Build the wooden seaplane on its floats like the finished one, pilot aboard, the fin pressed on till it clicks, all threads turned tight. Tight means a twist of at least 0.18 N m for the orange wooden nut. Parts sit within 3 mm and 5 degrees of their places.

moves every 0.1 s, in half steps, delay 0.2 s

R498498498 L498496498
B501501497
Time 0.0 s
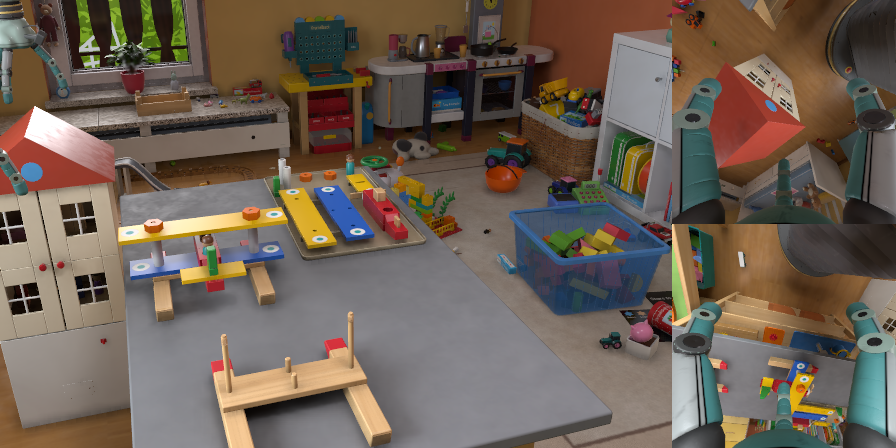C526 R365596472500600500499500600142t500418647i571541647m429541647e368560406 L323595625500600500501500400142t500582647i571459647m429459647e254551623

B502505490
L498498498 B504510480
B506515469
B509519459
B512523449
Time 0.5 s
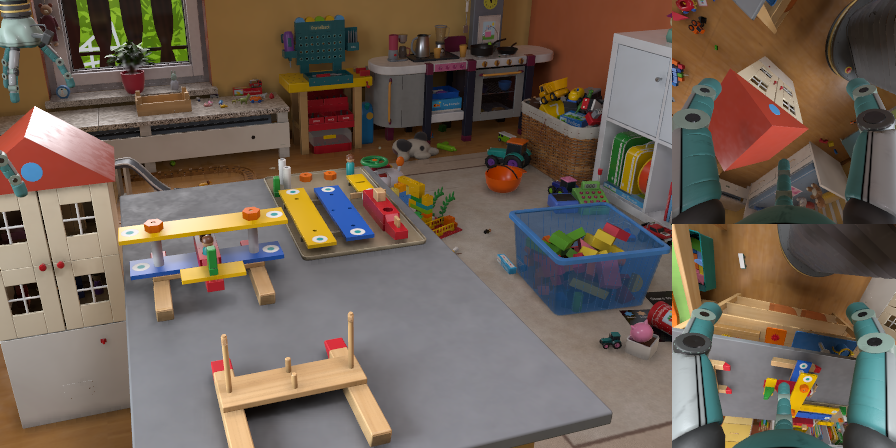C526 R365596470500600500503500600142t500418647i571541647m429541647e366560405 L329594625500600500497500400142t500582647i571459647m429459647e259551625

B514527441
B515530434
B517533427
B519535422
B520537418
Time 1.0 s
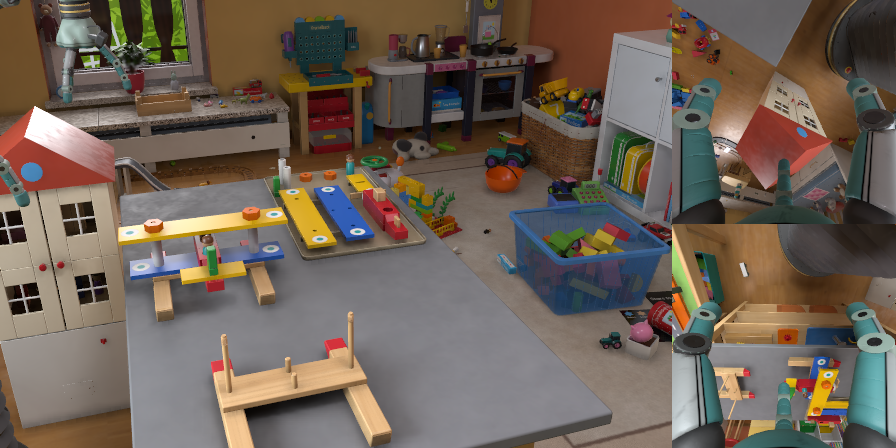C526 R368596465500600500522500597142t500418647i571541647m429541647e357560400 L363595624500600500478500402142t500582647i571459647m429459647e291551637

B520538415
B520539413
B520539414
B520539416
B520537419
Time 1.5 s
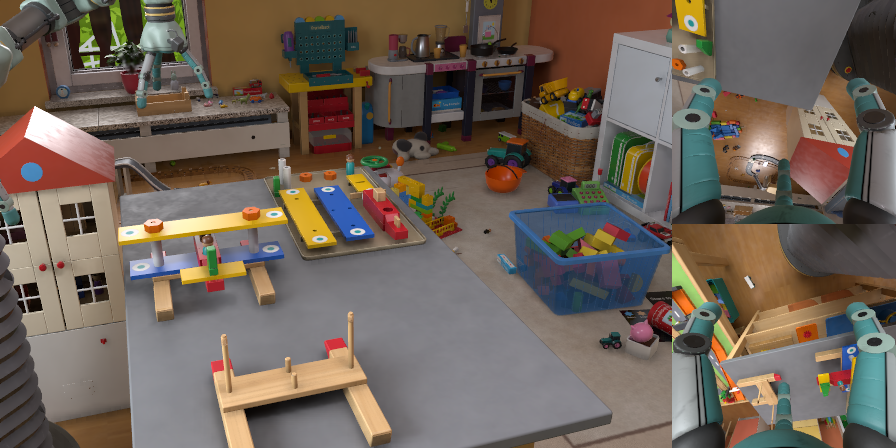C526 R369596455500600500550500587142t500418647i571541647m429541647e340560397 L412595609500600500450500413142t500582647i571459647m429459647e345551642

B518535422
B517532428
B515530434
B513527442
B511523451
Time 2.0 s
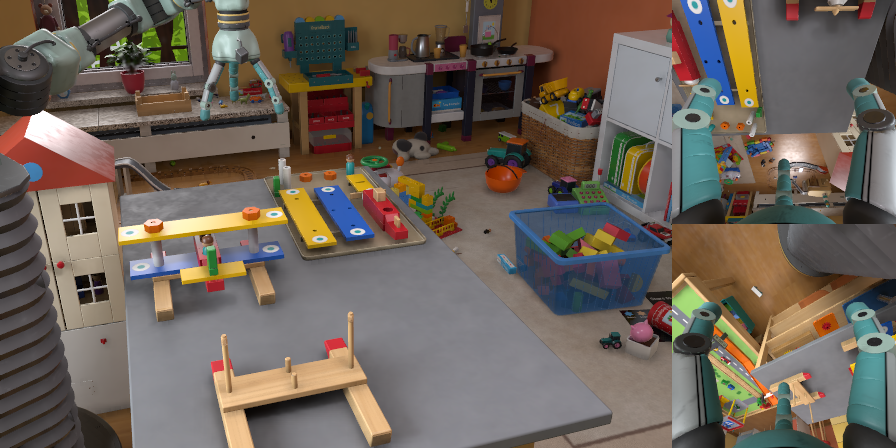C526 R368596447500600500572500570142t500418647i571541647m429541647e323560398 L451595582500600500428500430142t500582647i571459647m429459647e397551632

B509518460
B507513470
B504509480
hold
hold
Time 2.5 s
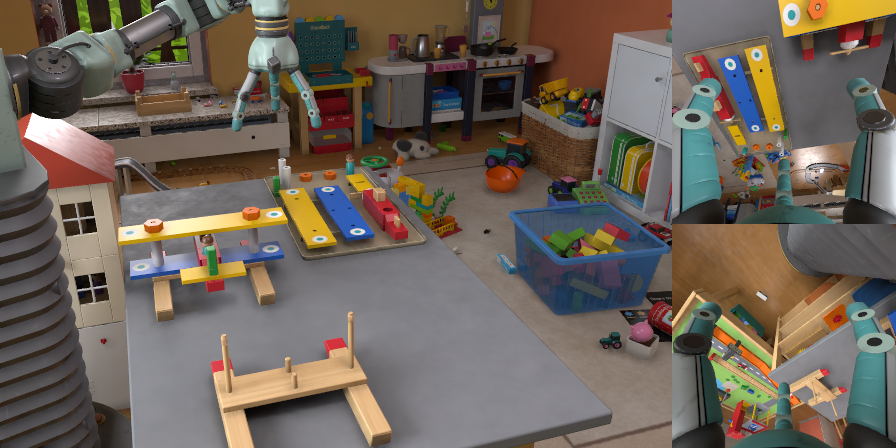C526 R367596442500600500581500558142t500418647i571541647m429541647e314560401 L468595564500600500419500442142t500582647i571459647m429459647e426551620

hold
hold
hold
hold
hold
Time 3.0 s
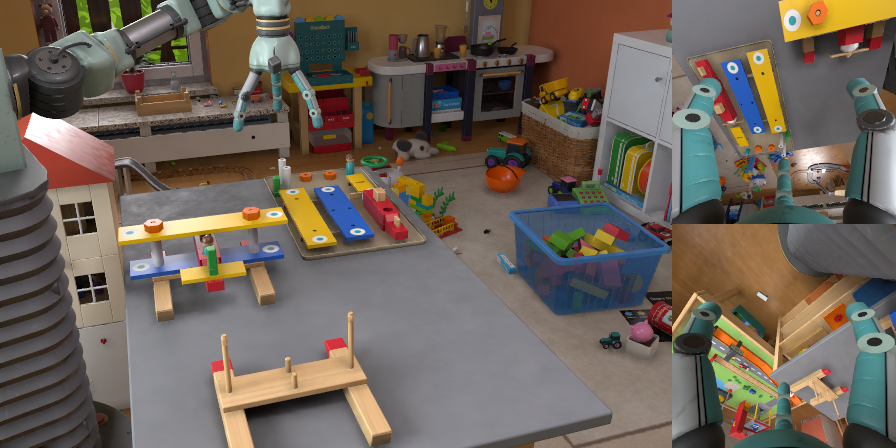C526 R366596442500600500582500558142t500418647i571541647m429541647e313560402 L469595563500600500418500442142t500582647i571459647m429459647e428551619

hold
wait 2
L500498502500496500500
L503498504500488500500
L507500507500478500500
L511500509498468498500
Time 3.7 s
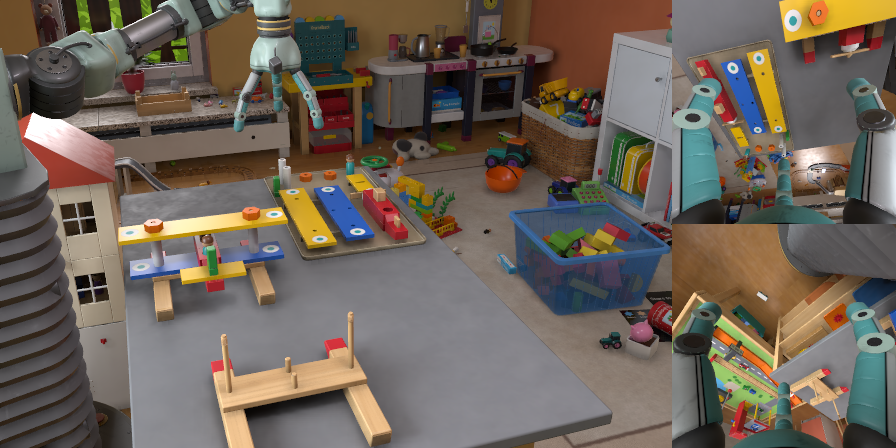C526 R366596442500600500582500558142t500418647i571541647m429541647e314560402 L469595563500600500419500442142t500582647i571459647m429459647e428551619

L514502514498456498500
L518502516498446498500e506518501
L522504521498436498500e508520499
L526504521498430498500e508524501
L527506526498422500500e506520501
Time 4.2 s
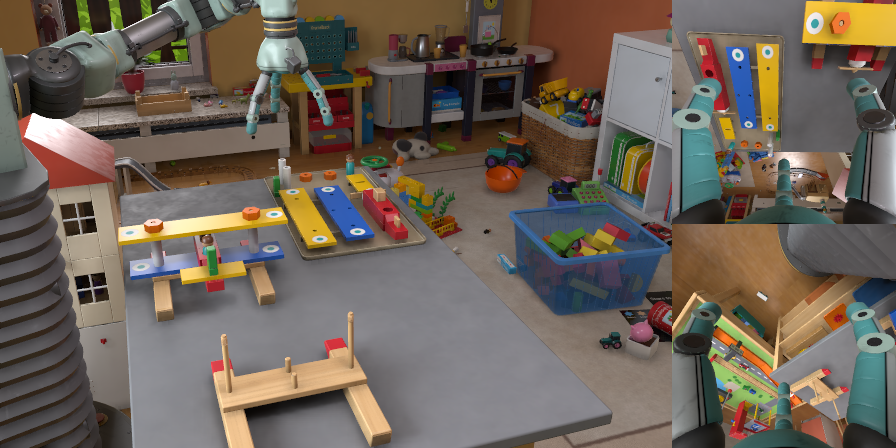C526 R366596442500600500582500558142t500418647i571541647m429541647e314560402 L472596566501600499437500422142t500582647i571459647m429459647e428552619

L529508530498416500500e506522501
L528510532498408500500e506522501
L530512532498404500500e508524499
L530512532498402500500e510526497
L530514534498400502500
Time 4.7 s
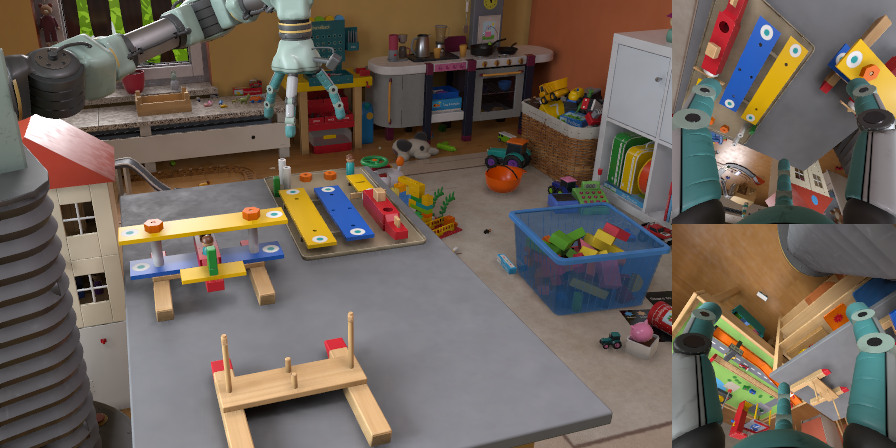C526 R366596442500600500582500558142t500418647i571541647m429541647e314560402 L479598571502600498493498400142t500582647i571459647m429459647e429557620

L528514534498398502500
L526516533500398502500
L524516533500402502500e511524495
L522516533500404502500e511526495
L520514531500408502500e513528494
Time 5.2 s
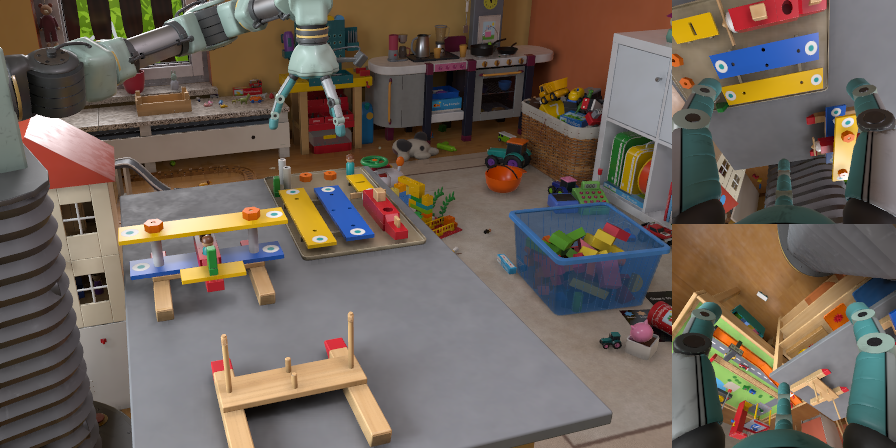C526 R366596442500600500582500558142t500418647i571541647m429541647e314560402 L486602578502600498565497424142t500582647i571459647m429459647e430562620

L519514529502414502500e513518492
L517514526502422502500
L513514524502428500500
L510512519502436500500
L508508517502446500500
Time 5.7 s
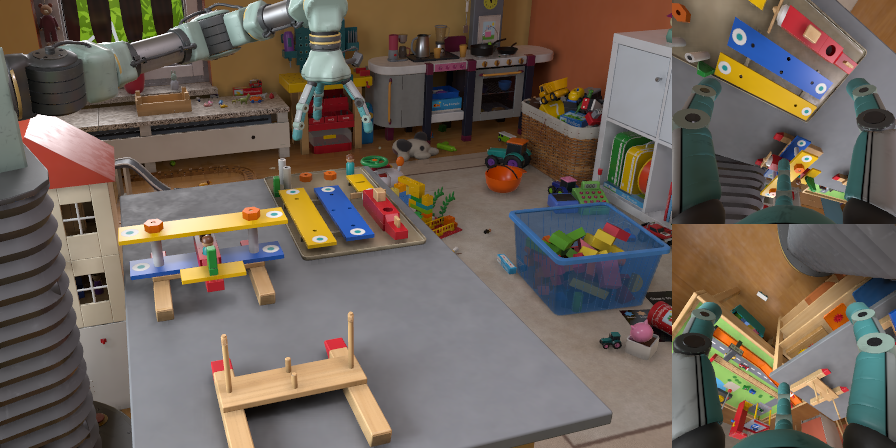C526 R366596442500600500582500558142t500418647i571541647m429541647e313560402 L491606585501600499598499483142t500582647i571459647m429459647e432567619

L506506515502456502500
L505504511500466500500
L503502508500476500500
hold
hold
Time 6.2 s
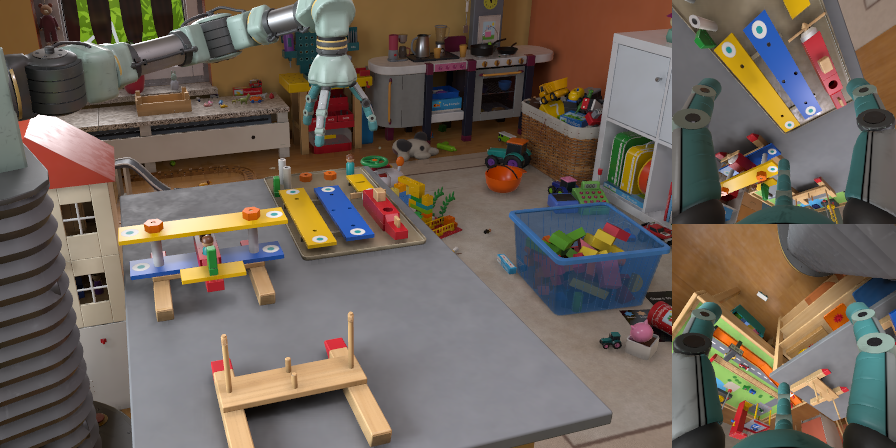C526 R366596442500600500582500558142t500418647i571541647m429541647e313560402 L494608589500600500597500524142t500582647i571459647m429459647e432568619

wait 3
L496496500
L494494499
hold
L496494501
hold
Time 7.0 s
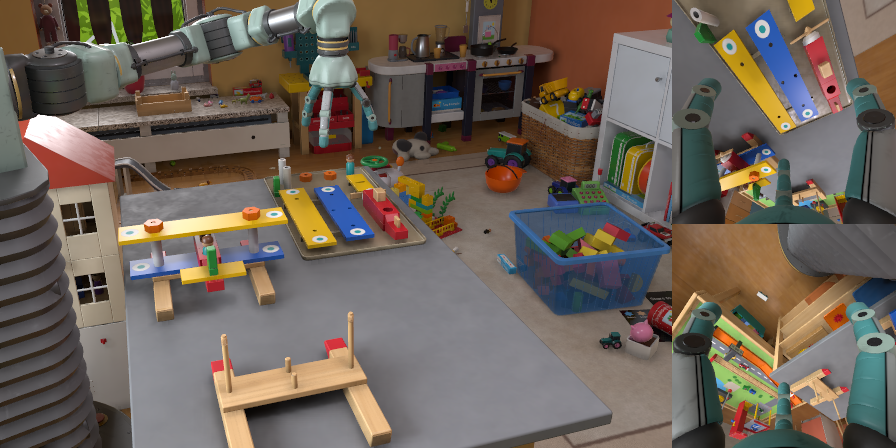C526 R366596442500600500582500558142t500418647i571541647m429541647e313560402 L494609589500600500596500529142t500582647i571459647m429459647e432568619

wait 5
L496498500t500492500i493504500m507504500
Lt500488500i489506500m511506500
L496502500t500489500i490506500m510506500
L498504500t500492500i491505500m509505500
L498506500t500494500i490506500m510506500
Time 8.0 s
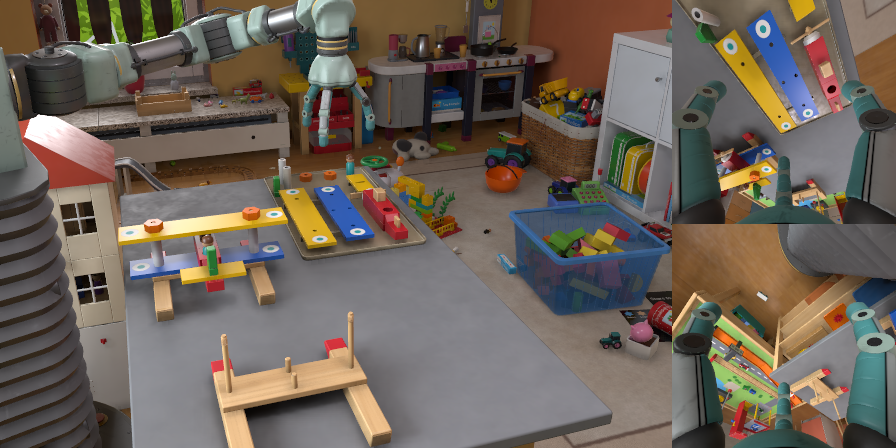C526 R366596442500600500582500558142t500418647i571541647m429541647e313560402 L494608589500600500596500529133t500575647i564463647m436463647e432568619

L498506500t500495500i490506500m510506500
L498508500t500494500i491506500m509506500
L496512500t500493500i496502500m504502500
L498522500t500492500i496502500m504502500
L498534500t500492500
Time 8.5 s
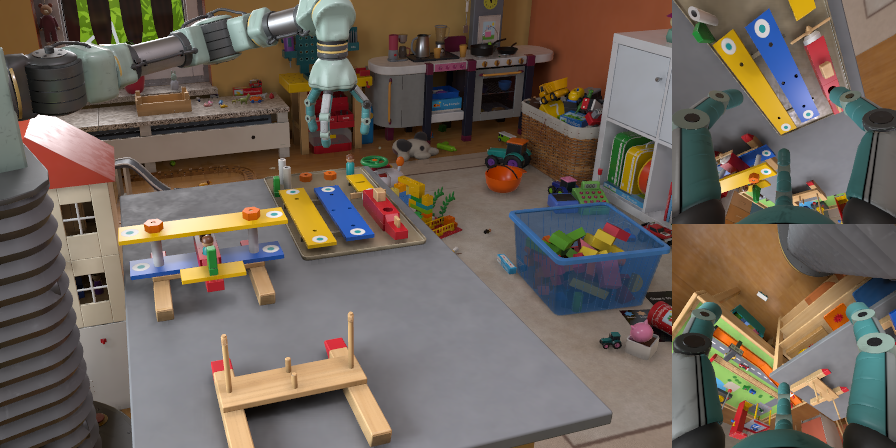C526 R366596442500600500582500558142t500418647i571541647m429541647e313560402 L494610589500600500596500529103t500563647i550471647m450471647e432569619

L498544500t500499500i493504500m507504500
L498548500t500486499i476514496m524514496
L498554500t500498500i500500499m500500499
L498562498500502500500i506496500m494496500
L498568498i512493501m488493501
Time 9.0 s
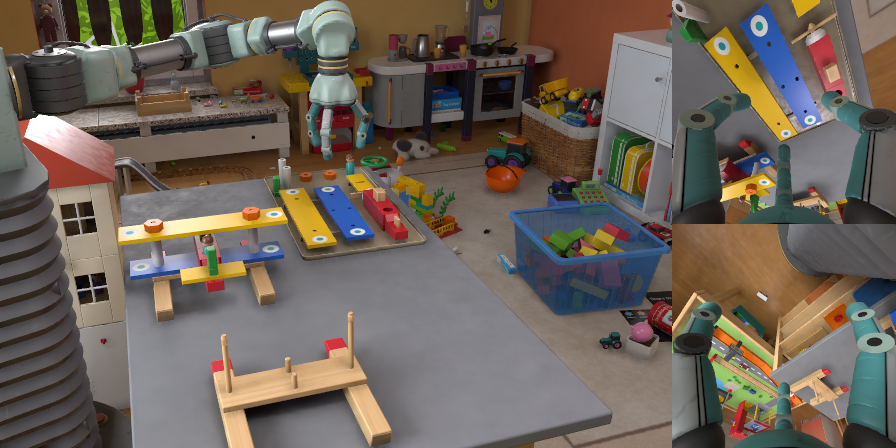C526 R366596442500600500582500558142t500418647i571541647m429541647e313560402 L494619589500600500596500528079t500553647i539477646m461477646e431572620

L498570498
L498568500
L498568500e502524496
L498566500e502524496
L498564500e505522495
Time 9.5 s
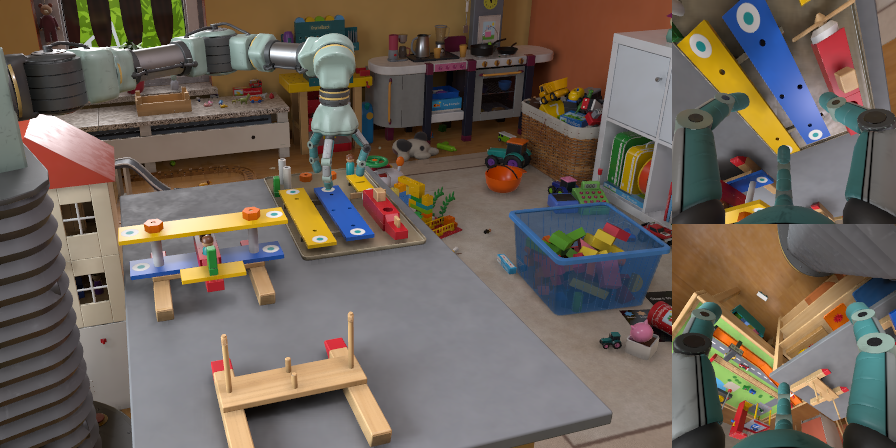C526 R366596442500600500582500558142t500418647i571541647m429541647e313560402 L494634589500600500596500528088t500553647i545474646m455474646e431575620

L498558500e505516495
L498552502
L498540502
L498528502
L498514500
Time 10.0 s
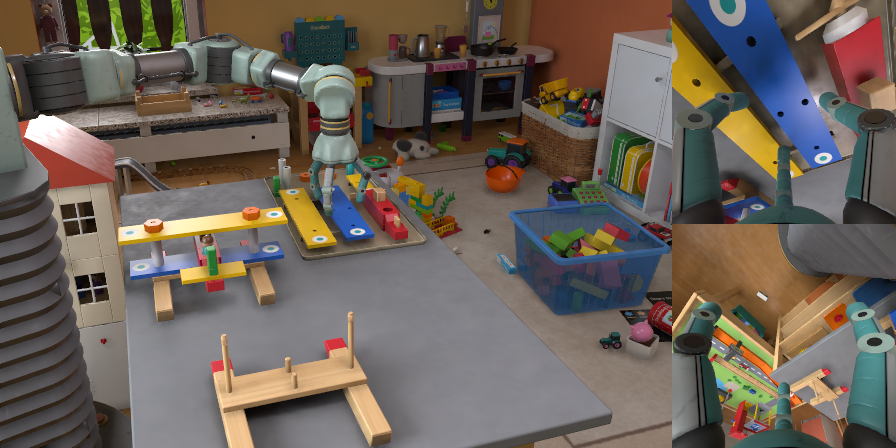C526 R366596442500600500582500558142t500418647i571541647m429541647e313560402 L494649588500600500596500528088t500553647i545474646m455474646e432580619

hold
hold
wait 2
Lt500491500i494504500m506504500
hold
Li495503500m505503500
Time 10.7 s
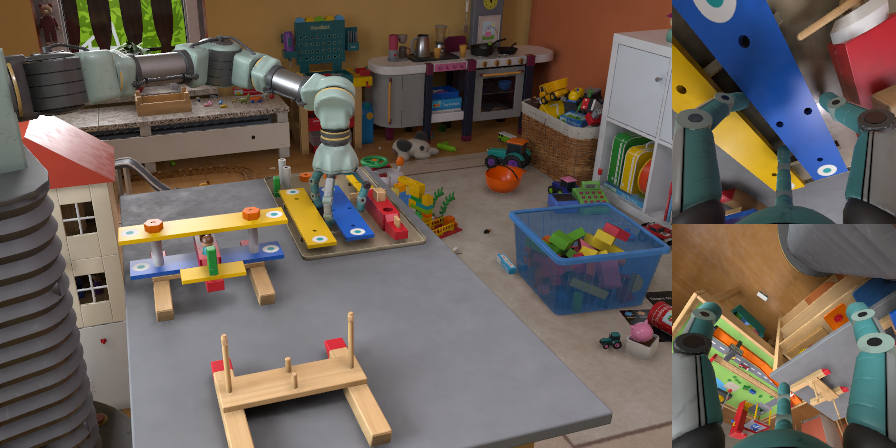C526 R366596442500600500582500558142t500418647i571541647m429541647e313560402 L495653589500600500596500528088t500552647i545474646m455474646e432581619

Lt500493499i496503500m504502500
Lt500490498i495504500m505504500
Lt500487497i493506500m506506500
Lt500485497i493507500m506508500
Lt500484497i493509499m506510499
Lt500483496i495511498m506511498
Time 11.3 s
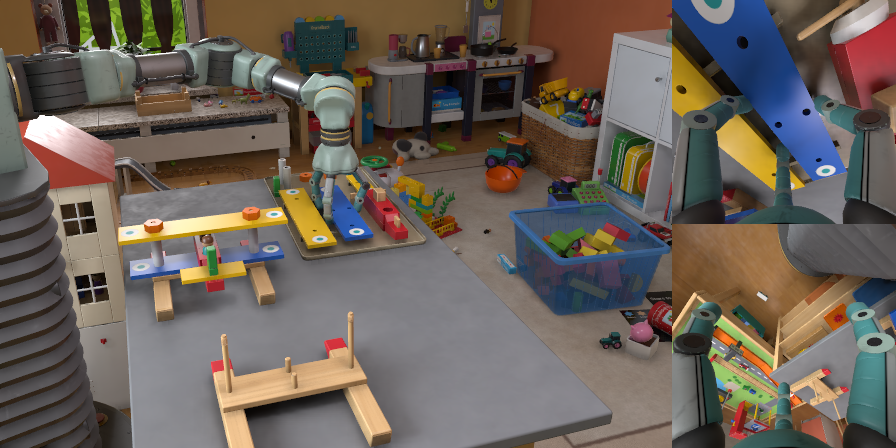C526 R366596442500600500582500558142t500418647i571541647m429541647e313560402 L495653589500600500596500528075t500545647i539475647m461475647e432581619

hold
hold
L496482500
L497466496500502500500
L497446473500510500500
L497436447500518500500
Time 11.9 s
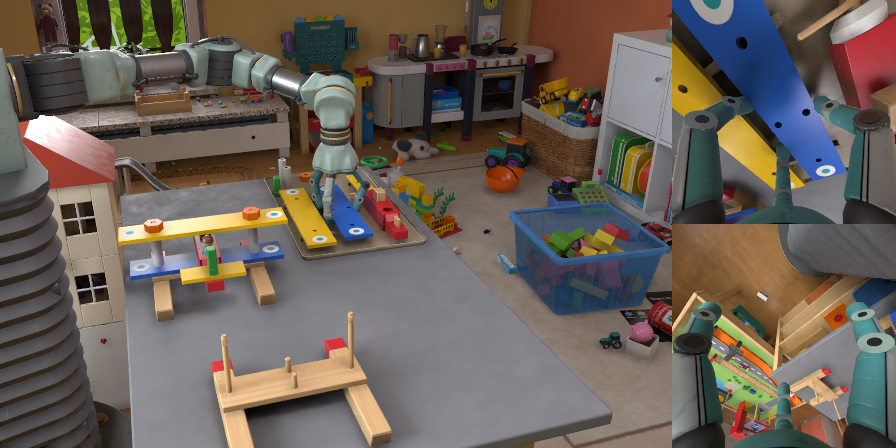C526 R366596442500600500582500558142t500418647i571541647m429541647e313560402 L494652589500600500596500528074t500544646i538476647m462476647e432580619

L495440409500530500500
L494452384500540500500
L492464368500546500500
L493468366500546500500
L493468366500546500500
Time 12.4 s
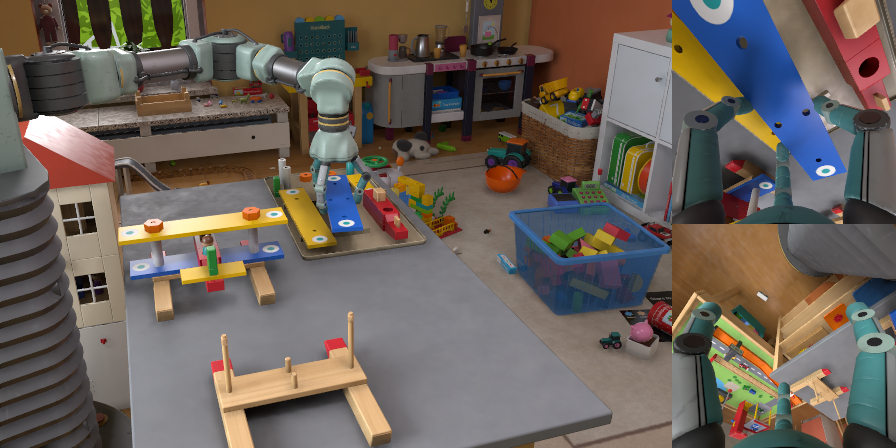C526 R366596442500600500582500558142t500418647i571541647m429541647e313560402 L494641572500600500600500508074t500544646i538476647m462476647e436577615

L493468366500546500500
L495468366500546500500
L495468366500546500500
Re500500500 L495470366500546500500e555484402
L493468366500546500500e549478395
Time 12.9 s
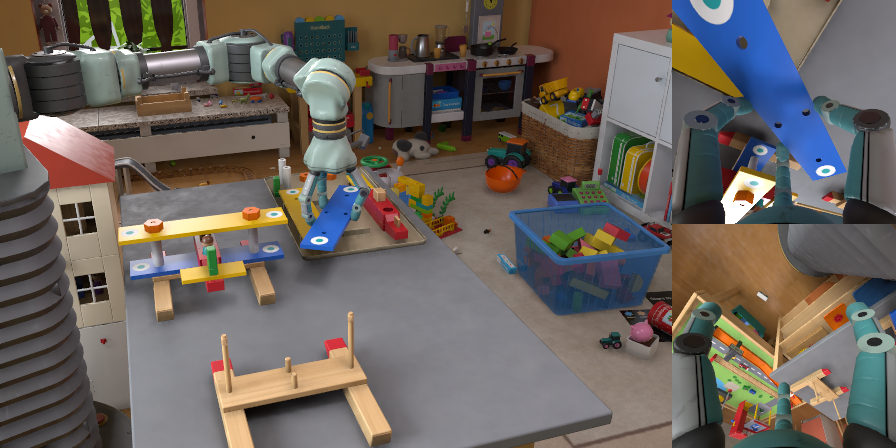C526 R366596442500600500582500558142t500418647i571541647m429541647e314560402 L493634542500600501596500473074t500544646i538476647m462476647e449574600

L493466366498546500500
L492466368498546500500
L492468368500546500500
L493468366500546500500
L493468366500548500500
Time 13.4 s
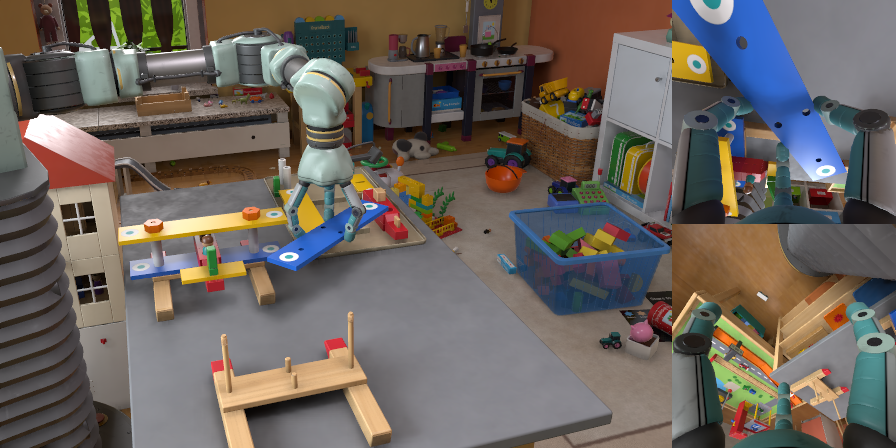C526 R366596442500600500582500558142t500418647i571541647m429541647e314560402 L492628512500600501580501441074t500544646i538476647m462476647e459570577

L495468366498548500500
L494468368500546500500
L492468368500546500500
L492470374500544500500
L492472386498540500500
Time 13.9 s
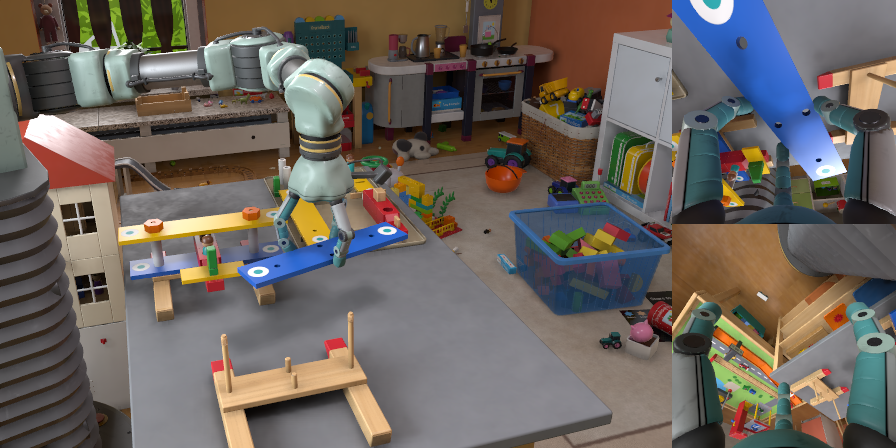C526 R366596442500600500582500558142t500418647i571541647m429541647e314560402 L491622482499600502554502416074t500544646i538476647m462476647e463565549

L495478415498530500500
L495484443498520498500
L498490471
hold
hold
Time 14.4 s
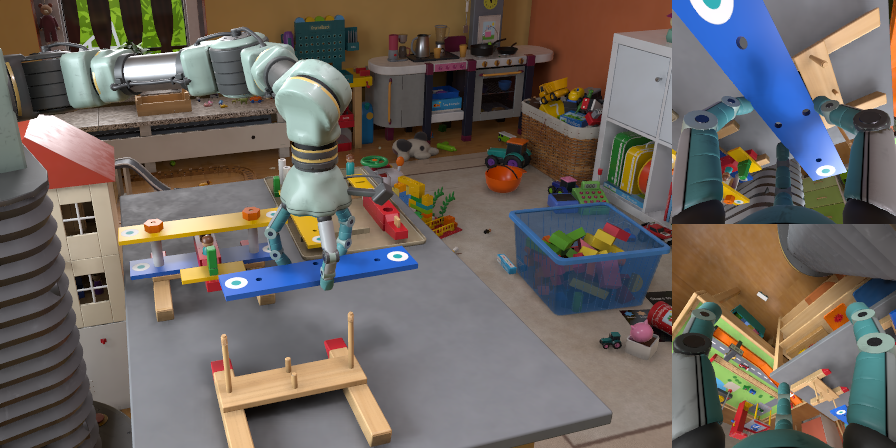C526 R366596442500600500582500558142t500418647i571541647m429541647e314560402 L490618461499600501531502405074t500544646i538476647m462476647e459561525

L496496501500500500500
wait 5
L491500493
L484504480
L473512460
L465518443
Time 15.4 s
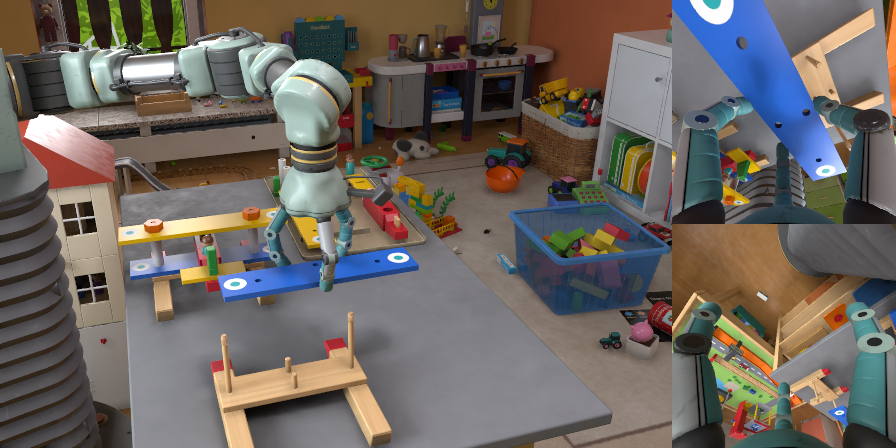C526 R366596442500600500582500558142t500418647i571541647m429541647e314560402 L490618460500600501531501405074t500544646i538476647m462476647e458561523

L460522434
L460524434
L466518447
L474512463498502498500
L484506480
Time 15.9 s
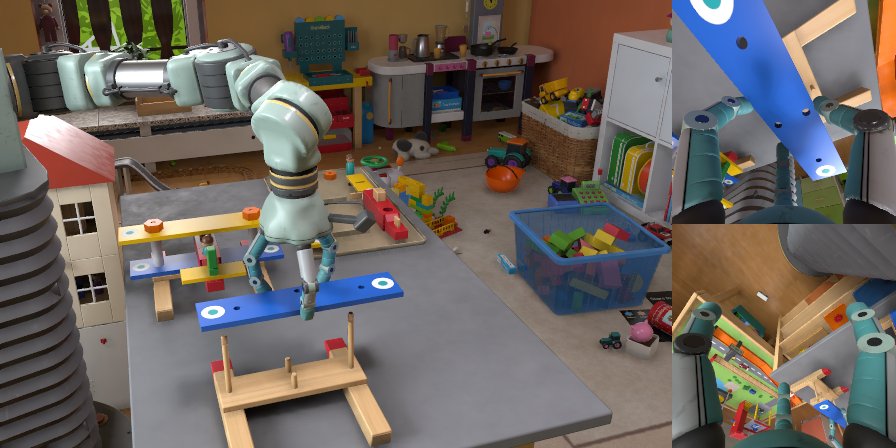C526 R366596442500600500582500558142t500418647i571541647m429541647e314560402 L483622448499600502531502405074t500544646i538476647m462476647e455564513

L493506493
L496508501500500500500
L498514504
L498522502
L498532502
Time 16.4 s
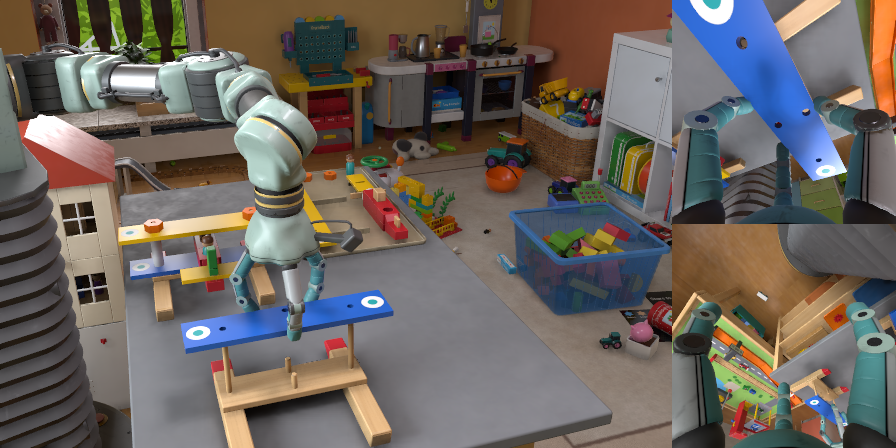C526 R366596442500600500582500558142t500418647i571541647m429541647e314560402 L480625443500600501530501405074t500544646i538476647m462476647e453566508

L496548501
L496560501
L496570501
L498568502
L496554501
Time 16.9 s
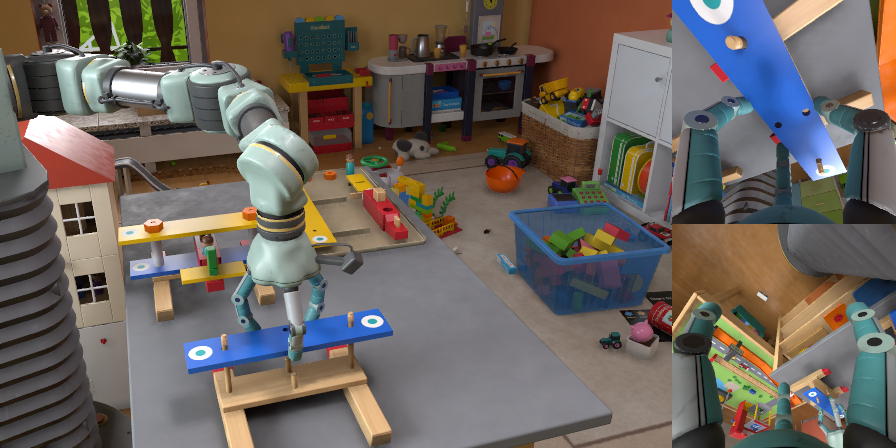C526 R366596442500600500582500558142t500418647i571541647m429541647e314560402 L480635443500600501530501405074t500544646i538476647m462476647e453571508

L496538501
L496522501
L496516503
L498506502
hold
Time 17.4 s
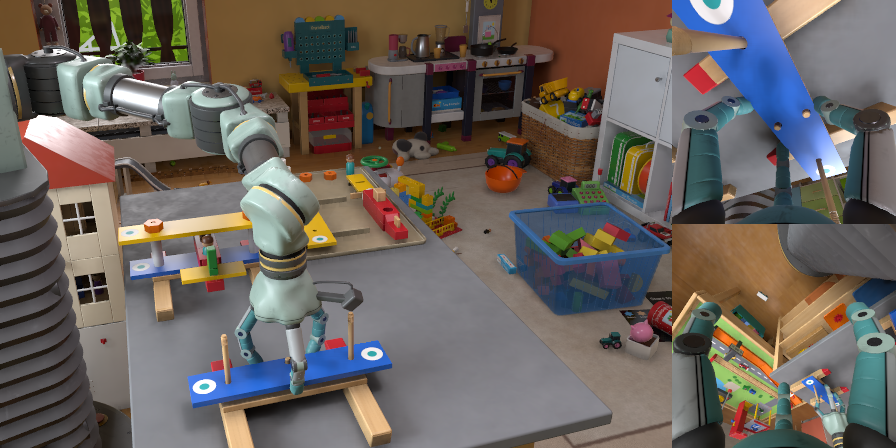C526 R366596442500600500582500558142t500418647i571541647m429541647e314560402 L480647443500600501530501405074t500544646i538476647m462476647e453578507

hold
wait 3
L496496503
hold
hold
hold
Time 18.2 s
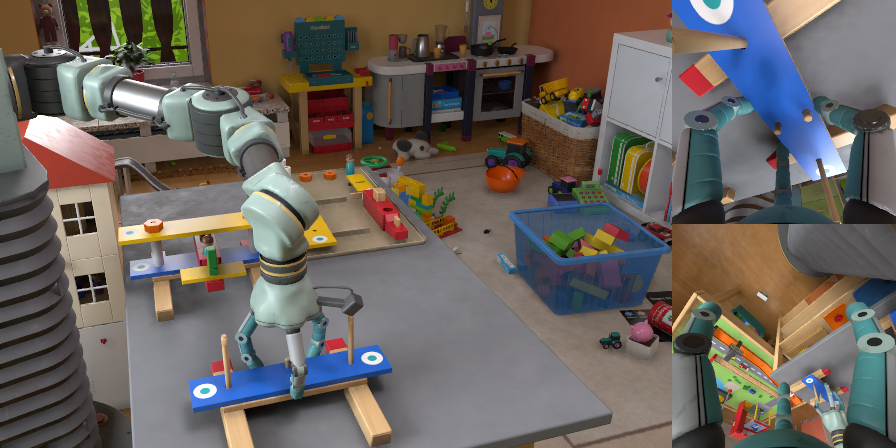C526 R366596442500600500582500558142t500418647i571541647m429541647e314560402 L480648443500600501530501405074t500544646i538476647m462476647e453579507

L498498502t500499500i501501500m500501500
Li500501500
Lt500501500i501500500m499500500
Lt500501500i501499500m498499500
Lt500502500i503499500m497499500
L496494501t500503500i504498500m496498500
L496484503t500507500i507498500m493498500
L497470508500498500500m495499500
L503452527500492500500t500503500
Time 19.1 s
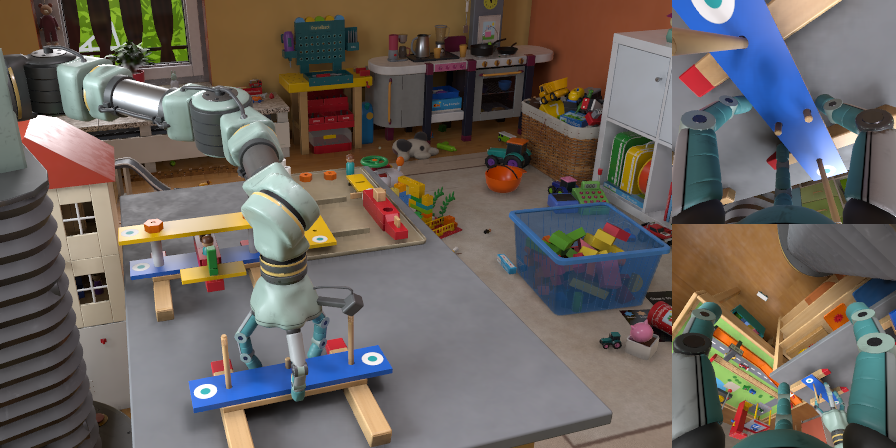C526 R366596442500600500582500558142t500418647i571541647m429541647e314560402 L480648443500600501530501405081t500549647i541474647m459474647e453579507

L510444552500484500500
L519456587500474500500i501500500
L524478612500466500500
L528494629500462500500
L528496630500460500500
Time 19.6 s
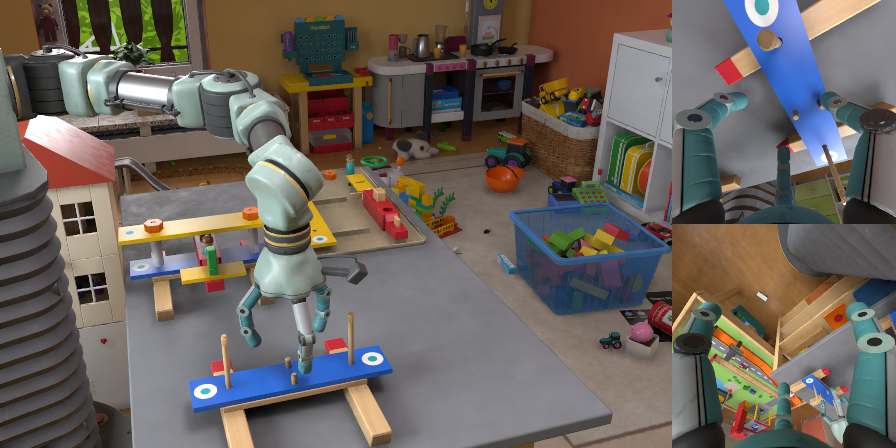C526 R366596442500600500582500558142t500418647i571541647m429541647e314560402 L482640451500600501538501407091t500554647i546473647m454473647e457574516

L528496630500460500500
L526496628500460500500
L528496629500462500500
L528496629500462500500
L530496629500462500500
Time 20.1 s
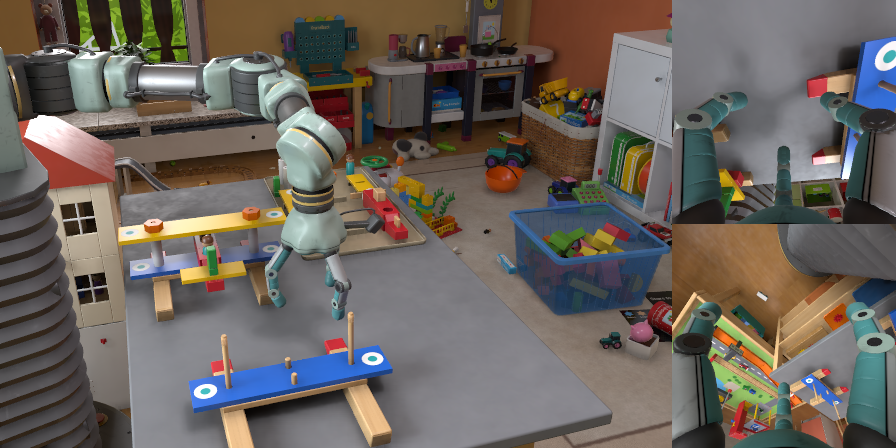C526 R366596442500600500582500558142t500418647i571541647m429541647e314560402 L489639479500600500564500423091t500554647i546473647m454473647e463574545

L528498629500460500500
L528498629502460500500
L528496629502460500500
L528496627500462500500
L528496629500462500500
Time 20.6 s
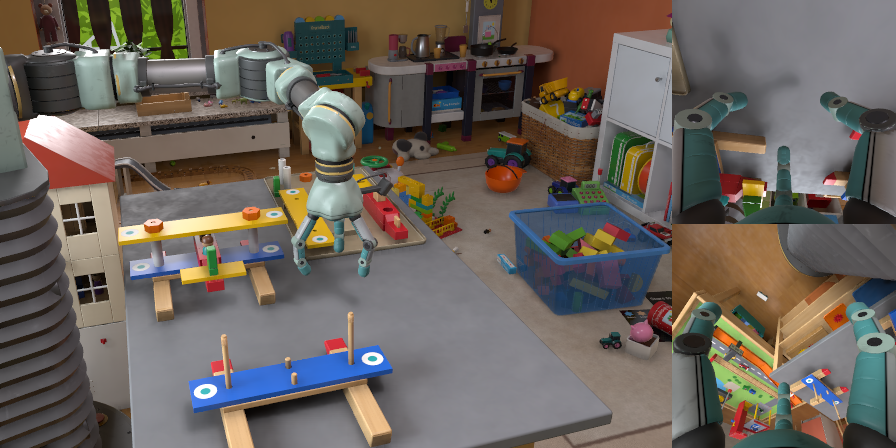C526 R366596442500600500582500558142t500418647i571541647m429541647e314560402 L496639508500600500584500446091t500554647i546473647m454473647e461574569

L528496629500460500500
L528496629500460500500
L528496629500460498500
L528496629500462498500
L528496629500462498500
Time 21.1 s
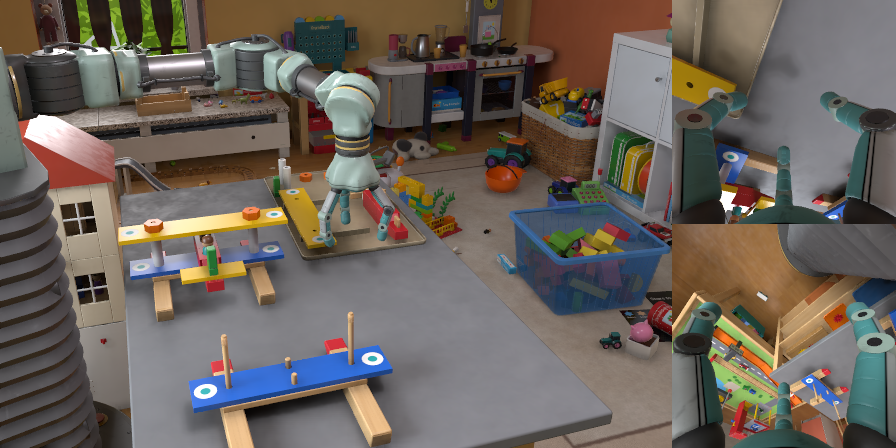C526 R366596442500600500582500558142t500418647i571541647m429541647e314560402 L504639536500600500596500473091t500554647i546473647m454473647e455574588

L530496627500462500500
L530496627500460500500
L528496627502460500500
L525496620502462500500
L523496608500468500500
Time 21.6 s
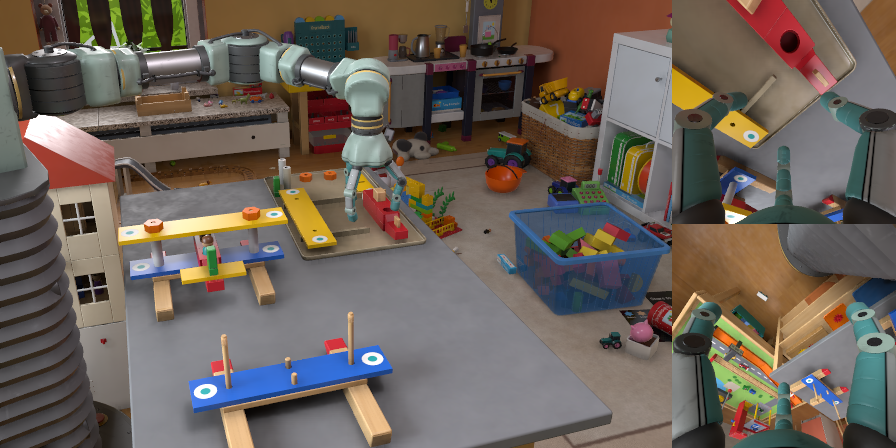C526 R366596442500600500582500558142t500418647i571541647m429541647e313560402 L511639565500600500600500503091t500554647i546473647m454473647e449574599

L518494583500476498500
L511494556500484498500
L505496527
hold
hold
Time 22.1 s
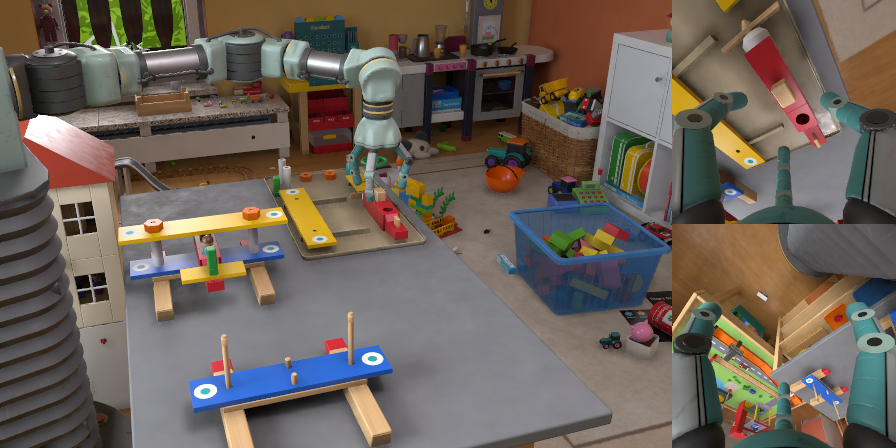C526 R366596442500600500582500558142t500418647i571541647m429541647e313560402 L516639587500600500597500526091t500554647i546473647m454473647e447574602

hold
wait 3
L496496500500498500500
hold
hold
L498496500
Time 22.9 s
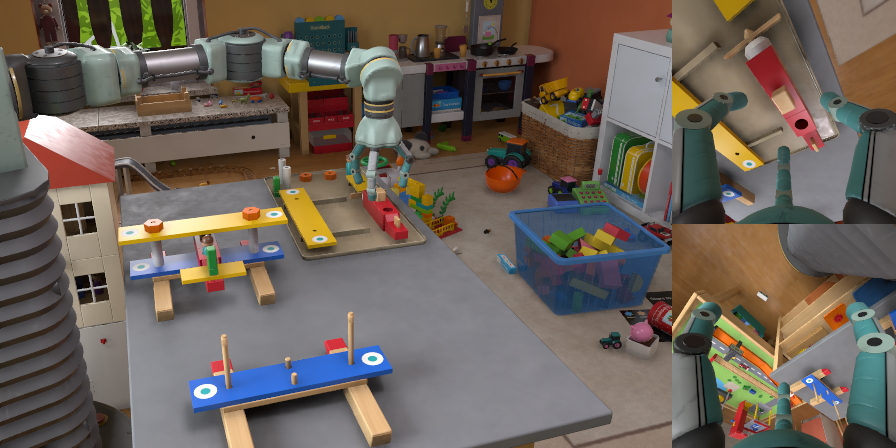C526 R366596442500600500582500558142t500418647i571541647m429541647e313560402 L517639588500600500596500527091t500554647i546473647m454473647e447574602

hold
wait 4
L496508500t500492500i493504500m507504500
L496522500t500488500i490506500m510506500
L496544500t500489500i490506500m510506500
L496554500t500491499i488507498m512507498
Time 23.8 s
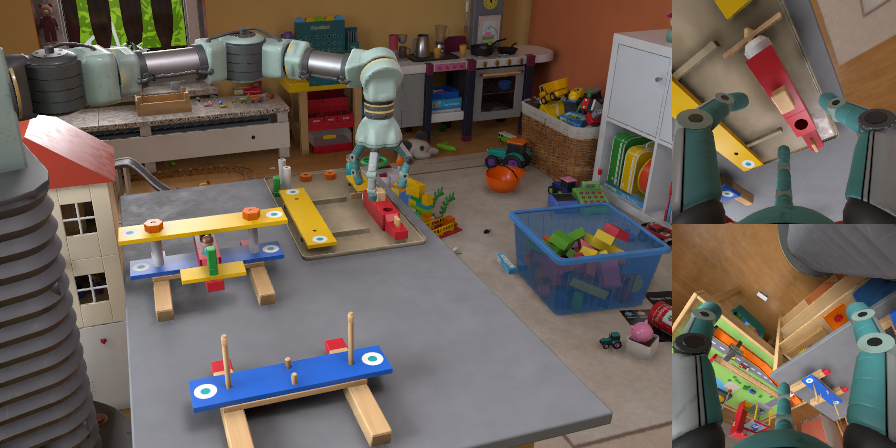C526 R366596442500600500582500558142t500418647i571541647m429541647e313560402 L517640588500600500596500528084t500549647i543475647m457475647e447574602

L496552500t500498500i498502500m502502500
L498538502t500489498i487508497m513508497
L498518502t500501501i502499501m497499501
hold
L496498500m493496501
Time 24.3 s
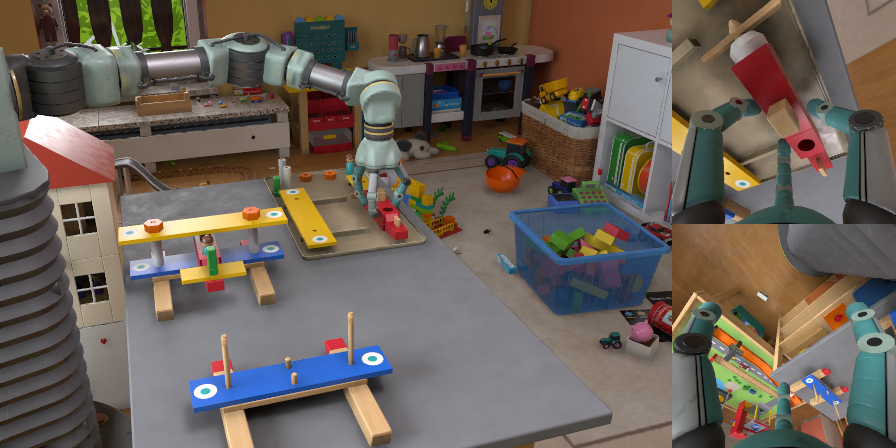C526 R366596442500600500582500558142t500418647i571541647m429541647e313560402 L517651588500600500596500528052t500536646i529483645m471483645e449575600

Lt500502500m497498500
hold
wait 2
Lt500489500i491505500m509505500
Lt500488500
Li493504500
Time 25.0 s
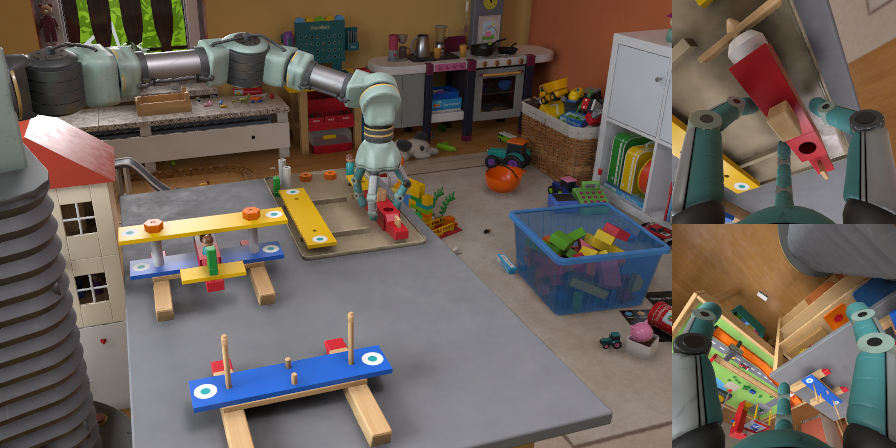C526 R366596442500600500582500558142t500418647i571541647m429541647e313560402 L516651588500600500596500528065t500541647i535480647m465480646e449575600

Lt500492499i496502499m504502500
Lt500490498i496504499m505504500
Lt500487497i495506498m506506499
Lt500486496i494509498m507509498
Lt500485495i493511497m507511497
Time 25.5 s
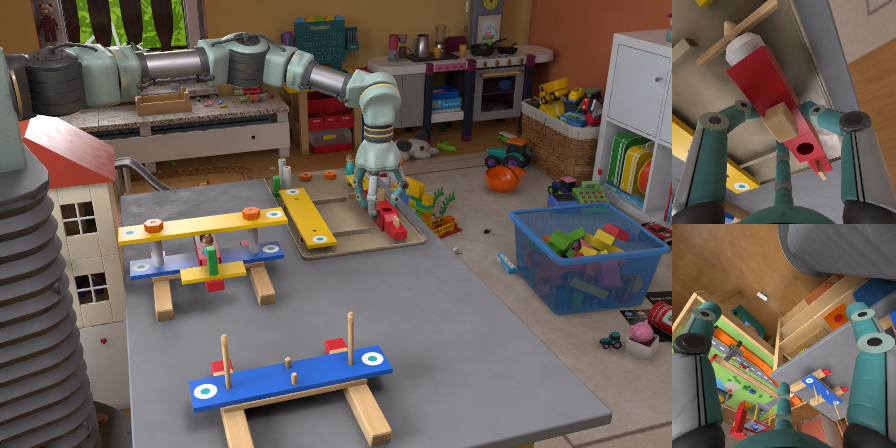C526 R366596442500600500582500558142t500418647i571541647m429541647e313560402 L516651588500600500596500528047t500530647i527482647m473482647e449575600

Lt500485494i493513496m506513496
Lt500484493i493515496m506514495
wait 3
L498482500
L500464498
L515436496
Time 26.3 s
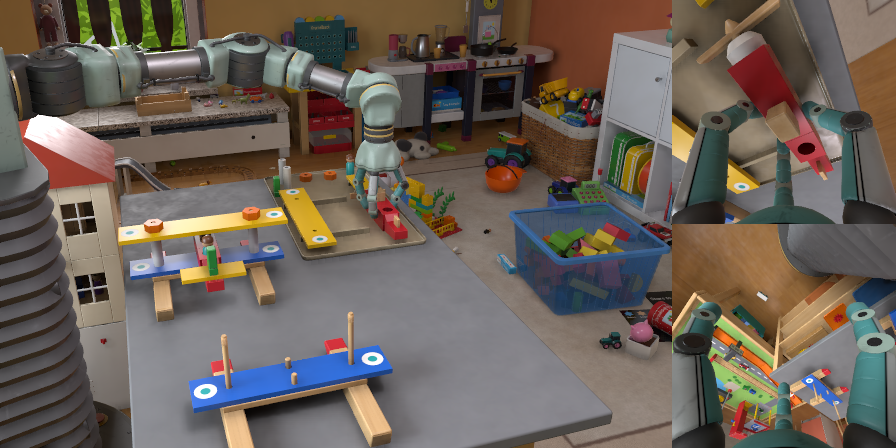C526 R366596442500600500582500558142t500418647i571541647m429541647e313560402 L516651588500600500596500528045t500531647i526485647m475485646e449575600

L524414489
L516416454
L497432413
L476454382
L468466373
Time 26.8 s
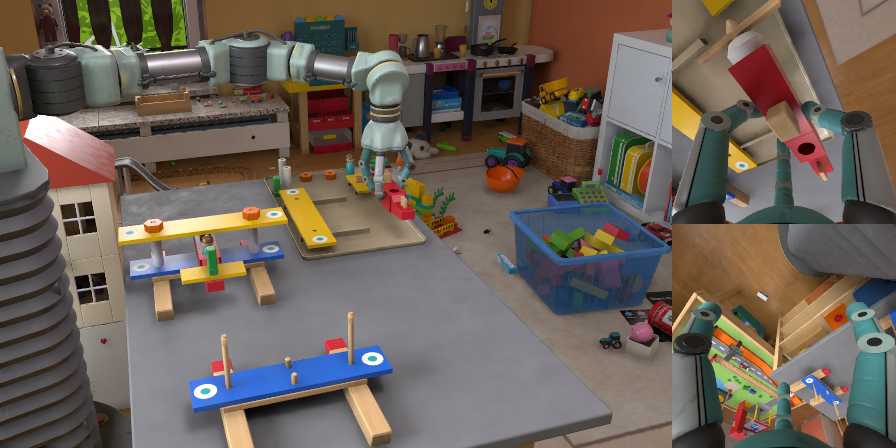C526 R366596442500600500582500558142t500418647i571541647m429541647e313560402 L520639585500600500596500528045t500531647i526485647m475485646e450574598

L462474370
L462476370
L462476370
Re500500500 L462476370e527492445
L462474370500498500500e526490439
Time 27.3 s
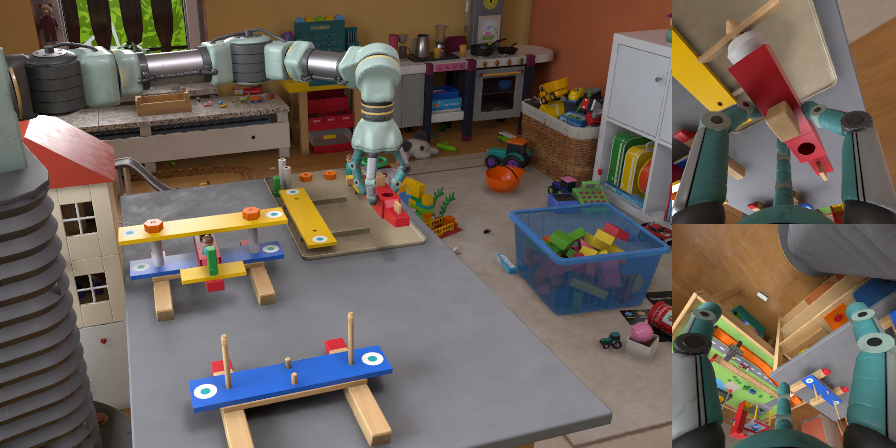C526 R366596442500600500582500558142t500418647i571541647m429541647e313560402 L514632558500600500596500528045t500531647i526485647m475485646e453574594

L462474370e529486429
L462474370
L464476370
L462474370
L462474370
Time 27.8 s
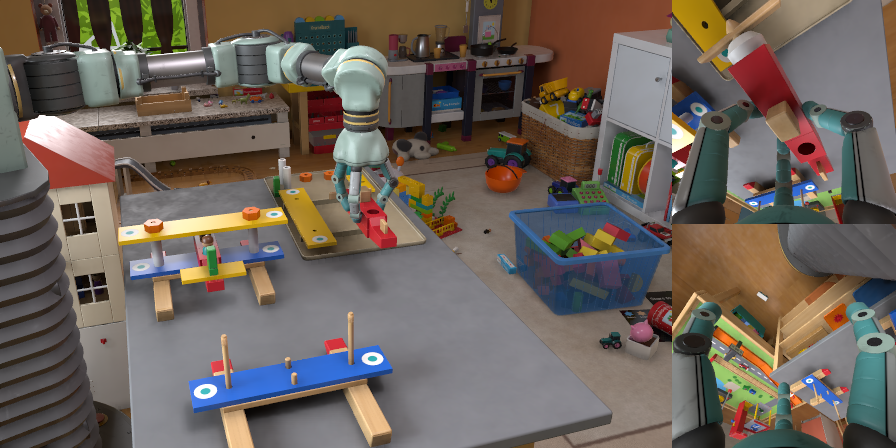C526 R366596442500600500582500558142t500418647i571541647m429541647e313560402 L506627529500600501596500529045t500531647i526485647m475485646e458572581

L462474370
L462474370
L464476370498498500500
L462474370
L462474372
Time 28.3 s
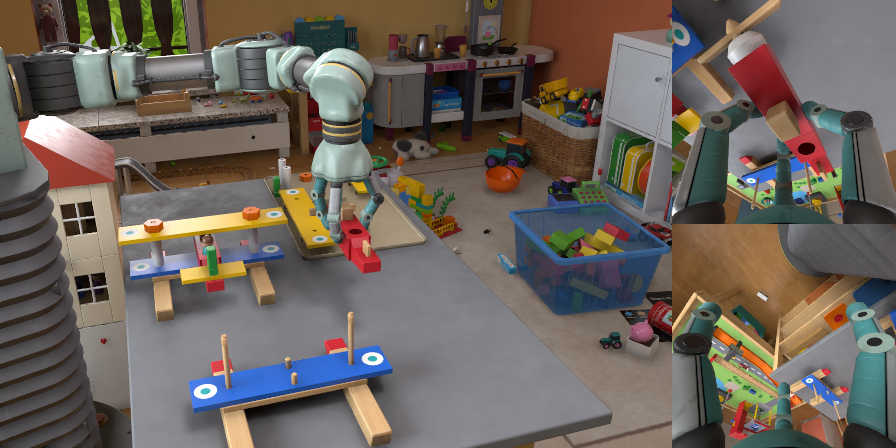C526 R366596442500600500582500558142t500418647i571541647m429541647e313560402 L498622500500600501596500529045t500531647i526485647m475485646e463570561

L462474372
L462476370
L462476370
L462478370
L462486372
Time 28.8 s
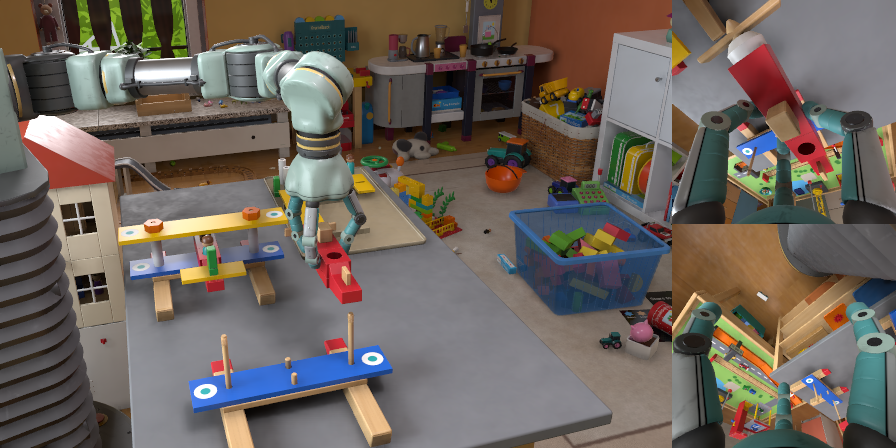C526 R366596442500600500582500558142t500418647i571541647m429541647e314560402 L490618471499600500595501530045t500531647i526485647m475485646e462567535

L463512378
L467542393
L475574422
L484590454
L492580483498498498500
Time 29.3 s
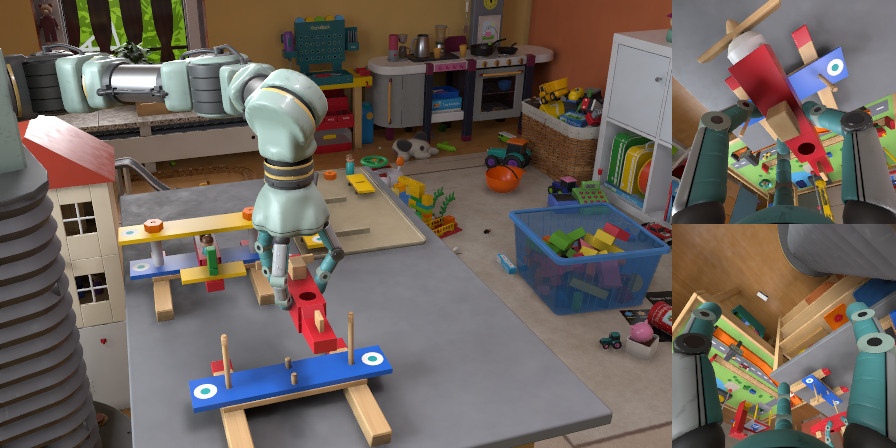C526 R366596442500600500582500558142t500418647i571541647m429541647e314560402 L482619442499600500596501530044t500531647i526485647m475485646e452566506

L496556498
L498526502
hold
hold
hold
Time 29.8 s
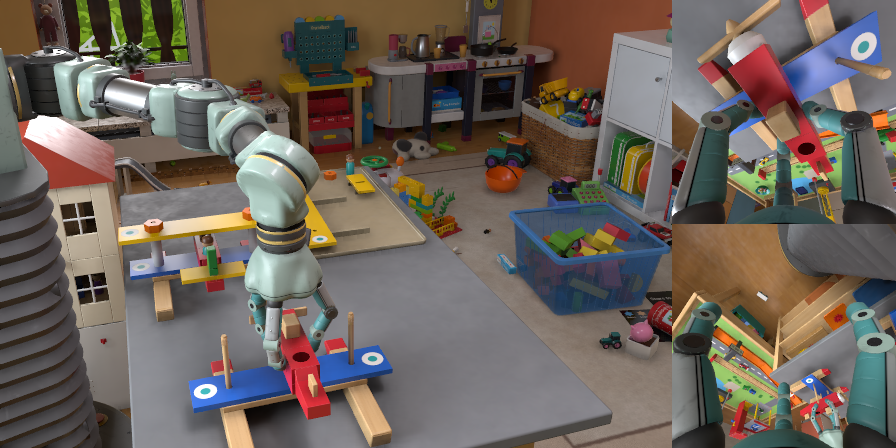C526 R366596442500600500582500558142t500418647i571541647m429541647e314560402 L481635436500600500595500530044t500531647i526485647m475485646e448575500

hold
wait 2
L495496505
L495496507
L495496507502500500500
hold
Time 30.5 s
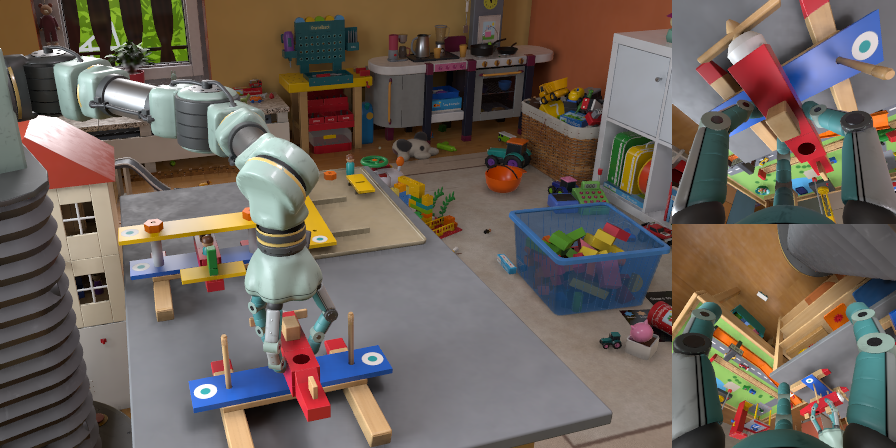C526 R366596442500600500582500558142t500418647i571541647m429541647e314560402 L481635436500600499595500530044t500531647i526485647m475485646e448575500

hold
L496494501
hold
hold
hold
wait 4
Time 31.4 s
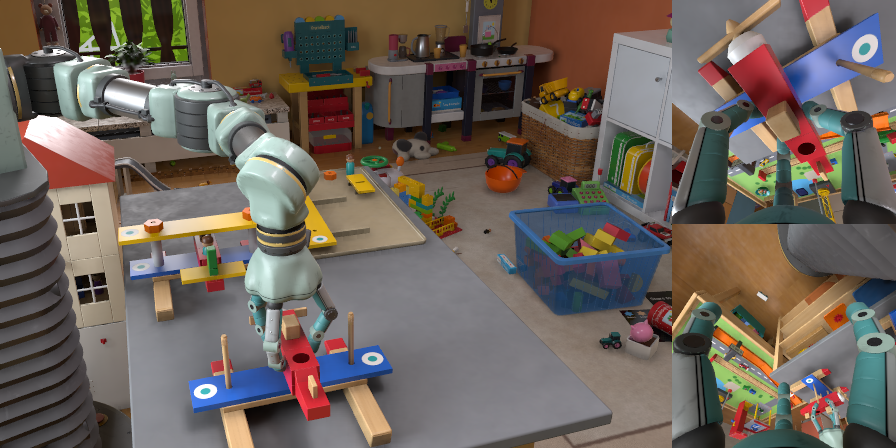C526 R366596442500600500582500558142t500418647i571541647m429541647e314560402 L481635437500600500595500530044t500531647i526485647m475485646e448575500

hold
L496500501
L494504501
L492508501502500498500
L492508501
L494506501
L496506501
L496508501
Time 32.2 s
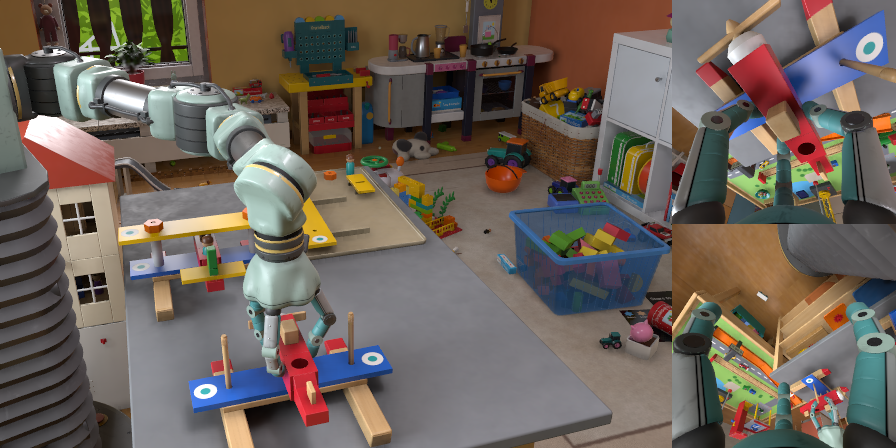C526 R366596442500600500582500558142t500418647i571541647m429541647e314560402 L480637436500600501595499530044t500531647i526485647m475485646e448576499

L496510503
L496514503
L496514503
hold
hold
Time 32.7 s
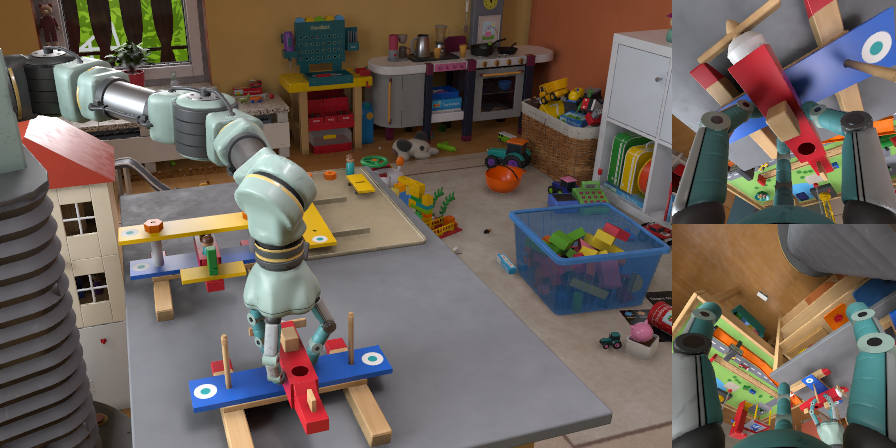C526 R366596442500600500582500558142t500418647i571541647m429541647e314560402 L480640436500600501595499530044t500531647i526485647m475485646e448578499

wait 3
L496498503t500498500i500499500m499500500
Lt500499500i499500500m501500500
Lt500501500i501500500m499500500
L496496501t500502500i503500500m498500500
Lt500503500i504499500m496499500
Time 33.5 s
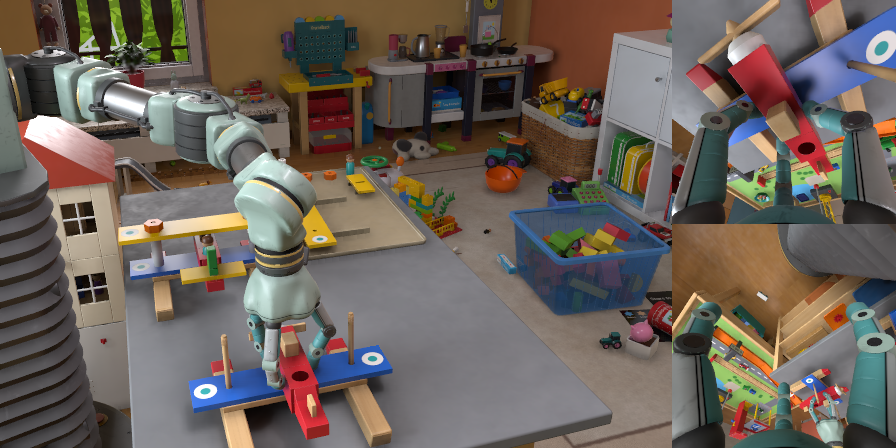C526 R366596442500600500582500558142t500418647i571541647m429541647e314560402 L480641436500600501595499530047t500532648i526484647m474484646e448579499

L498494502t500507499i508497500m492497500
L498482504i506497500
L496464503t500503499m496498500
L495432507
L496408514t500499500
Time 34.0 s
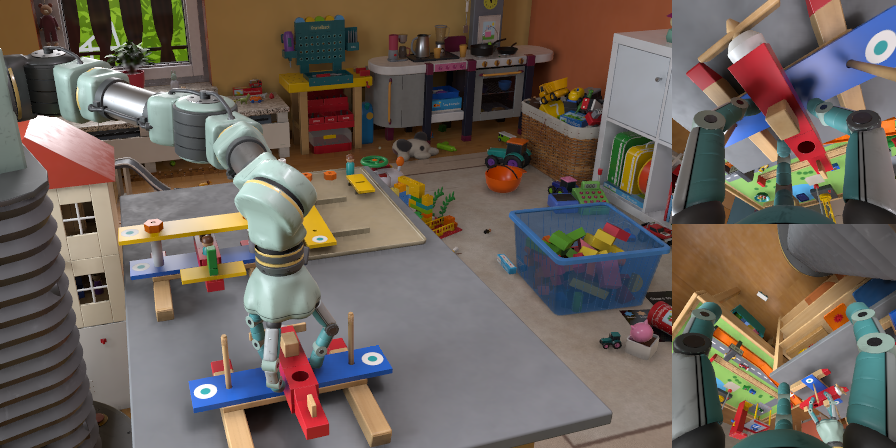C526 R366596442500600500582500558142t500418647i571541647m429541647e314560402 L480641436500600501595499530060t500539647i533481647m468481647e448579499

L501400540
L503412573
L507444608502500498500
L510474626
L511496636502500498500
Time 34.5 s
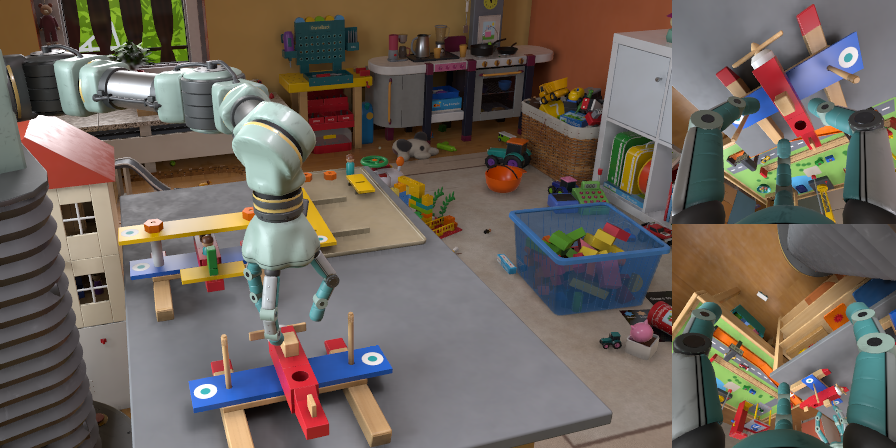C526 R366596442500600500582500558142t500418647i571541647m429541647e314560402 L481624442501600501595499530062t500539647i534480647m466481647e452568507

L511502638
L509502638
L509504638502500498500
L509504638
L509504638
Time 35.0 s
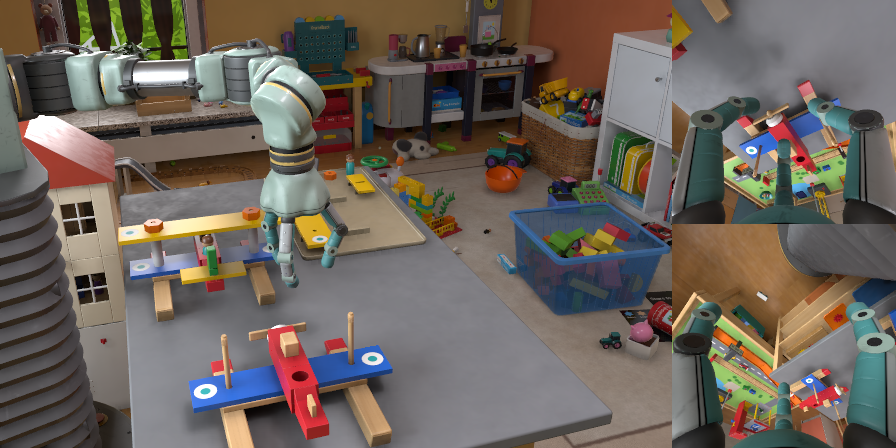C526 R366596442500600500582500558142t500418647i571541647m429541647e314560402 L484621471503600502595497530062t500539647i534480647m466481647e463568538

L511502638502500500500
L511502638502502498500
L511504638
L509504638502500498500
L509502636504500499500
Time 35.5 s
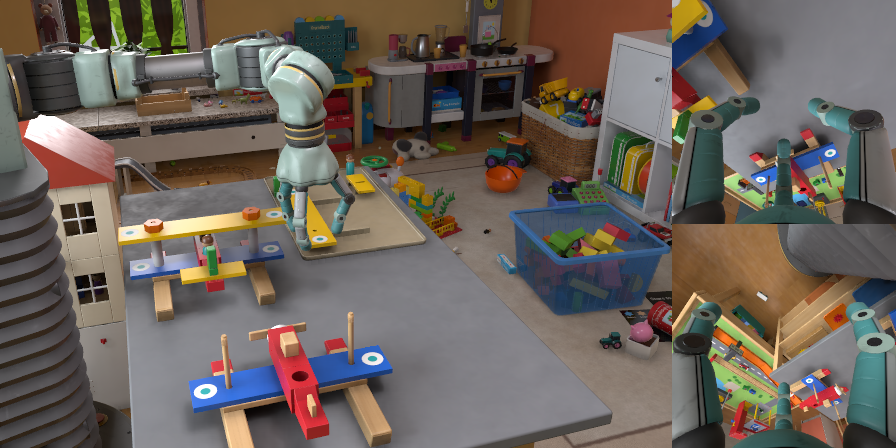C526 R366596442500600500582500558142t500418647i571541647m429541647e314560402 L487623502504600503595496530062t500539647i534480647m466481647e462570567

L509502636
L511502636
L511504638502500498500
L511504638
L511504638502500496500
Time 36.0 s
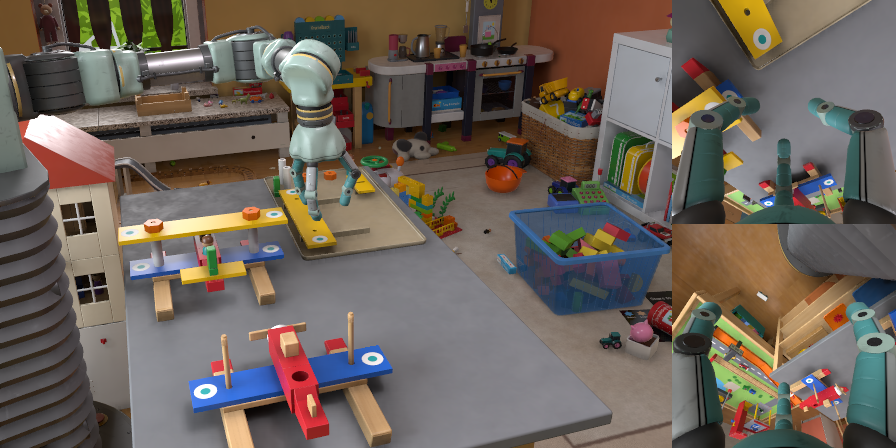C526 R366596442500600500582500558142t500418647i571541647m429541647e313560402 L490624533505600504595494529062t500539647i534480647m466481647e453572592

L511502636
L511502636
L511502636502500498500e444508560
L511504638e447508554
L511504638502502496500e448512548
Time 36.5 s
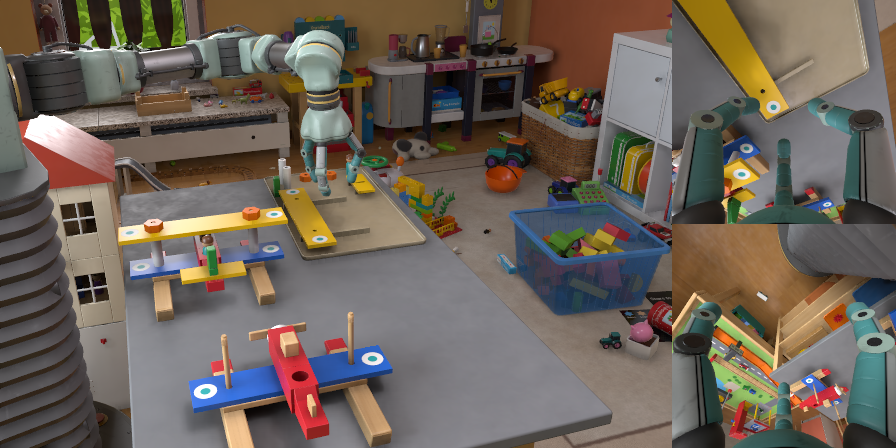C526 R366596442500600500582500558142t500418647i571541647m429541647e313560402 L493625563507600505595492529062t500539647i534480647m466481647e440575611

L509504638
L509502636
L509502636502500498500
L511502636502500496500
L511502636e480498516
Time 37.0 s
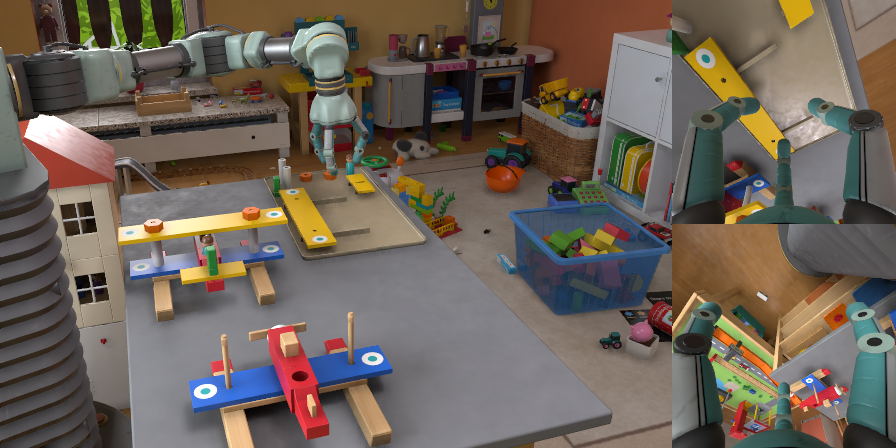C526 R366596442500600500582500558142t500418647i571541647m429541647e313560402 L496627594508599506596491528062t500539647i534480647m466481647e429576622

L511502638502500496500e485502510
L511502638e498500502
L511504638504500497500e504498497
L509506634e522500487
L509518620
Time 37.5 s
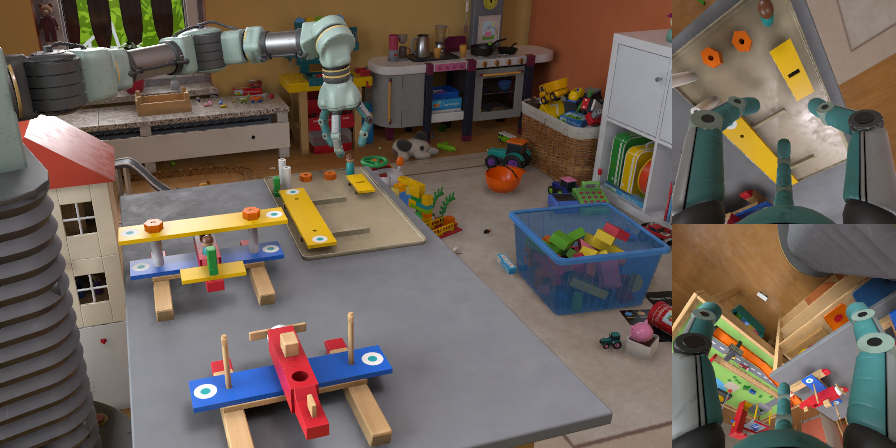C526 R366596442500600500582500558142t500418647i571541647m429541647e313560402 L499628625510599507595489528062t500539647i534480647m466481647e423575626

L508530600
L504540565
L502536534
L499522512
hold
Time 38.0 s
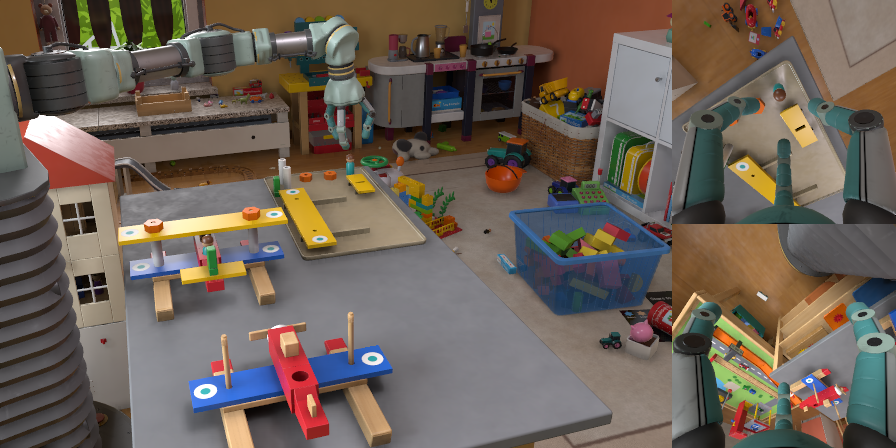C526 R366596442500600500582500558142t500418647i571541647m429541647e313560402 L502634650510599508595488528062t500539647i534480647m466481647e429576622

hold
hold
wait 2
L499498496
hold
L499496496
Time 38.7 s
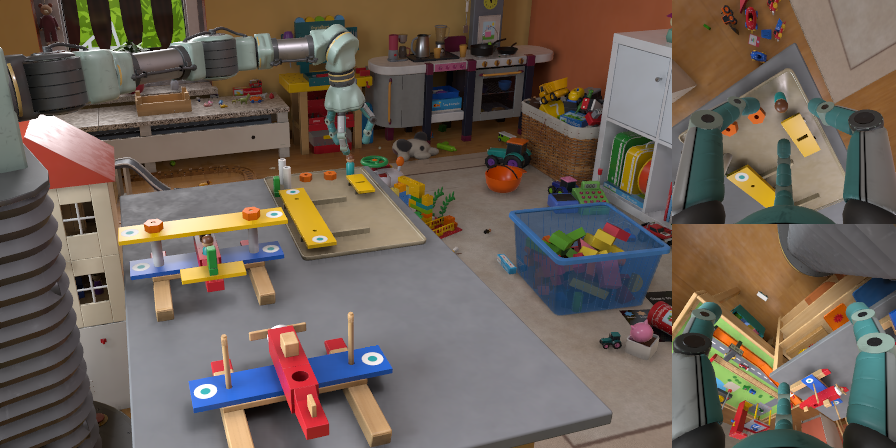C526 R366596442500600500582500558142t500418647i571541647m429541647e313560402 L502637651511599509595487528062t500539647i534480647m466481647e430578621

hold
hold
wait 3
L496508503500500498500t500492500i492504500m507504500
L495520507t500488500i489506500m510506500
L495540511t500488500i489506500m510506500
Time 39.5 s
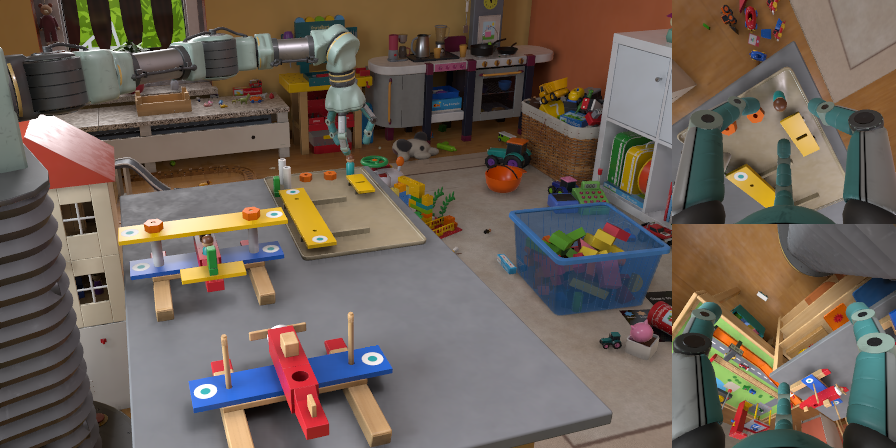C526 R366596442500600500582500558142t500418647i571541647m429541647e313560402 L502637651511599509595487528062t500539647i534480647m466481647e430578621

L495550509t500498499i496502498m503502499
L498548504t500494498i492505497m508504497
L498534502t500499500i498501500m501500500
L498516500t500495499i494503499m505503499
L496504500t500493498i491505497m508505497
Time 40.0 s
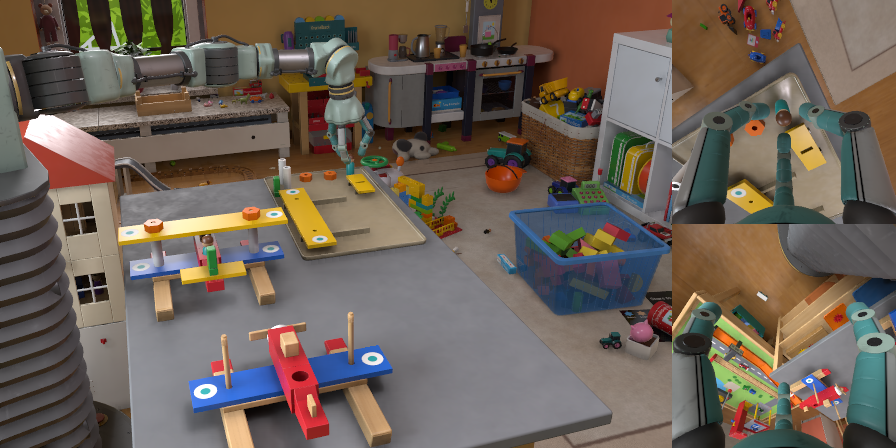C526 R366596442500600500582500558142t500418647i571541647m429541647e313560402 L502646653511599509595487528038t500528646i523487646m477487646e430582620

Lt500499501i500500501m500501501
Lt500500501i499501500m501501500
Lt500503502i505497503m496498503
Li503498501
Li503498501
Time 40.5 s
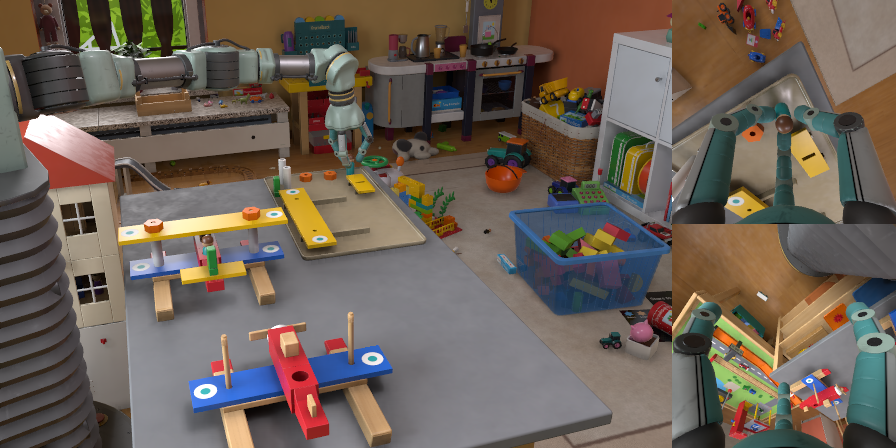C526 R366596442500600500582500558142t500418647i571541647m429541647e313560402 L502648652511599509595487528027t500523646i517490645m482490645e431583620

Lt500496500i497502500m503502500
Lt500495500m505503500
Lt500495500i496503500
Lt500495500i496503500m505502500
Lt500495500i496502500m505503500
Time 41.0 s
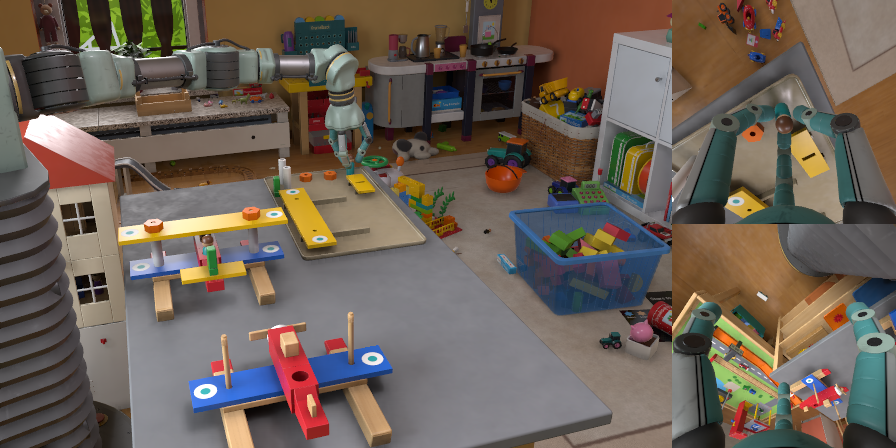C526 R366596442500600500582500558142t500418647i571541647m429541647e313560402 L502648652511599509595487528024t500520647i517490647m483490647e431583620

Lt500495500i495502500m505503500
Lt500495500i495502500m505503500
Lt500497499i496502498m504502498
Lt500494496i491505494m509505494
Lt500490494i487508491m514508491
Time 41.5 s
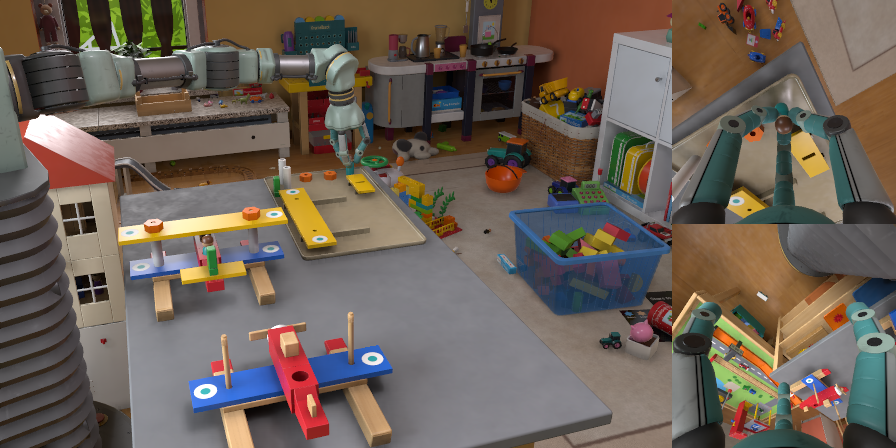C526 R366596442500600500582500558142t500418647i571541647m429541647e313560402 L502648652511599509595487528014t500515648i514492648m487493648e431583620

L496496500i487508492
L496484500
L496466500
L495436491
L493412479e484464516
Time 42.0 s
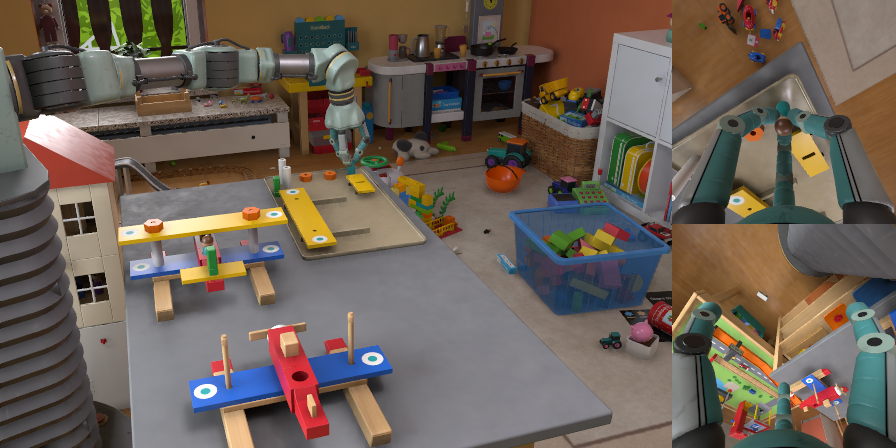C526 R366596442500600500582500558142t500418647i571541647m429541647e313560402 L502647653512599509595486528011t500513646i513493646m488494646e430583620

L488402450500502500500e467460526
L482410421e464466530
L477436392500502502500e469478524
L475460378498502502500e478492517
L476478370498502504500e489500507
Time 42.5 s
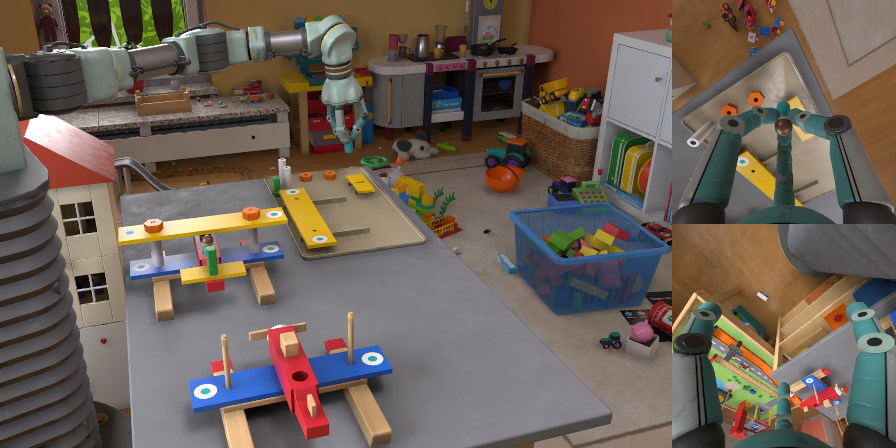C526 R366596442500600500582500558142t500418647i571541647m429541647e313560402 L500630643512599509595486527011t500513646i513493646m488494646e425576625

L474486368
L474488366498502504500m514506492
L474488368498504502500
L474486368
L474486368498502502500e533502478
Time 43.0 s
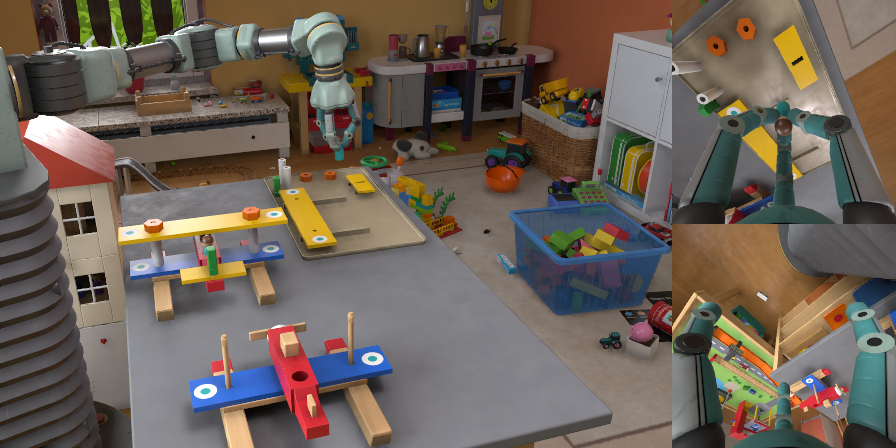C526 R366596442500600500582500558142t500418647i571541647m429541647e313560402 L495625614510599508596488526011t500513646i513493646m488494646e421574627

L474486368498502504500e540504473
L474488368496502503500e547504466
L474486368e551502462
L474486368498502504500e556500455
L474486368498504504500e561498447
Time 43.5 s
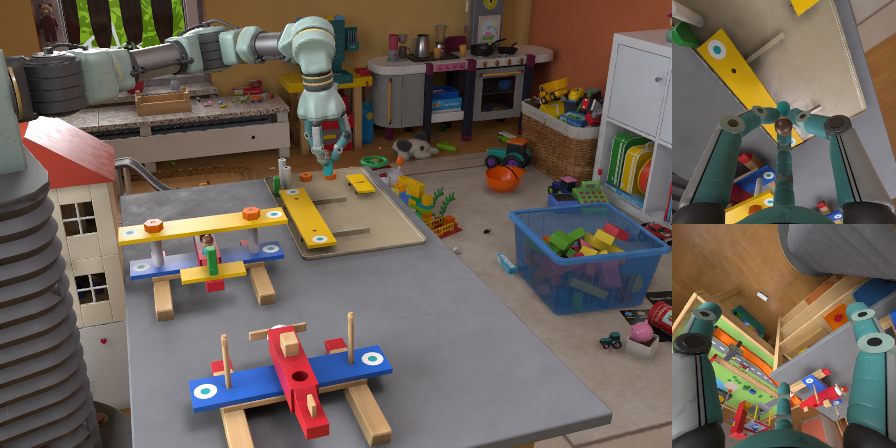C526 R366596442500600500582500558142t500418647i571541647m429541647e313560402 L490623584509599507597490524011t500513646i513493646m489494646e428574623

L474486370e564496439
L474488370e563496433
L474486368498502502500
L474486368
L474486368498504504500
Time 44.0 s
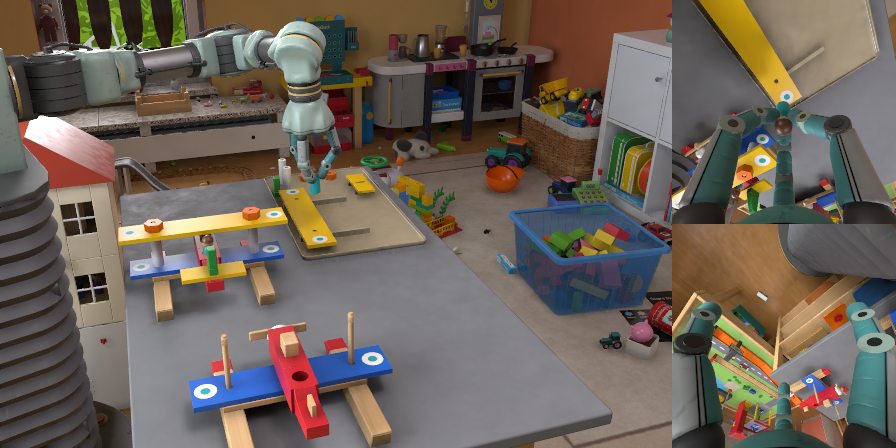C526 R366596442500600500582500558142t500418647i571541647m429541647e313560402 L484621555507600506597492522011t500513646i513493646m489494646e440574611

L472486370
L472486368e553488398
L474486368498502502500m513505493e550484393
L476486368
L474486370498502502500
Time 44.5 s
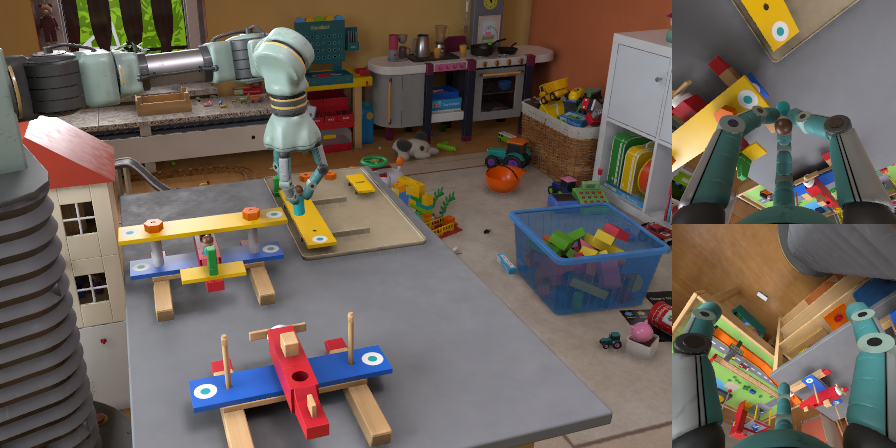C526 R366596442500600500582500558142t500418647i571541647m429541647e313560402 L479618525505600505598494520011t500513646i513493646m489494646e454572591

L474486370498502502500
L474486370496502501500
L474486370496504501500
L472488368
L472486368498502502500
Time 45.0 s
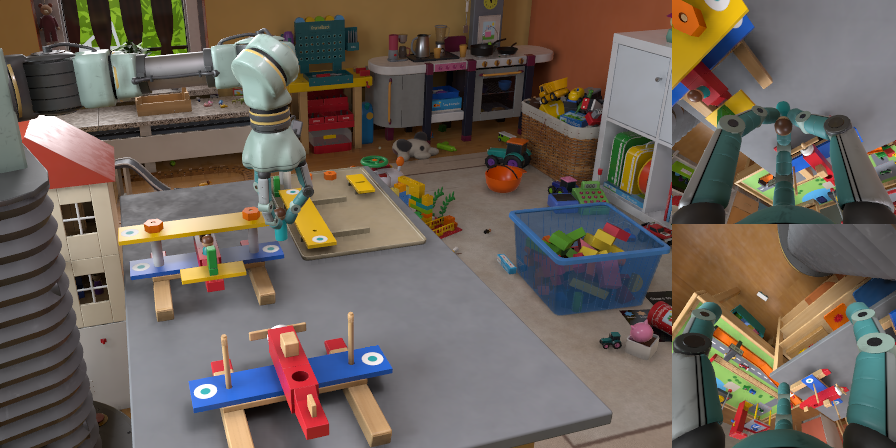C526 R366596442500600500582500558142t500418647i571541647m429541647e314560402 L473616496503600503598496519011t500513646i513493646m489493646e462569565

L474486368498502502500
L474486370498502502500
L474486370498502502500
L474486370498502502500
L474486368
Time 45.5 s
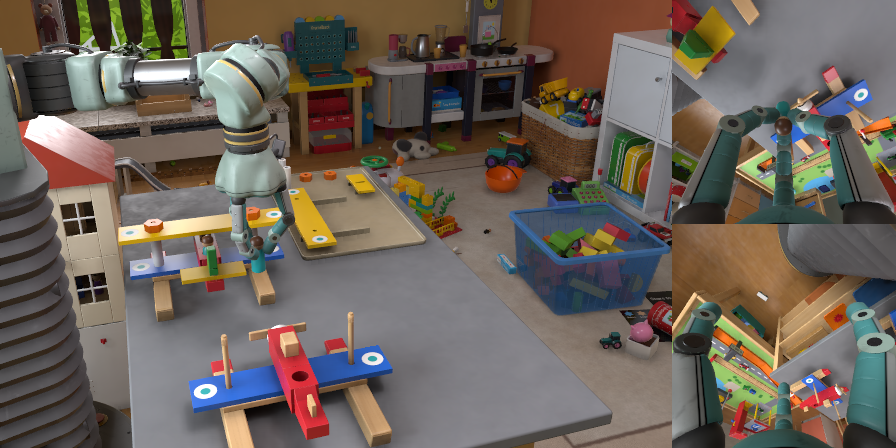C526 R366596442500600500582500558142t500418647i571541647m429541647e314560402 L468614466502600502599498517011t500513646i513493646m489493646e462567537

L474486370496504500500
L473488378
L477490390498502500500
L483502423498502500500
L489514456
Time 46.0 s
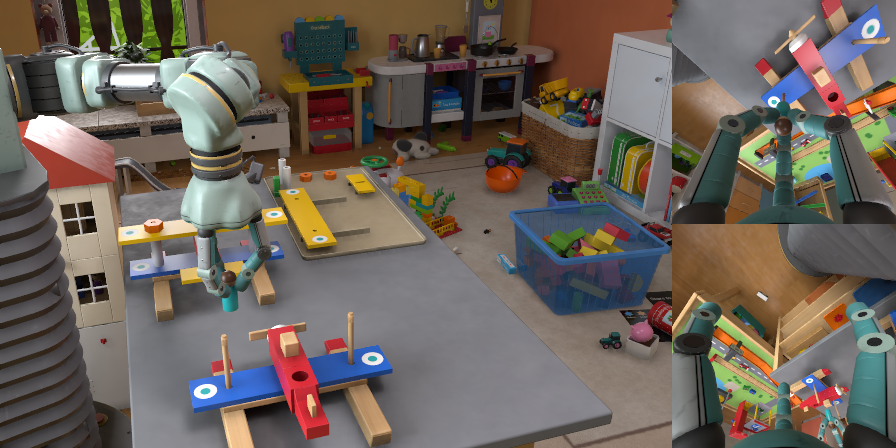C526 R366596442500600500582500558142t500418647i571541647m429541647e314560402 L463612437500600501599500515011t500513646i513493646m489493646e453564508

L496516487498500500500
hold
hold
hold
hold
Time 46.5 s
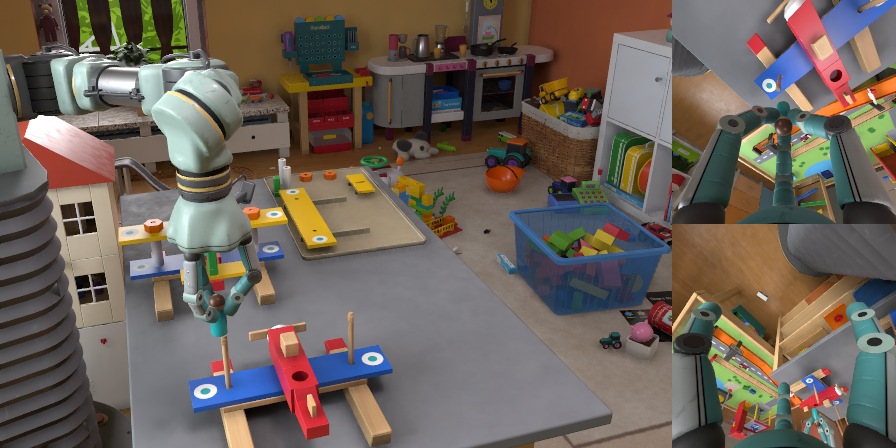C526 R366596442500600500582500558142t500418647i571541647m429541647e314560402 L461614429500600500599500515011t500513646i513493646m489493646e446565497

hold
hold
hold
L498496504
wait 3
B501500501
B507497506
B518492516
B530487528
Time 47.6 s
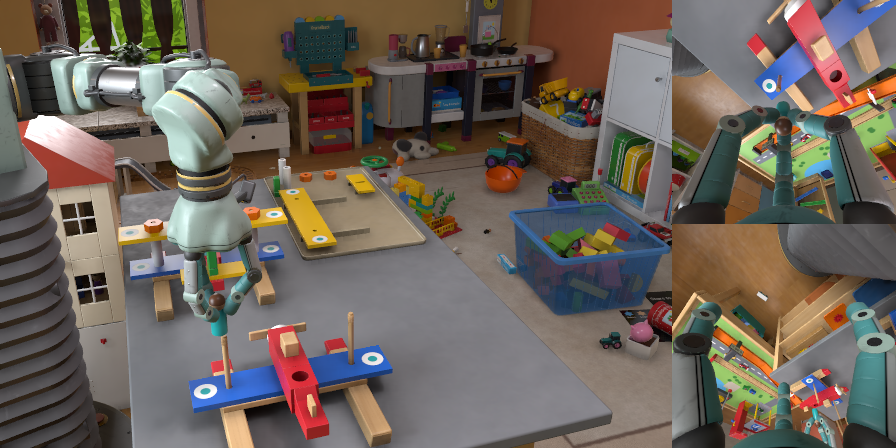C526 R366596442500600500582500558142t500418647i571541647m429541647e314560402 L461614429500600500599500515011t500513646i513493646m489493646e446565498

B539484536
B544482539
B542483537
B535486532
B524491522
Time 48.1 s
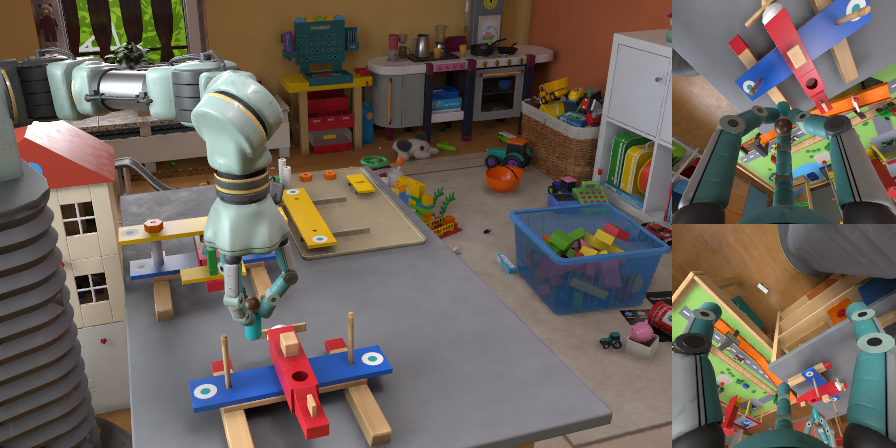C526 R378596430500600500576500565142t500418647i571541647m429541647e330560386 L474614426500600500597500524011t500513646i513493646m489493646e452565493

B511496511
hold
hold
hold
hold
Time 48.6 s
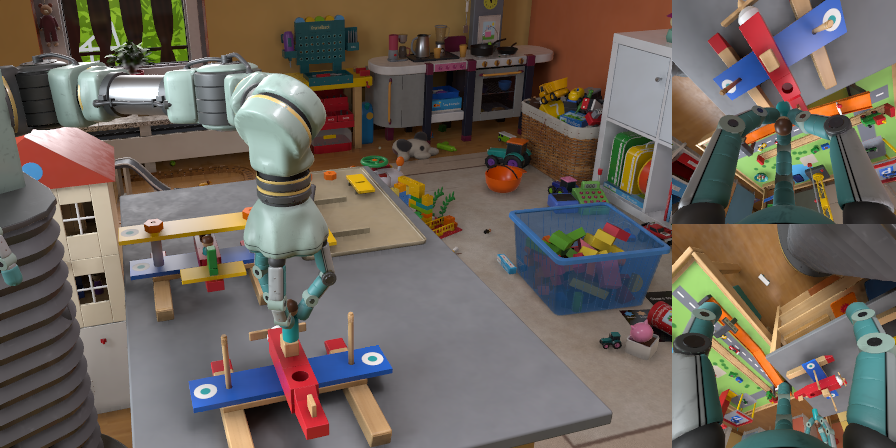C526 R387596423500600500571500570142t500418647i571541647m429541647e342560376 L483614426500600500595500531011t500513646i513493646m489493646e458564493

hold
hold
hold
hold
L496496503
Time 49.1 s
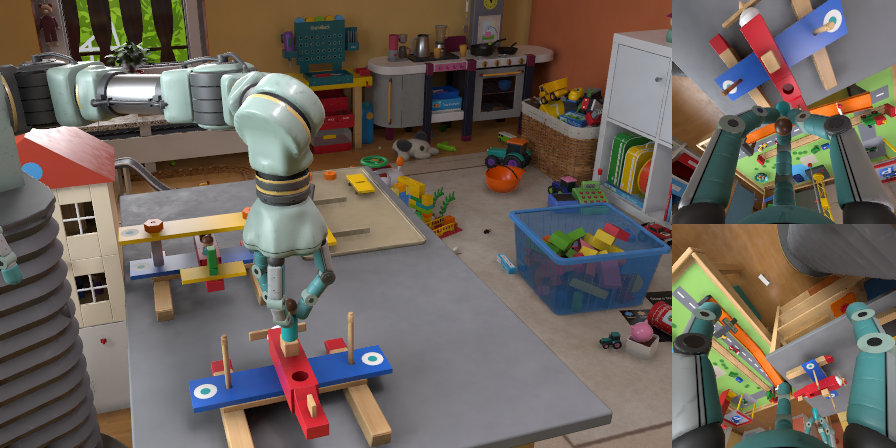C526 R387596423500600500571500570142t500418647i571541647m429541647e342560376 L483614426500600500595500531011t500513646i513493646m489493646e457565492

hold
hold
hold
hold
hold
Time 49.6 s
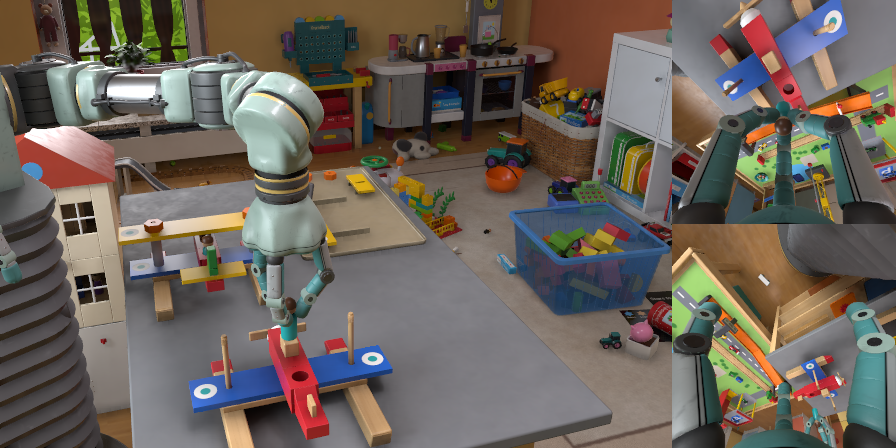C526 R387596424500600500571500570142t500418647i571541647m429541647e342560376 L483614426500600500595500531011t500513646i513493646m489493646e457565492

L496506501
L496518500
L496538498
L497550496500502500500
L494550497
L494538499
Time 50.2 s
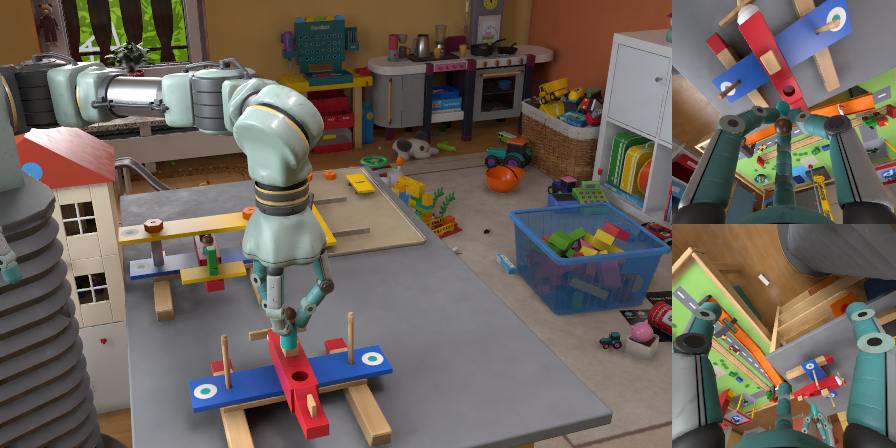C526 R387596424500600500571500570142t500418647i571541647m429541647e342560376 L483618426500600500595500531011t500513646i513493646m489493646e457567492

L496518501
hold
hold
hold
hold
hold
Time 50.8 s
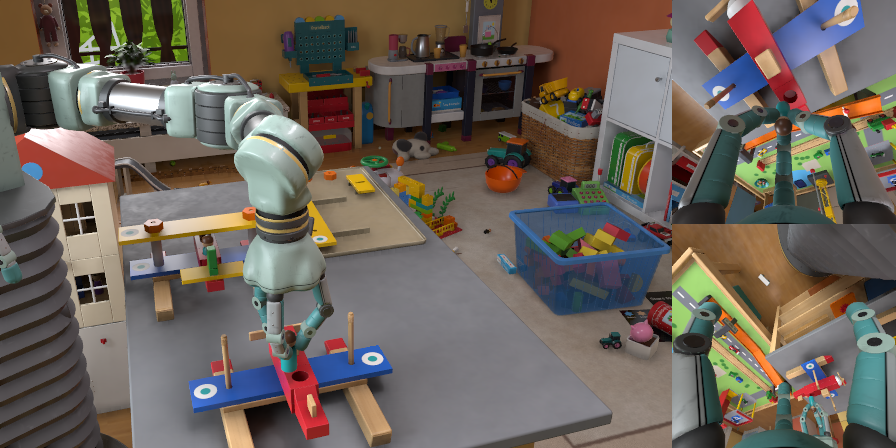C526 R387596424500600500571500570142t500418647i571541647m429541647e342560376 L483625426500600500595500530011t500513646i513493646m489493646e458572492

hold
L503502504
L509508507500500498500
L515512510
L513512510
L509510509500500498500
L501510506
L498510502
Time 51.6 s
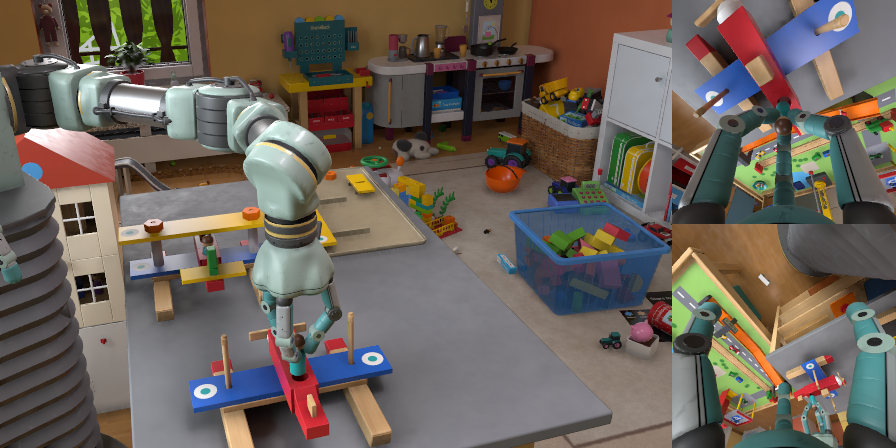C526 R387596424500600500571500570142t500418647i571541647m429541647e342560376 L485627427500600500595499530011t500513646i513493646m489493646e458573492

L496514500
L498518500
L498522502
L498520502
L496518501
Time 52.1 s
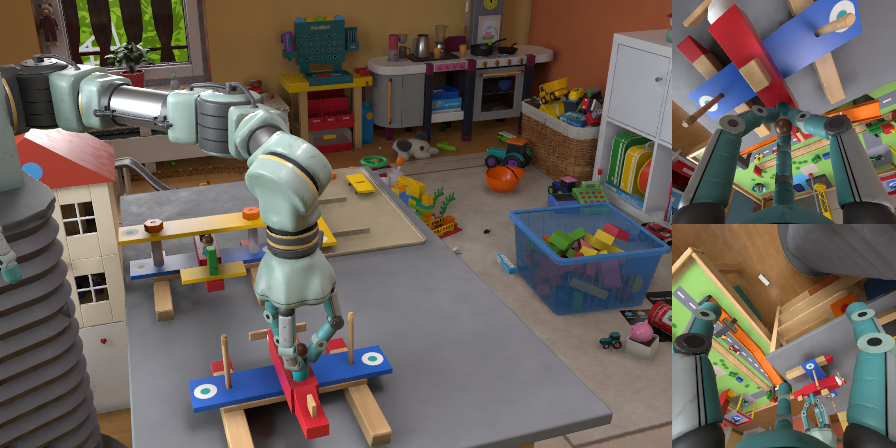C526 R387596424500600500571500570142t500418647i571541647m429541647e342560376 L486631427501600500595499530011t500513646i513493646m489493646e458575492

hold
hold
hold
L498498504t501493497i490505495m509504496
Lt500498499i496502499m503501499
Lt500501500i501500500m499500500
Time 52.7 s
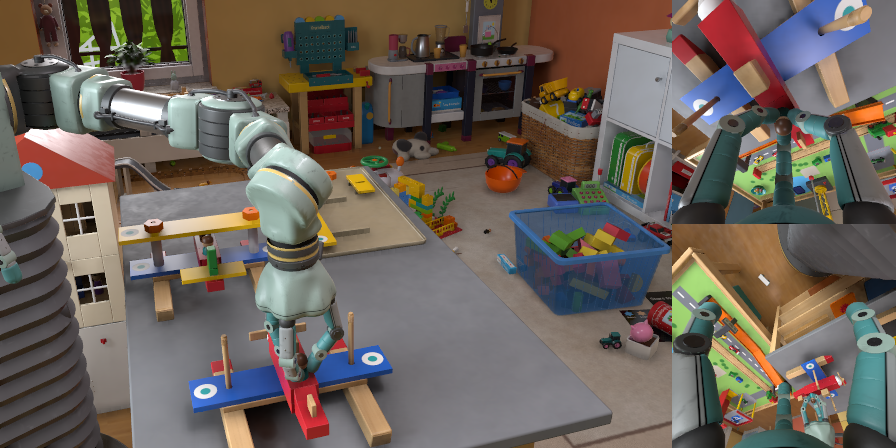C526 R387596424500600500571500570142t500418647i571541647m429541647e342560376 L486634427501600500595499530011t500513646i513493646m489493646e458577493

L498496502t500502500i502499500m498499500
L498484500t500503500i503499500m498498500
L498466502t500504500i503498500m497498500
L495434505t500506500i505497500m494496500
L494410517t500505500
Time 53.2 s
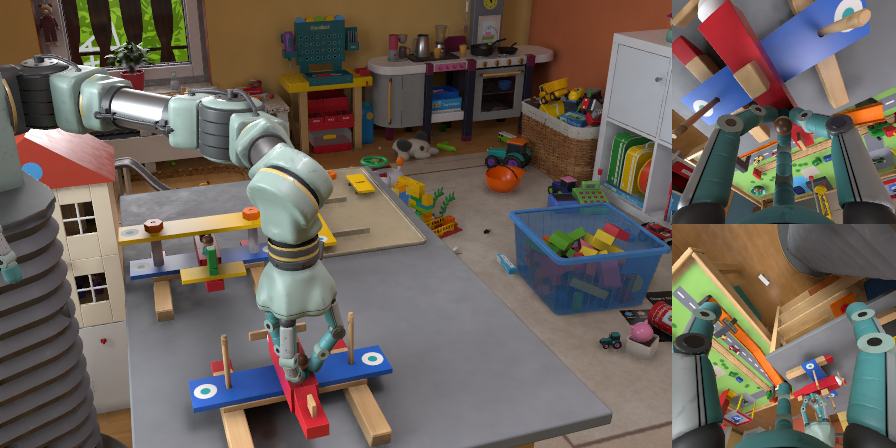C526 R387596424500600500571500570142t500418647i571541647m429541647e342560376 L486634427501600501595499530016t500516646i515492646m486492647e458577493

L490412551
L487432587t500502500
L485466619
L483486633
L483502637500500502500
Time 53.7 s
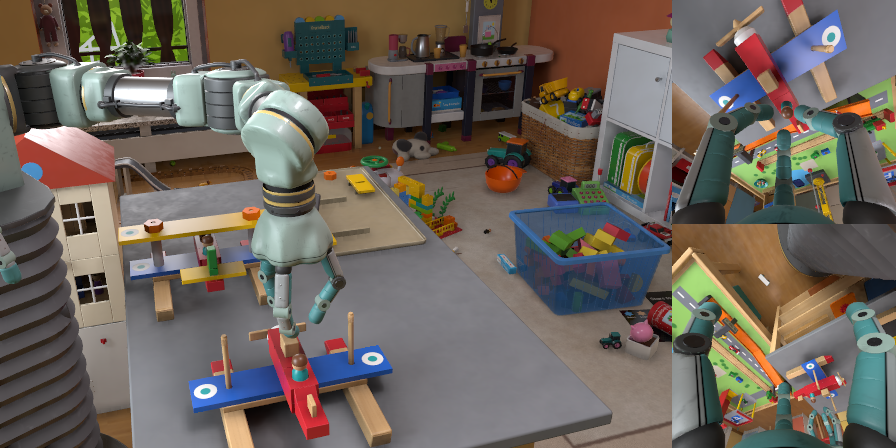C526 R387596423500600500571500570142t500418647i571541647m429541647e342560376 L485619434502600500595498530029t500522646i520489646m481489647e461568501

L483504637
L481506635
L479504634
L479504634
L481504635
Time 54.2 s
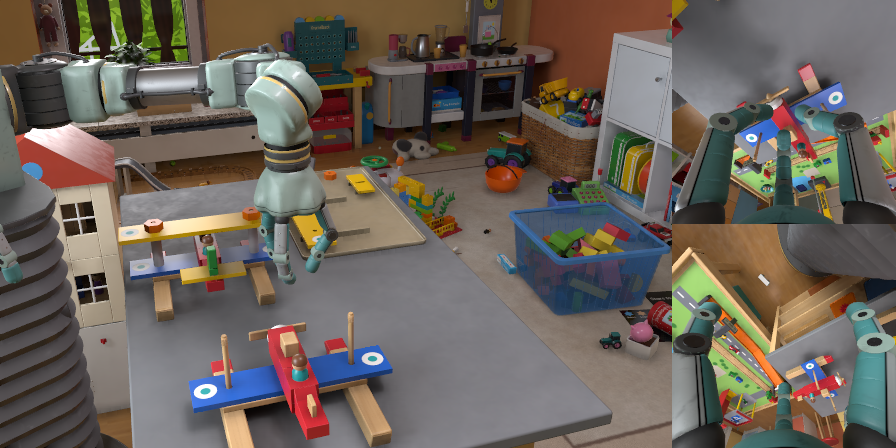C526 R387596424500600500571500570142t500418647i571541647m429541647e342560376 L482618464501600500595499530030t500523646i520489646m480488647e467569533

L483504633
L483504633502502502500
L481504633
L481504635
L481504635
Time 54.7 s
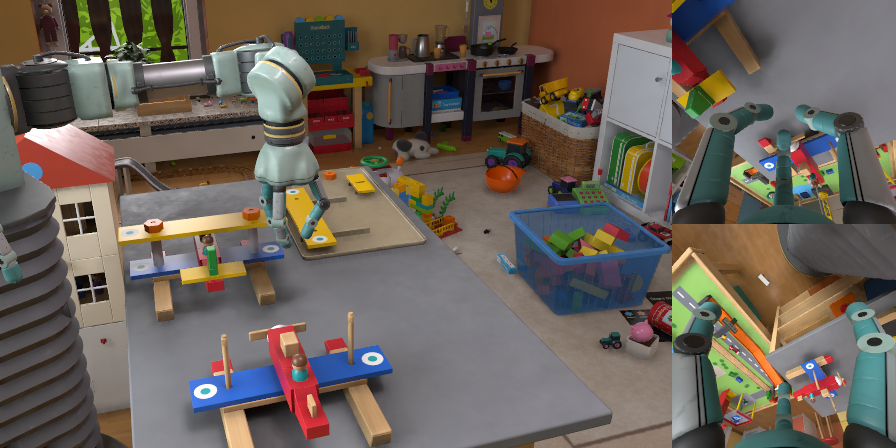C526 R387596424500600500571500570142t500418647i571541647m429541647e342560376 L478620494501600500596499529030t500523646i520489646m480488647e461571562

L481504635500500500500
L481504635
L481504635
L481504633
L481504633
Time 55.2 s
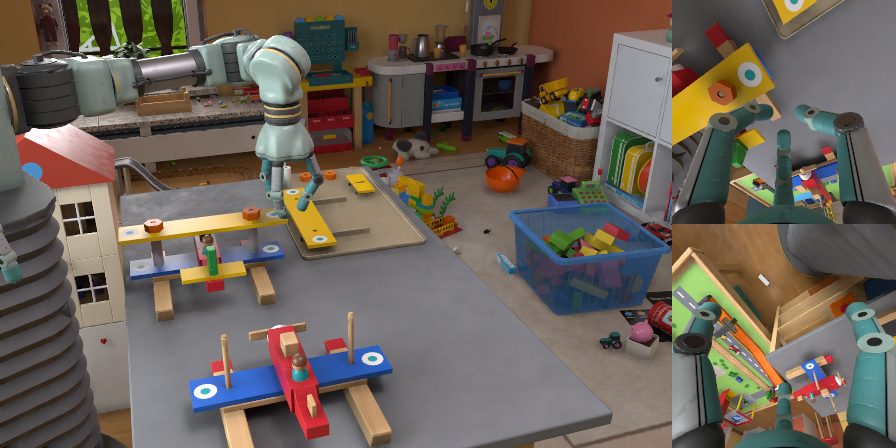C526 R387596424500600500571500570142t500418647i571541647m429541647e342560376 L475621524501600500596499529030t500523646i520489646m480488647e447573589

L483504633
L483504635
L483504635
L481502635e409494551
L481502635e412496543
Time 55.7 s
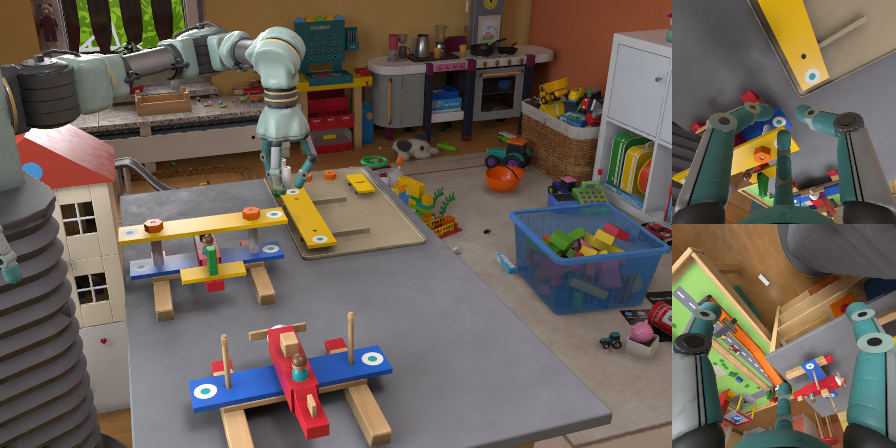C526 R387596424500600500571500570142t500418647i571541647m429541647e342560376 L472623554501600499596500529030t500523646i520489646m480488647e426572608

L481504633500502500500e421498534
L481504633
L481504633
L481504635502500500500
L483504635e452486512
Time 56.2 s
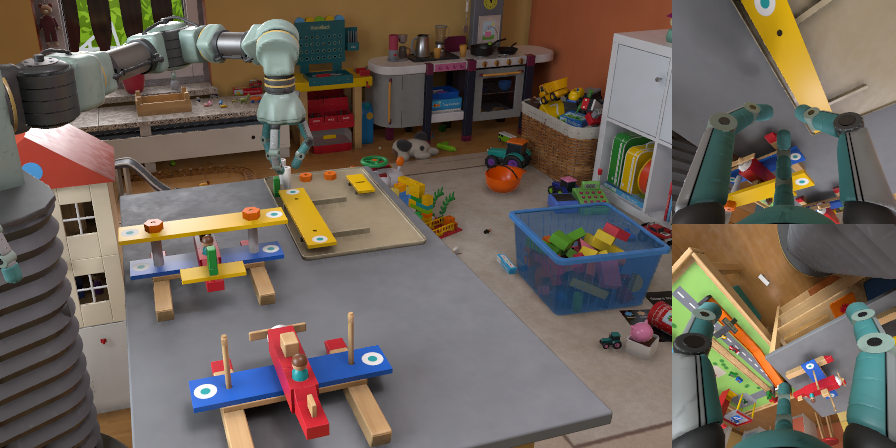C526 R387596424500600500571500570142t500418647i571541647m429541647e342560376 L468625584500600499596500528030t500523646i520489646m480488647e406571618

L483504635e461494509
L483504635
L481504635
L482506631
L483518619
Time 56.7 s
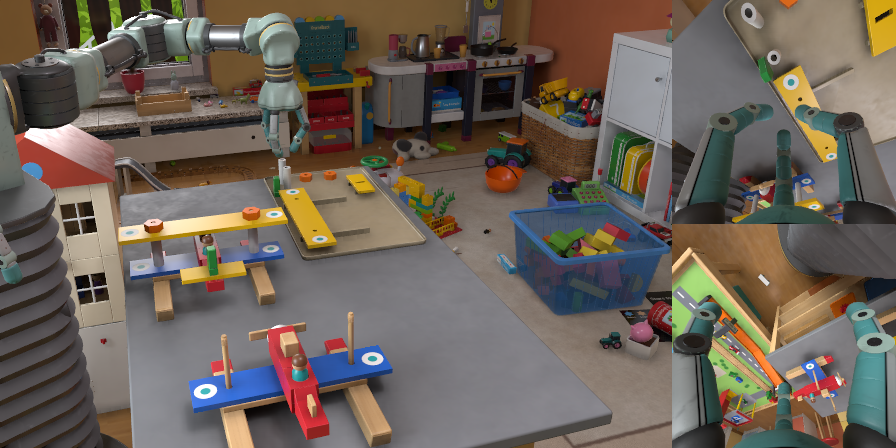C526 R387596424500600500571500570142t500418647i571541647m429541647e342560376 L465626614500600499596500528030t500523646i520489646m480488647e395568621

L486532599e506516499
L490540563e508526499
L494538530e508532501
L497522506e504518499
L498508500
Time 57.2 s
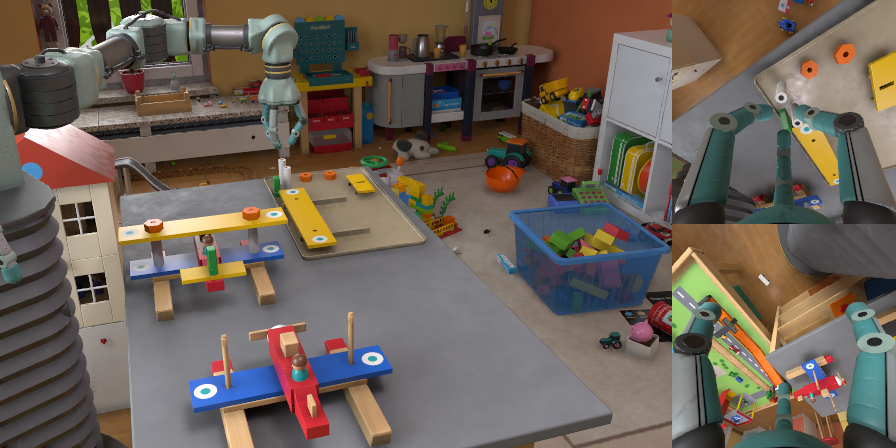C526 R387596424500600500571500570142t500418647i571541647m429541647e342560376 L462632639500600499596500528030t500523646i520489646m480488647e394569621

hold
hold
hold
hold
hold
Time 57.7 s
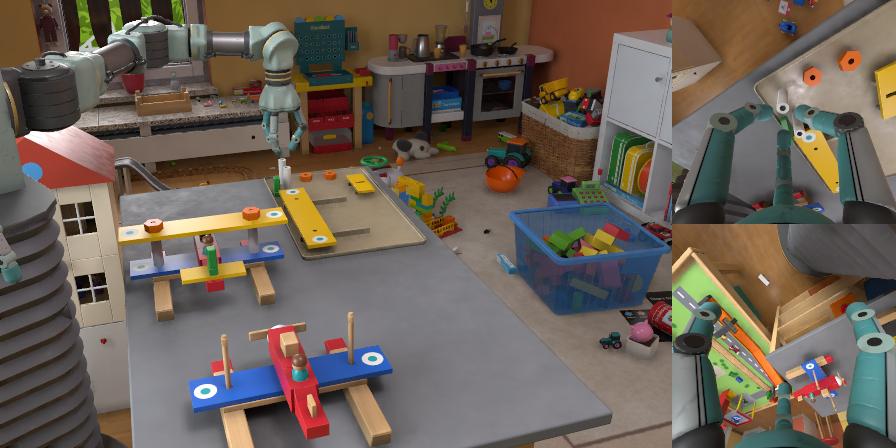C526 R387596424500600500571500570142t500418647i571541647m429541647e341560376 L462635640500600500596500528030t500523646i520489646m480488647e394571621

hold
L498496498
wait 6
L496508500
L496520501
L496536501
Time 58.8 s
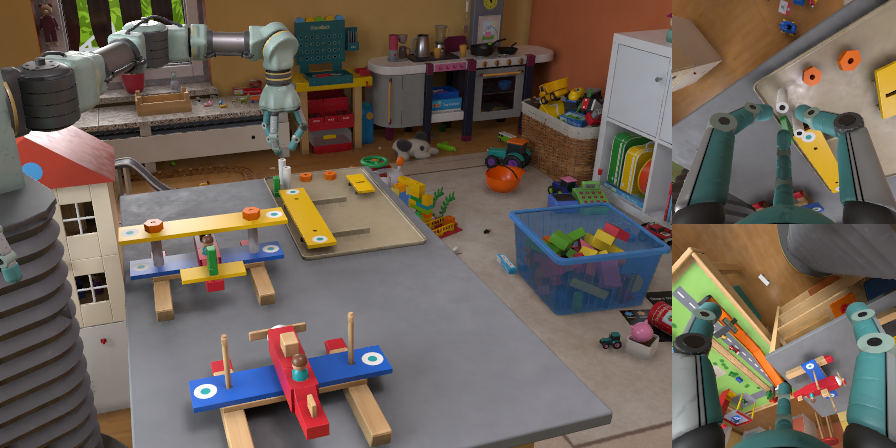C526 R387596424500600500571500570142t500418647i571541647m429541647e342560376 L462635640500600500596500528030t500523646i520489646m480488647e394571621

L496546503
L496544501
L496532501
L498516500
hold
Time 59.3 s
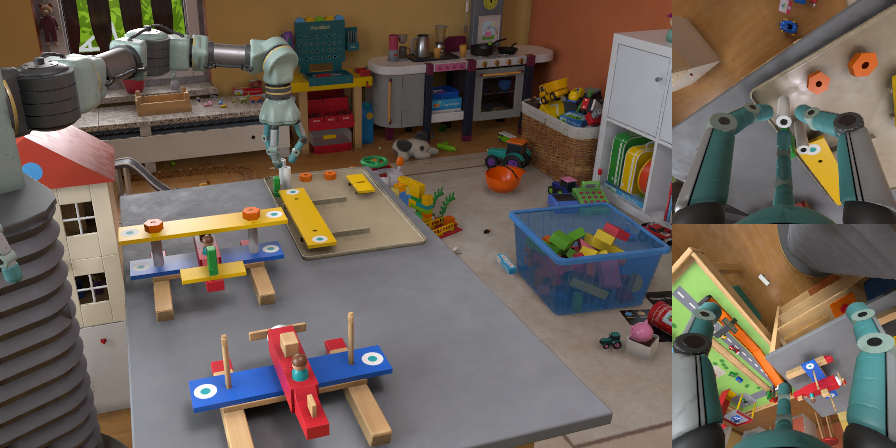C526 R387596424500600500571500570142t500418647i571541647m429541647e342560376 L462644640500600500596500528030t500523646i520489646m480488647e394576621

hold
hold
Lt500496500i496502500m504502500
Lm504503500
Lt500496500i496502500m504503500
Lt500496500i496502500m505503500
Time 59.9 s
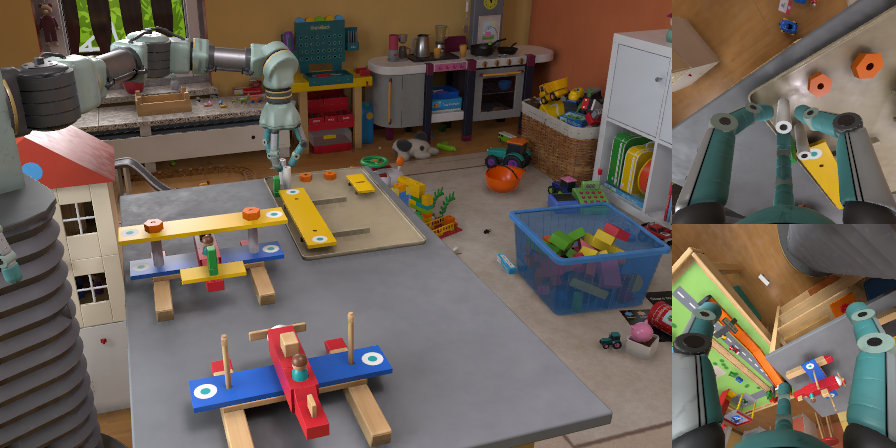C526 R387596424500600500571500570142t500418647i571541647m429541647e341560376 L462645640500600500596500528026t500521646i519490647m482489647e394577621

Lt500496500i496502500m505503500
Lt500496500i496502500m505503500
Lt500496500i495502500m505503500
Lt500498499i497502498m504502498
Lt500495497i492505495m509505495
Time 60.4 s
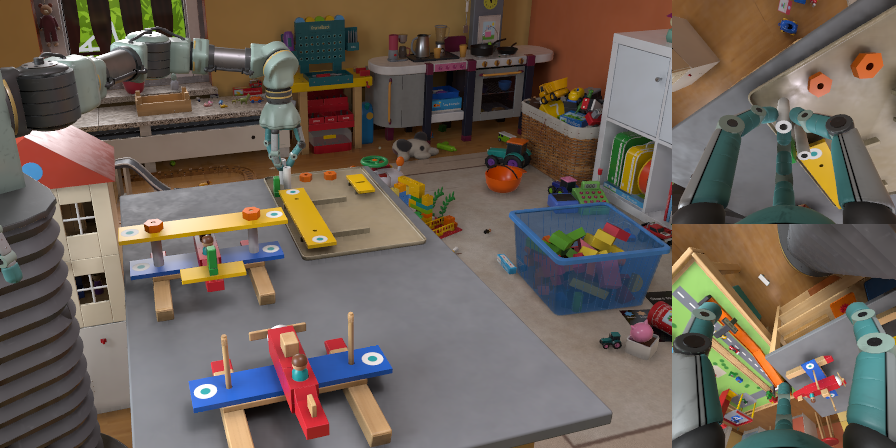C526 R387596424500600500571500570142t500418647i571541647m429541647e342560376 L462645640500600500596500528015t500516647i514492647m487493647e394577621

Lt500491495i487508492m513507491
L498494500t500490495i486507492m514507491
L496484500m513507492
L496466500m512506493
L497436496e498468500
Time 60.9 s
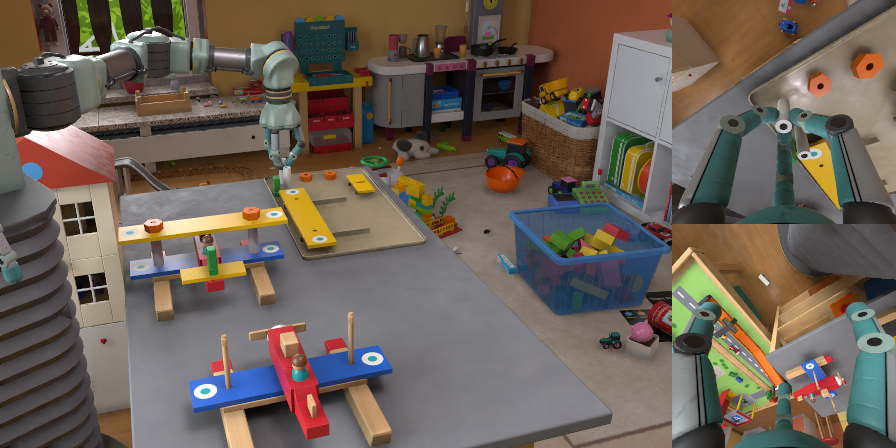C526 R387596424500600500571500570142t500418647i571541647m429541647e342560376 L462645640500600500596500528012t500515646i513493646m489495646e394577621

L497408490e500456500
L498388471
L496384451
L496398423
L496418401
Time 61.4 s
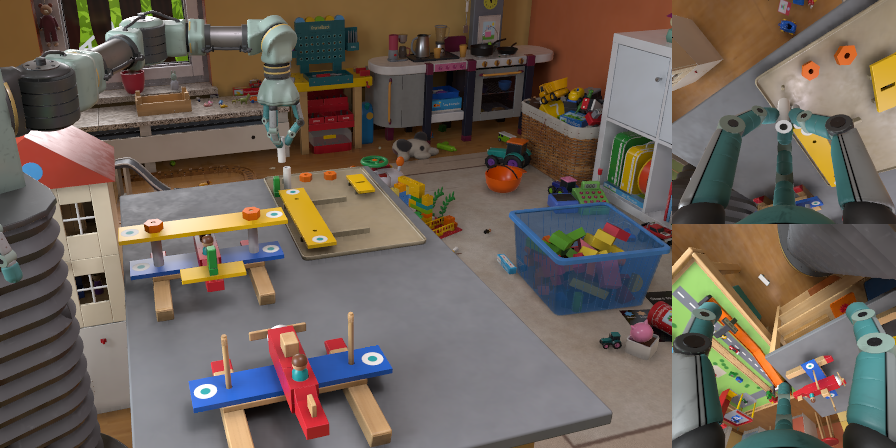C526 R387596424500600500571500570142t500418647i571541647m429541647e341560376 L462628637500600500596500528012t500515646i513493646m489495646e393569621

L497446381e498482498
L496466372e506500499
L497482367
L497488367i487508492m513505493
L497490367
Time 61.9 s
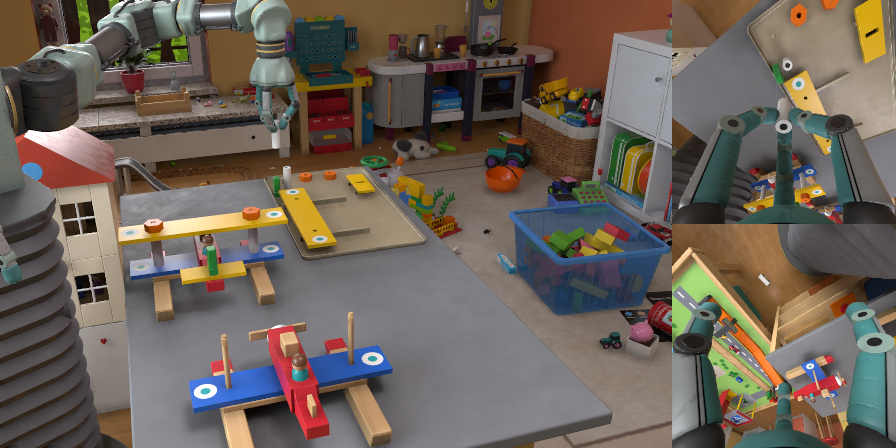C526 R387596424500600500571500570142t500418647i571541647m429541647e342560376 L461614613500600501596500528012t500515646i513493646m489495646e391561621

L495490364
L495488364e560518487
L495488364e575524481
L497490367
L497490367
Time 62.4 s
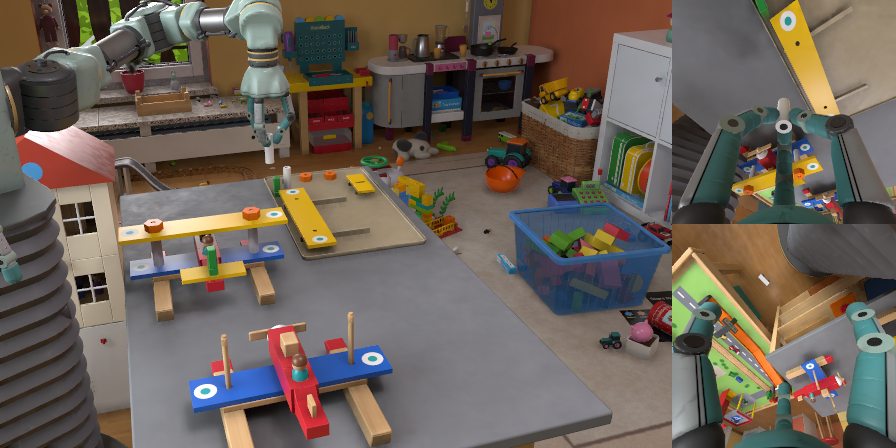C526 R387596424500600500571500570142t500418647i571541647m429541647e342560376 L461612583500600501596500528012t500515646i513493646m489495646e399563619

L497490367498498500500
L495488364
L495488364
L495490364
L497490367m513504493
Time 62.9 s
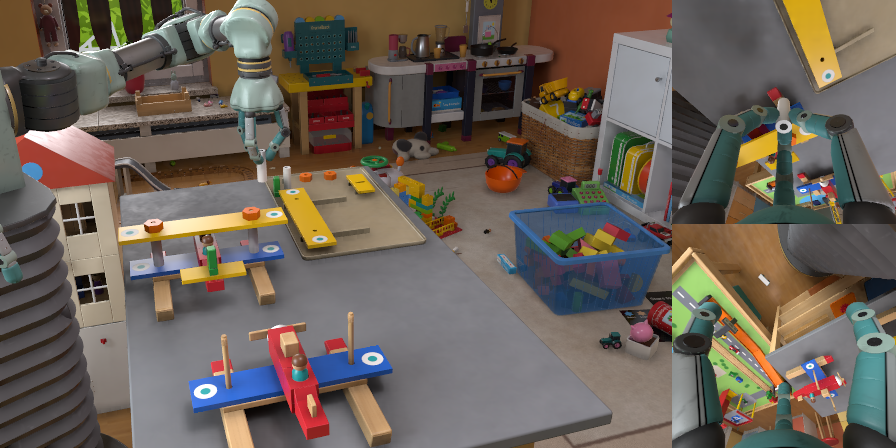C526 R387596424500600500571500570142t500418647i571541647m429541647e342560376 L460611553500600500596500529012t500515646i513493646m489495646e419567612

L497490367
L495490366
L495490364
L495488364
Re500500500 L495488364e580512363
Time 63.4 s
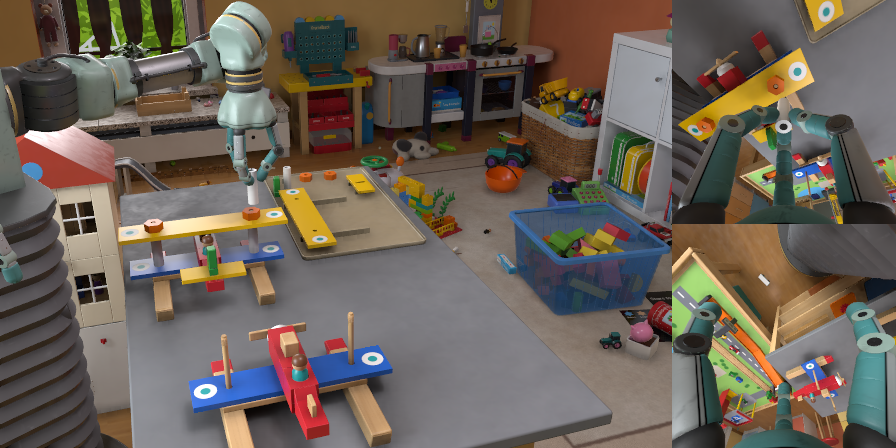C526 R387596424500600500571500570142t500418647i571541647m429541647e342560376 L460609523500600500596500529012t500515646i513493646m489494646e445572591

Re500500500 L495488366e565496365
L495490366500498500500e551484365
L497488367e543482368
L495490366e533484369
L495488366e522476370
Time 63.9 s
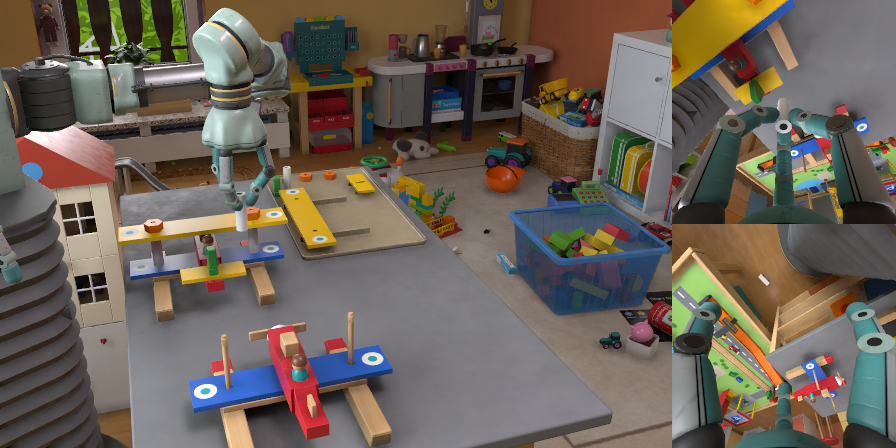C526 R387596424500600500571500570142t500418647i571541647m429541647e342560376 L459607493500600500596500530012t500515646i513493646m489494646e462574561

L495490366e513476367
L497488367
L497488367
L495490366
L494492368
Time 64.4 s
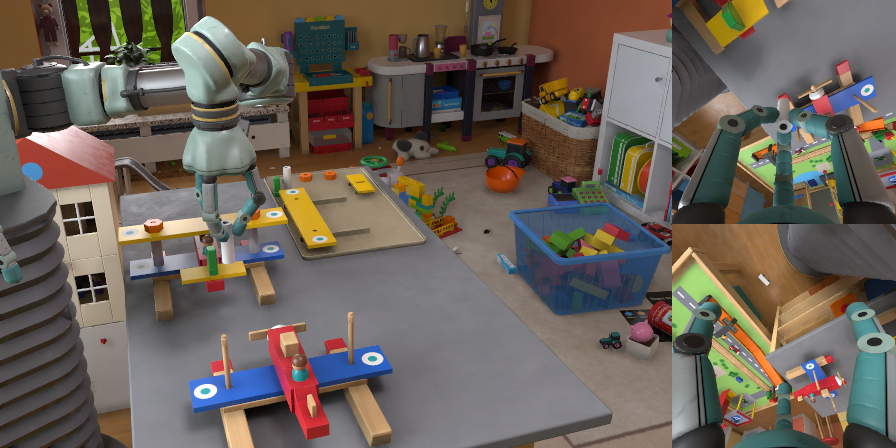C526 R387596424500600500571500570142t500418647i571541647m429541647e342560376 L459605463500600501595500530012t500515646i513493646m489494646e467568532

L495506380
L496522401
L498534437
L498534469
L499522494
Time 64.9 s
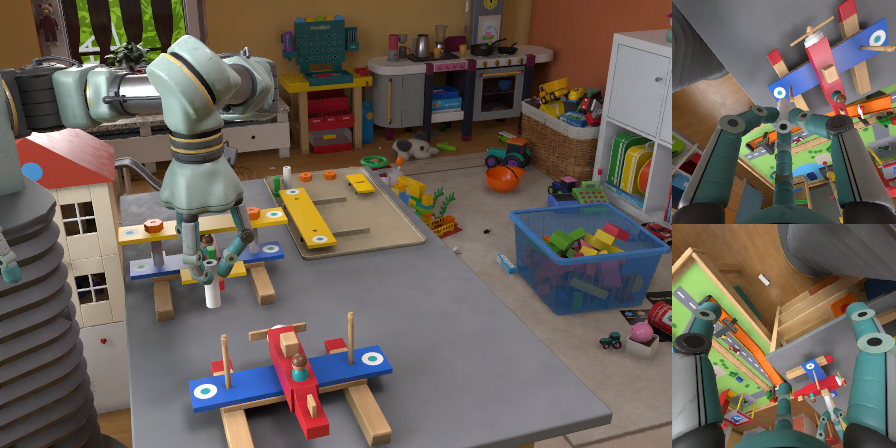C526 R387596424500600500571500570142t500418647i571541647m429541647e342560376 L458607436500600501595500530012t500515646i513493646m489494646e463566506

Li486508492m512504494
hold
hold
hold
hold
hold
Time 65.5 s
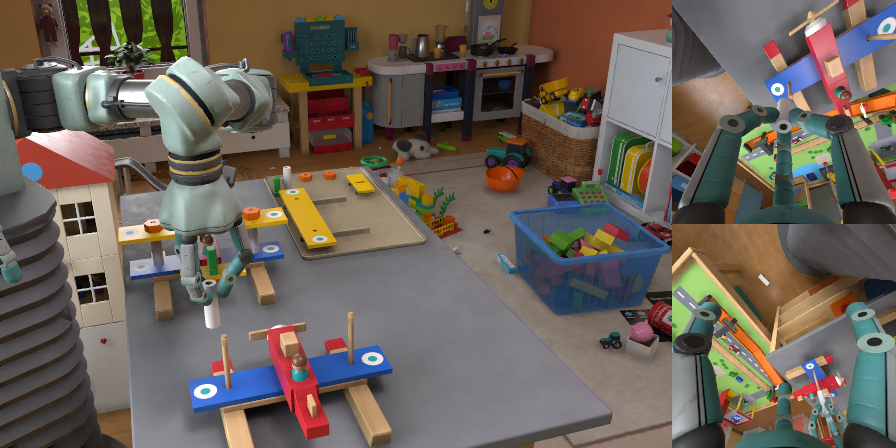C526 R387596424500600500571500570142t500418647i571541647m429541647e342560376 L458611434500600500595500530012t500515646i513493646m489494646e462570502

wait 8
L504502502
L508508501502500500500
L514512500
L514514498504500499500
L508512499
L502510500
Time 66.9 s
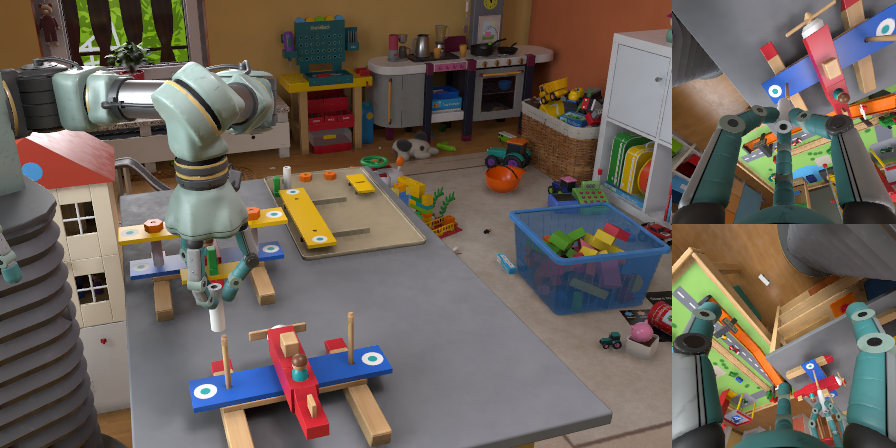C526 R387596424500600500571500570142t500418647i571541647m429541647e342560376 L460613434500600501595500530012t500515646i513493646m489494646e462570502

L498508502
L498514502
L498522502
L498532502
L498548500
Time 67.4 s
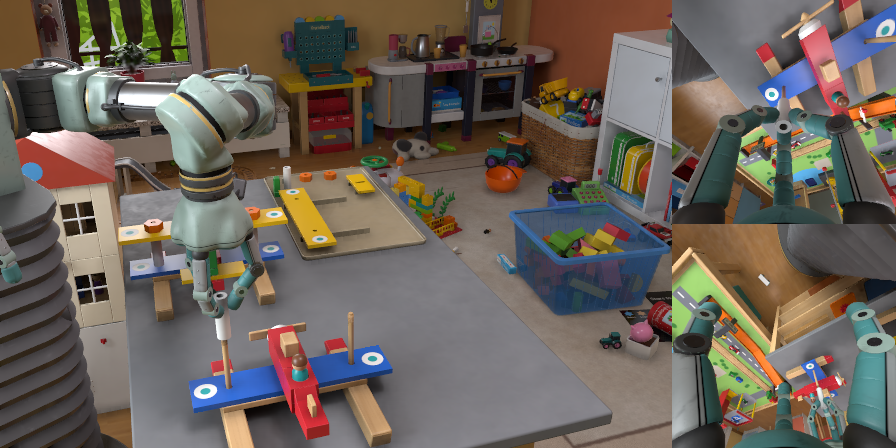C526 R387596424500600500571500570142t500418647i571541647m429541647e342560376 L461616434500600502595499530012t500515646i513493646m489494646e462571502

L498562502t501490495i486507492m511504494
L498568502
L498560502
L498544502
L498530502
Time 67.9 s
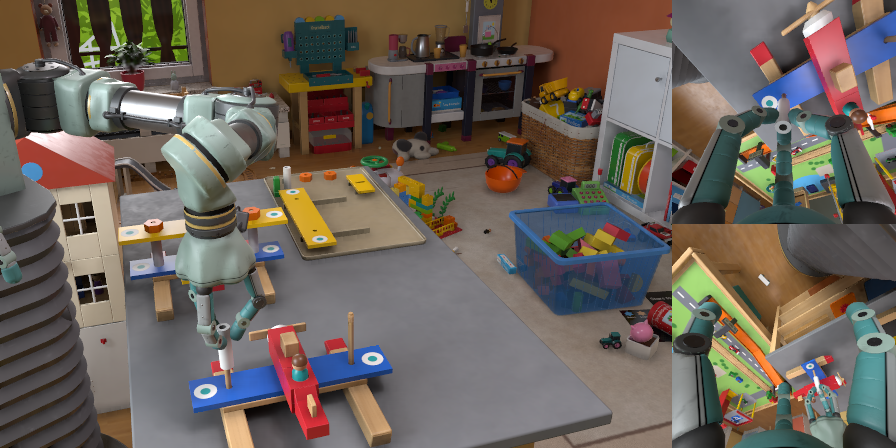C526 R387596424500600500571500570142t500418647i571541647m429541647e342560376 L461629434500600502595499530012t500514645i513492646m489494646e462579502

L498518502
L496514500
hold
L498502500
hold
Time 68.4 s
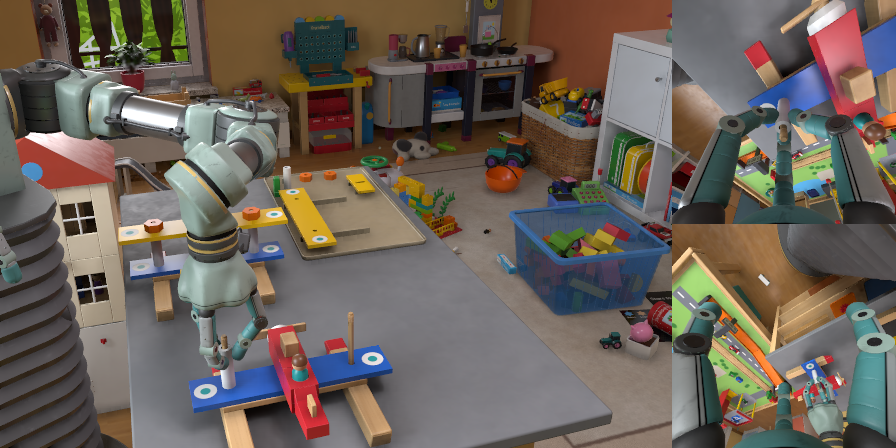C526 R387596424500600500571500570142t500418647i571541647m429541647e342560376 L461635434500600502595499530012t500514645i513492646m489494646e462584503

hold
L498498502t500496498i493505496m506502497
Lt500501500i499500500m501500500
Lt500502500i501499500m499499500
L498496502t500502500i502499500m498499500
L498484502t500503500i503498500m497498500
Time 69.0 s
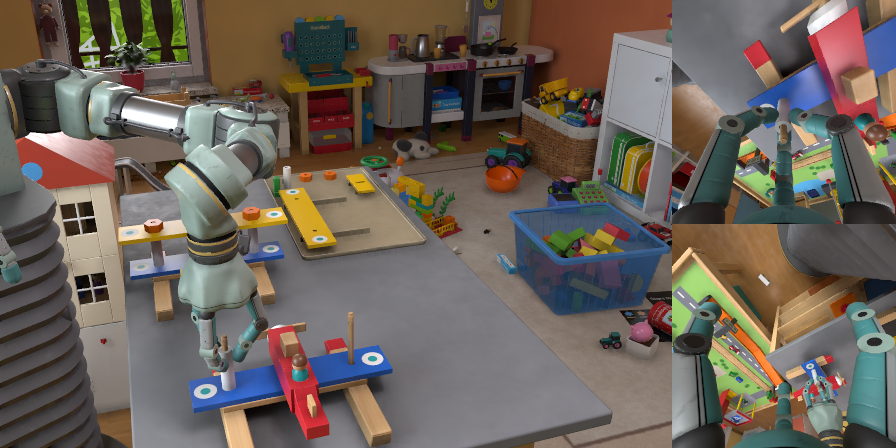C526 R387596424500600500571500570142t500418647i571541647m429541647e342560376 L461636434500600502595499530014t500515646i514492646m488493647e462585503

L498468502t500506500i505497500m493496500
L497438508
L498418520500498500500t500503501e505456509
L499418554t500502501e513464540
L501438589500496500500e520476579
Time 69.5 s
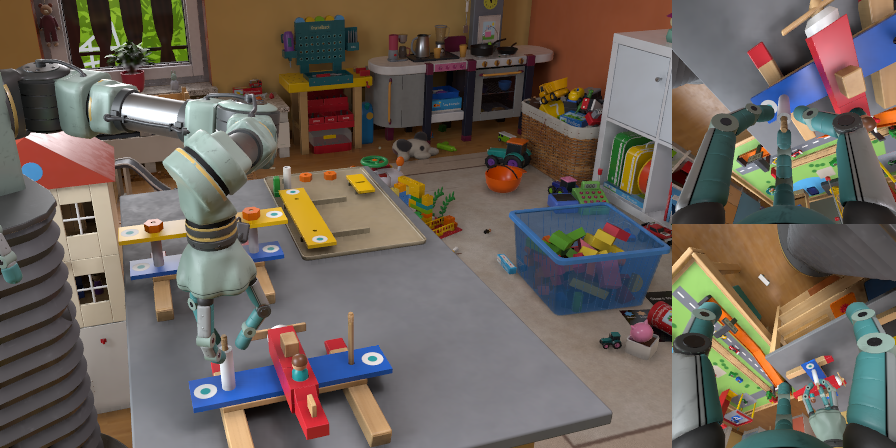C526 R387596424500600500571500570142t500418647i571541647m429541647e342560376 L461629435500600502595499530027t500522646i519489646m481490646e462582503

L501466619500496502500
L500484629500494502500
L499494633
L499498633500496500500
L499500633500496500500
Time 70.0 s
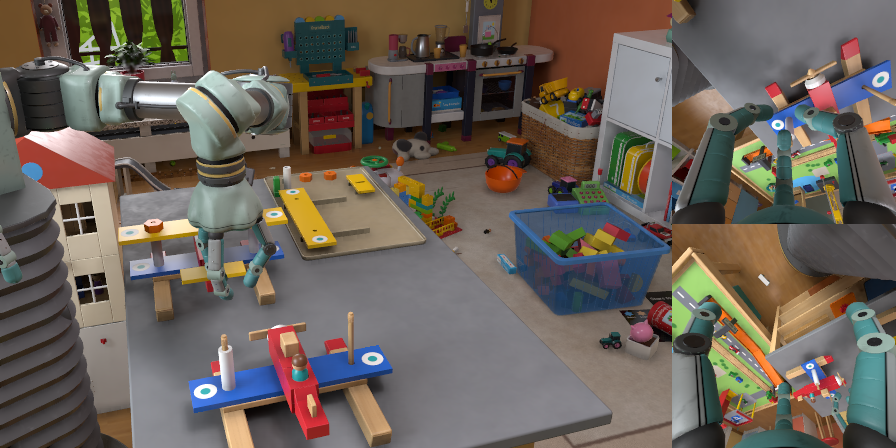C526 R387596424500600500571500570142t500418647i571541647m429541647e342560376 L462619456500600501594500533029t500523647i519488646m480489647e466576521

L500500631500496500500
L500498631502496500500
L500498631502496500500
L500498631502494500500
L500498631500494500500
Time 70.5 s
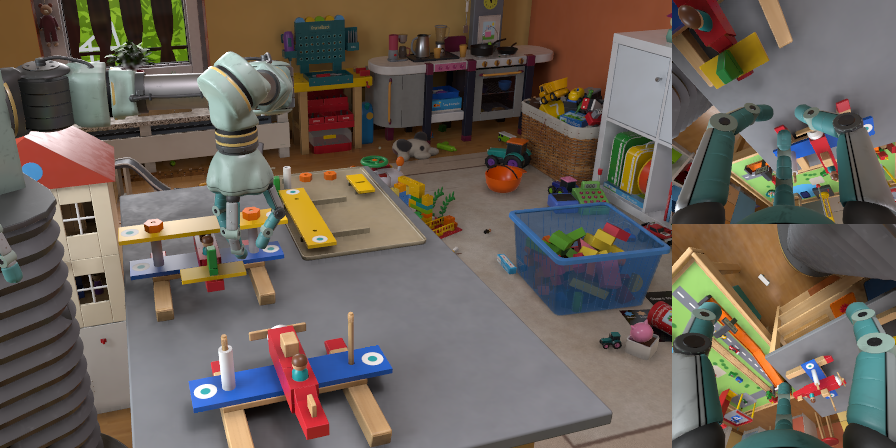C526 R387596424500600500571500570142t500418647i571541647m429541647e342560376 L462620486500600501593499536029t500523647i519488646m480489647e465577550

L499498633
L499498633500496500500
L499498633500496500500
L500498631500494500500
L502498631
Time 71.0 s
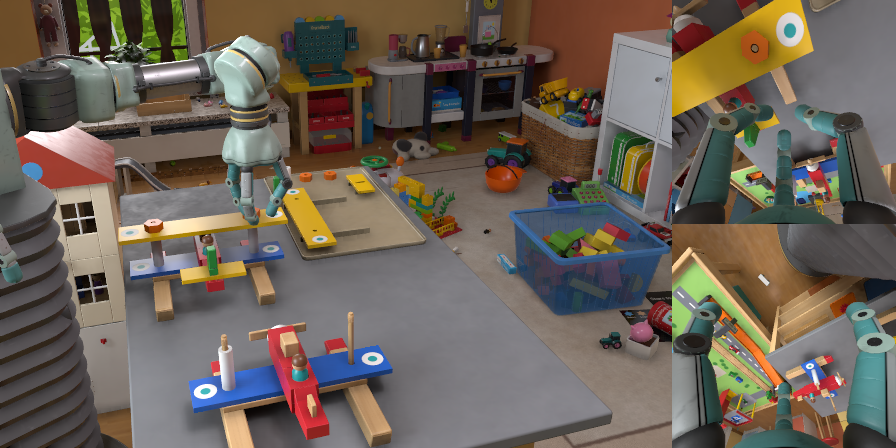C526 R387596424500600500571500570142t500418647i571541647m429541647e342560376 L463620515500600500592500539029t500523647i519488646m480489647e453575580

L502498631502496500500
L500498631502496500500
L500498631500494500500
L500498631500494500500e401482564
L500498631e407486553
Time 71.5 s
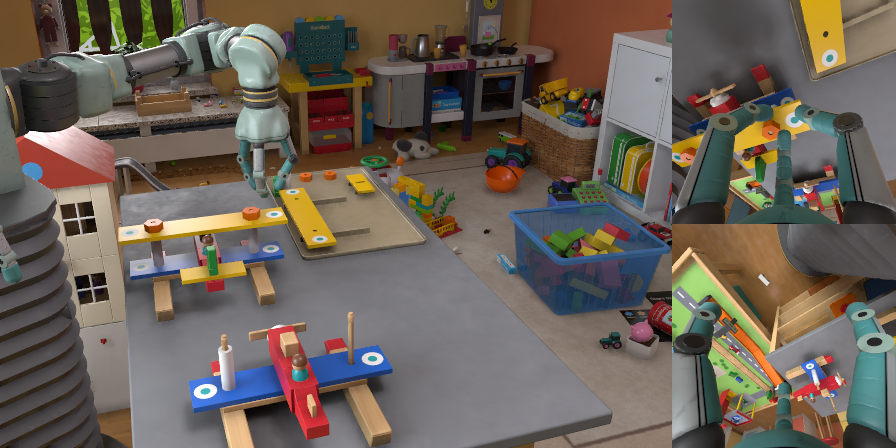C526 R387596424500600500571500570142t500418647i571541647m429541647e342560376 L464620545500600501591500542029t500523647i519488646m480489647e432570603

L500498631500496500500
L499500633500496500500
L499498633500494500500
L500498631
L500498631502494498500e446486515
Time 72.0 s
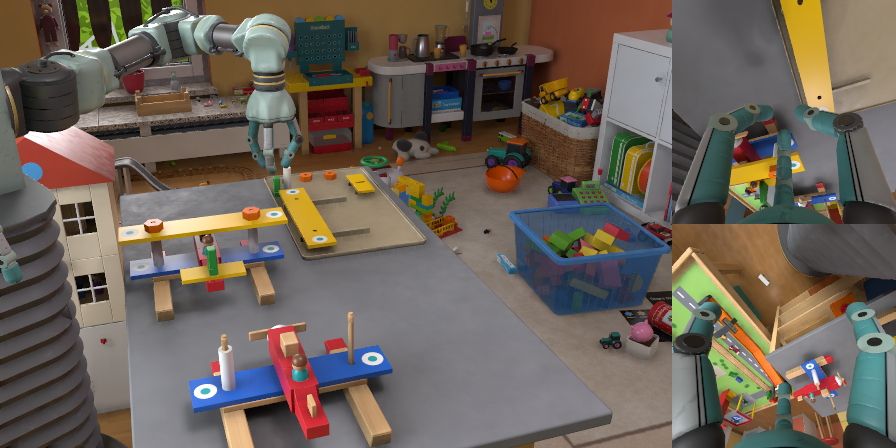C526 R387596424500600500571500570142t500418647i571541647m429541647e342560376 L465621574500600500589501546029t500523647i519488646m480489647e410566616

L502498631e454492512
L501498633502494498500
L502500631500496500500
L500508629500496500500
L499518623500496500500
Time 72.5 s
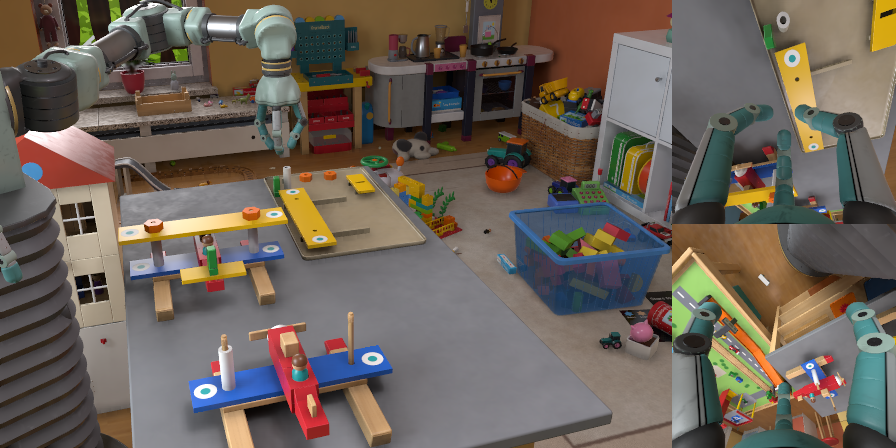C526 R387596424500600500571500570142t500418647i571541647m429541647e342560376 L466621604500600500587500549029t500523647i519488646m480489647e397563620

L498544598e502524502
L497564568e508538503
L500566534502498498500e510542503
L500548514e504532502
L498524504e506516501
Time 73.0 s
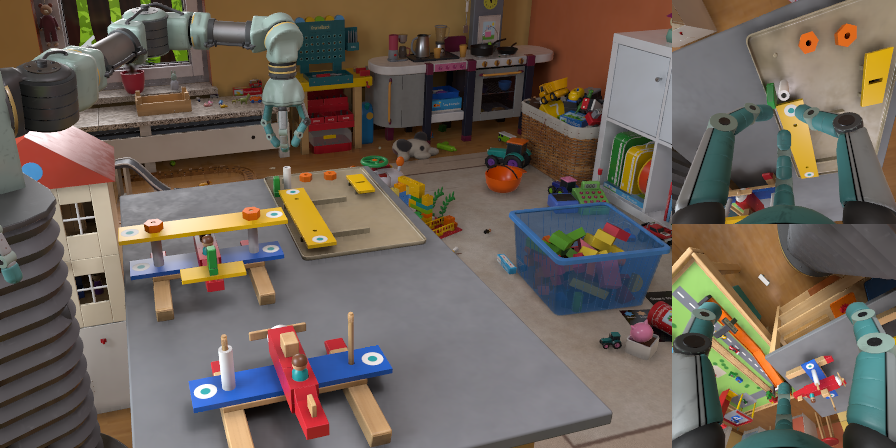C526 R387596424500600500571500570142t500418647i571541647m429541647e341560376 L466630626500600499586501551029t500523647i519488646m480489647e396565620

Le502508500
L496500500
hold
hold
hold
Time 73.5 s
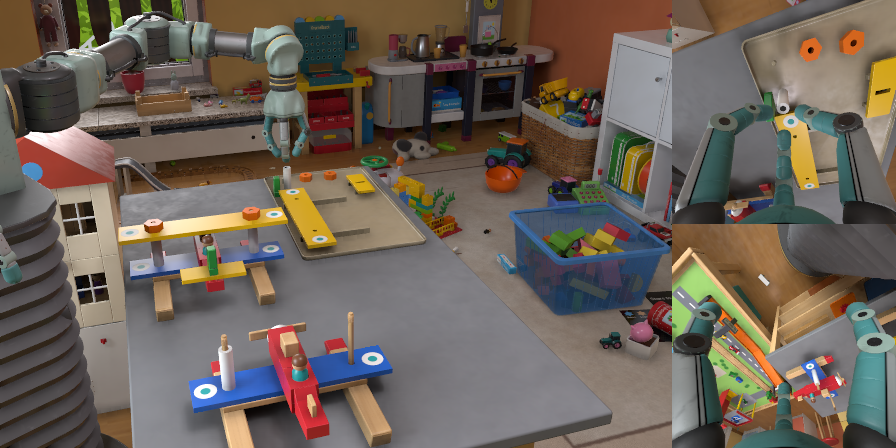C526 R387596424500600500571500570142t500418647i571541647m429541647e341560376 L466635627500600500586500552029t500523647i519488646m480489647e396569621

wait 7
L496508498
L496520498
L494538499
L496546500
L496544500
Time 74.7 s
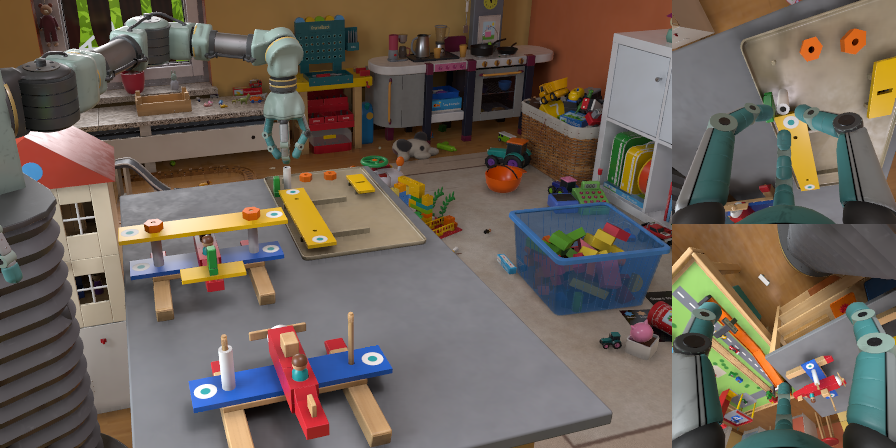C526 R387596424500600500571500570142t500418647i571541647m429541647e341560376 L466636627500600500586500552029t500523647i519488646m480489647e396570621

L498532500
L496516500
hold
hold
hold
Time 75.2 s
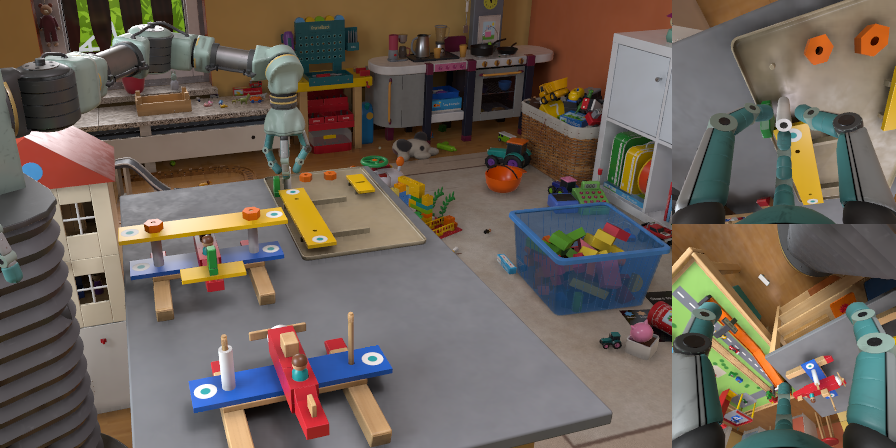C526 R387596424500600500571500570142t500418647i571541647m429541647e341560376 L466645627500600500586500552029t500523647i519488646m480489647e396574621

Lt500496500i497502500m504502500
Lt500495500i496503500
Lt500495500m504502500
Lt500495500i496503500m505502500
Lt500495500i496502500m504502500
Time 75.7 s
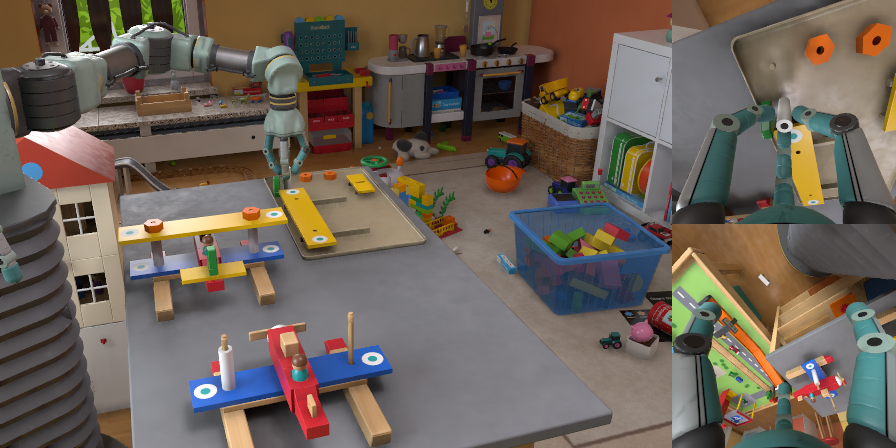C526 R387596424500600500571500570142t500418647i571541647m429541647e341560376 L465645627500600500586500552022t500519647i517490647m483490647e396574621

Lt500495500i496502500m505503500
Lt500497500i495502500m505503500
Lt500496498i495503497m505503497
Lt500492496i490506494m510506494
Lt500489494i486508491m514508491
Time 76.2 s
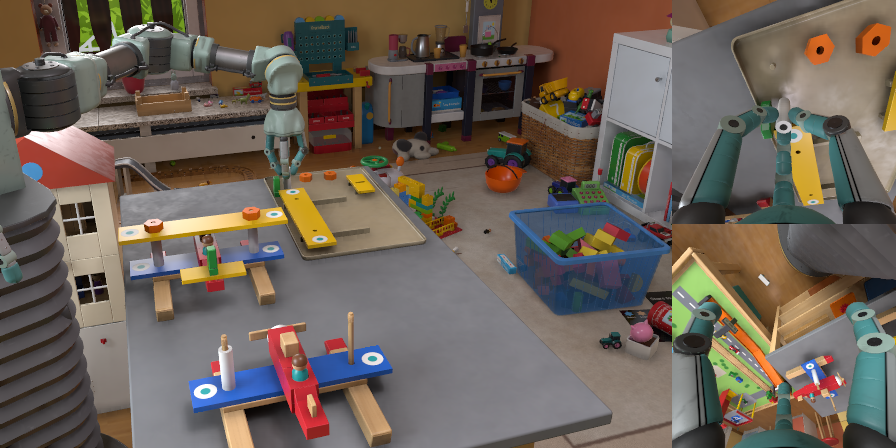C526 R387596424500600500571500570142t500418647i571541647m429541647e341560376 L465645627500600500586500552014t500515647i513492648m487492648e396574621

L498496500i487508492m513508492
L498484500
L499470496
L503456476500502500500
L506448450e510480497
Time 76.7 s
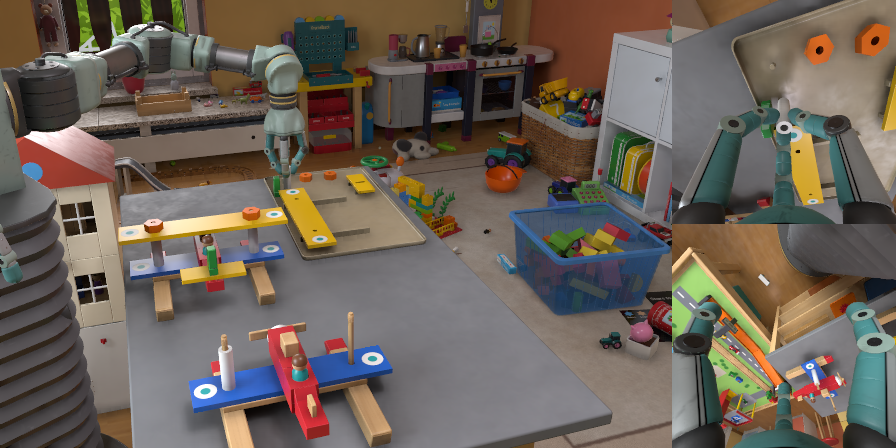C526 R387596424500600500571500570142t500418647i571541647m429541647e341560376 L466644627500600500586500552012t500514646i512493646m488493646e396574621

L515454415500504500500e515490496
L518466391500504500500
L522476374498504500500
L522478372498504500500
L522478370498504500500
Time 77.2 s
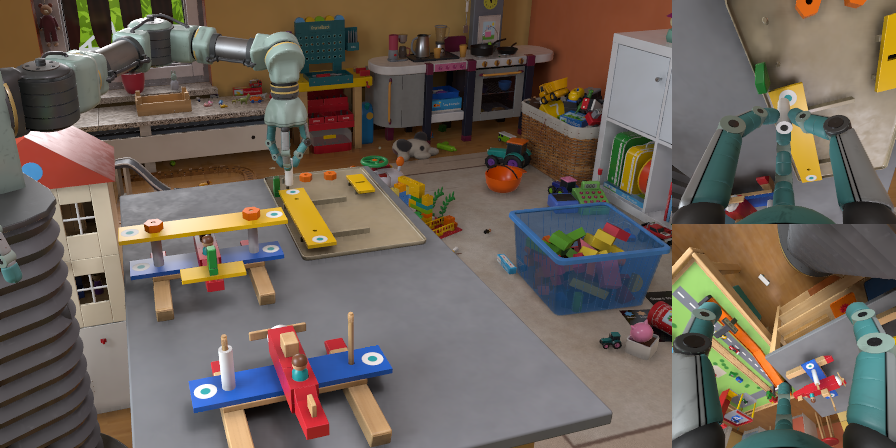C526 R387596424500600500571500570142t500418647i571541647m429541647e341560376 L468635611500600501587499550012t500514646i512493646m488493646e398570620

L522478372500506500500e565506478
L522478372500506500500i489508493e570510474
L522478372500506500500e581512466
L522478372
L522478370498504500500
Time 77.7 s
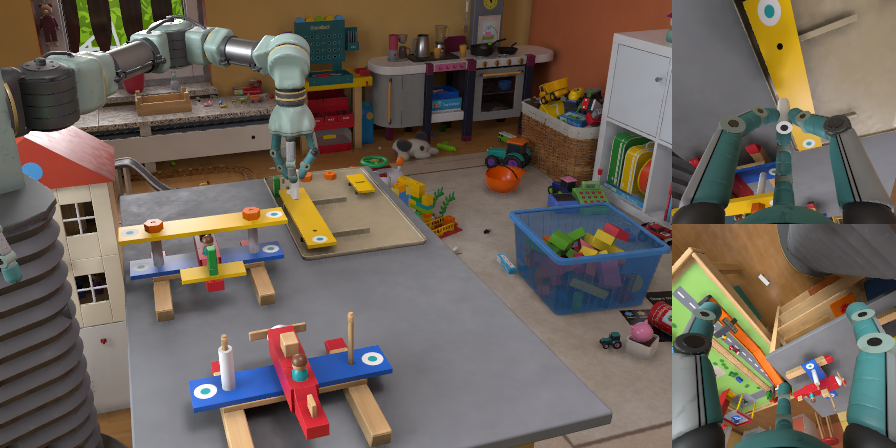C526 R387596424500600500571500570142t500418647i571541647m429541647e342560376 L474631583500600500589500546012t500514647i512493646m488493646e410570616

L522478372498504500500
L522478372498506500500
L520478372500506500500
L520478372500506500500t500489494m511509493
L522478372
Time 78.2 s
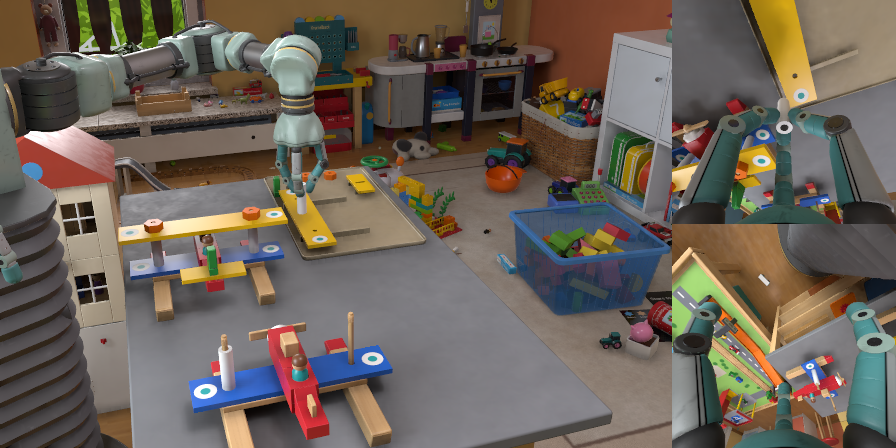C526 R387596424500600500571500570142t500418647i571541647m429541647e342560376 L479627554500600500590500543012t500514647i512493646m488493646e428571606

L522478372498504500500
L522478372498504500500
L520478372498506500500
Re500500500 L520476372500506500500e572504388
L522476372500506498500e565498383
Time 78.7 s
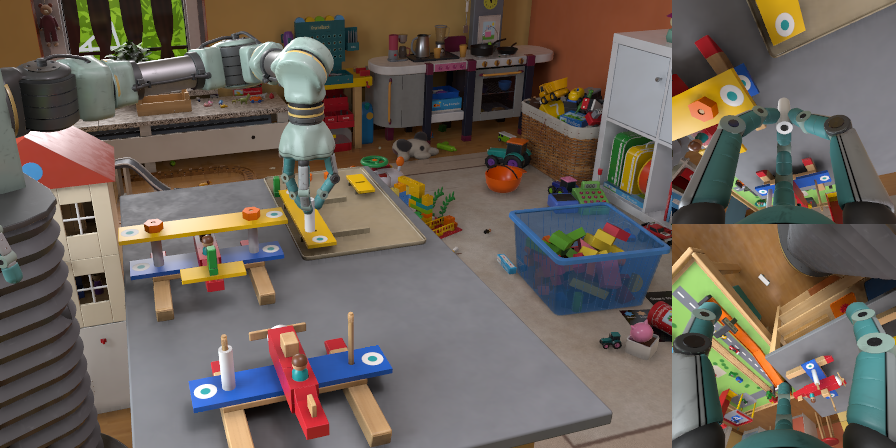C526 R387596424500600500571500570142t500418647i571541647m429541647e342560376 L484623525500600500592500540012t500514646i512493646m488493646e448574588

L522476372500504498500e558494378
L522478372500504498500e550492373
L520478372500504500500
L522478372498506500500
L522478372498506500500
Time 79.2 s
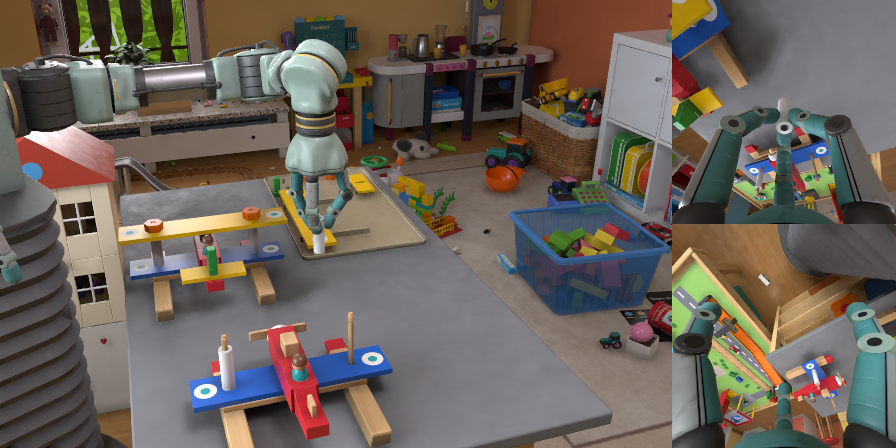C526 R387596424500600500571500570142t500418647i571541647m429541647e342560376 L490618496500600500593500536012t500514646i512493646m488493646e461574562

L522478372
L520478372500504498500
L520476373500504498500
L519478379500506498500
L518480391
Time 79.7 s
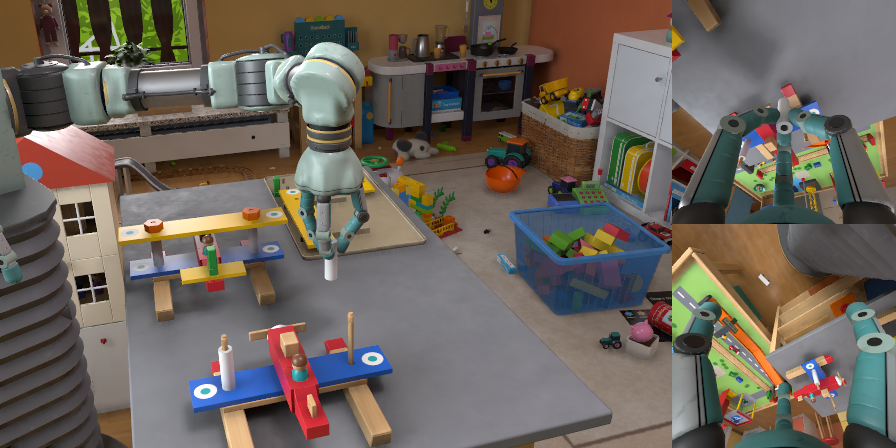C526 R387596424500600500571500570142t500418647i571541647m429541647e342560376 L495614467499600500594501533012t500514646i512493646m488493646e467570533

L512484419498504498500
L507488446i490508494
L501492474
hold
hold
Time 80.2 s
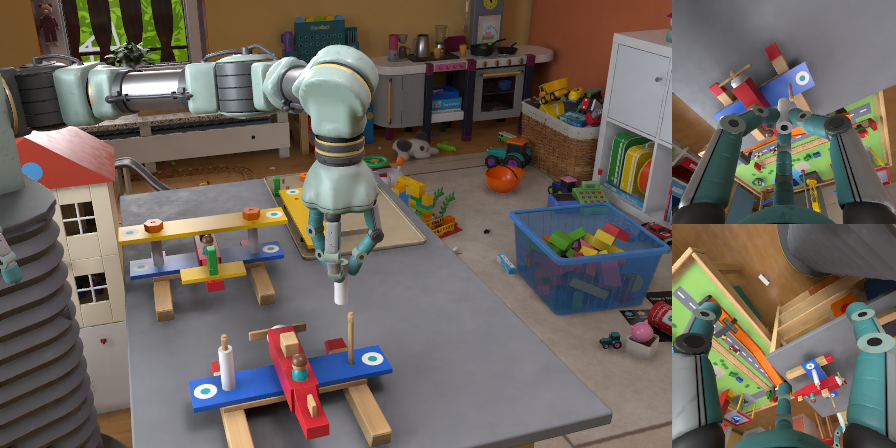C526 R387596424500600500571500570142t500418647i571541647m429541647e342560376 L499611447500600500595500530012t500514646i512494646m488493646e463566509

hold
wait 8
L501502504
L507508505
L512512503
L510512501498500498500
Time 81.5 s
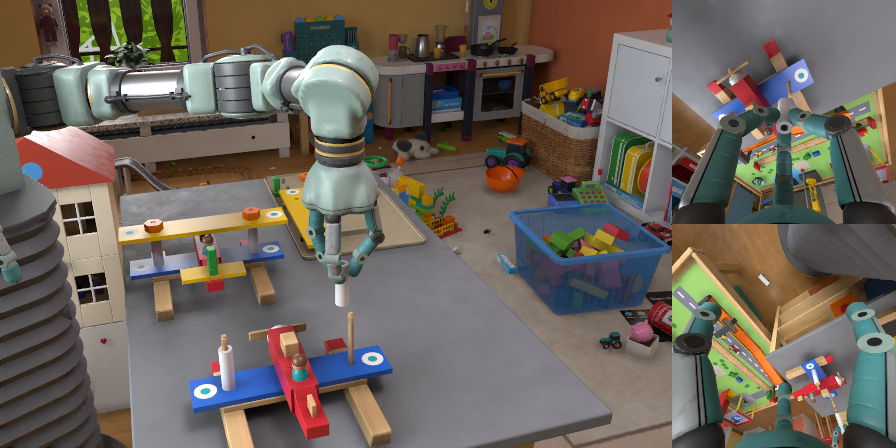C526 R387596424500600500571500570142t500418647i571541647m429541647e342560376 L499611447500600500595500530012t500514646i513494646m488493646e463565507

L506510501
L502508502
L498508502
L496512501
L496522501
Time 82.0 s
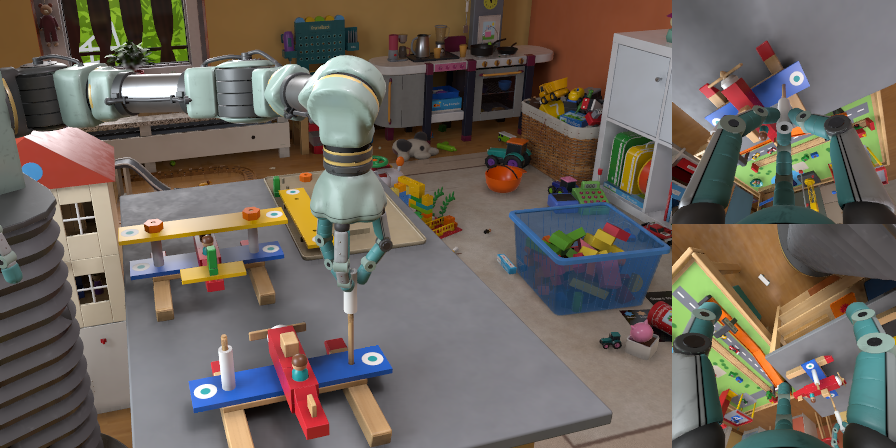C526 R387596424500600500571500570142t500418647i571541647m429541647e342560376 L501615447501600499595500530012t500514646i513494646m488493646e463567507

L496532501
L496550501
L496562501
L496566501
L498560502
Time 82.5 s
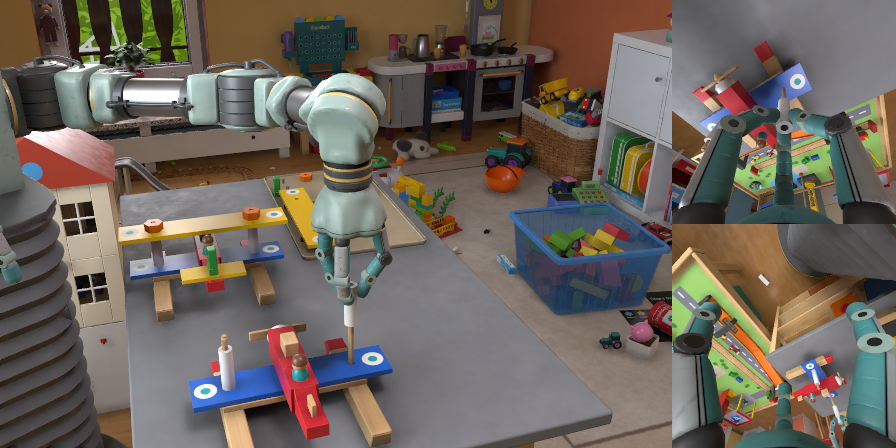C526 R387596424500600500571500570142t500418647i571541647m429541647e342560376 L501621447501600499595499530012t500514646i513494646m488493646e464571508

L498544502
L496530501
L496518501
L496512501
L498506502
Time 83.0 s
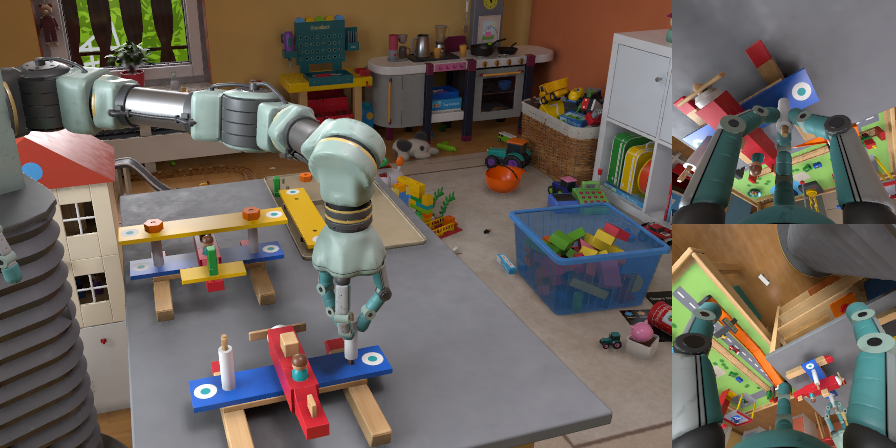C526 R387596424500600500571500570142t500418647i571541647m429541647e342560376 L501633447501600499595500530012t500514646i513494646m488493646e464579508

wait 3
L496498501t500494497i495504497m506505496
Lt500499500i499500500m501500500
Lt500501500i501499500m499499500
L496496501t500503500i502499500m498499500
L496486500t500504500i504499500m497498500
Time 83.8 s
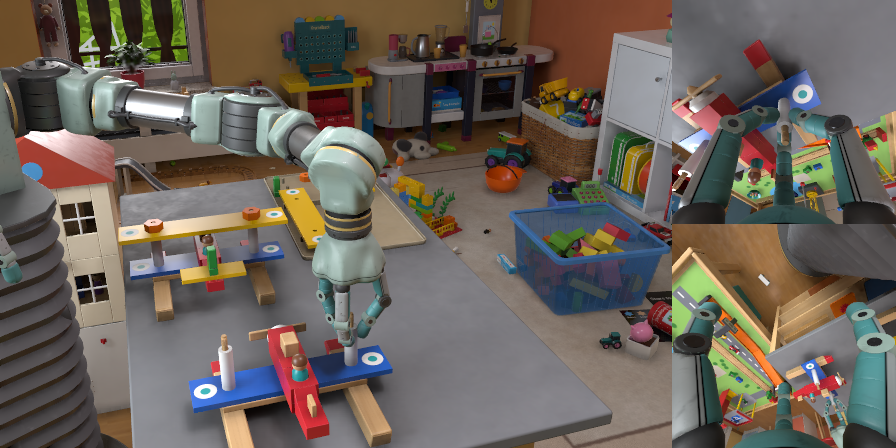C526 R387596424500600500571500570142t500418647i571541647m429541647e342560376 L501635447501600499595500530014t500515647i513493646m487493647e464580509

L496468501t500508500i507496500m493496500
L498438504t500515500i514492500m486492500
L494414513t500521500i519488500m481489500
L489404537t500525500i523486501m477487500
L482410566t500523500i521487500m478487500
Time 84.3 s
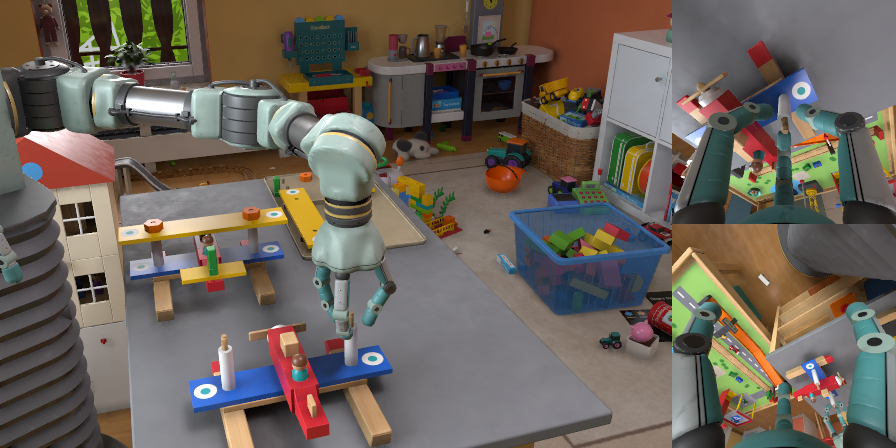C526 R387596424500600500571500570142t500418647i571541647m429541647e342560376 L501629448501600499595500530038t500528647i523487646m477487647e464578509

L478440598
L475472616e512504614
L474500626
L472512626502502502500t500501500i502499500
L472514626
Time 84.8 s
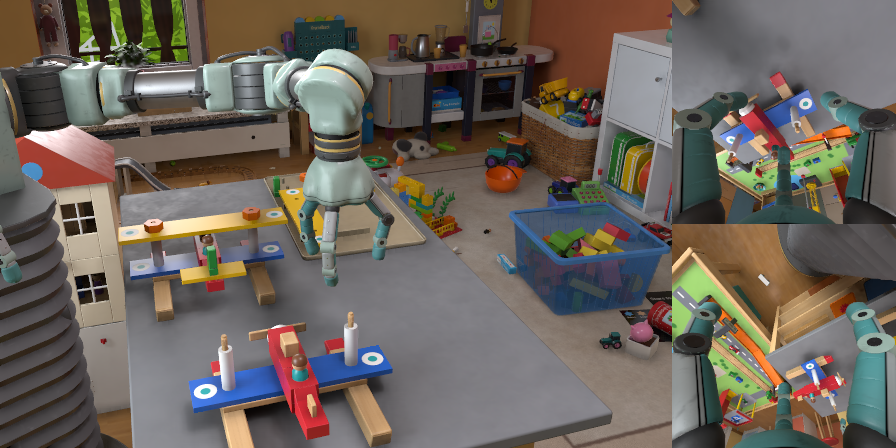C526 R387596424500600500571500570142t500418647i571541647m429541647e342560376 L498616466501600499595499530093t500554647i547473646m453473647e466570526

L472514626
L472514626
L472516627
L472516626
L472516626
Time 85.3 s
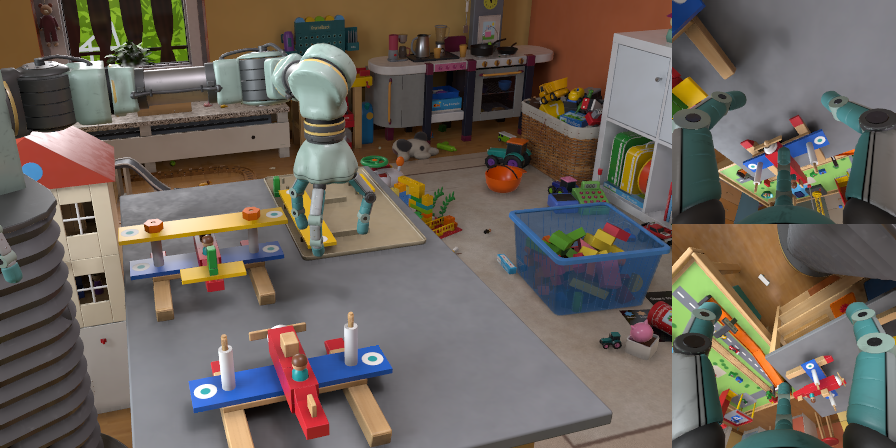C526 R387596424500600500571500570142t500418647i571541647m429541647e342560376 L493619494501600499596499529094t500555647i548472646m452472647e464574555

L472514626500502500500
L472514626
L472514626
L472514626
L472514626502500502500
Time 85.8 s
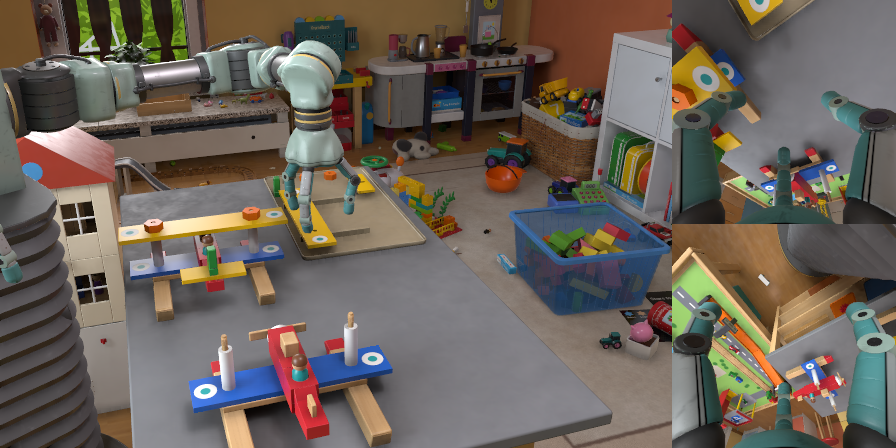C526 R387596424500600500571500570142t500418647i571541647m429541647e342560376 L487624522501600499596500529094t500555647i548472646m452472647e453575581

L472516626
L472516626
L474516626
L474514626500502500500e418492562
L472516626
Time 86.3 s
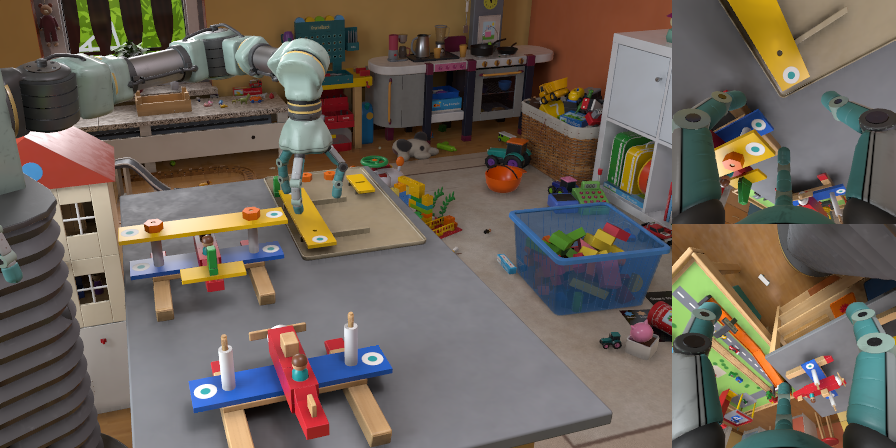C526 R387596424500600500571500570142t500418647i571541647m429541647e341560376 L482628550500600499596500528094t500555647i548472646m452472647e435572601

L472524624
L473536616502500500500
L481556590
L487572559e476520513
L492568529
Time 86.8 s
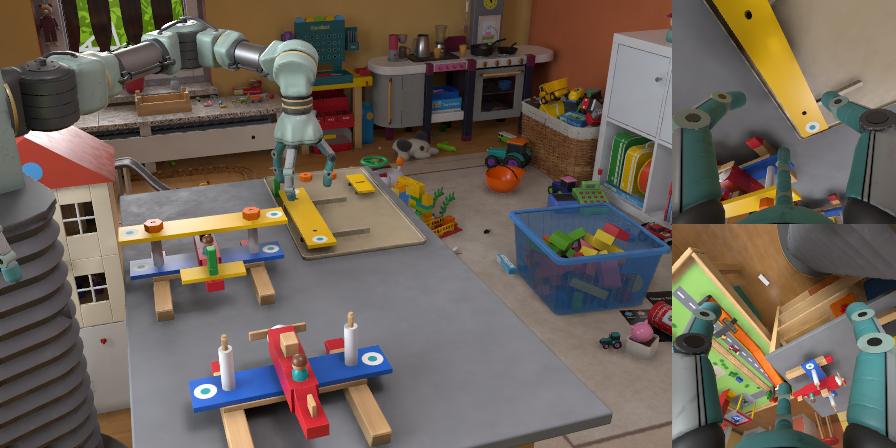C526 R387596424500600500571500570142t500418647i571541647m429541647e341560376 L476634577500600499596500528094t500555647i548472646m452472647e417570613

L497548512
L498524504
hold
hold
hold
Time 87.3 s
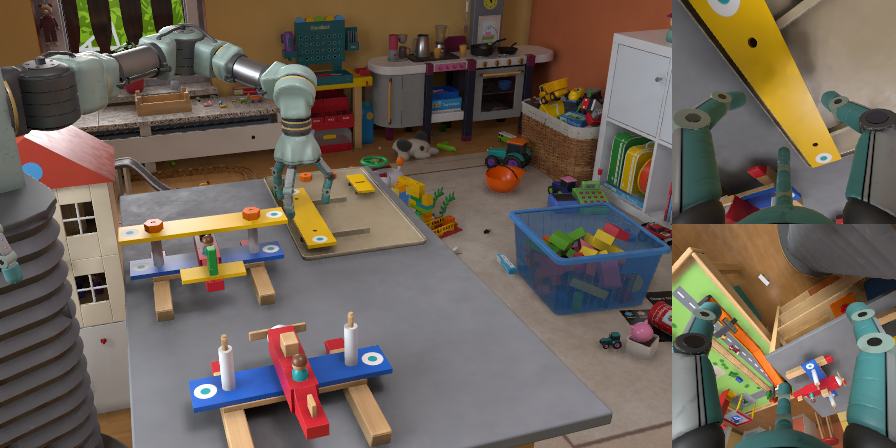C526 R387596424500600500571500570142t500418647i571541647m429541647e341560376 L475646583500600500596500528094t500555647i548472646m452472647e414573615

hold
hold
hold
L498496498
hold
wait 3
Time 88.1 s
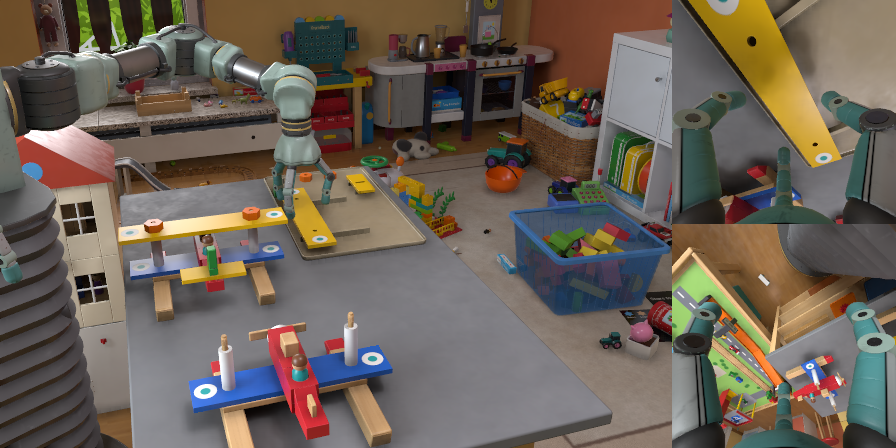C526 R387596424500600500571500570142t500418647i571541647m429541647e341560376 L475646583500600500596500528094t500555647i548472646m452472647e414573615

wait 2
L498502502
L498510502
L498524502
L496532500
L496530500
L496520501
L498510502
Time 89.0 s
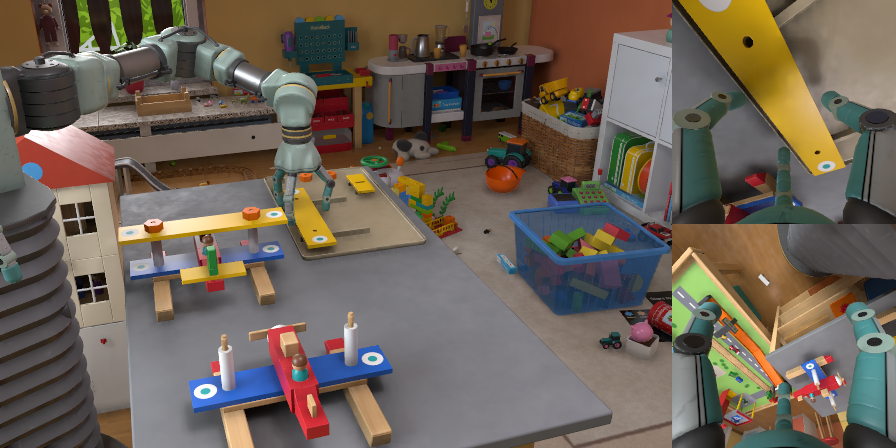C526 R387596424500600500571500570142t500418647i571541647m429541647e341560376 L475651583500600500596500528094t500555647i548472646m452472647e414574614

hold
L498498500
hold
hold
Lt500488500i491505500m509505500
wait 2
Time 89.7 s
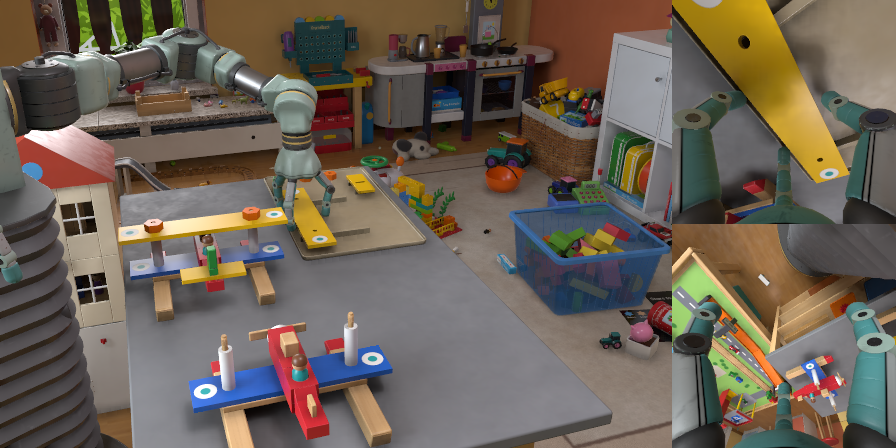C526 R387596424500600500571500570142t500418647i571541647m429541647e341560376 L475653583500600500596500528094t500555647i548472646m452472647e415575614

Lt500494499i495503500m504503500
Lt500491498i494505500m505505499
Lt500488498i493507500m507507499
Lt500486497i493508499m508508498
Lt500485497i494510499m508510499
Lt500483496i495511498m507511498
hold
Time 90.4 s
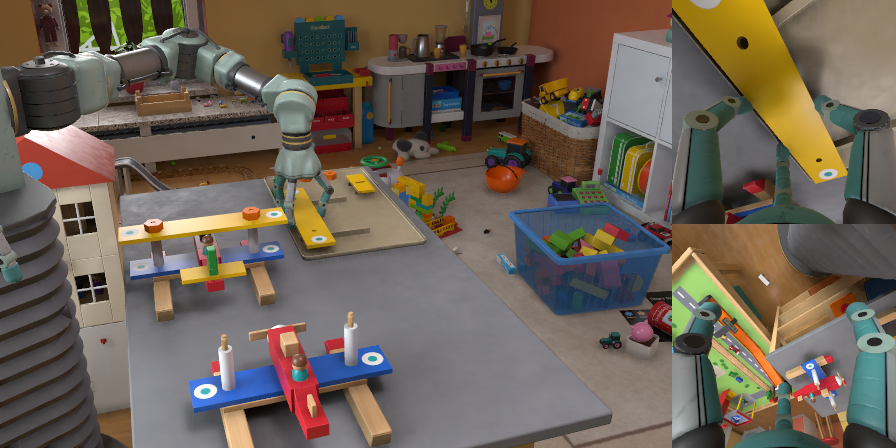C526 R387596424500600500571500570142t500418647i571541647m429541647e341560376 L475653583500600500596500528074t500545647i538476647m462476646e415575614

hold
L498482500
L498464498
L499432494500498498500e492488503
L498406486500494500500e498482500
L498388466500488500500e509480495
L501386442500478500500e528480485
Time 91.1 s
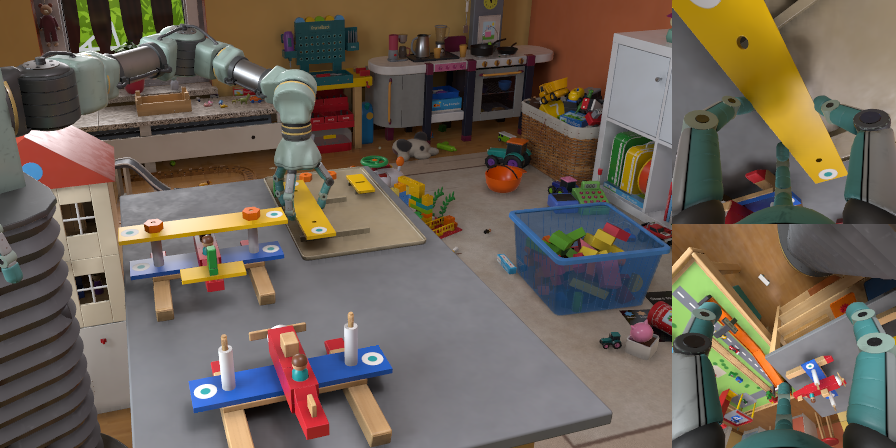C526 R387596424500600500571500570142t500418647i571541647m429541647e341560376 L475646583500600500596500528073t500545646i538476647m462476646e414574614

L503402412500468500500
L506424390500460500500
L506450374500456500500
L505468368500452500500
L505480366500450500500
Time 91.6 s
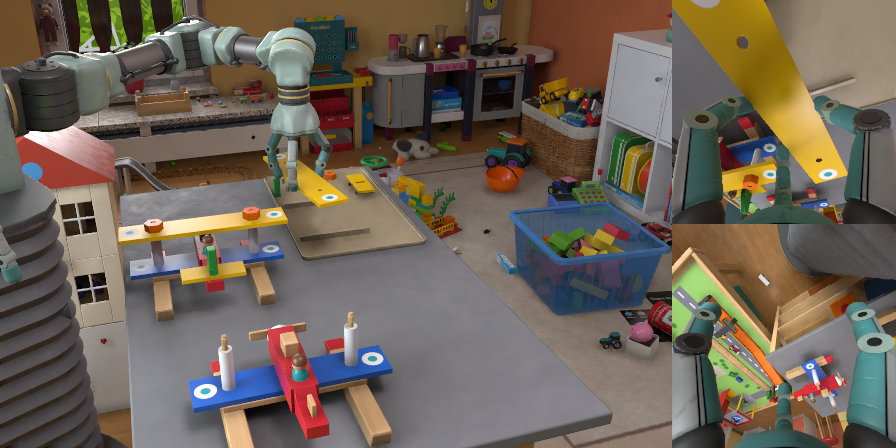C526 R387596424500600500571500570142t500418647i571541647m429541647e341560376 L476625566500600500588500548073t500545646i538476647m462476646e420570611

L505484364498450500500
L505486364498450500500
L505486364498450500500
L505484364500450500500
L505484364500450500500
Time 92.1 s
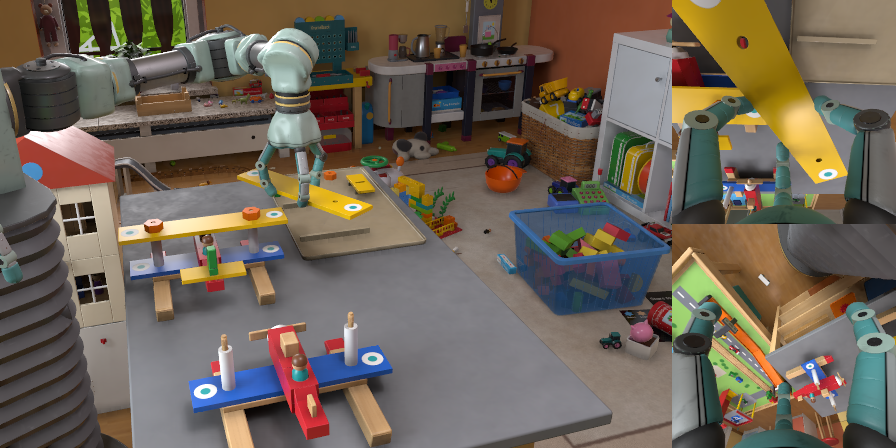C526 R387596424500600500571500570142t500418647i571541647m429541647e341560376 L478621536500600500564500577073t500545646i538476647m462476646e439573597

Re500500500 L505484364500450500500e575504386
L505484366498450500500
L505484366498450500500
L503484365500450500500
L505486364500450500500
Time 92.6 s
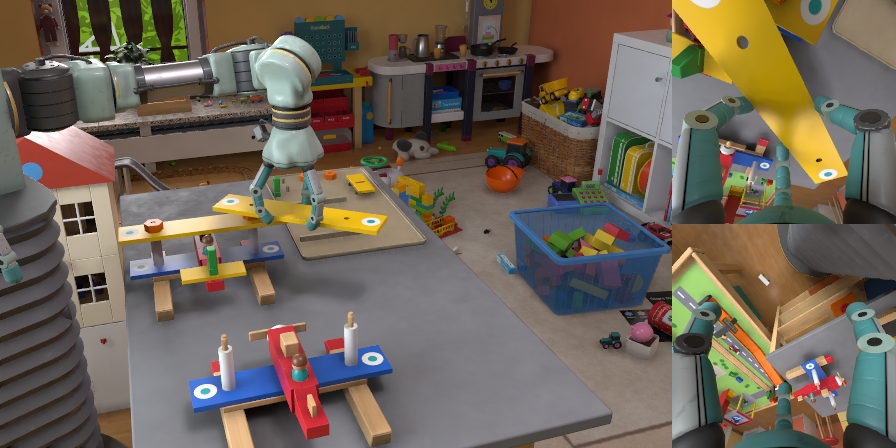C526 R387596424500600500571500570142t500418647i571541647m429541647e341560376 L480619505500600500530500595073t500545646i538476647m462476646e457574573

L505484364500450500500
L505484364498450498500
L505486368498450498500
L503502379498454498500
L503518398500462500500
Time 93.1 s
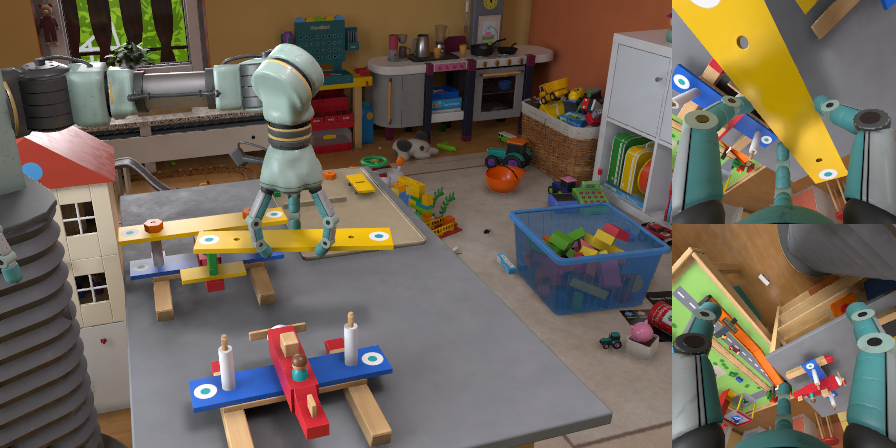C526 R387596424500600500571500570142t500418647i571541647m429541647e342560376 L481616475500600500492500600073t500545646i538476647m462476646e466575545

L500532434500476500500
L500532468
L497522494
hold
hold
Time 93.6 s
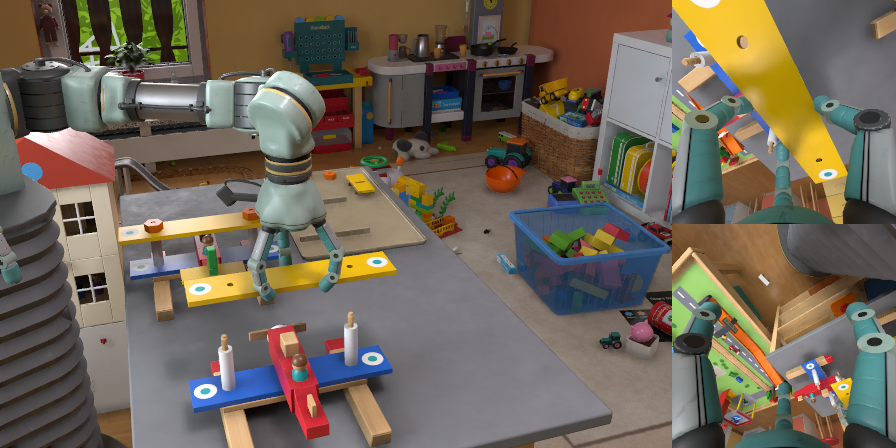C526 R387596424500600500571500570142t500418647i571541647m429541647e342560376 L482621458499600500470500595073t500545646i538476647m462476646e467578525

hold
L498496500
hold
hold
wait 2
L497496490
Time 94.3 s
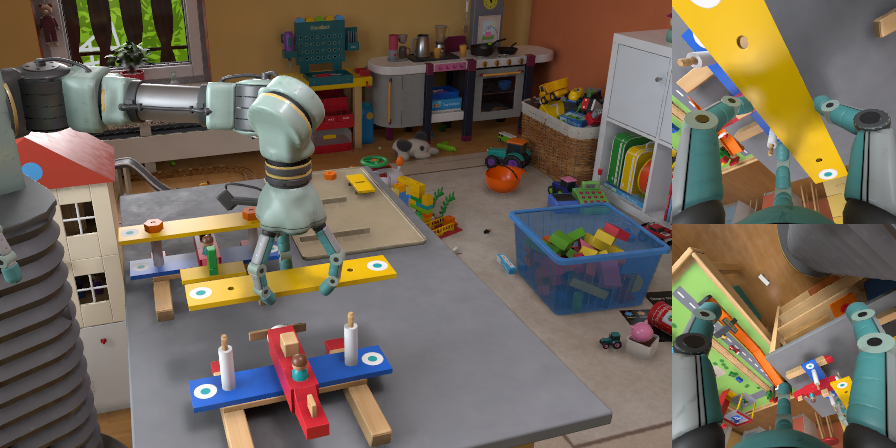C526 R387596424500600500571500570142t500418647i571541647m429541647e342560376 L482622458500600500471500596073t500545646i538476647m462476646e466579525

L497498475
L498502453
L498504435
L497506425
L497506425498498498500
L498504439
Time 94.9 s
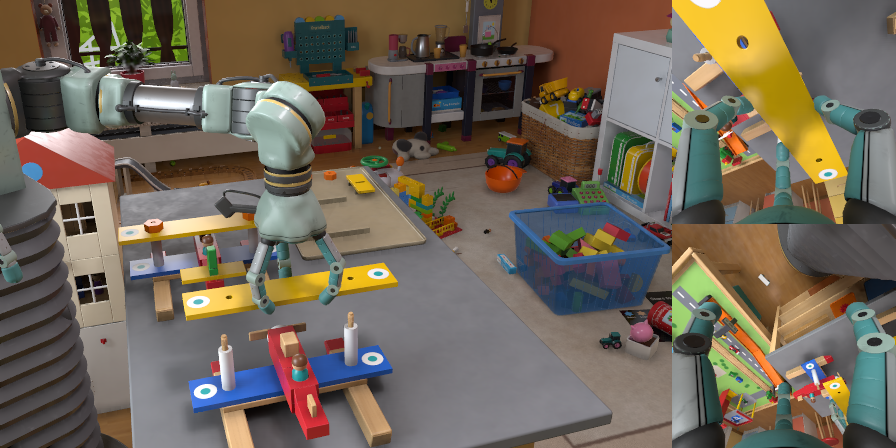C526 R387596424500600500571500570142t500418647i571541647m429541647e342560376 L482623451500600500470500596073t500545646i538476647m462476646e466579518

L497502457
L497500477500500500500
L497502492
L498508500
L498514502
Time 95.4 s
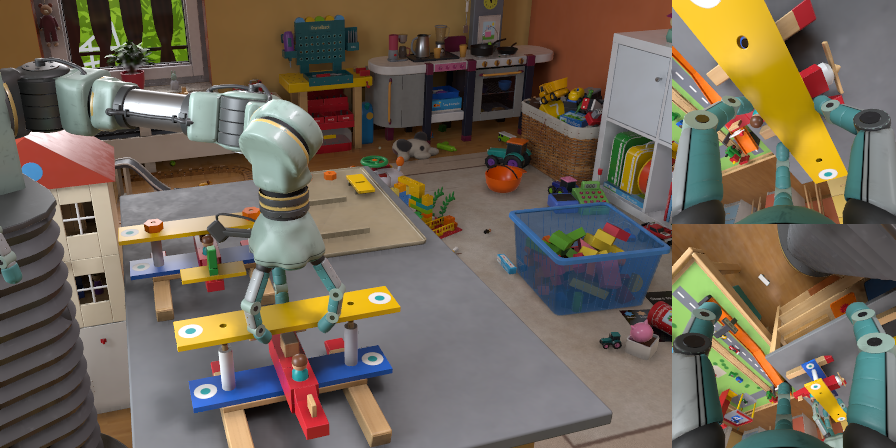C526 R387596424500600500571500570142t500418647i571541647m429541647e342560376 L482625438500600499470501595073t500545646i538476647m462476646e463579506

L498518502
L498520502
L498520500
L498516500
hold
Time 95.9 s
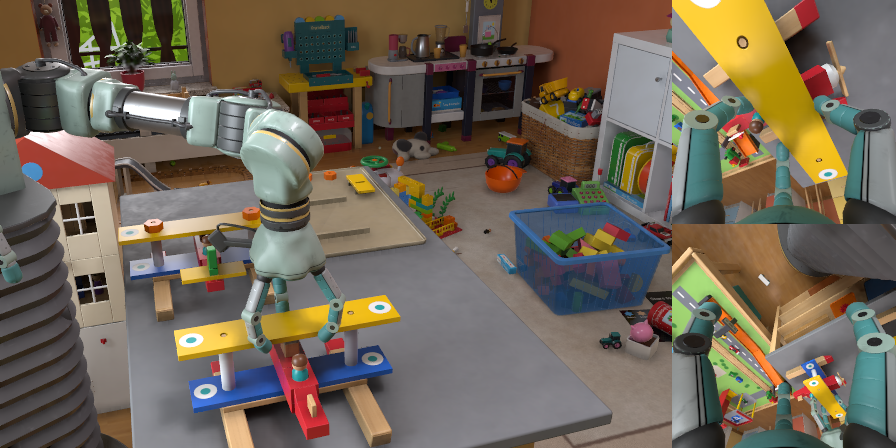C526 R387596424500600500571500570142t500418647i571541647m429541647e342560376 L482628438500600499470500595073t500545646i538476647m462476646e463581506

L496502501
hold
hold
hold
L498498502t500499500i501501500m499501500
Li500501500
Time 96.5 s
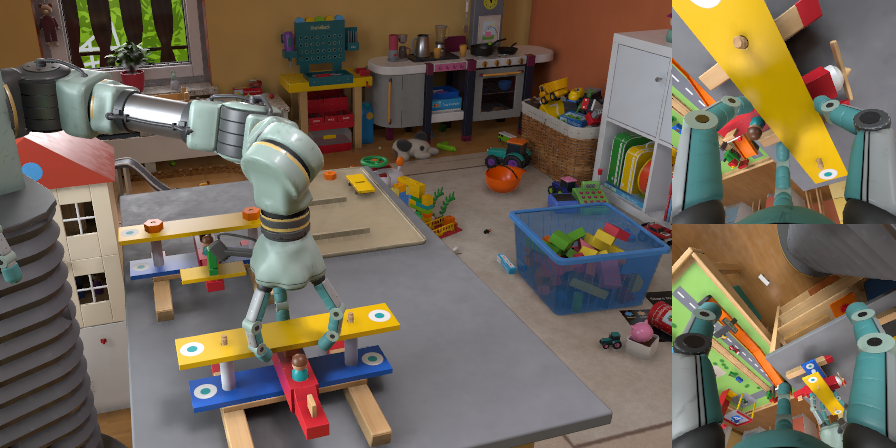C526 R387596424500600500571500570142t500418647i571541647m429541647e342560376 L482631438500600499470501595075t500546647i539476647m462476646e463583506

Lt500501500i501500500m499500500
Lt500501500i502499500m499499500
Lt500502500i503499500m497499500
L498494500t500503500i504498500m496498500
L498484500t500506500i507497500m493497500
L496474500i505498500m494498500
L496466501i504499500
L496468501m498500500
L498476502
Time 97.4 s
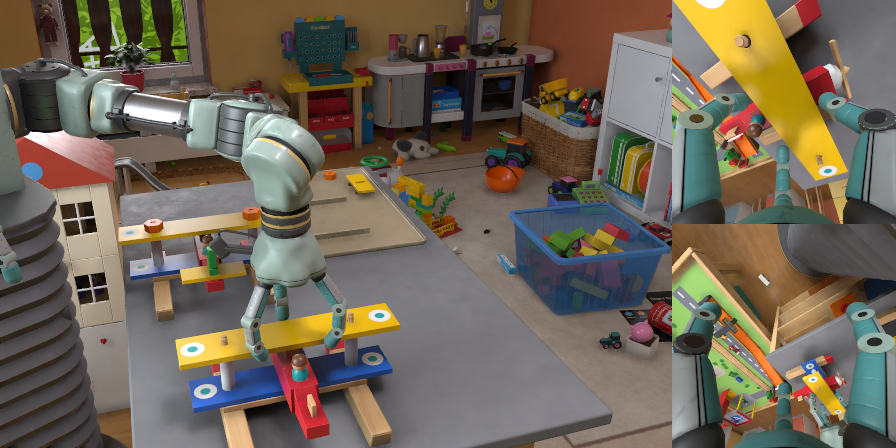C526 R387596424500600500571500570142t500418647i571541647m429541647e342560376 L482629438500600499470501595089t500553647i545473647m455473646e463582505

hold
hold
hold
L498482502t500492500i493504500m507505500
L497470510t500488500i490506500m510506500
L499462540500496500500t500488500i490506500m510506500
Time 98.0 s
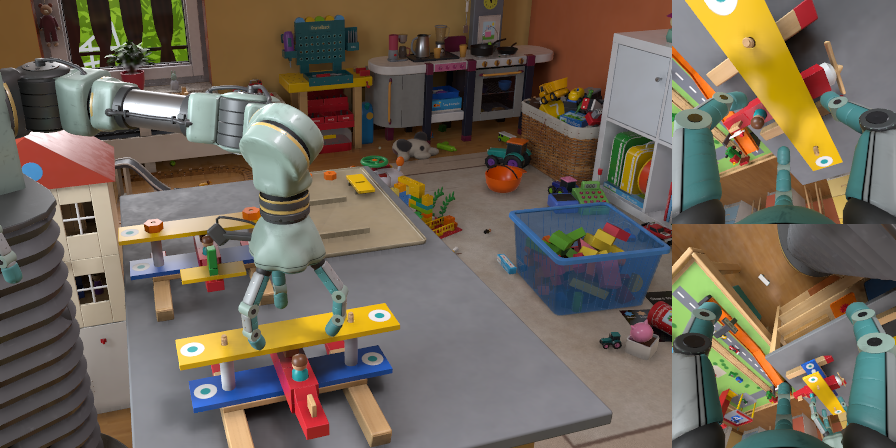C526 R387596424500600500571500570142t500418647i571541647m429541647e342560376 L482625438500600499470501595092t500554647i547473647m454473646e463579505

L498470576500494498500t500488500i490506500m510506500
L502484611500492498500t500488500i490506500m510506500
L502496627502490498500t500488500i489506500m510506500
L503504635502490500500t500494500i490506500m510506500
L501506637502488500500t500495500i495503500m504502500
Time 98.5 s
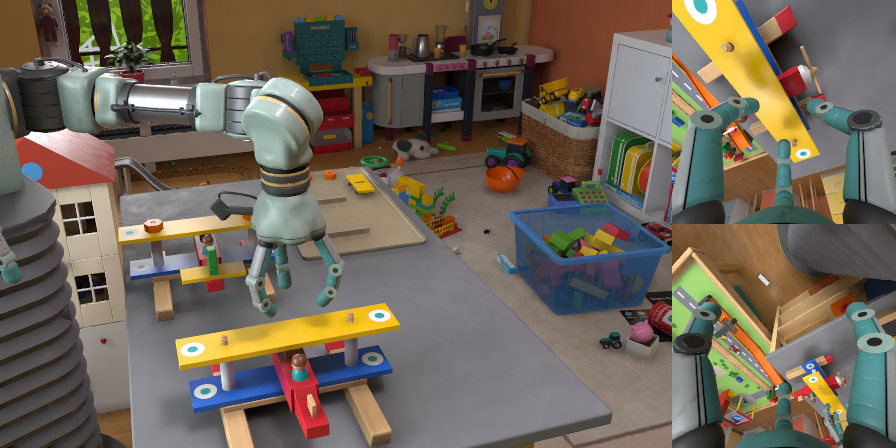C526 R387596424500600500571500570142t500418647i571541647m429541647e342560376 L482620449501600499467501594058t500536647i533481647m467481647e466577516

L501506637502490498500t500499500i499501500
L501506637502490498500t500492498i492505497m507504497
L501506635502490498500t500498500i498501500m502501500
L501506637502490500500t500494498i493504497m507504498
L501506635502488498500t500502501i502499501m499499501
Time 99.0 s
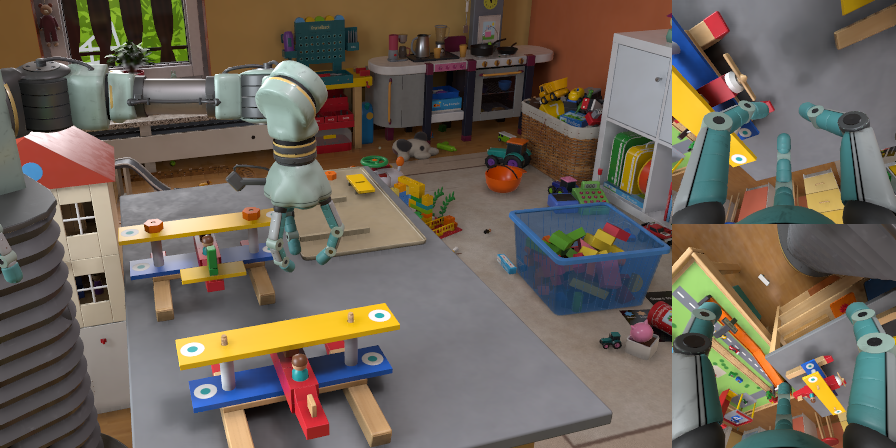C526 R387596424500600500571500570142t500418647i571541647m429541647e342560376 L484622479502600500460500591038t500527646i523486646m476486646e466579546

L501506637504490499500
L501506635502490498500
L501504637502490498500
L501506637502488498500
L503506637502488498500
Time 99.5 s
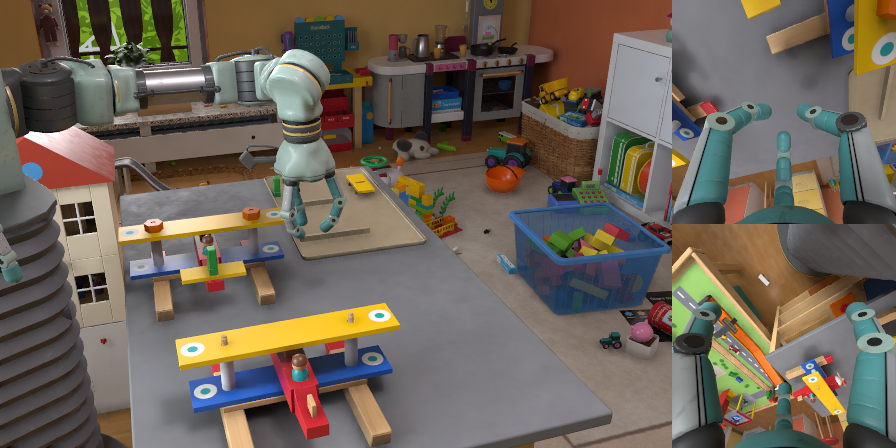C526 R387596424500600500571500570142t500418647i571541647m429541647e341560376 L485624510503600502452500588035t500526647i522487646m478487646e457578573

L503506635502490498500
L503504635502490498500
L501504635502490498500
L501506637502488498500
L501506637502488498500
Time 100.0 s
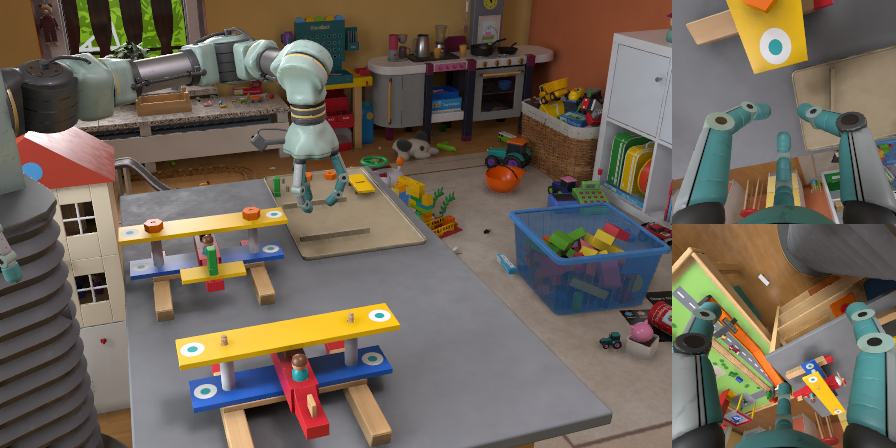C526 R387596424500600500571500570142t500418647i571541647m429541647e341560376 L486626540504600503445499584036t500526647i522487647m478487646e441573595

L501506637502490498500
L501506635502490496500
L501506635502490496500
L501506635502490496500e452492528
L503504637500490498500e459498523
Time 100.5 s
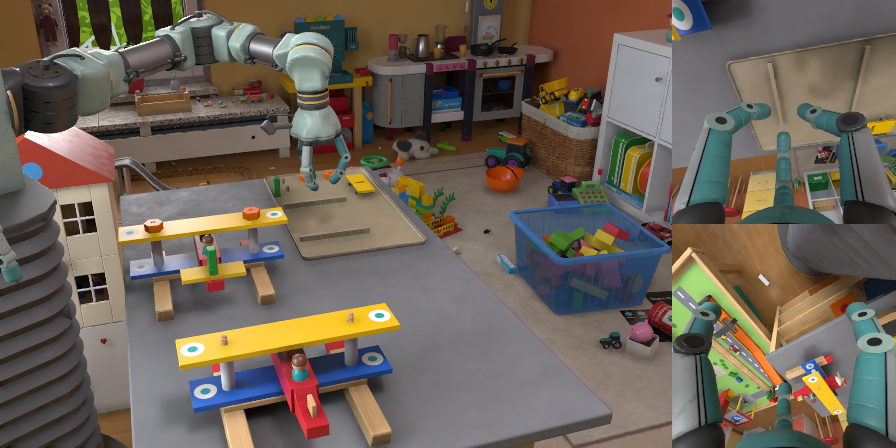C526 R387596424500600500571500570142t500418647i571541647m429541647e341560376 L487628571505600505438499579036t500526647i522487647m478487646e426566607

L503504637500490498500
L503506637502488498500
L501506635502488496500
L501506635502488496500
L501504637502490496500
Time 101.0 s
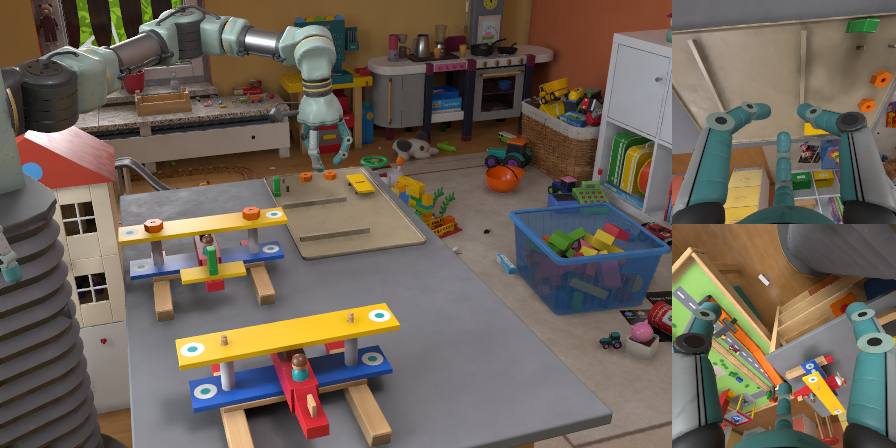C526 R387596424500600500571500570142t500418647i571541647m429541647e341560376 L489630602506600506432500574036t500526647i522487647m478487646e416564613

L501506635502490496500
L501512633502490498500e528524487
L502522627502490498500
L501548605502492498500
L501570575502494498500
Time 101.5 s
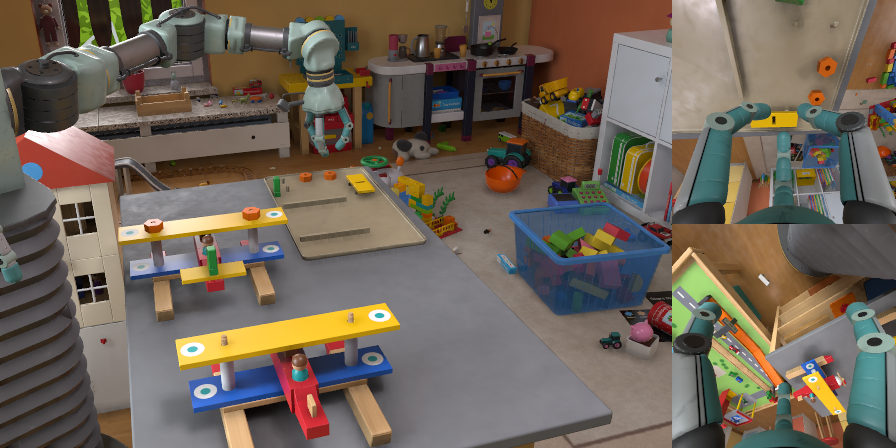C526 R387596424500600500571500570142t500418647i571541647m429541647e341560376 L490632632508599507426501568036t500526647i522487647m478487646e416566613

L499568540
L500550516
L498524504
hold
hold
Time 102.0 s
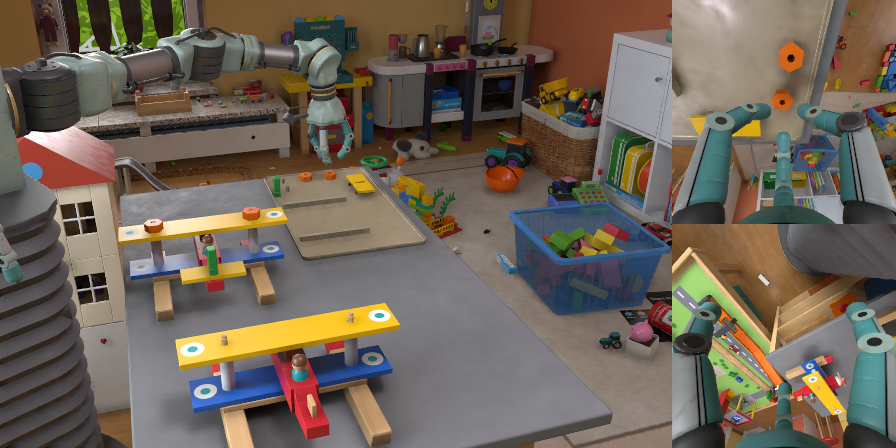C526 R387596424500600500571500570142t500418647i571541647m429541647e341560376 L490645648508599508424501565036t500526647i522487647m478487646e425575608

hold
hold
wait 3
L496504498
L496514498
L497528496
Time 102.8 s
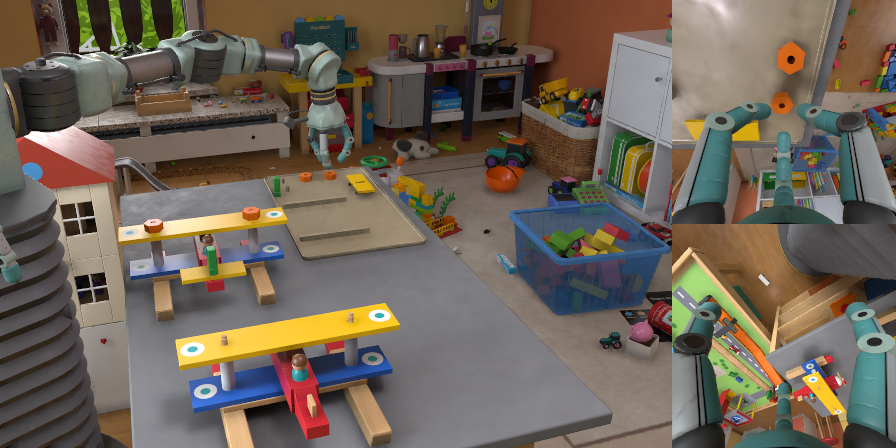C526 R387596424500600500571500570142t500418647i571541647m429541647e341560376 L490646648508599509424500564036t500526647i522487647m478487646e425576608

L497536496500498498500
L496534498
L496524498
L496510500
hold
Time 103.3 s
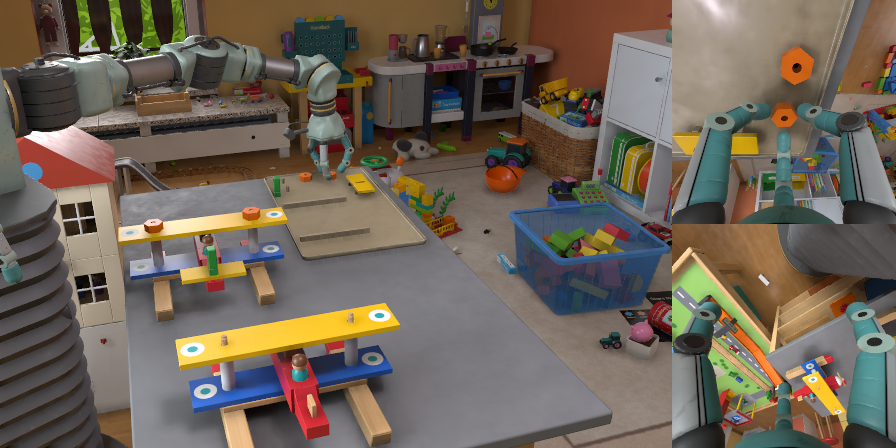C526 R387596424500600500571500570142t500418647i571541647m429541647e341560376 L490654647508599509423501564036t500526647i522487647m478487646e425578608

L496498500
Li502499501
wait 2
Lt500495500i497502501m503502501
hold
Lt500494500i496502500m504503500
Lt500495500i496503500m505503500
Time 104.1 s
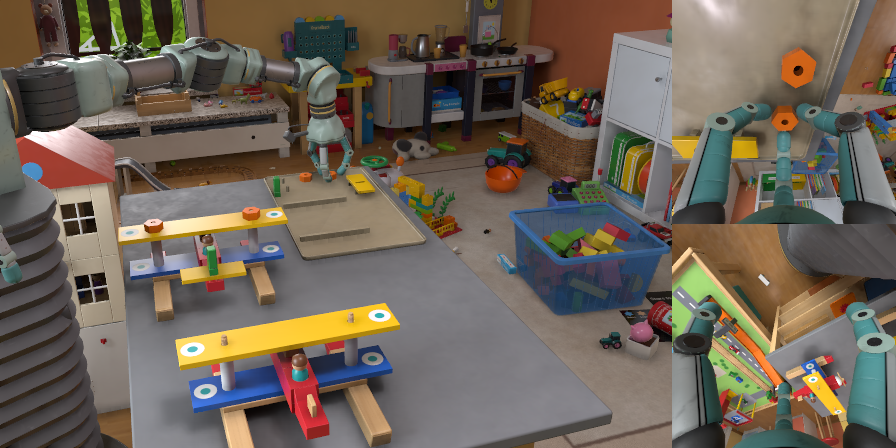C526 R387596424500600500571500570142t500418647i571541647m429541647e341560376 L490654647508599509423501564032t500524647i521488647m479487647e426579608

Lt500495500i496503500m505503500
Lt500498499i499501500m502501499
Lt500493496i492505496m509505495
Lt500487493i485509491m517510490
Lt500484492i480512488m521512488
hold
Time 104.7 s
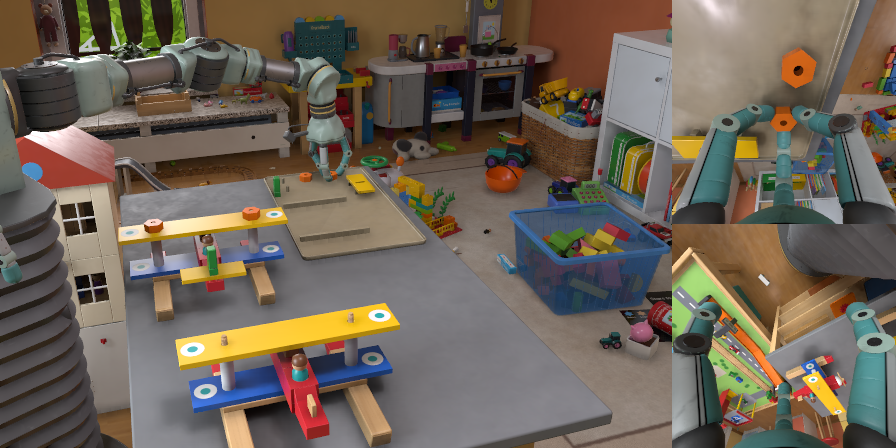C526 R387596424500600500571500570142t500418647i571541647m429541647e341560376 L490654647508599509423501564024t500519647i517490647m482490647e426579608

L496490500m519512489
L496478500
L497454496i481511489
L495424491500502500500e484470512
L493402477500504500500
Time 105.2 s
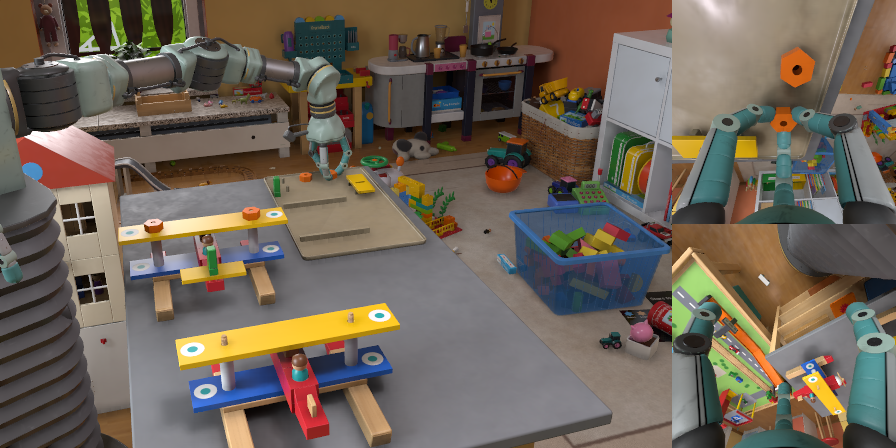C526 R387596424500600500571500570142t500418647i571541647m429541647e341560376 L490654647508599509423501564022t500518646i517490646m483490646e425579608

L491388459498506500500
L488396432500508500500
L487412408500512500500
L486440389500516500500
L483462377498518502500
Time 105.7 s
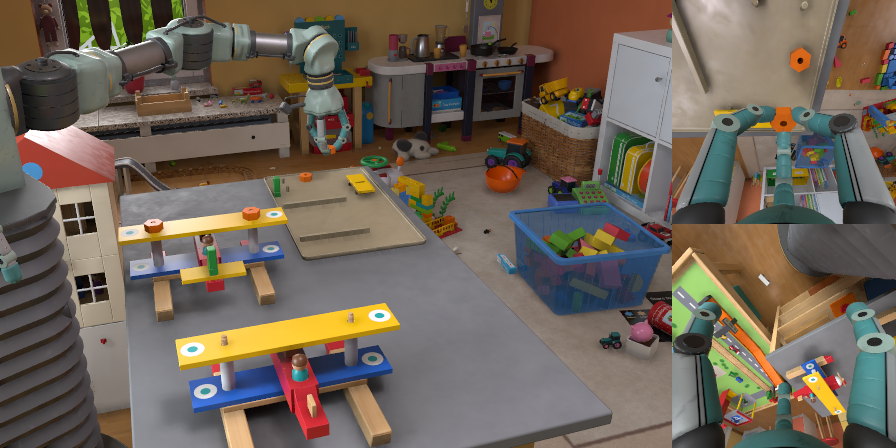C526 R387596424500600500571500570142t500418647i571541647m429541647e341560376 L489634641509599508425501566022t500518646i517490646m483490646e418568612

L482480373498518502500e479492507
L482488369498518502500e492498503
L482492371498518500500
L482490369498518500500
L482492371498518500500
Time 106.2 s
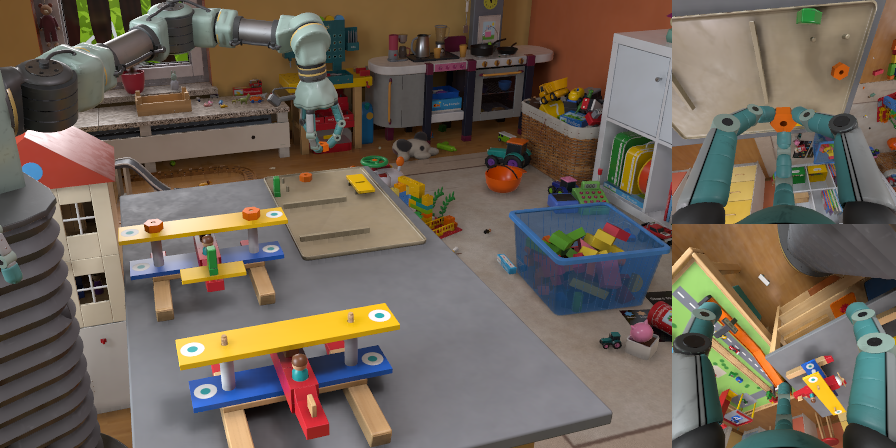C526 R387596424500600500571500570142t500418647i571541647m429541647e341560376 L486626615509599508434500575022t500518646i517490646m483490646e410562615

L482492369498518502500
L482492371498518502500
L482492369498518502500e547514480
L482490369498518500500
L482490369500518500500
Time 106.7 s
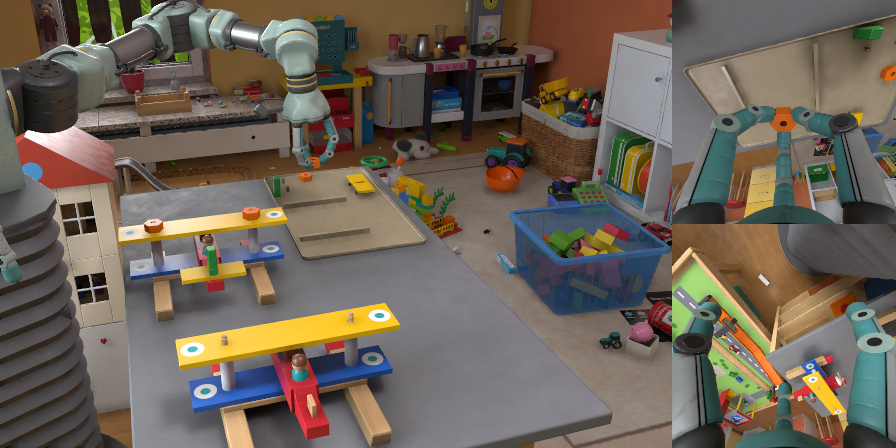C526 R387596424500600500571500570142t500418647i571541647m429541647e341560376 L482624585509599506445500584022t500518646i517490646m483490646e414561613

L482492371500518500500
L482492371500518500500
L482492371498518500500
L482492371498518500500
L482492371498518500500
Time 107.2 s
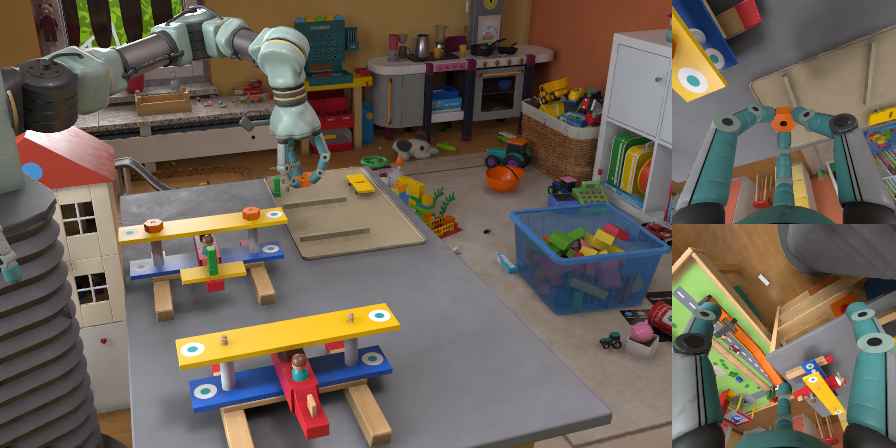C526 R387596424500600500571500570142t500418647i571541647m429541647e341560376 L479623556510599504457500590022t500518646i517490646m483490646e426565607

L482492371500518502500
L482490369500518502500
L482490369500518500500
L482490369498518498500
L482492371498518498500e571530382
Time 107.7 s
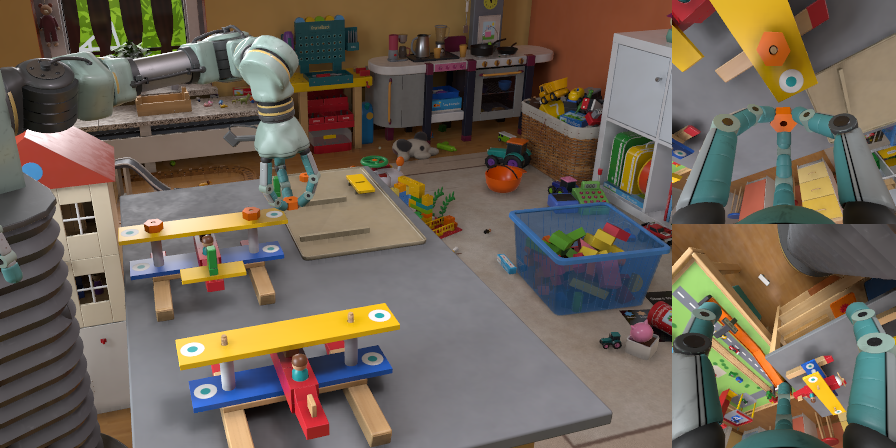C526 R387596424500600500571500570142t500418647i571541647m429541647e341560376 L475622527510599503470500595022t500518646i517490646m483490646e445573591

L482490371498518500500e561522381
L482490371500518500500e556514376
L480490371500518500500e547512369
L480494371500518500500e538500370
L482490369498518498500e530488375
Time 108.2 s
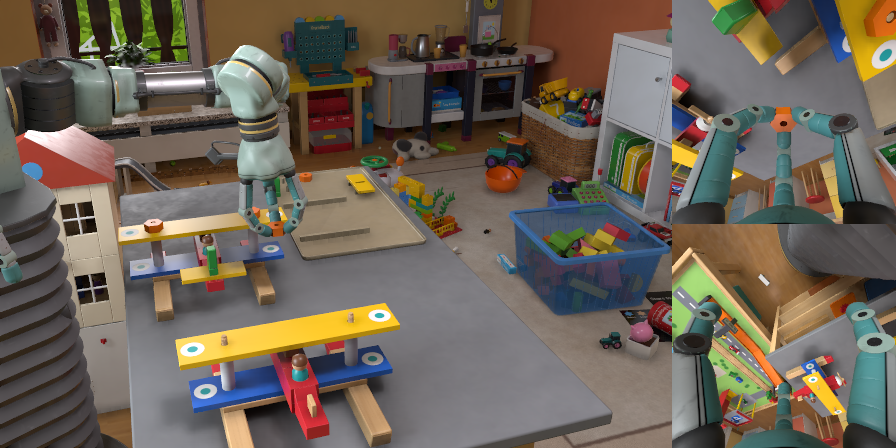C526 R387596424500600500571500570142t500418647i571541647m429541647e342559376 L472620498511599501484501599022t500518646i517490646m483490646e460580565

L482492371498518498500
L482492371500518498500e514484373
L482490371500518500500e506480372
L482490371498518500500
L482492371498518498500
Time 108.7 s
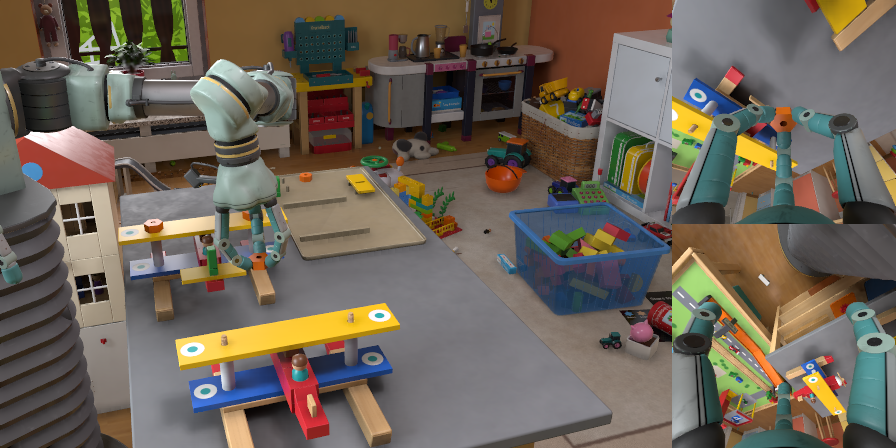C526 R387596424500600500571500570142t500418647i571541647m429541647e342560376 L468619469511599499498501600022t500518646i517490646m483490646e467579537

L481492375498516498500
L482492383498516498500
L485500409498512498500
L491512442498508498500
L495516475
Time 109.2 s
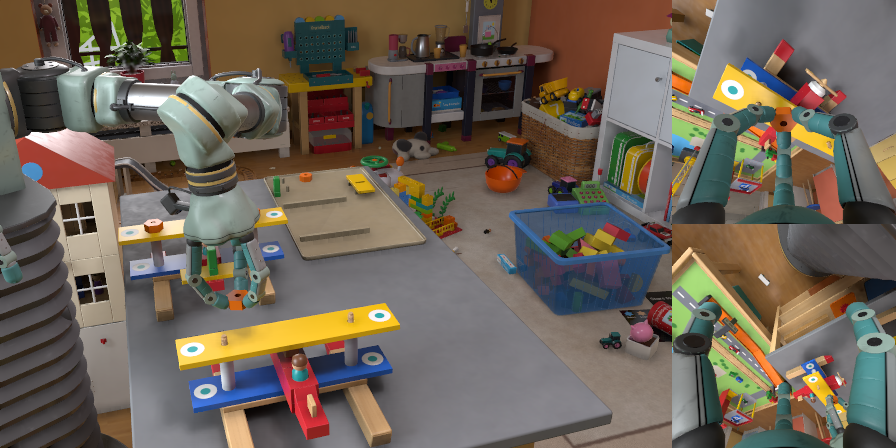C526 R387596424500600500571500570142t500418647i571541647m429541647e342560376 L465618440511599498511501599022t500518646i517490646m483490646e464575510

L499512494500502500500
hold
L498498502
hold
hold
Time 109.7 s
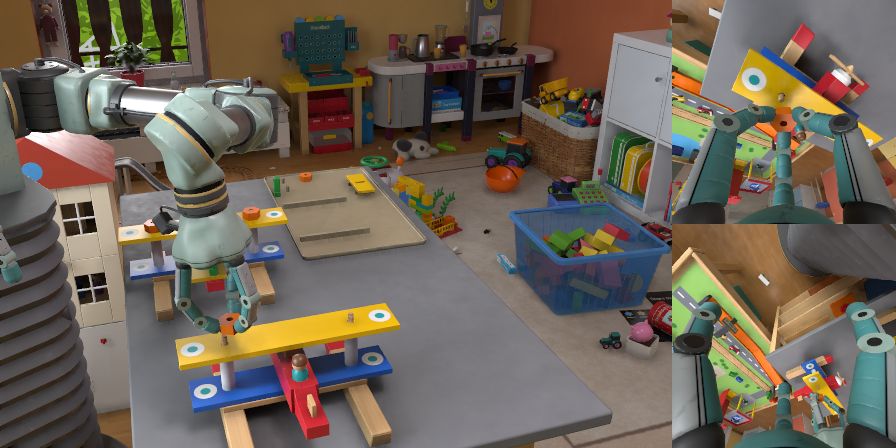C526 R387596424500600500571500570142t500418647i571541647m429541647e342560376 L464621433512599498515501599022t500518646i517490646m483490646e462576503

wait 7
L494502503
L489506507500500502500
L485510510
L485510510
L487510506500500502500
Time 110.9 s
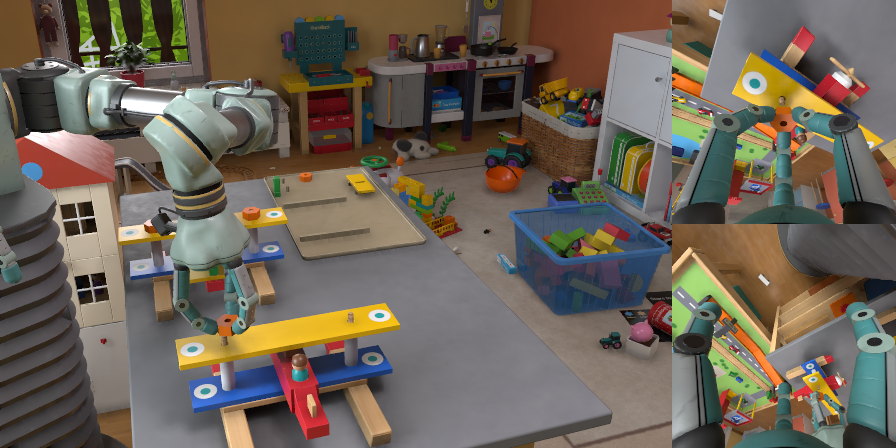C526 R387596424500600500571500570142t500418647i571541647m429541647e342560376 L463622433511599497515501599022t500518646i517490646m483490646e462577503

L494510503
L496512501
L498512502
L498510502
L498504502500502500500
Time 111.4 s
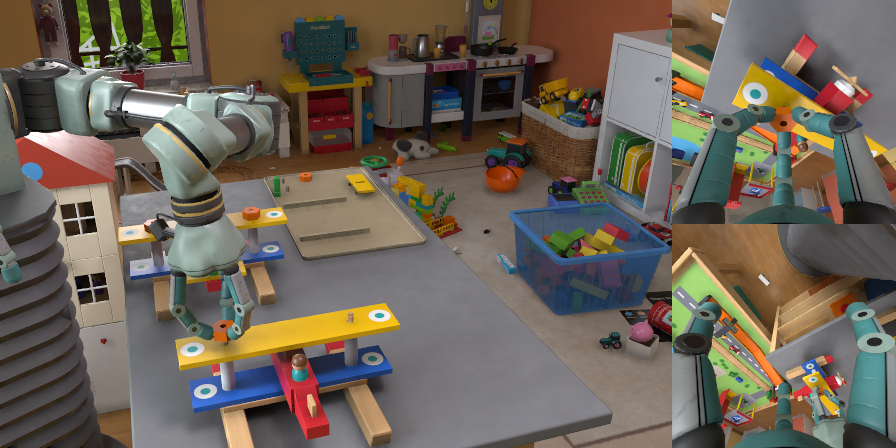C526 R387596424500600500571500570142t500418647i571541647m429541647e342560376 L461625434510599497515501599022t500518646i517490646m483490646e463579505

L498500502500514500500
L498500500500532500500
L500500502500566500500
L500500502500596500500
L500500502498618500500
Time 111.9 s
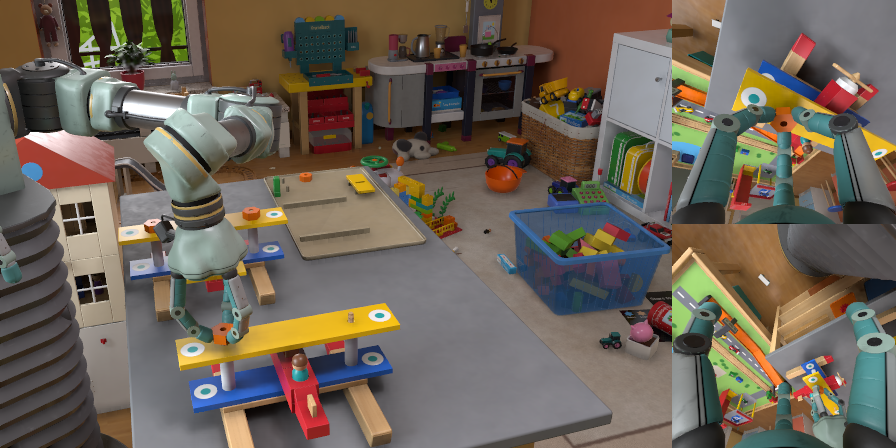C526 R387596424500600500571500570142t500418647i571541647m429541647e342560376 L461626434509599496526501597022t500518646i516490646m483491646e463580505

L500500500498626500500
L500500500500628500500m520510489
L500500500500628500500
L498500500500626500500
L498500500500626500500
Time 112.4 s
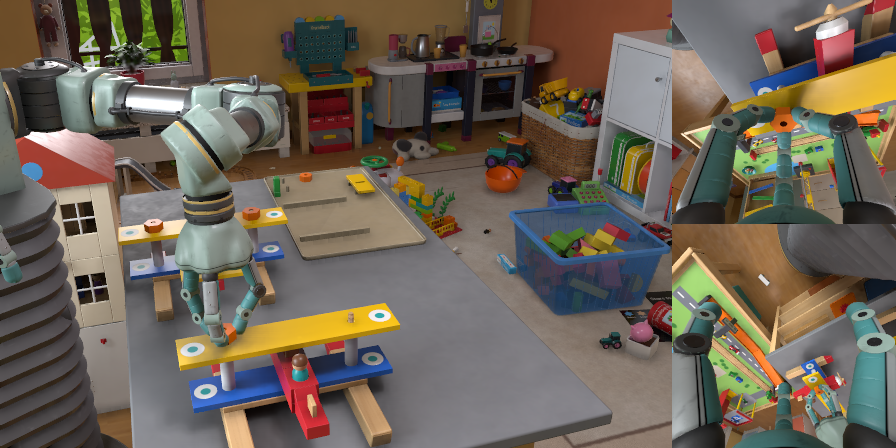C526 R387596424500600500571500570142t500418647i571541647m429541647e342560376 L461626434503599490591501541022t500518646i516490646m483490646e464577510

L498500500500626500500
L498500500500628500500
L496500500500628500500
L496500500500626500500
L496498500500626500500
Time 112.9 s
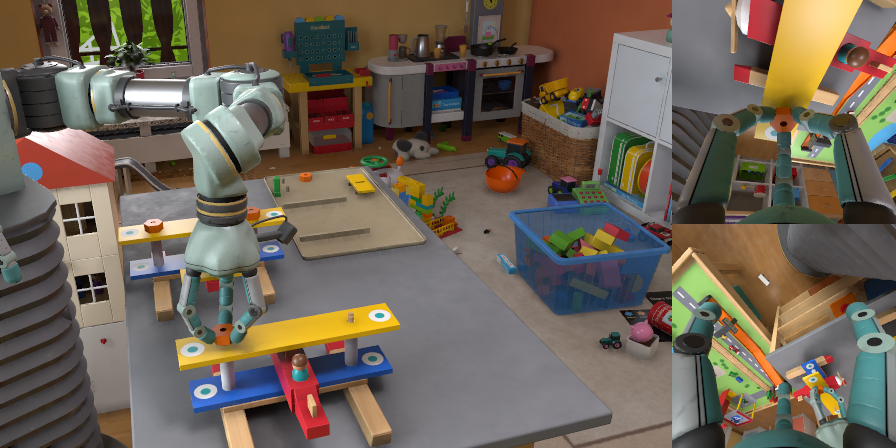C526 R387596424500600500571500570142t500418647i571541647m429541647e342560376 L461626434494599492586501448022t500518646i516490646m483490646e464572510

L496498500500626502500
L496498500500628500500
L496498500500626500500
L496498501500626500500
L496498501500626500500
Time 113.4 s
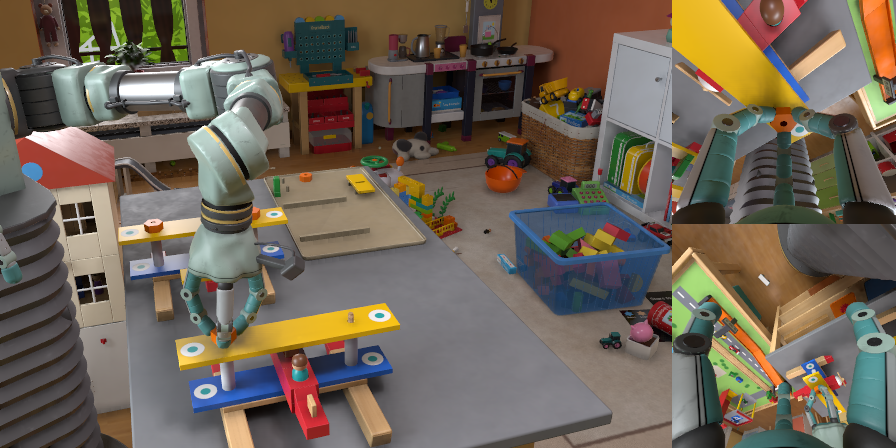C526 R387596424500600500571500570142t500418647i571541647m429541647e342560376 L461626434490599501506501400022t500518646i516490646m483490646e462566505

L496498501500626500500
L498498500500626500500
L498498500500626500500
L498498500500626500500e492490485
L498498502500626500500
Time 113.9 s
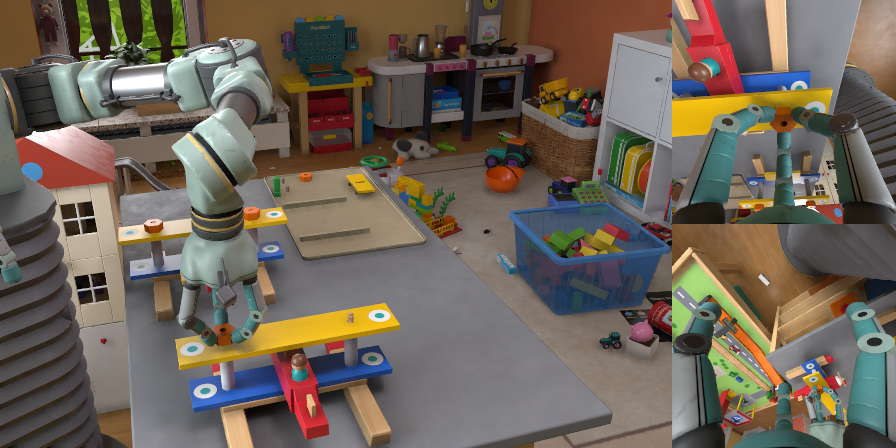C526 R387596424500600500571500570142t500418647i571541647m429541647e342560376 L461626434495599509421501438022t500518646i516490646m483490646e460560500

L498498502500626500500
L498498502500626500500
L500498502500618500500
L500498500500582500500
L500498502500542500500
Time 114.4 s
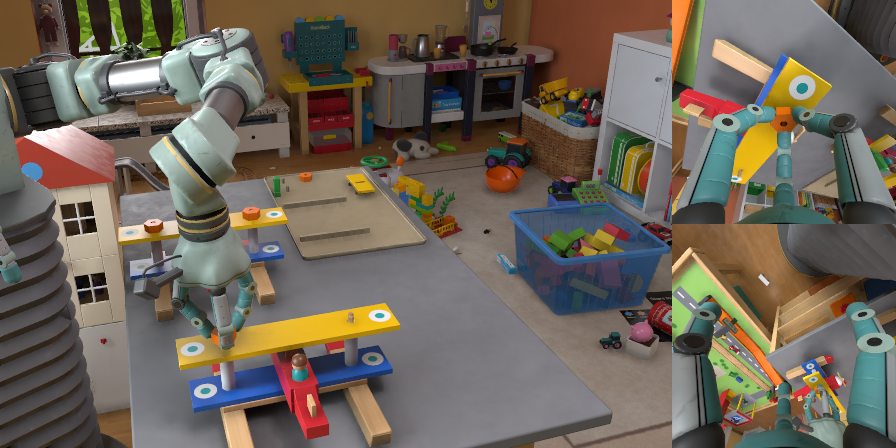C526 R387596424500600500571500570142t500418647i571541647m429541647e342560376 L461626434504599510404501529022t500518646i516490646m483490646e459556498

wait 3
Lt500492497i490506495m511505495
Lt500499500i499500500m501500500
Lt500501500i501499500m499499500
Lt500502500i502499500m498499500
Lt500503499i503498499m497498499
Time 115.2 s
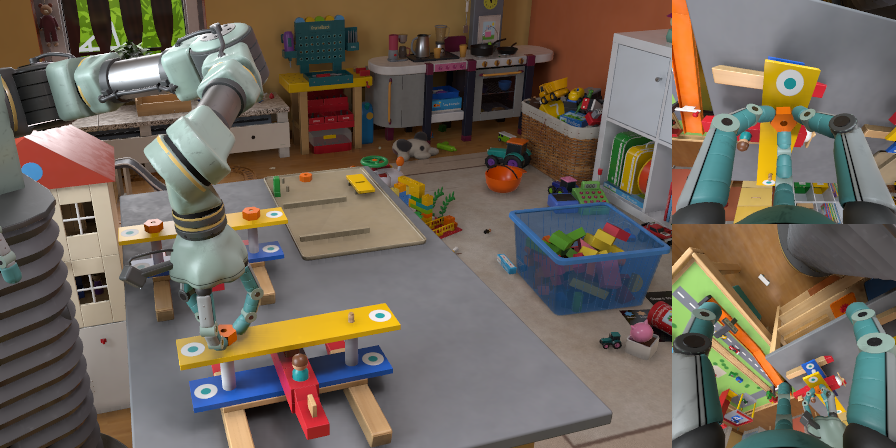C526 R387596424500600500571500570142t500418647i571541647m429541647e342560376 L461626434506599508416501554024t500519647i517490646m482490647e458555499

Lt500505500i504498500m496498500
Lt500505499
Lt500503500
Lm499499500
hold
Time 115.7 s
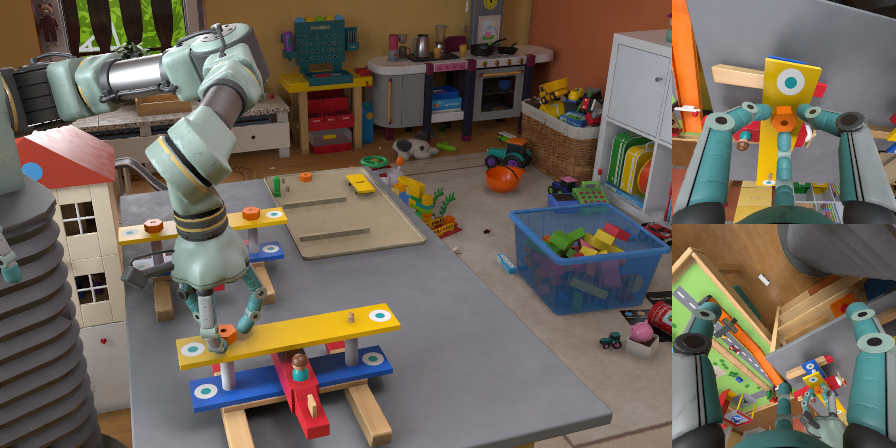C526 R387596424500600500571500570142t500418647i571541647m429541647e342560376 L461626434507599508416501554034t500526646i522488646m478488646e459555499

L498494500498494500500
L498494500498480502500
L498494502496452503500
L498496502494416503500
L500496502494388501500
L500498502492376501500
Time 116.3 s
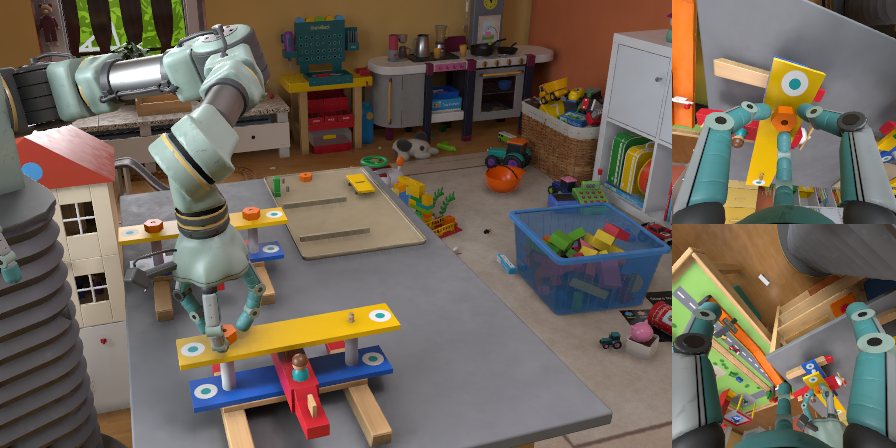C526 R387596424500600500571500570142t500418647i571541647m429541647e342560376 L461626434504600507408501539036t500526646i522487646m477487646e459555500

L498498502492372499500
L498496502492372499500
L496496501494372497500
L498496502494372497500
L498496502497370496500e505526505
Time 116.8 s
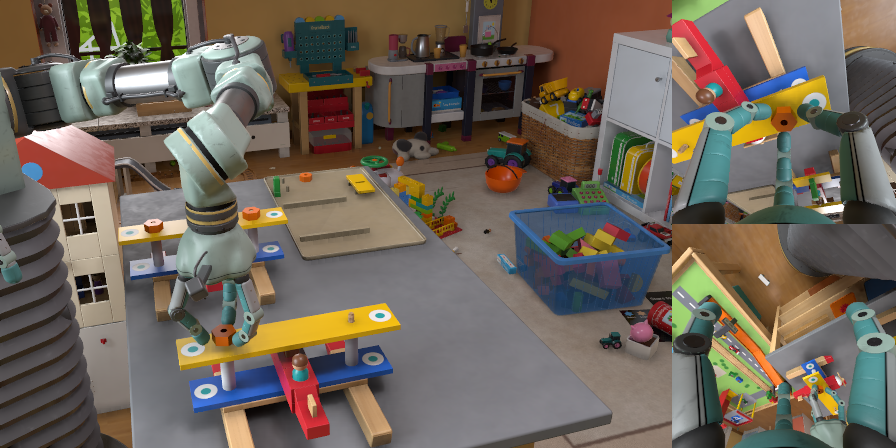C526 R387596424500600500571500570142t500418647i571541647m429541647e342560376 L461626434499600502415500447036t500526646i522487646m477487646e461559503

L498498502498370498500
L496498501500372498500
L498498502500372500500
L498496502500372500500
L498496500500370500500
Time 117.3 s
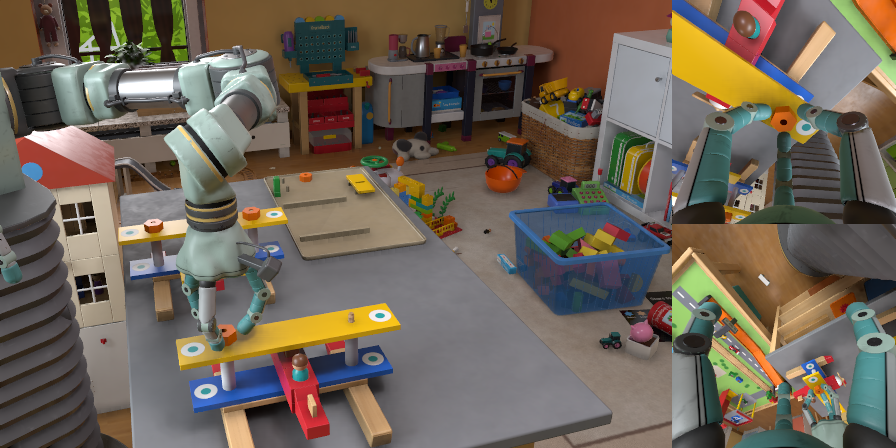C526 R387596424500600500571500570142t500418647i571541647m429541647e342560376 L461626434500600500497500400036t500526646i522487646m477487646e462564505

L498496502500370500500
L498496500500372500500
L498496502500372500500
L496496501500372500500
L498496502500372498500e499530492
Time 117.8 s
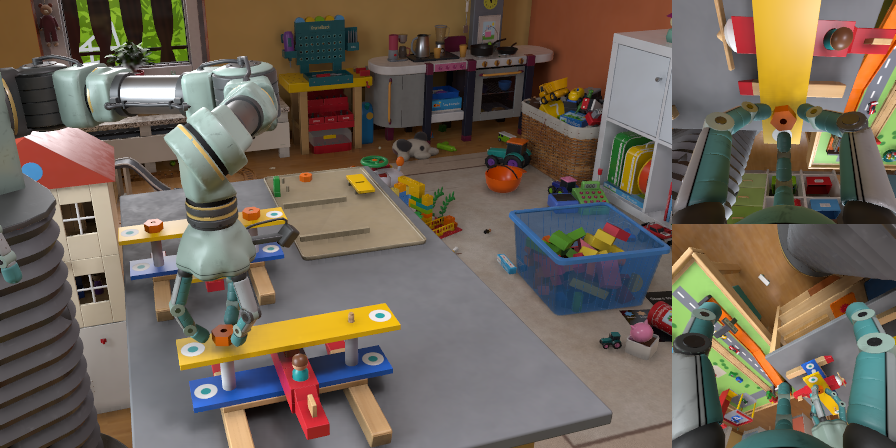C526 R387596424500600500571500570142t500418647i571541647m429541647e342560376 L461625434500600500582500442036t500526646i522487646m477487646e463568505

L498498500500372500500
L498498500500370500500
L498496500500370500500
L496496501500372500500
L496496501500372500500
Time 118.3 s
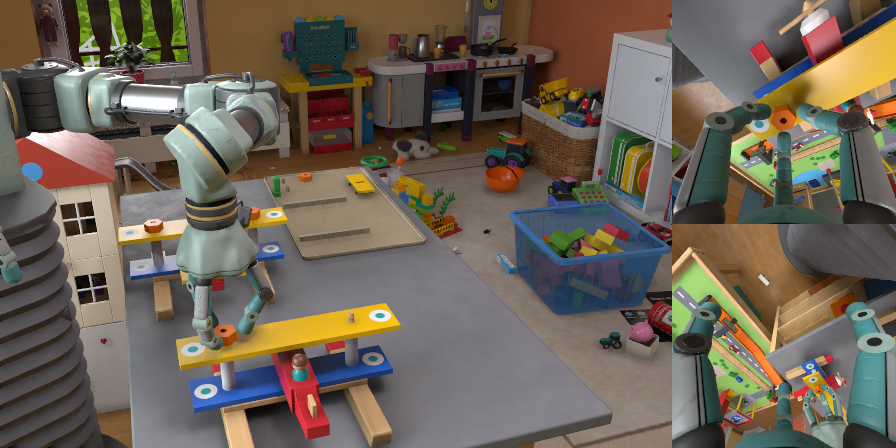C526 R387596424500600500571500570142t500418647i571541647m429541647e342560376 L461625434500600500593500537036t500526646i522487646m477487646e463574505

L496498501500372500500
L498496500500372500500
L498498500500396500500e497512492
L498496500500436500500
hold
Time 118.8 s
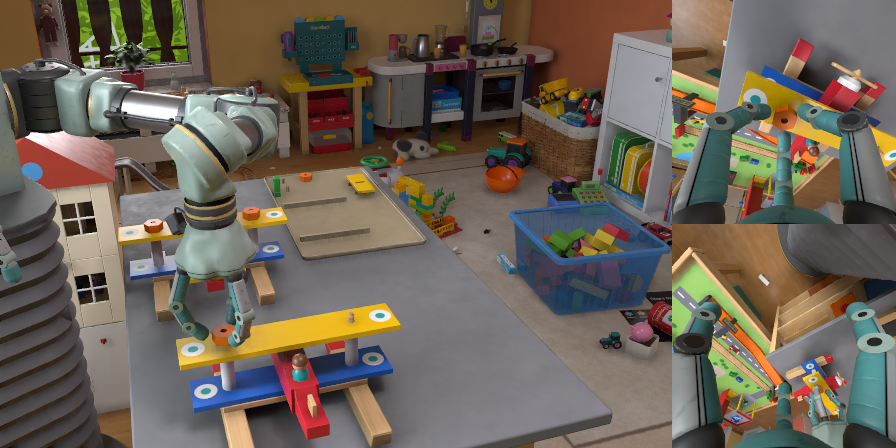C526 R387596424500600500571500570142t500418647i571541647m429541647e342560376 L461625434500600500521500598036t500526646i522487646m477487646e462579504

hold
hold
hold
hold
L498498502
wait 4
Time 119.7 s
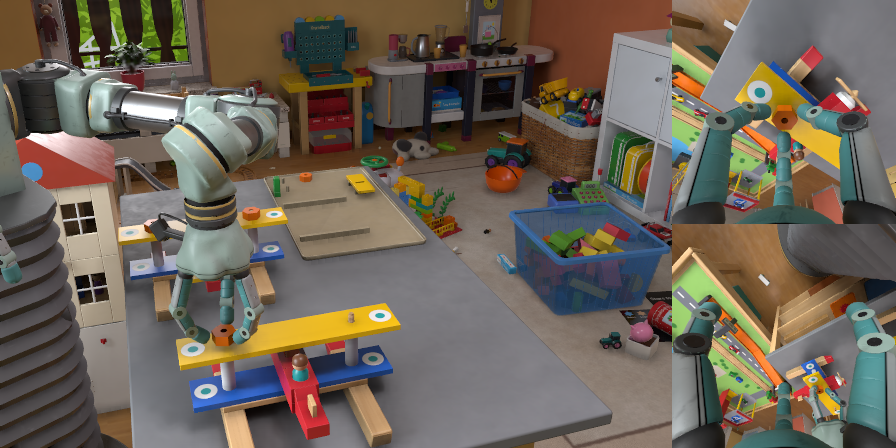C526 R387596424500600500571500570142t500418647i571541647m429541647e342560376 L461625434500600500503500600036t500526646i522487646m477487646e462580503

L498498502
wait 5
Lt500496500i497502500m504502500
L498498502500502500500
L498500502t500496500m504502500
Lt500496500i497502500m504502500
Lt500496500i497502500m504502500
L498498500500502500500t500496500i497502500m504503500
L498498500500514500500t500498499i498501499m503502498
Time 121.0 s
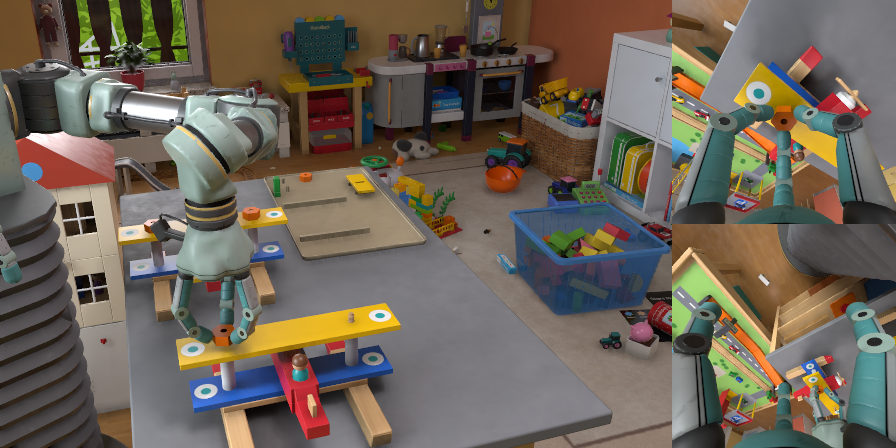C526 R387596424500600500571500570142t500418647i571541647m429541647e342560376 L461625434500600500504500600027t500521646i519489646m482489646e462580504

L498498500500532500500t500492496i490505495m511507494
L498498500500566500500t500486493i483510490m518510489
L498498502500596500500t500484492i481511489m520511488
L498498502500618500500i482511490
L498496502500626500500t500490496i488507494m513507494
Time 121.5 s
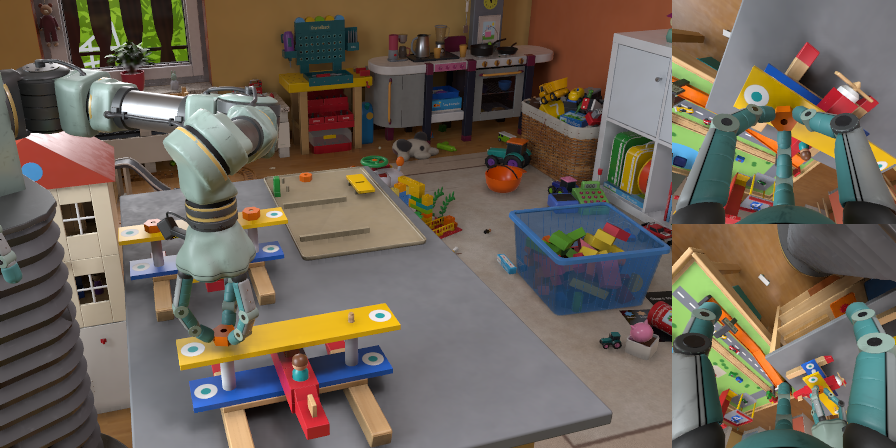C526 R387596424500600500571500570142t500418647i571541647m429541647e342560376 L461626434500600500521500598022t500519646i517490645m483491646e462579504

L498496500500628500500
L498496502500628500500i489508494
L498498502500628500500m514507493
L498498502500628500500
L498498500500628500500
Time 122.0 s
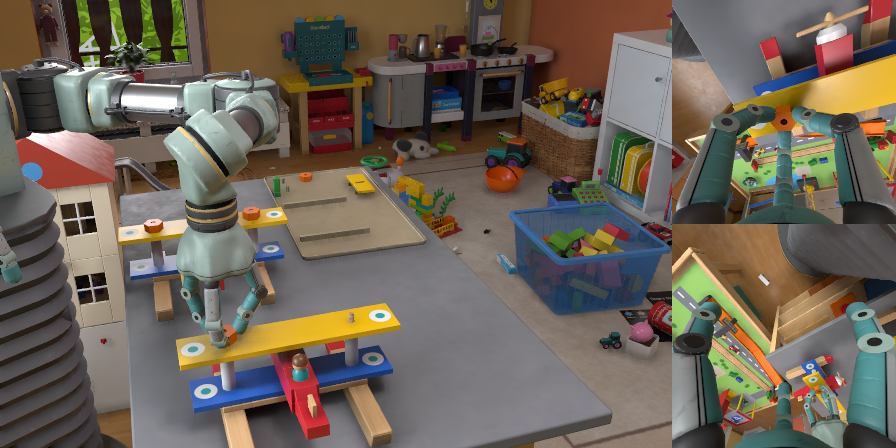C526 R387596424500600500571500570142t500418647i571541647m429541647e342560376 L461626434500600500591500541022t500519646i517490645m483491646e463573504

L498498502500628500500
L498498502500628500500
L498498502500626500500
L498498502500626500500t500488495i487509493m516508492
L498498502500628500500t500490495i489508494m514507493
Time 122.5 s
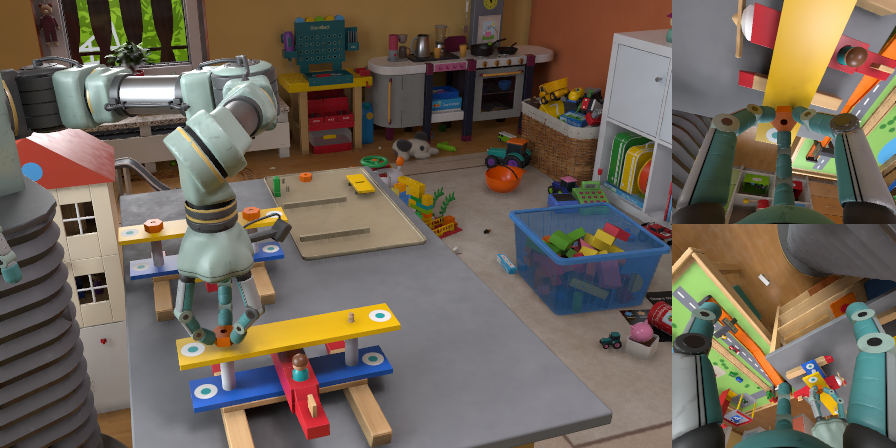C526 R387596424500600500571500570142t500418647i571541647m429541647e342560376 L461626434500600500585500447022t500519646i517490645m483491646e462567505

L498498502500628500500
L498496502500628500500
L498496500500628500500m514506493
L498496500500628500500
L498498500500628502500e499496496
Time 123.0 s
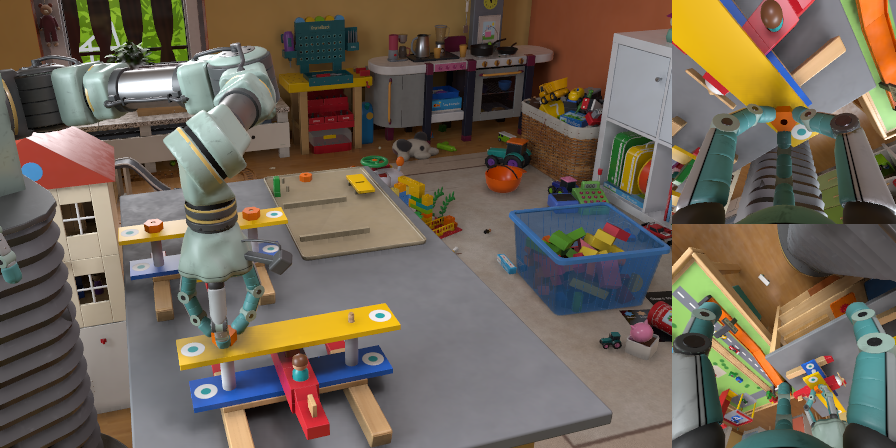C526 R387596424500600500571500570142t500418647i571541647m429541647e342560376 L461626434500600500503500400022t500519646i517491645m483491646e462563505

L498496502500628500500m514507493
L498496502500628500500
L498498502500628500500
L498496500500626500500
L498496500500626500500
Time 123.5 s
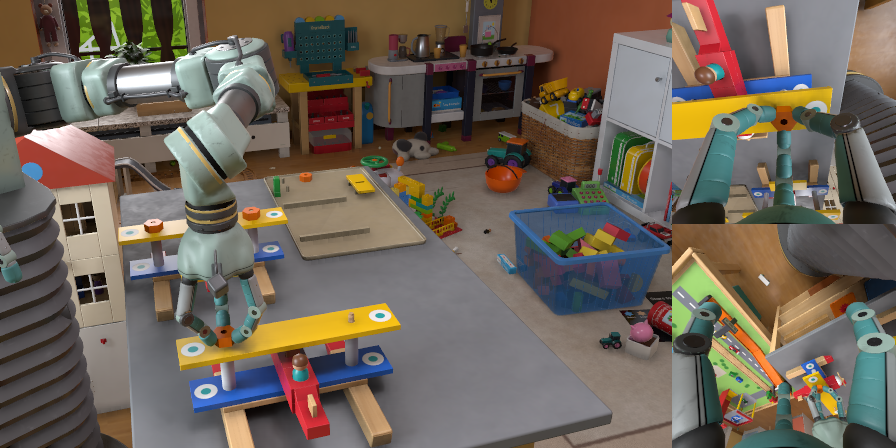C526 R387596424500600500571500570142t500418647i571541647m429541647e342559376 L461626434500600500419500442022t500519646i517491645m484490646e462560505

L498496500500628500500
L498498502500622500500
L498496502500584500500
L498496502500542500500
hold
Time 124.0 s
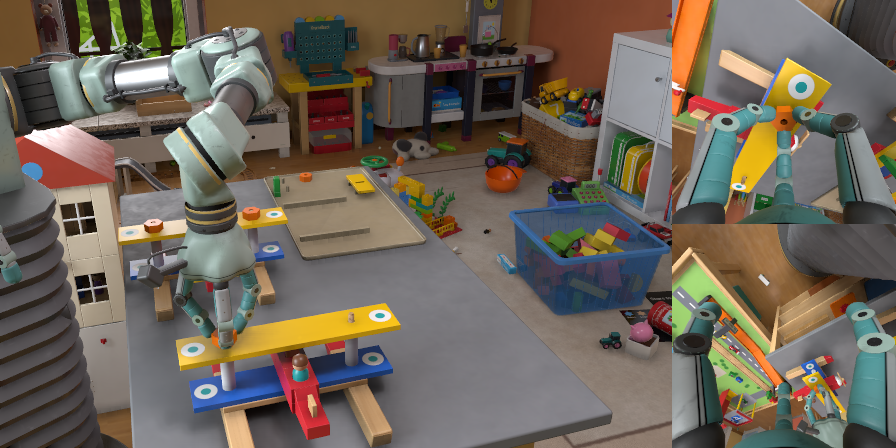C526 R387596424500600500571500570142t500418647i571541647m429541647e342560376 L461626434500600500406500534022t500519646i517491645m484490646e461557504

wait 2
Lt500495498i494504497m507503497
Lt500499500i499500500m501500500
Lt500501500i501499500m499499500
Lt500503500i502499500m498499500
Lt500504500i503499500m497498500
hold
Li502499500m497498500
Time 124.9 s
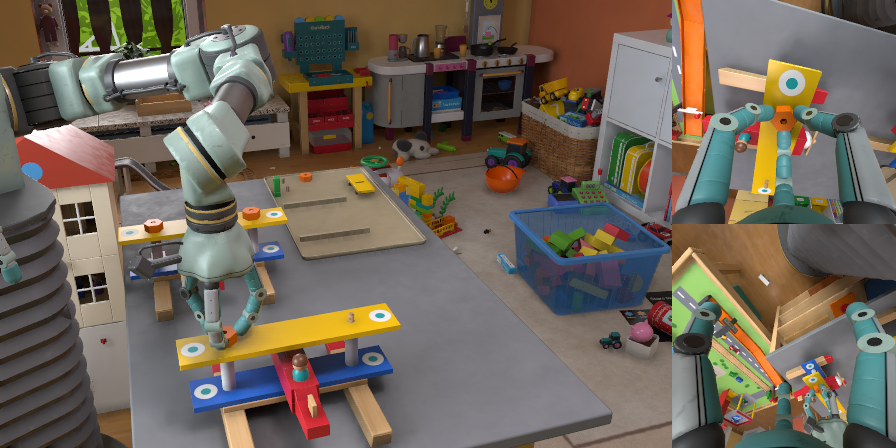C526 R387596424500600500571500570142t500418647i571541647m429541647e342560376 L461626434500600500414500551027t500521646i519489646m482489646e461556504

Lt500501500i502499500m497499500
Lt500502500i501499500
Li501499500
L498496500500494500500
L498496500500480500500
L498496502500452500500
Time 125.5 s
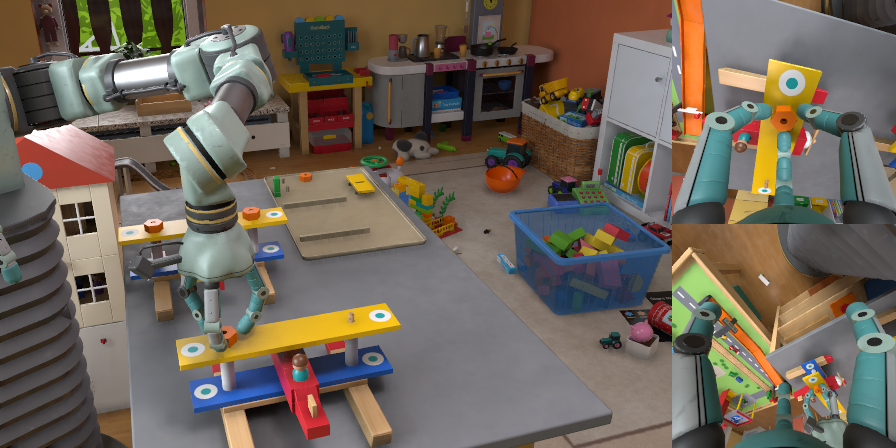C526 R387596424500600500571500570142t500418647i571541647m429541647e342560376 L461626434500600500414500551035t500526646i522488646m478487646e461556504

L498496502500416500500
L498496502500390500500
L498496502500376500500
L498498502500372500500
L498498502500370500500
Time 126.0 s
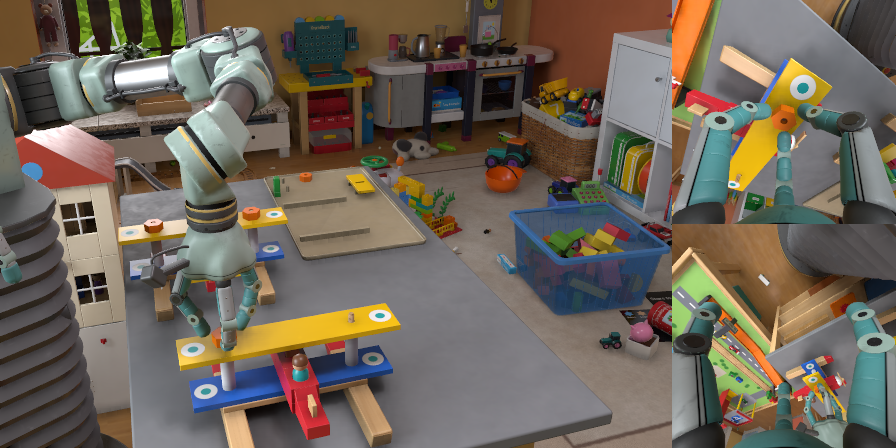C526 R387596424500600500571500570142t500418647i571541647m429541647e342560376 L461626434500600500400500509036t500526646i522488646m477487647e461557504

L498498502500370500500
L498496500500372498500
L498496500500372498500
L496496501500372498500e502526496
L496498501500372500500
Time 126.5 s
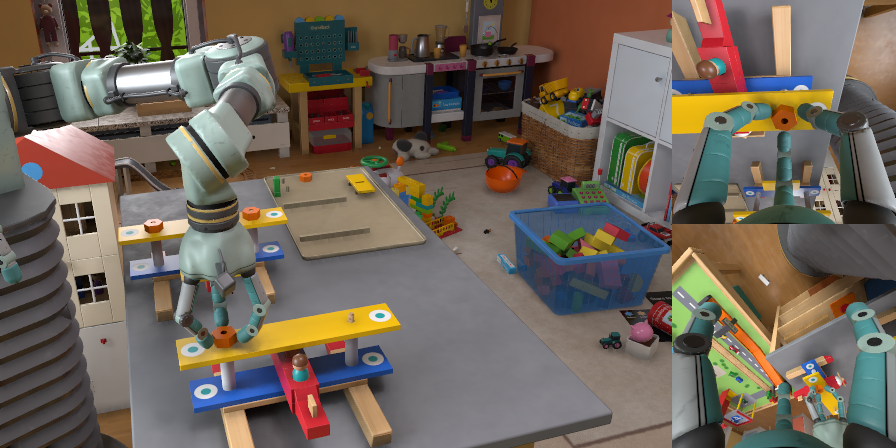C526 R387596424500600500571500570142t500418647i571541647m429541647e342560376 L461626434499600500437500422036t500526646i522488646m477487647e462560505

L498498502500372500500
L498498500500370500500
L498496500500370500500
L496496501500372500500
L498498502500372500500
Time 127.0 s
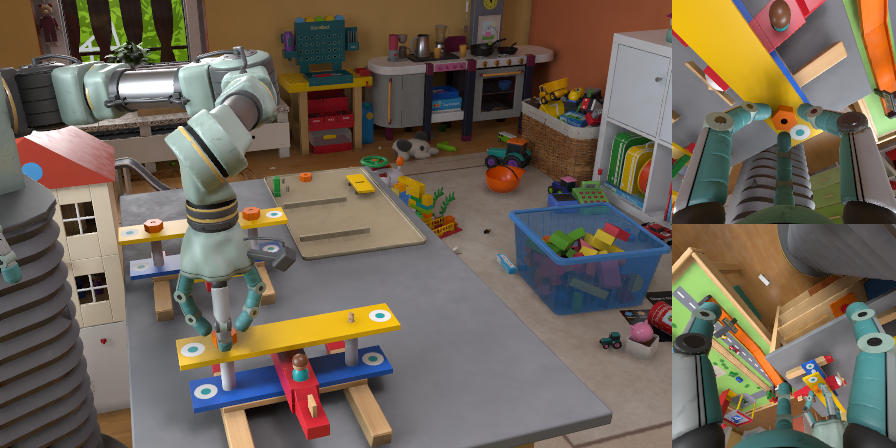C526 R387596424500600500571500570142t500418647i571541647m429541647e342560376 L461626434500600500530500405036t500526646i522488646m477487647e462565505

L498498502500372498500
L498498502500370500500
L498496502500372500500
L498496500500372500500
L498498500500372500500
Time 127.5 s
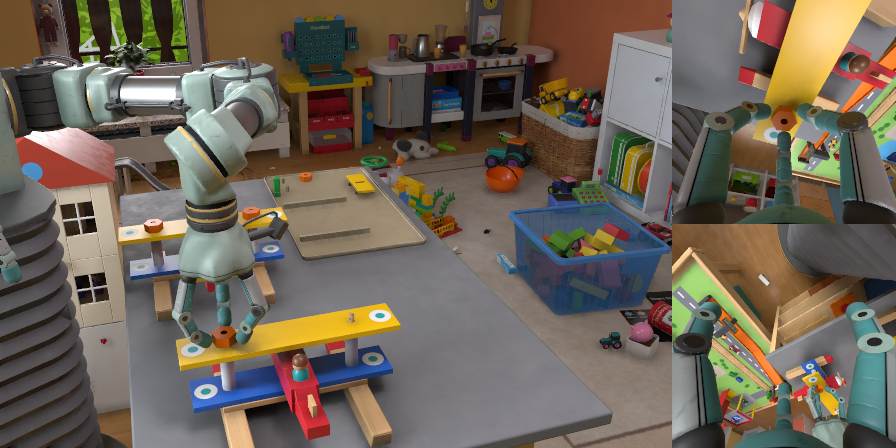C526 R387596424500600500571500570142t500418647i571541647m429541647e342560376 L461626434500600500596500473036t500526646i522488646m477487647e463569505

L498498500500370500500
L498498502500370500500
L496496501500372500500
L496496501502372500500e495532489
L496496500500372500500
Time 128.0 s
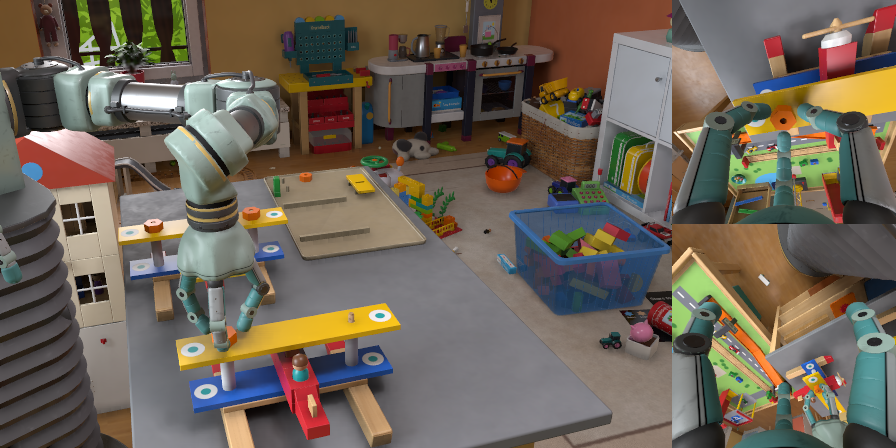C526 R387596424500600500571500570142t500418647i571541647m429541647e342560376 L461626434500600499576500565036t500526646i522488646m477487647e463574505

L498498500500394500500
L498498500500438498500
L498498502500476500500
hold
L498498502500500500500
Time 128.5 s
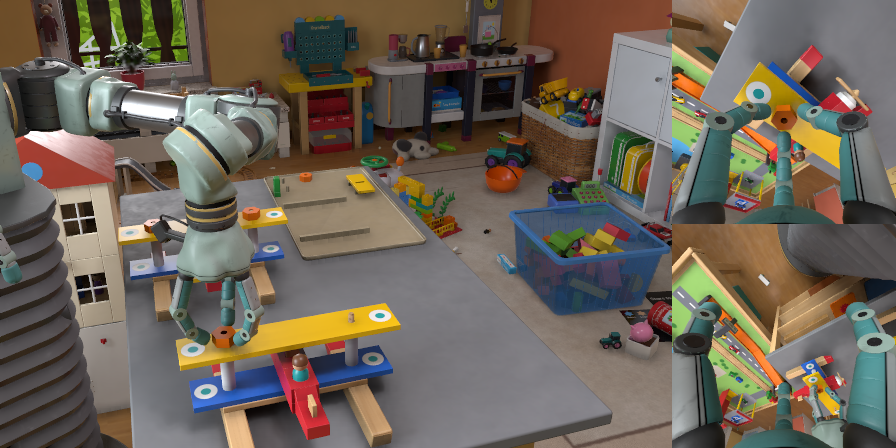C526 R387596424500600500571500570142t500418647i571541647m429541647e342560376 L461626434500600500501500600036t500526646i522488646m477487647e462580504

hold
hold
Lt500496500i497501500m504502500
L500498500
Lt500496500i497502500m504502500
Lt500496500i497502500m504502500
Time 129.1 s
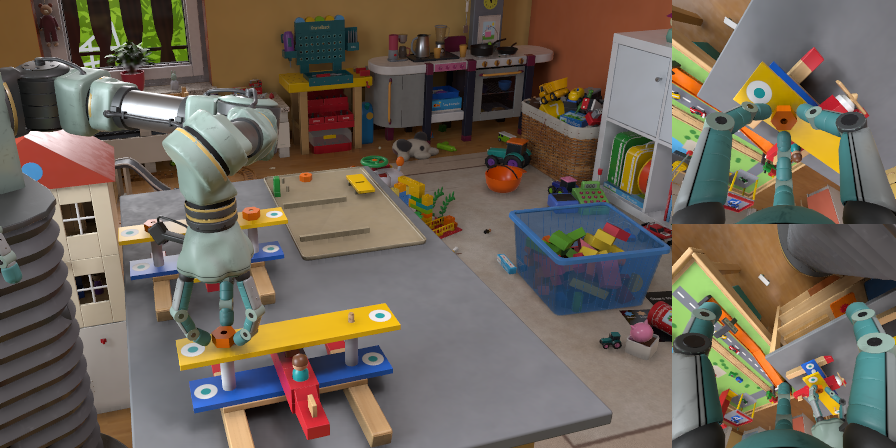C526 R387596424500600500571500570142t500418647i571541647m429541647e342560376 L461626434500600500499500600032t500524646i521488646m479488647e462580503

L498500502t500496500i497502500m504502500
L498500502500502500500t500498500i497502500m504502500
L498500502500512500500t500499500i499500500m501501500
L498498500500530500500t500494497i492504496m508505495
L498498500500566500500t500487494i485509492m516509491
L498498500500598500500t500484492i481512489m521511488
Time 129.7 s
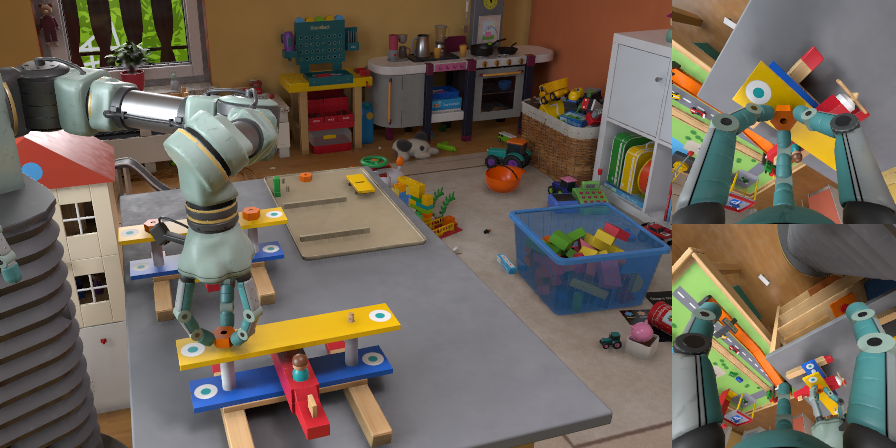C526 R387596424500600500571500570142t500418647i571541647m429541647e342560376 L461626434500600500501500600025t500521647i519489647m483490647e462580503

L498496502500620500500
L498496502500628500500m519510489
L498496502500630500500
L498496502500630500500
L498496502500628500500
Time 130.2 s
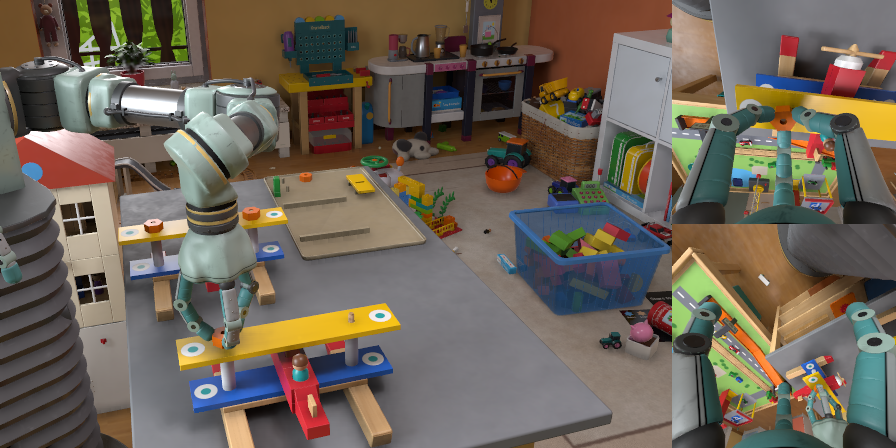C526 R387596424500600500571500570142t500418647i571541647m429541647e342560376 L461626434500600500566500575022t500519646i517490646m484491646e463575504

L498496502500628500500
L498496500498628500500
L498496500498630500500
L498496500500630500500
L498496502500628500500
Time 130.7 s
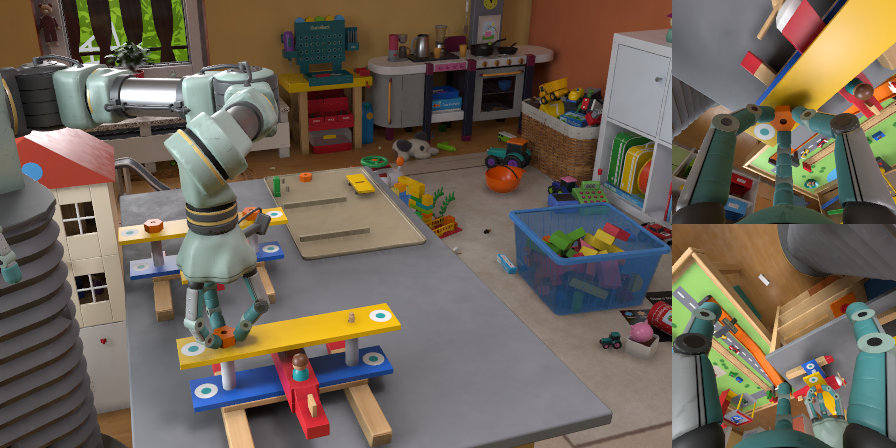C526 R387596424500600500571500570142t500418647i571541647m429541647e342560376 L461627434500600500599500487022t500519646i517490646m484491646e463570505

L498496502500628500500
L498496502500628500500e497488494
L500496502500630500500
L498496502500630500500i482513489
L498496500500630500500
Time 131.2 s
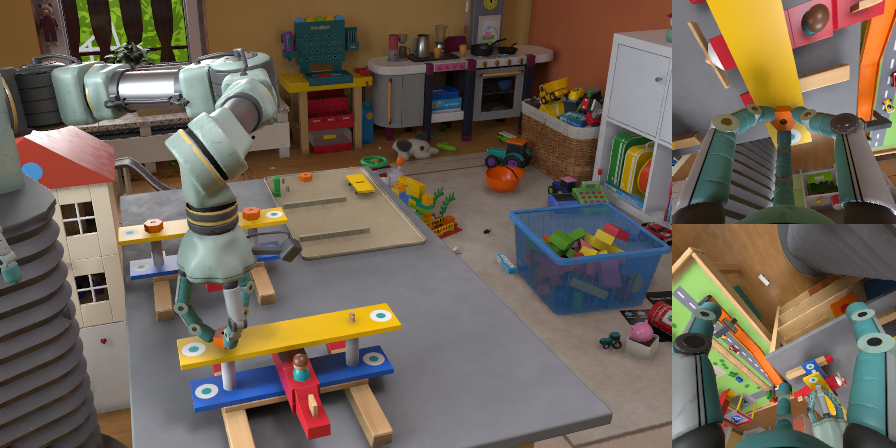C526 R387596424500600500571500570142t500418647i571541647m429541647e342560376 L461627434500600500543500410022t500519646i517490646m484491646e462565505

L498496500500628500500
L498496500500628500500
L498496502500628500500
L498496502500630500500
L498496502500630500500
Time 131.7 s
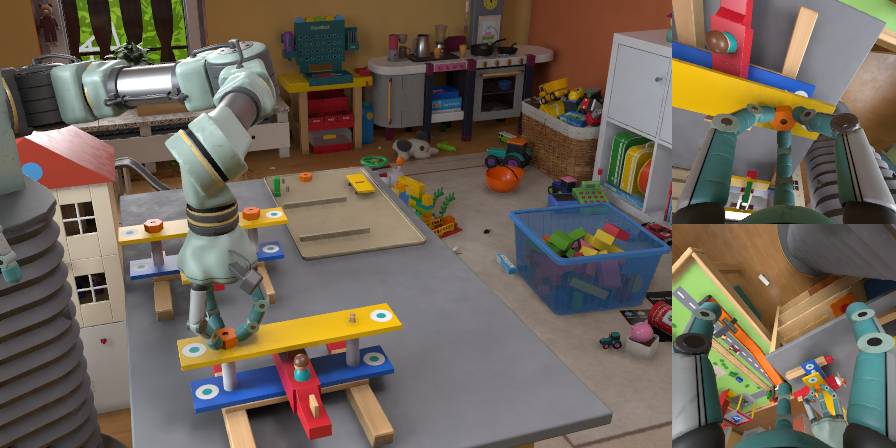C526 R387596424500600500571500570142t500418647i571541647m429541647e342560376 L461627434500600500449500414022t500519646i517490646m484491646e462561504

L496496501500630500500
L496496500500630500500
L496496500500628500500
L496496500500622500500
L498496502500584500500
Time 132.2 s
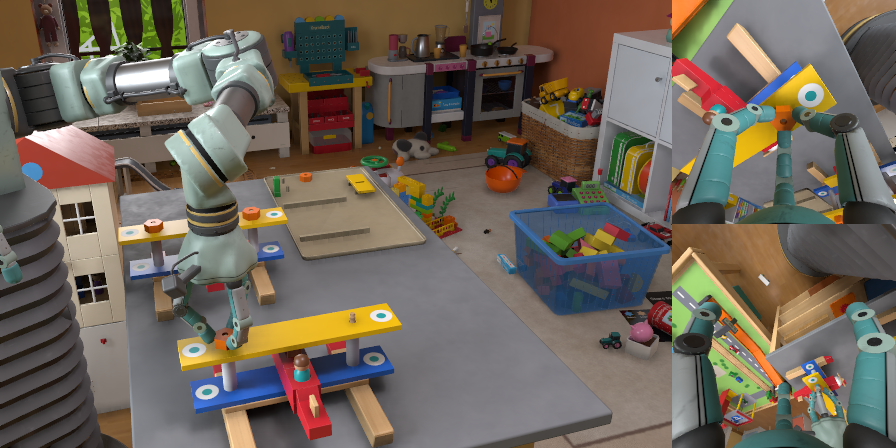C526 R387596424500600500571500570142t500418647i571541647m429541647e342560376 L461627434500600500400500496022t500519646i517490646m484491646e461558504

L498496502500544500500
L498496502
hold
Li482513489m520509489
Lt500489495i487510492m515507492
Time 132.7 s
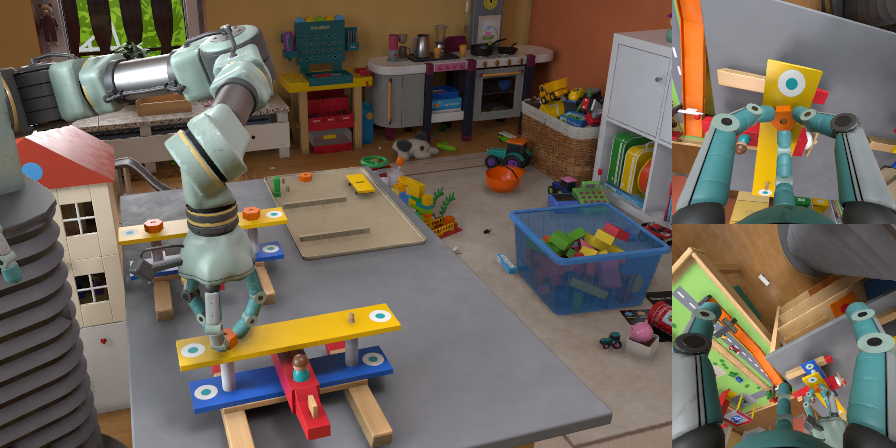C526 R387596424500600500571500570142t500418647i571541647m429541647e342560376 L461627434500600500414500551022t500519646i517490646m484491646e460556504

Lt500496499i495503498m505503498
Lt500501500i500499500m499500500
Lt500502500i501499500m498499500
Lt500503500i502499500m497499500
Lt500504500i503498500m497498500
Lt500503500
Lm497498500
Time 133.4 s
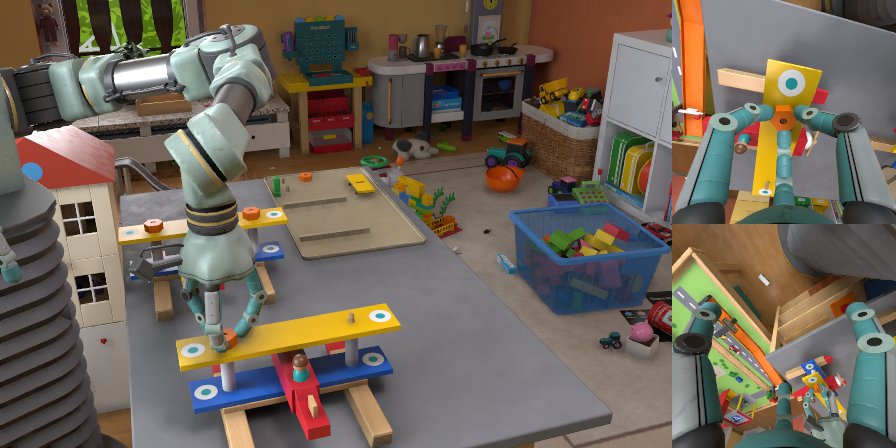C526 R387596424500600500571500570142t500418647i571541647m429541647e342560376 L461627434500600500414500551027t500522646i519489646m482490646e460556504

Lt500501500
Lt500501500i501500500m498499500
Lt500501500
Lt500501500
L498496502500498500500
L498496502500486500500
L498494502500468500500
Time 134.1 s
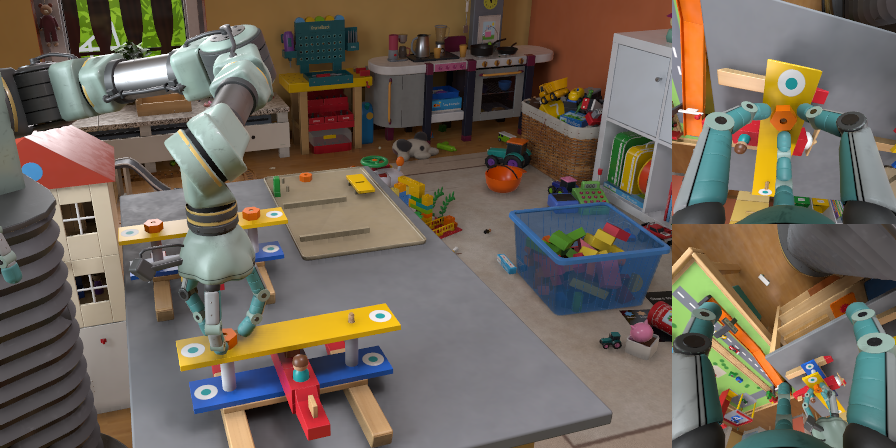C526 R387596424500600500571500570142t500418647i571541647m429541647e342560376 L461627434500600500414500551035t500526646i522487646m478487647e460556504

L498494500500432500500
L498496500500400500500
L498498500500376500500
L498498502500368500500
L498498502500366500500e504524499
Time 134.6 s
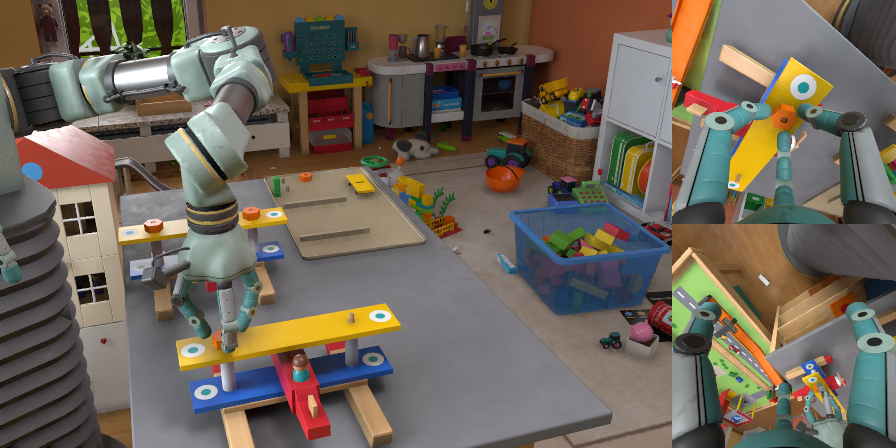C526 R387596424500600500571500570142t500418647i571541647m429541647e342560376 L461626434500600500400500509035t500526646i522487646m478487647e461557504

L498496502500366500500
L496498501500368500500
L498496502500368500500
L496496501500368498500
L498496502500366498500
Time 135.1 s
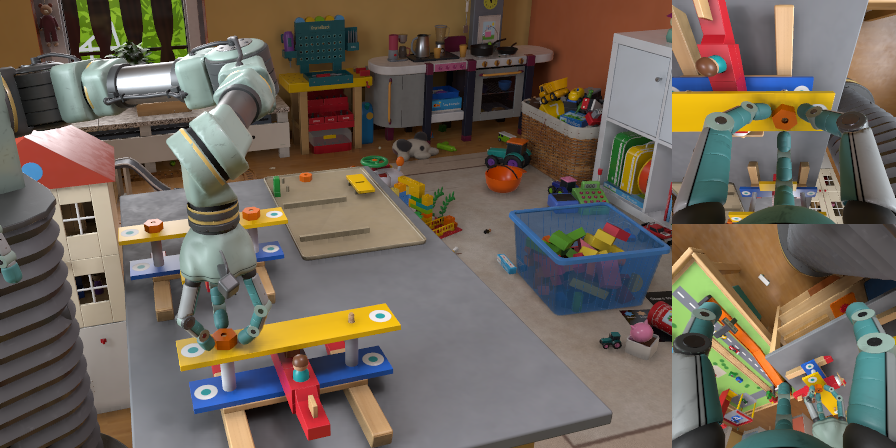C526 R387596424500600500571500570142t500418647i571541647m429541647e342560376 L461626434499600500440500420035t500526646i522487646m478487647e462561504

L496498500500366498500
L498498500500366500500
L498498500500366500500
L498496502500368500500
L498498502500368500500
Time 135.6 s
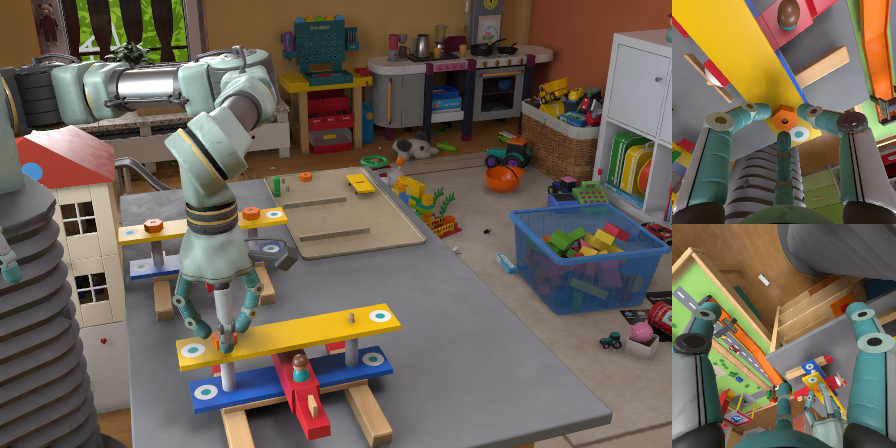C526 R387596424500600500571500570142t500418647i571541647m429541647e342560376 L461626434500600500537500407035t500526646i522487646m478487647e462564505

L498498502500368500500
L498496500500366498500e500532496
L498498502500366500500
L496496501500366500500
L498498502500374500500
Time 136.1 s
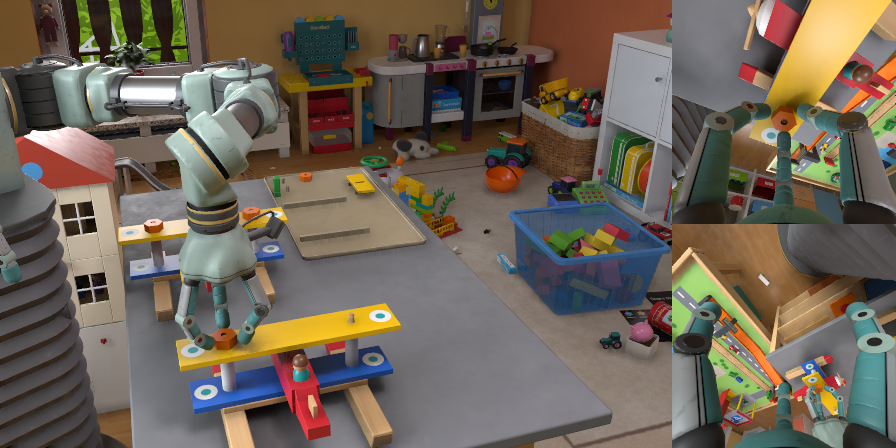C526 R387596424500600500571500570142t500418647i571541647m429541647e342560376 L461626434500600500599500483035t500526646i522487646m478487647e463569505

L498496500500412500500
L498498500
L498498500500488500500
hold
hold
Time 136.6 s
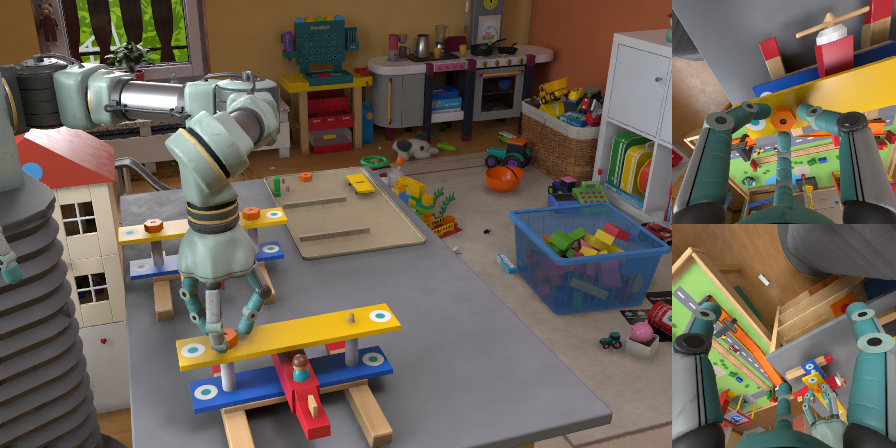C526 R387596424500600500571500570142t500418647i571541647m429541647e342559376 L461626434500600500586500550035t500526646i522487646m478487647e463574505

L496498500500498500500t500496500i497502500m503502500
L494498499500496498500i496502500m504502500
Lt500496500m504502500
L496498500t500496500i496502500m504502500
Lt500496500i496502500m504502500
L498498500500502500500t500501500i496502500m504503500
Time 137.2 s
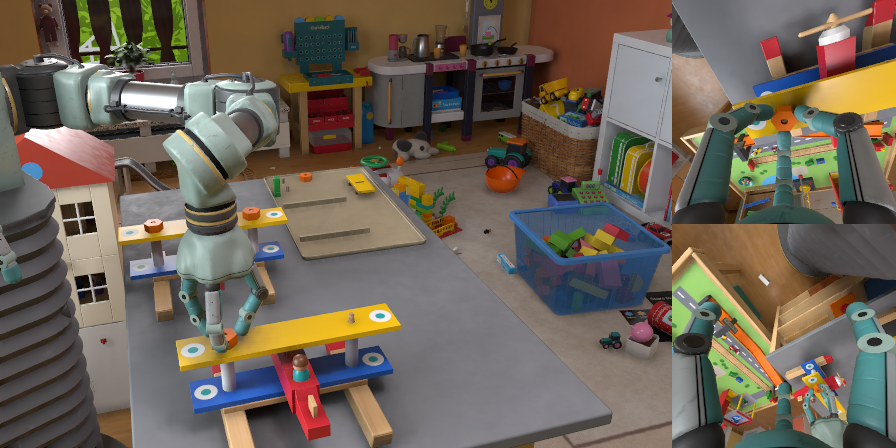C526 R387596424500600500571500570142t500418647i571541647m429541647e342559376 L461627434500600500585500552028t500522646i519489646m481489647e463574504

L498500502500512500500t500497499i496502498m504503498
L498500502500530500500t500489495i487507493m513508493
L498500502500564500500t500481491i480512487m521512486
L498500500500596500500t500480490i478514486m524513485
L498500500500618500500
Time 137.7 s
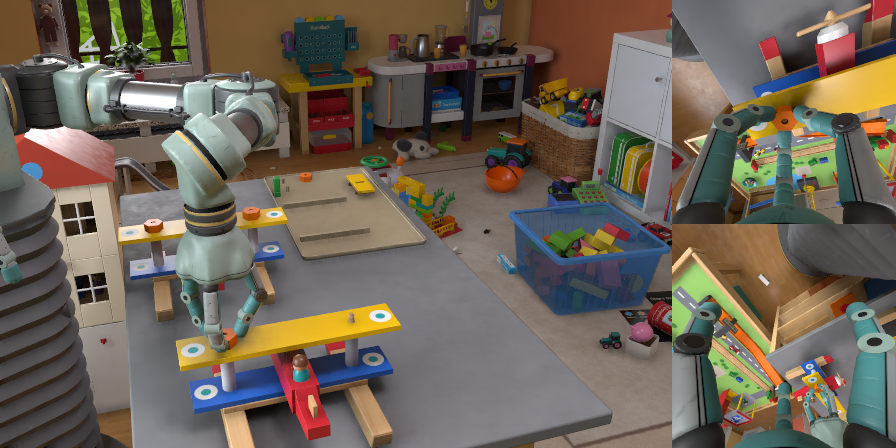C526 R387596424500600500571500570142t500418647i571541647m429541647e342559376 L461627434500600500589500546023t500521646i516490646m483491647e463574504

L498500500500624500500m523512486
L498500500500624500500t500482491
L498500500500624500500
L498500500500626500500
L498500500500626500500
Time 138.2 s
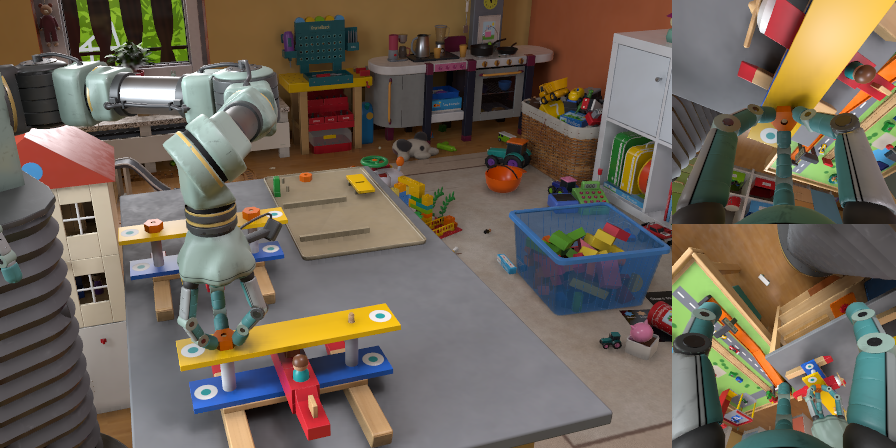C526 R387596424500600500571500570142t500418647i571541647m429541647e342559376 L461627434500600500594500466021t500519646i516491646m484491646e463569505

L498502500500626500500
L498502500500624500500
L496502500500624500500
L496502500500624500500
L496502500500626500500
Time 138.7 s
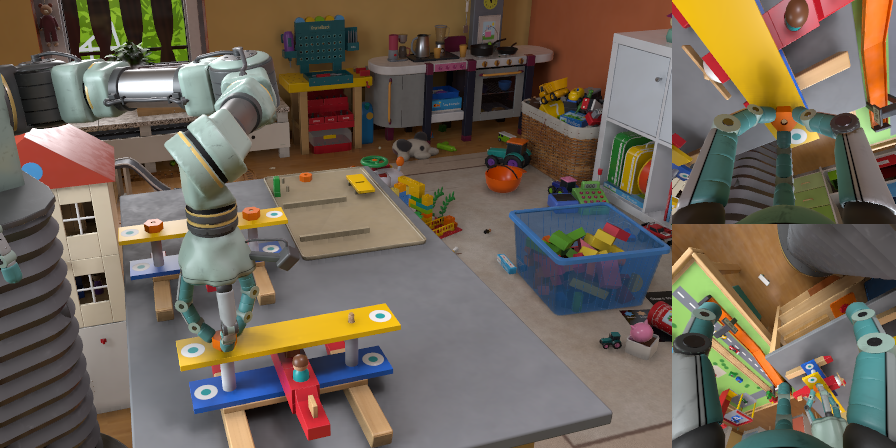C526 R387596424500600500571500570142t500418647i571541647m429541647e342559376 L461627434500600500526500403021t500519646i516490646m484491646e462564504

L496504500500626500500
L496504500500626500500
L496504500500626500500
L496504500500626500500
L496506500500626500500
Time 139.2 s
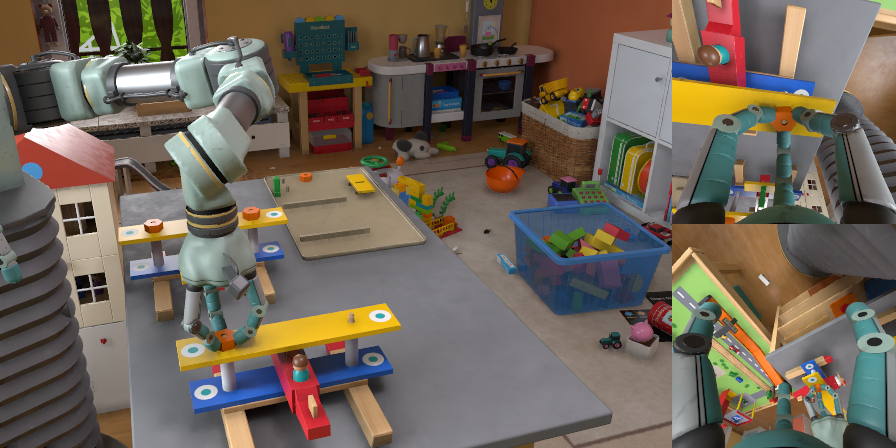C526 R387596424500600500571500570142t500418647i571541647m429541647e342559376 L461627434500600500436500423021t500519646i516490646m484490646e462560504

L496506500500624500500
L496506500502624500500i480515487
L496506501502626500500
L496506501502620500500
L496506501500584500500i483518487m526509485
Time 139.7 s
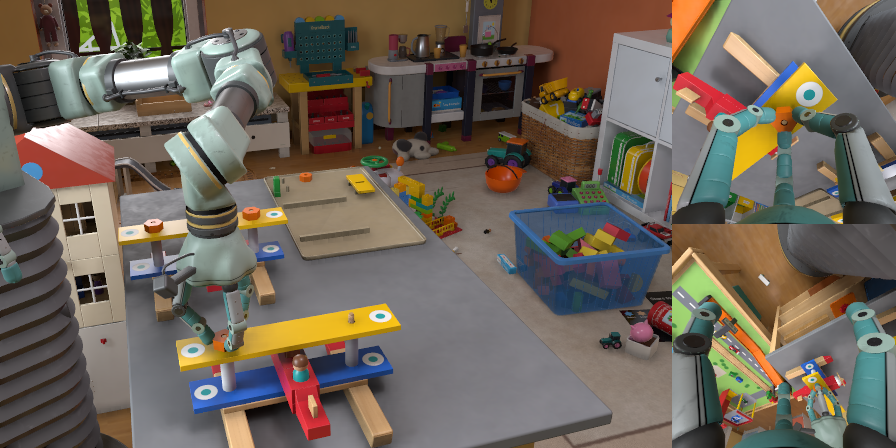C526 R387596424500600500571500570142t500418647i571541647m429541647e342559376 L461628434500600500400500508021t500519646i515489645m483492646e461557504

L498506504500542500500i486520488m528506485
hold
Li487522488m529505485
hold
Li488523488m530504485
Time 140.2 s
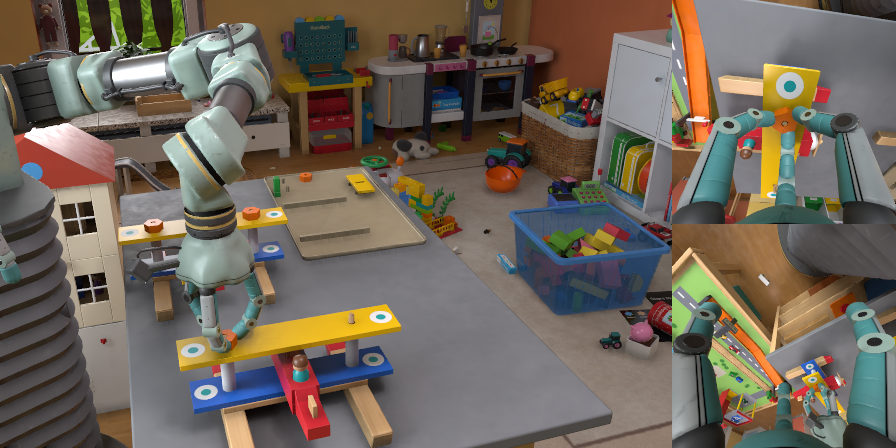C526 R387596424500600500571500570142t500418647i571541647m429541647e342559376 L461628433500600500419500559022t500519646i512487645m480495646e460555503

hold
hold
L498502504500486500500t500491496i492511495m514504494
L498498504500474500500t500499500i499500500m500501500
L498496504500474500500t500501500i501499500m499499500
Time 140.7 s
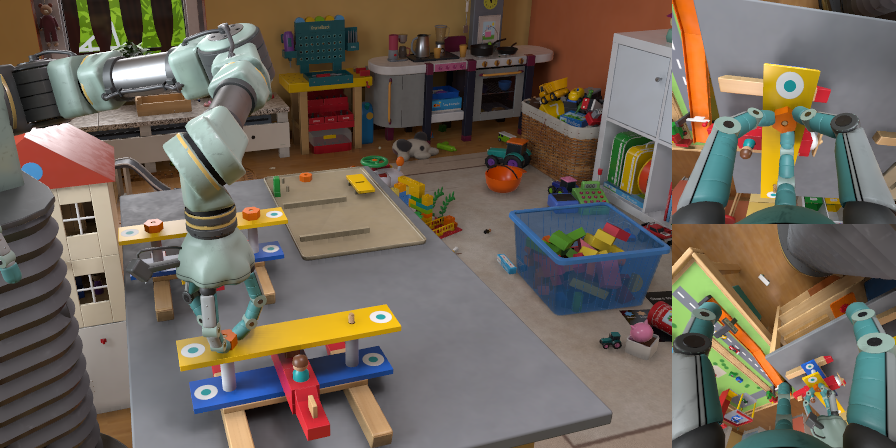C526 R387596424500600500571500570142t500418647i571541647m429541647e342559376 L461628433500600500419500559022t500519646i512488645m481494646e460555503

L498494504t500502500i502499500m498499500
L498484502t500504500i502498500m497499500
L498466504t500505500i505498500m496497500
L499438510500494500500i507499500m498496500e497476508
L499416524500486500500i506501500m499495500
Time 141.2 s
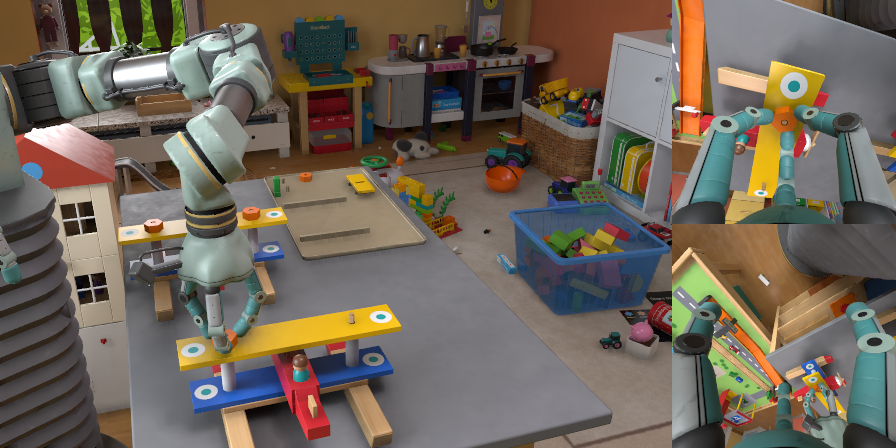C526 R387596424500600500571500570142t500418647i571541647m429541647e342559376 L461627434500600500412500548028t500522646i515486646m478493646e460555504

L501412557500466500500i504501501
L503428589500448500500m500498500
L504460615500432500500
L506488626500426500500t500501500i501501500
L506506630502422502500
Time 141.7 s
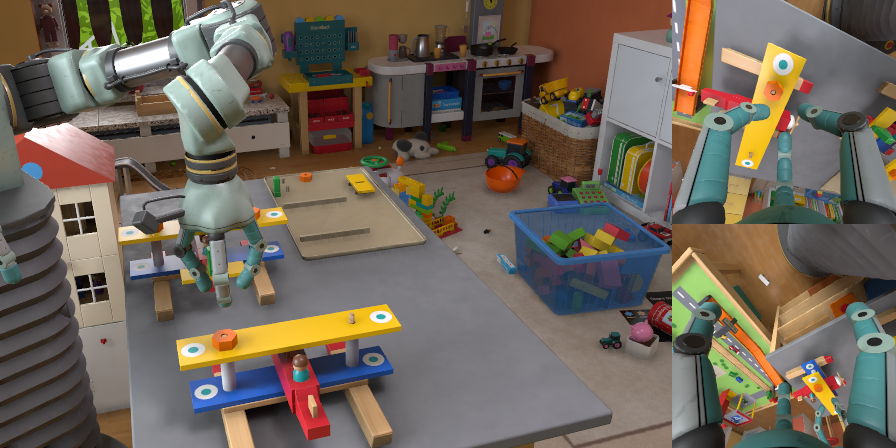C526 R387596424500600500571500570142t500418647i571541647m429541647e342559376 L462612442500600500405500532037t500526646i522486646m476487646e461547513

L506512630502422502500
L506514628502420500500
L504514628500422500500
L504514628500422500500
L504514629500422500500
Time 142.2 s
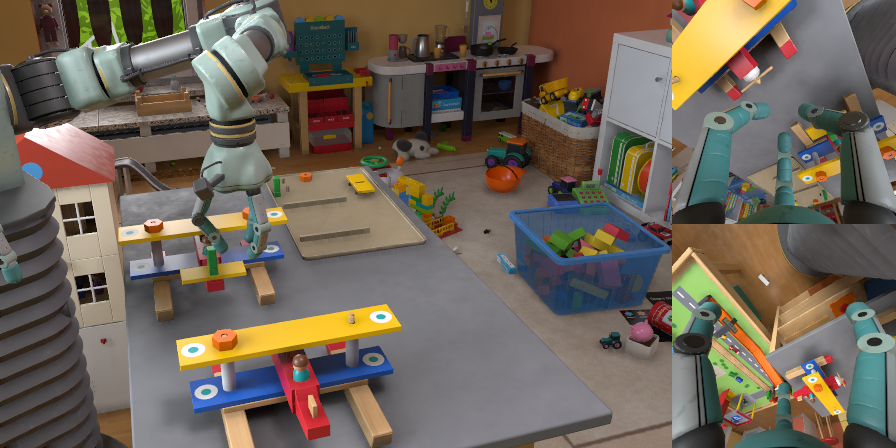C526 R387596424500600500571500570142t500418647i571541647m429541647e342559376 L464612470500600500403500474038t500527646i523487647m476487646e463551541

L506514630502422500500
L506512630502422500500
L506512628502422500500
L504512628502422500500
L504512628502422500500
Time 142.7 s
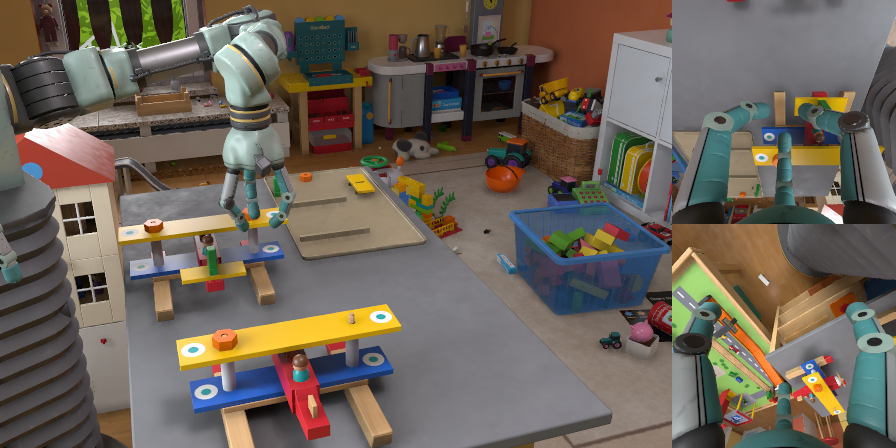C526 R387596424500600500571500570142t500418647i571541647m429541647e342559376 L466616499500600499435499424038t500527646i523487647m476487646e457560569

L504514629502422500500
L506514628502422500500
L506514628502422500500
L506512628502422500500e427564565
L504512629502422500500e424554561
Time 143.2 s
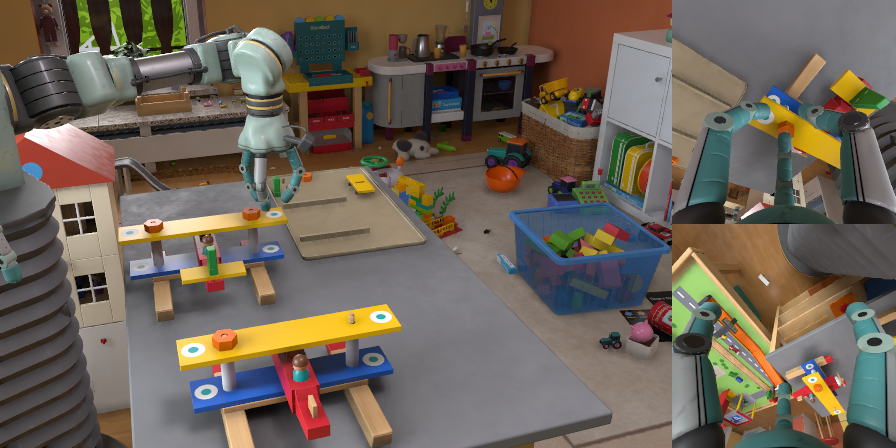C526 R387596424500600500571500570142t500418647i571541647m429541647e341559376 L467619528500600500491499400038t500527646i523487647m476487646e443574593

L504514628500422500500e418534560
L506512630502422498500e418508556
L506512630502422498500e421490551
L506512630502422500500e428492541
L506512628502424500500e435492534
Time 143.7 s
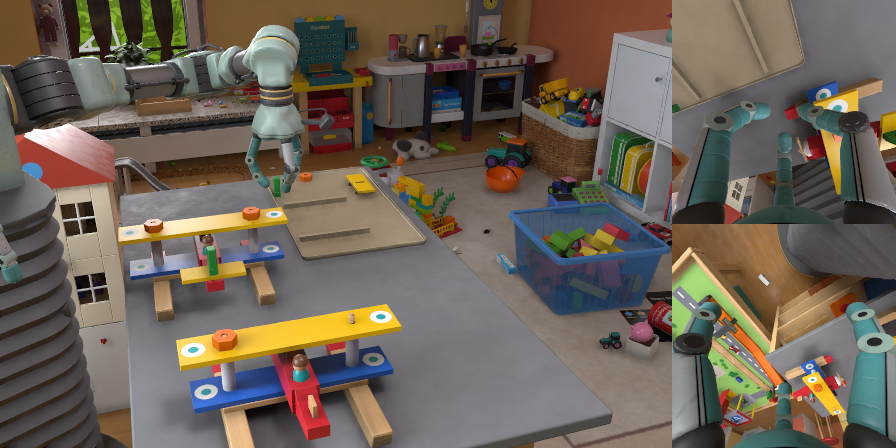C526 R387596424500600500571500570142t500418647i571541647m429541647e341559376 L469623557499600499549499413038t500527646i523487647m476487646e425584608

L506512628502424500500e440492529
L506514628502422498500
L506512628502422498500e455492519
L506512630502422498500
L504512629502422500500
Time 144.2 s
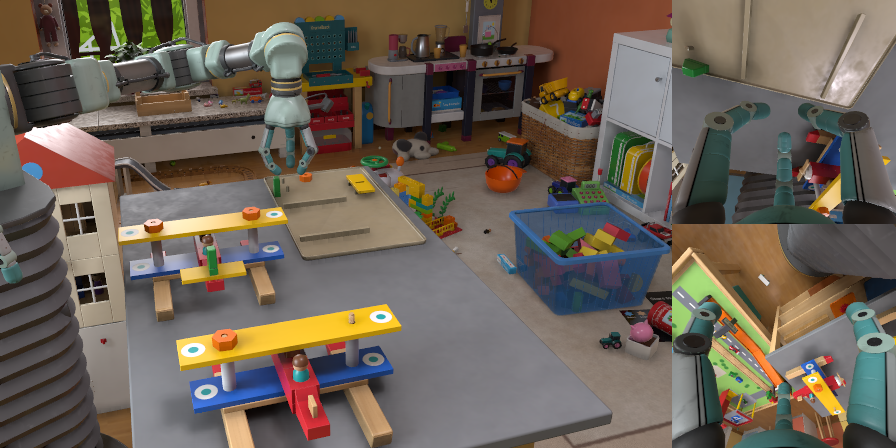C526 R387596424500600500571500570142t500418647i571541647m429541647e341559376 L471626585499600499590500456038t500527646i523487647m476487646e410583616

L504512629500422500500
L506514628500422500500e496496501
L506512628502422498500
L506514628502424500500
L504520626502424500500e528496489
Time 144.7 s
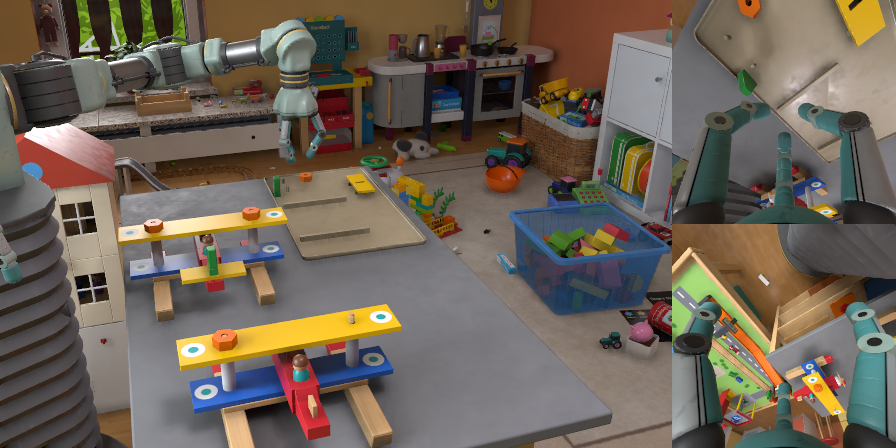C526 R387596424500600500571500570142t500418647i571541647m429541647e341560376 L473630614500600499599501516038t500527646i523487647m476487646e404582618

L505532620502428500500e542500485
L504554593502442498500
L502574565502460498500
L502568532502480498500
L500550514
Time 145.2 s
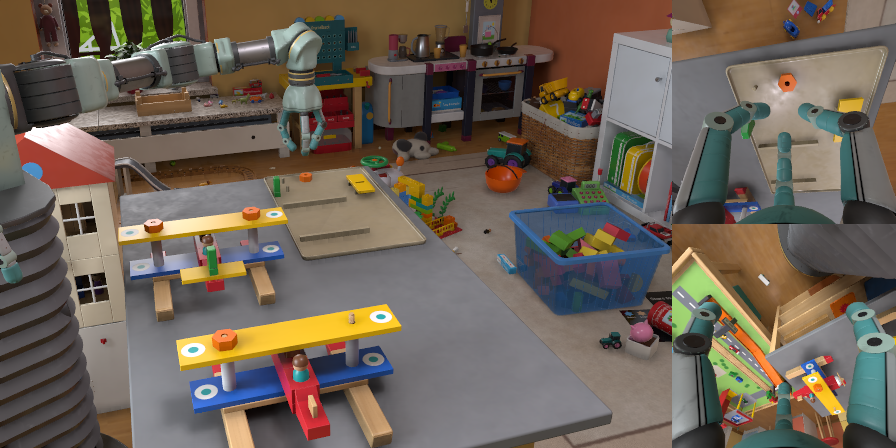C526 R387596424500600500571500570142t500418647i571541647m429541647e341560376 L475637642499600499575501566038t500527646i523487647m476487646e410582616

L500524502
hold
hold
hold
hold
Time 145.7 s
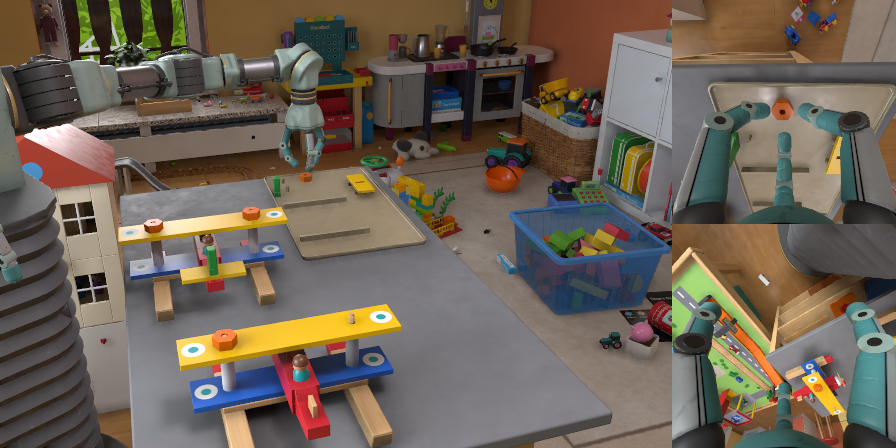C526 R387596424500600500571500570142t500418647i571541647m429541647e341560376 L476647646500600500569500573038t500527646i523487647m476487646e412587614

hold
hold
L496496498
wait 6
L498504498t500499500i497501499m503501499
L498512498t500495498i493504497m507503497
L497524496500502500500t500499499i497501499m503501499
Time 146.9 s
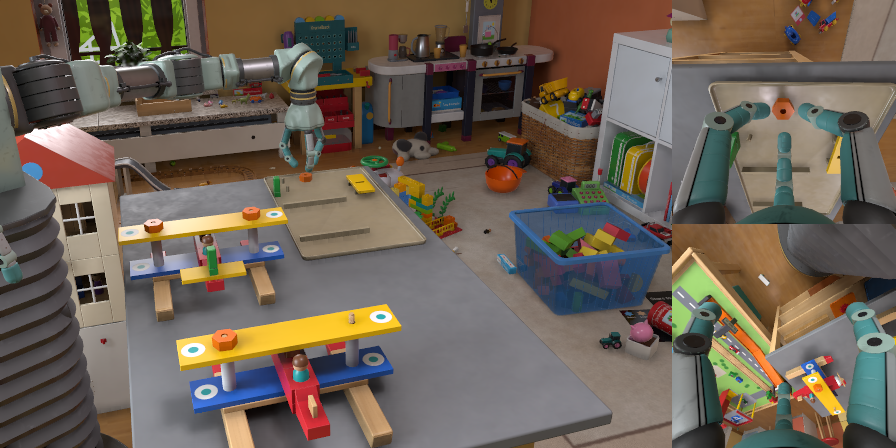C526 R387596424500600500571500570142t500418647i571541647m429541647e341560376 L475647646500600500569500573038t500527646i523487646m476487646e412587614

L496532498t500501501i502499501m498499501
L496530498
L496522498
hold
L496502500
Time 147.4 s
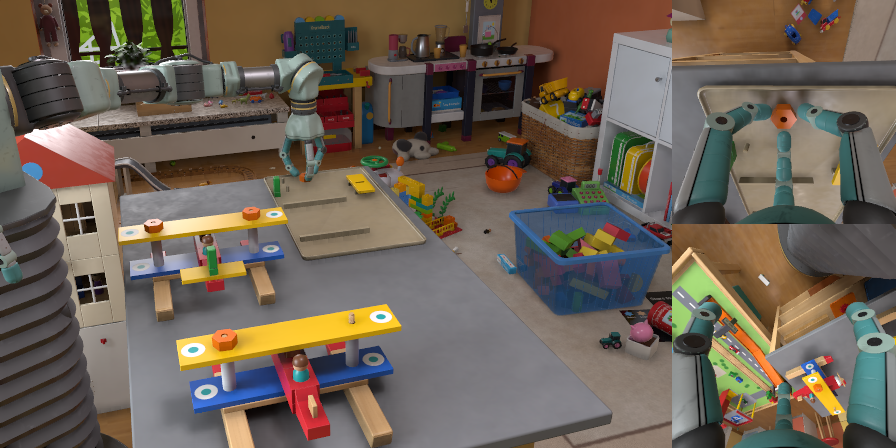C526 R387596424500600500571500570142t500418647i571541647m429541647e341560376 L475654645500600500569500572035t500527647i522487646m478487646e412590614

hold
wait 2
L498496500t500495500i496502500m504502500
hold
Lt500495500i496502500
Lt500495500i496502500m504502500
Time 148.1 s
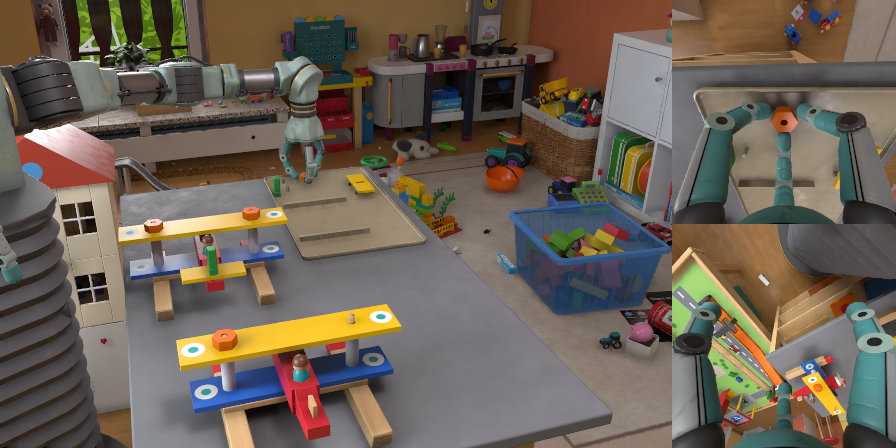C526 R387596424500600500571500570142t500418647i571541647m429541647e341560376 L475655645500600500569500572032t500524647i521488646m479488646e412591614

Lt500495500i496502500m504502500
Lt500497500i498501500
Lt500494498i493504497m507504497
Lt500489494i485509492m514508492
Lt500484491i479512487m520512488
Li480512488
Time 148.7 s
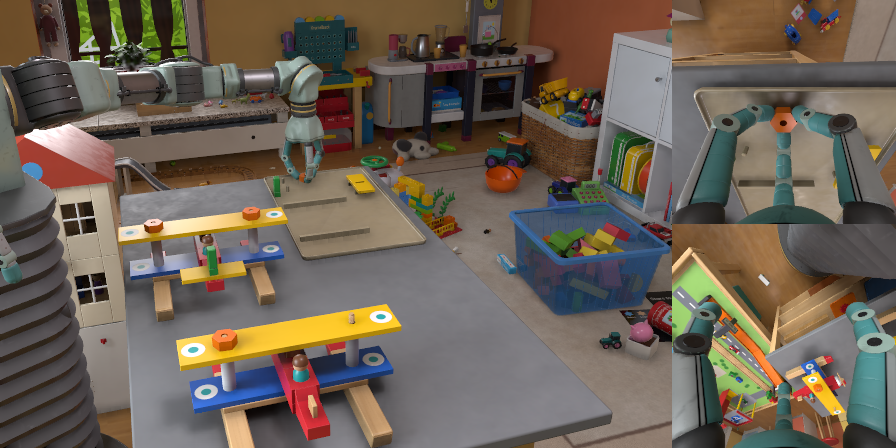C526 R387596424500600500571500570142t500418647i571541647m429541647e341560376 L475655645500600500569500572024t500519647i518489647m482489647e412591614

L498490500
L498476500e504496499
L500464482500496500500
L504458450500490500500
L509462414500484500500e478486511
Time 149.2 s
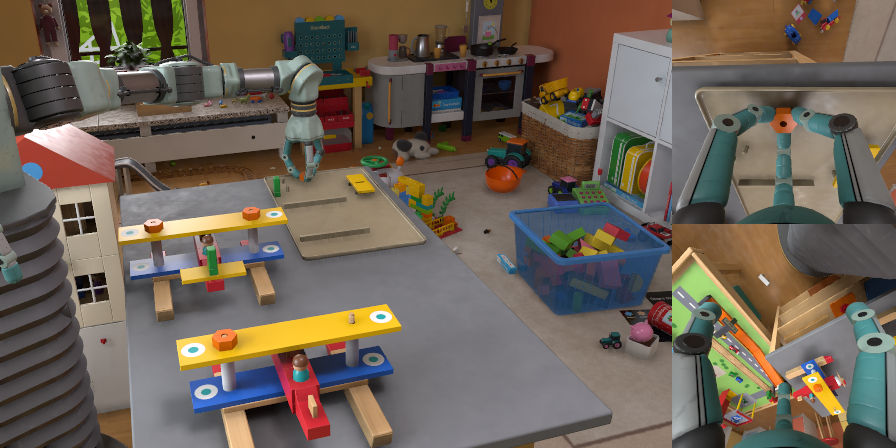C526 R387596424500600500571500570142t500418647i571541647m429541647e341560376 L475654645500600500569500572022t500518646i516490646m483490646e412590614

L514468387500478500500e485496506
L516474371498474500500e496500501
L519476367498472500500e509508495
L519476367498472500500
L519476367500472500500
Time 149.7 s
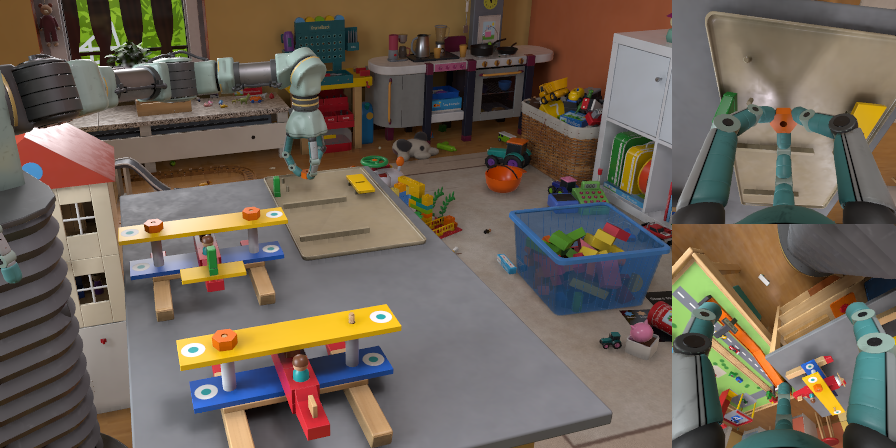C526 R387596424500600500571500570142t500418647i571541647m429541647e341559376 L478646627500600501560500580022t500518646i516490646m483490646e408589616

L519474367500472500500e538492485
L516476369500472500500
L516476369498472500500
L516476369498472500500
L519476367498472500500e565496464
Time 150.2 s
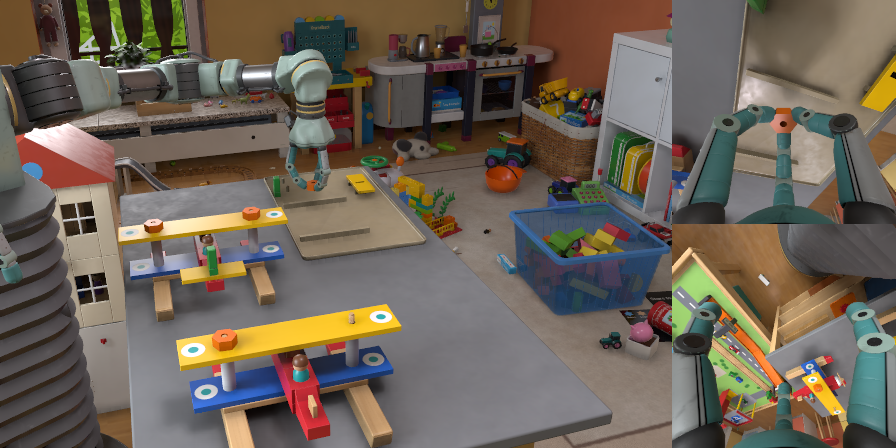C526 R387596424500600500571500570142t500418647i571541647m429541647e341560376 L482642597500600501541499591022t500518646i516490646m483490646e414589613

L519476367498472500500e572492457
L519474367498472500500e574482453
L516474369498472500500e577472447
L516474369500472500500
L518474369500472500500
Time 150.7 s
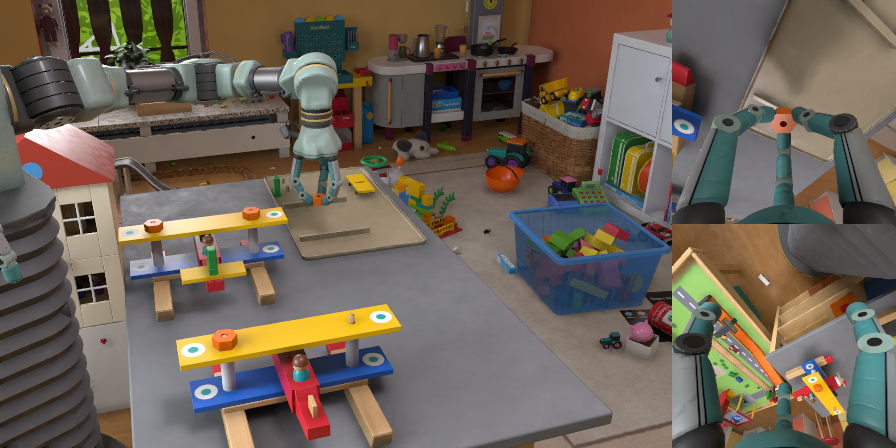C526 R387596424500600500571500570142t500418647i571541647m429541647e341559376 L487637567500600500521500598022t500518646i516490646m483490646e428587605

L518474369500474500500
L516476369498472500500
L516476369498472498500e571432414
L516476369498472498500e566446407
L517476367498472500500e564450395
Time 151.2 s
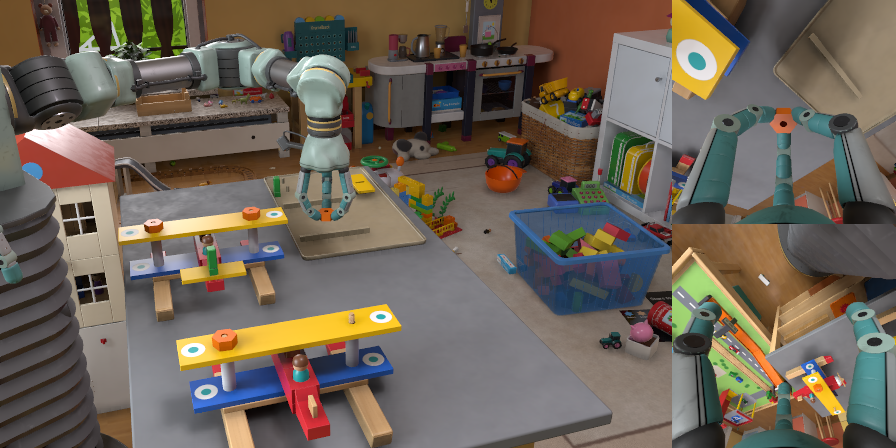C526 R387596424500600500571500570142t500418647i571541647m429541647e341559376 L491632538500600501500499600022t500518646i516490646m483490646e445574591

L517476367498472500500e558454388
L519474367498472500500e553460382
L518474369498472498500
L516474369498472500500
L516476369498474500500
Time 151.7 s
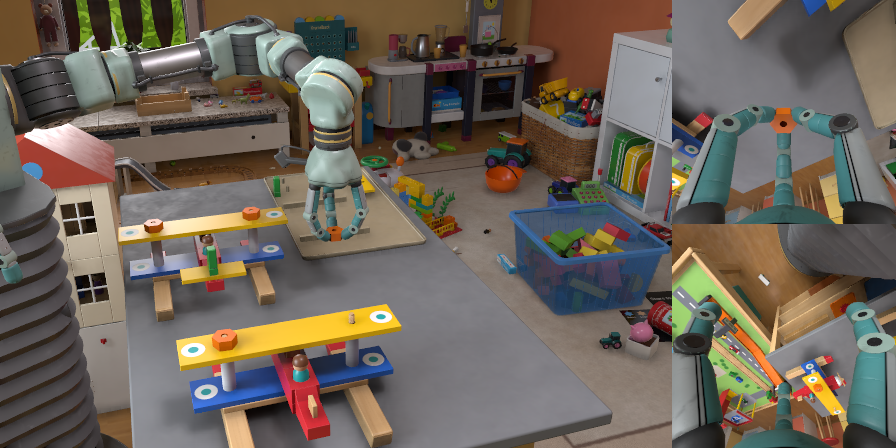C526 R387596424500600500571500570142t500418647i571541647m429541647e341559376 L496628508500600501479499598022t500518646i516490646m483490646e458563568

L516476369498474500500
L518476369500474498500
L516476369500472498500
L516474369500472498500
L516476373498474498500
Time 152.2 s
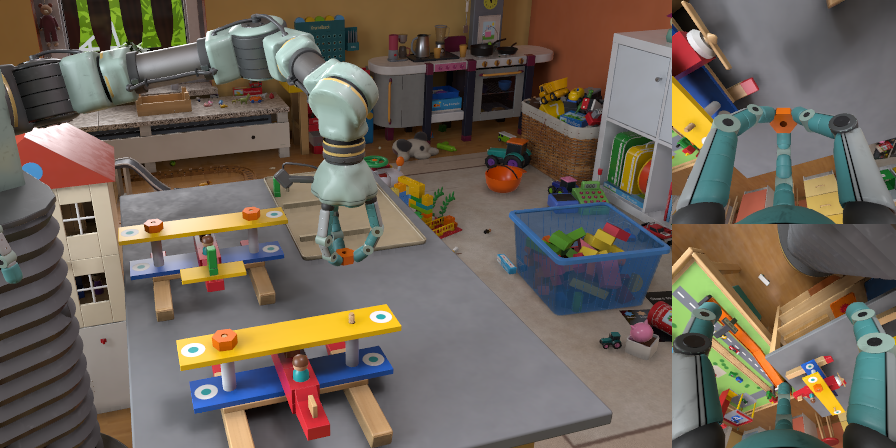C526 R387596424500600500571500570142t500418647i571541647m429541647e342559376 L500623479500600500459499591022t500518646i516490646m483490646e465558540

L515478381498476498500t500486493
L510488404498480500500
L506504438500486500500
L501512472
L499510494
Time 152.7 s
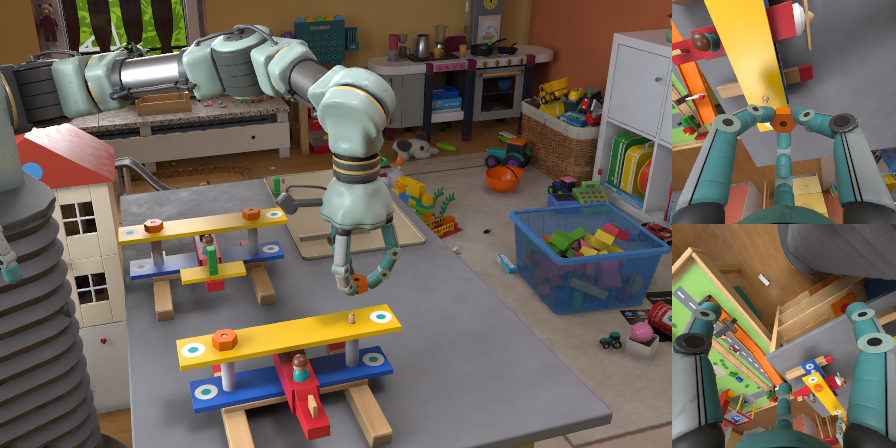C526 R387596424500600500571500570142t500418647i571541647m429541647e342559376 L504619451500600500442500581022t500518646i516490646m483490646e463558509

L498502502498500498500
hold
hold
hold
hold
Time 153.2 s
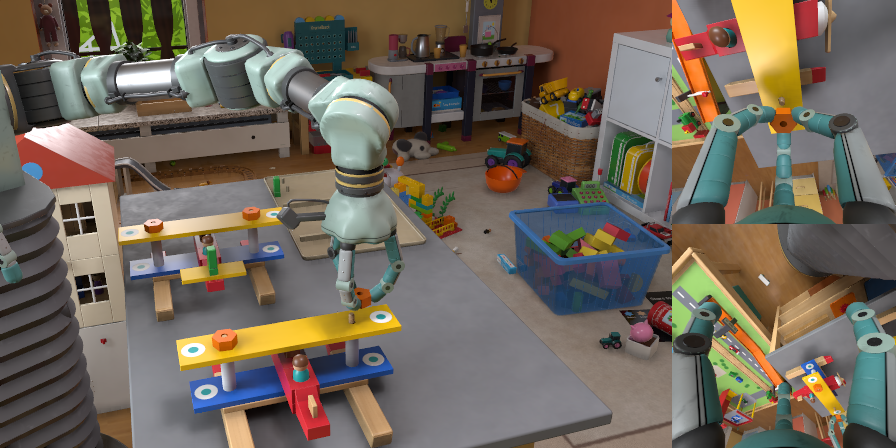C526 R387596424500600500571500570142t500418647i571541647m429541647e342559376 L504621448500600500439500579022t500518646i516490646m483490646e462560505

hold
hold
L496496503
hold
hold
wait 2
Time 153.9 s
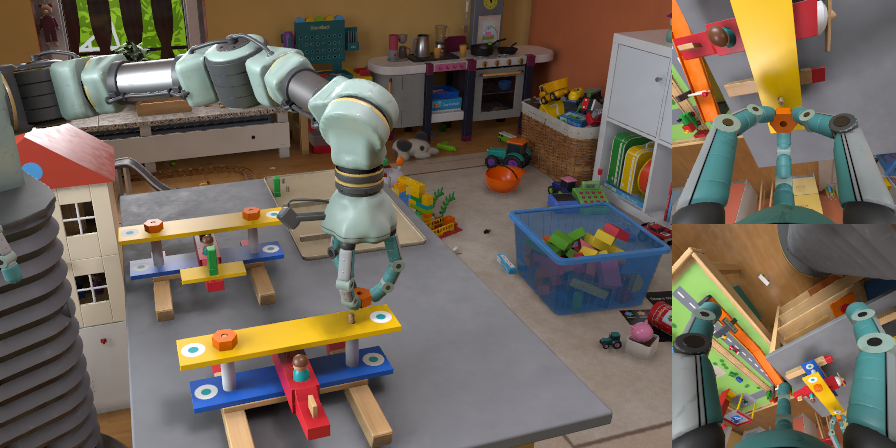C526 R387596424500600500571500570142t500418647i571541647m429541647e342559376 L505621448500600500439500580022t500518646i516490646m483490646e462559505

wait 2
L490500499m520510488
L484506496
L481510494
L481510494
L486508496
L492508499
L496510501
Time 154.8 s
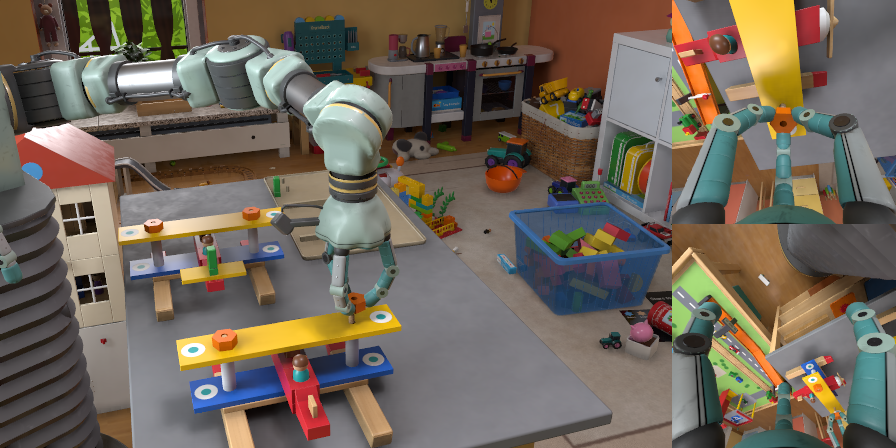C526 R387596424500600500571500570142t500418647i571541647m429541647e342559376 L502623447500600500439500580021t500518646i517490646m484490646e462560506

L496512501
L496510501
L496504501500502500500
L496500501500514500500t500486494m518511489
L496500501500532500500
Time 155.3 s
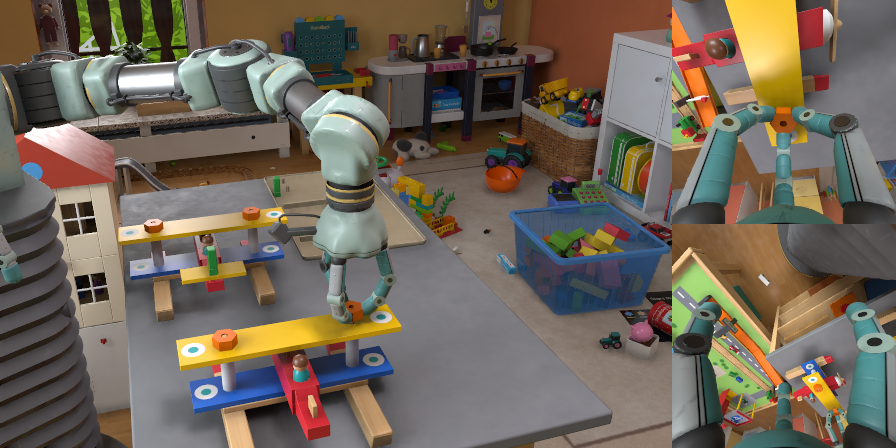C526 R387596424500600500571500570142t500418647i571541647m429541647e342559376 L502626447500600500439500580022t500518646i517490646m484490645e462562506

L496500501500566500500
L496500501500598500500
L496500501500620500500
L496500501500628500500
L496500500500630498500
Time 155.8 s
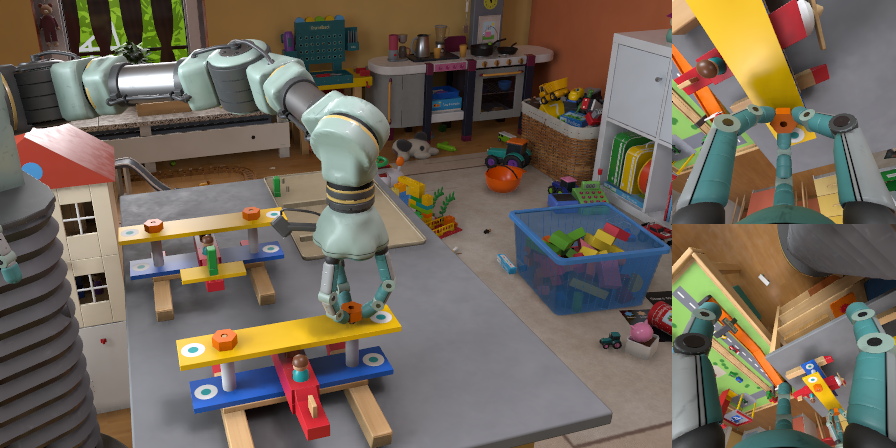C526 R387596424500600500571500570142t500418647i571541647m429541647e342559376 L502626447500600500469500595022t500518646i516490646m483491646e462562506

L496498500500630498500
L496498500500630500500
L496500501500630500500
L496498501500628500500
L496498501500628500500
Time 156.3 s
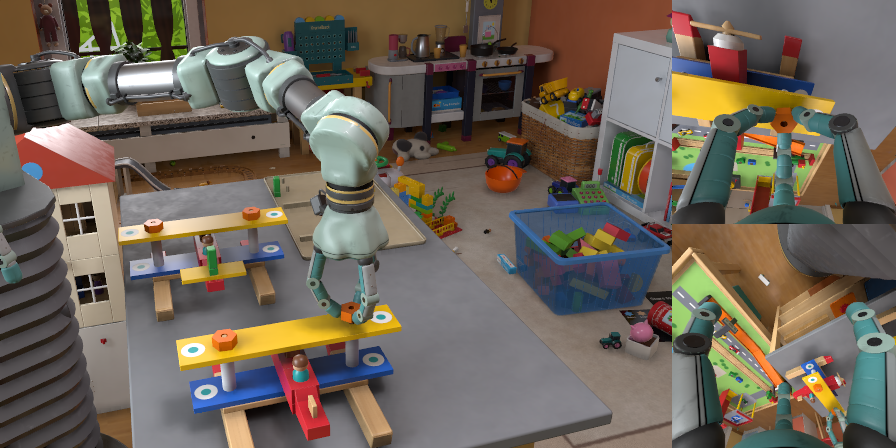C526 R387596424500600500571500570142t500418647i571541647m429541647e342559376 L502626447500600500562500579022t500519646i516490646m483491646e462560506

L496498500500628500500
L496498500500628500500
L496498501500630500500
L496498501500630500500
L496498501500628500500i482512489m520509489
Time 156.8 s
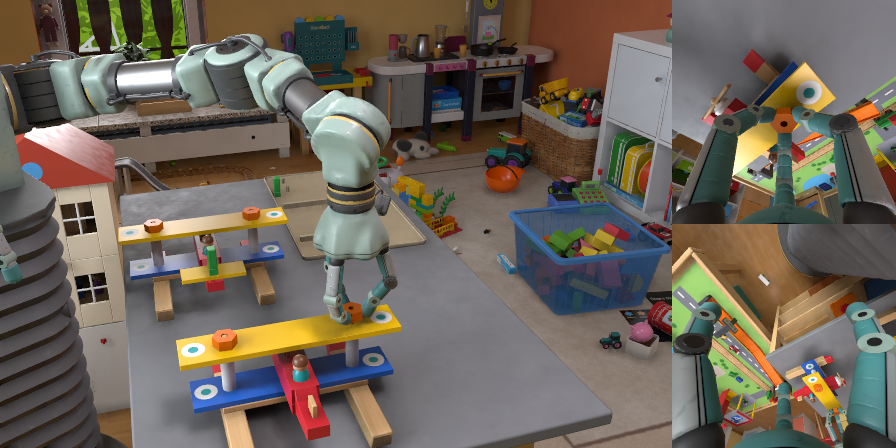C526 R387596424500600500571500570142t500418647i571541647m429541647e342559376 L502626447500600500600500492022t500519646i516490646m483491646e462560505

L496498501500628500500
L496498501500628500500
L496498501500628500500
L496498501500628500500
L496498501500628500500
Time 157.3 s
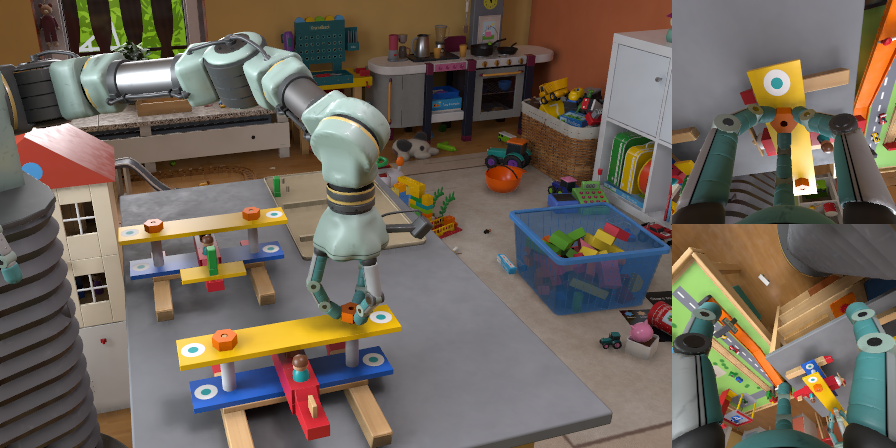C526 R387596424500600500571500570142t500418647i571541647m429541647e342559376 L502626447500600500549500413022t500519646i516491646m483491646e462559505

L496498501500630500500
L496498501500630500500
L496498501500628500500
L496498501500628500500
L496498501500628500500
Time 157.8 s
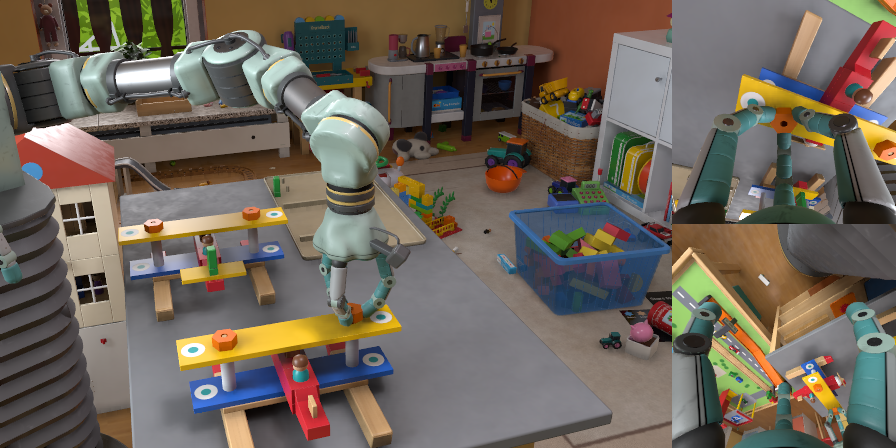C526 R387596424500600500571500570142t500418647i571541647m429541647e342559376 L502626446500600500454500411022t500519646i516491646m483491646e461558505

L496498501500622500500
L496498501500586500500
hold
hold
hold
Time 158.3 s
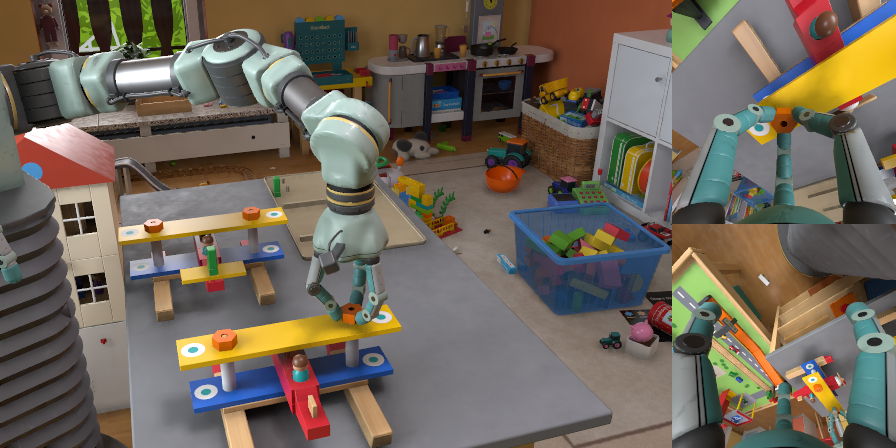C526 R387596424500600500571500570142t500418647i571541647m429541647e342559376 L502626447500600500402500482022t500518646i516490646m483490646e461558505

hold
Lt500493497i490506495m510505495
Lt500500501i499500500m501500500
Lt500502500i501499500m499499500
Lt500503500i502499500m498499500
Lt500503499i503499499m497498499
Lt500505500i504498500m496498500
hold
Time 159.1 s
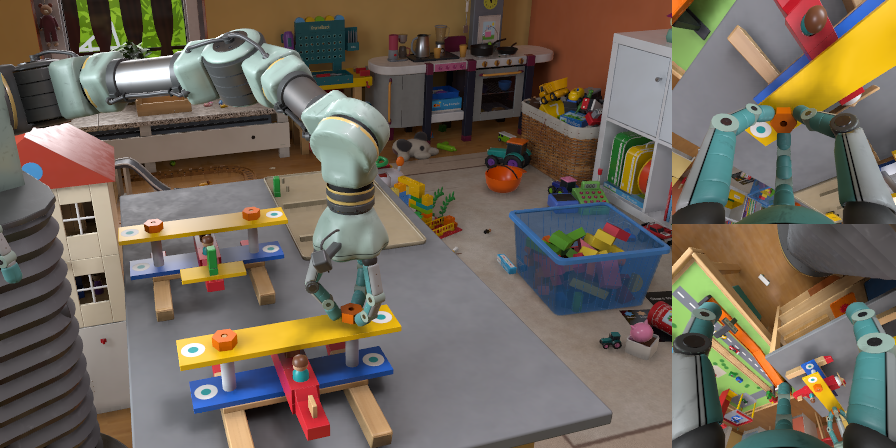C526 R387596424500600500571500570142t500418647i571541647m429541647e342559376 L502626447500600500401500487026t500521647i518489646m481489646e461558505

Lm498499501
hold
L498494502
L498494502500494500500
L498494502500480500500
L496494500500452500500
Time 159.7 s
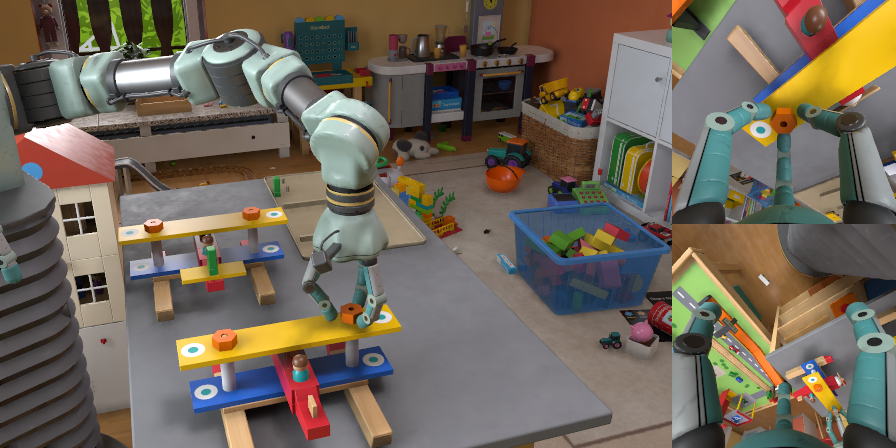C526 R387596424500600500571500570142t500418647i571541647m429541647e342559376 L502627447500600500401500487035t500526647i522487646m478487646e461558505

L496494500500416500500
L496496501500390500500
L496496501500376500500
L496496501500372500500
L496496501500370500500
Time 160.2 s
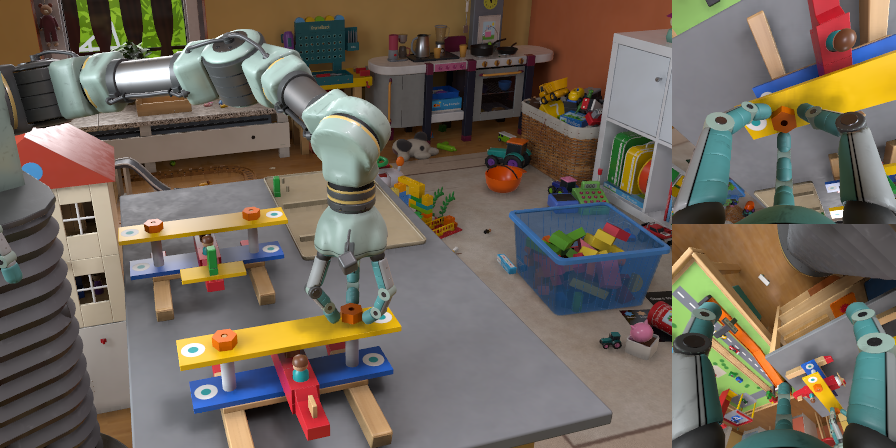C526 R387596424500600500571500570142t500418647i571541647m429541647e342559376 L502626446500600500415500447035t500526647i522487646m478487646e461558505

L496496501502372500500
L496496501502372500500
L496496500500372498500
L496496501500370498500
L496496501500372500500
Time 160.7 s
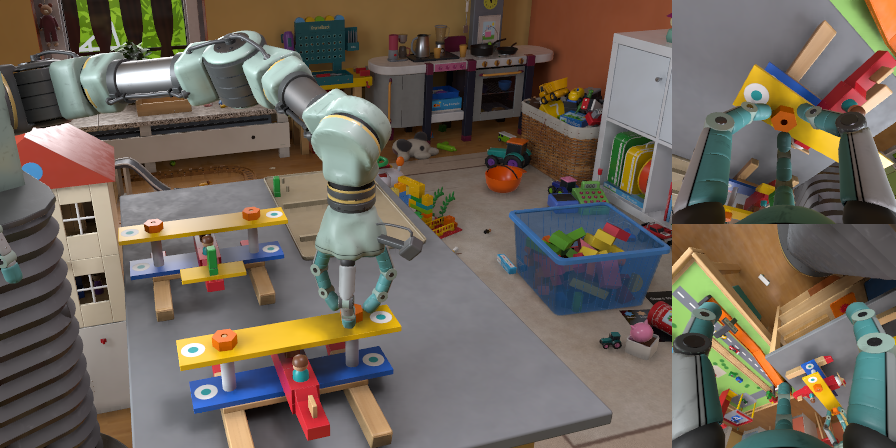C526 R387596424500600500571500570142t500418647i571541647m429541647e342559376 L502626447499600500497500400035t500526647i522487646m478487646e461559504

L496496501500372500500
L496496501500372500500
L496496501500372500500
L496496501500372500500
L496496501500372500500
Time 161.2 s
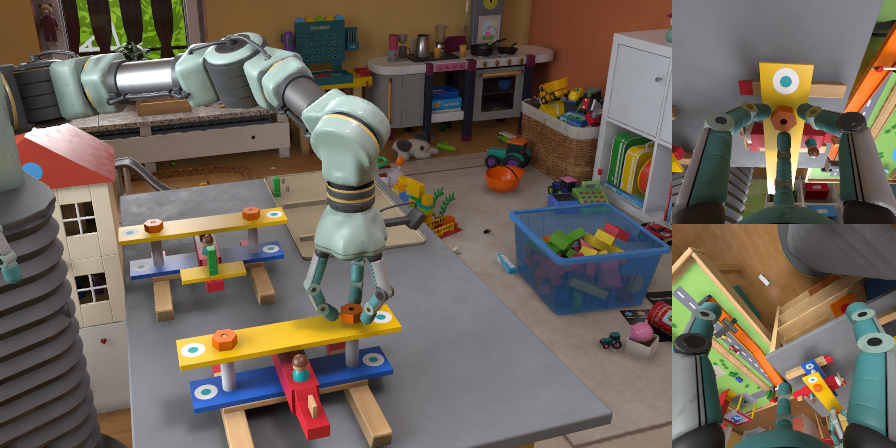C526 R387596424500600500571500570142t500418647i571541647m429541647e342559376 L502626447500600500582500443035t500526647i522487646m478487646e462559505

L496496501500370498500e498498488
L496496500500370500500
L496494500500372500500
L496494500500372500500
L496496501502372500500
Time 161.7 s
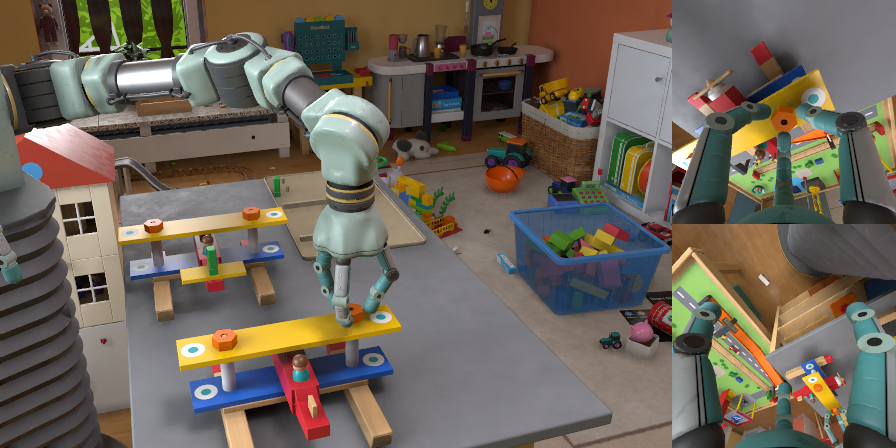C526 R387596424500600500571500570142t500418647i571541647m429541647e342559376 L502625447500600500593500537035t500526647i522487646m478487646e462559505

L496496501500370500500
L498496502500372500500
L498496502500372500500
L496496501500372500500
L496496501500370500500
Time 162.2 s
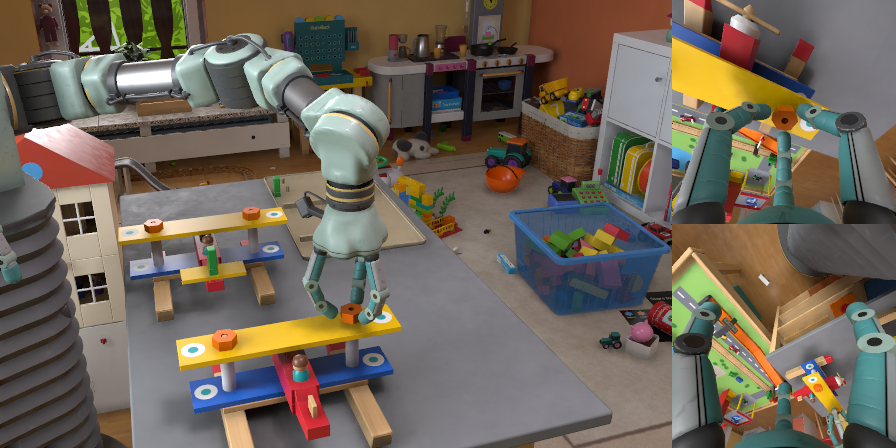C526 R387596424500600500571500570142t500418647i571541647m429541647e342559376 L502625446500600500521500598035t500526647i522487646m478487646e462560505

L496496501500394498500
L496496501500436500500
hold
L496496501500496500500
hold
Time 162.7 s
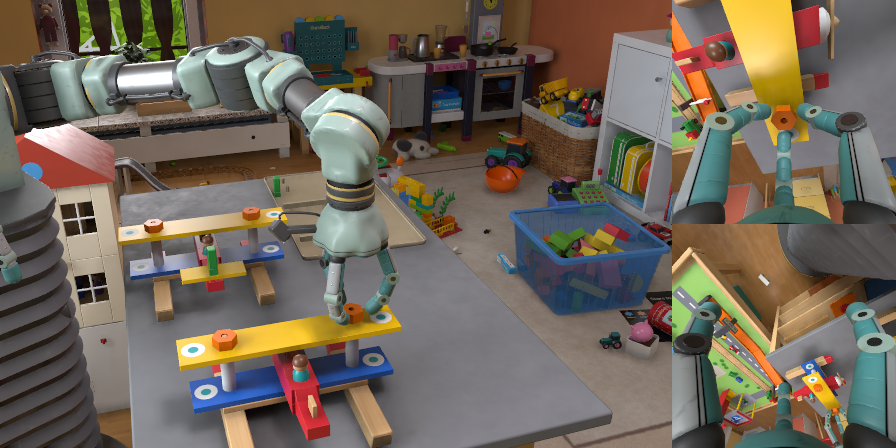C526 R387596424500600500571500570142t500418647i571541647m429541647e342559376 L502625447500600500440500580035t500526647i522487646m478487646e462561505

hold
L498498502t500495500i497502500m503502500
L500500500i496502500m504502500
Lt500494500m504502500
Lt500494500i496502500m504502500
L496498501t500499499i496502500m504502500
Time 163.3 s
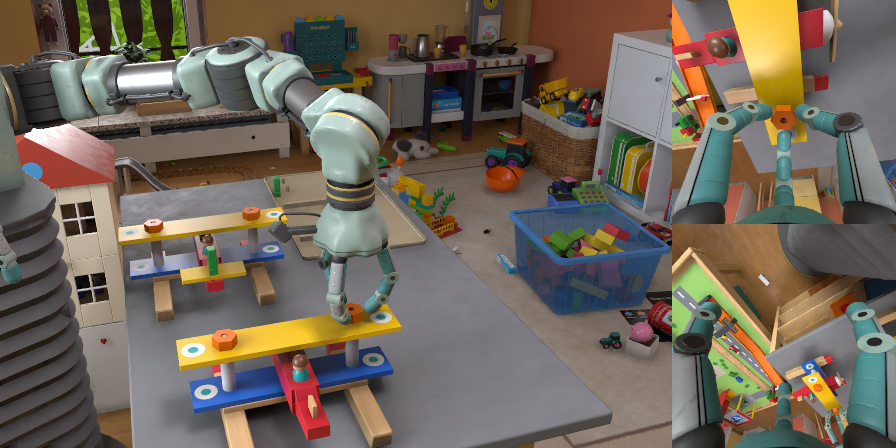C526 R387596424500600500571500570142t500418647i571541647m429541647e342559376 L502625447500600500439500579030t500522647i520488646m480488646e462561505

L496498501500504500500t500500499i499501500m504502500
L496498501500514500500t500496499m501501500
L496498501500532500500t500490497i492505496m508505496
L496498501500564500500t500484494i484510492m515509492
L498498502500596500500t500486494i485509492
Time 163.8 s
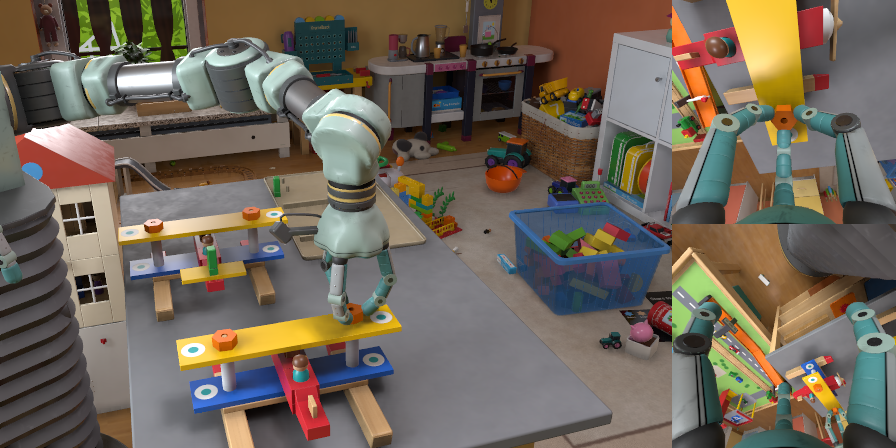C526 R387596424500600500571500570142t500418647i571541647m429541647e342559376 L502625447500600500441500581025t500521647i518489647m483490647e462561505

L498498500500618500500m514508492
L498498500500624500500t500488494
L496498500500626500500
L496498501498626500500t500486494i485511491m516509491
L496498501498626500500t500488495i487509493m514508493
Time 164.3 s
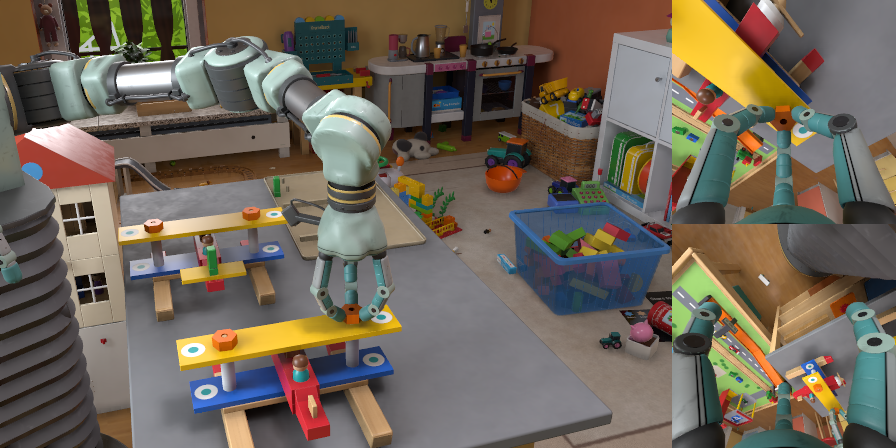C526 R387596424500600500571500570142t500418647i571541647m429541647e342559376 L502626447500600500506500600022t500519647i517489646m484491646e462560505

L496496501500626500500
L496496501500626500500
L496498501500626500500
L496498501500626500500
L496498501500626500500
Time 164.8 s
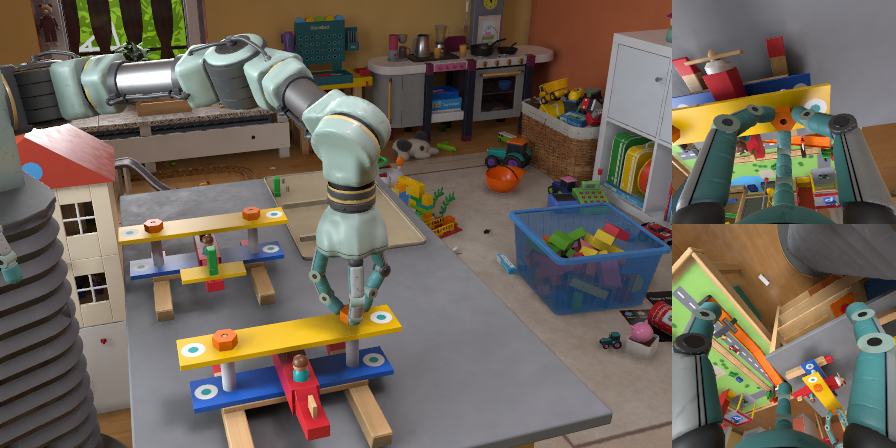C526 R387596424500600500571500570142t500418647i571541647m429541647e342559376 L502626446500600500585500552022t500519647i516489646m483491646e462560505

L496498501500626500500
L496498501500626500500
L496498501500626500500
L498498502500626500500
L498498502500626500500
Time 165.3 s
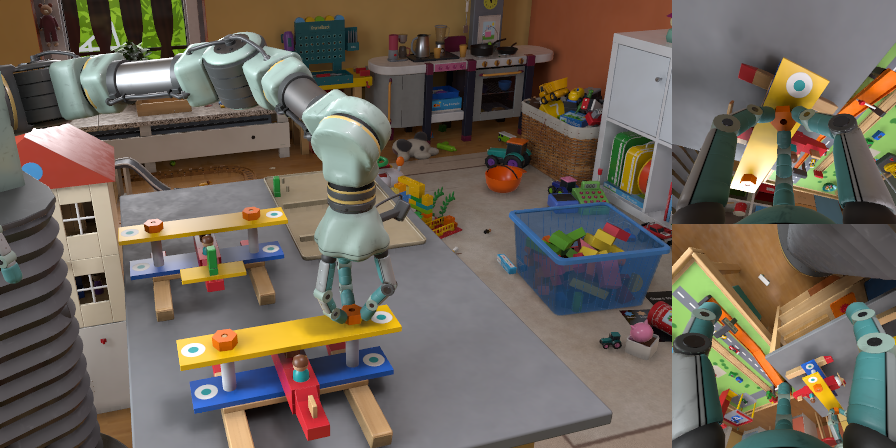C526 R387596424500600500571500570142t500418647i571541647m429541647e342559376 L502626446500600500591500459022t500519647i516489646m483491646e461559504

L498498502500626500500i487510493m515507492
L498498502500626500500
L498498502500626500500
L498498502500626500500i486510492m516508491
L498498502500626500500t500486494i484512491m518509490
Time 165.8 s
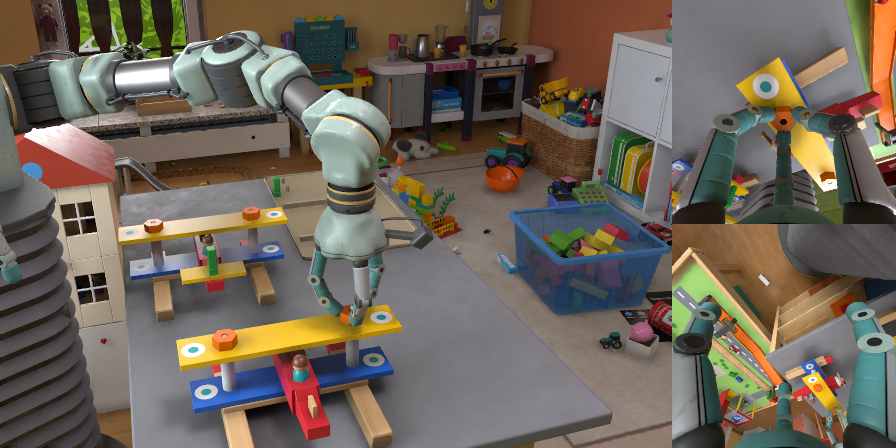C526 R387596424500600500571500570142t500418647i571541647m429541647e342559376 L502626446500600500519500402022t500519647i516490646m483490646e461559504

L498498502500626500500t500484492i482513489m520510488
L498498502500626500500t500483492
L498496502500626500500
L498496502500626500500i481513489m520511488
L498496502500626500500
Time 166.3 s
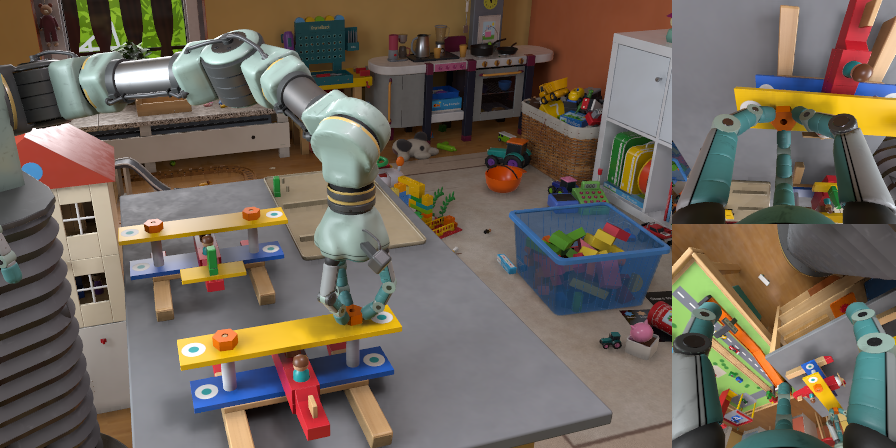C526 R387596424500600500571500570142t500418647i571541647m429541647e342559376 L502626446500600500430500429022t500518647i516490646m484490646e461558504

L496496501500620500500
L496496501500584500500
Lt500489495i487509493m515507492
hold
hold
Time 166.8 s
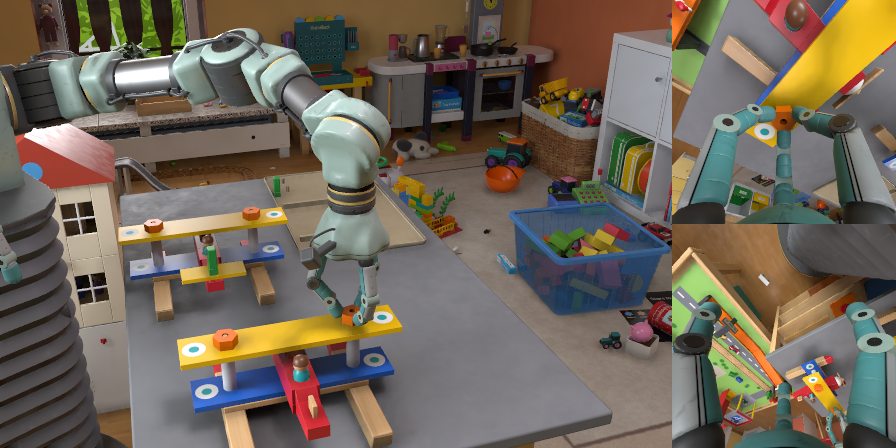C526 R387596424500600500571500570142t500418647i571541647m429541647e342559376 L502626447500600500401500511022t500518647i517490646m484490646e461558504

hold
Lt500494498i493505497m508504497
Lt500499500i499500500m500501500
Lt500501500i501499500m499499500
Lt500503500i502499500m498499500
Lt500504499i503499499m497498499
Lt500506500i505498500m495497500
Lt500504500i503498500m496498500
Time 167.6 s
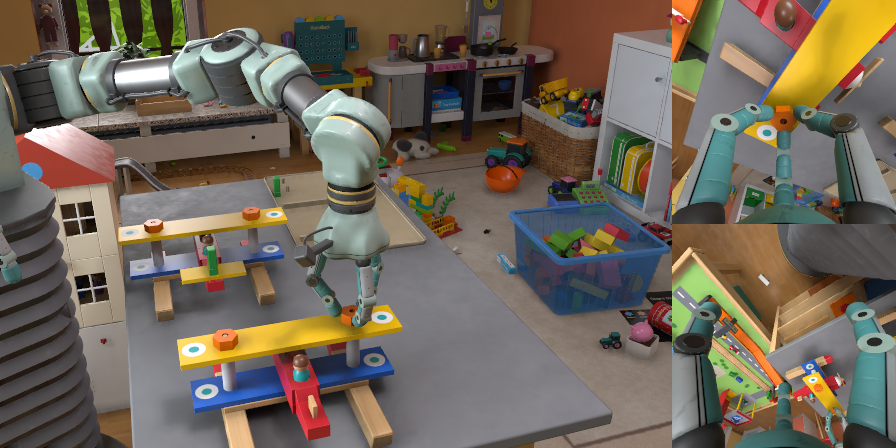C526 R387596424500600500571500570142t500418647i571541647m429541647e342559376 L502626447500600500401500515027t500521647i519488647m482489647e461558504

Li502499500
hold
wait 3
L496496501500494500500
L496494501500480500500
L498494502500452500500
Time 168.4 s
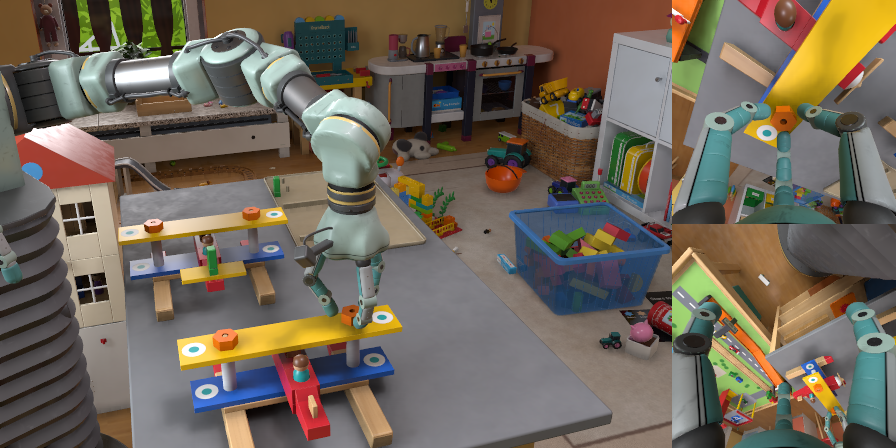C526 R387596424500600500571500570142t500418647i571541647m429541647e342559376 L502626447500600500401500515036t500526647i522487646m477487647e461558504

L498494502500418500500
L496496501500390500500
L496498500500376498500
L496498501500372498500
L496498501500370498500
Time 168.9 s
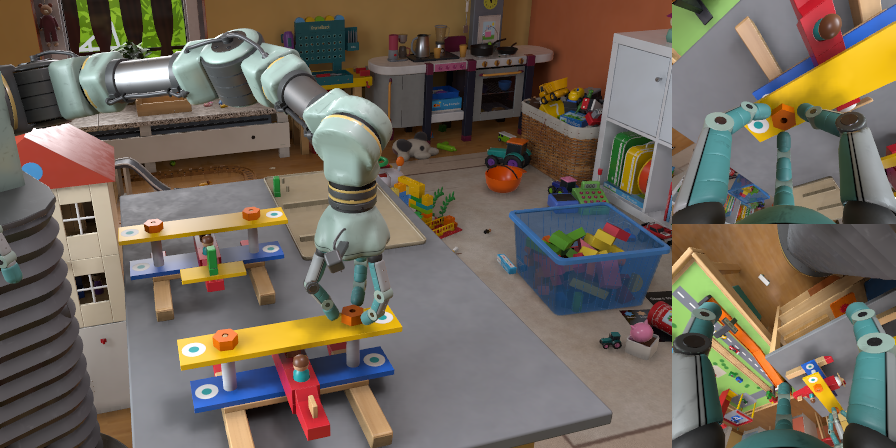C526 R387596424500600500571500570142t500418647i571541647m429541647e342559376 L502626447499600500407499463036t500526647i522487646m477487647e461558504

L496496501500370500500
L496496501500370500500
L496496501500372500500
L496498501500372500500
L496498501500372500500
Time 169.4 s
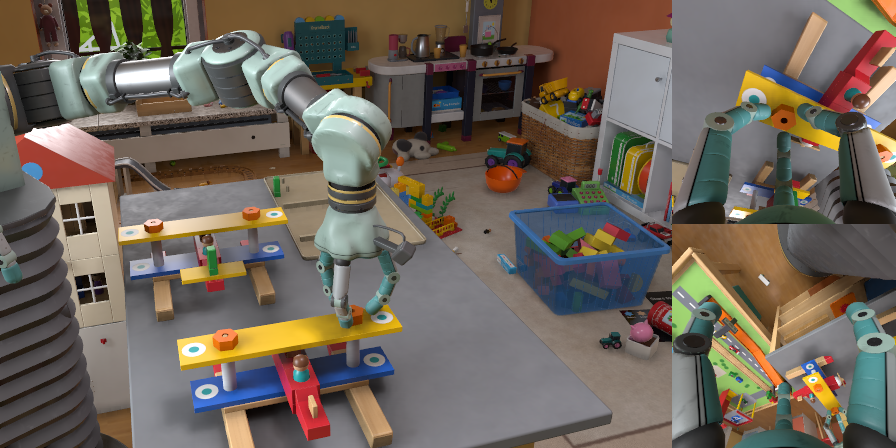C526 R387596424500600500571500570142t500418647i571541647m429541647e342559376 L502626447500600500480500402036t500526647i522487646m477487647e461558504

L498498502500372498500
L496496501500372498500
L496496501500370498500
L496496501500370500500
L496496501500370500500
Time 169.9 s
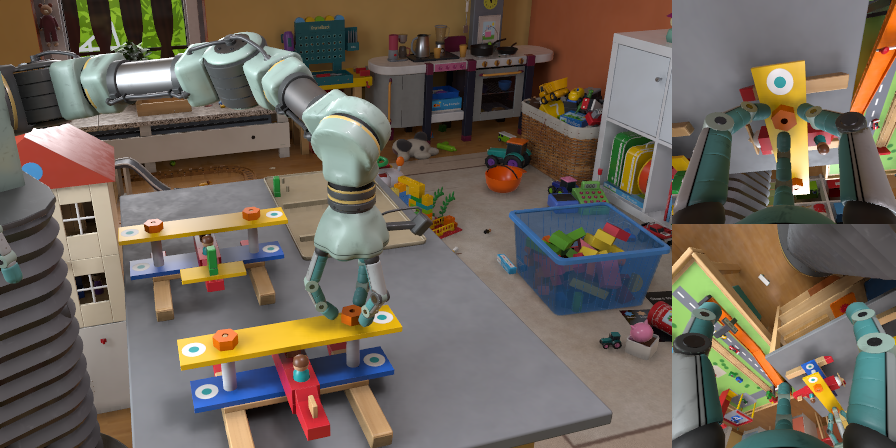C526 R387596424500600500571500570142t500418647i571541647m429541647e342559376 L502626447500600500570500429036t500526647i522487646m477487647e462559505

L496496501500372500500
L496496500500372500500
L496496500500372500500
L496496500500372500500
L496496501500372500500
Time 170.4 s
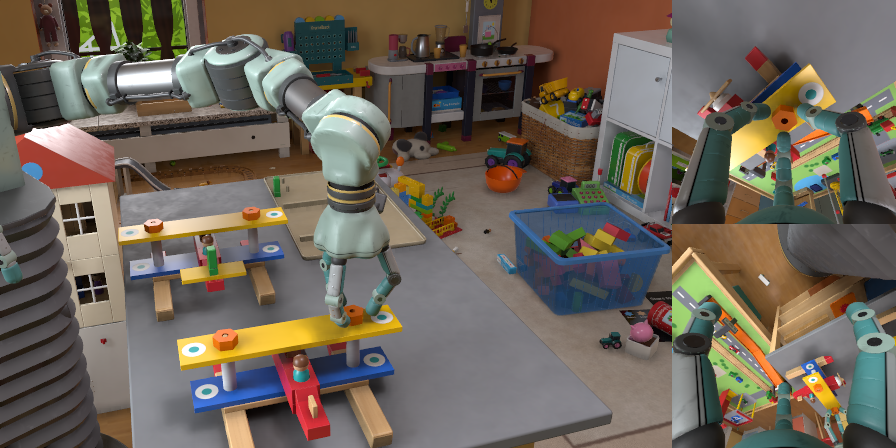C526 R387596424500600500571500570142t500418647i571541647m429541647e342559376 L502626447500600500598500520036t500526647i522487646m477487647e462560505

L496498501500370500500e497502490
L496498501500370500500
L496496501500370498500
L496496501500372498500
L498496502500372500500
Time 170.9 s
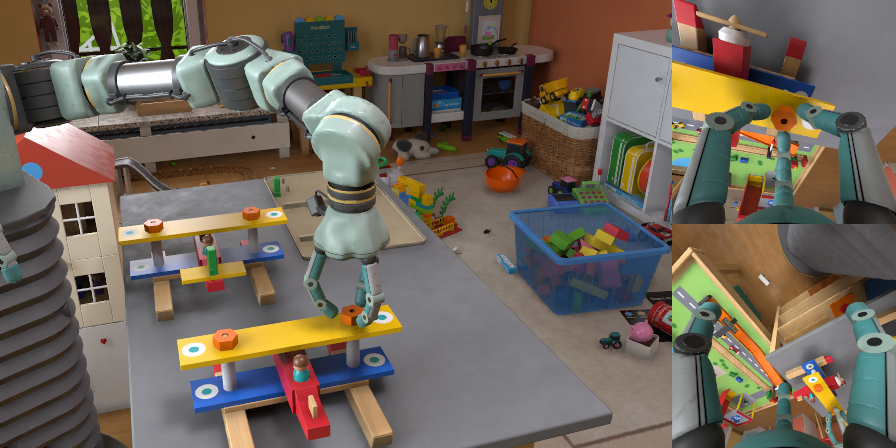C526 R387596424500600500571500570142t500418647i571541647m429541647e342559376 L502626446500600500537500593036t500526647i522487646m477487647e462560505

L498496502500396500500
L496496501500436500500
hold
L496498501
hold
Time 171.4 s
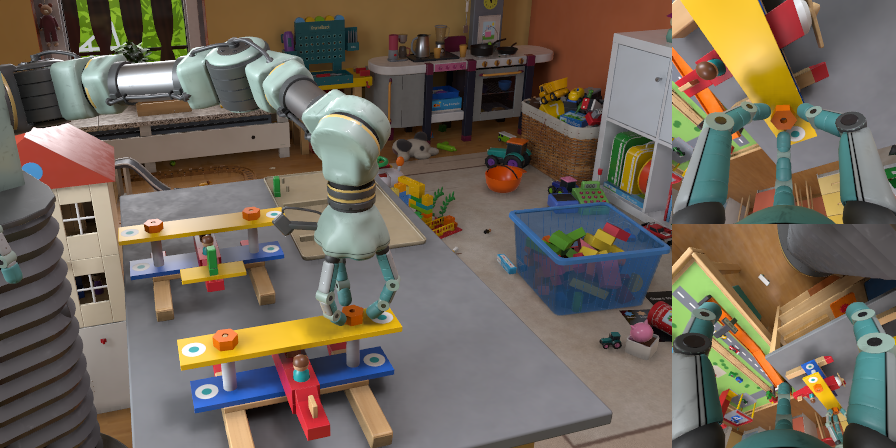C526 R387596424500600500571500570142t500418647i571541647m429541647e342559376 L502626447500600500463500593036t500526647i522487646m477487647e462561505

hold
L496498500500498500500t500494500i496502500m504503500
L498498500500494500500
L498500500t500494500i496502500m504503500
L498498500500496500500t500494500i496502500m505503500
L496498500t500499499i496502500m505502500
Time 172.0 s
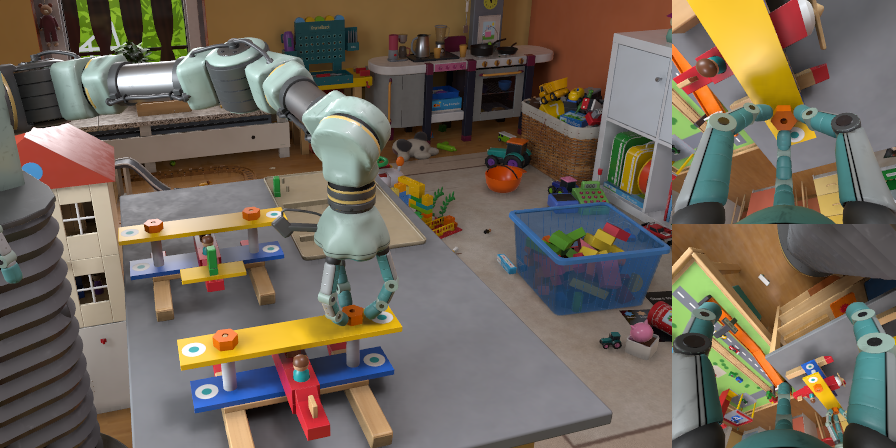C526 R387596424500600500571500570142t500418647i571541647m429541647e342559376 L502626446500600500460500592028t500521647i519488646m480489647e462561505

L496498500500502500500t500500499i501500500m505502500
L496498500500514500500t500493497i496503497m505503497
L496498501500532500500t500486495i488507494m512507493
L496498501500566500500t500485494i485509493m514508492
L496496501500598500500i487509493m514508492
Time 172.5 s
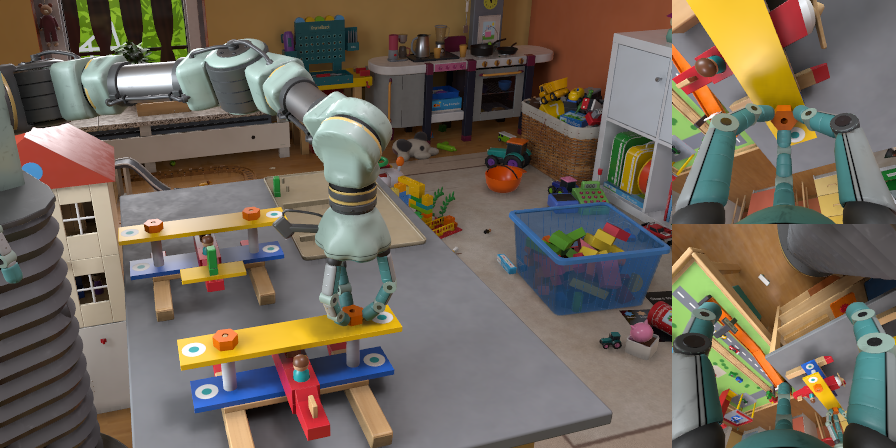C526 R387596424500600500571500570142t500418647i571541647m429541647e342559376 L502626446500600500463500593024t500520647i518490646m483491647e462561505

L496496500500620500500
L496496500500628500500i487510493m515509492
L496496501500630500500t500486494
L496496501498630500500i486510493
L496496501498630500500i486510492m516509491
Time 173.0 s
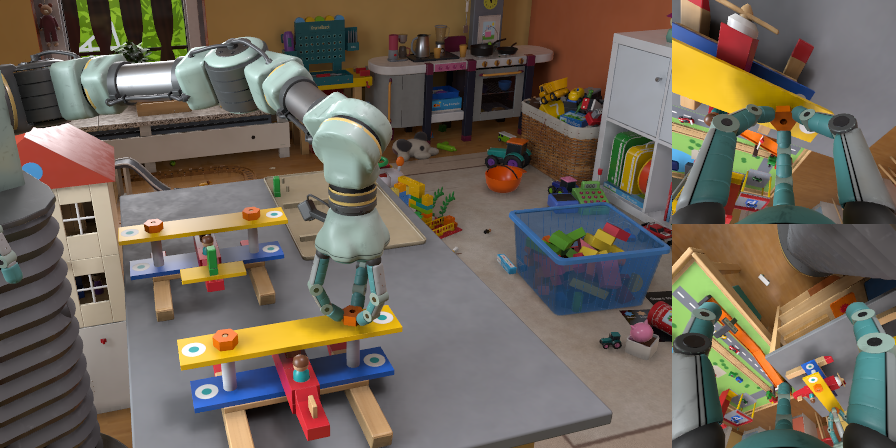C526 R387596424500600500571500570142t500418647i571541647m429541647e342559376 L502626446500600500540500592022t500519647i517489646m484491646e462561504

L496496501500630500500i485511492m516510491
L496496501500630500500t500485493m517510490
L496496501500630500500i485511491
L496496501500630500500
L496496501500630500500t500484493i484512491m518511490
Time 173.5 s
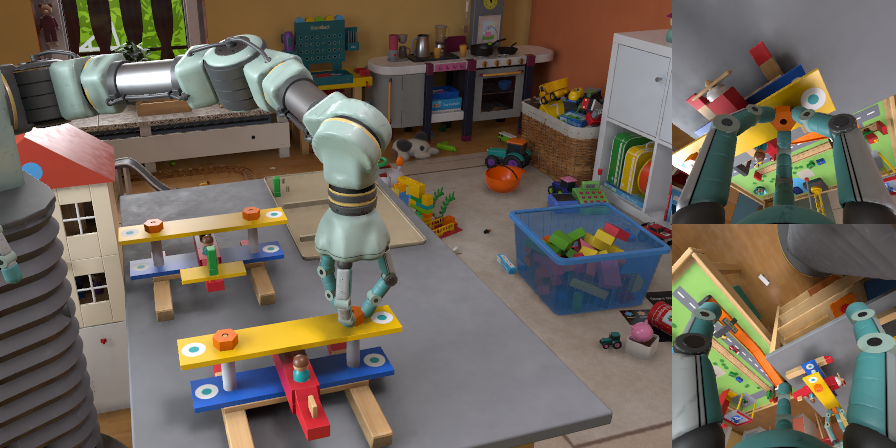C526 R387596424500600500571500570142t500418647i571541647m429541647e342559376 L502626446500600500599500516022t500519647i517489646m484491646e462560504

L496496501500630500500m518511489
L496496501498630500500
L496496501498630500500t500483492i483513490m519511488
L498496502500630500500
L498496502500630500500i482513489m520512488
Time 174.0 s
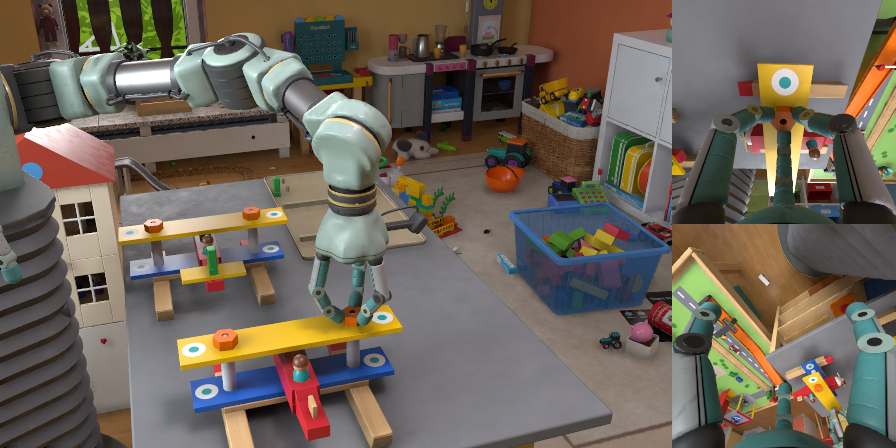C526 R387596424500600500571500570142t500418647i571541647m429541647e342559376 L502627446500600500567500426022t500518647i517489646m484491646e461559504

L498496502500630500500
L496496501500630500500
L496496501500630500500
L496496501500630500500
L496496501500630500500
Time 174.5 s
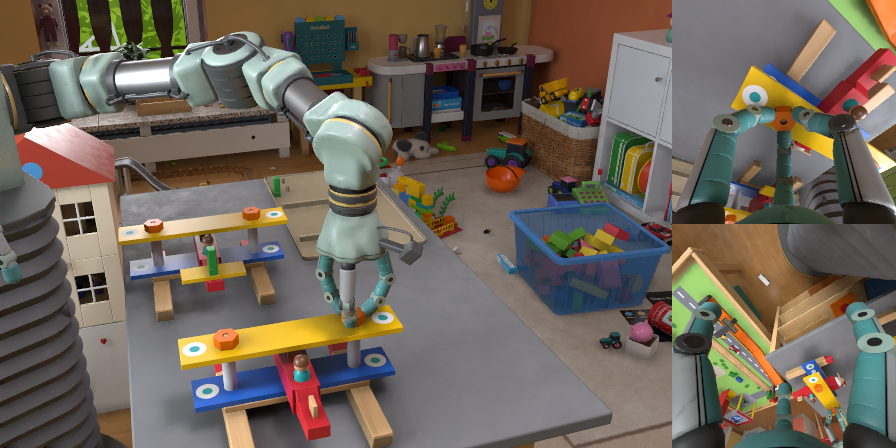C526 R387596424500600500571500570142t500418647i571541647m429541647e342559376 L502627446500600500475500403022t500518647i516489646m484491646e461559504

L496496501500630500500
L496496501500630500500
L496496501500630500500
L496496501500622500500
L496496501500586500500
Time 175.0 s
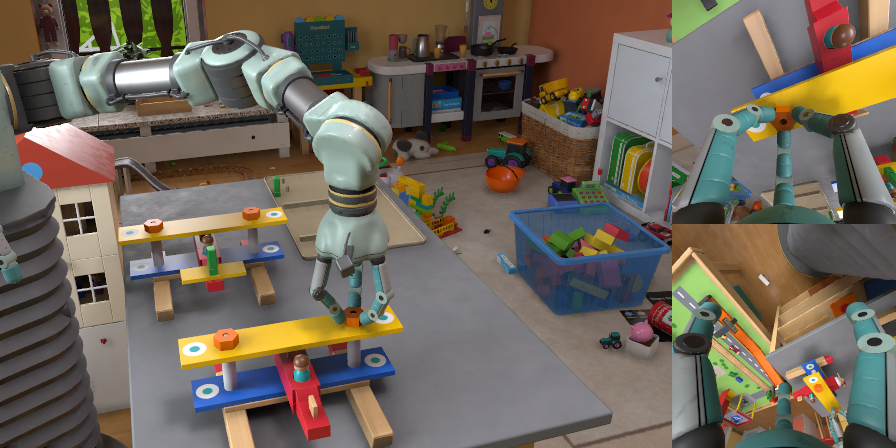C526 R387596424500600500571500570142t500418647i571541647m429541647e342559376 L502627446500600500405500469022t500518647i516489646m484491646e461558504

L496496501500544500500
hold
hold
hold
Lt500491496i491507495m511506494
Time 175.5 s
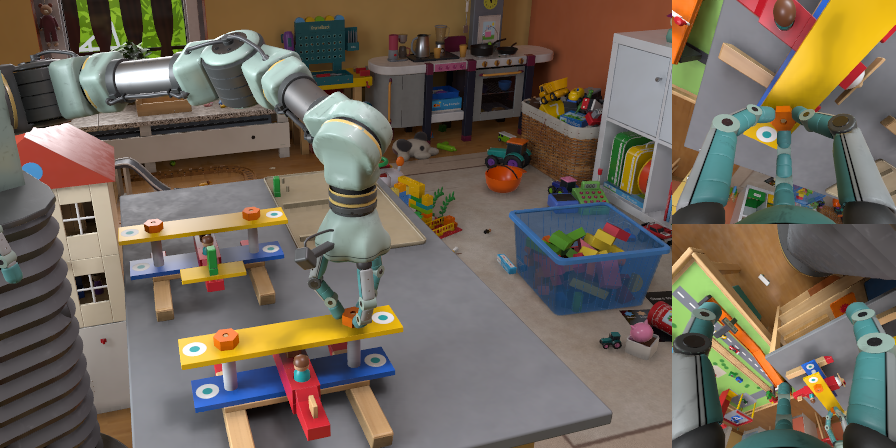C526 R387596424500600500571500570142t500418647i571541647m429541647e342559376 L502627446500600500401500516022t500518647i517489646m484491646e461558504

Lt500499500i499500500m501500500
Lt500502500i501499500m499499500
Lt500503500i502499500m498499500
Lt500504499i503499499m497499499
Lt500506500i505498500m495498500
Lm496498500
Li502500501
hold
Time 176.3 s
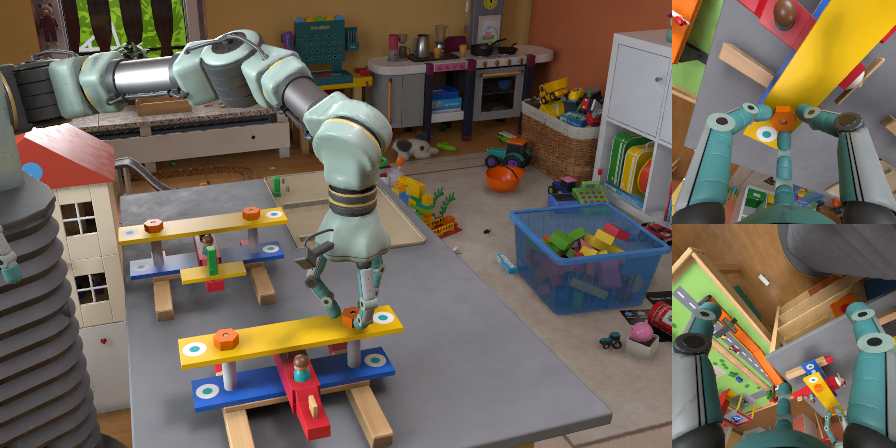C526 R387596424500600500571500570142t500418647i571541647m429541647e342559376 L502627446500600500401500516033t500525647i521487646m479488647e461558504

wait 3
L496496500500492500500
L496494500500480500500
L496494501500452500500
L496496501500416498500
L496496501500386498500
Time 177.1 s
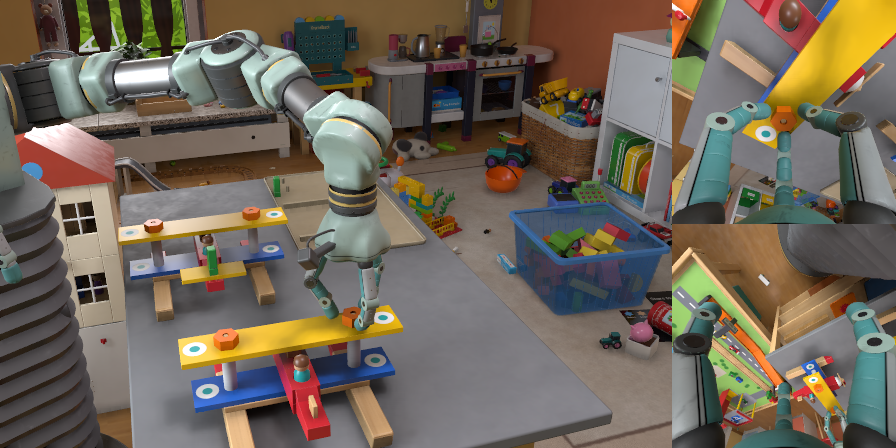C526 R387596424500600500571500570142t500418647i571541647m429541647e342559376 L502627446499600500400499509036t500527647i522487647m477487647e461558503

L496496501500370498500
L496496501500366500500
L496498501500366500500
L496498501500366500500
L496496501500368500500
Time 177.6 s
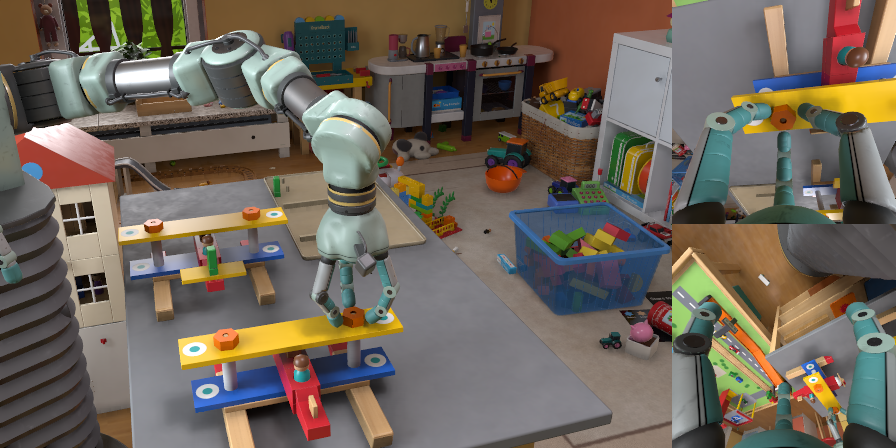C526 R387596424500600500571500570142t500418647i571541647m429541647e342559376 L502626446500600500430500429036t500527647i522487647m477487647e461558504

L498496502500368500500
L498496502500368498500
L498498502500366498500
L496496501500366498500
L496496501500366500500
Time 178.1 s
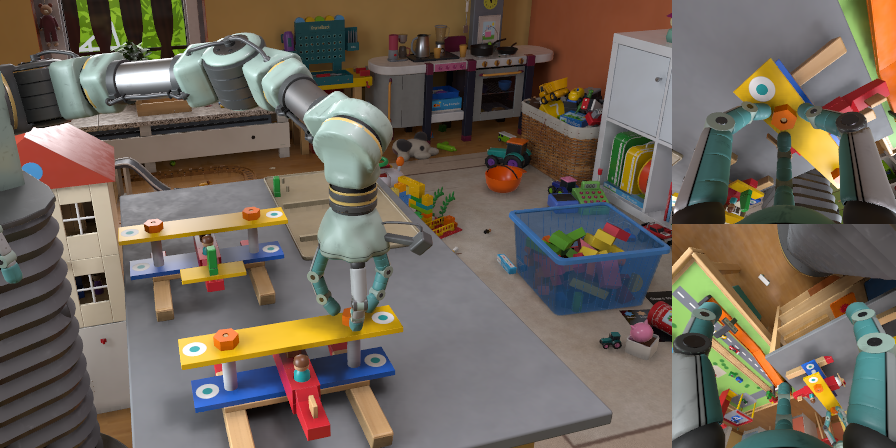C526 R387596424500600500571500570142t500418647i571541647m429541647e342559376 L502626446500600500524500403036t500527647i522487647m477487647e461559504

L496496501500366500500
L496496501500366500500
L496496501500366500500
L496496501500368500500
L496496501500368500500
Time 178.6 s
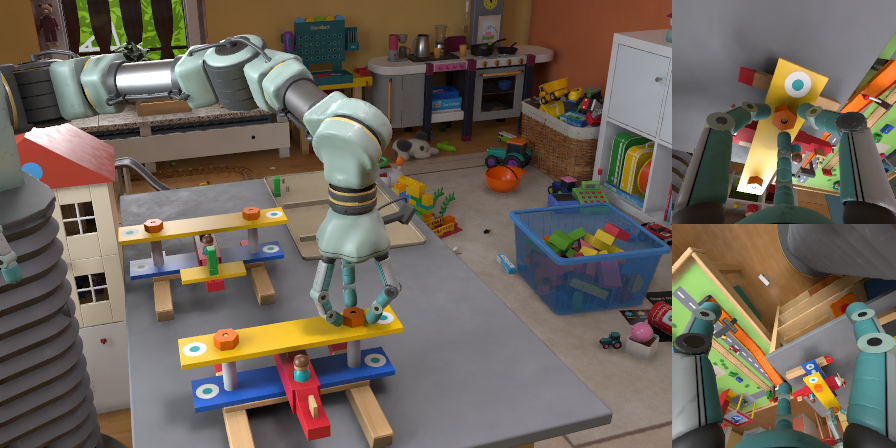C526 R387596424500600500571500570142t500418647i571541647m429541647e342559376 L502626446500600500595500470036t500527647i522487647m477487647e462560504

L496498501500368498500
L496498501500366498500
L496498500500390500500
L496496500500434500500e496502483
hold
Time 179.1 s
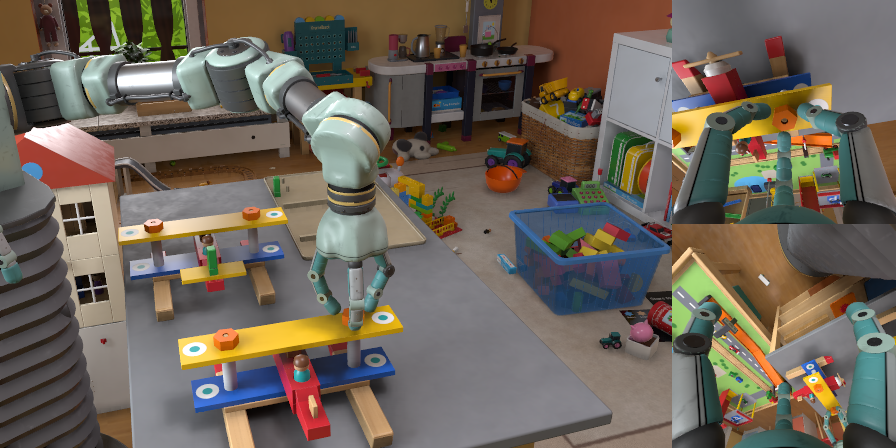C526 R387596424500600500571500570142t500418647i571541647m429541647e342559376 L502626446500600500576500565036t500527647i522487647m477487647e462561505

L496496501
L496496501500500500500
hold
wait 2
L498498502500498500500t500494500i495503500m505502500
L498498502500496500500
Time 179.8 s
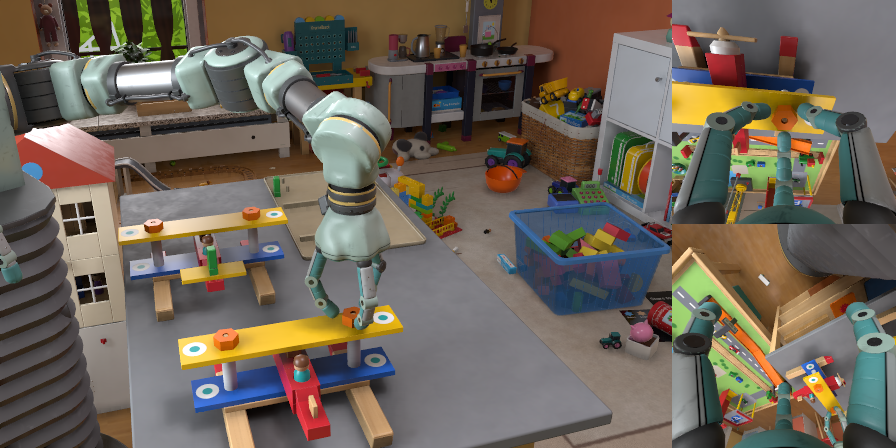C526 R387596424500600500571500570142t500418647i571541647m429541647e342559376 L502626446500600500562500578036t500527647i522487647m477487647e462560505

L498500502t500494500i495503500m505503500
Lt500494500i495503500m505503500
Lt500496500i499501500m505503500
L496498501500502500500t500495497i494504496m506503497
L496500501500514500500t500488493i484509491m514509491
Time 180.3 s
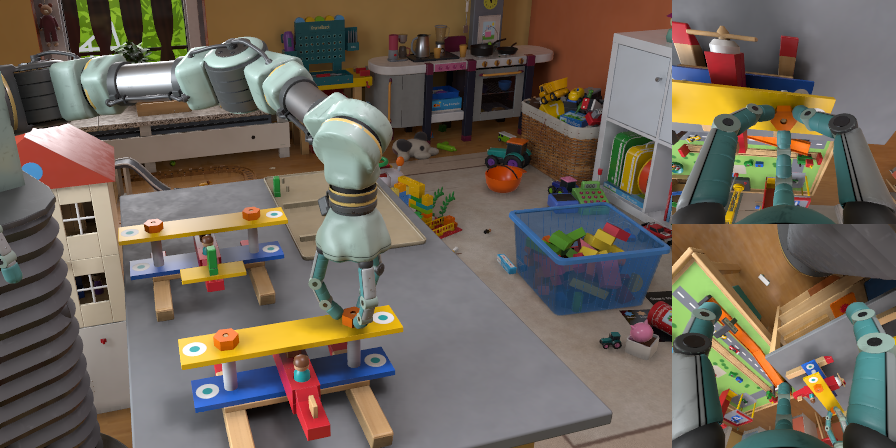C526 R387596424500600500571500570142t500418647i571541647m429541647e342559376 L502627446500600500561500580024t500520648i518490648m482490647e462561504

L496500501500530500500t500482490i478513486m521512486
L496498501500564500500t500486493i483510490m517509490
L496498501500594500500t500487494i483510491
L496498501500616500500
L496500501500624500500m517509491
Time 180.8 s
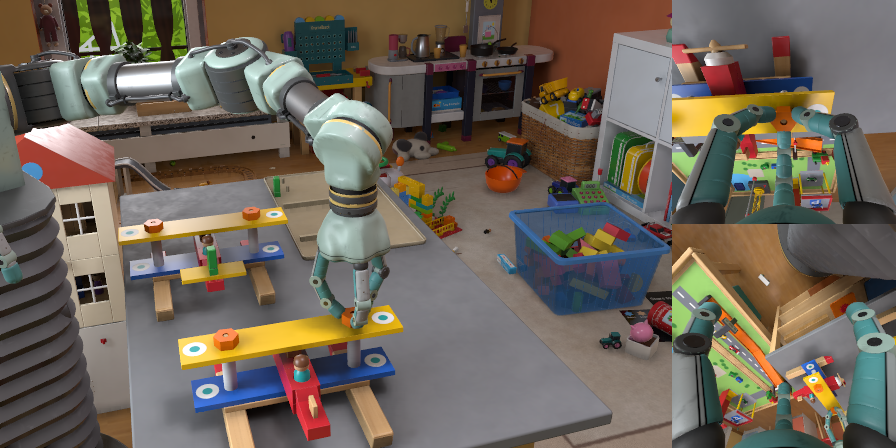C526 R387596424500600500571500570142t500418647i571541647m429541647e342559376 L502627446500600500578500562022t500519646i516490646m483491646e462561504

L496500501500624500500
L496500501500624500500t500486493i483511490m518509490
L496500501500624500500t500484492i481513488m520511488
L496502501500624500500t500482491i478514486m523512486
L496502501500624500500t500481491i477514486
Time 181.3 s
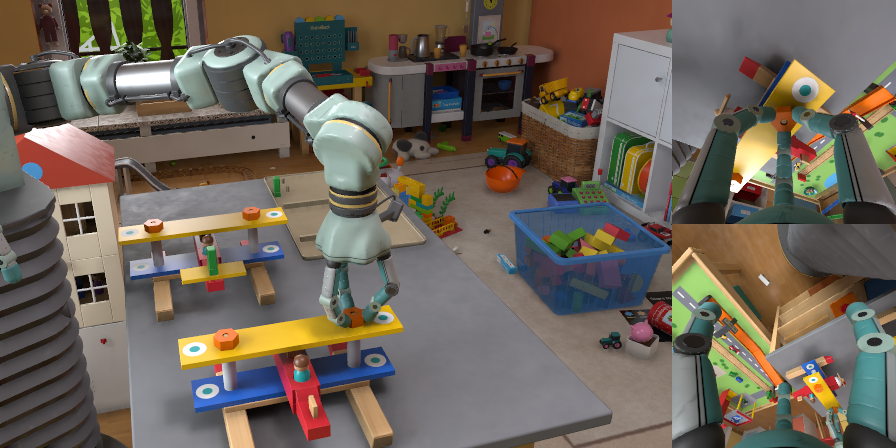C526 R387596424500600500571500570142t500418647i571541647m429541647e342559376 L502627446500600500597500474022t500519646i516490646m483491646e461560504

L496502501500624500500m523512486
L496502501500626500500
L496502501500626500500
L496504501500624500500
L496504501500624500500
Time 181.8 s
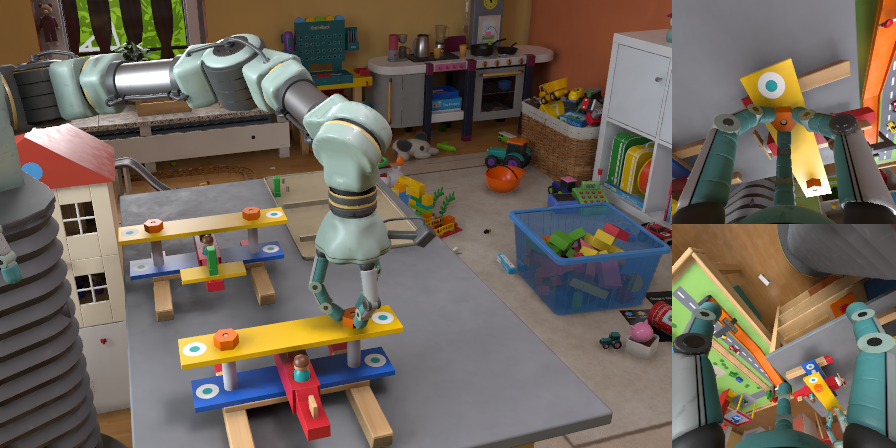C526 R387596424500600500571500570142t500418647i571541647m429541647e342559376 L502627446500600500535500406021t500518646i516490646m484490646e461560504

L496504501500624500500
L496504501500624500500
L498506502502624500500
L498506502502624500500
L498506502502626500500
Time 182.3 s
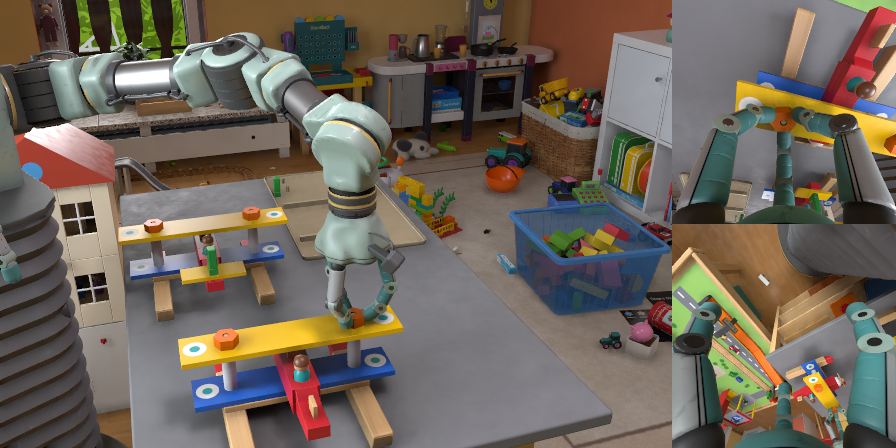C526 R387596424500600500571500570142t500418647i571541647m429541647e342559376 L502627446500600500444500417021t500518646i516490646m483490646e461559504

L496506503500618500500i479516487m525511486
L498506504500584500500
Li482518487m527508486
Li484520487m529506485
hold
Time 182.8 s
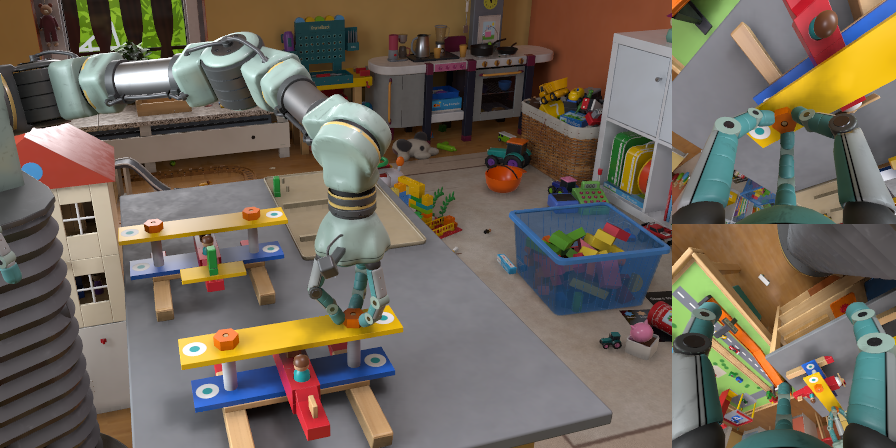C526 R387596424500600500571500570142t500418647i571541647m429541647e342559376 L502628446500600500401500484022t500518646i512487645m480494646e461559504

Li485522487m530504485
hold
Li486523487m530503485
hold
Li486523487m531502485
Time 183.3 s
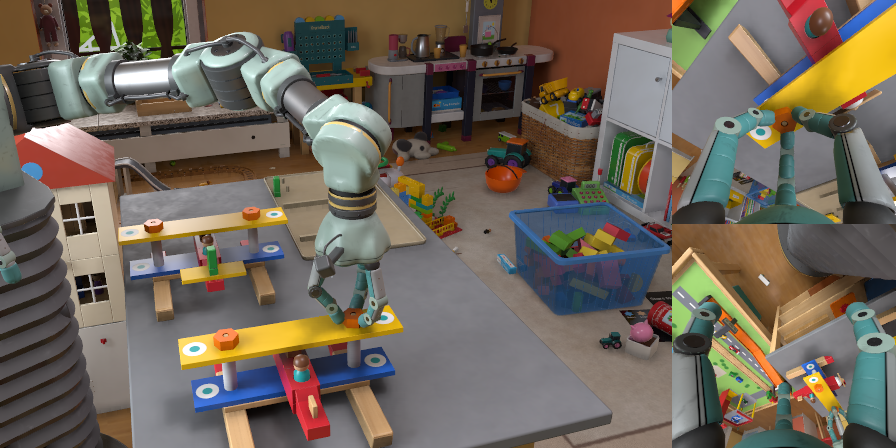C526 R387596424500600500571500570142t500418647i571541647m429541647e342559376 L502628446500600500401500486022t500518646i512487645m480494646e461559503

L498506504500500500500t499486493i486516490m523506489
L498502504500486500500t500495498i496506497m508501497
L498498504502474500500t500501500i501500500m499500500
L498496504502474500500t500502500i502499500m498499500
L498494504t500503500i502498500m497499500
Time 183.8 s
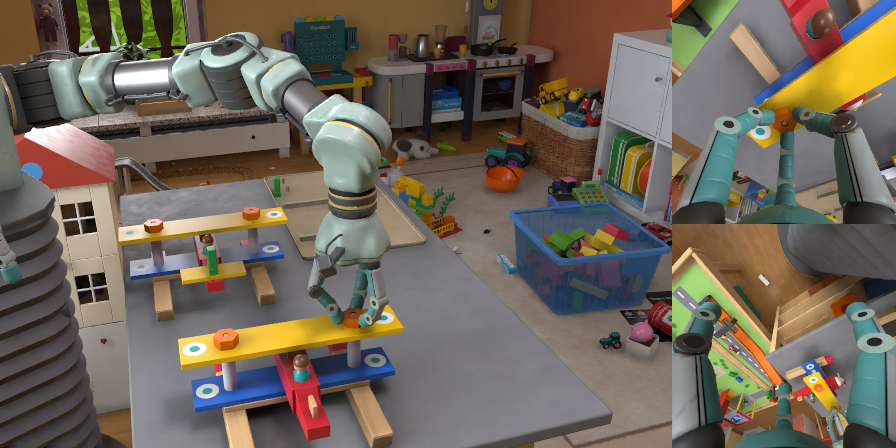C526 R387596424500600500571500570142t500418647i571541647m429541647e342559376 L502628446500600500402500482023t500519646i514487646m480493646e461559503

L496482503t500504500i502498500m497498500
L495468509500496500500t500512499i512495500m491492500
L496458534500482500500t500519500i519493501m485488501
L498460564500464500500t500522500i522491500m482486500
L501478601498446500500i516493500m487490500
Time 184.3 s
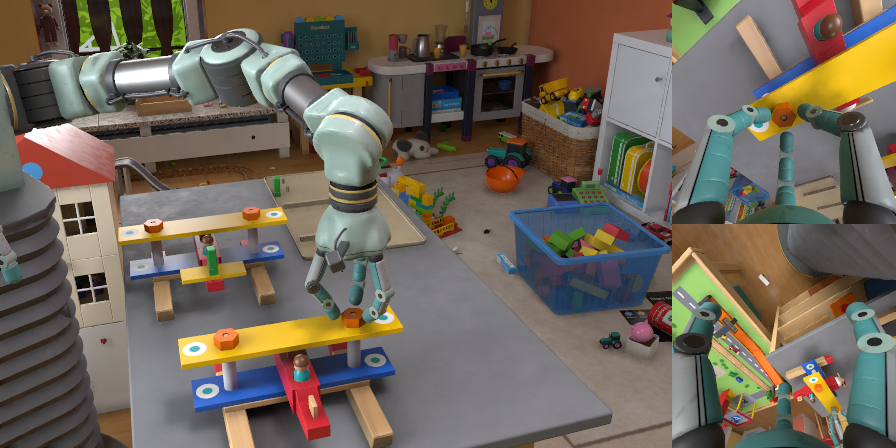C526 R387596424500600500571500570142t500418647i571541647m429541647e342559376 L502625447500600501404500472041t500529646i521484646m474488646e461558504

L503498623498434500500i509496500
L503514635500428500500t500502500m498498500
L501520635500424500500
L501520633502424500500i501500500
L501520633502424500500
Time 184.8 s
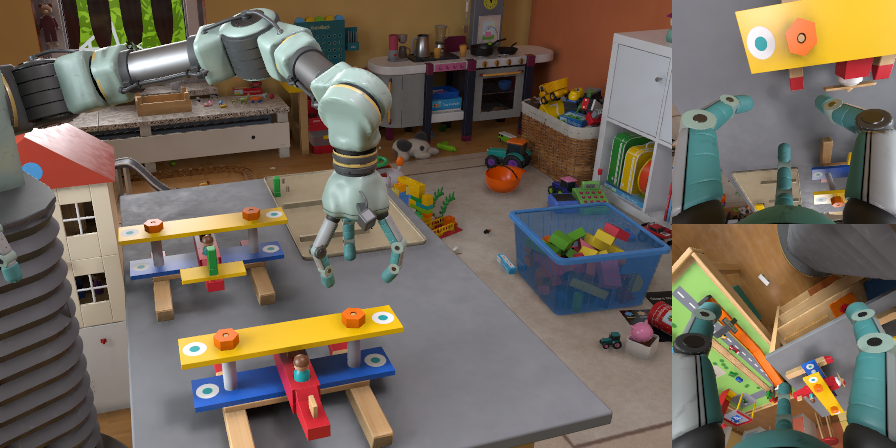C526 R387596424500600500571500570142t500418647i571541647m429541647e342559376 L504623471500600500426500433079t500548646i540476647m459476647e464554527

L501518635500426500500
L501520635500426500500
L503520635500426500500
L503520635502424500500
L503518635502424500500
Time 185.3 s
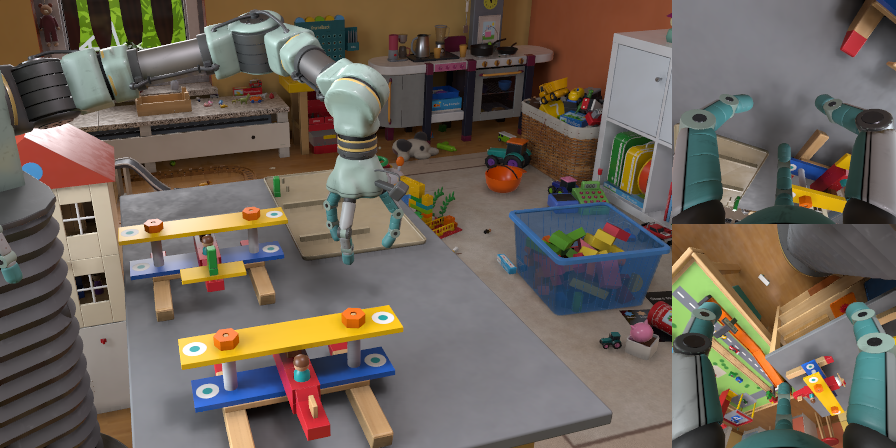C526 R387596424500600500571500570142t500418647i571541647m429541647e342559376 L505628501500600499475499403079t500548647i541476647m459476647e462558554

L501518633500424500500
L501518633500426500500
L501518635500426500500
L501518635502426500500
L503520635502426500500
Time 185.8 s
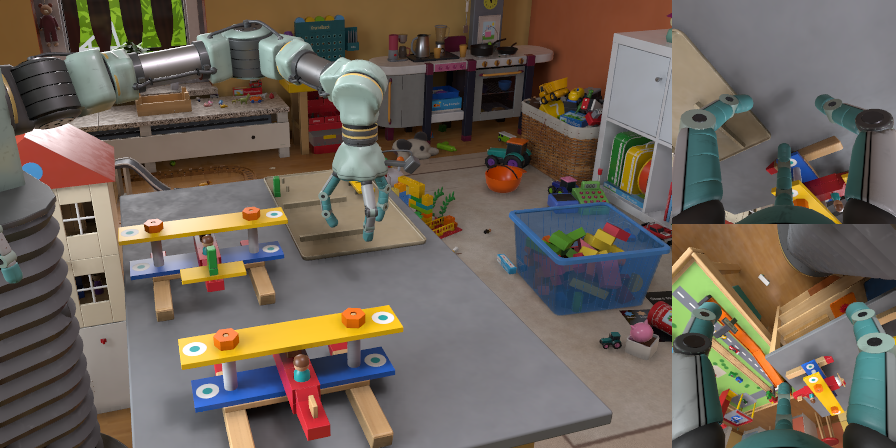C526 R387596424500600500571500570142t500418647i571541647m429541647e341559376 L506633531500600499532499405079t500548647i541476647m459476647e455566576

L503520633502426500500
L503520633500426500500
L501518635500424500500
L501518635500426500500
L501518635502426500500
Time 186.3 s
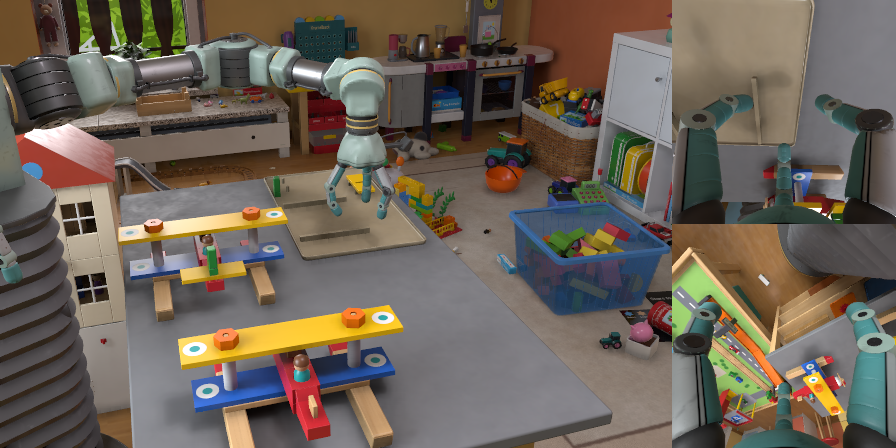C526 R387596424500600500571500570142t500418647i571541647m429541647e341559376 L508638561500600499579500438079t500548647i541476647m459476647e445575591

L503518633502426500500
L503518633502426500500
L502518631502426498500
L502518627502430498500
L500516615502436500500
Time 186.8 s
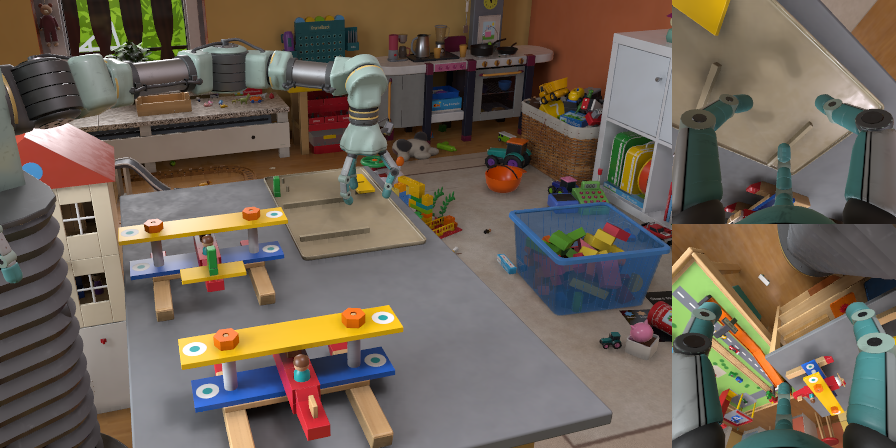C526 R387596424500600500571500570142t500418647i571541647m429541647e341560376 L509643591499600499600501492079t500548647i541476647m459476647e439579597

L501510589502450500500
L501504559502466498500
L498498530
L497496512
hold
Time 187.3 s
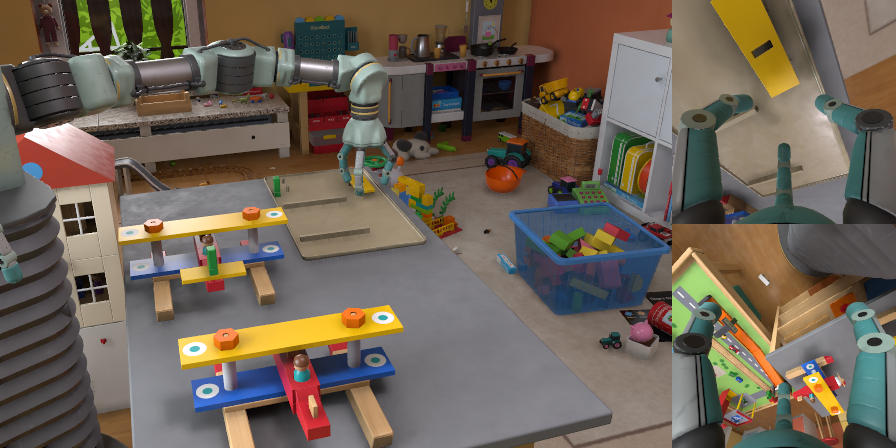C526 R387596424500600500571500570142t500418647i571541647m429541647e341560376 L510647612500600500595500532079t500548647i541476647m459476647e442577594

L496496500500500500500
hold
hold
L494494497
hold
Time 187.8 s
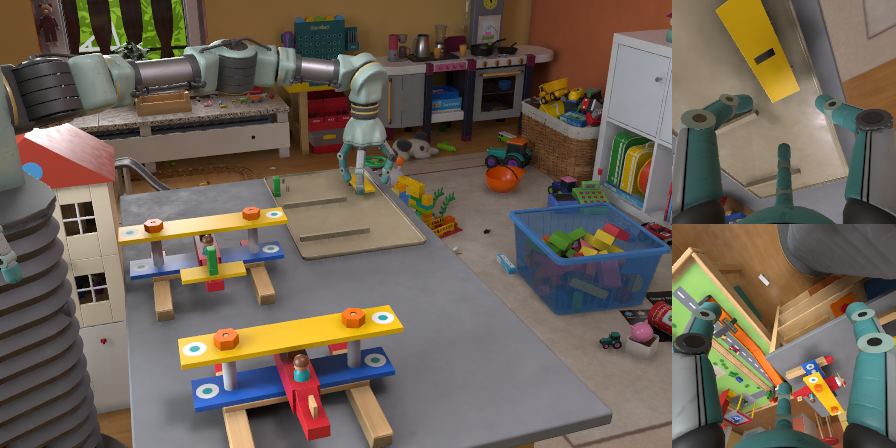C526 R387596424500600500571500570142t500418647i571541647m429541647e341560376 L510647613500600500594500533079t500548647i541476647m459476647e443577593

hold
hold
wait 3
L492494497
hold
hold
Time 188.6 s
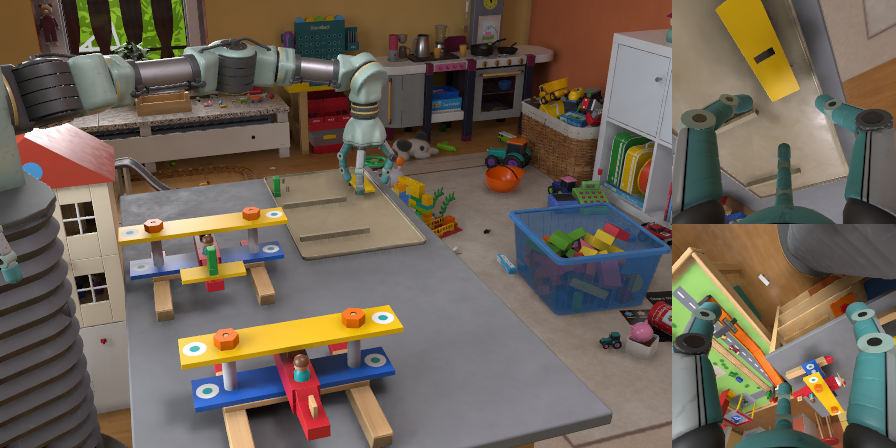C526 R387596424500600500571500570142t500418647i571541647m429541647e341560376 L510647613500600500594500533079t500548647i541476647m459476647e443577593

hold
hold
B496502499
B485507495
B470514489
B458520485
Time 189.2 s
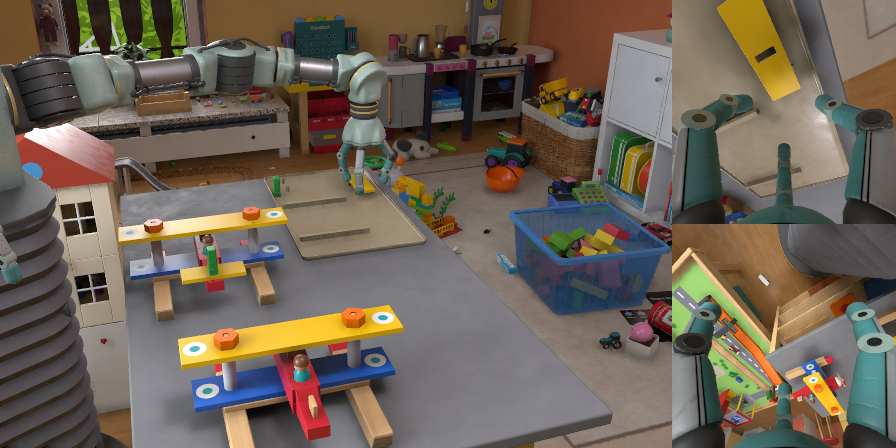C526 R387596424500600501571500570142t500418647i571541647m429541647e341560376 L510646613500600500594500533079t500548647i541476647m459476647e442577594

B451522483
B453522484
B462518487
B477511492
hold
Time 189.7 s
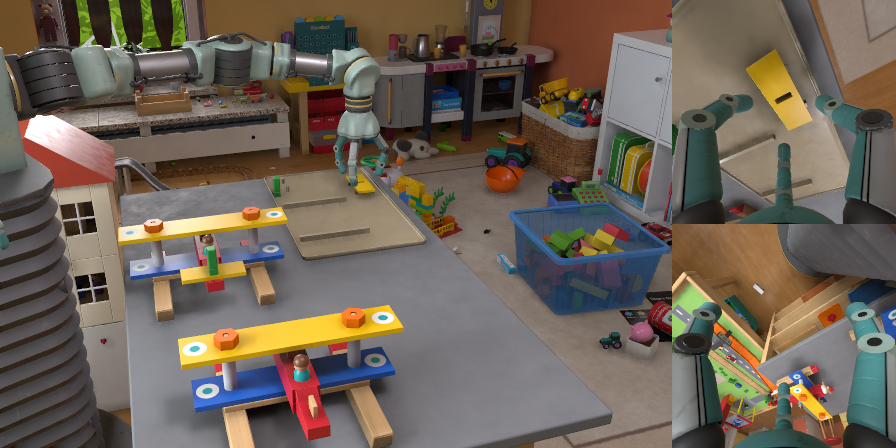C526 R374595446500600499575500566142t500418647i571541647m429541647e328559396 L507647627500600499596500528079t500548647i541476647m459476647e439578609

hold
hold
hold
hold
hold
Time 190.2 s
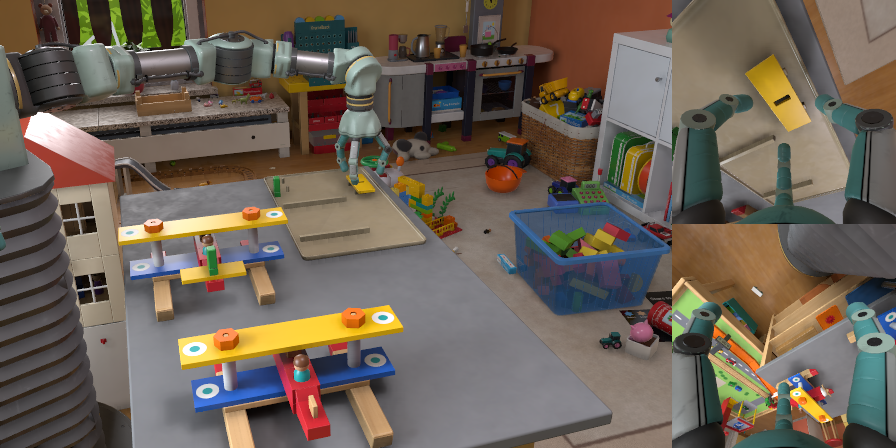C526 R373597446500600501576500565142t500418647i571541647m429541647e324560402 L508646626500600500596500527079t500548647i541476647m459476647e439577613

hold
hold
hold
hold
hold
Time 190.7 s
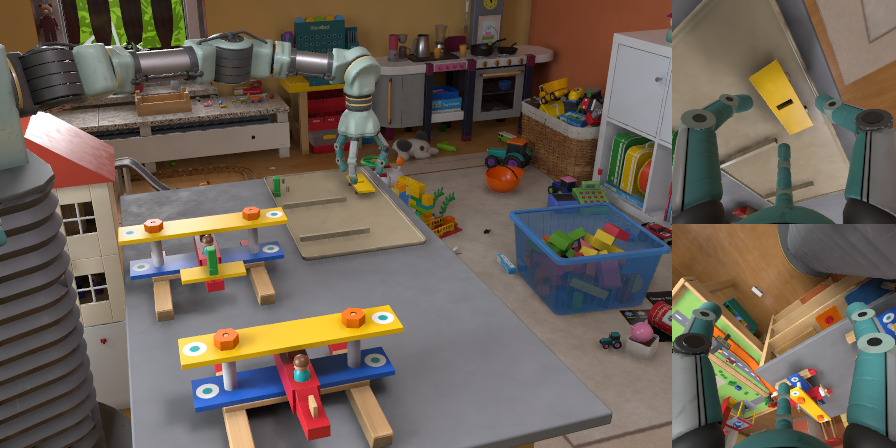C526 R373596447500600500575500566142t500418647i571541647m429541647e324560402 L507647628500600500596500527079t500548647i541476647m459476647e439577614

hold
hold
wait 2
L494500501
L491508505
L489520509
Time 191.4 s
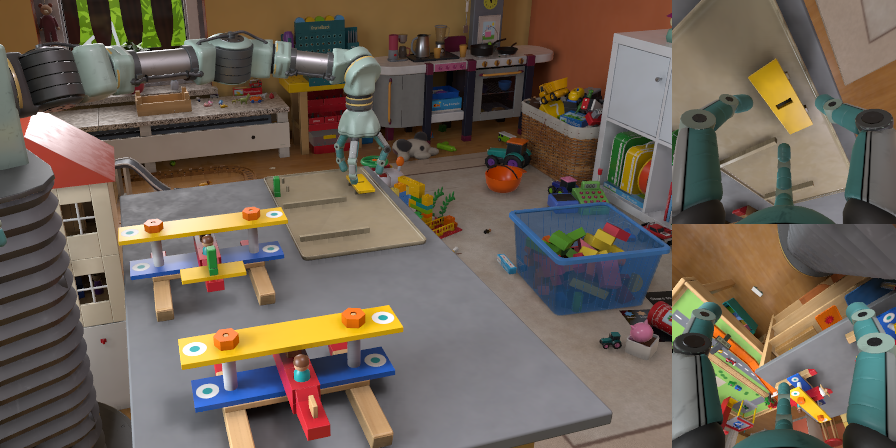C526 R373596447500600500575500566142t500418647i571541647m429541647e324560402 L507647628500600500596500527079t500548647i541476647m459476647e439577614

L489530511500498500500
L491528509
L494520503
L496508500
hold
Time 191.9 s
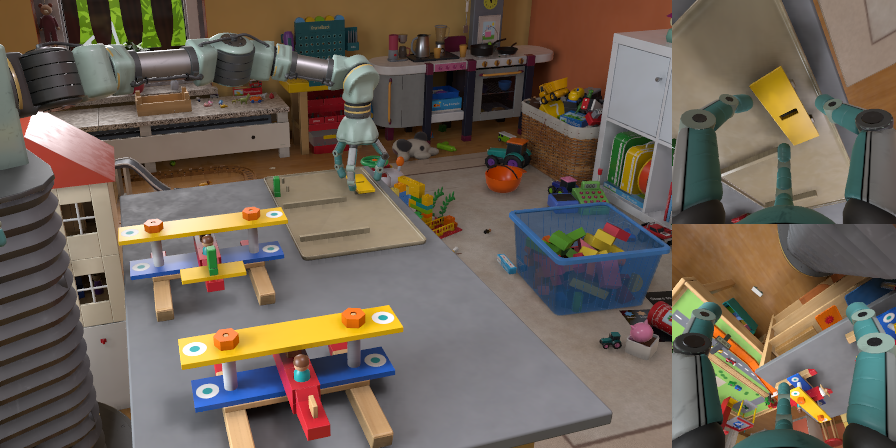C526 R373596447500600500575500566142t500418647i571541647m429541647e324560402 L506652630500600500596500528079t500548647i541476647m459476647e439578613

hold
hold
Lt500488500i493504500m507504500
Lt500481500
Lt500479499
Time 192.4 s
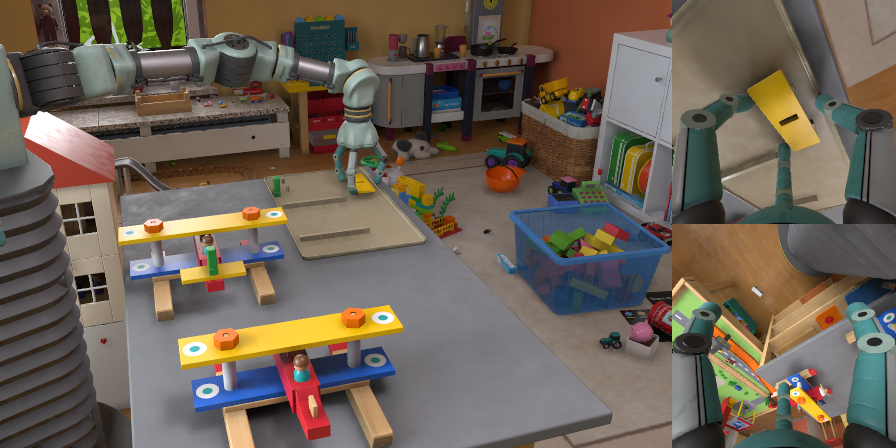C526 R373596447500600500575500566142t500418647i571541647m429541647e324560402 L507654630500600500596500528079t500548647i541476647m459476647e440578612

Lt500489500
Lt500492499i498502500m503502500
Lt500491499i497505500m504504500
Lt500490497i496507499m505506499
Lt500489496i495510498m505509498
Lt500488495i494512498m505511498
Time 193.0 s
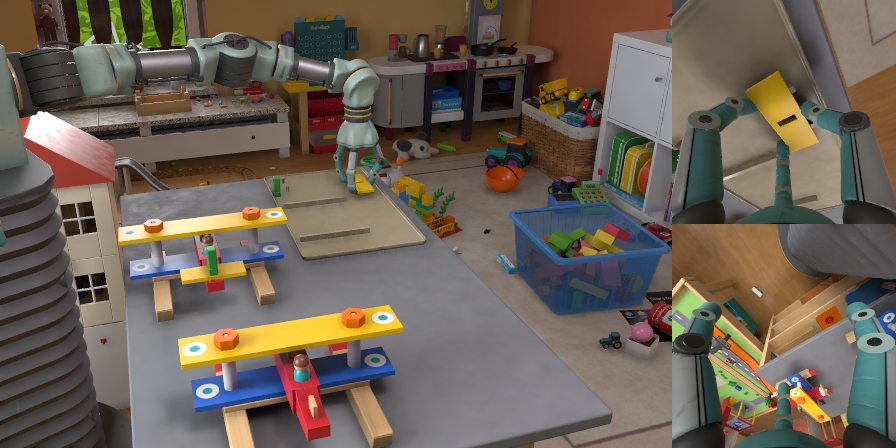C526 R373596447500600500575500566142t500418647i571541647m429541647e324560402 L507654630500600500596500528059t500530648i535478647m465478647e440578612

Lt500488494i494513497m505513497
hold
hold
hold
L494482499
L493470493500502500500
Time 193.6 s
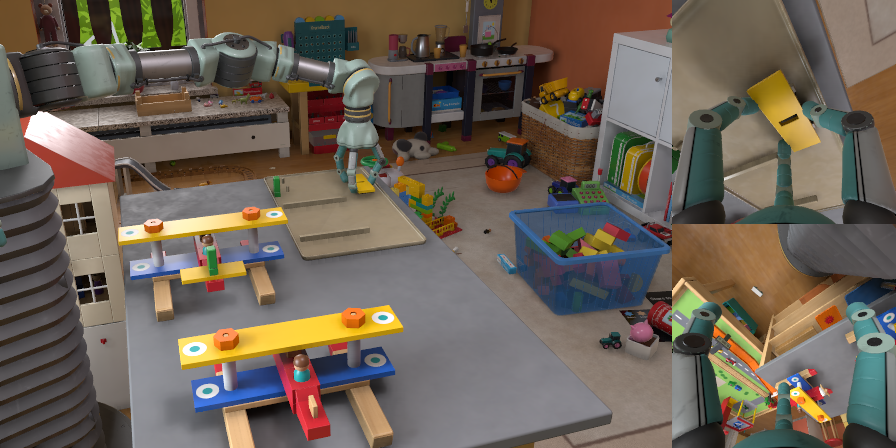C526 R373596447500600500575500566142t500418647i571541647m429541647e324560402 L507654630500600500596500528057t500532647i534481646m466481646e440578612

L490460467500510500500
L486458436500518500500
L482460405500528498500
L480464387500532498500
L479470376500536500500
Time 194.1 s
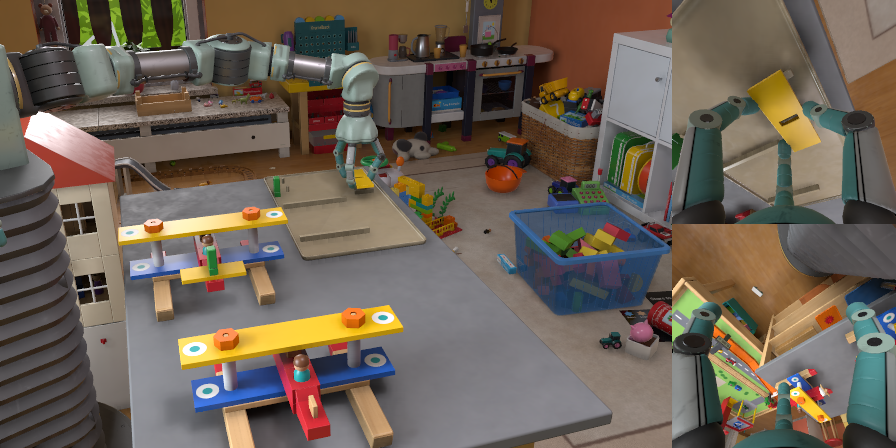C526 R373596447500600500575500566142t500418647i571541647m429541647e324560402 L506649625500600500597500523057t500532647i534481646m466481646e436579616

L478472372500536500500
L478474372500538500500
L478474372500538500500
L480474372498536502500
L480472372498536502500
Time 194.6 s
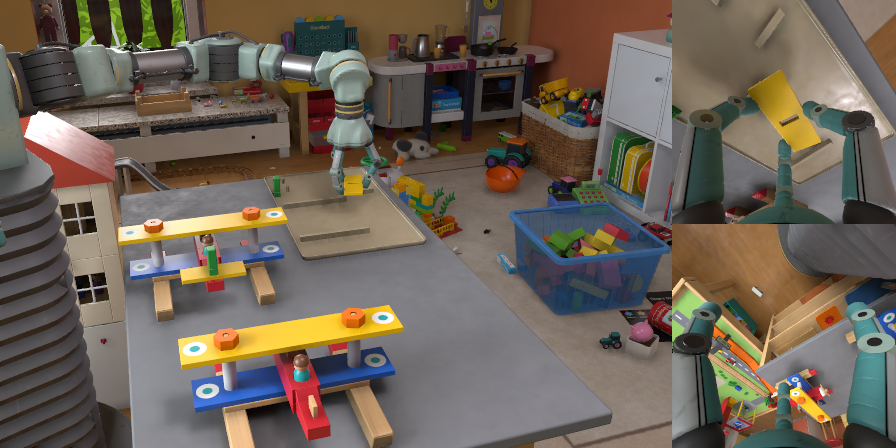C526 R373596447500600500575500566142t500418647i571541647m429541647e324560402 L502642599501600501600499497057t500532647i534481646m466481646e434579619

L480472372498536500500
L480472372500536500500
L480474372500536500500
L478474372500536500500
L477474374498538500500
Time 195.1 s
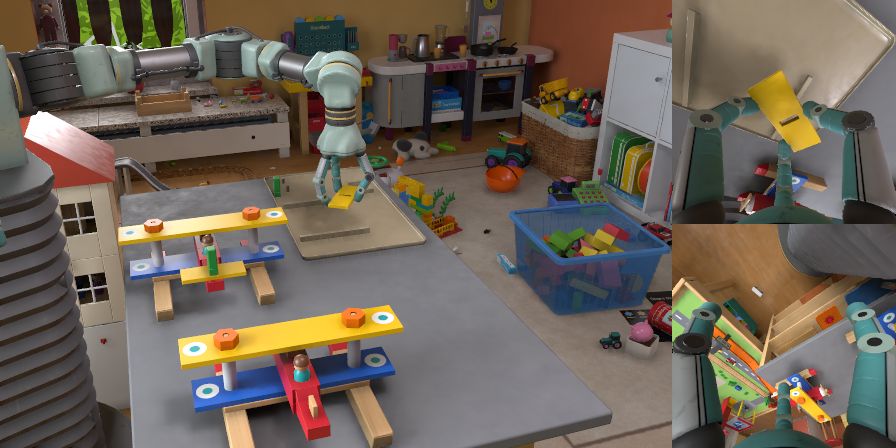C526 R373596447500600500575500566142t500418647i571541647m429541647e324559402 L498637570501600500595499469057t500532647i534481646m466481646e440575612

L479472374498538500500
L479472374498538500500e542470419
L480474372500536500500e541464410
L480472372500536500500e538464406
L479472374500536500500e534476404
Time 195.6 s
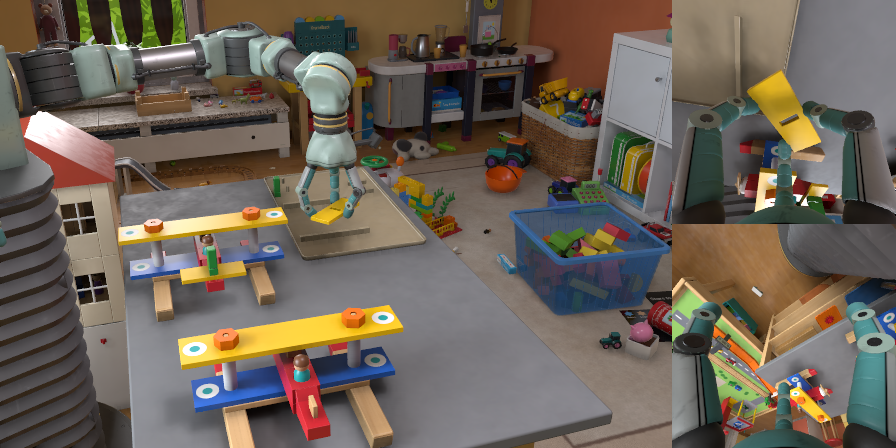C526 R373596447500600500575500566142t500418647i571541647m429541647e324559402 L493632542500600500582500443057t500532647i534481646m466481646e449570598

L477474374500536500500e531480397
L479476374500536500500e525480394
L479474374498536500500e520474390
L479472374498536500500e514476387
L477472374498536500500
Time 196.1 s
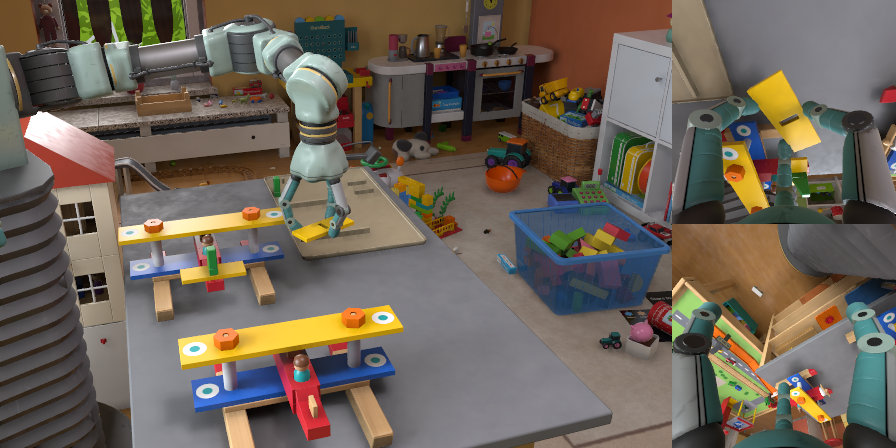C526 R373596447500600500575500566142t500418647i571541647m429541647e324559402 L489627513500600501563500422057t500532647i534481646m466481646e457564576

L479474374500536498500
L481476381500534498500
L483478393500532498500
L486480420498524500500
L488486448498516500500
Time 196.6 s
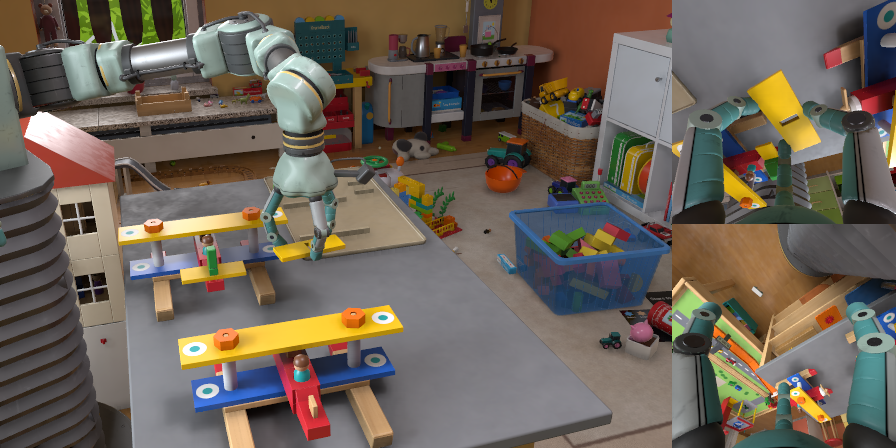C526 R373596447500600500575500566142t500418647i571541647m429541647e324559402 L485622485501600500539500408057t500532647i534481646m466481646e458559551

L493490475
hold
hold
hold
hold
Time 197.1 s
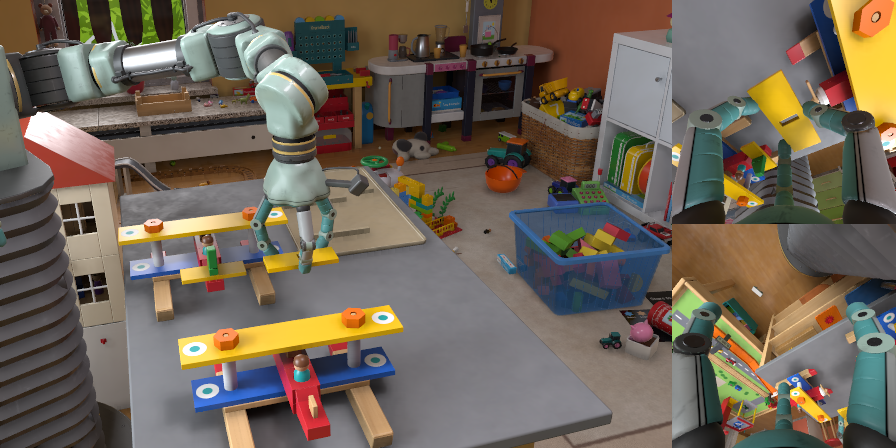C526 R373596447500600500575500566142t500418647i571541647m429541647e325559403 L483620473501600500528500404057t500532647i534481646m466481646e457557540

hold
L498498502
L500498504
hold
L498498502
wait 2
B502498500
B510493500
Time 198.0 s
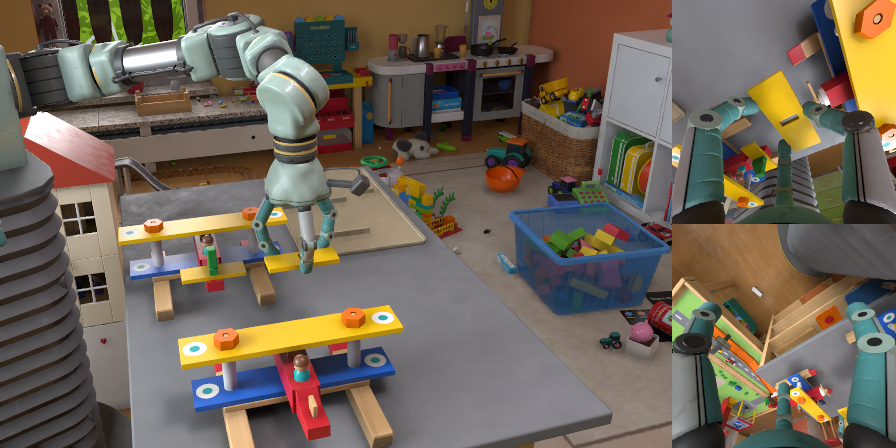C526 R373596447500600500575500566142t500418647i571541647m429541647e325559403 L484620474501600500528499404057t500532647i534481646m466481646e457557540

B521486501
B532479501
B540473501
B547468501
B550466501
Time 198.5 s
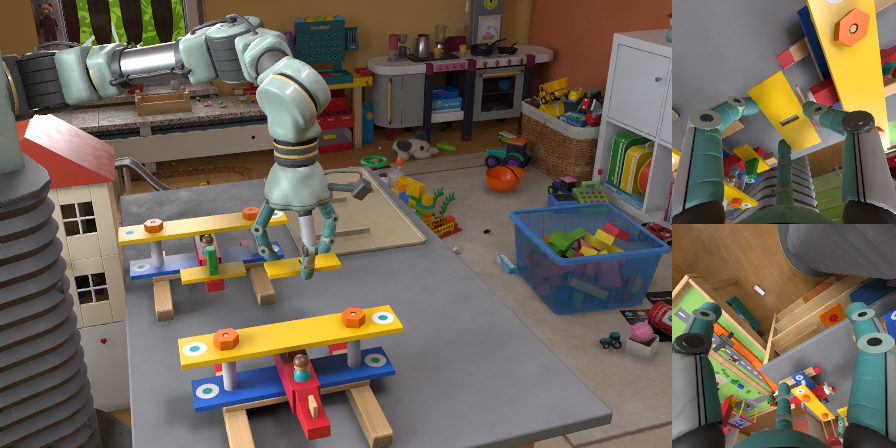C526 R374596440500600500575500566142t500418647i571541647m429541647e325560394 L484620466501600499528499404057t500532647i534481646m466481646e458557531

B551466501
B548468501
B543472501
B535477501
B525483501
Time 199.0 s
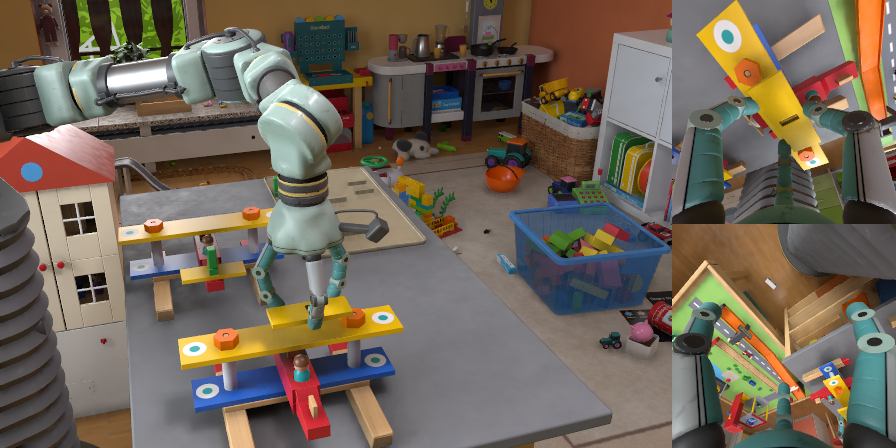C526 R378596409500600500575500566142t500418647i571541647m429541647e330559364 L489620436501600500529500404057t500532647i534481646m466481646e461557503

B514490500
hold
hold
hold
hold
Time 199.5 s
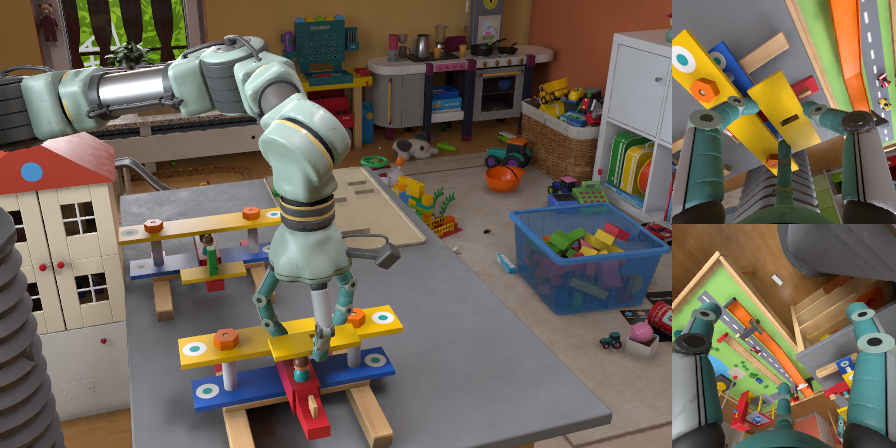C526 R380596395500600501575500566142t500418647i571541647m429541647e332559351 L490620422501600500529500404057t500532647i534481646m466481646e463557490

hold
hold
hold
hold
hold
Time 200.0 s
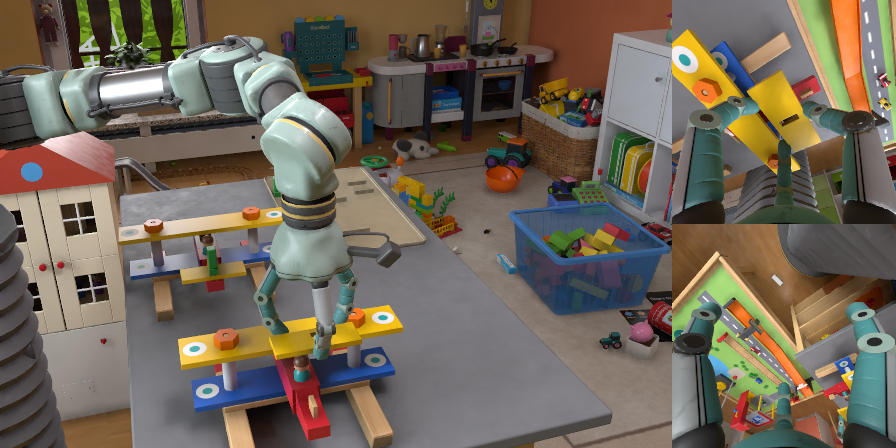C526 R380596396500600500575500566142t500418647i571541647m429541647e332559351 L491620423501600500529500404057t500532647i534481646m466481646e463557489

hold
hold
hold
hold
hold
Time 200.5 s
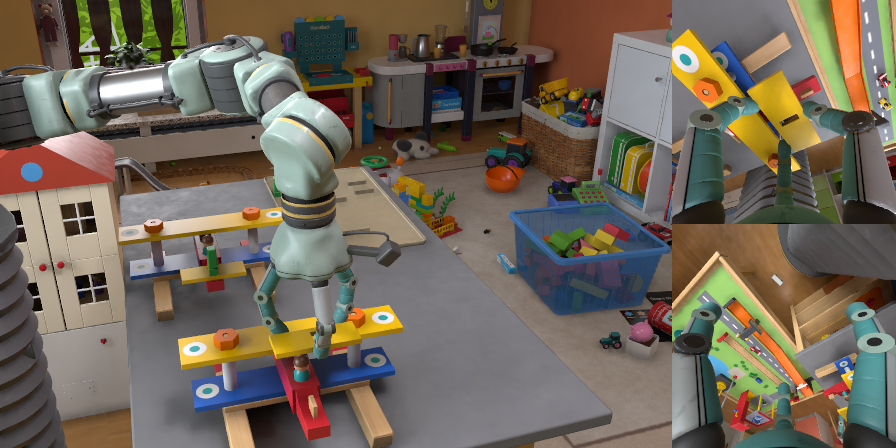C526 R380596396500600500575500566142t500418647i571541647m429541647e332559351 L490620423501600499529499404057t500532647i534481646m466481646e463557489

hold
L496504498
L497512492
L496530481
L495542473498500500500
L494552469
L494552469
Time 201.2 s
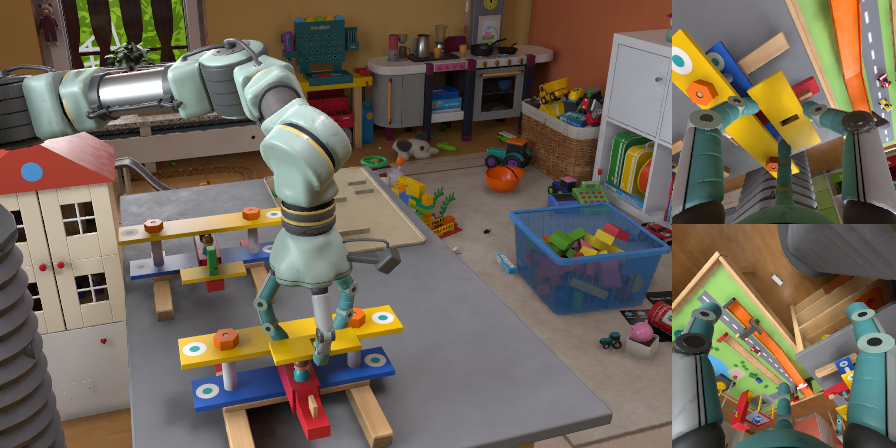C526 R380596396500600500575500566142t500418647i571541647m429541647e332559351 L490622422501600500529499404057t500532647i534481646m466481646e463559488

L495540475498500500500
L494528481
L495514491
L496510498
L498510502
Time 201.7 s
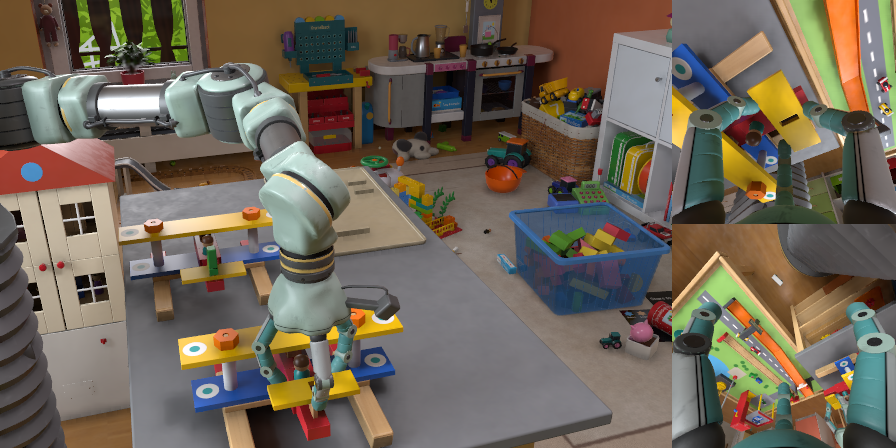C526 R380596396500600500575500566142t500418647i571541647m429541647e332559351 L490633416500600498529498404057t500532647i534481646m466481646e463565482

L498514502
L498514502
L496514500
L496512500
L496508501
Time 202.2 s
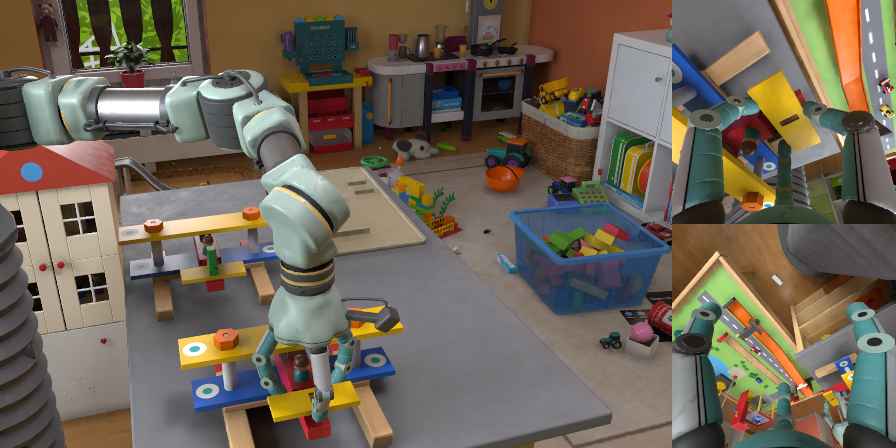C526 R380596396500600500575500566142t500418647i571541647m429541647e332559351 L490637415500600498529498404057t500532647i534481646m466481646e463567482

hold
hold
hold
L498498500t500497500i500499500m500499500
L498500500t500499500i500499500m500499500
Lt500501500i501500500m499500500
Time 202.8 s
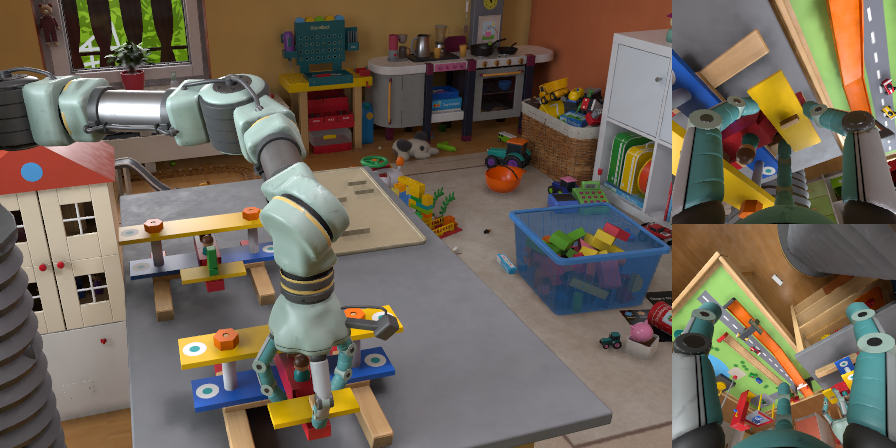C526 R380596396500600500575500566142t500418647i571541647m429541647e332559351 L490639415500600498529498404058t500532647i534481646m466481646e463569482

L496496501t500502500i502501500m498501500
Lt500503500i503500500m497500500
L496494501t500504500i504499500m496499500
L498486500t500514499i508495500m492495500
L498478500t500512499i506496500m494496500
L498472500i502498500m498498500
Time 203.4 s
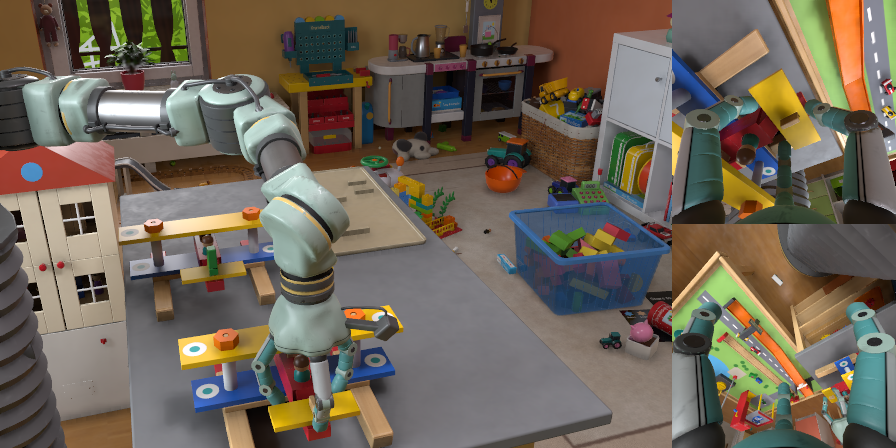C526 R380596396500600500575500566142t500418647i571541647m429541647e332559351 L490639415500600498529498404065t500536647i537479646m463479646e463569481

L496474501t500502500
L496480501
hold
hold
hold
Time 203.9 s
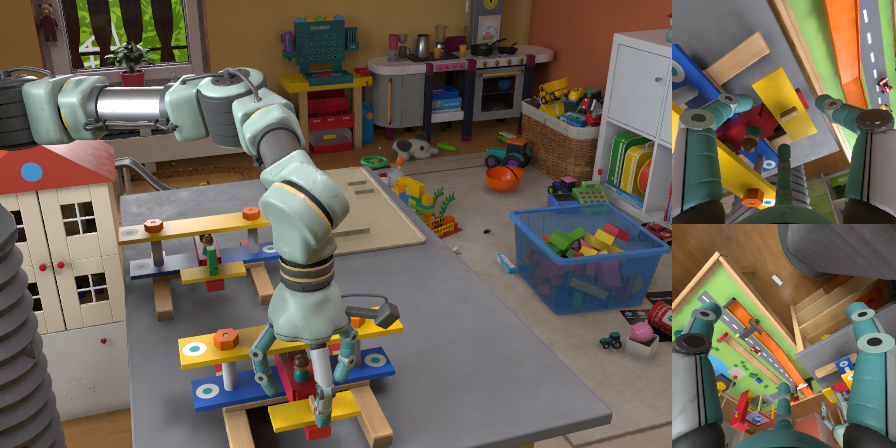C526 R380596396500600500575500566142t500418647i571541647m429541647e332559351 L490635415500600498529498404080t500548646i542476646m458476646e463566482

L498484502t500496500i496502500m504502500
L496466501t500488500i490506500m511506500
L495432507t500488500i490506500
L494408519t500488500i490506500m510506500
L490394545t500488500i490506500m510506500
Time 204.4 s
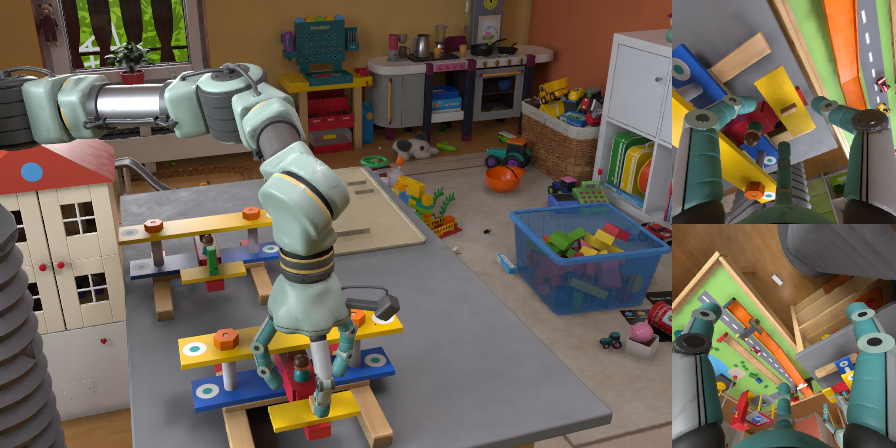C526 R380596396500600500575500566142t500418647i571541647m429541647e332559351 L490631415500600498529498404066t500540647i536479647m464480646e463565482

L487402573500502500500t500489500i490506500m510506500
L483428603500504500500t500496499i494503499m506503499
L481458623t500484494i480511491m520511491
L477486632502504500500t500498499i497501499m503501499
L477500634t500488496i486508494m514508494
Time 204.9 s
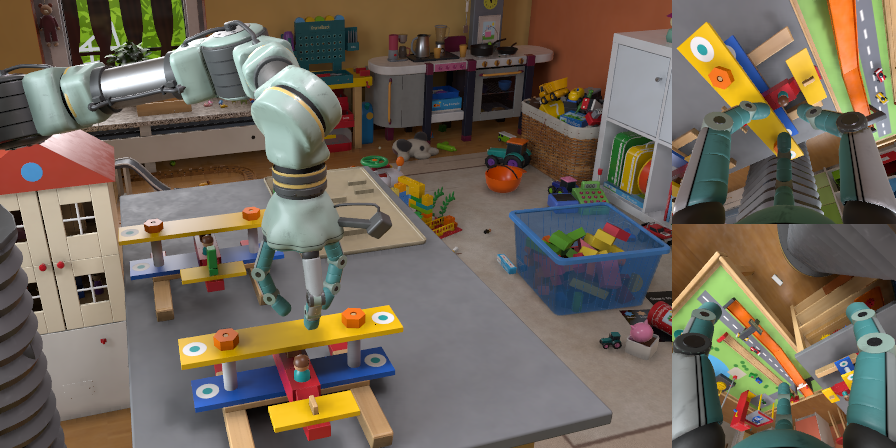C526 R380596396500600500575500566142t500418647i571541647m429541647e332559351 L488612429501600498527497404036t500526646i523487646m478487646e463554495

L477506634502504500500t500506503i506496504m494496504
L477506634t500496499i495503498m505503498
L477506634500504502500t500507503i509495504m491495504
L477508634502504502500t500505502
L477508634502504500500i507496503
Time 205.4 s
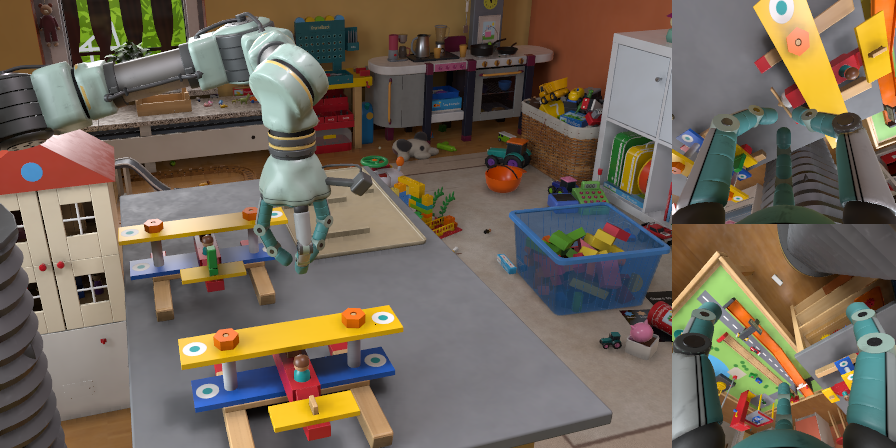C526 R380596396500600500575500566142t500418647i571541647m429541647e332559351 L484613459501600498525498403017t500518644i514492643m487492643e462556525

L477508634502504500500
L477508634502504500500
L477508634502504500500
L477508632502504500500
L477508632502504500500
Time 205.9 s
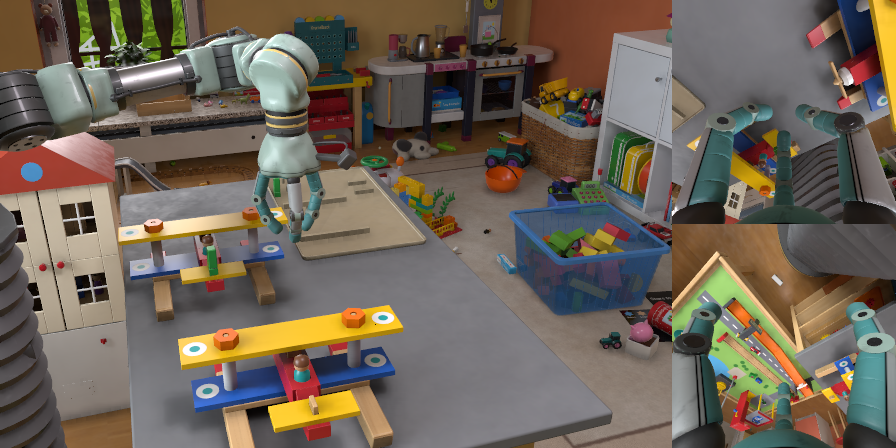C526 R380596396500600500575500566142t500418647i571541647m429541647e332559351 L479615489501600498522498402032t500524647i521488646m479488646e452566552

L477508634
L477508634502504500500e420542577
L477506636e414516574
L477506636502504500500e408492573
L479506636502504500500e407478567
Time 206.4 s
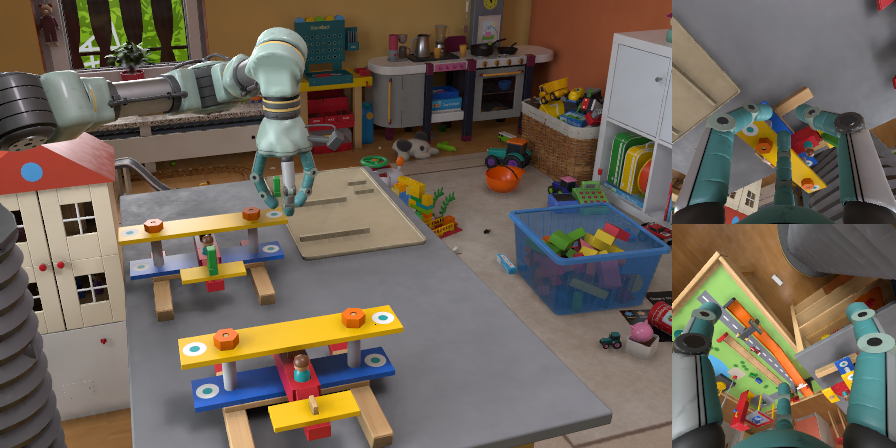C526 R380596396500600500575500566142t500418647i571541647m429541647e332560351 L475618519501600498519498402032t500524647i521488646m479488646e436582571

L479506634502504500500e406468561
L479504634502504500500
L479506634
L477508634502504500500
L479508634e432490526
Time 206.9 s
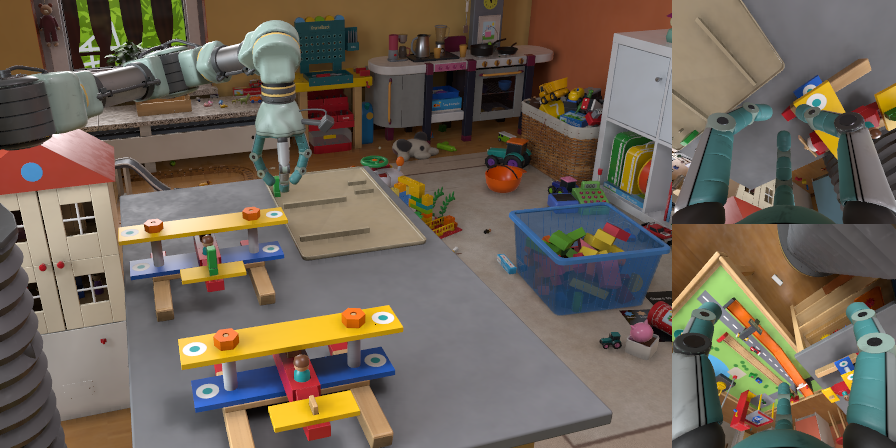C526 R380596396500600500575500566142t500418647i571541647m429541647e332559351 L471620550500600499516499401032t500524647i521488646m479488646e415578586

L477506634500504500500e439494521
L477508634500504500500
L477508634
L477508634502504498500
L477506634502504498500e475490507
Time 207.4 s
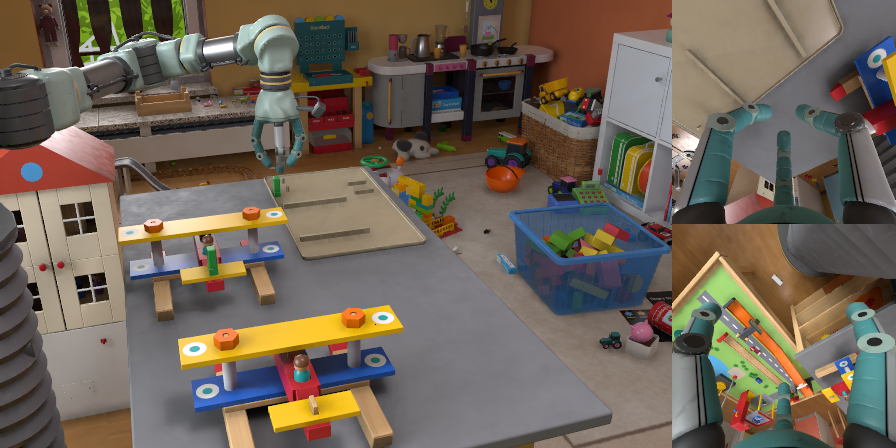C526 R380596396500600500575500566142t500418647i571541647m429541647e332559351 L466622580500600499514499401032t500524647i521488646m479488646e399576593

L477508634e486494502
L477516632502504500500e502498500
L480526627502504500500
L483550601
L487570571
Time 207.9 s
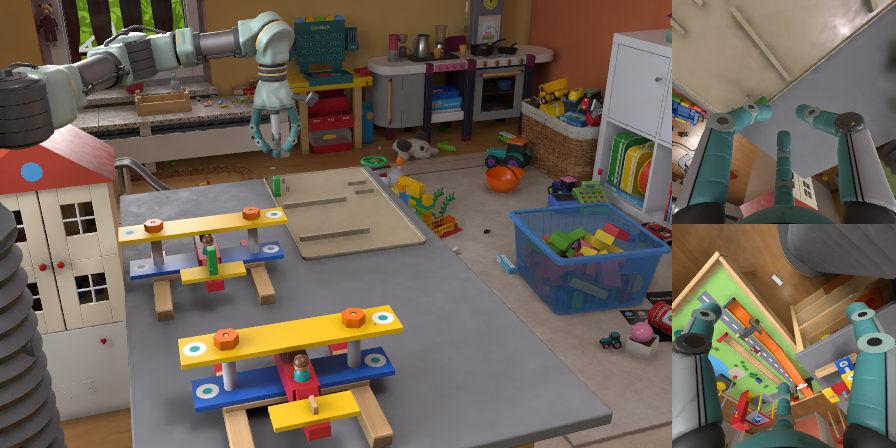C526 R380596396500600500575500566142t500418647i571541647m429541647e332559351 L462625610500600499511499401032t500524647i521488646m479488646e394573594

L491570537
L496552516
L498526504
hold
hold
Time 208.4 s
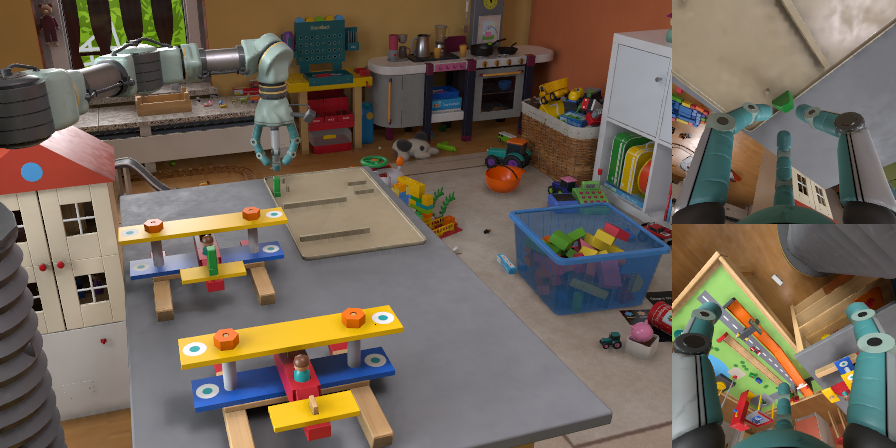C526 R380596396500600500575500566142t500418647i571541647m429541647e332560351 L461639622500600500510500400032t500524647i521488646m479488646e396578593

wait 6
L498496498
hold
hold
hold
hold
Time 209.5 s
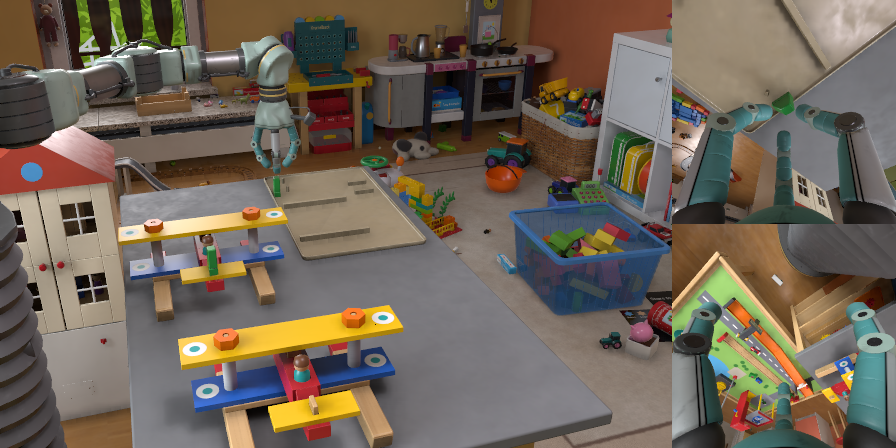C526 R380596396500600500575500566142t500418647i571541647m429541647e332559351 L461639622500600500510500400032t500524647i521488646m479488646e396579593

hold
L498498500
Le504508499
hold
hold
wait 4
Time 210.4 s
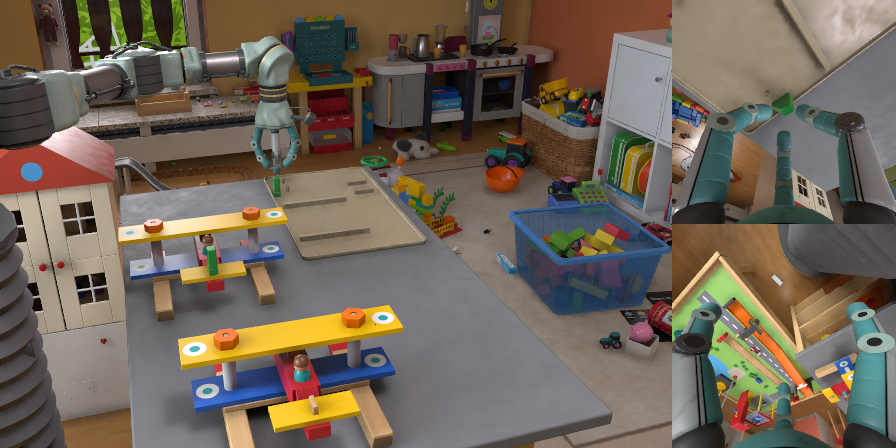C526 R380596396500600500575500566142t500418647i571541647m429541647e332560351 L461639622500600500510500400032t500524647i521488646m479488646e396580593

L496508498500494500500
L495520495500488500500
L493542495500484500500
L495554495500488500500
L494554497500492500500
L496540500
L496520500
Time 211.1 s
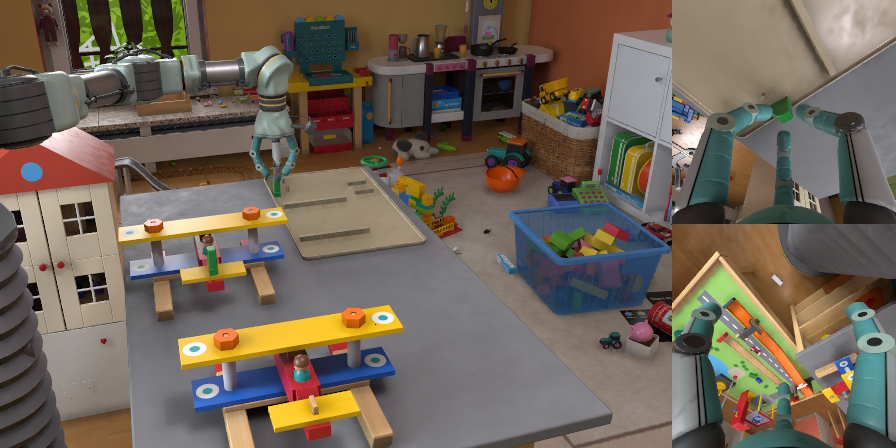C526 R380596396500600500575500566142t500418647i571541647m429541647e332560351 L460646621500600500517500402032t500524647i521488646m479488646e395584593

L498506500
hold
hold
hold
Lt500493500i489506500m511506500
hold
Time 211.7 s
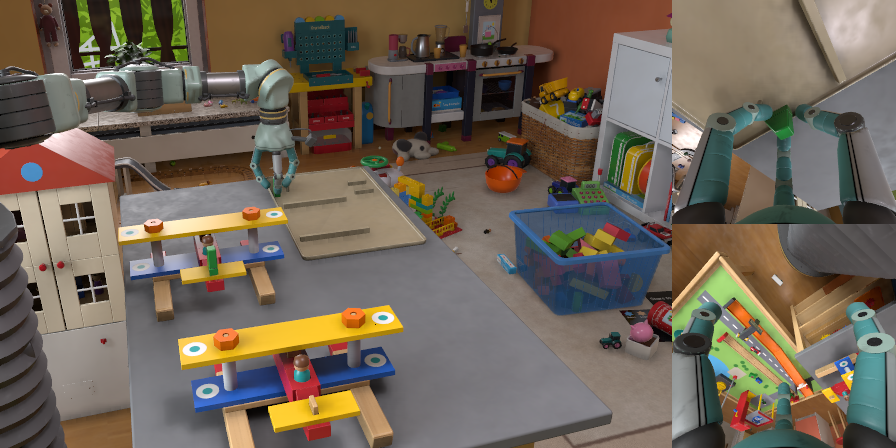C526 R380596396500600500575500566142t500418647i571541647m429541647e332560351 L460651621500600500519500402032t500524647i521488646m479488646e396587593

Lm509505500
Li495503500m505503500
Li493504499m507504499
Li490505497m510505497
Lt500498499i488505495m513505495
Lt500497499i486504493m515504494
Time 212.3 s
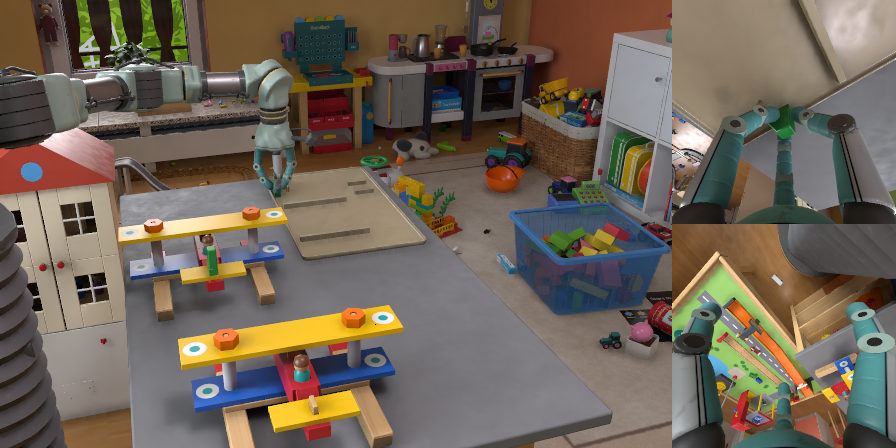C526 R380596396500600500575500566142t500418647i571541647m429541647e332560351 L460651621500600500519500402016t500518647i513493648m487493648e396587593

Lt500495498i484503491m516503492
Lt500494498i483502491m517502491
hold
hold
L498484500e500504498
L498468500e500494500
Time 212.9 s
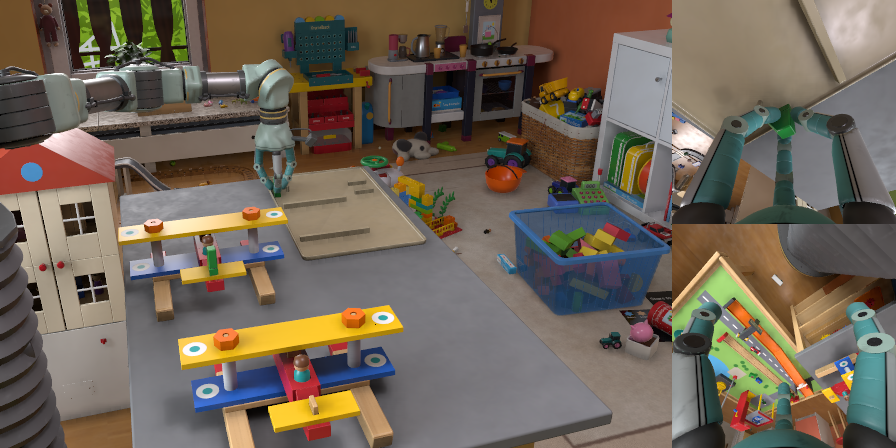C526 R380596396500600500575500566142t500418647i571541647m429541647e332560351 L460651621500600500519500402014t500517647i512494648m488494648e396587593

L499438496
L498414488
L502394470
L504390448
L508404420e492454503
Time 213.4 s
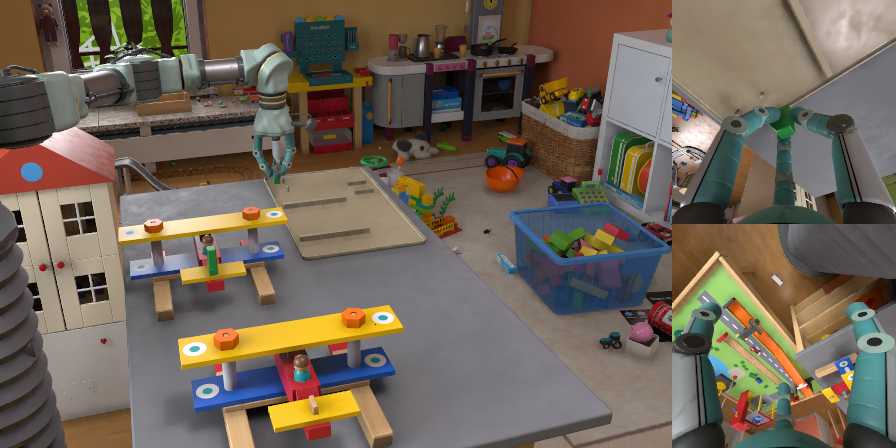C526 R380596396500600500575500566142t500418647i571541647m429541647e332560351 L460640620500600500519500402014t500517647i512493648m488493648e395583593

L511424399498498500500e496474501
L515452383
L516470375500498500500
L516484371500498500500
L516488369e531514492
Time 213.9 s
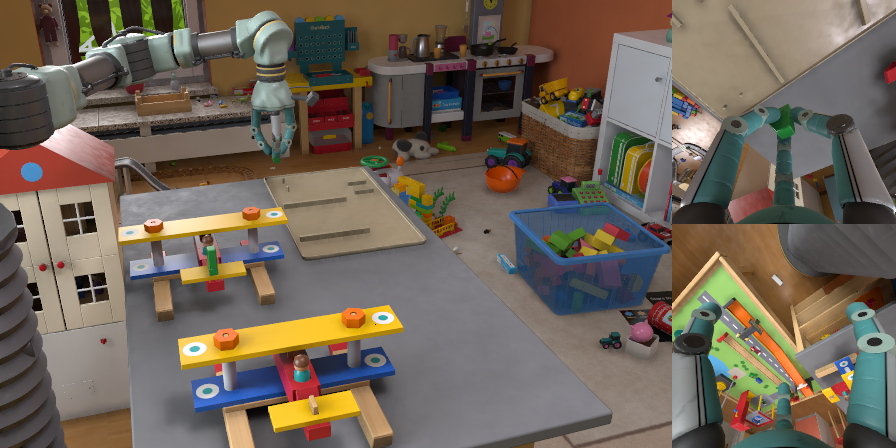C526 R380596396500600500575500566142t500418647i571541647m429541647e332559351 L463623600500600500520500402014t500517647i512493648m488493648e393573594

L516490369498498500500e542522489
L516490369e554522485
L516490371498498500500e561514481
L514490371e565512478
L514490371500498500500e572510473
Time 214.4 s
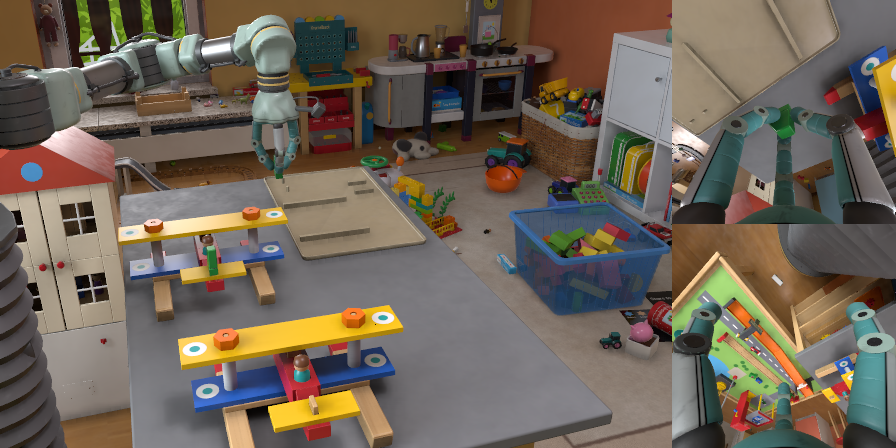C526 R380596396500600500575500566142t500418647i571541647m429541647e332559351 L467621571500600500521500402014t500517647i512493648m488493648e400576593

L516488371500498500500e583510464
L516490371
L516492371
L516490369498498500500
L514490369
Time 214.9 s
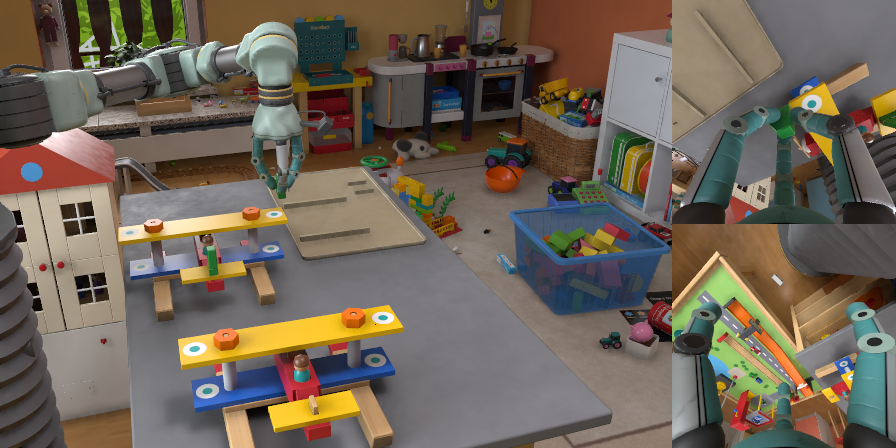C526 R380596396500600500575500566142t500418647i571541647m429541647e332559351 L471620542500600501522501403014t500517647i512493648m488493648e416578586

L514490369e591492431
L514490371500498500500e590488423
L516488371
L516488371
L516490371498498500500
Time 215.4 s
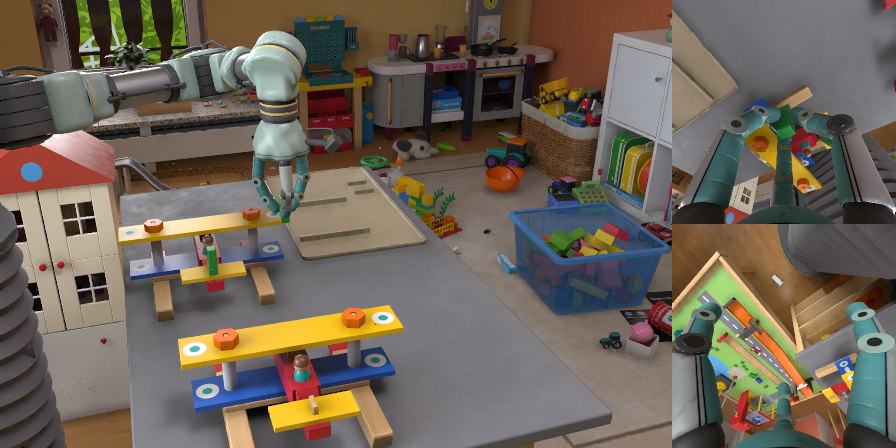C526 R380596396500600500575500566142t500418647i571541647m429541647e332560351 L474618512500600500524501403014t500517647i512493648m488493648e436576572

L514490371
L514490371498498500500
L514490371
L514490371500498500500
L514490371e547478379
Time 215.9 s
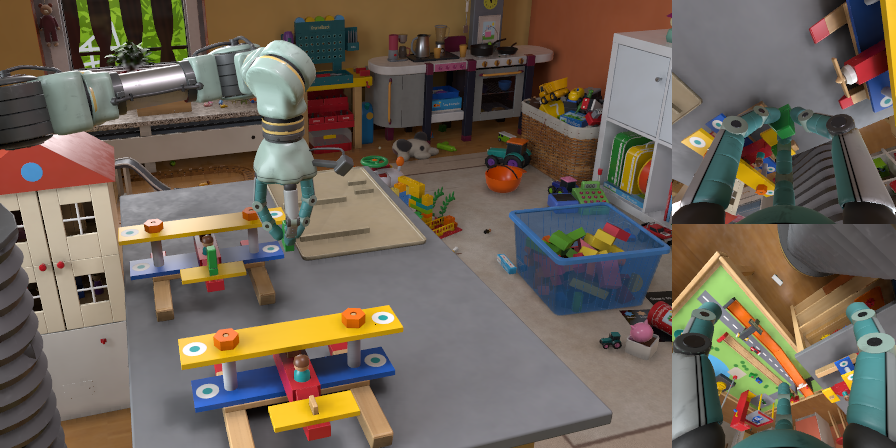C526 R380596396500600500575500566142t500418647i571541647m429541647e332559351 L478617483499600500525500403014t500517647i512493648m488493648e453570551

L516490371498498498500e539478378
L516490371498498498500
L514488371
L514490371500498500500
L516490371
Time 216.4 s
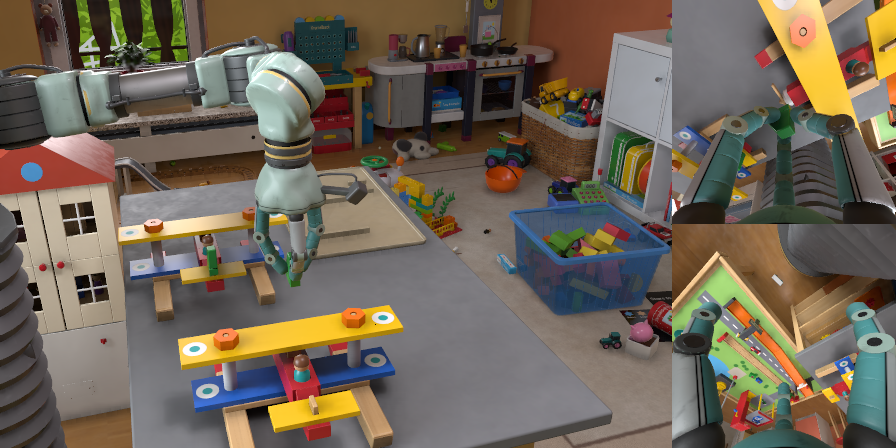C526 R380596396500600500575500566142t500418647i571541647m429541647e332559351 L482615454499600500526500404014t500517647i512493648m488493648e463565525

L516490371
L514498373498498498500
L513510379
L510538403
L506560432
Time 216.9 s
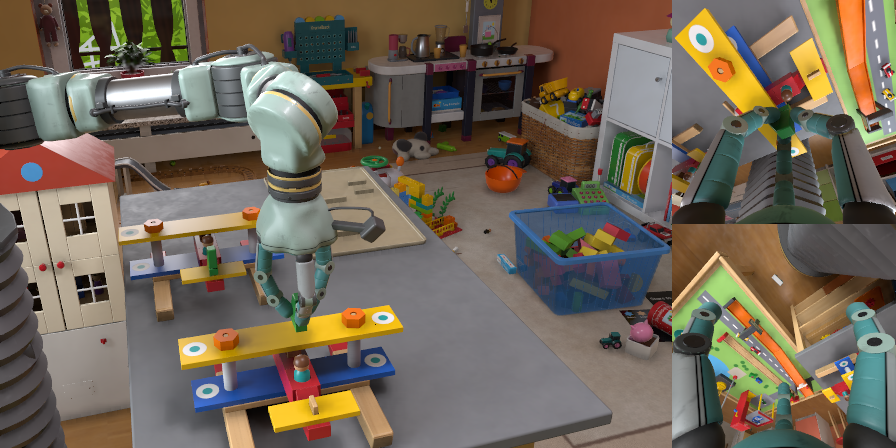C526 R380596396500600500575500566142t500418647i571541647m429541647e332559351 L486614425499600500528501404014t500517647i512493648m488493648e465563495

L502564466
L500548486
L498524498
hold
hold
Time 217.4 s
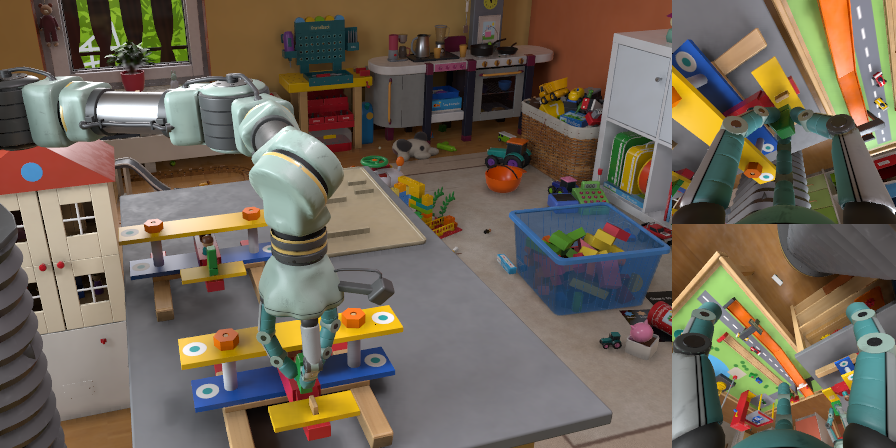C526 R380596396500600500575500566142t500418647i571541647m429541647e332559351 L488626413499600500528500404014t500517647i512493648m488493648e462569480

hold
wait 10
L502502500502498500500
L508506497
L513510496504498502500
L513510494
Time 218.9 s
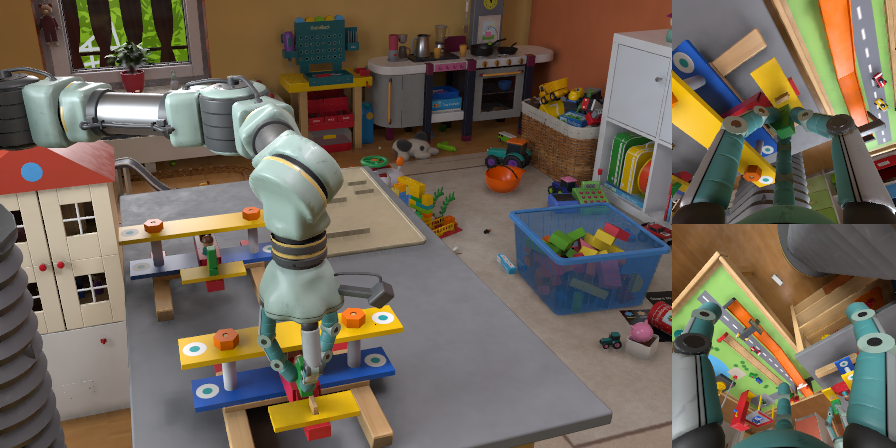C526 R380596396500600500575500566142t500418647i571541647m429541647e332559351 L488627413500600500528500404014t500517647i512493648m488493648e462569480

L507508495
L500508498
L498510500
L496512501
L498512502
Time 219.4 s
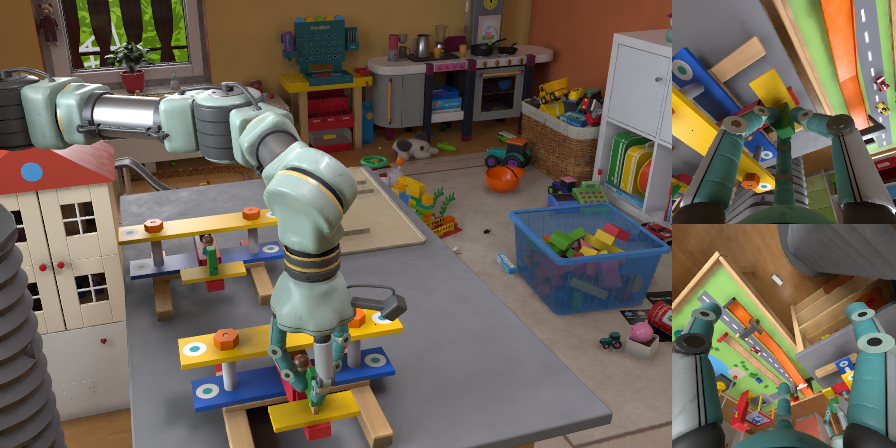C526 R380596396500600500575500566142t500418647i571541647m429541647e332559351 L491629412498600502529502404014t500517647i512493648m488493648e461571475

L496510501
L496506501
hold
hold
hold
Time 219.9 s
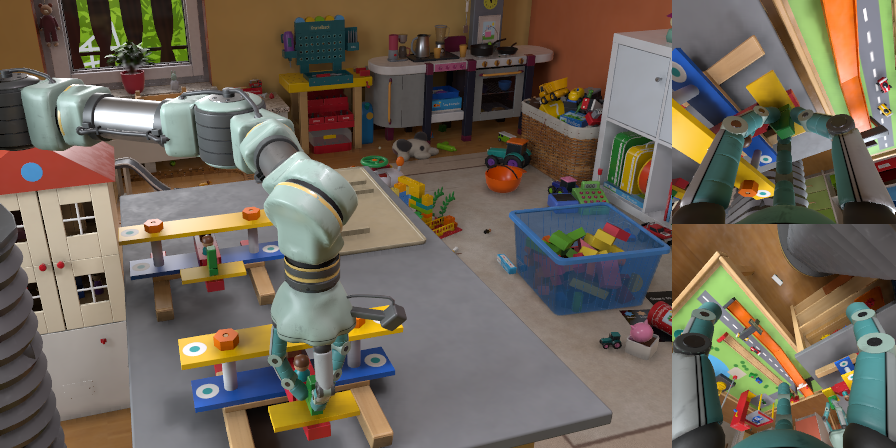C526 R380596396500600500575500566142t500418647i571541647m429541647e332559351 L491633412498600502529502404014t500517647i512494648m488493648e461572476

L496498501t500501500i499500500m501500500
Lt500499500i499500500m501500500
Lt500501500i501499500m499499500
L496496501t500502499i502498499m498499499
L496488501502500500500t500504499i503498499m497498499
L496476501500500500500t500505500i505496499m494496499
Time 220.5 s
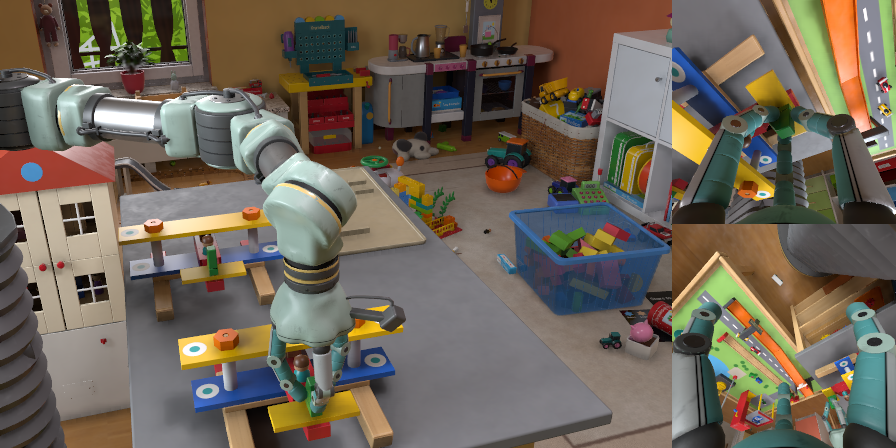C526 R380596396500600500575500566142t500418647i571541647m429541647e332559351 L491633412498600501529502404016t500518647i514493648m486493648e461572476

L498460502490500497500t500502500m496497499
L496452503481500494500t500499501i502498500
L495458507469500488500t500498500m500499500
L495468507463500487500i499500500
L497482508467498488500m501500500
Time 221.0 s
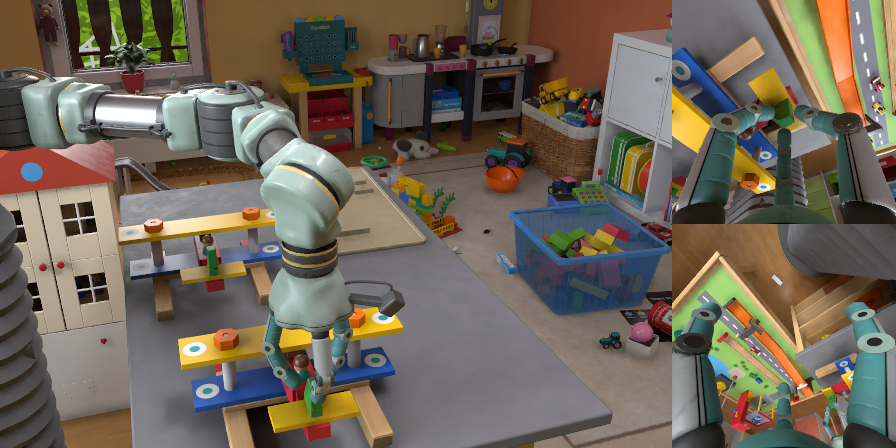C526 R380596396500600500575500566142t500418647i571541647m429541647e332559351 L491628412500600497529497404027t500522647i519489647m482490647e462570479

L498488504475500493500
L496492501486500496500
hold
hold
hold
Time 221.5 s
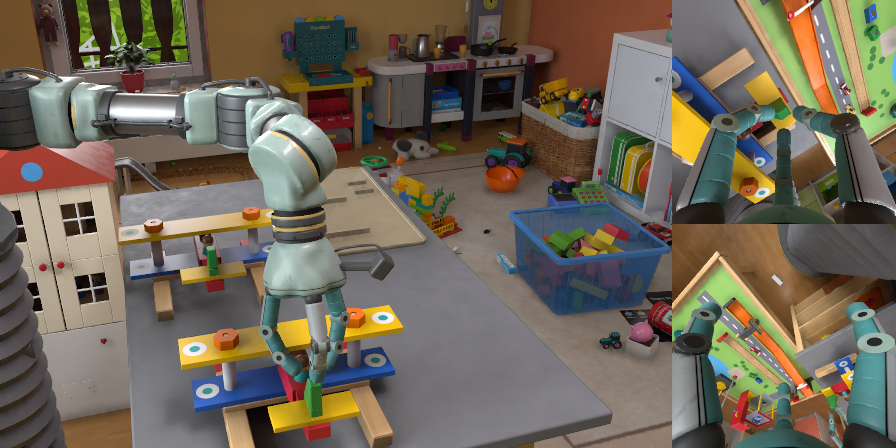C526 R380596396500600500575500566142t500418647i571541647m429541647e332559351 L491623413507597476528475407025t500520646i518489647m482489647e465574494

hold
Lt500495500i495503500m504503500
hold
Lt500495500i495503500m504503500
Lt500495500i495503500m505503500
Lt500495500i495503500m505502500
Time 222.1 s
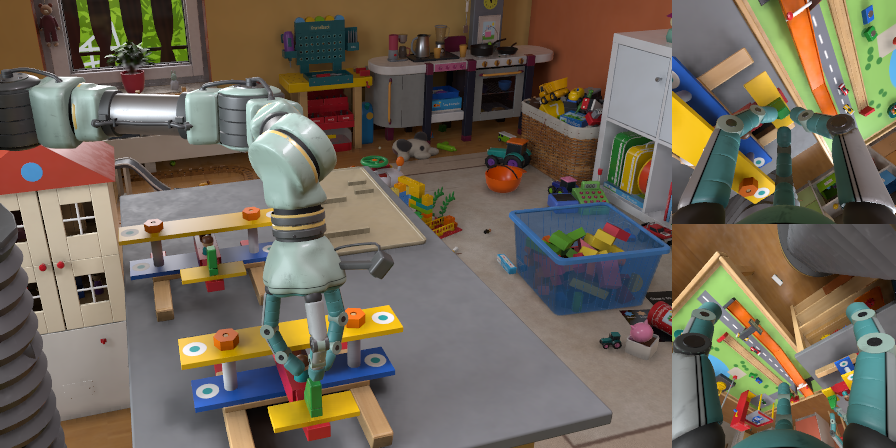C526 R380596396500600500575500566142t500418647i571541647m429541647e332559351 L490623413507597475528474408017t500516646i514492647m485492647e465574495

Lt500495500i495503499m505503500
Lt500495500i494503499m505503499
Lt500495500i495503500m505503500
Lt500495500i496503500m505503500
Lt500499499i498501499m502501499
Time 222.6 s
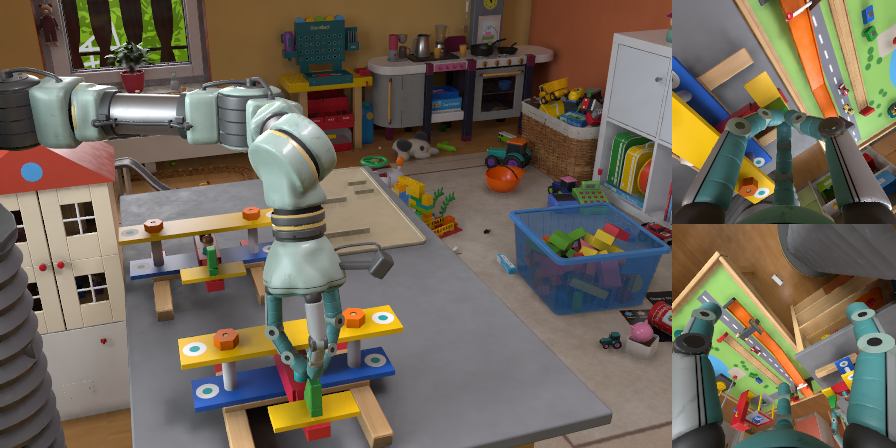C526 R380596396500600500575500566142t500418647i571541647m429541647e332559351 L490623413507597475528474408002t500509647i507496647m492495647e465574495

L496500500t500495497i493504496m506503496
L496504500t500494497m506504496
L498508502t500494498
L498510502m506503497
L498510502
L496510500
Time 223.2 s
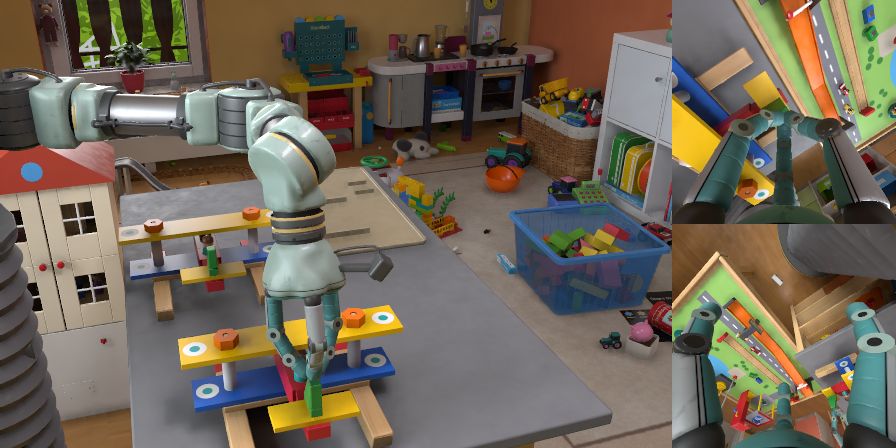C526 R380596396500600500575500566142t500418647i571541647m429541647e332559351 L490624412507597475528474408000t500507647i506496647m493496647e465574495

L498514500
L498518500t500495497
L498520502
L498524502t500496497i495502497
L498528500
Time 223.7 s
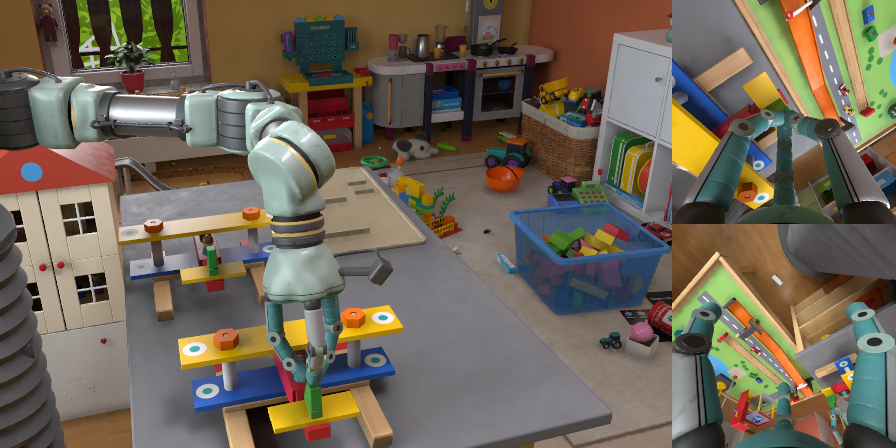C526 R380596396500600500575500566142t500418647i571541647m429541647e332559351 L490625413508596475528474408000t500507647i506497647m493497647e465575495

L498532500t500495498i495501498
L498532500m505501498
L500532500t500495498
hold
Li495500499
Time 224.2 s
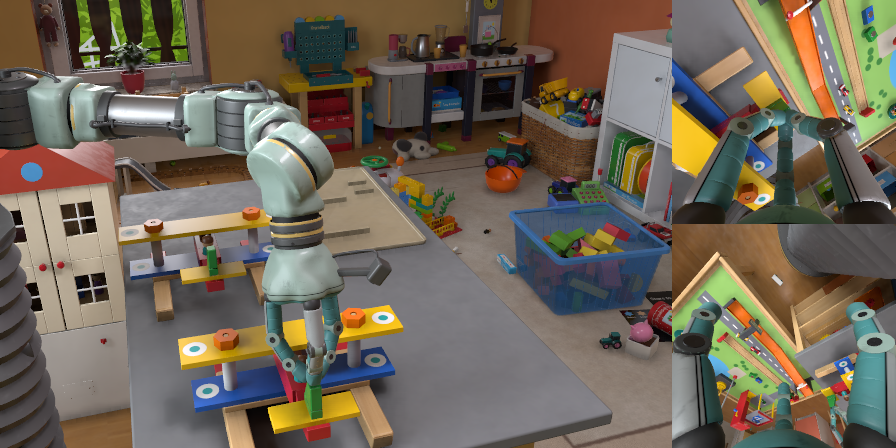C526 R380596397500600500575500566142t500418647i571541647m429541647e332559351 L490626413508596474528473408000t500509647i507499646m493498646e465576495

Lm505500499
L498532500i495499499
Lt500496498
hold
L498524500
L498510500
L498496500
L498484500t500496498
L498478500
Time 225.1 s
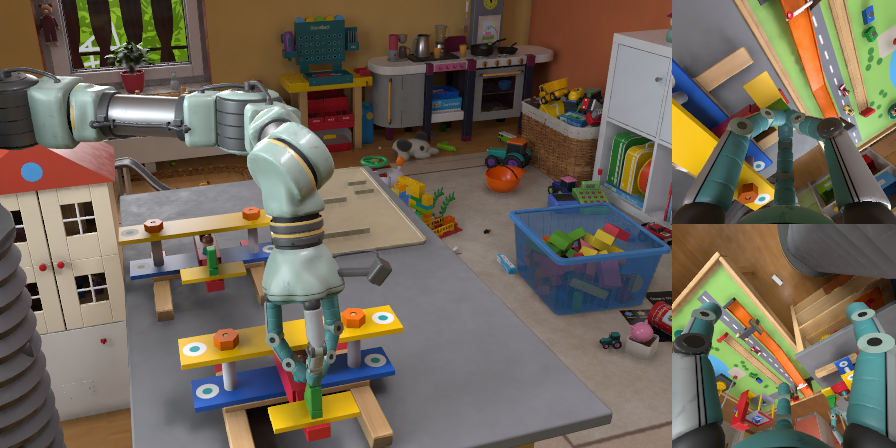C526 R380596396500600500575500566142t500418647i571541647m429541647e332559351 L490626413508596474528473408000t500509647i506498646m493498646e465576495

hold
Lt500497498
hold
hold
hold
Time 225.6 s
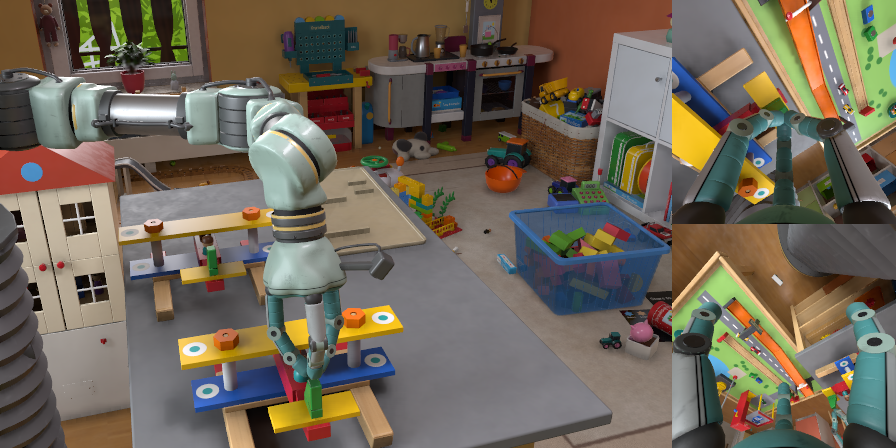C526 R380596396500600500575500566142t500418647i571541647m429541647e332559351 L490623412507597475528474408000t500508647i506496647m493496647e465574494

hold
Li496501498
Lt500501500i500499499m500499499
Lt500510500i508494500m493495500
Lt500515500i513491500m488492500
Li512492500m488493500
Li508496500
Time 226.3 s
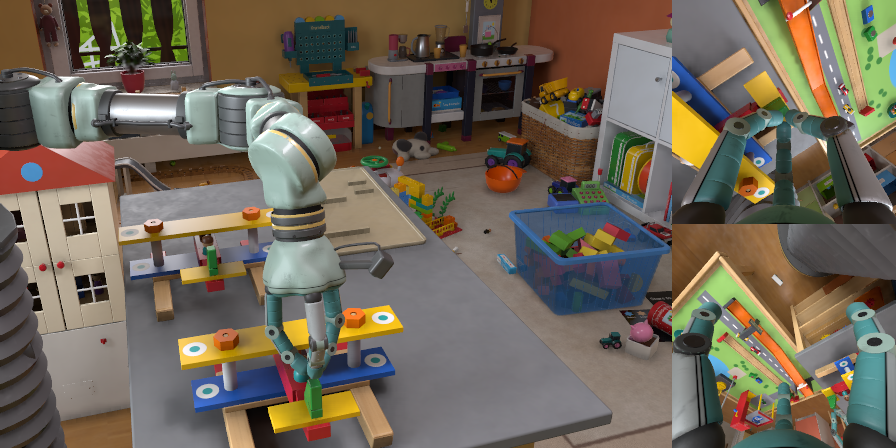C526 R380596396500600500575500566142t500418647i571541647m429541647e332559351 L490623413507597475528474408008t500513646i510493646m490494646e465574495

Lt500502500
Lm499500500
hold
L496506500t500499500i500501500
L498516498
L498532498i499501500
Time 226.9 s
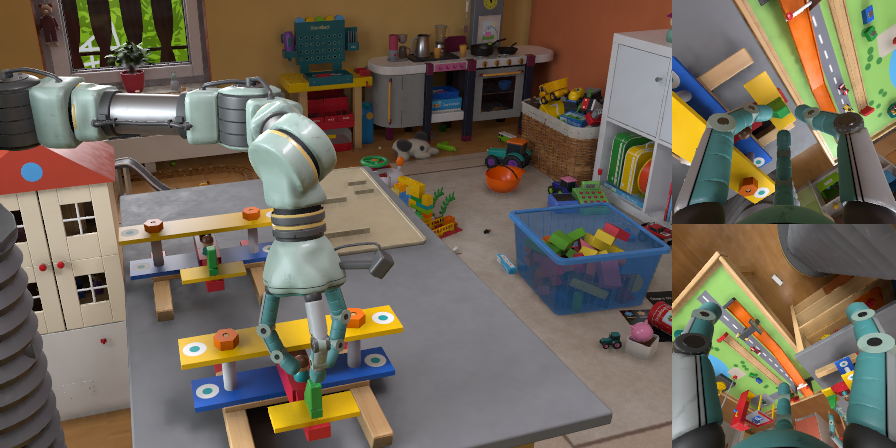C526 R380596396500600500575500566142t500418647i571541647m429541647e332559351 L490623413507597475528474408030t500523646i520488646m480489646e465574495

L498540498
L498538498
L496530500
hold
L496506501
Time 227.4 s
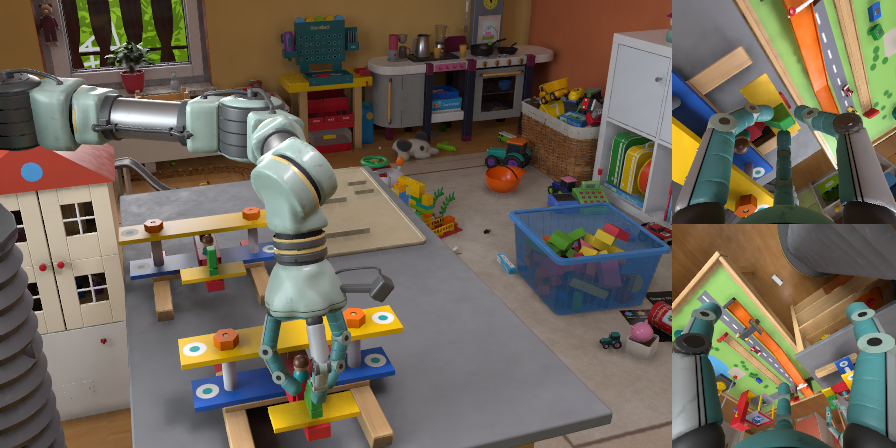C526 R380596396500600500575500566142t500418647i571541647m429541647e332559351 L491631412507597475528474408029t500522646i519489646m481489646e465578494

hold
hold
hold
Lt500496500i497502500m503502500
hold
Lt500496500i496502500m503502500
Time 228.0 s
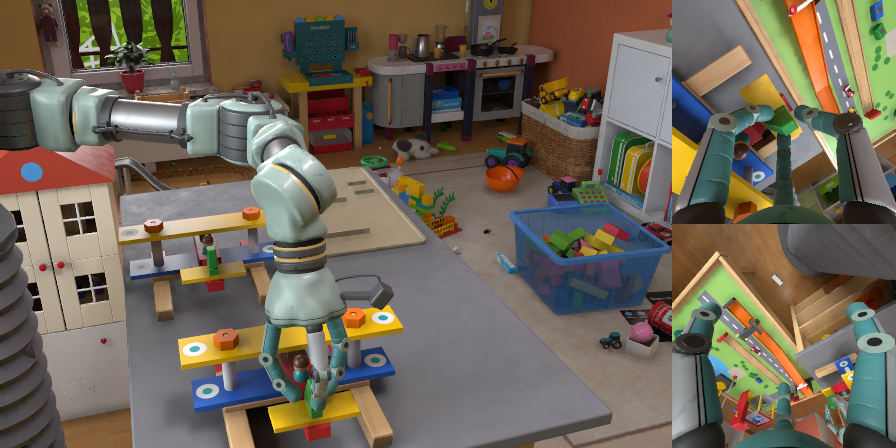C526 R380596396500600500575500566142t500418647i571541647m429541647e332559351 L490633412507597475528474408028t500522646i519489646m481489646e465579494

Lt500496500i496502500m504502500
Lt500495500i496502500
Lt500501500i496503500m504502500
Li501500500m504502500
Lm502501500
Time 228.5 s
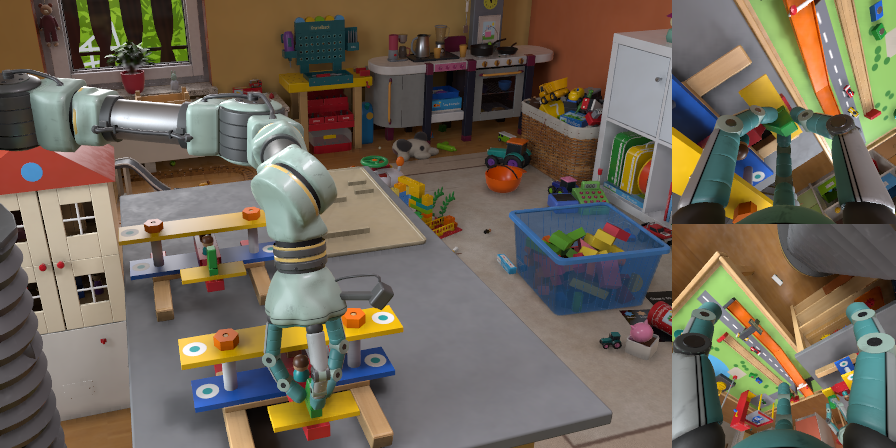C526 R380596396500600500575500566142t500418647i571541647m429541647e332559351 L491633412507597475528474408017t500517647i514491647m486491646e465579494

Lt500494499i495503498m503502498
Lt500491497i490505496m507504496
Lt500493498i492504497m505503497
L498494500t500493497i492504496m507503496
hold
L498492502i492504496
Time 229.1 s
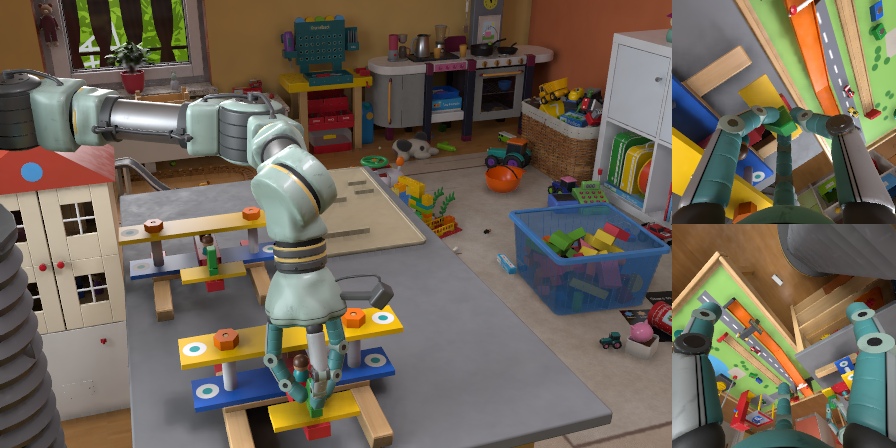C526 R380596396500600500575500566142t500418647i571541647m429541647e332559351 L491633412507597475528474408014t500516647i514493647m487493646e465579494

L496492501
L496492501
Li491504496
Lt500493497i490504495m508504496
Li488505494m509504495
Lt500492496m510504495
hold
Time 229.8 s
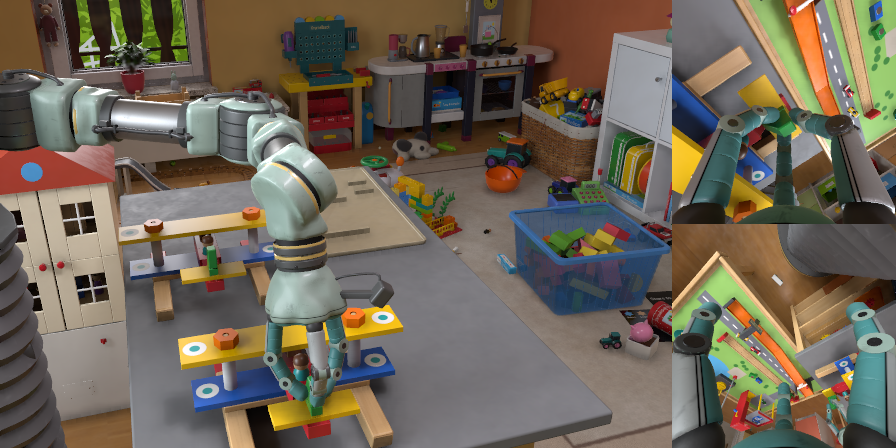C526 R380596396500600500575500566142t500418647i571541647m429541647e332559351 L491632412507597475528474408013t500515646i513493646m488493645e465578494

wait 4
L498498502t500496498i494502497m505502498
L498502502t500501500i499500500m501500500
Lt500501500i501499500m499499500
L496496501t500502500i502499500m498498500
L496486501t500503500i503498500m497498500
L496474501t500504500i504497500m496497500
L498452500t500504500
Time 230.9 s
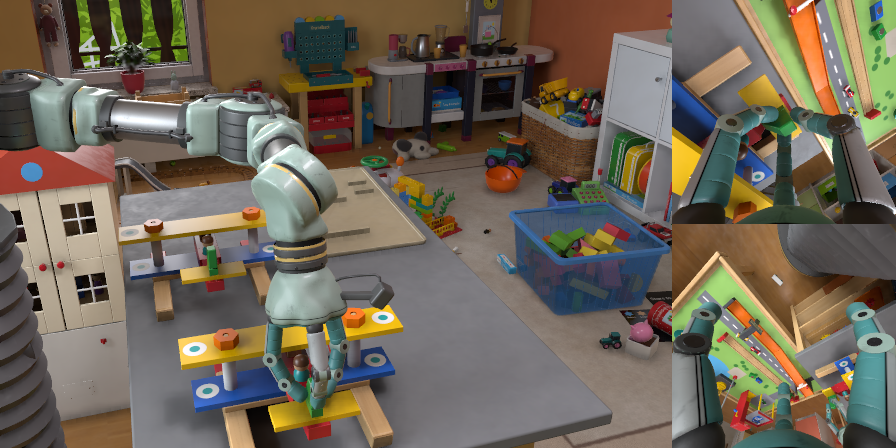C526 R380596396500600500575500566142t500418647i571541647m429541647e332559351 L491632412507597475528474408018t500517646i516492647m486492646e465579494

L498430500i502498500m497498501
L498410500
L496402500
L496402500
L496410500
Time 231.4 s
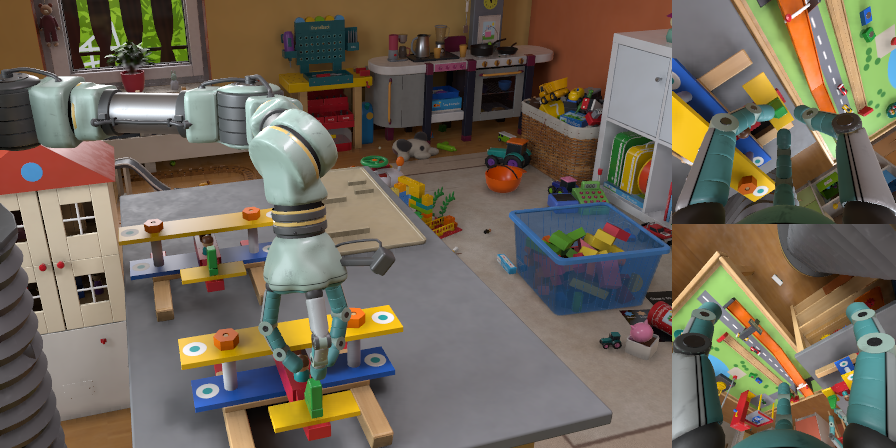C526 R380596396500600500575500566142t500418647i571541647m429541647e332559351 L491620412507597475528474408027t500522646i519489647m482489647e465573494

L496432501m499500500
L496454501
L498476502
L498488500
hold
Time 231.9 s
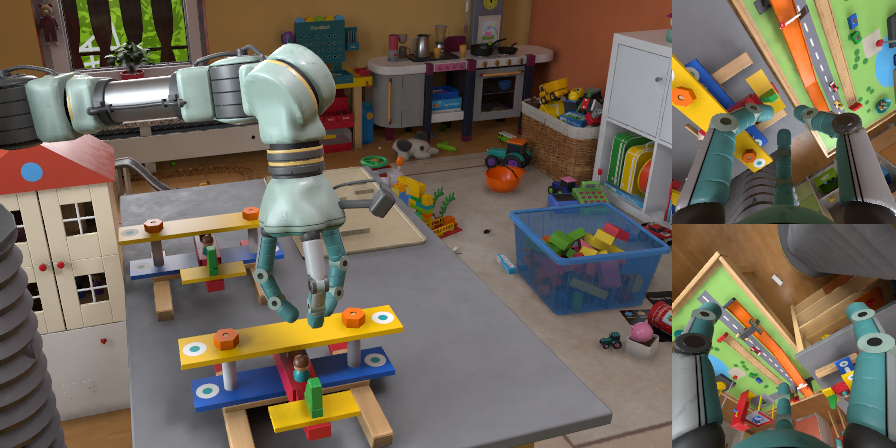C526 R380596396500600500575500566142t500418647i571541647m429541647e332559351 L490604412507597475528474408027t500522646i519489647m481489647e465563492

hold
hold
hold
hold
hold
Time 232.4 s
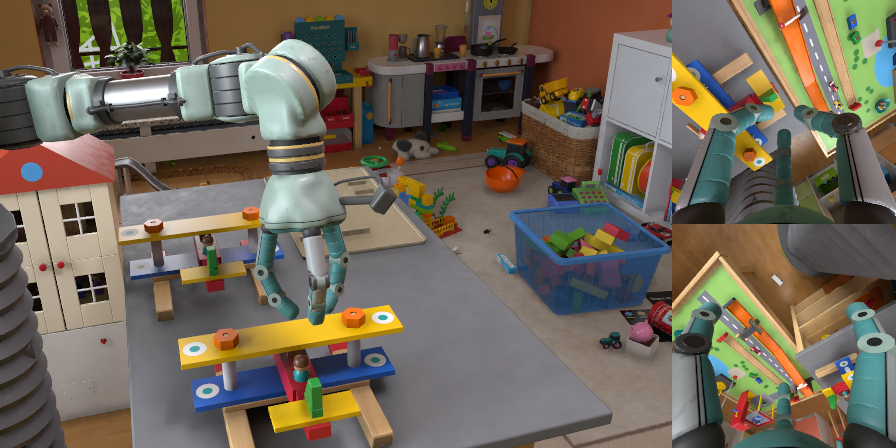C526 R380596396500600500575500566142t500418647i571541647m429541647e332559351 L491604412507597475528474408028t500522646i519489647m481489647e464562492

hold
hold
hold
hold
hold
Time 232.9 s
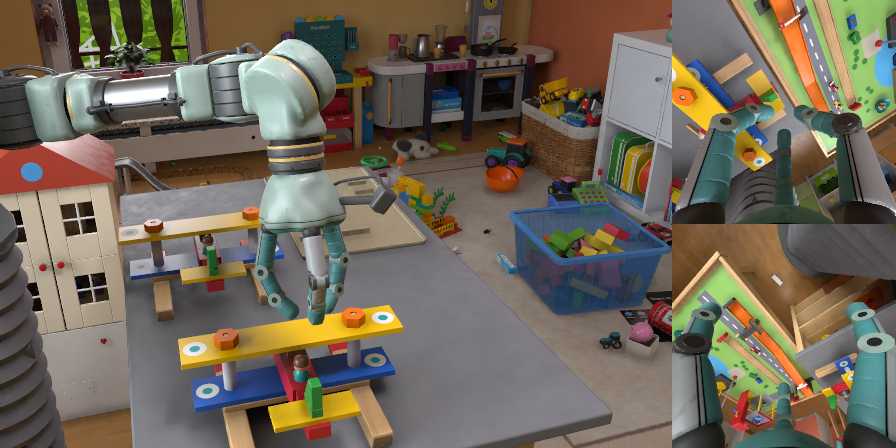C526 R380596396500600500575500566142t500418647i571541647m429541647e332559351 L491604412507597475528474408028t500522646i519489647m481489647e464562492

done
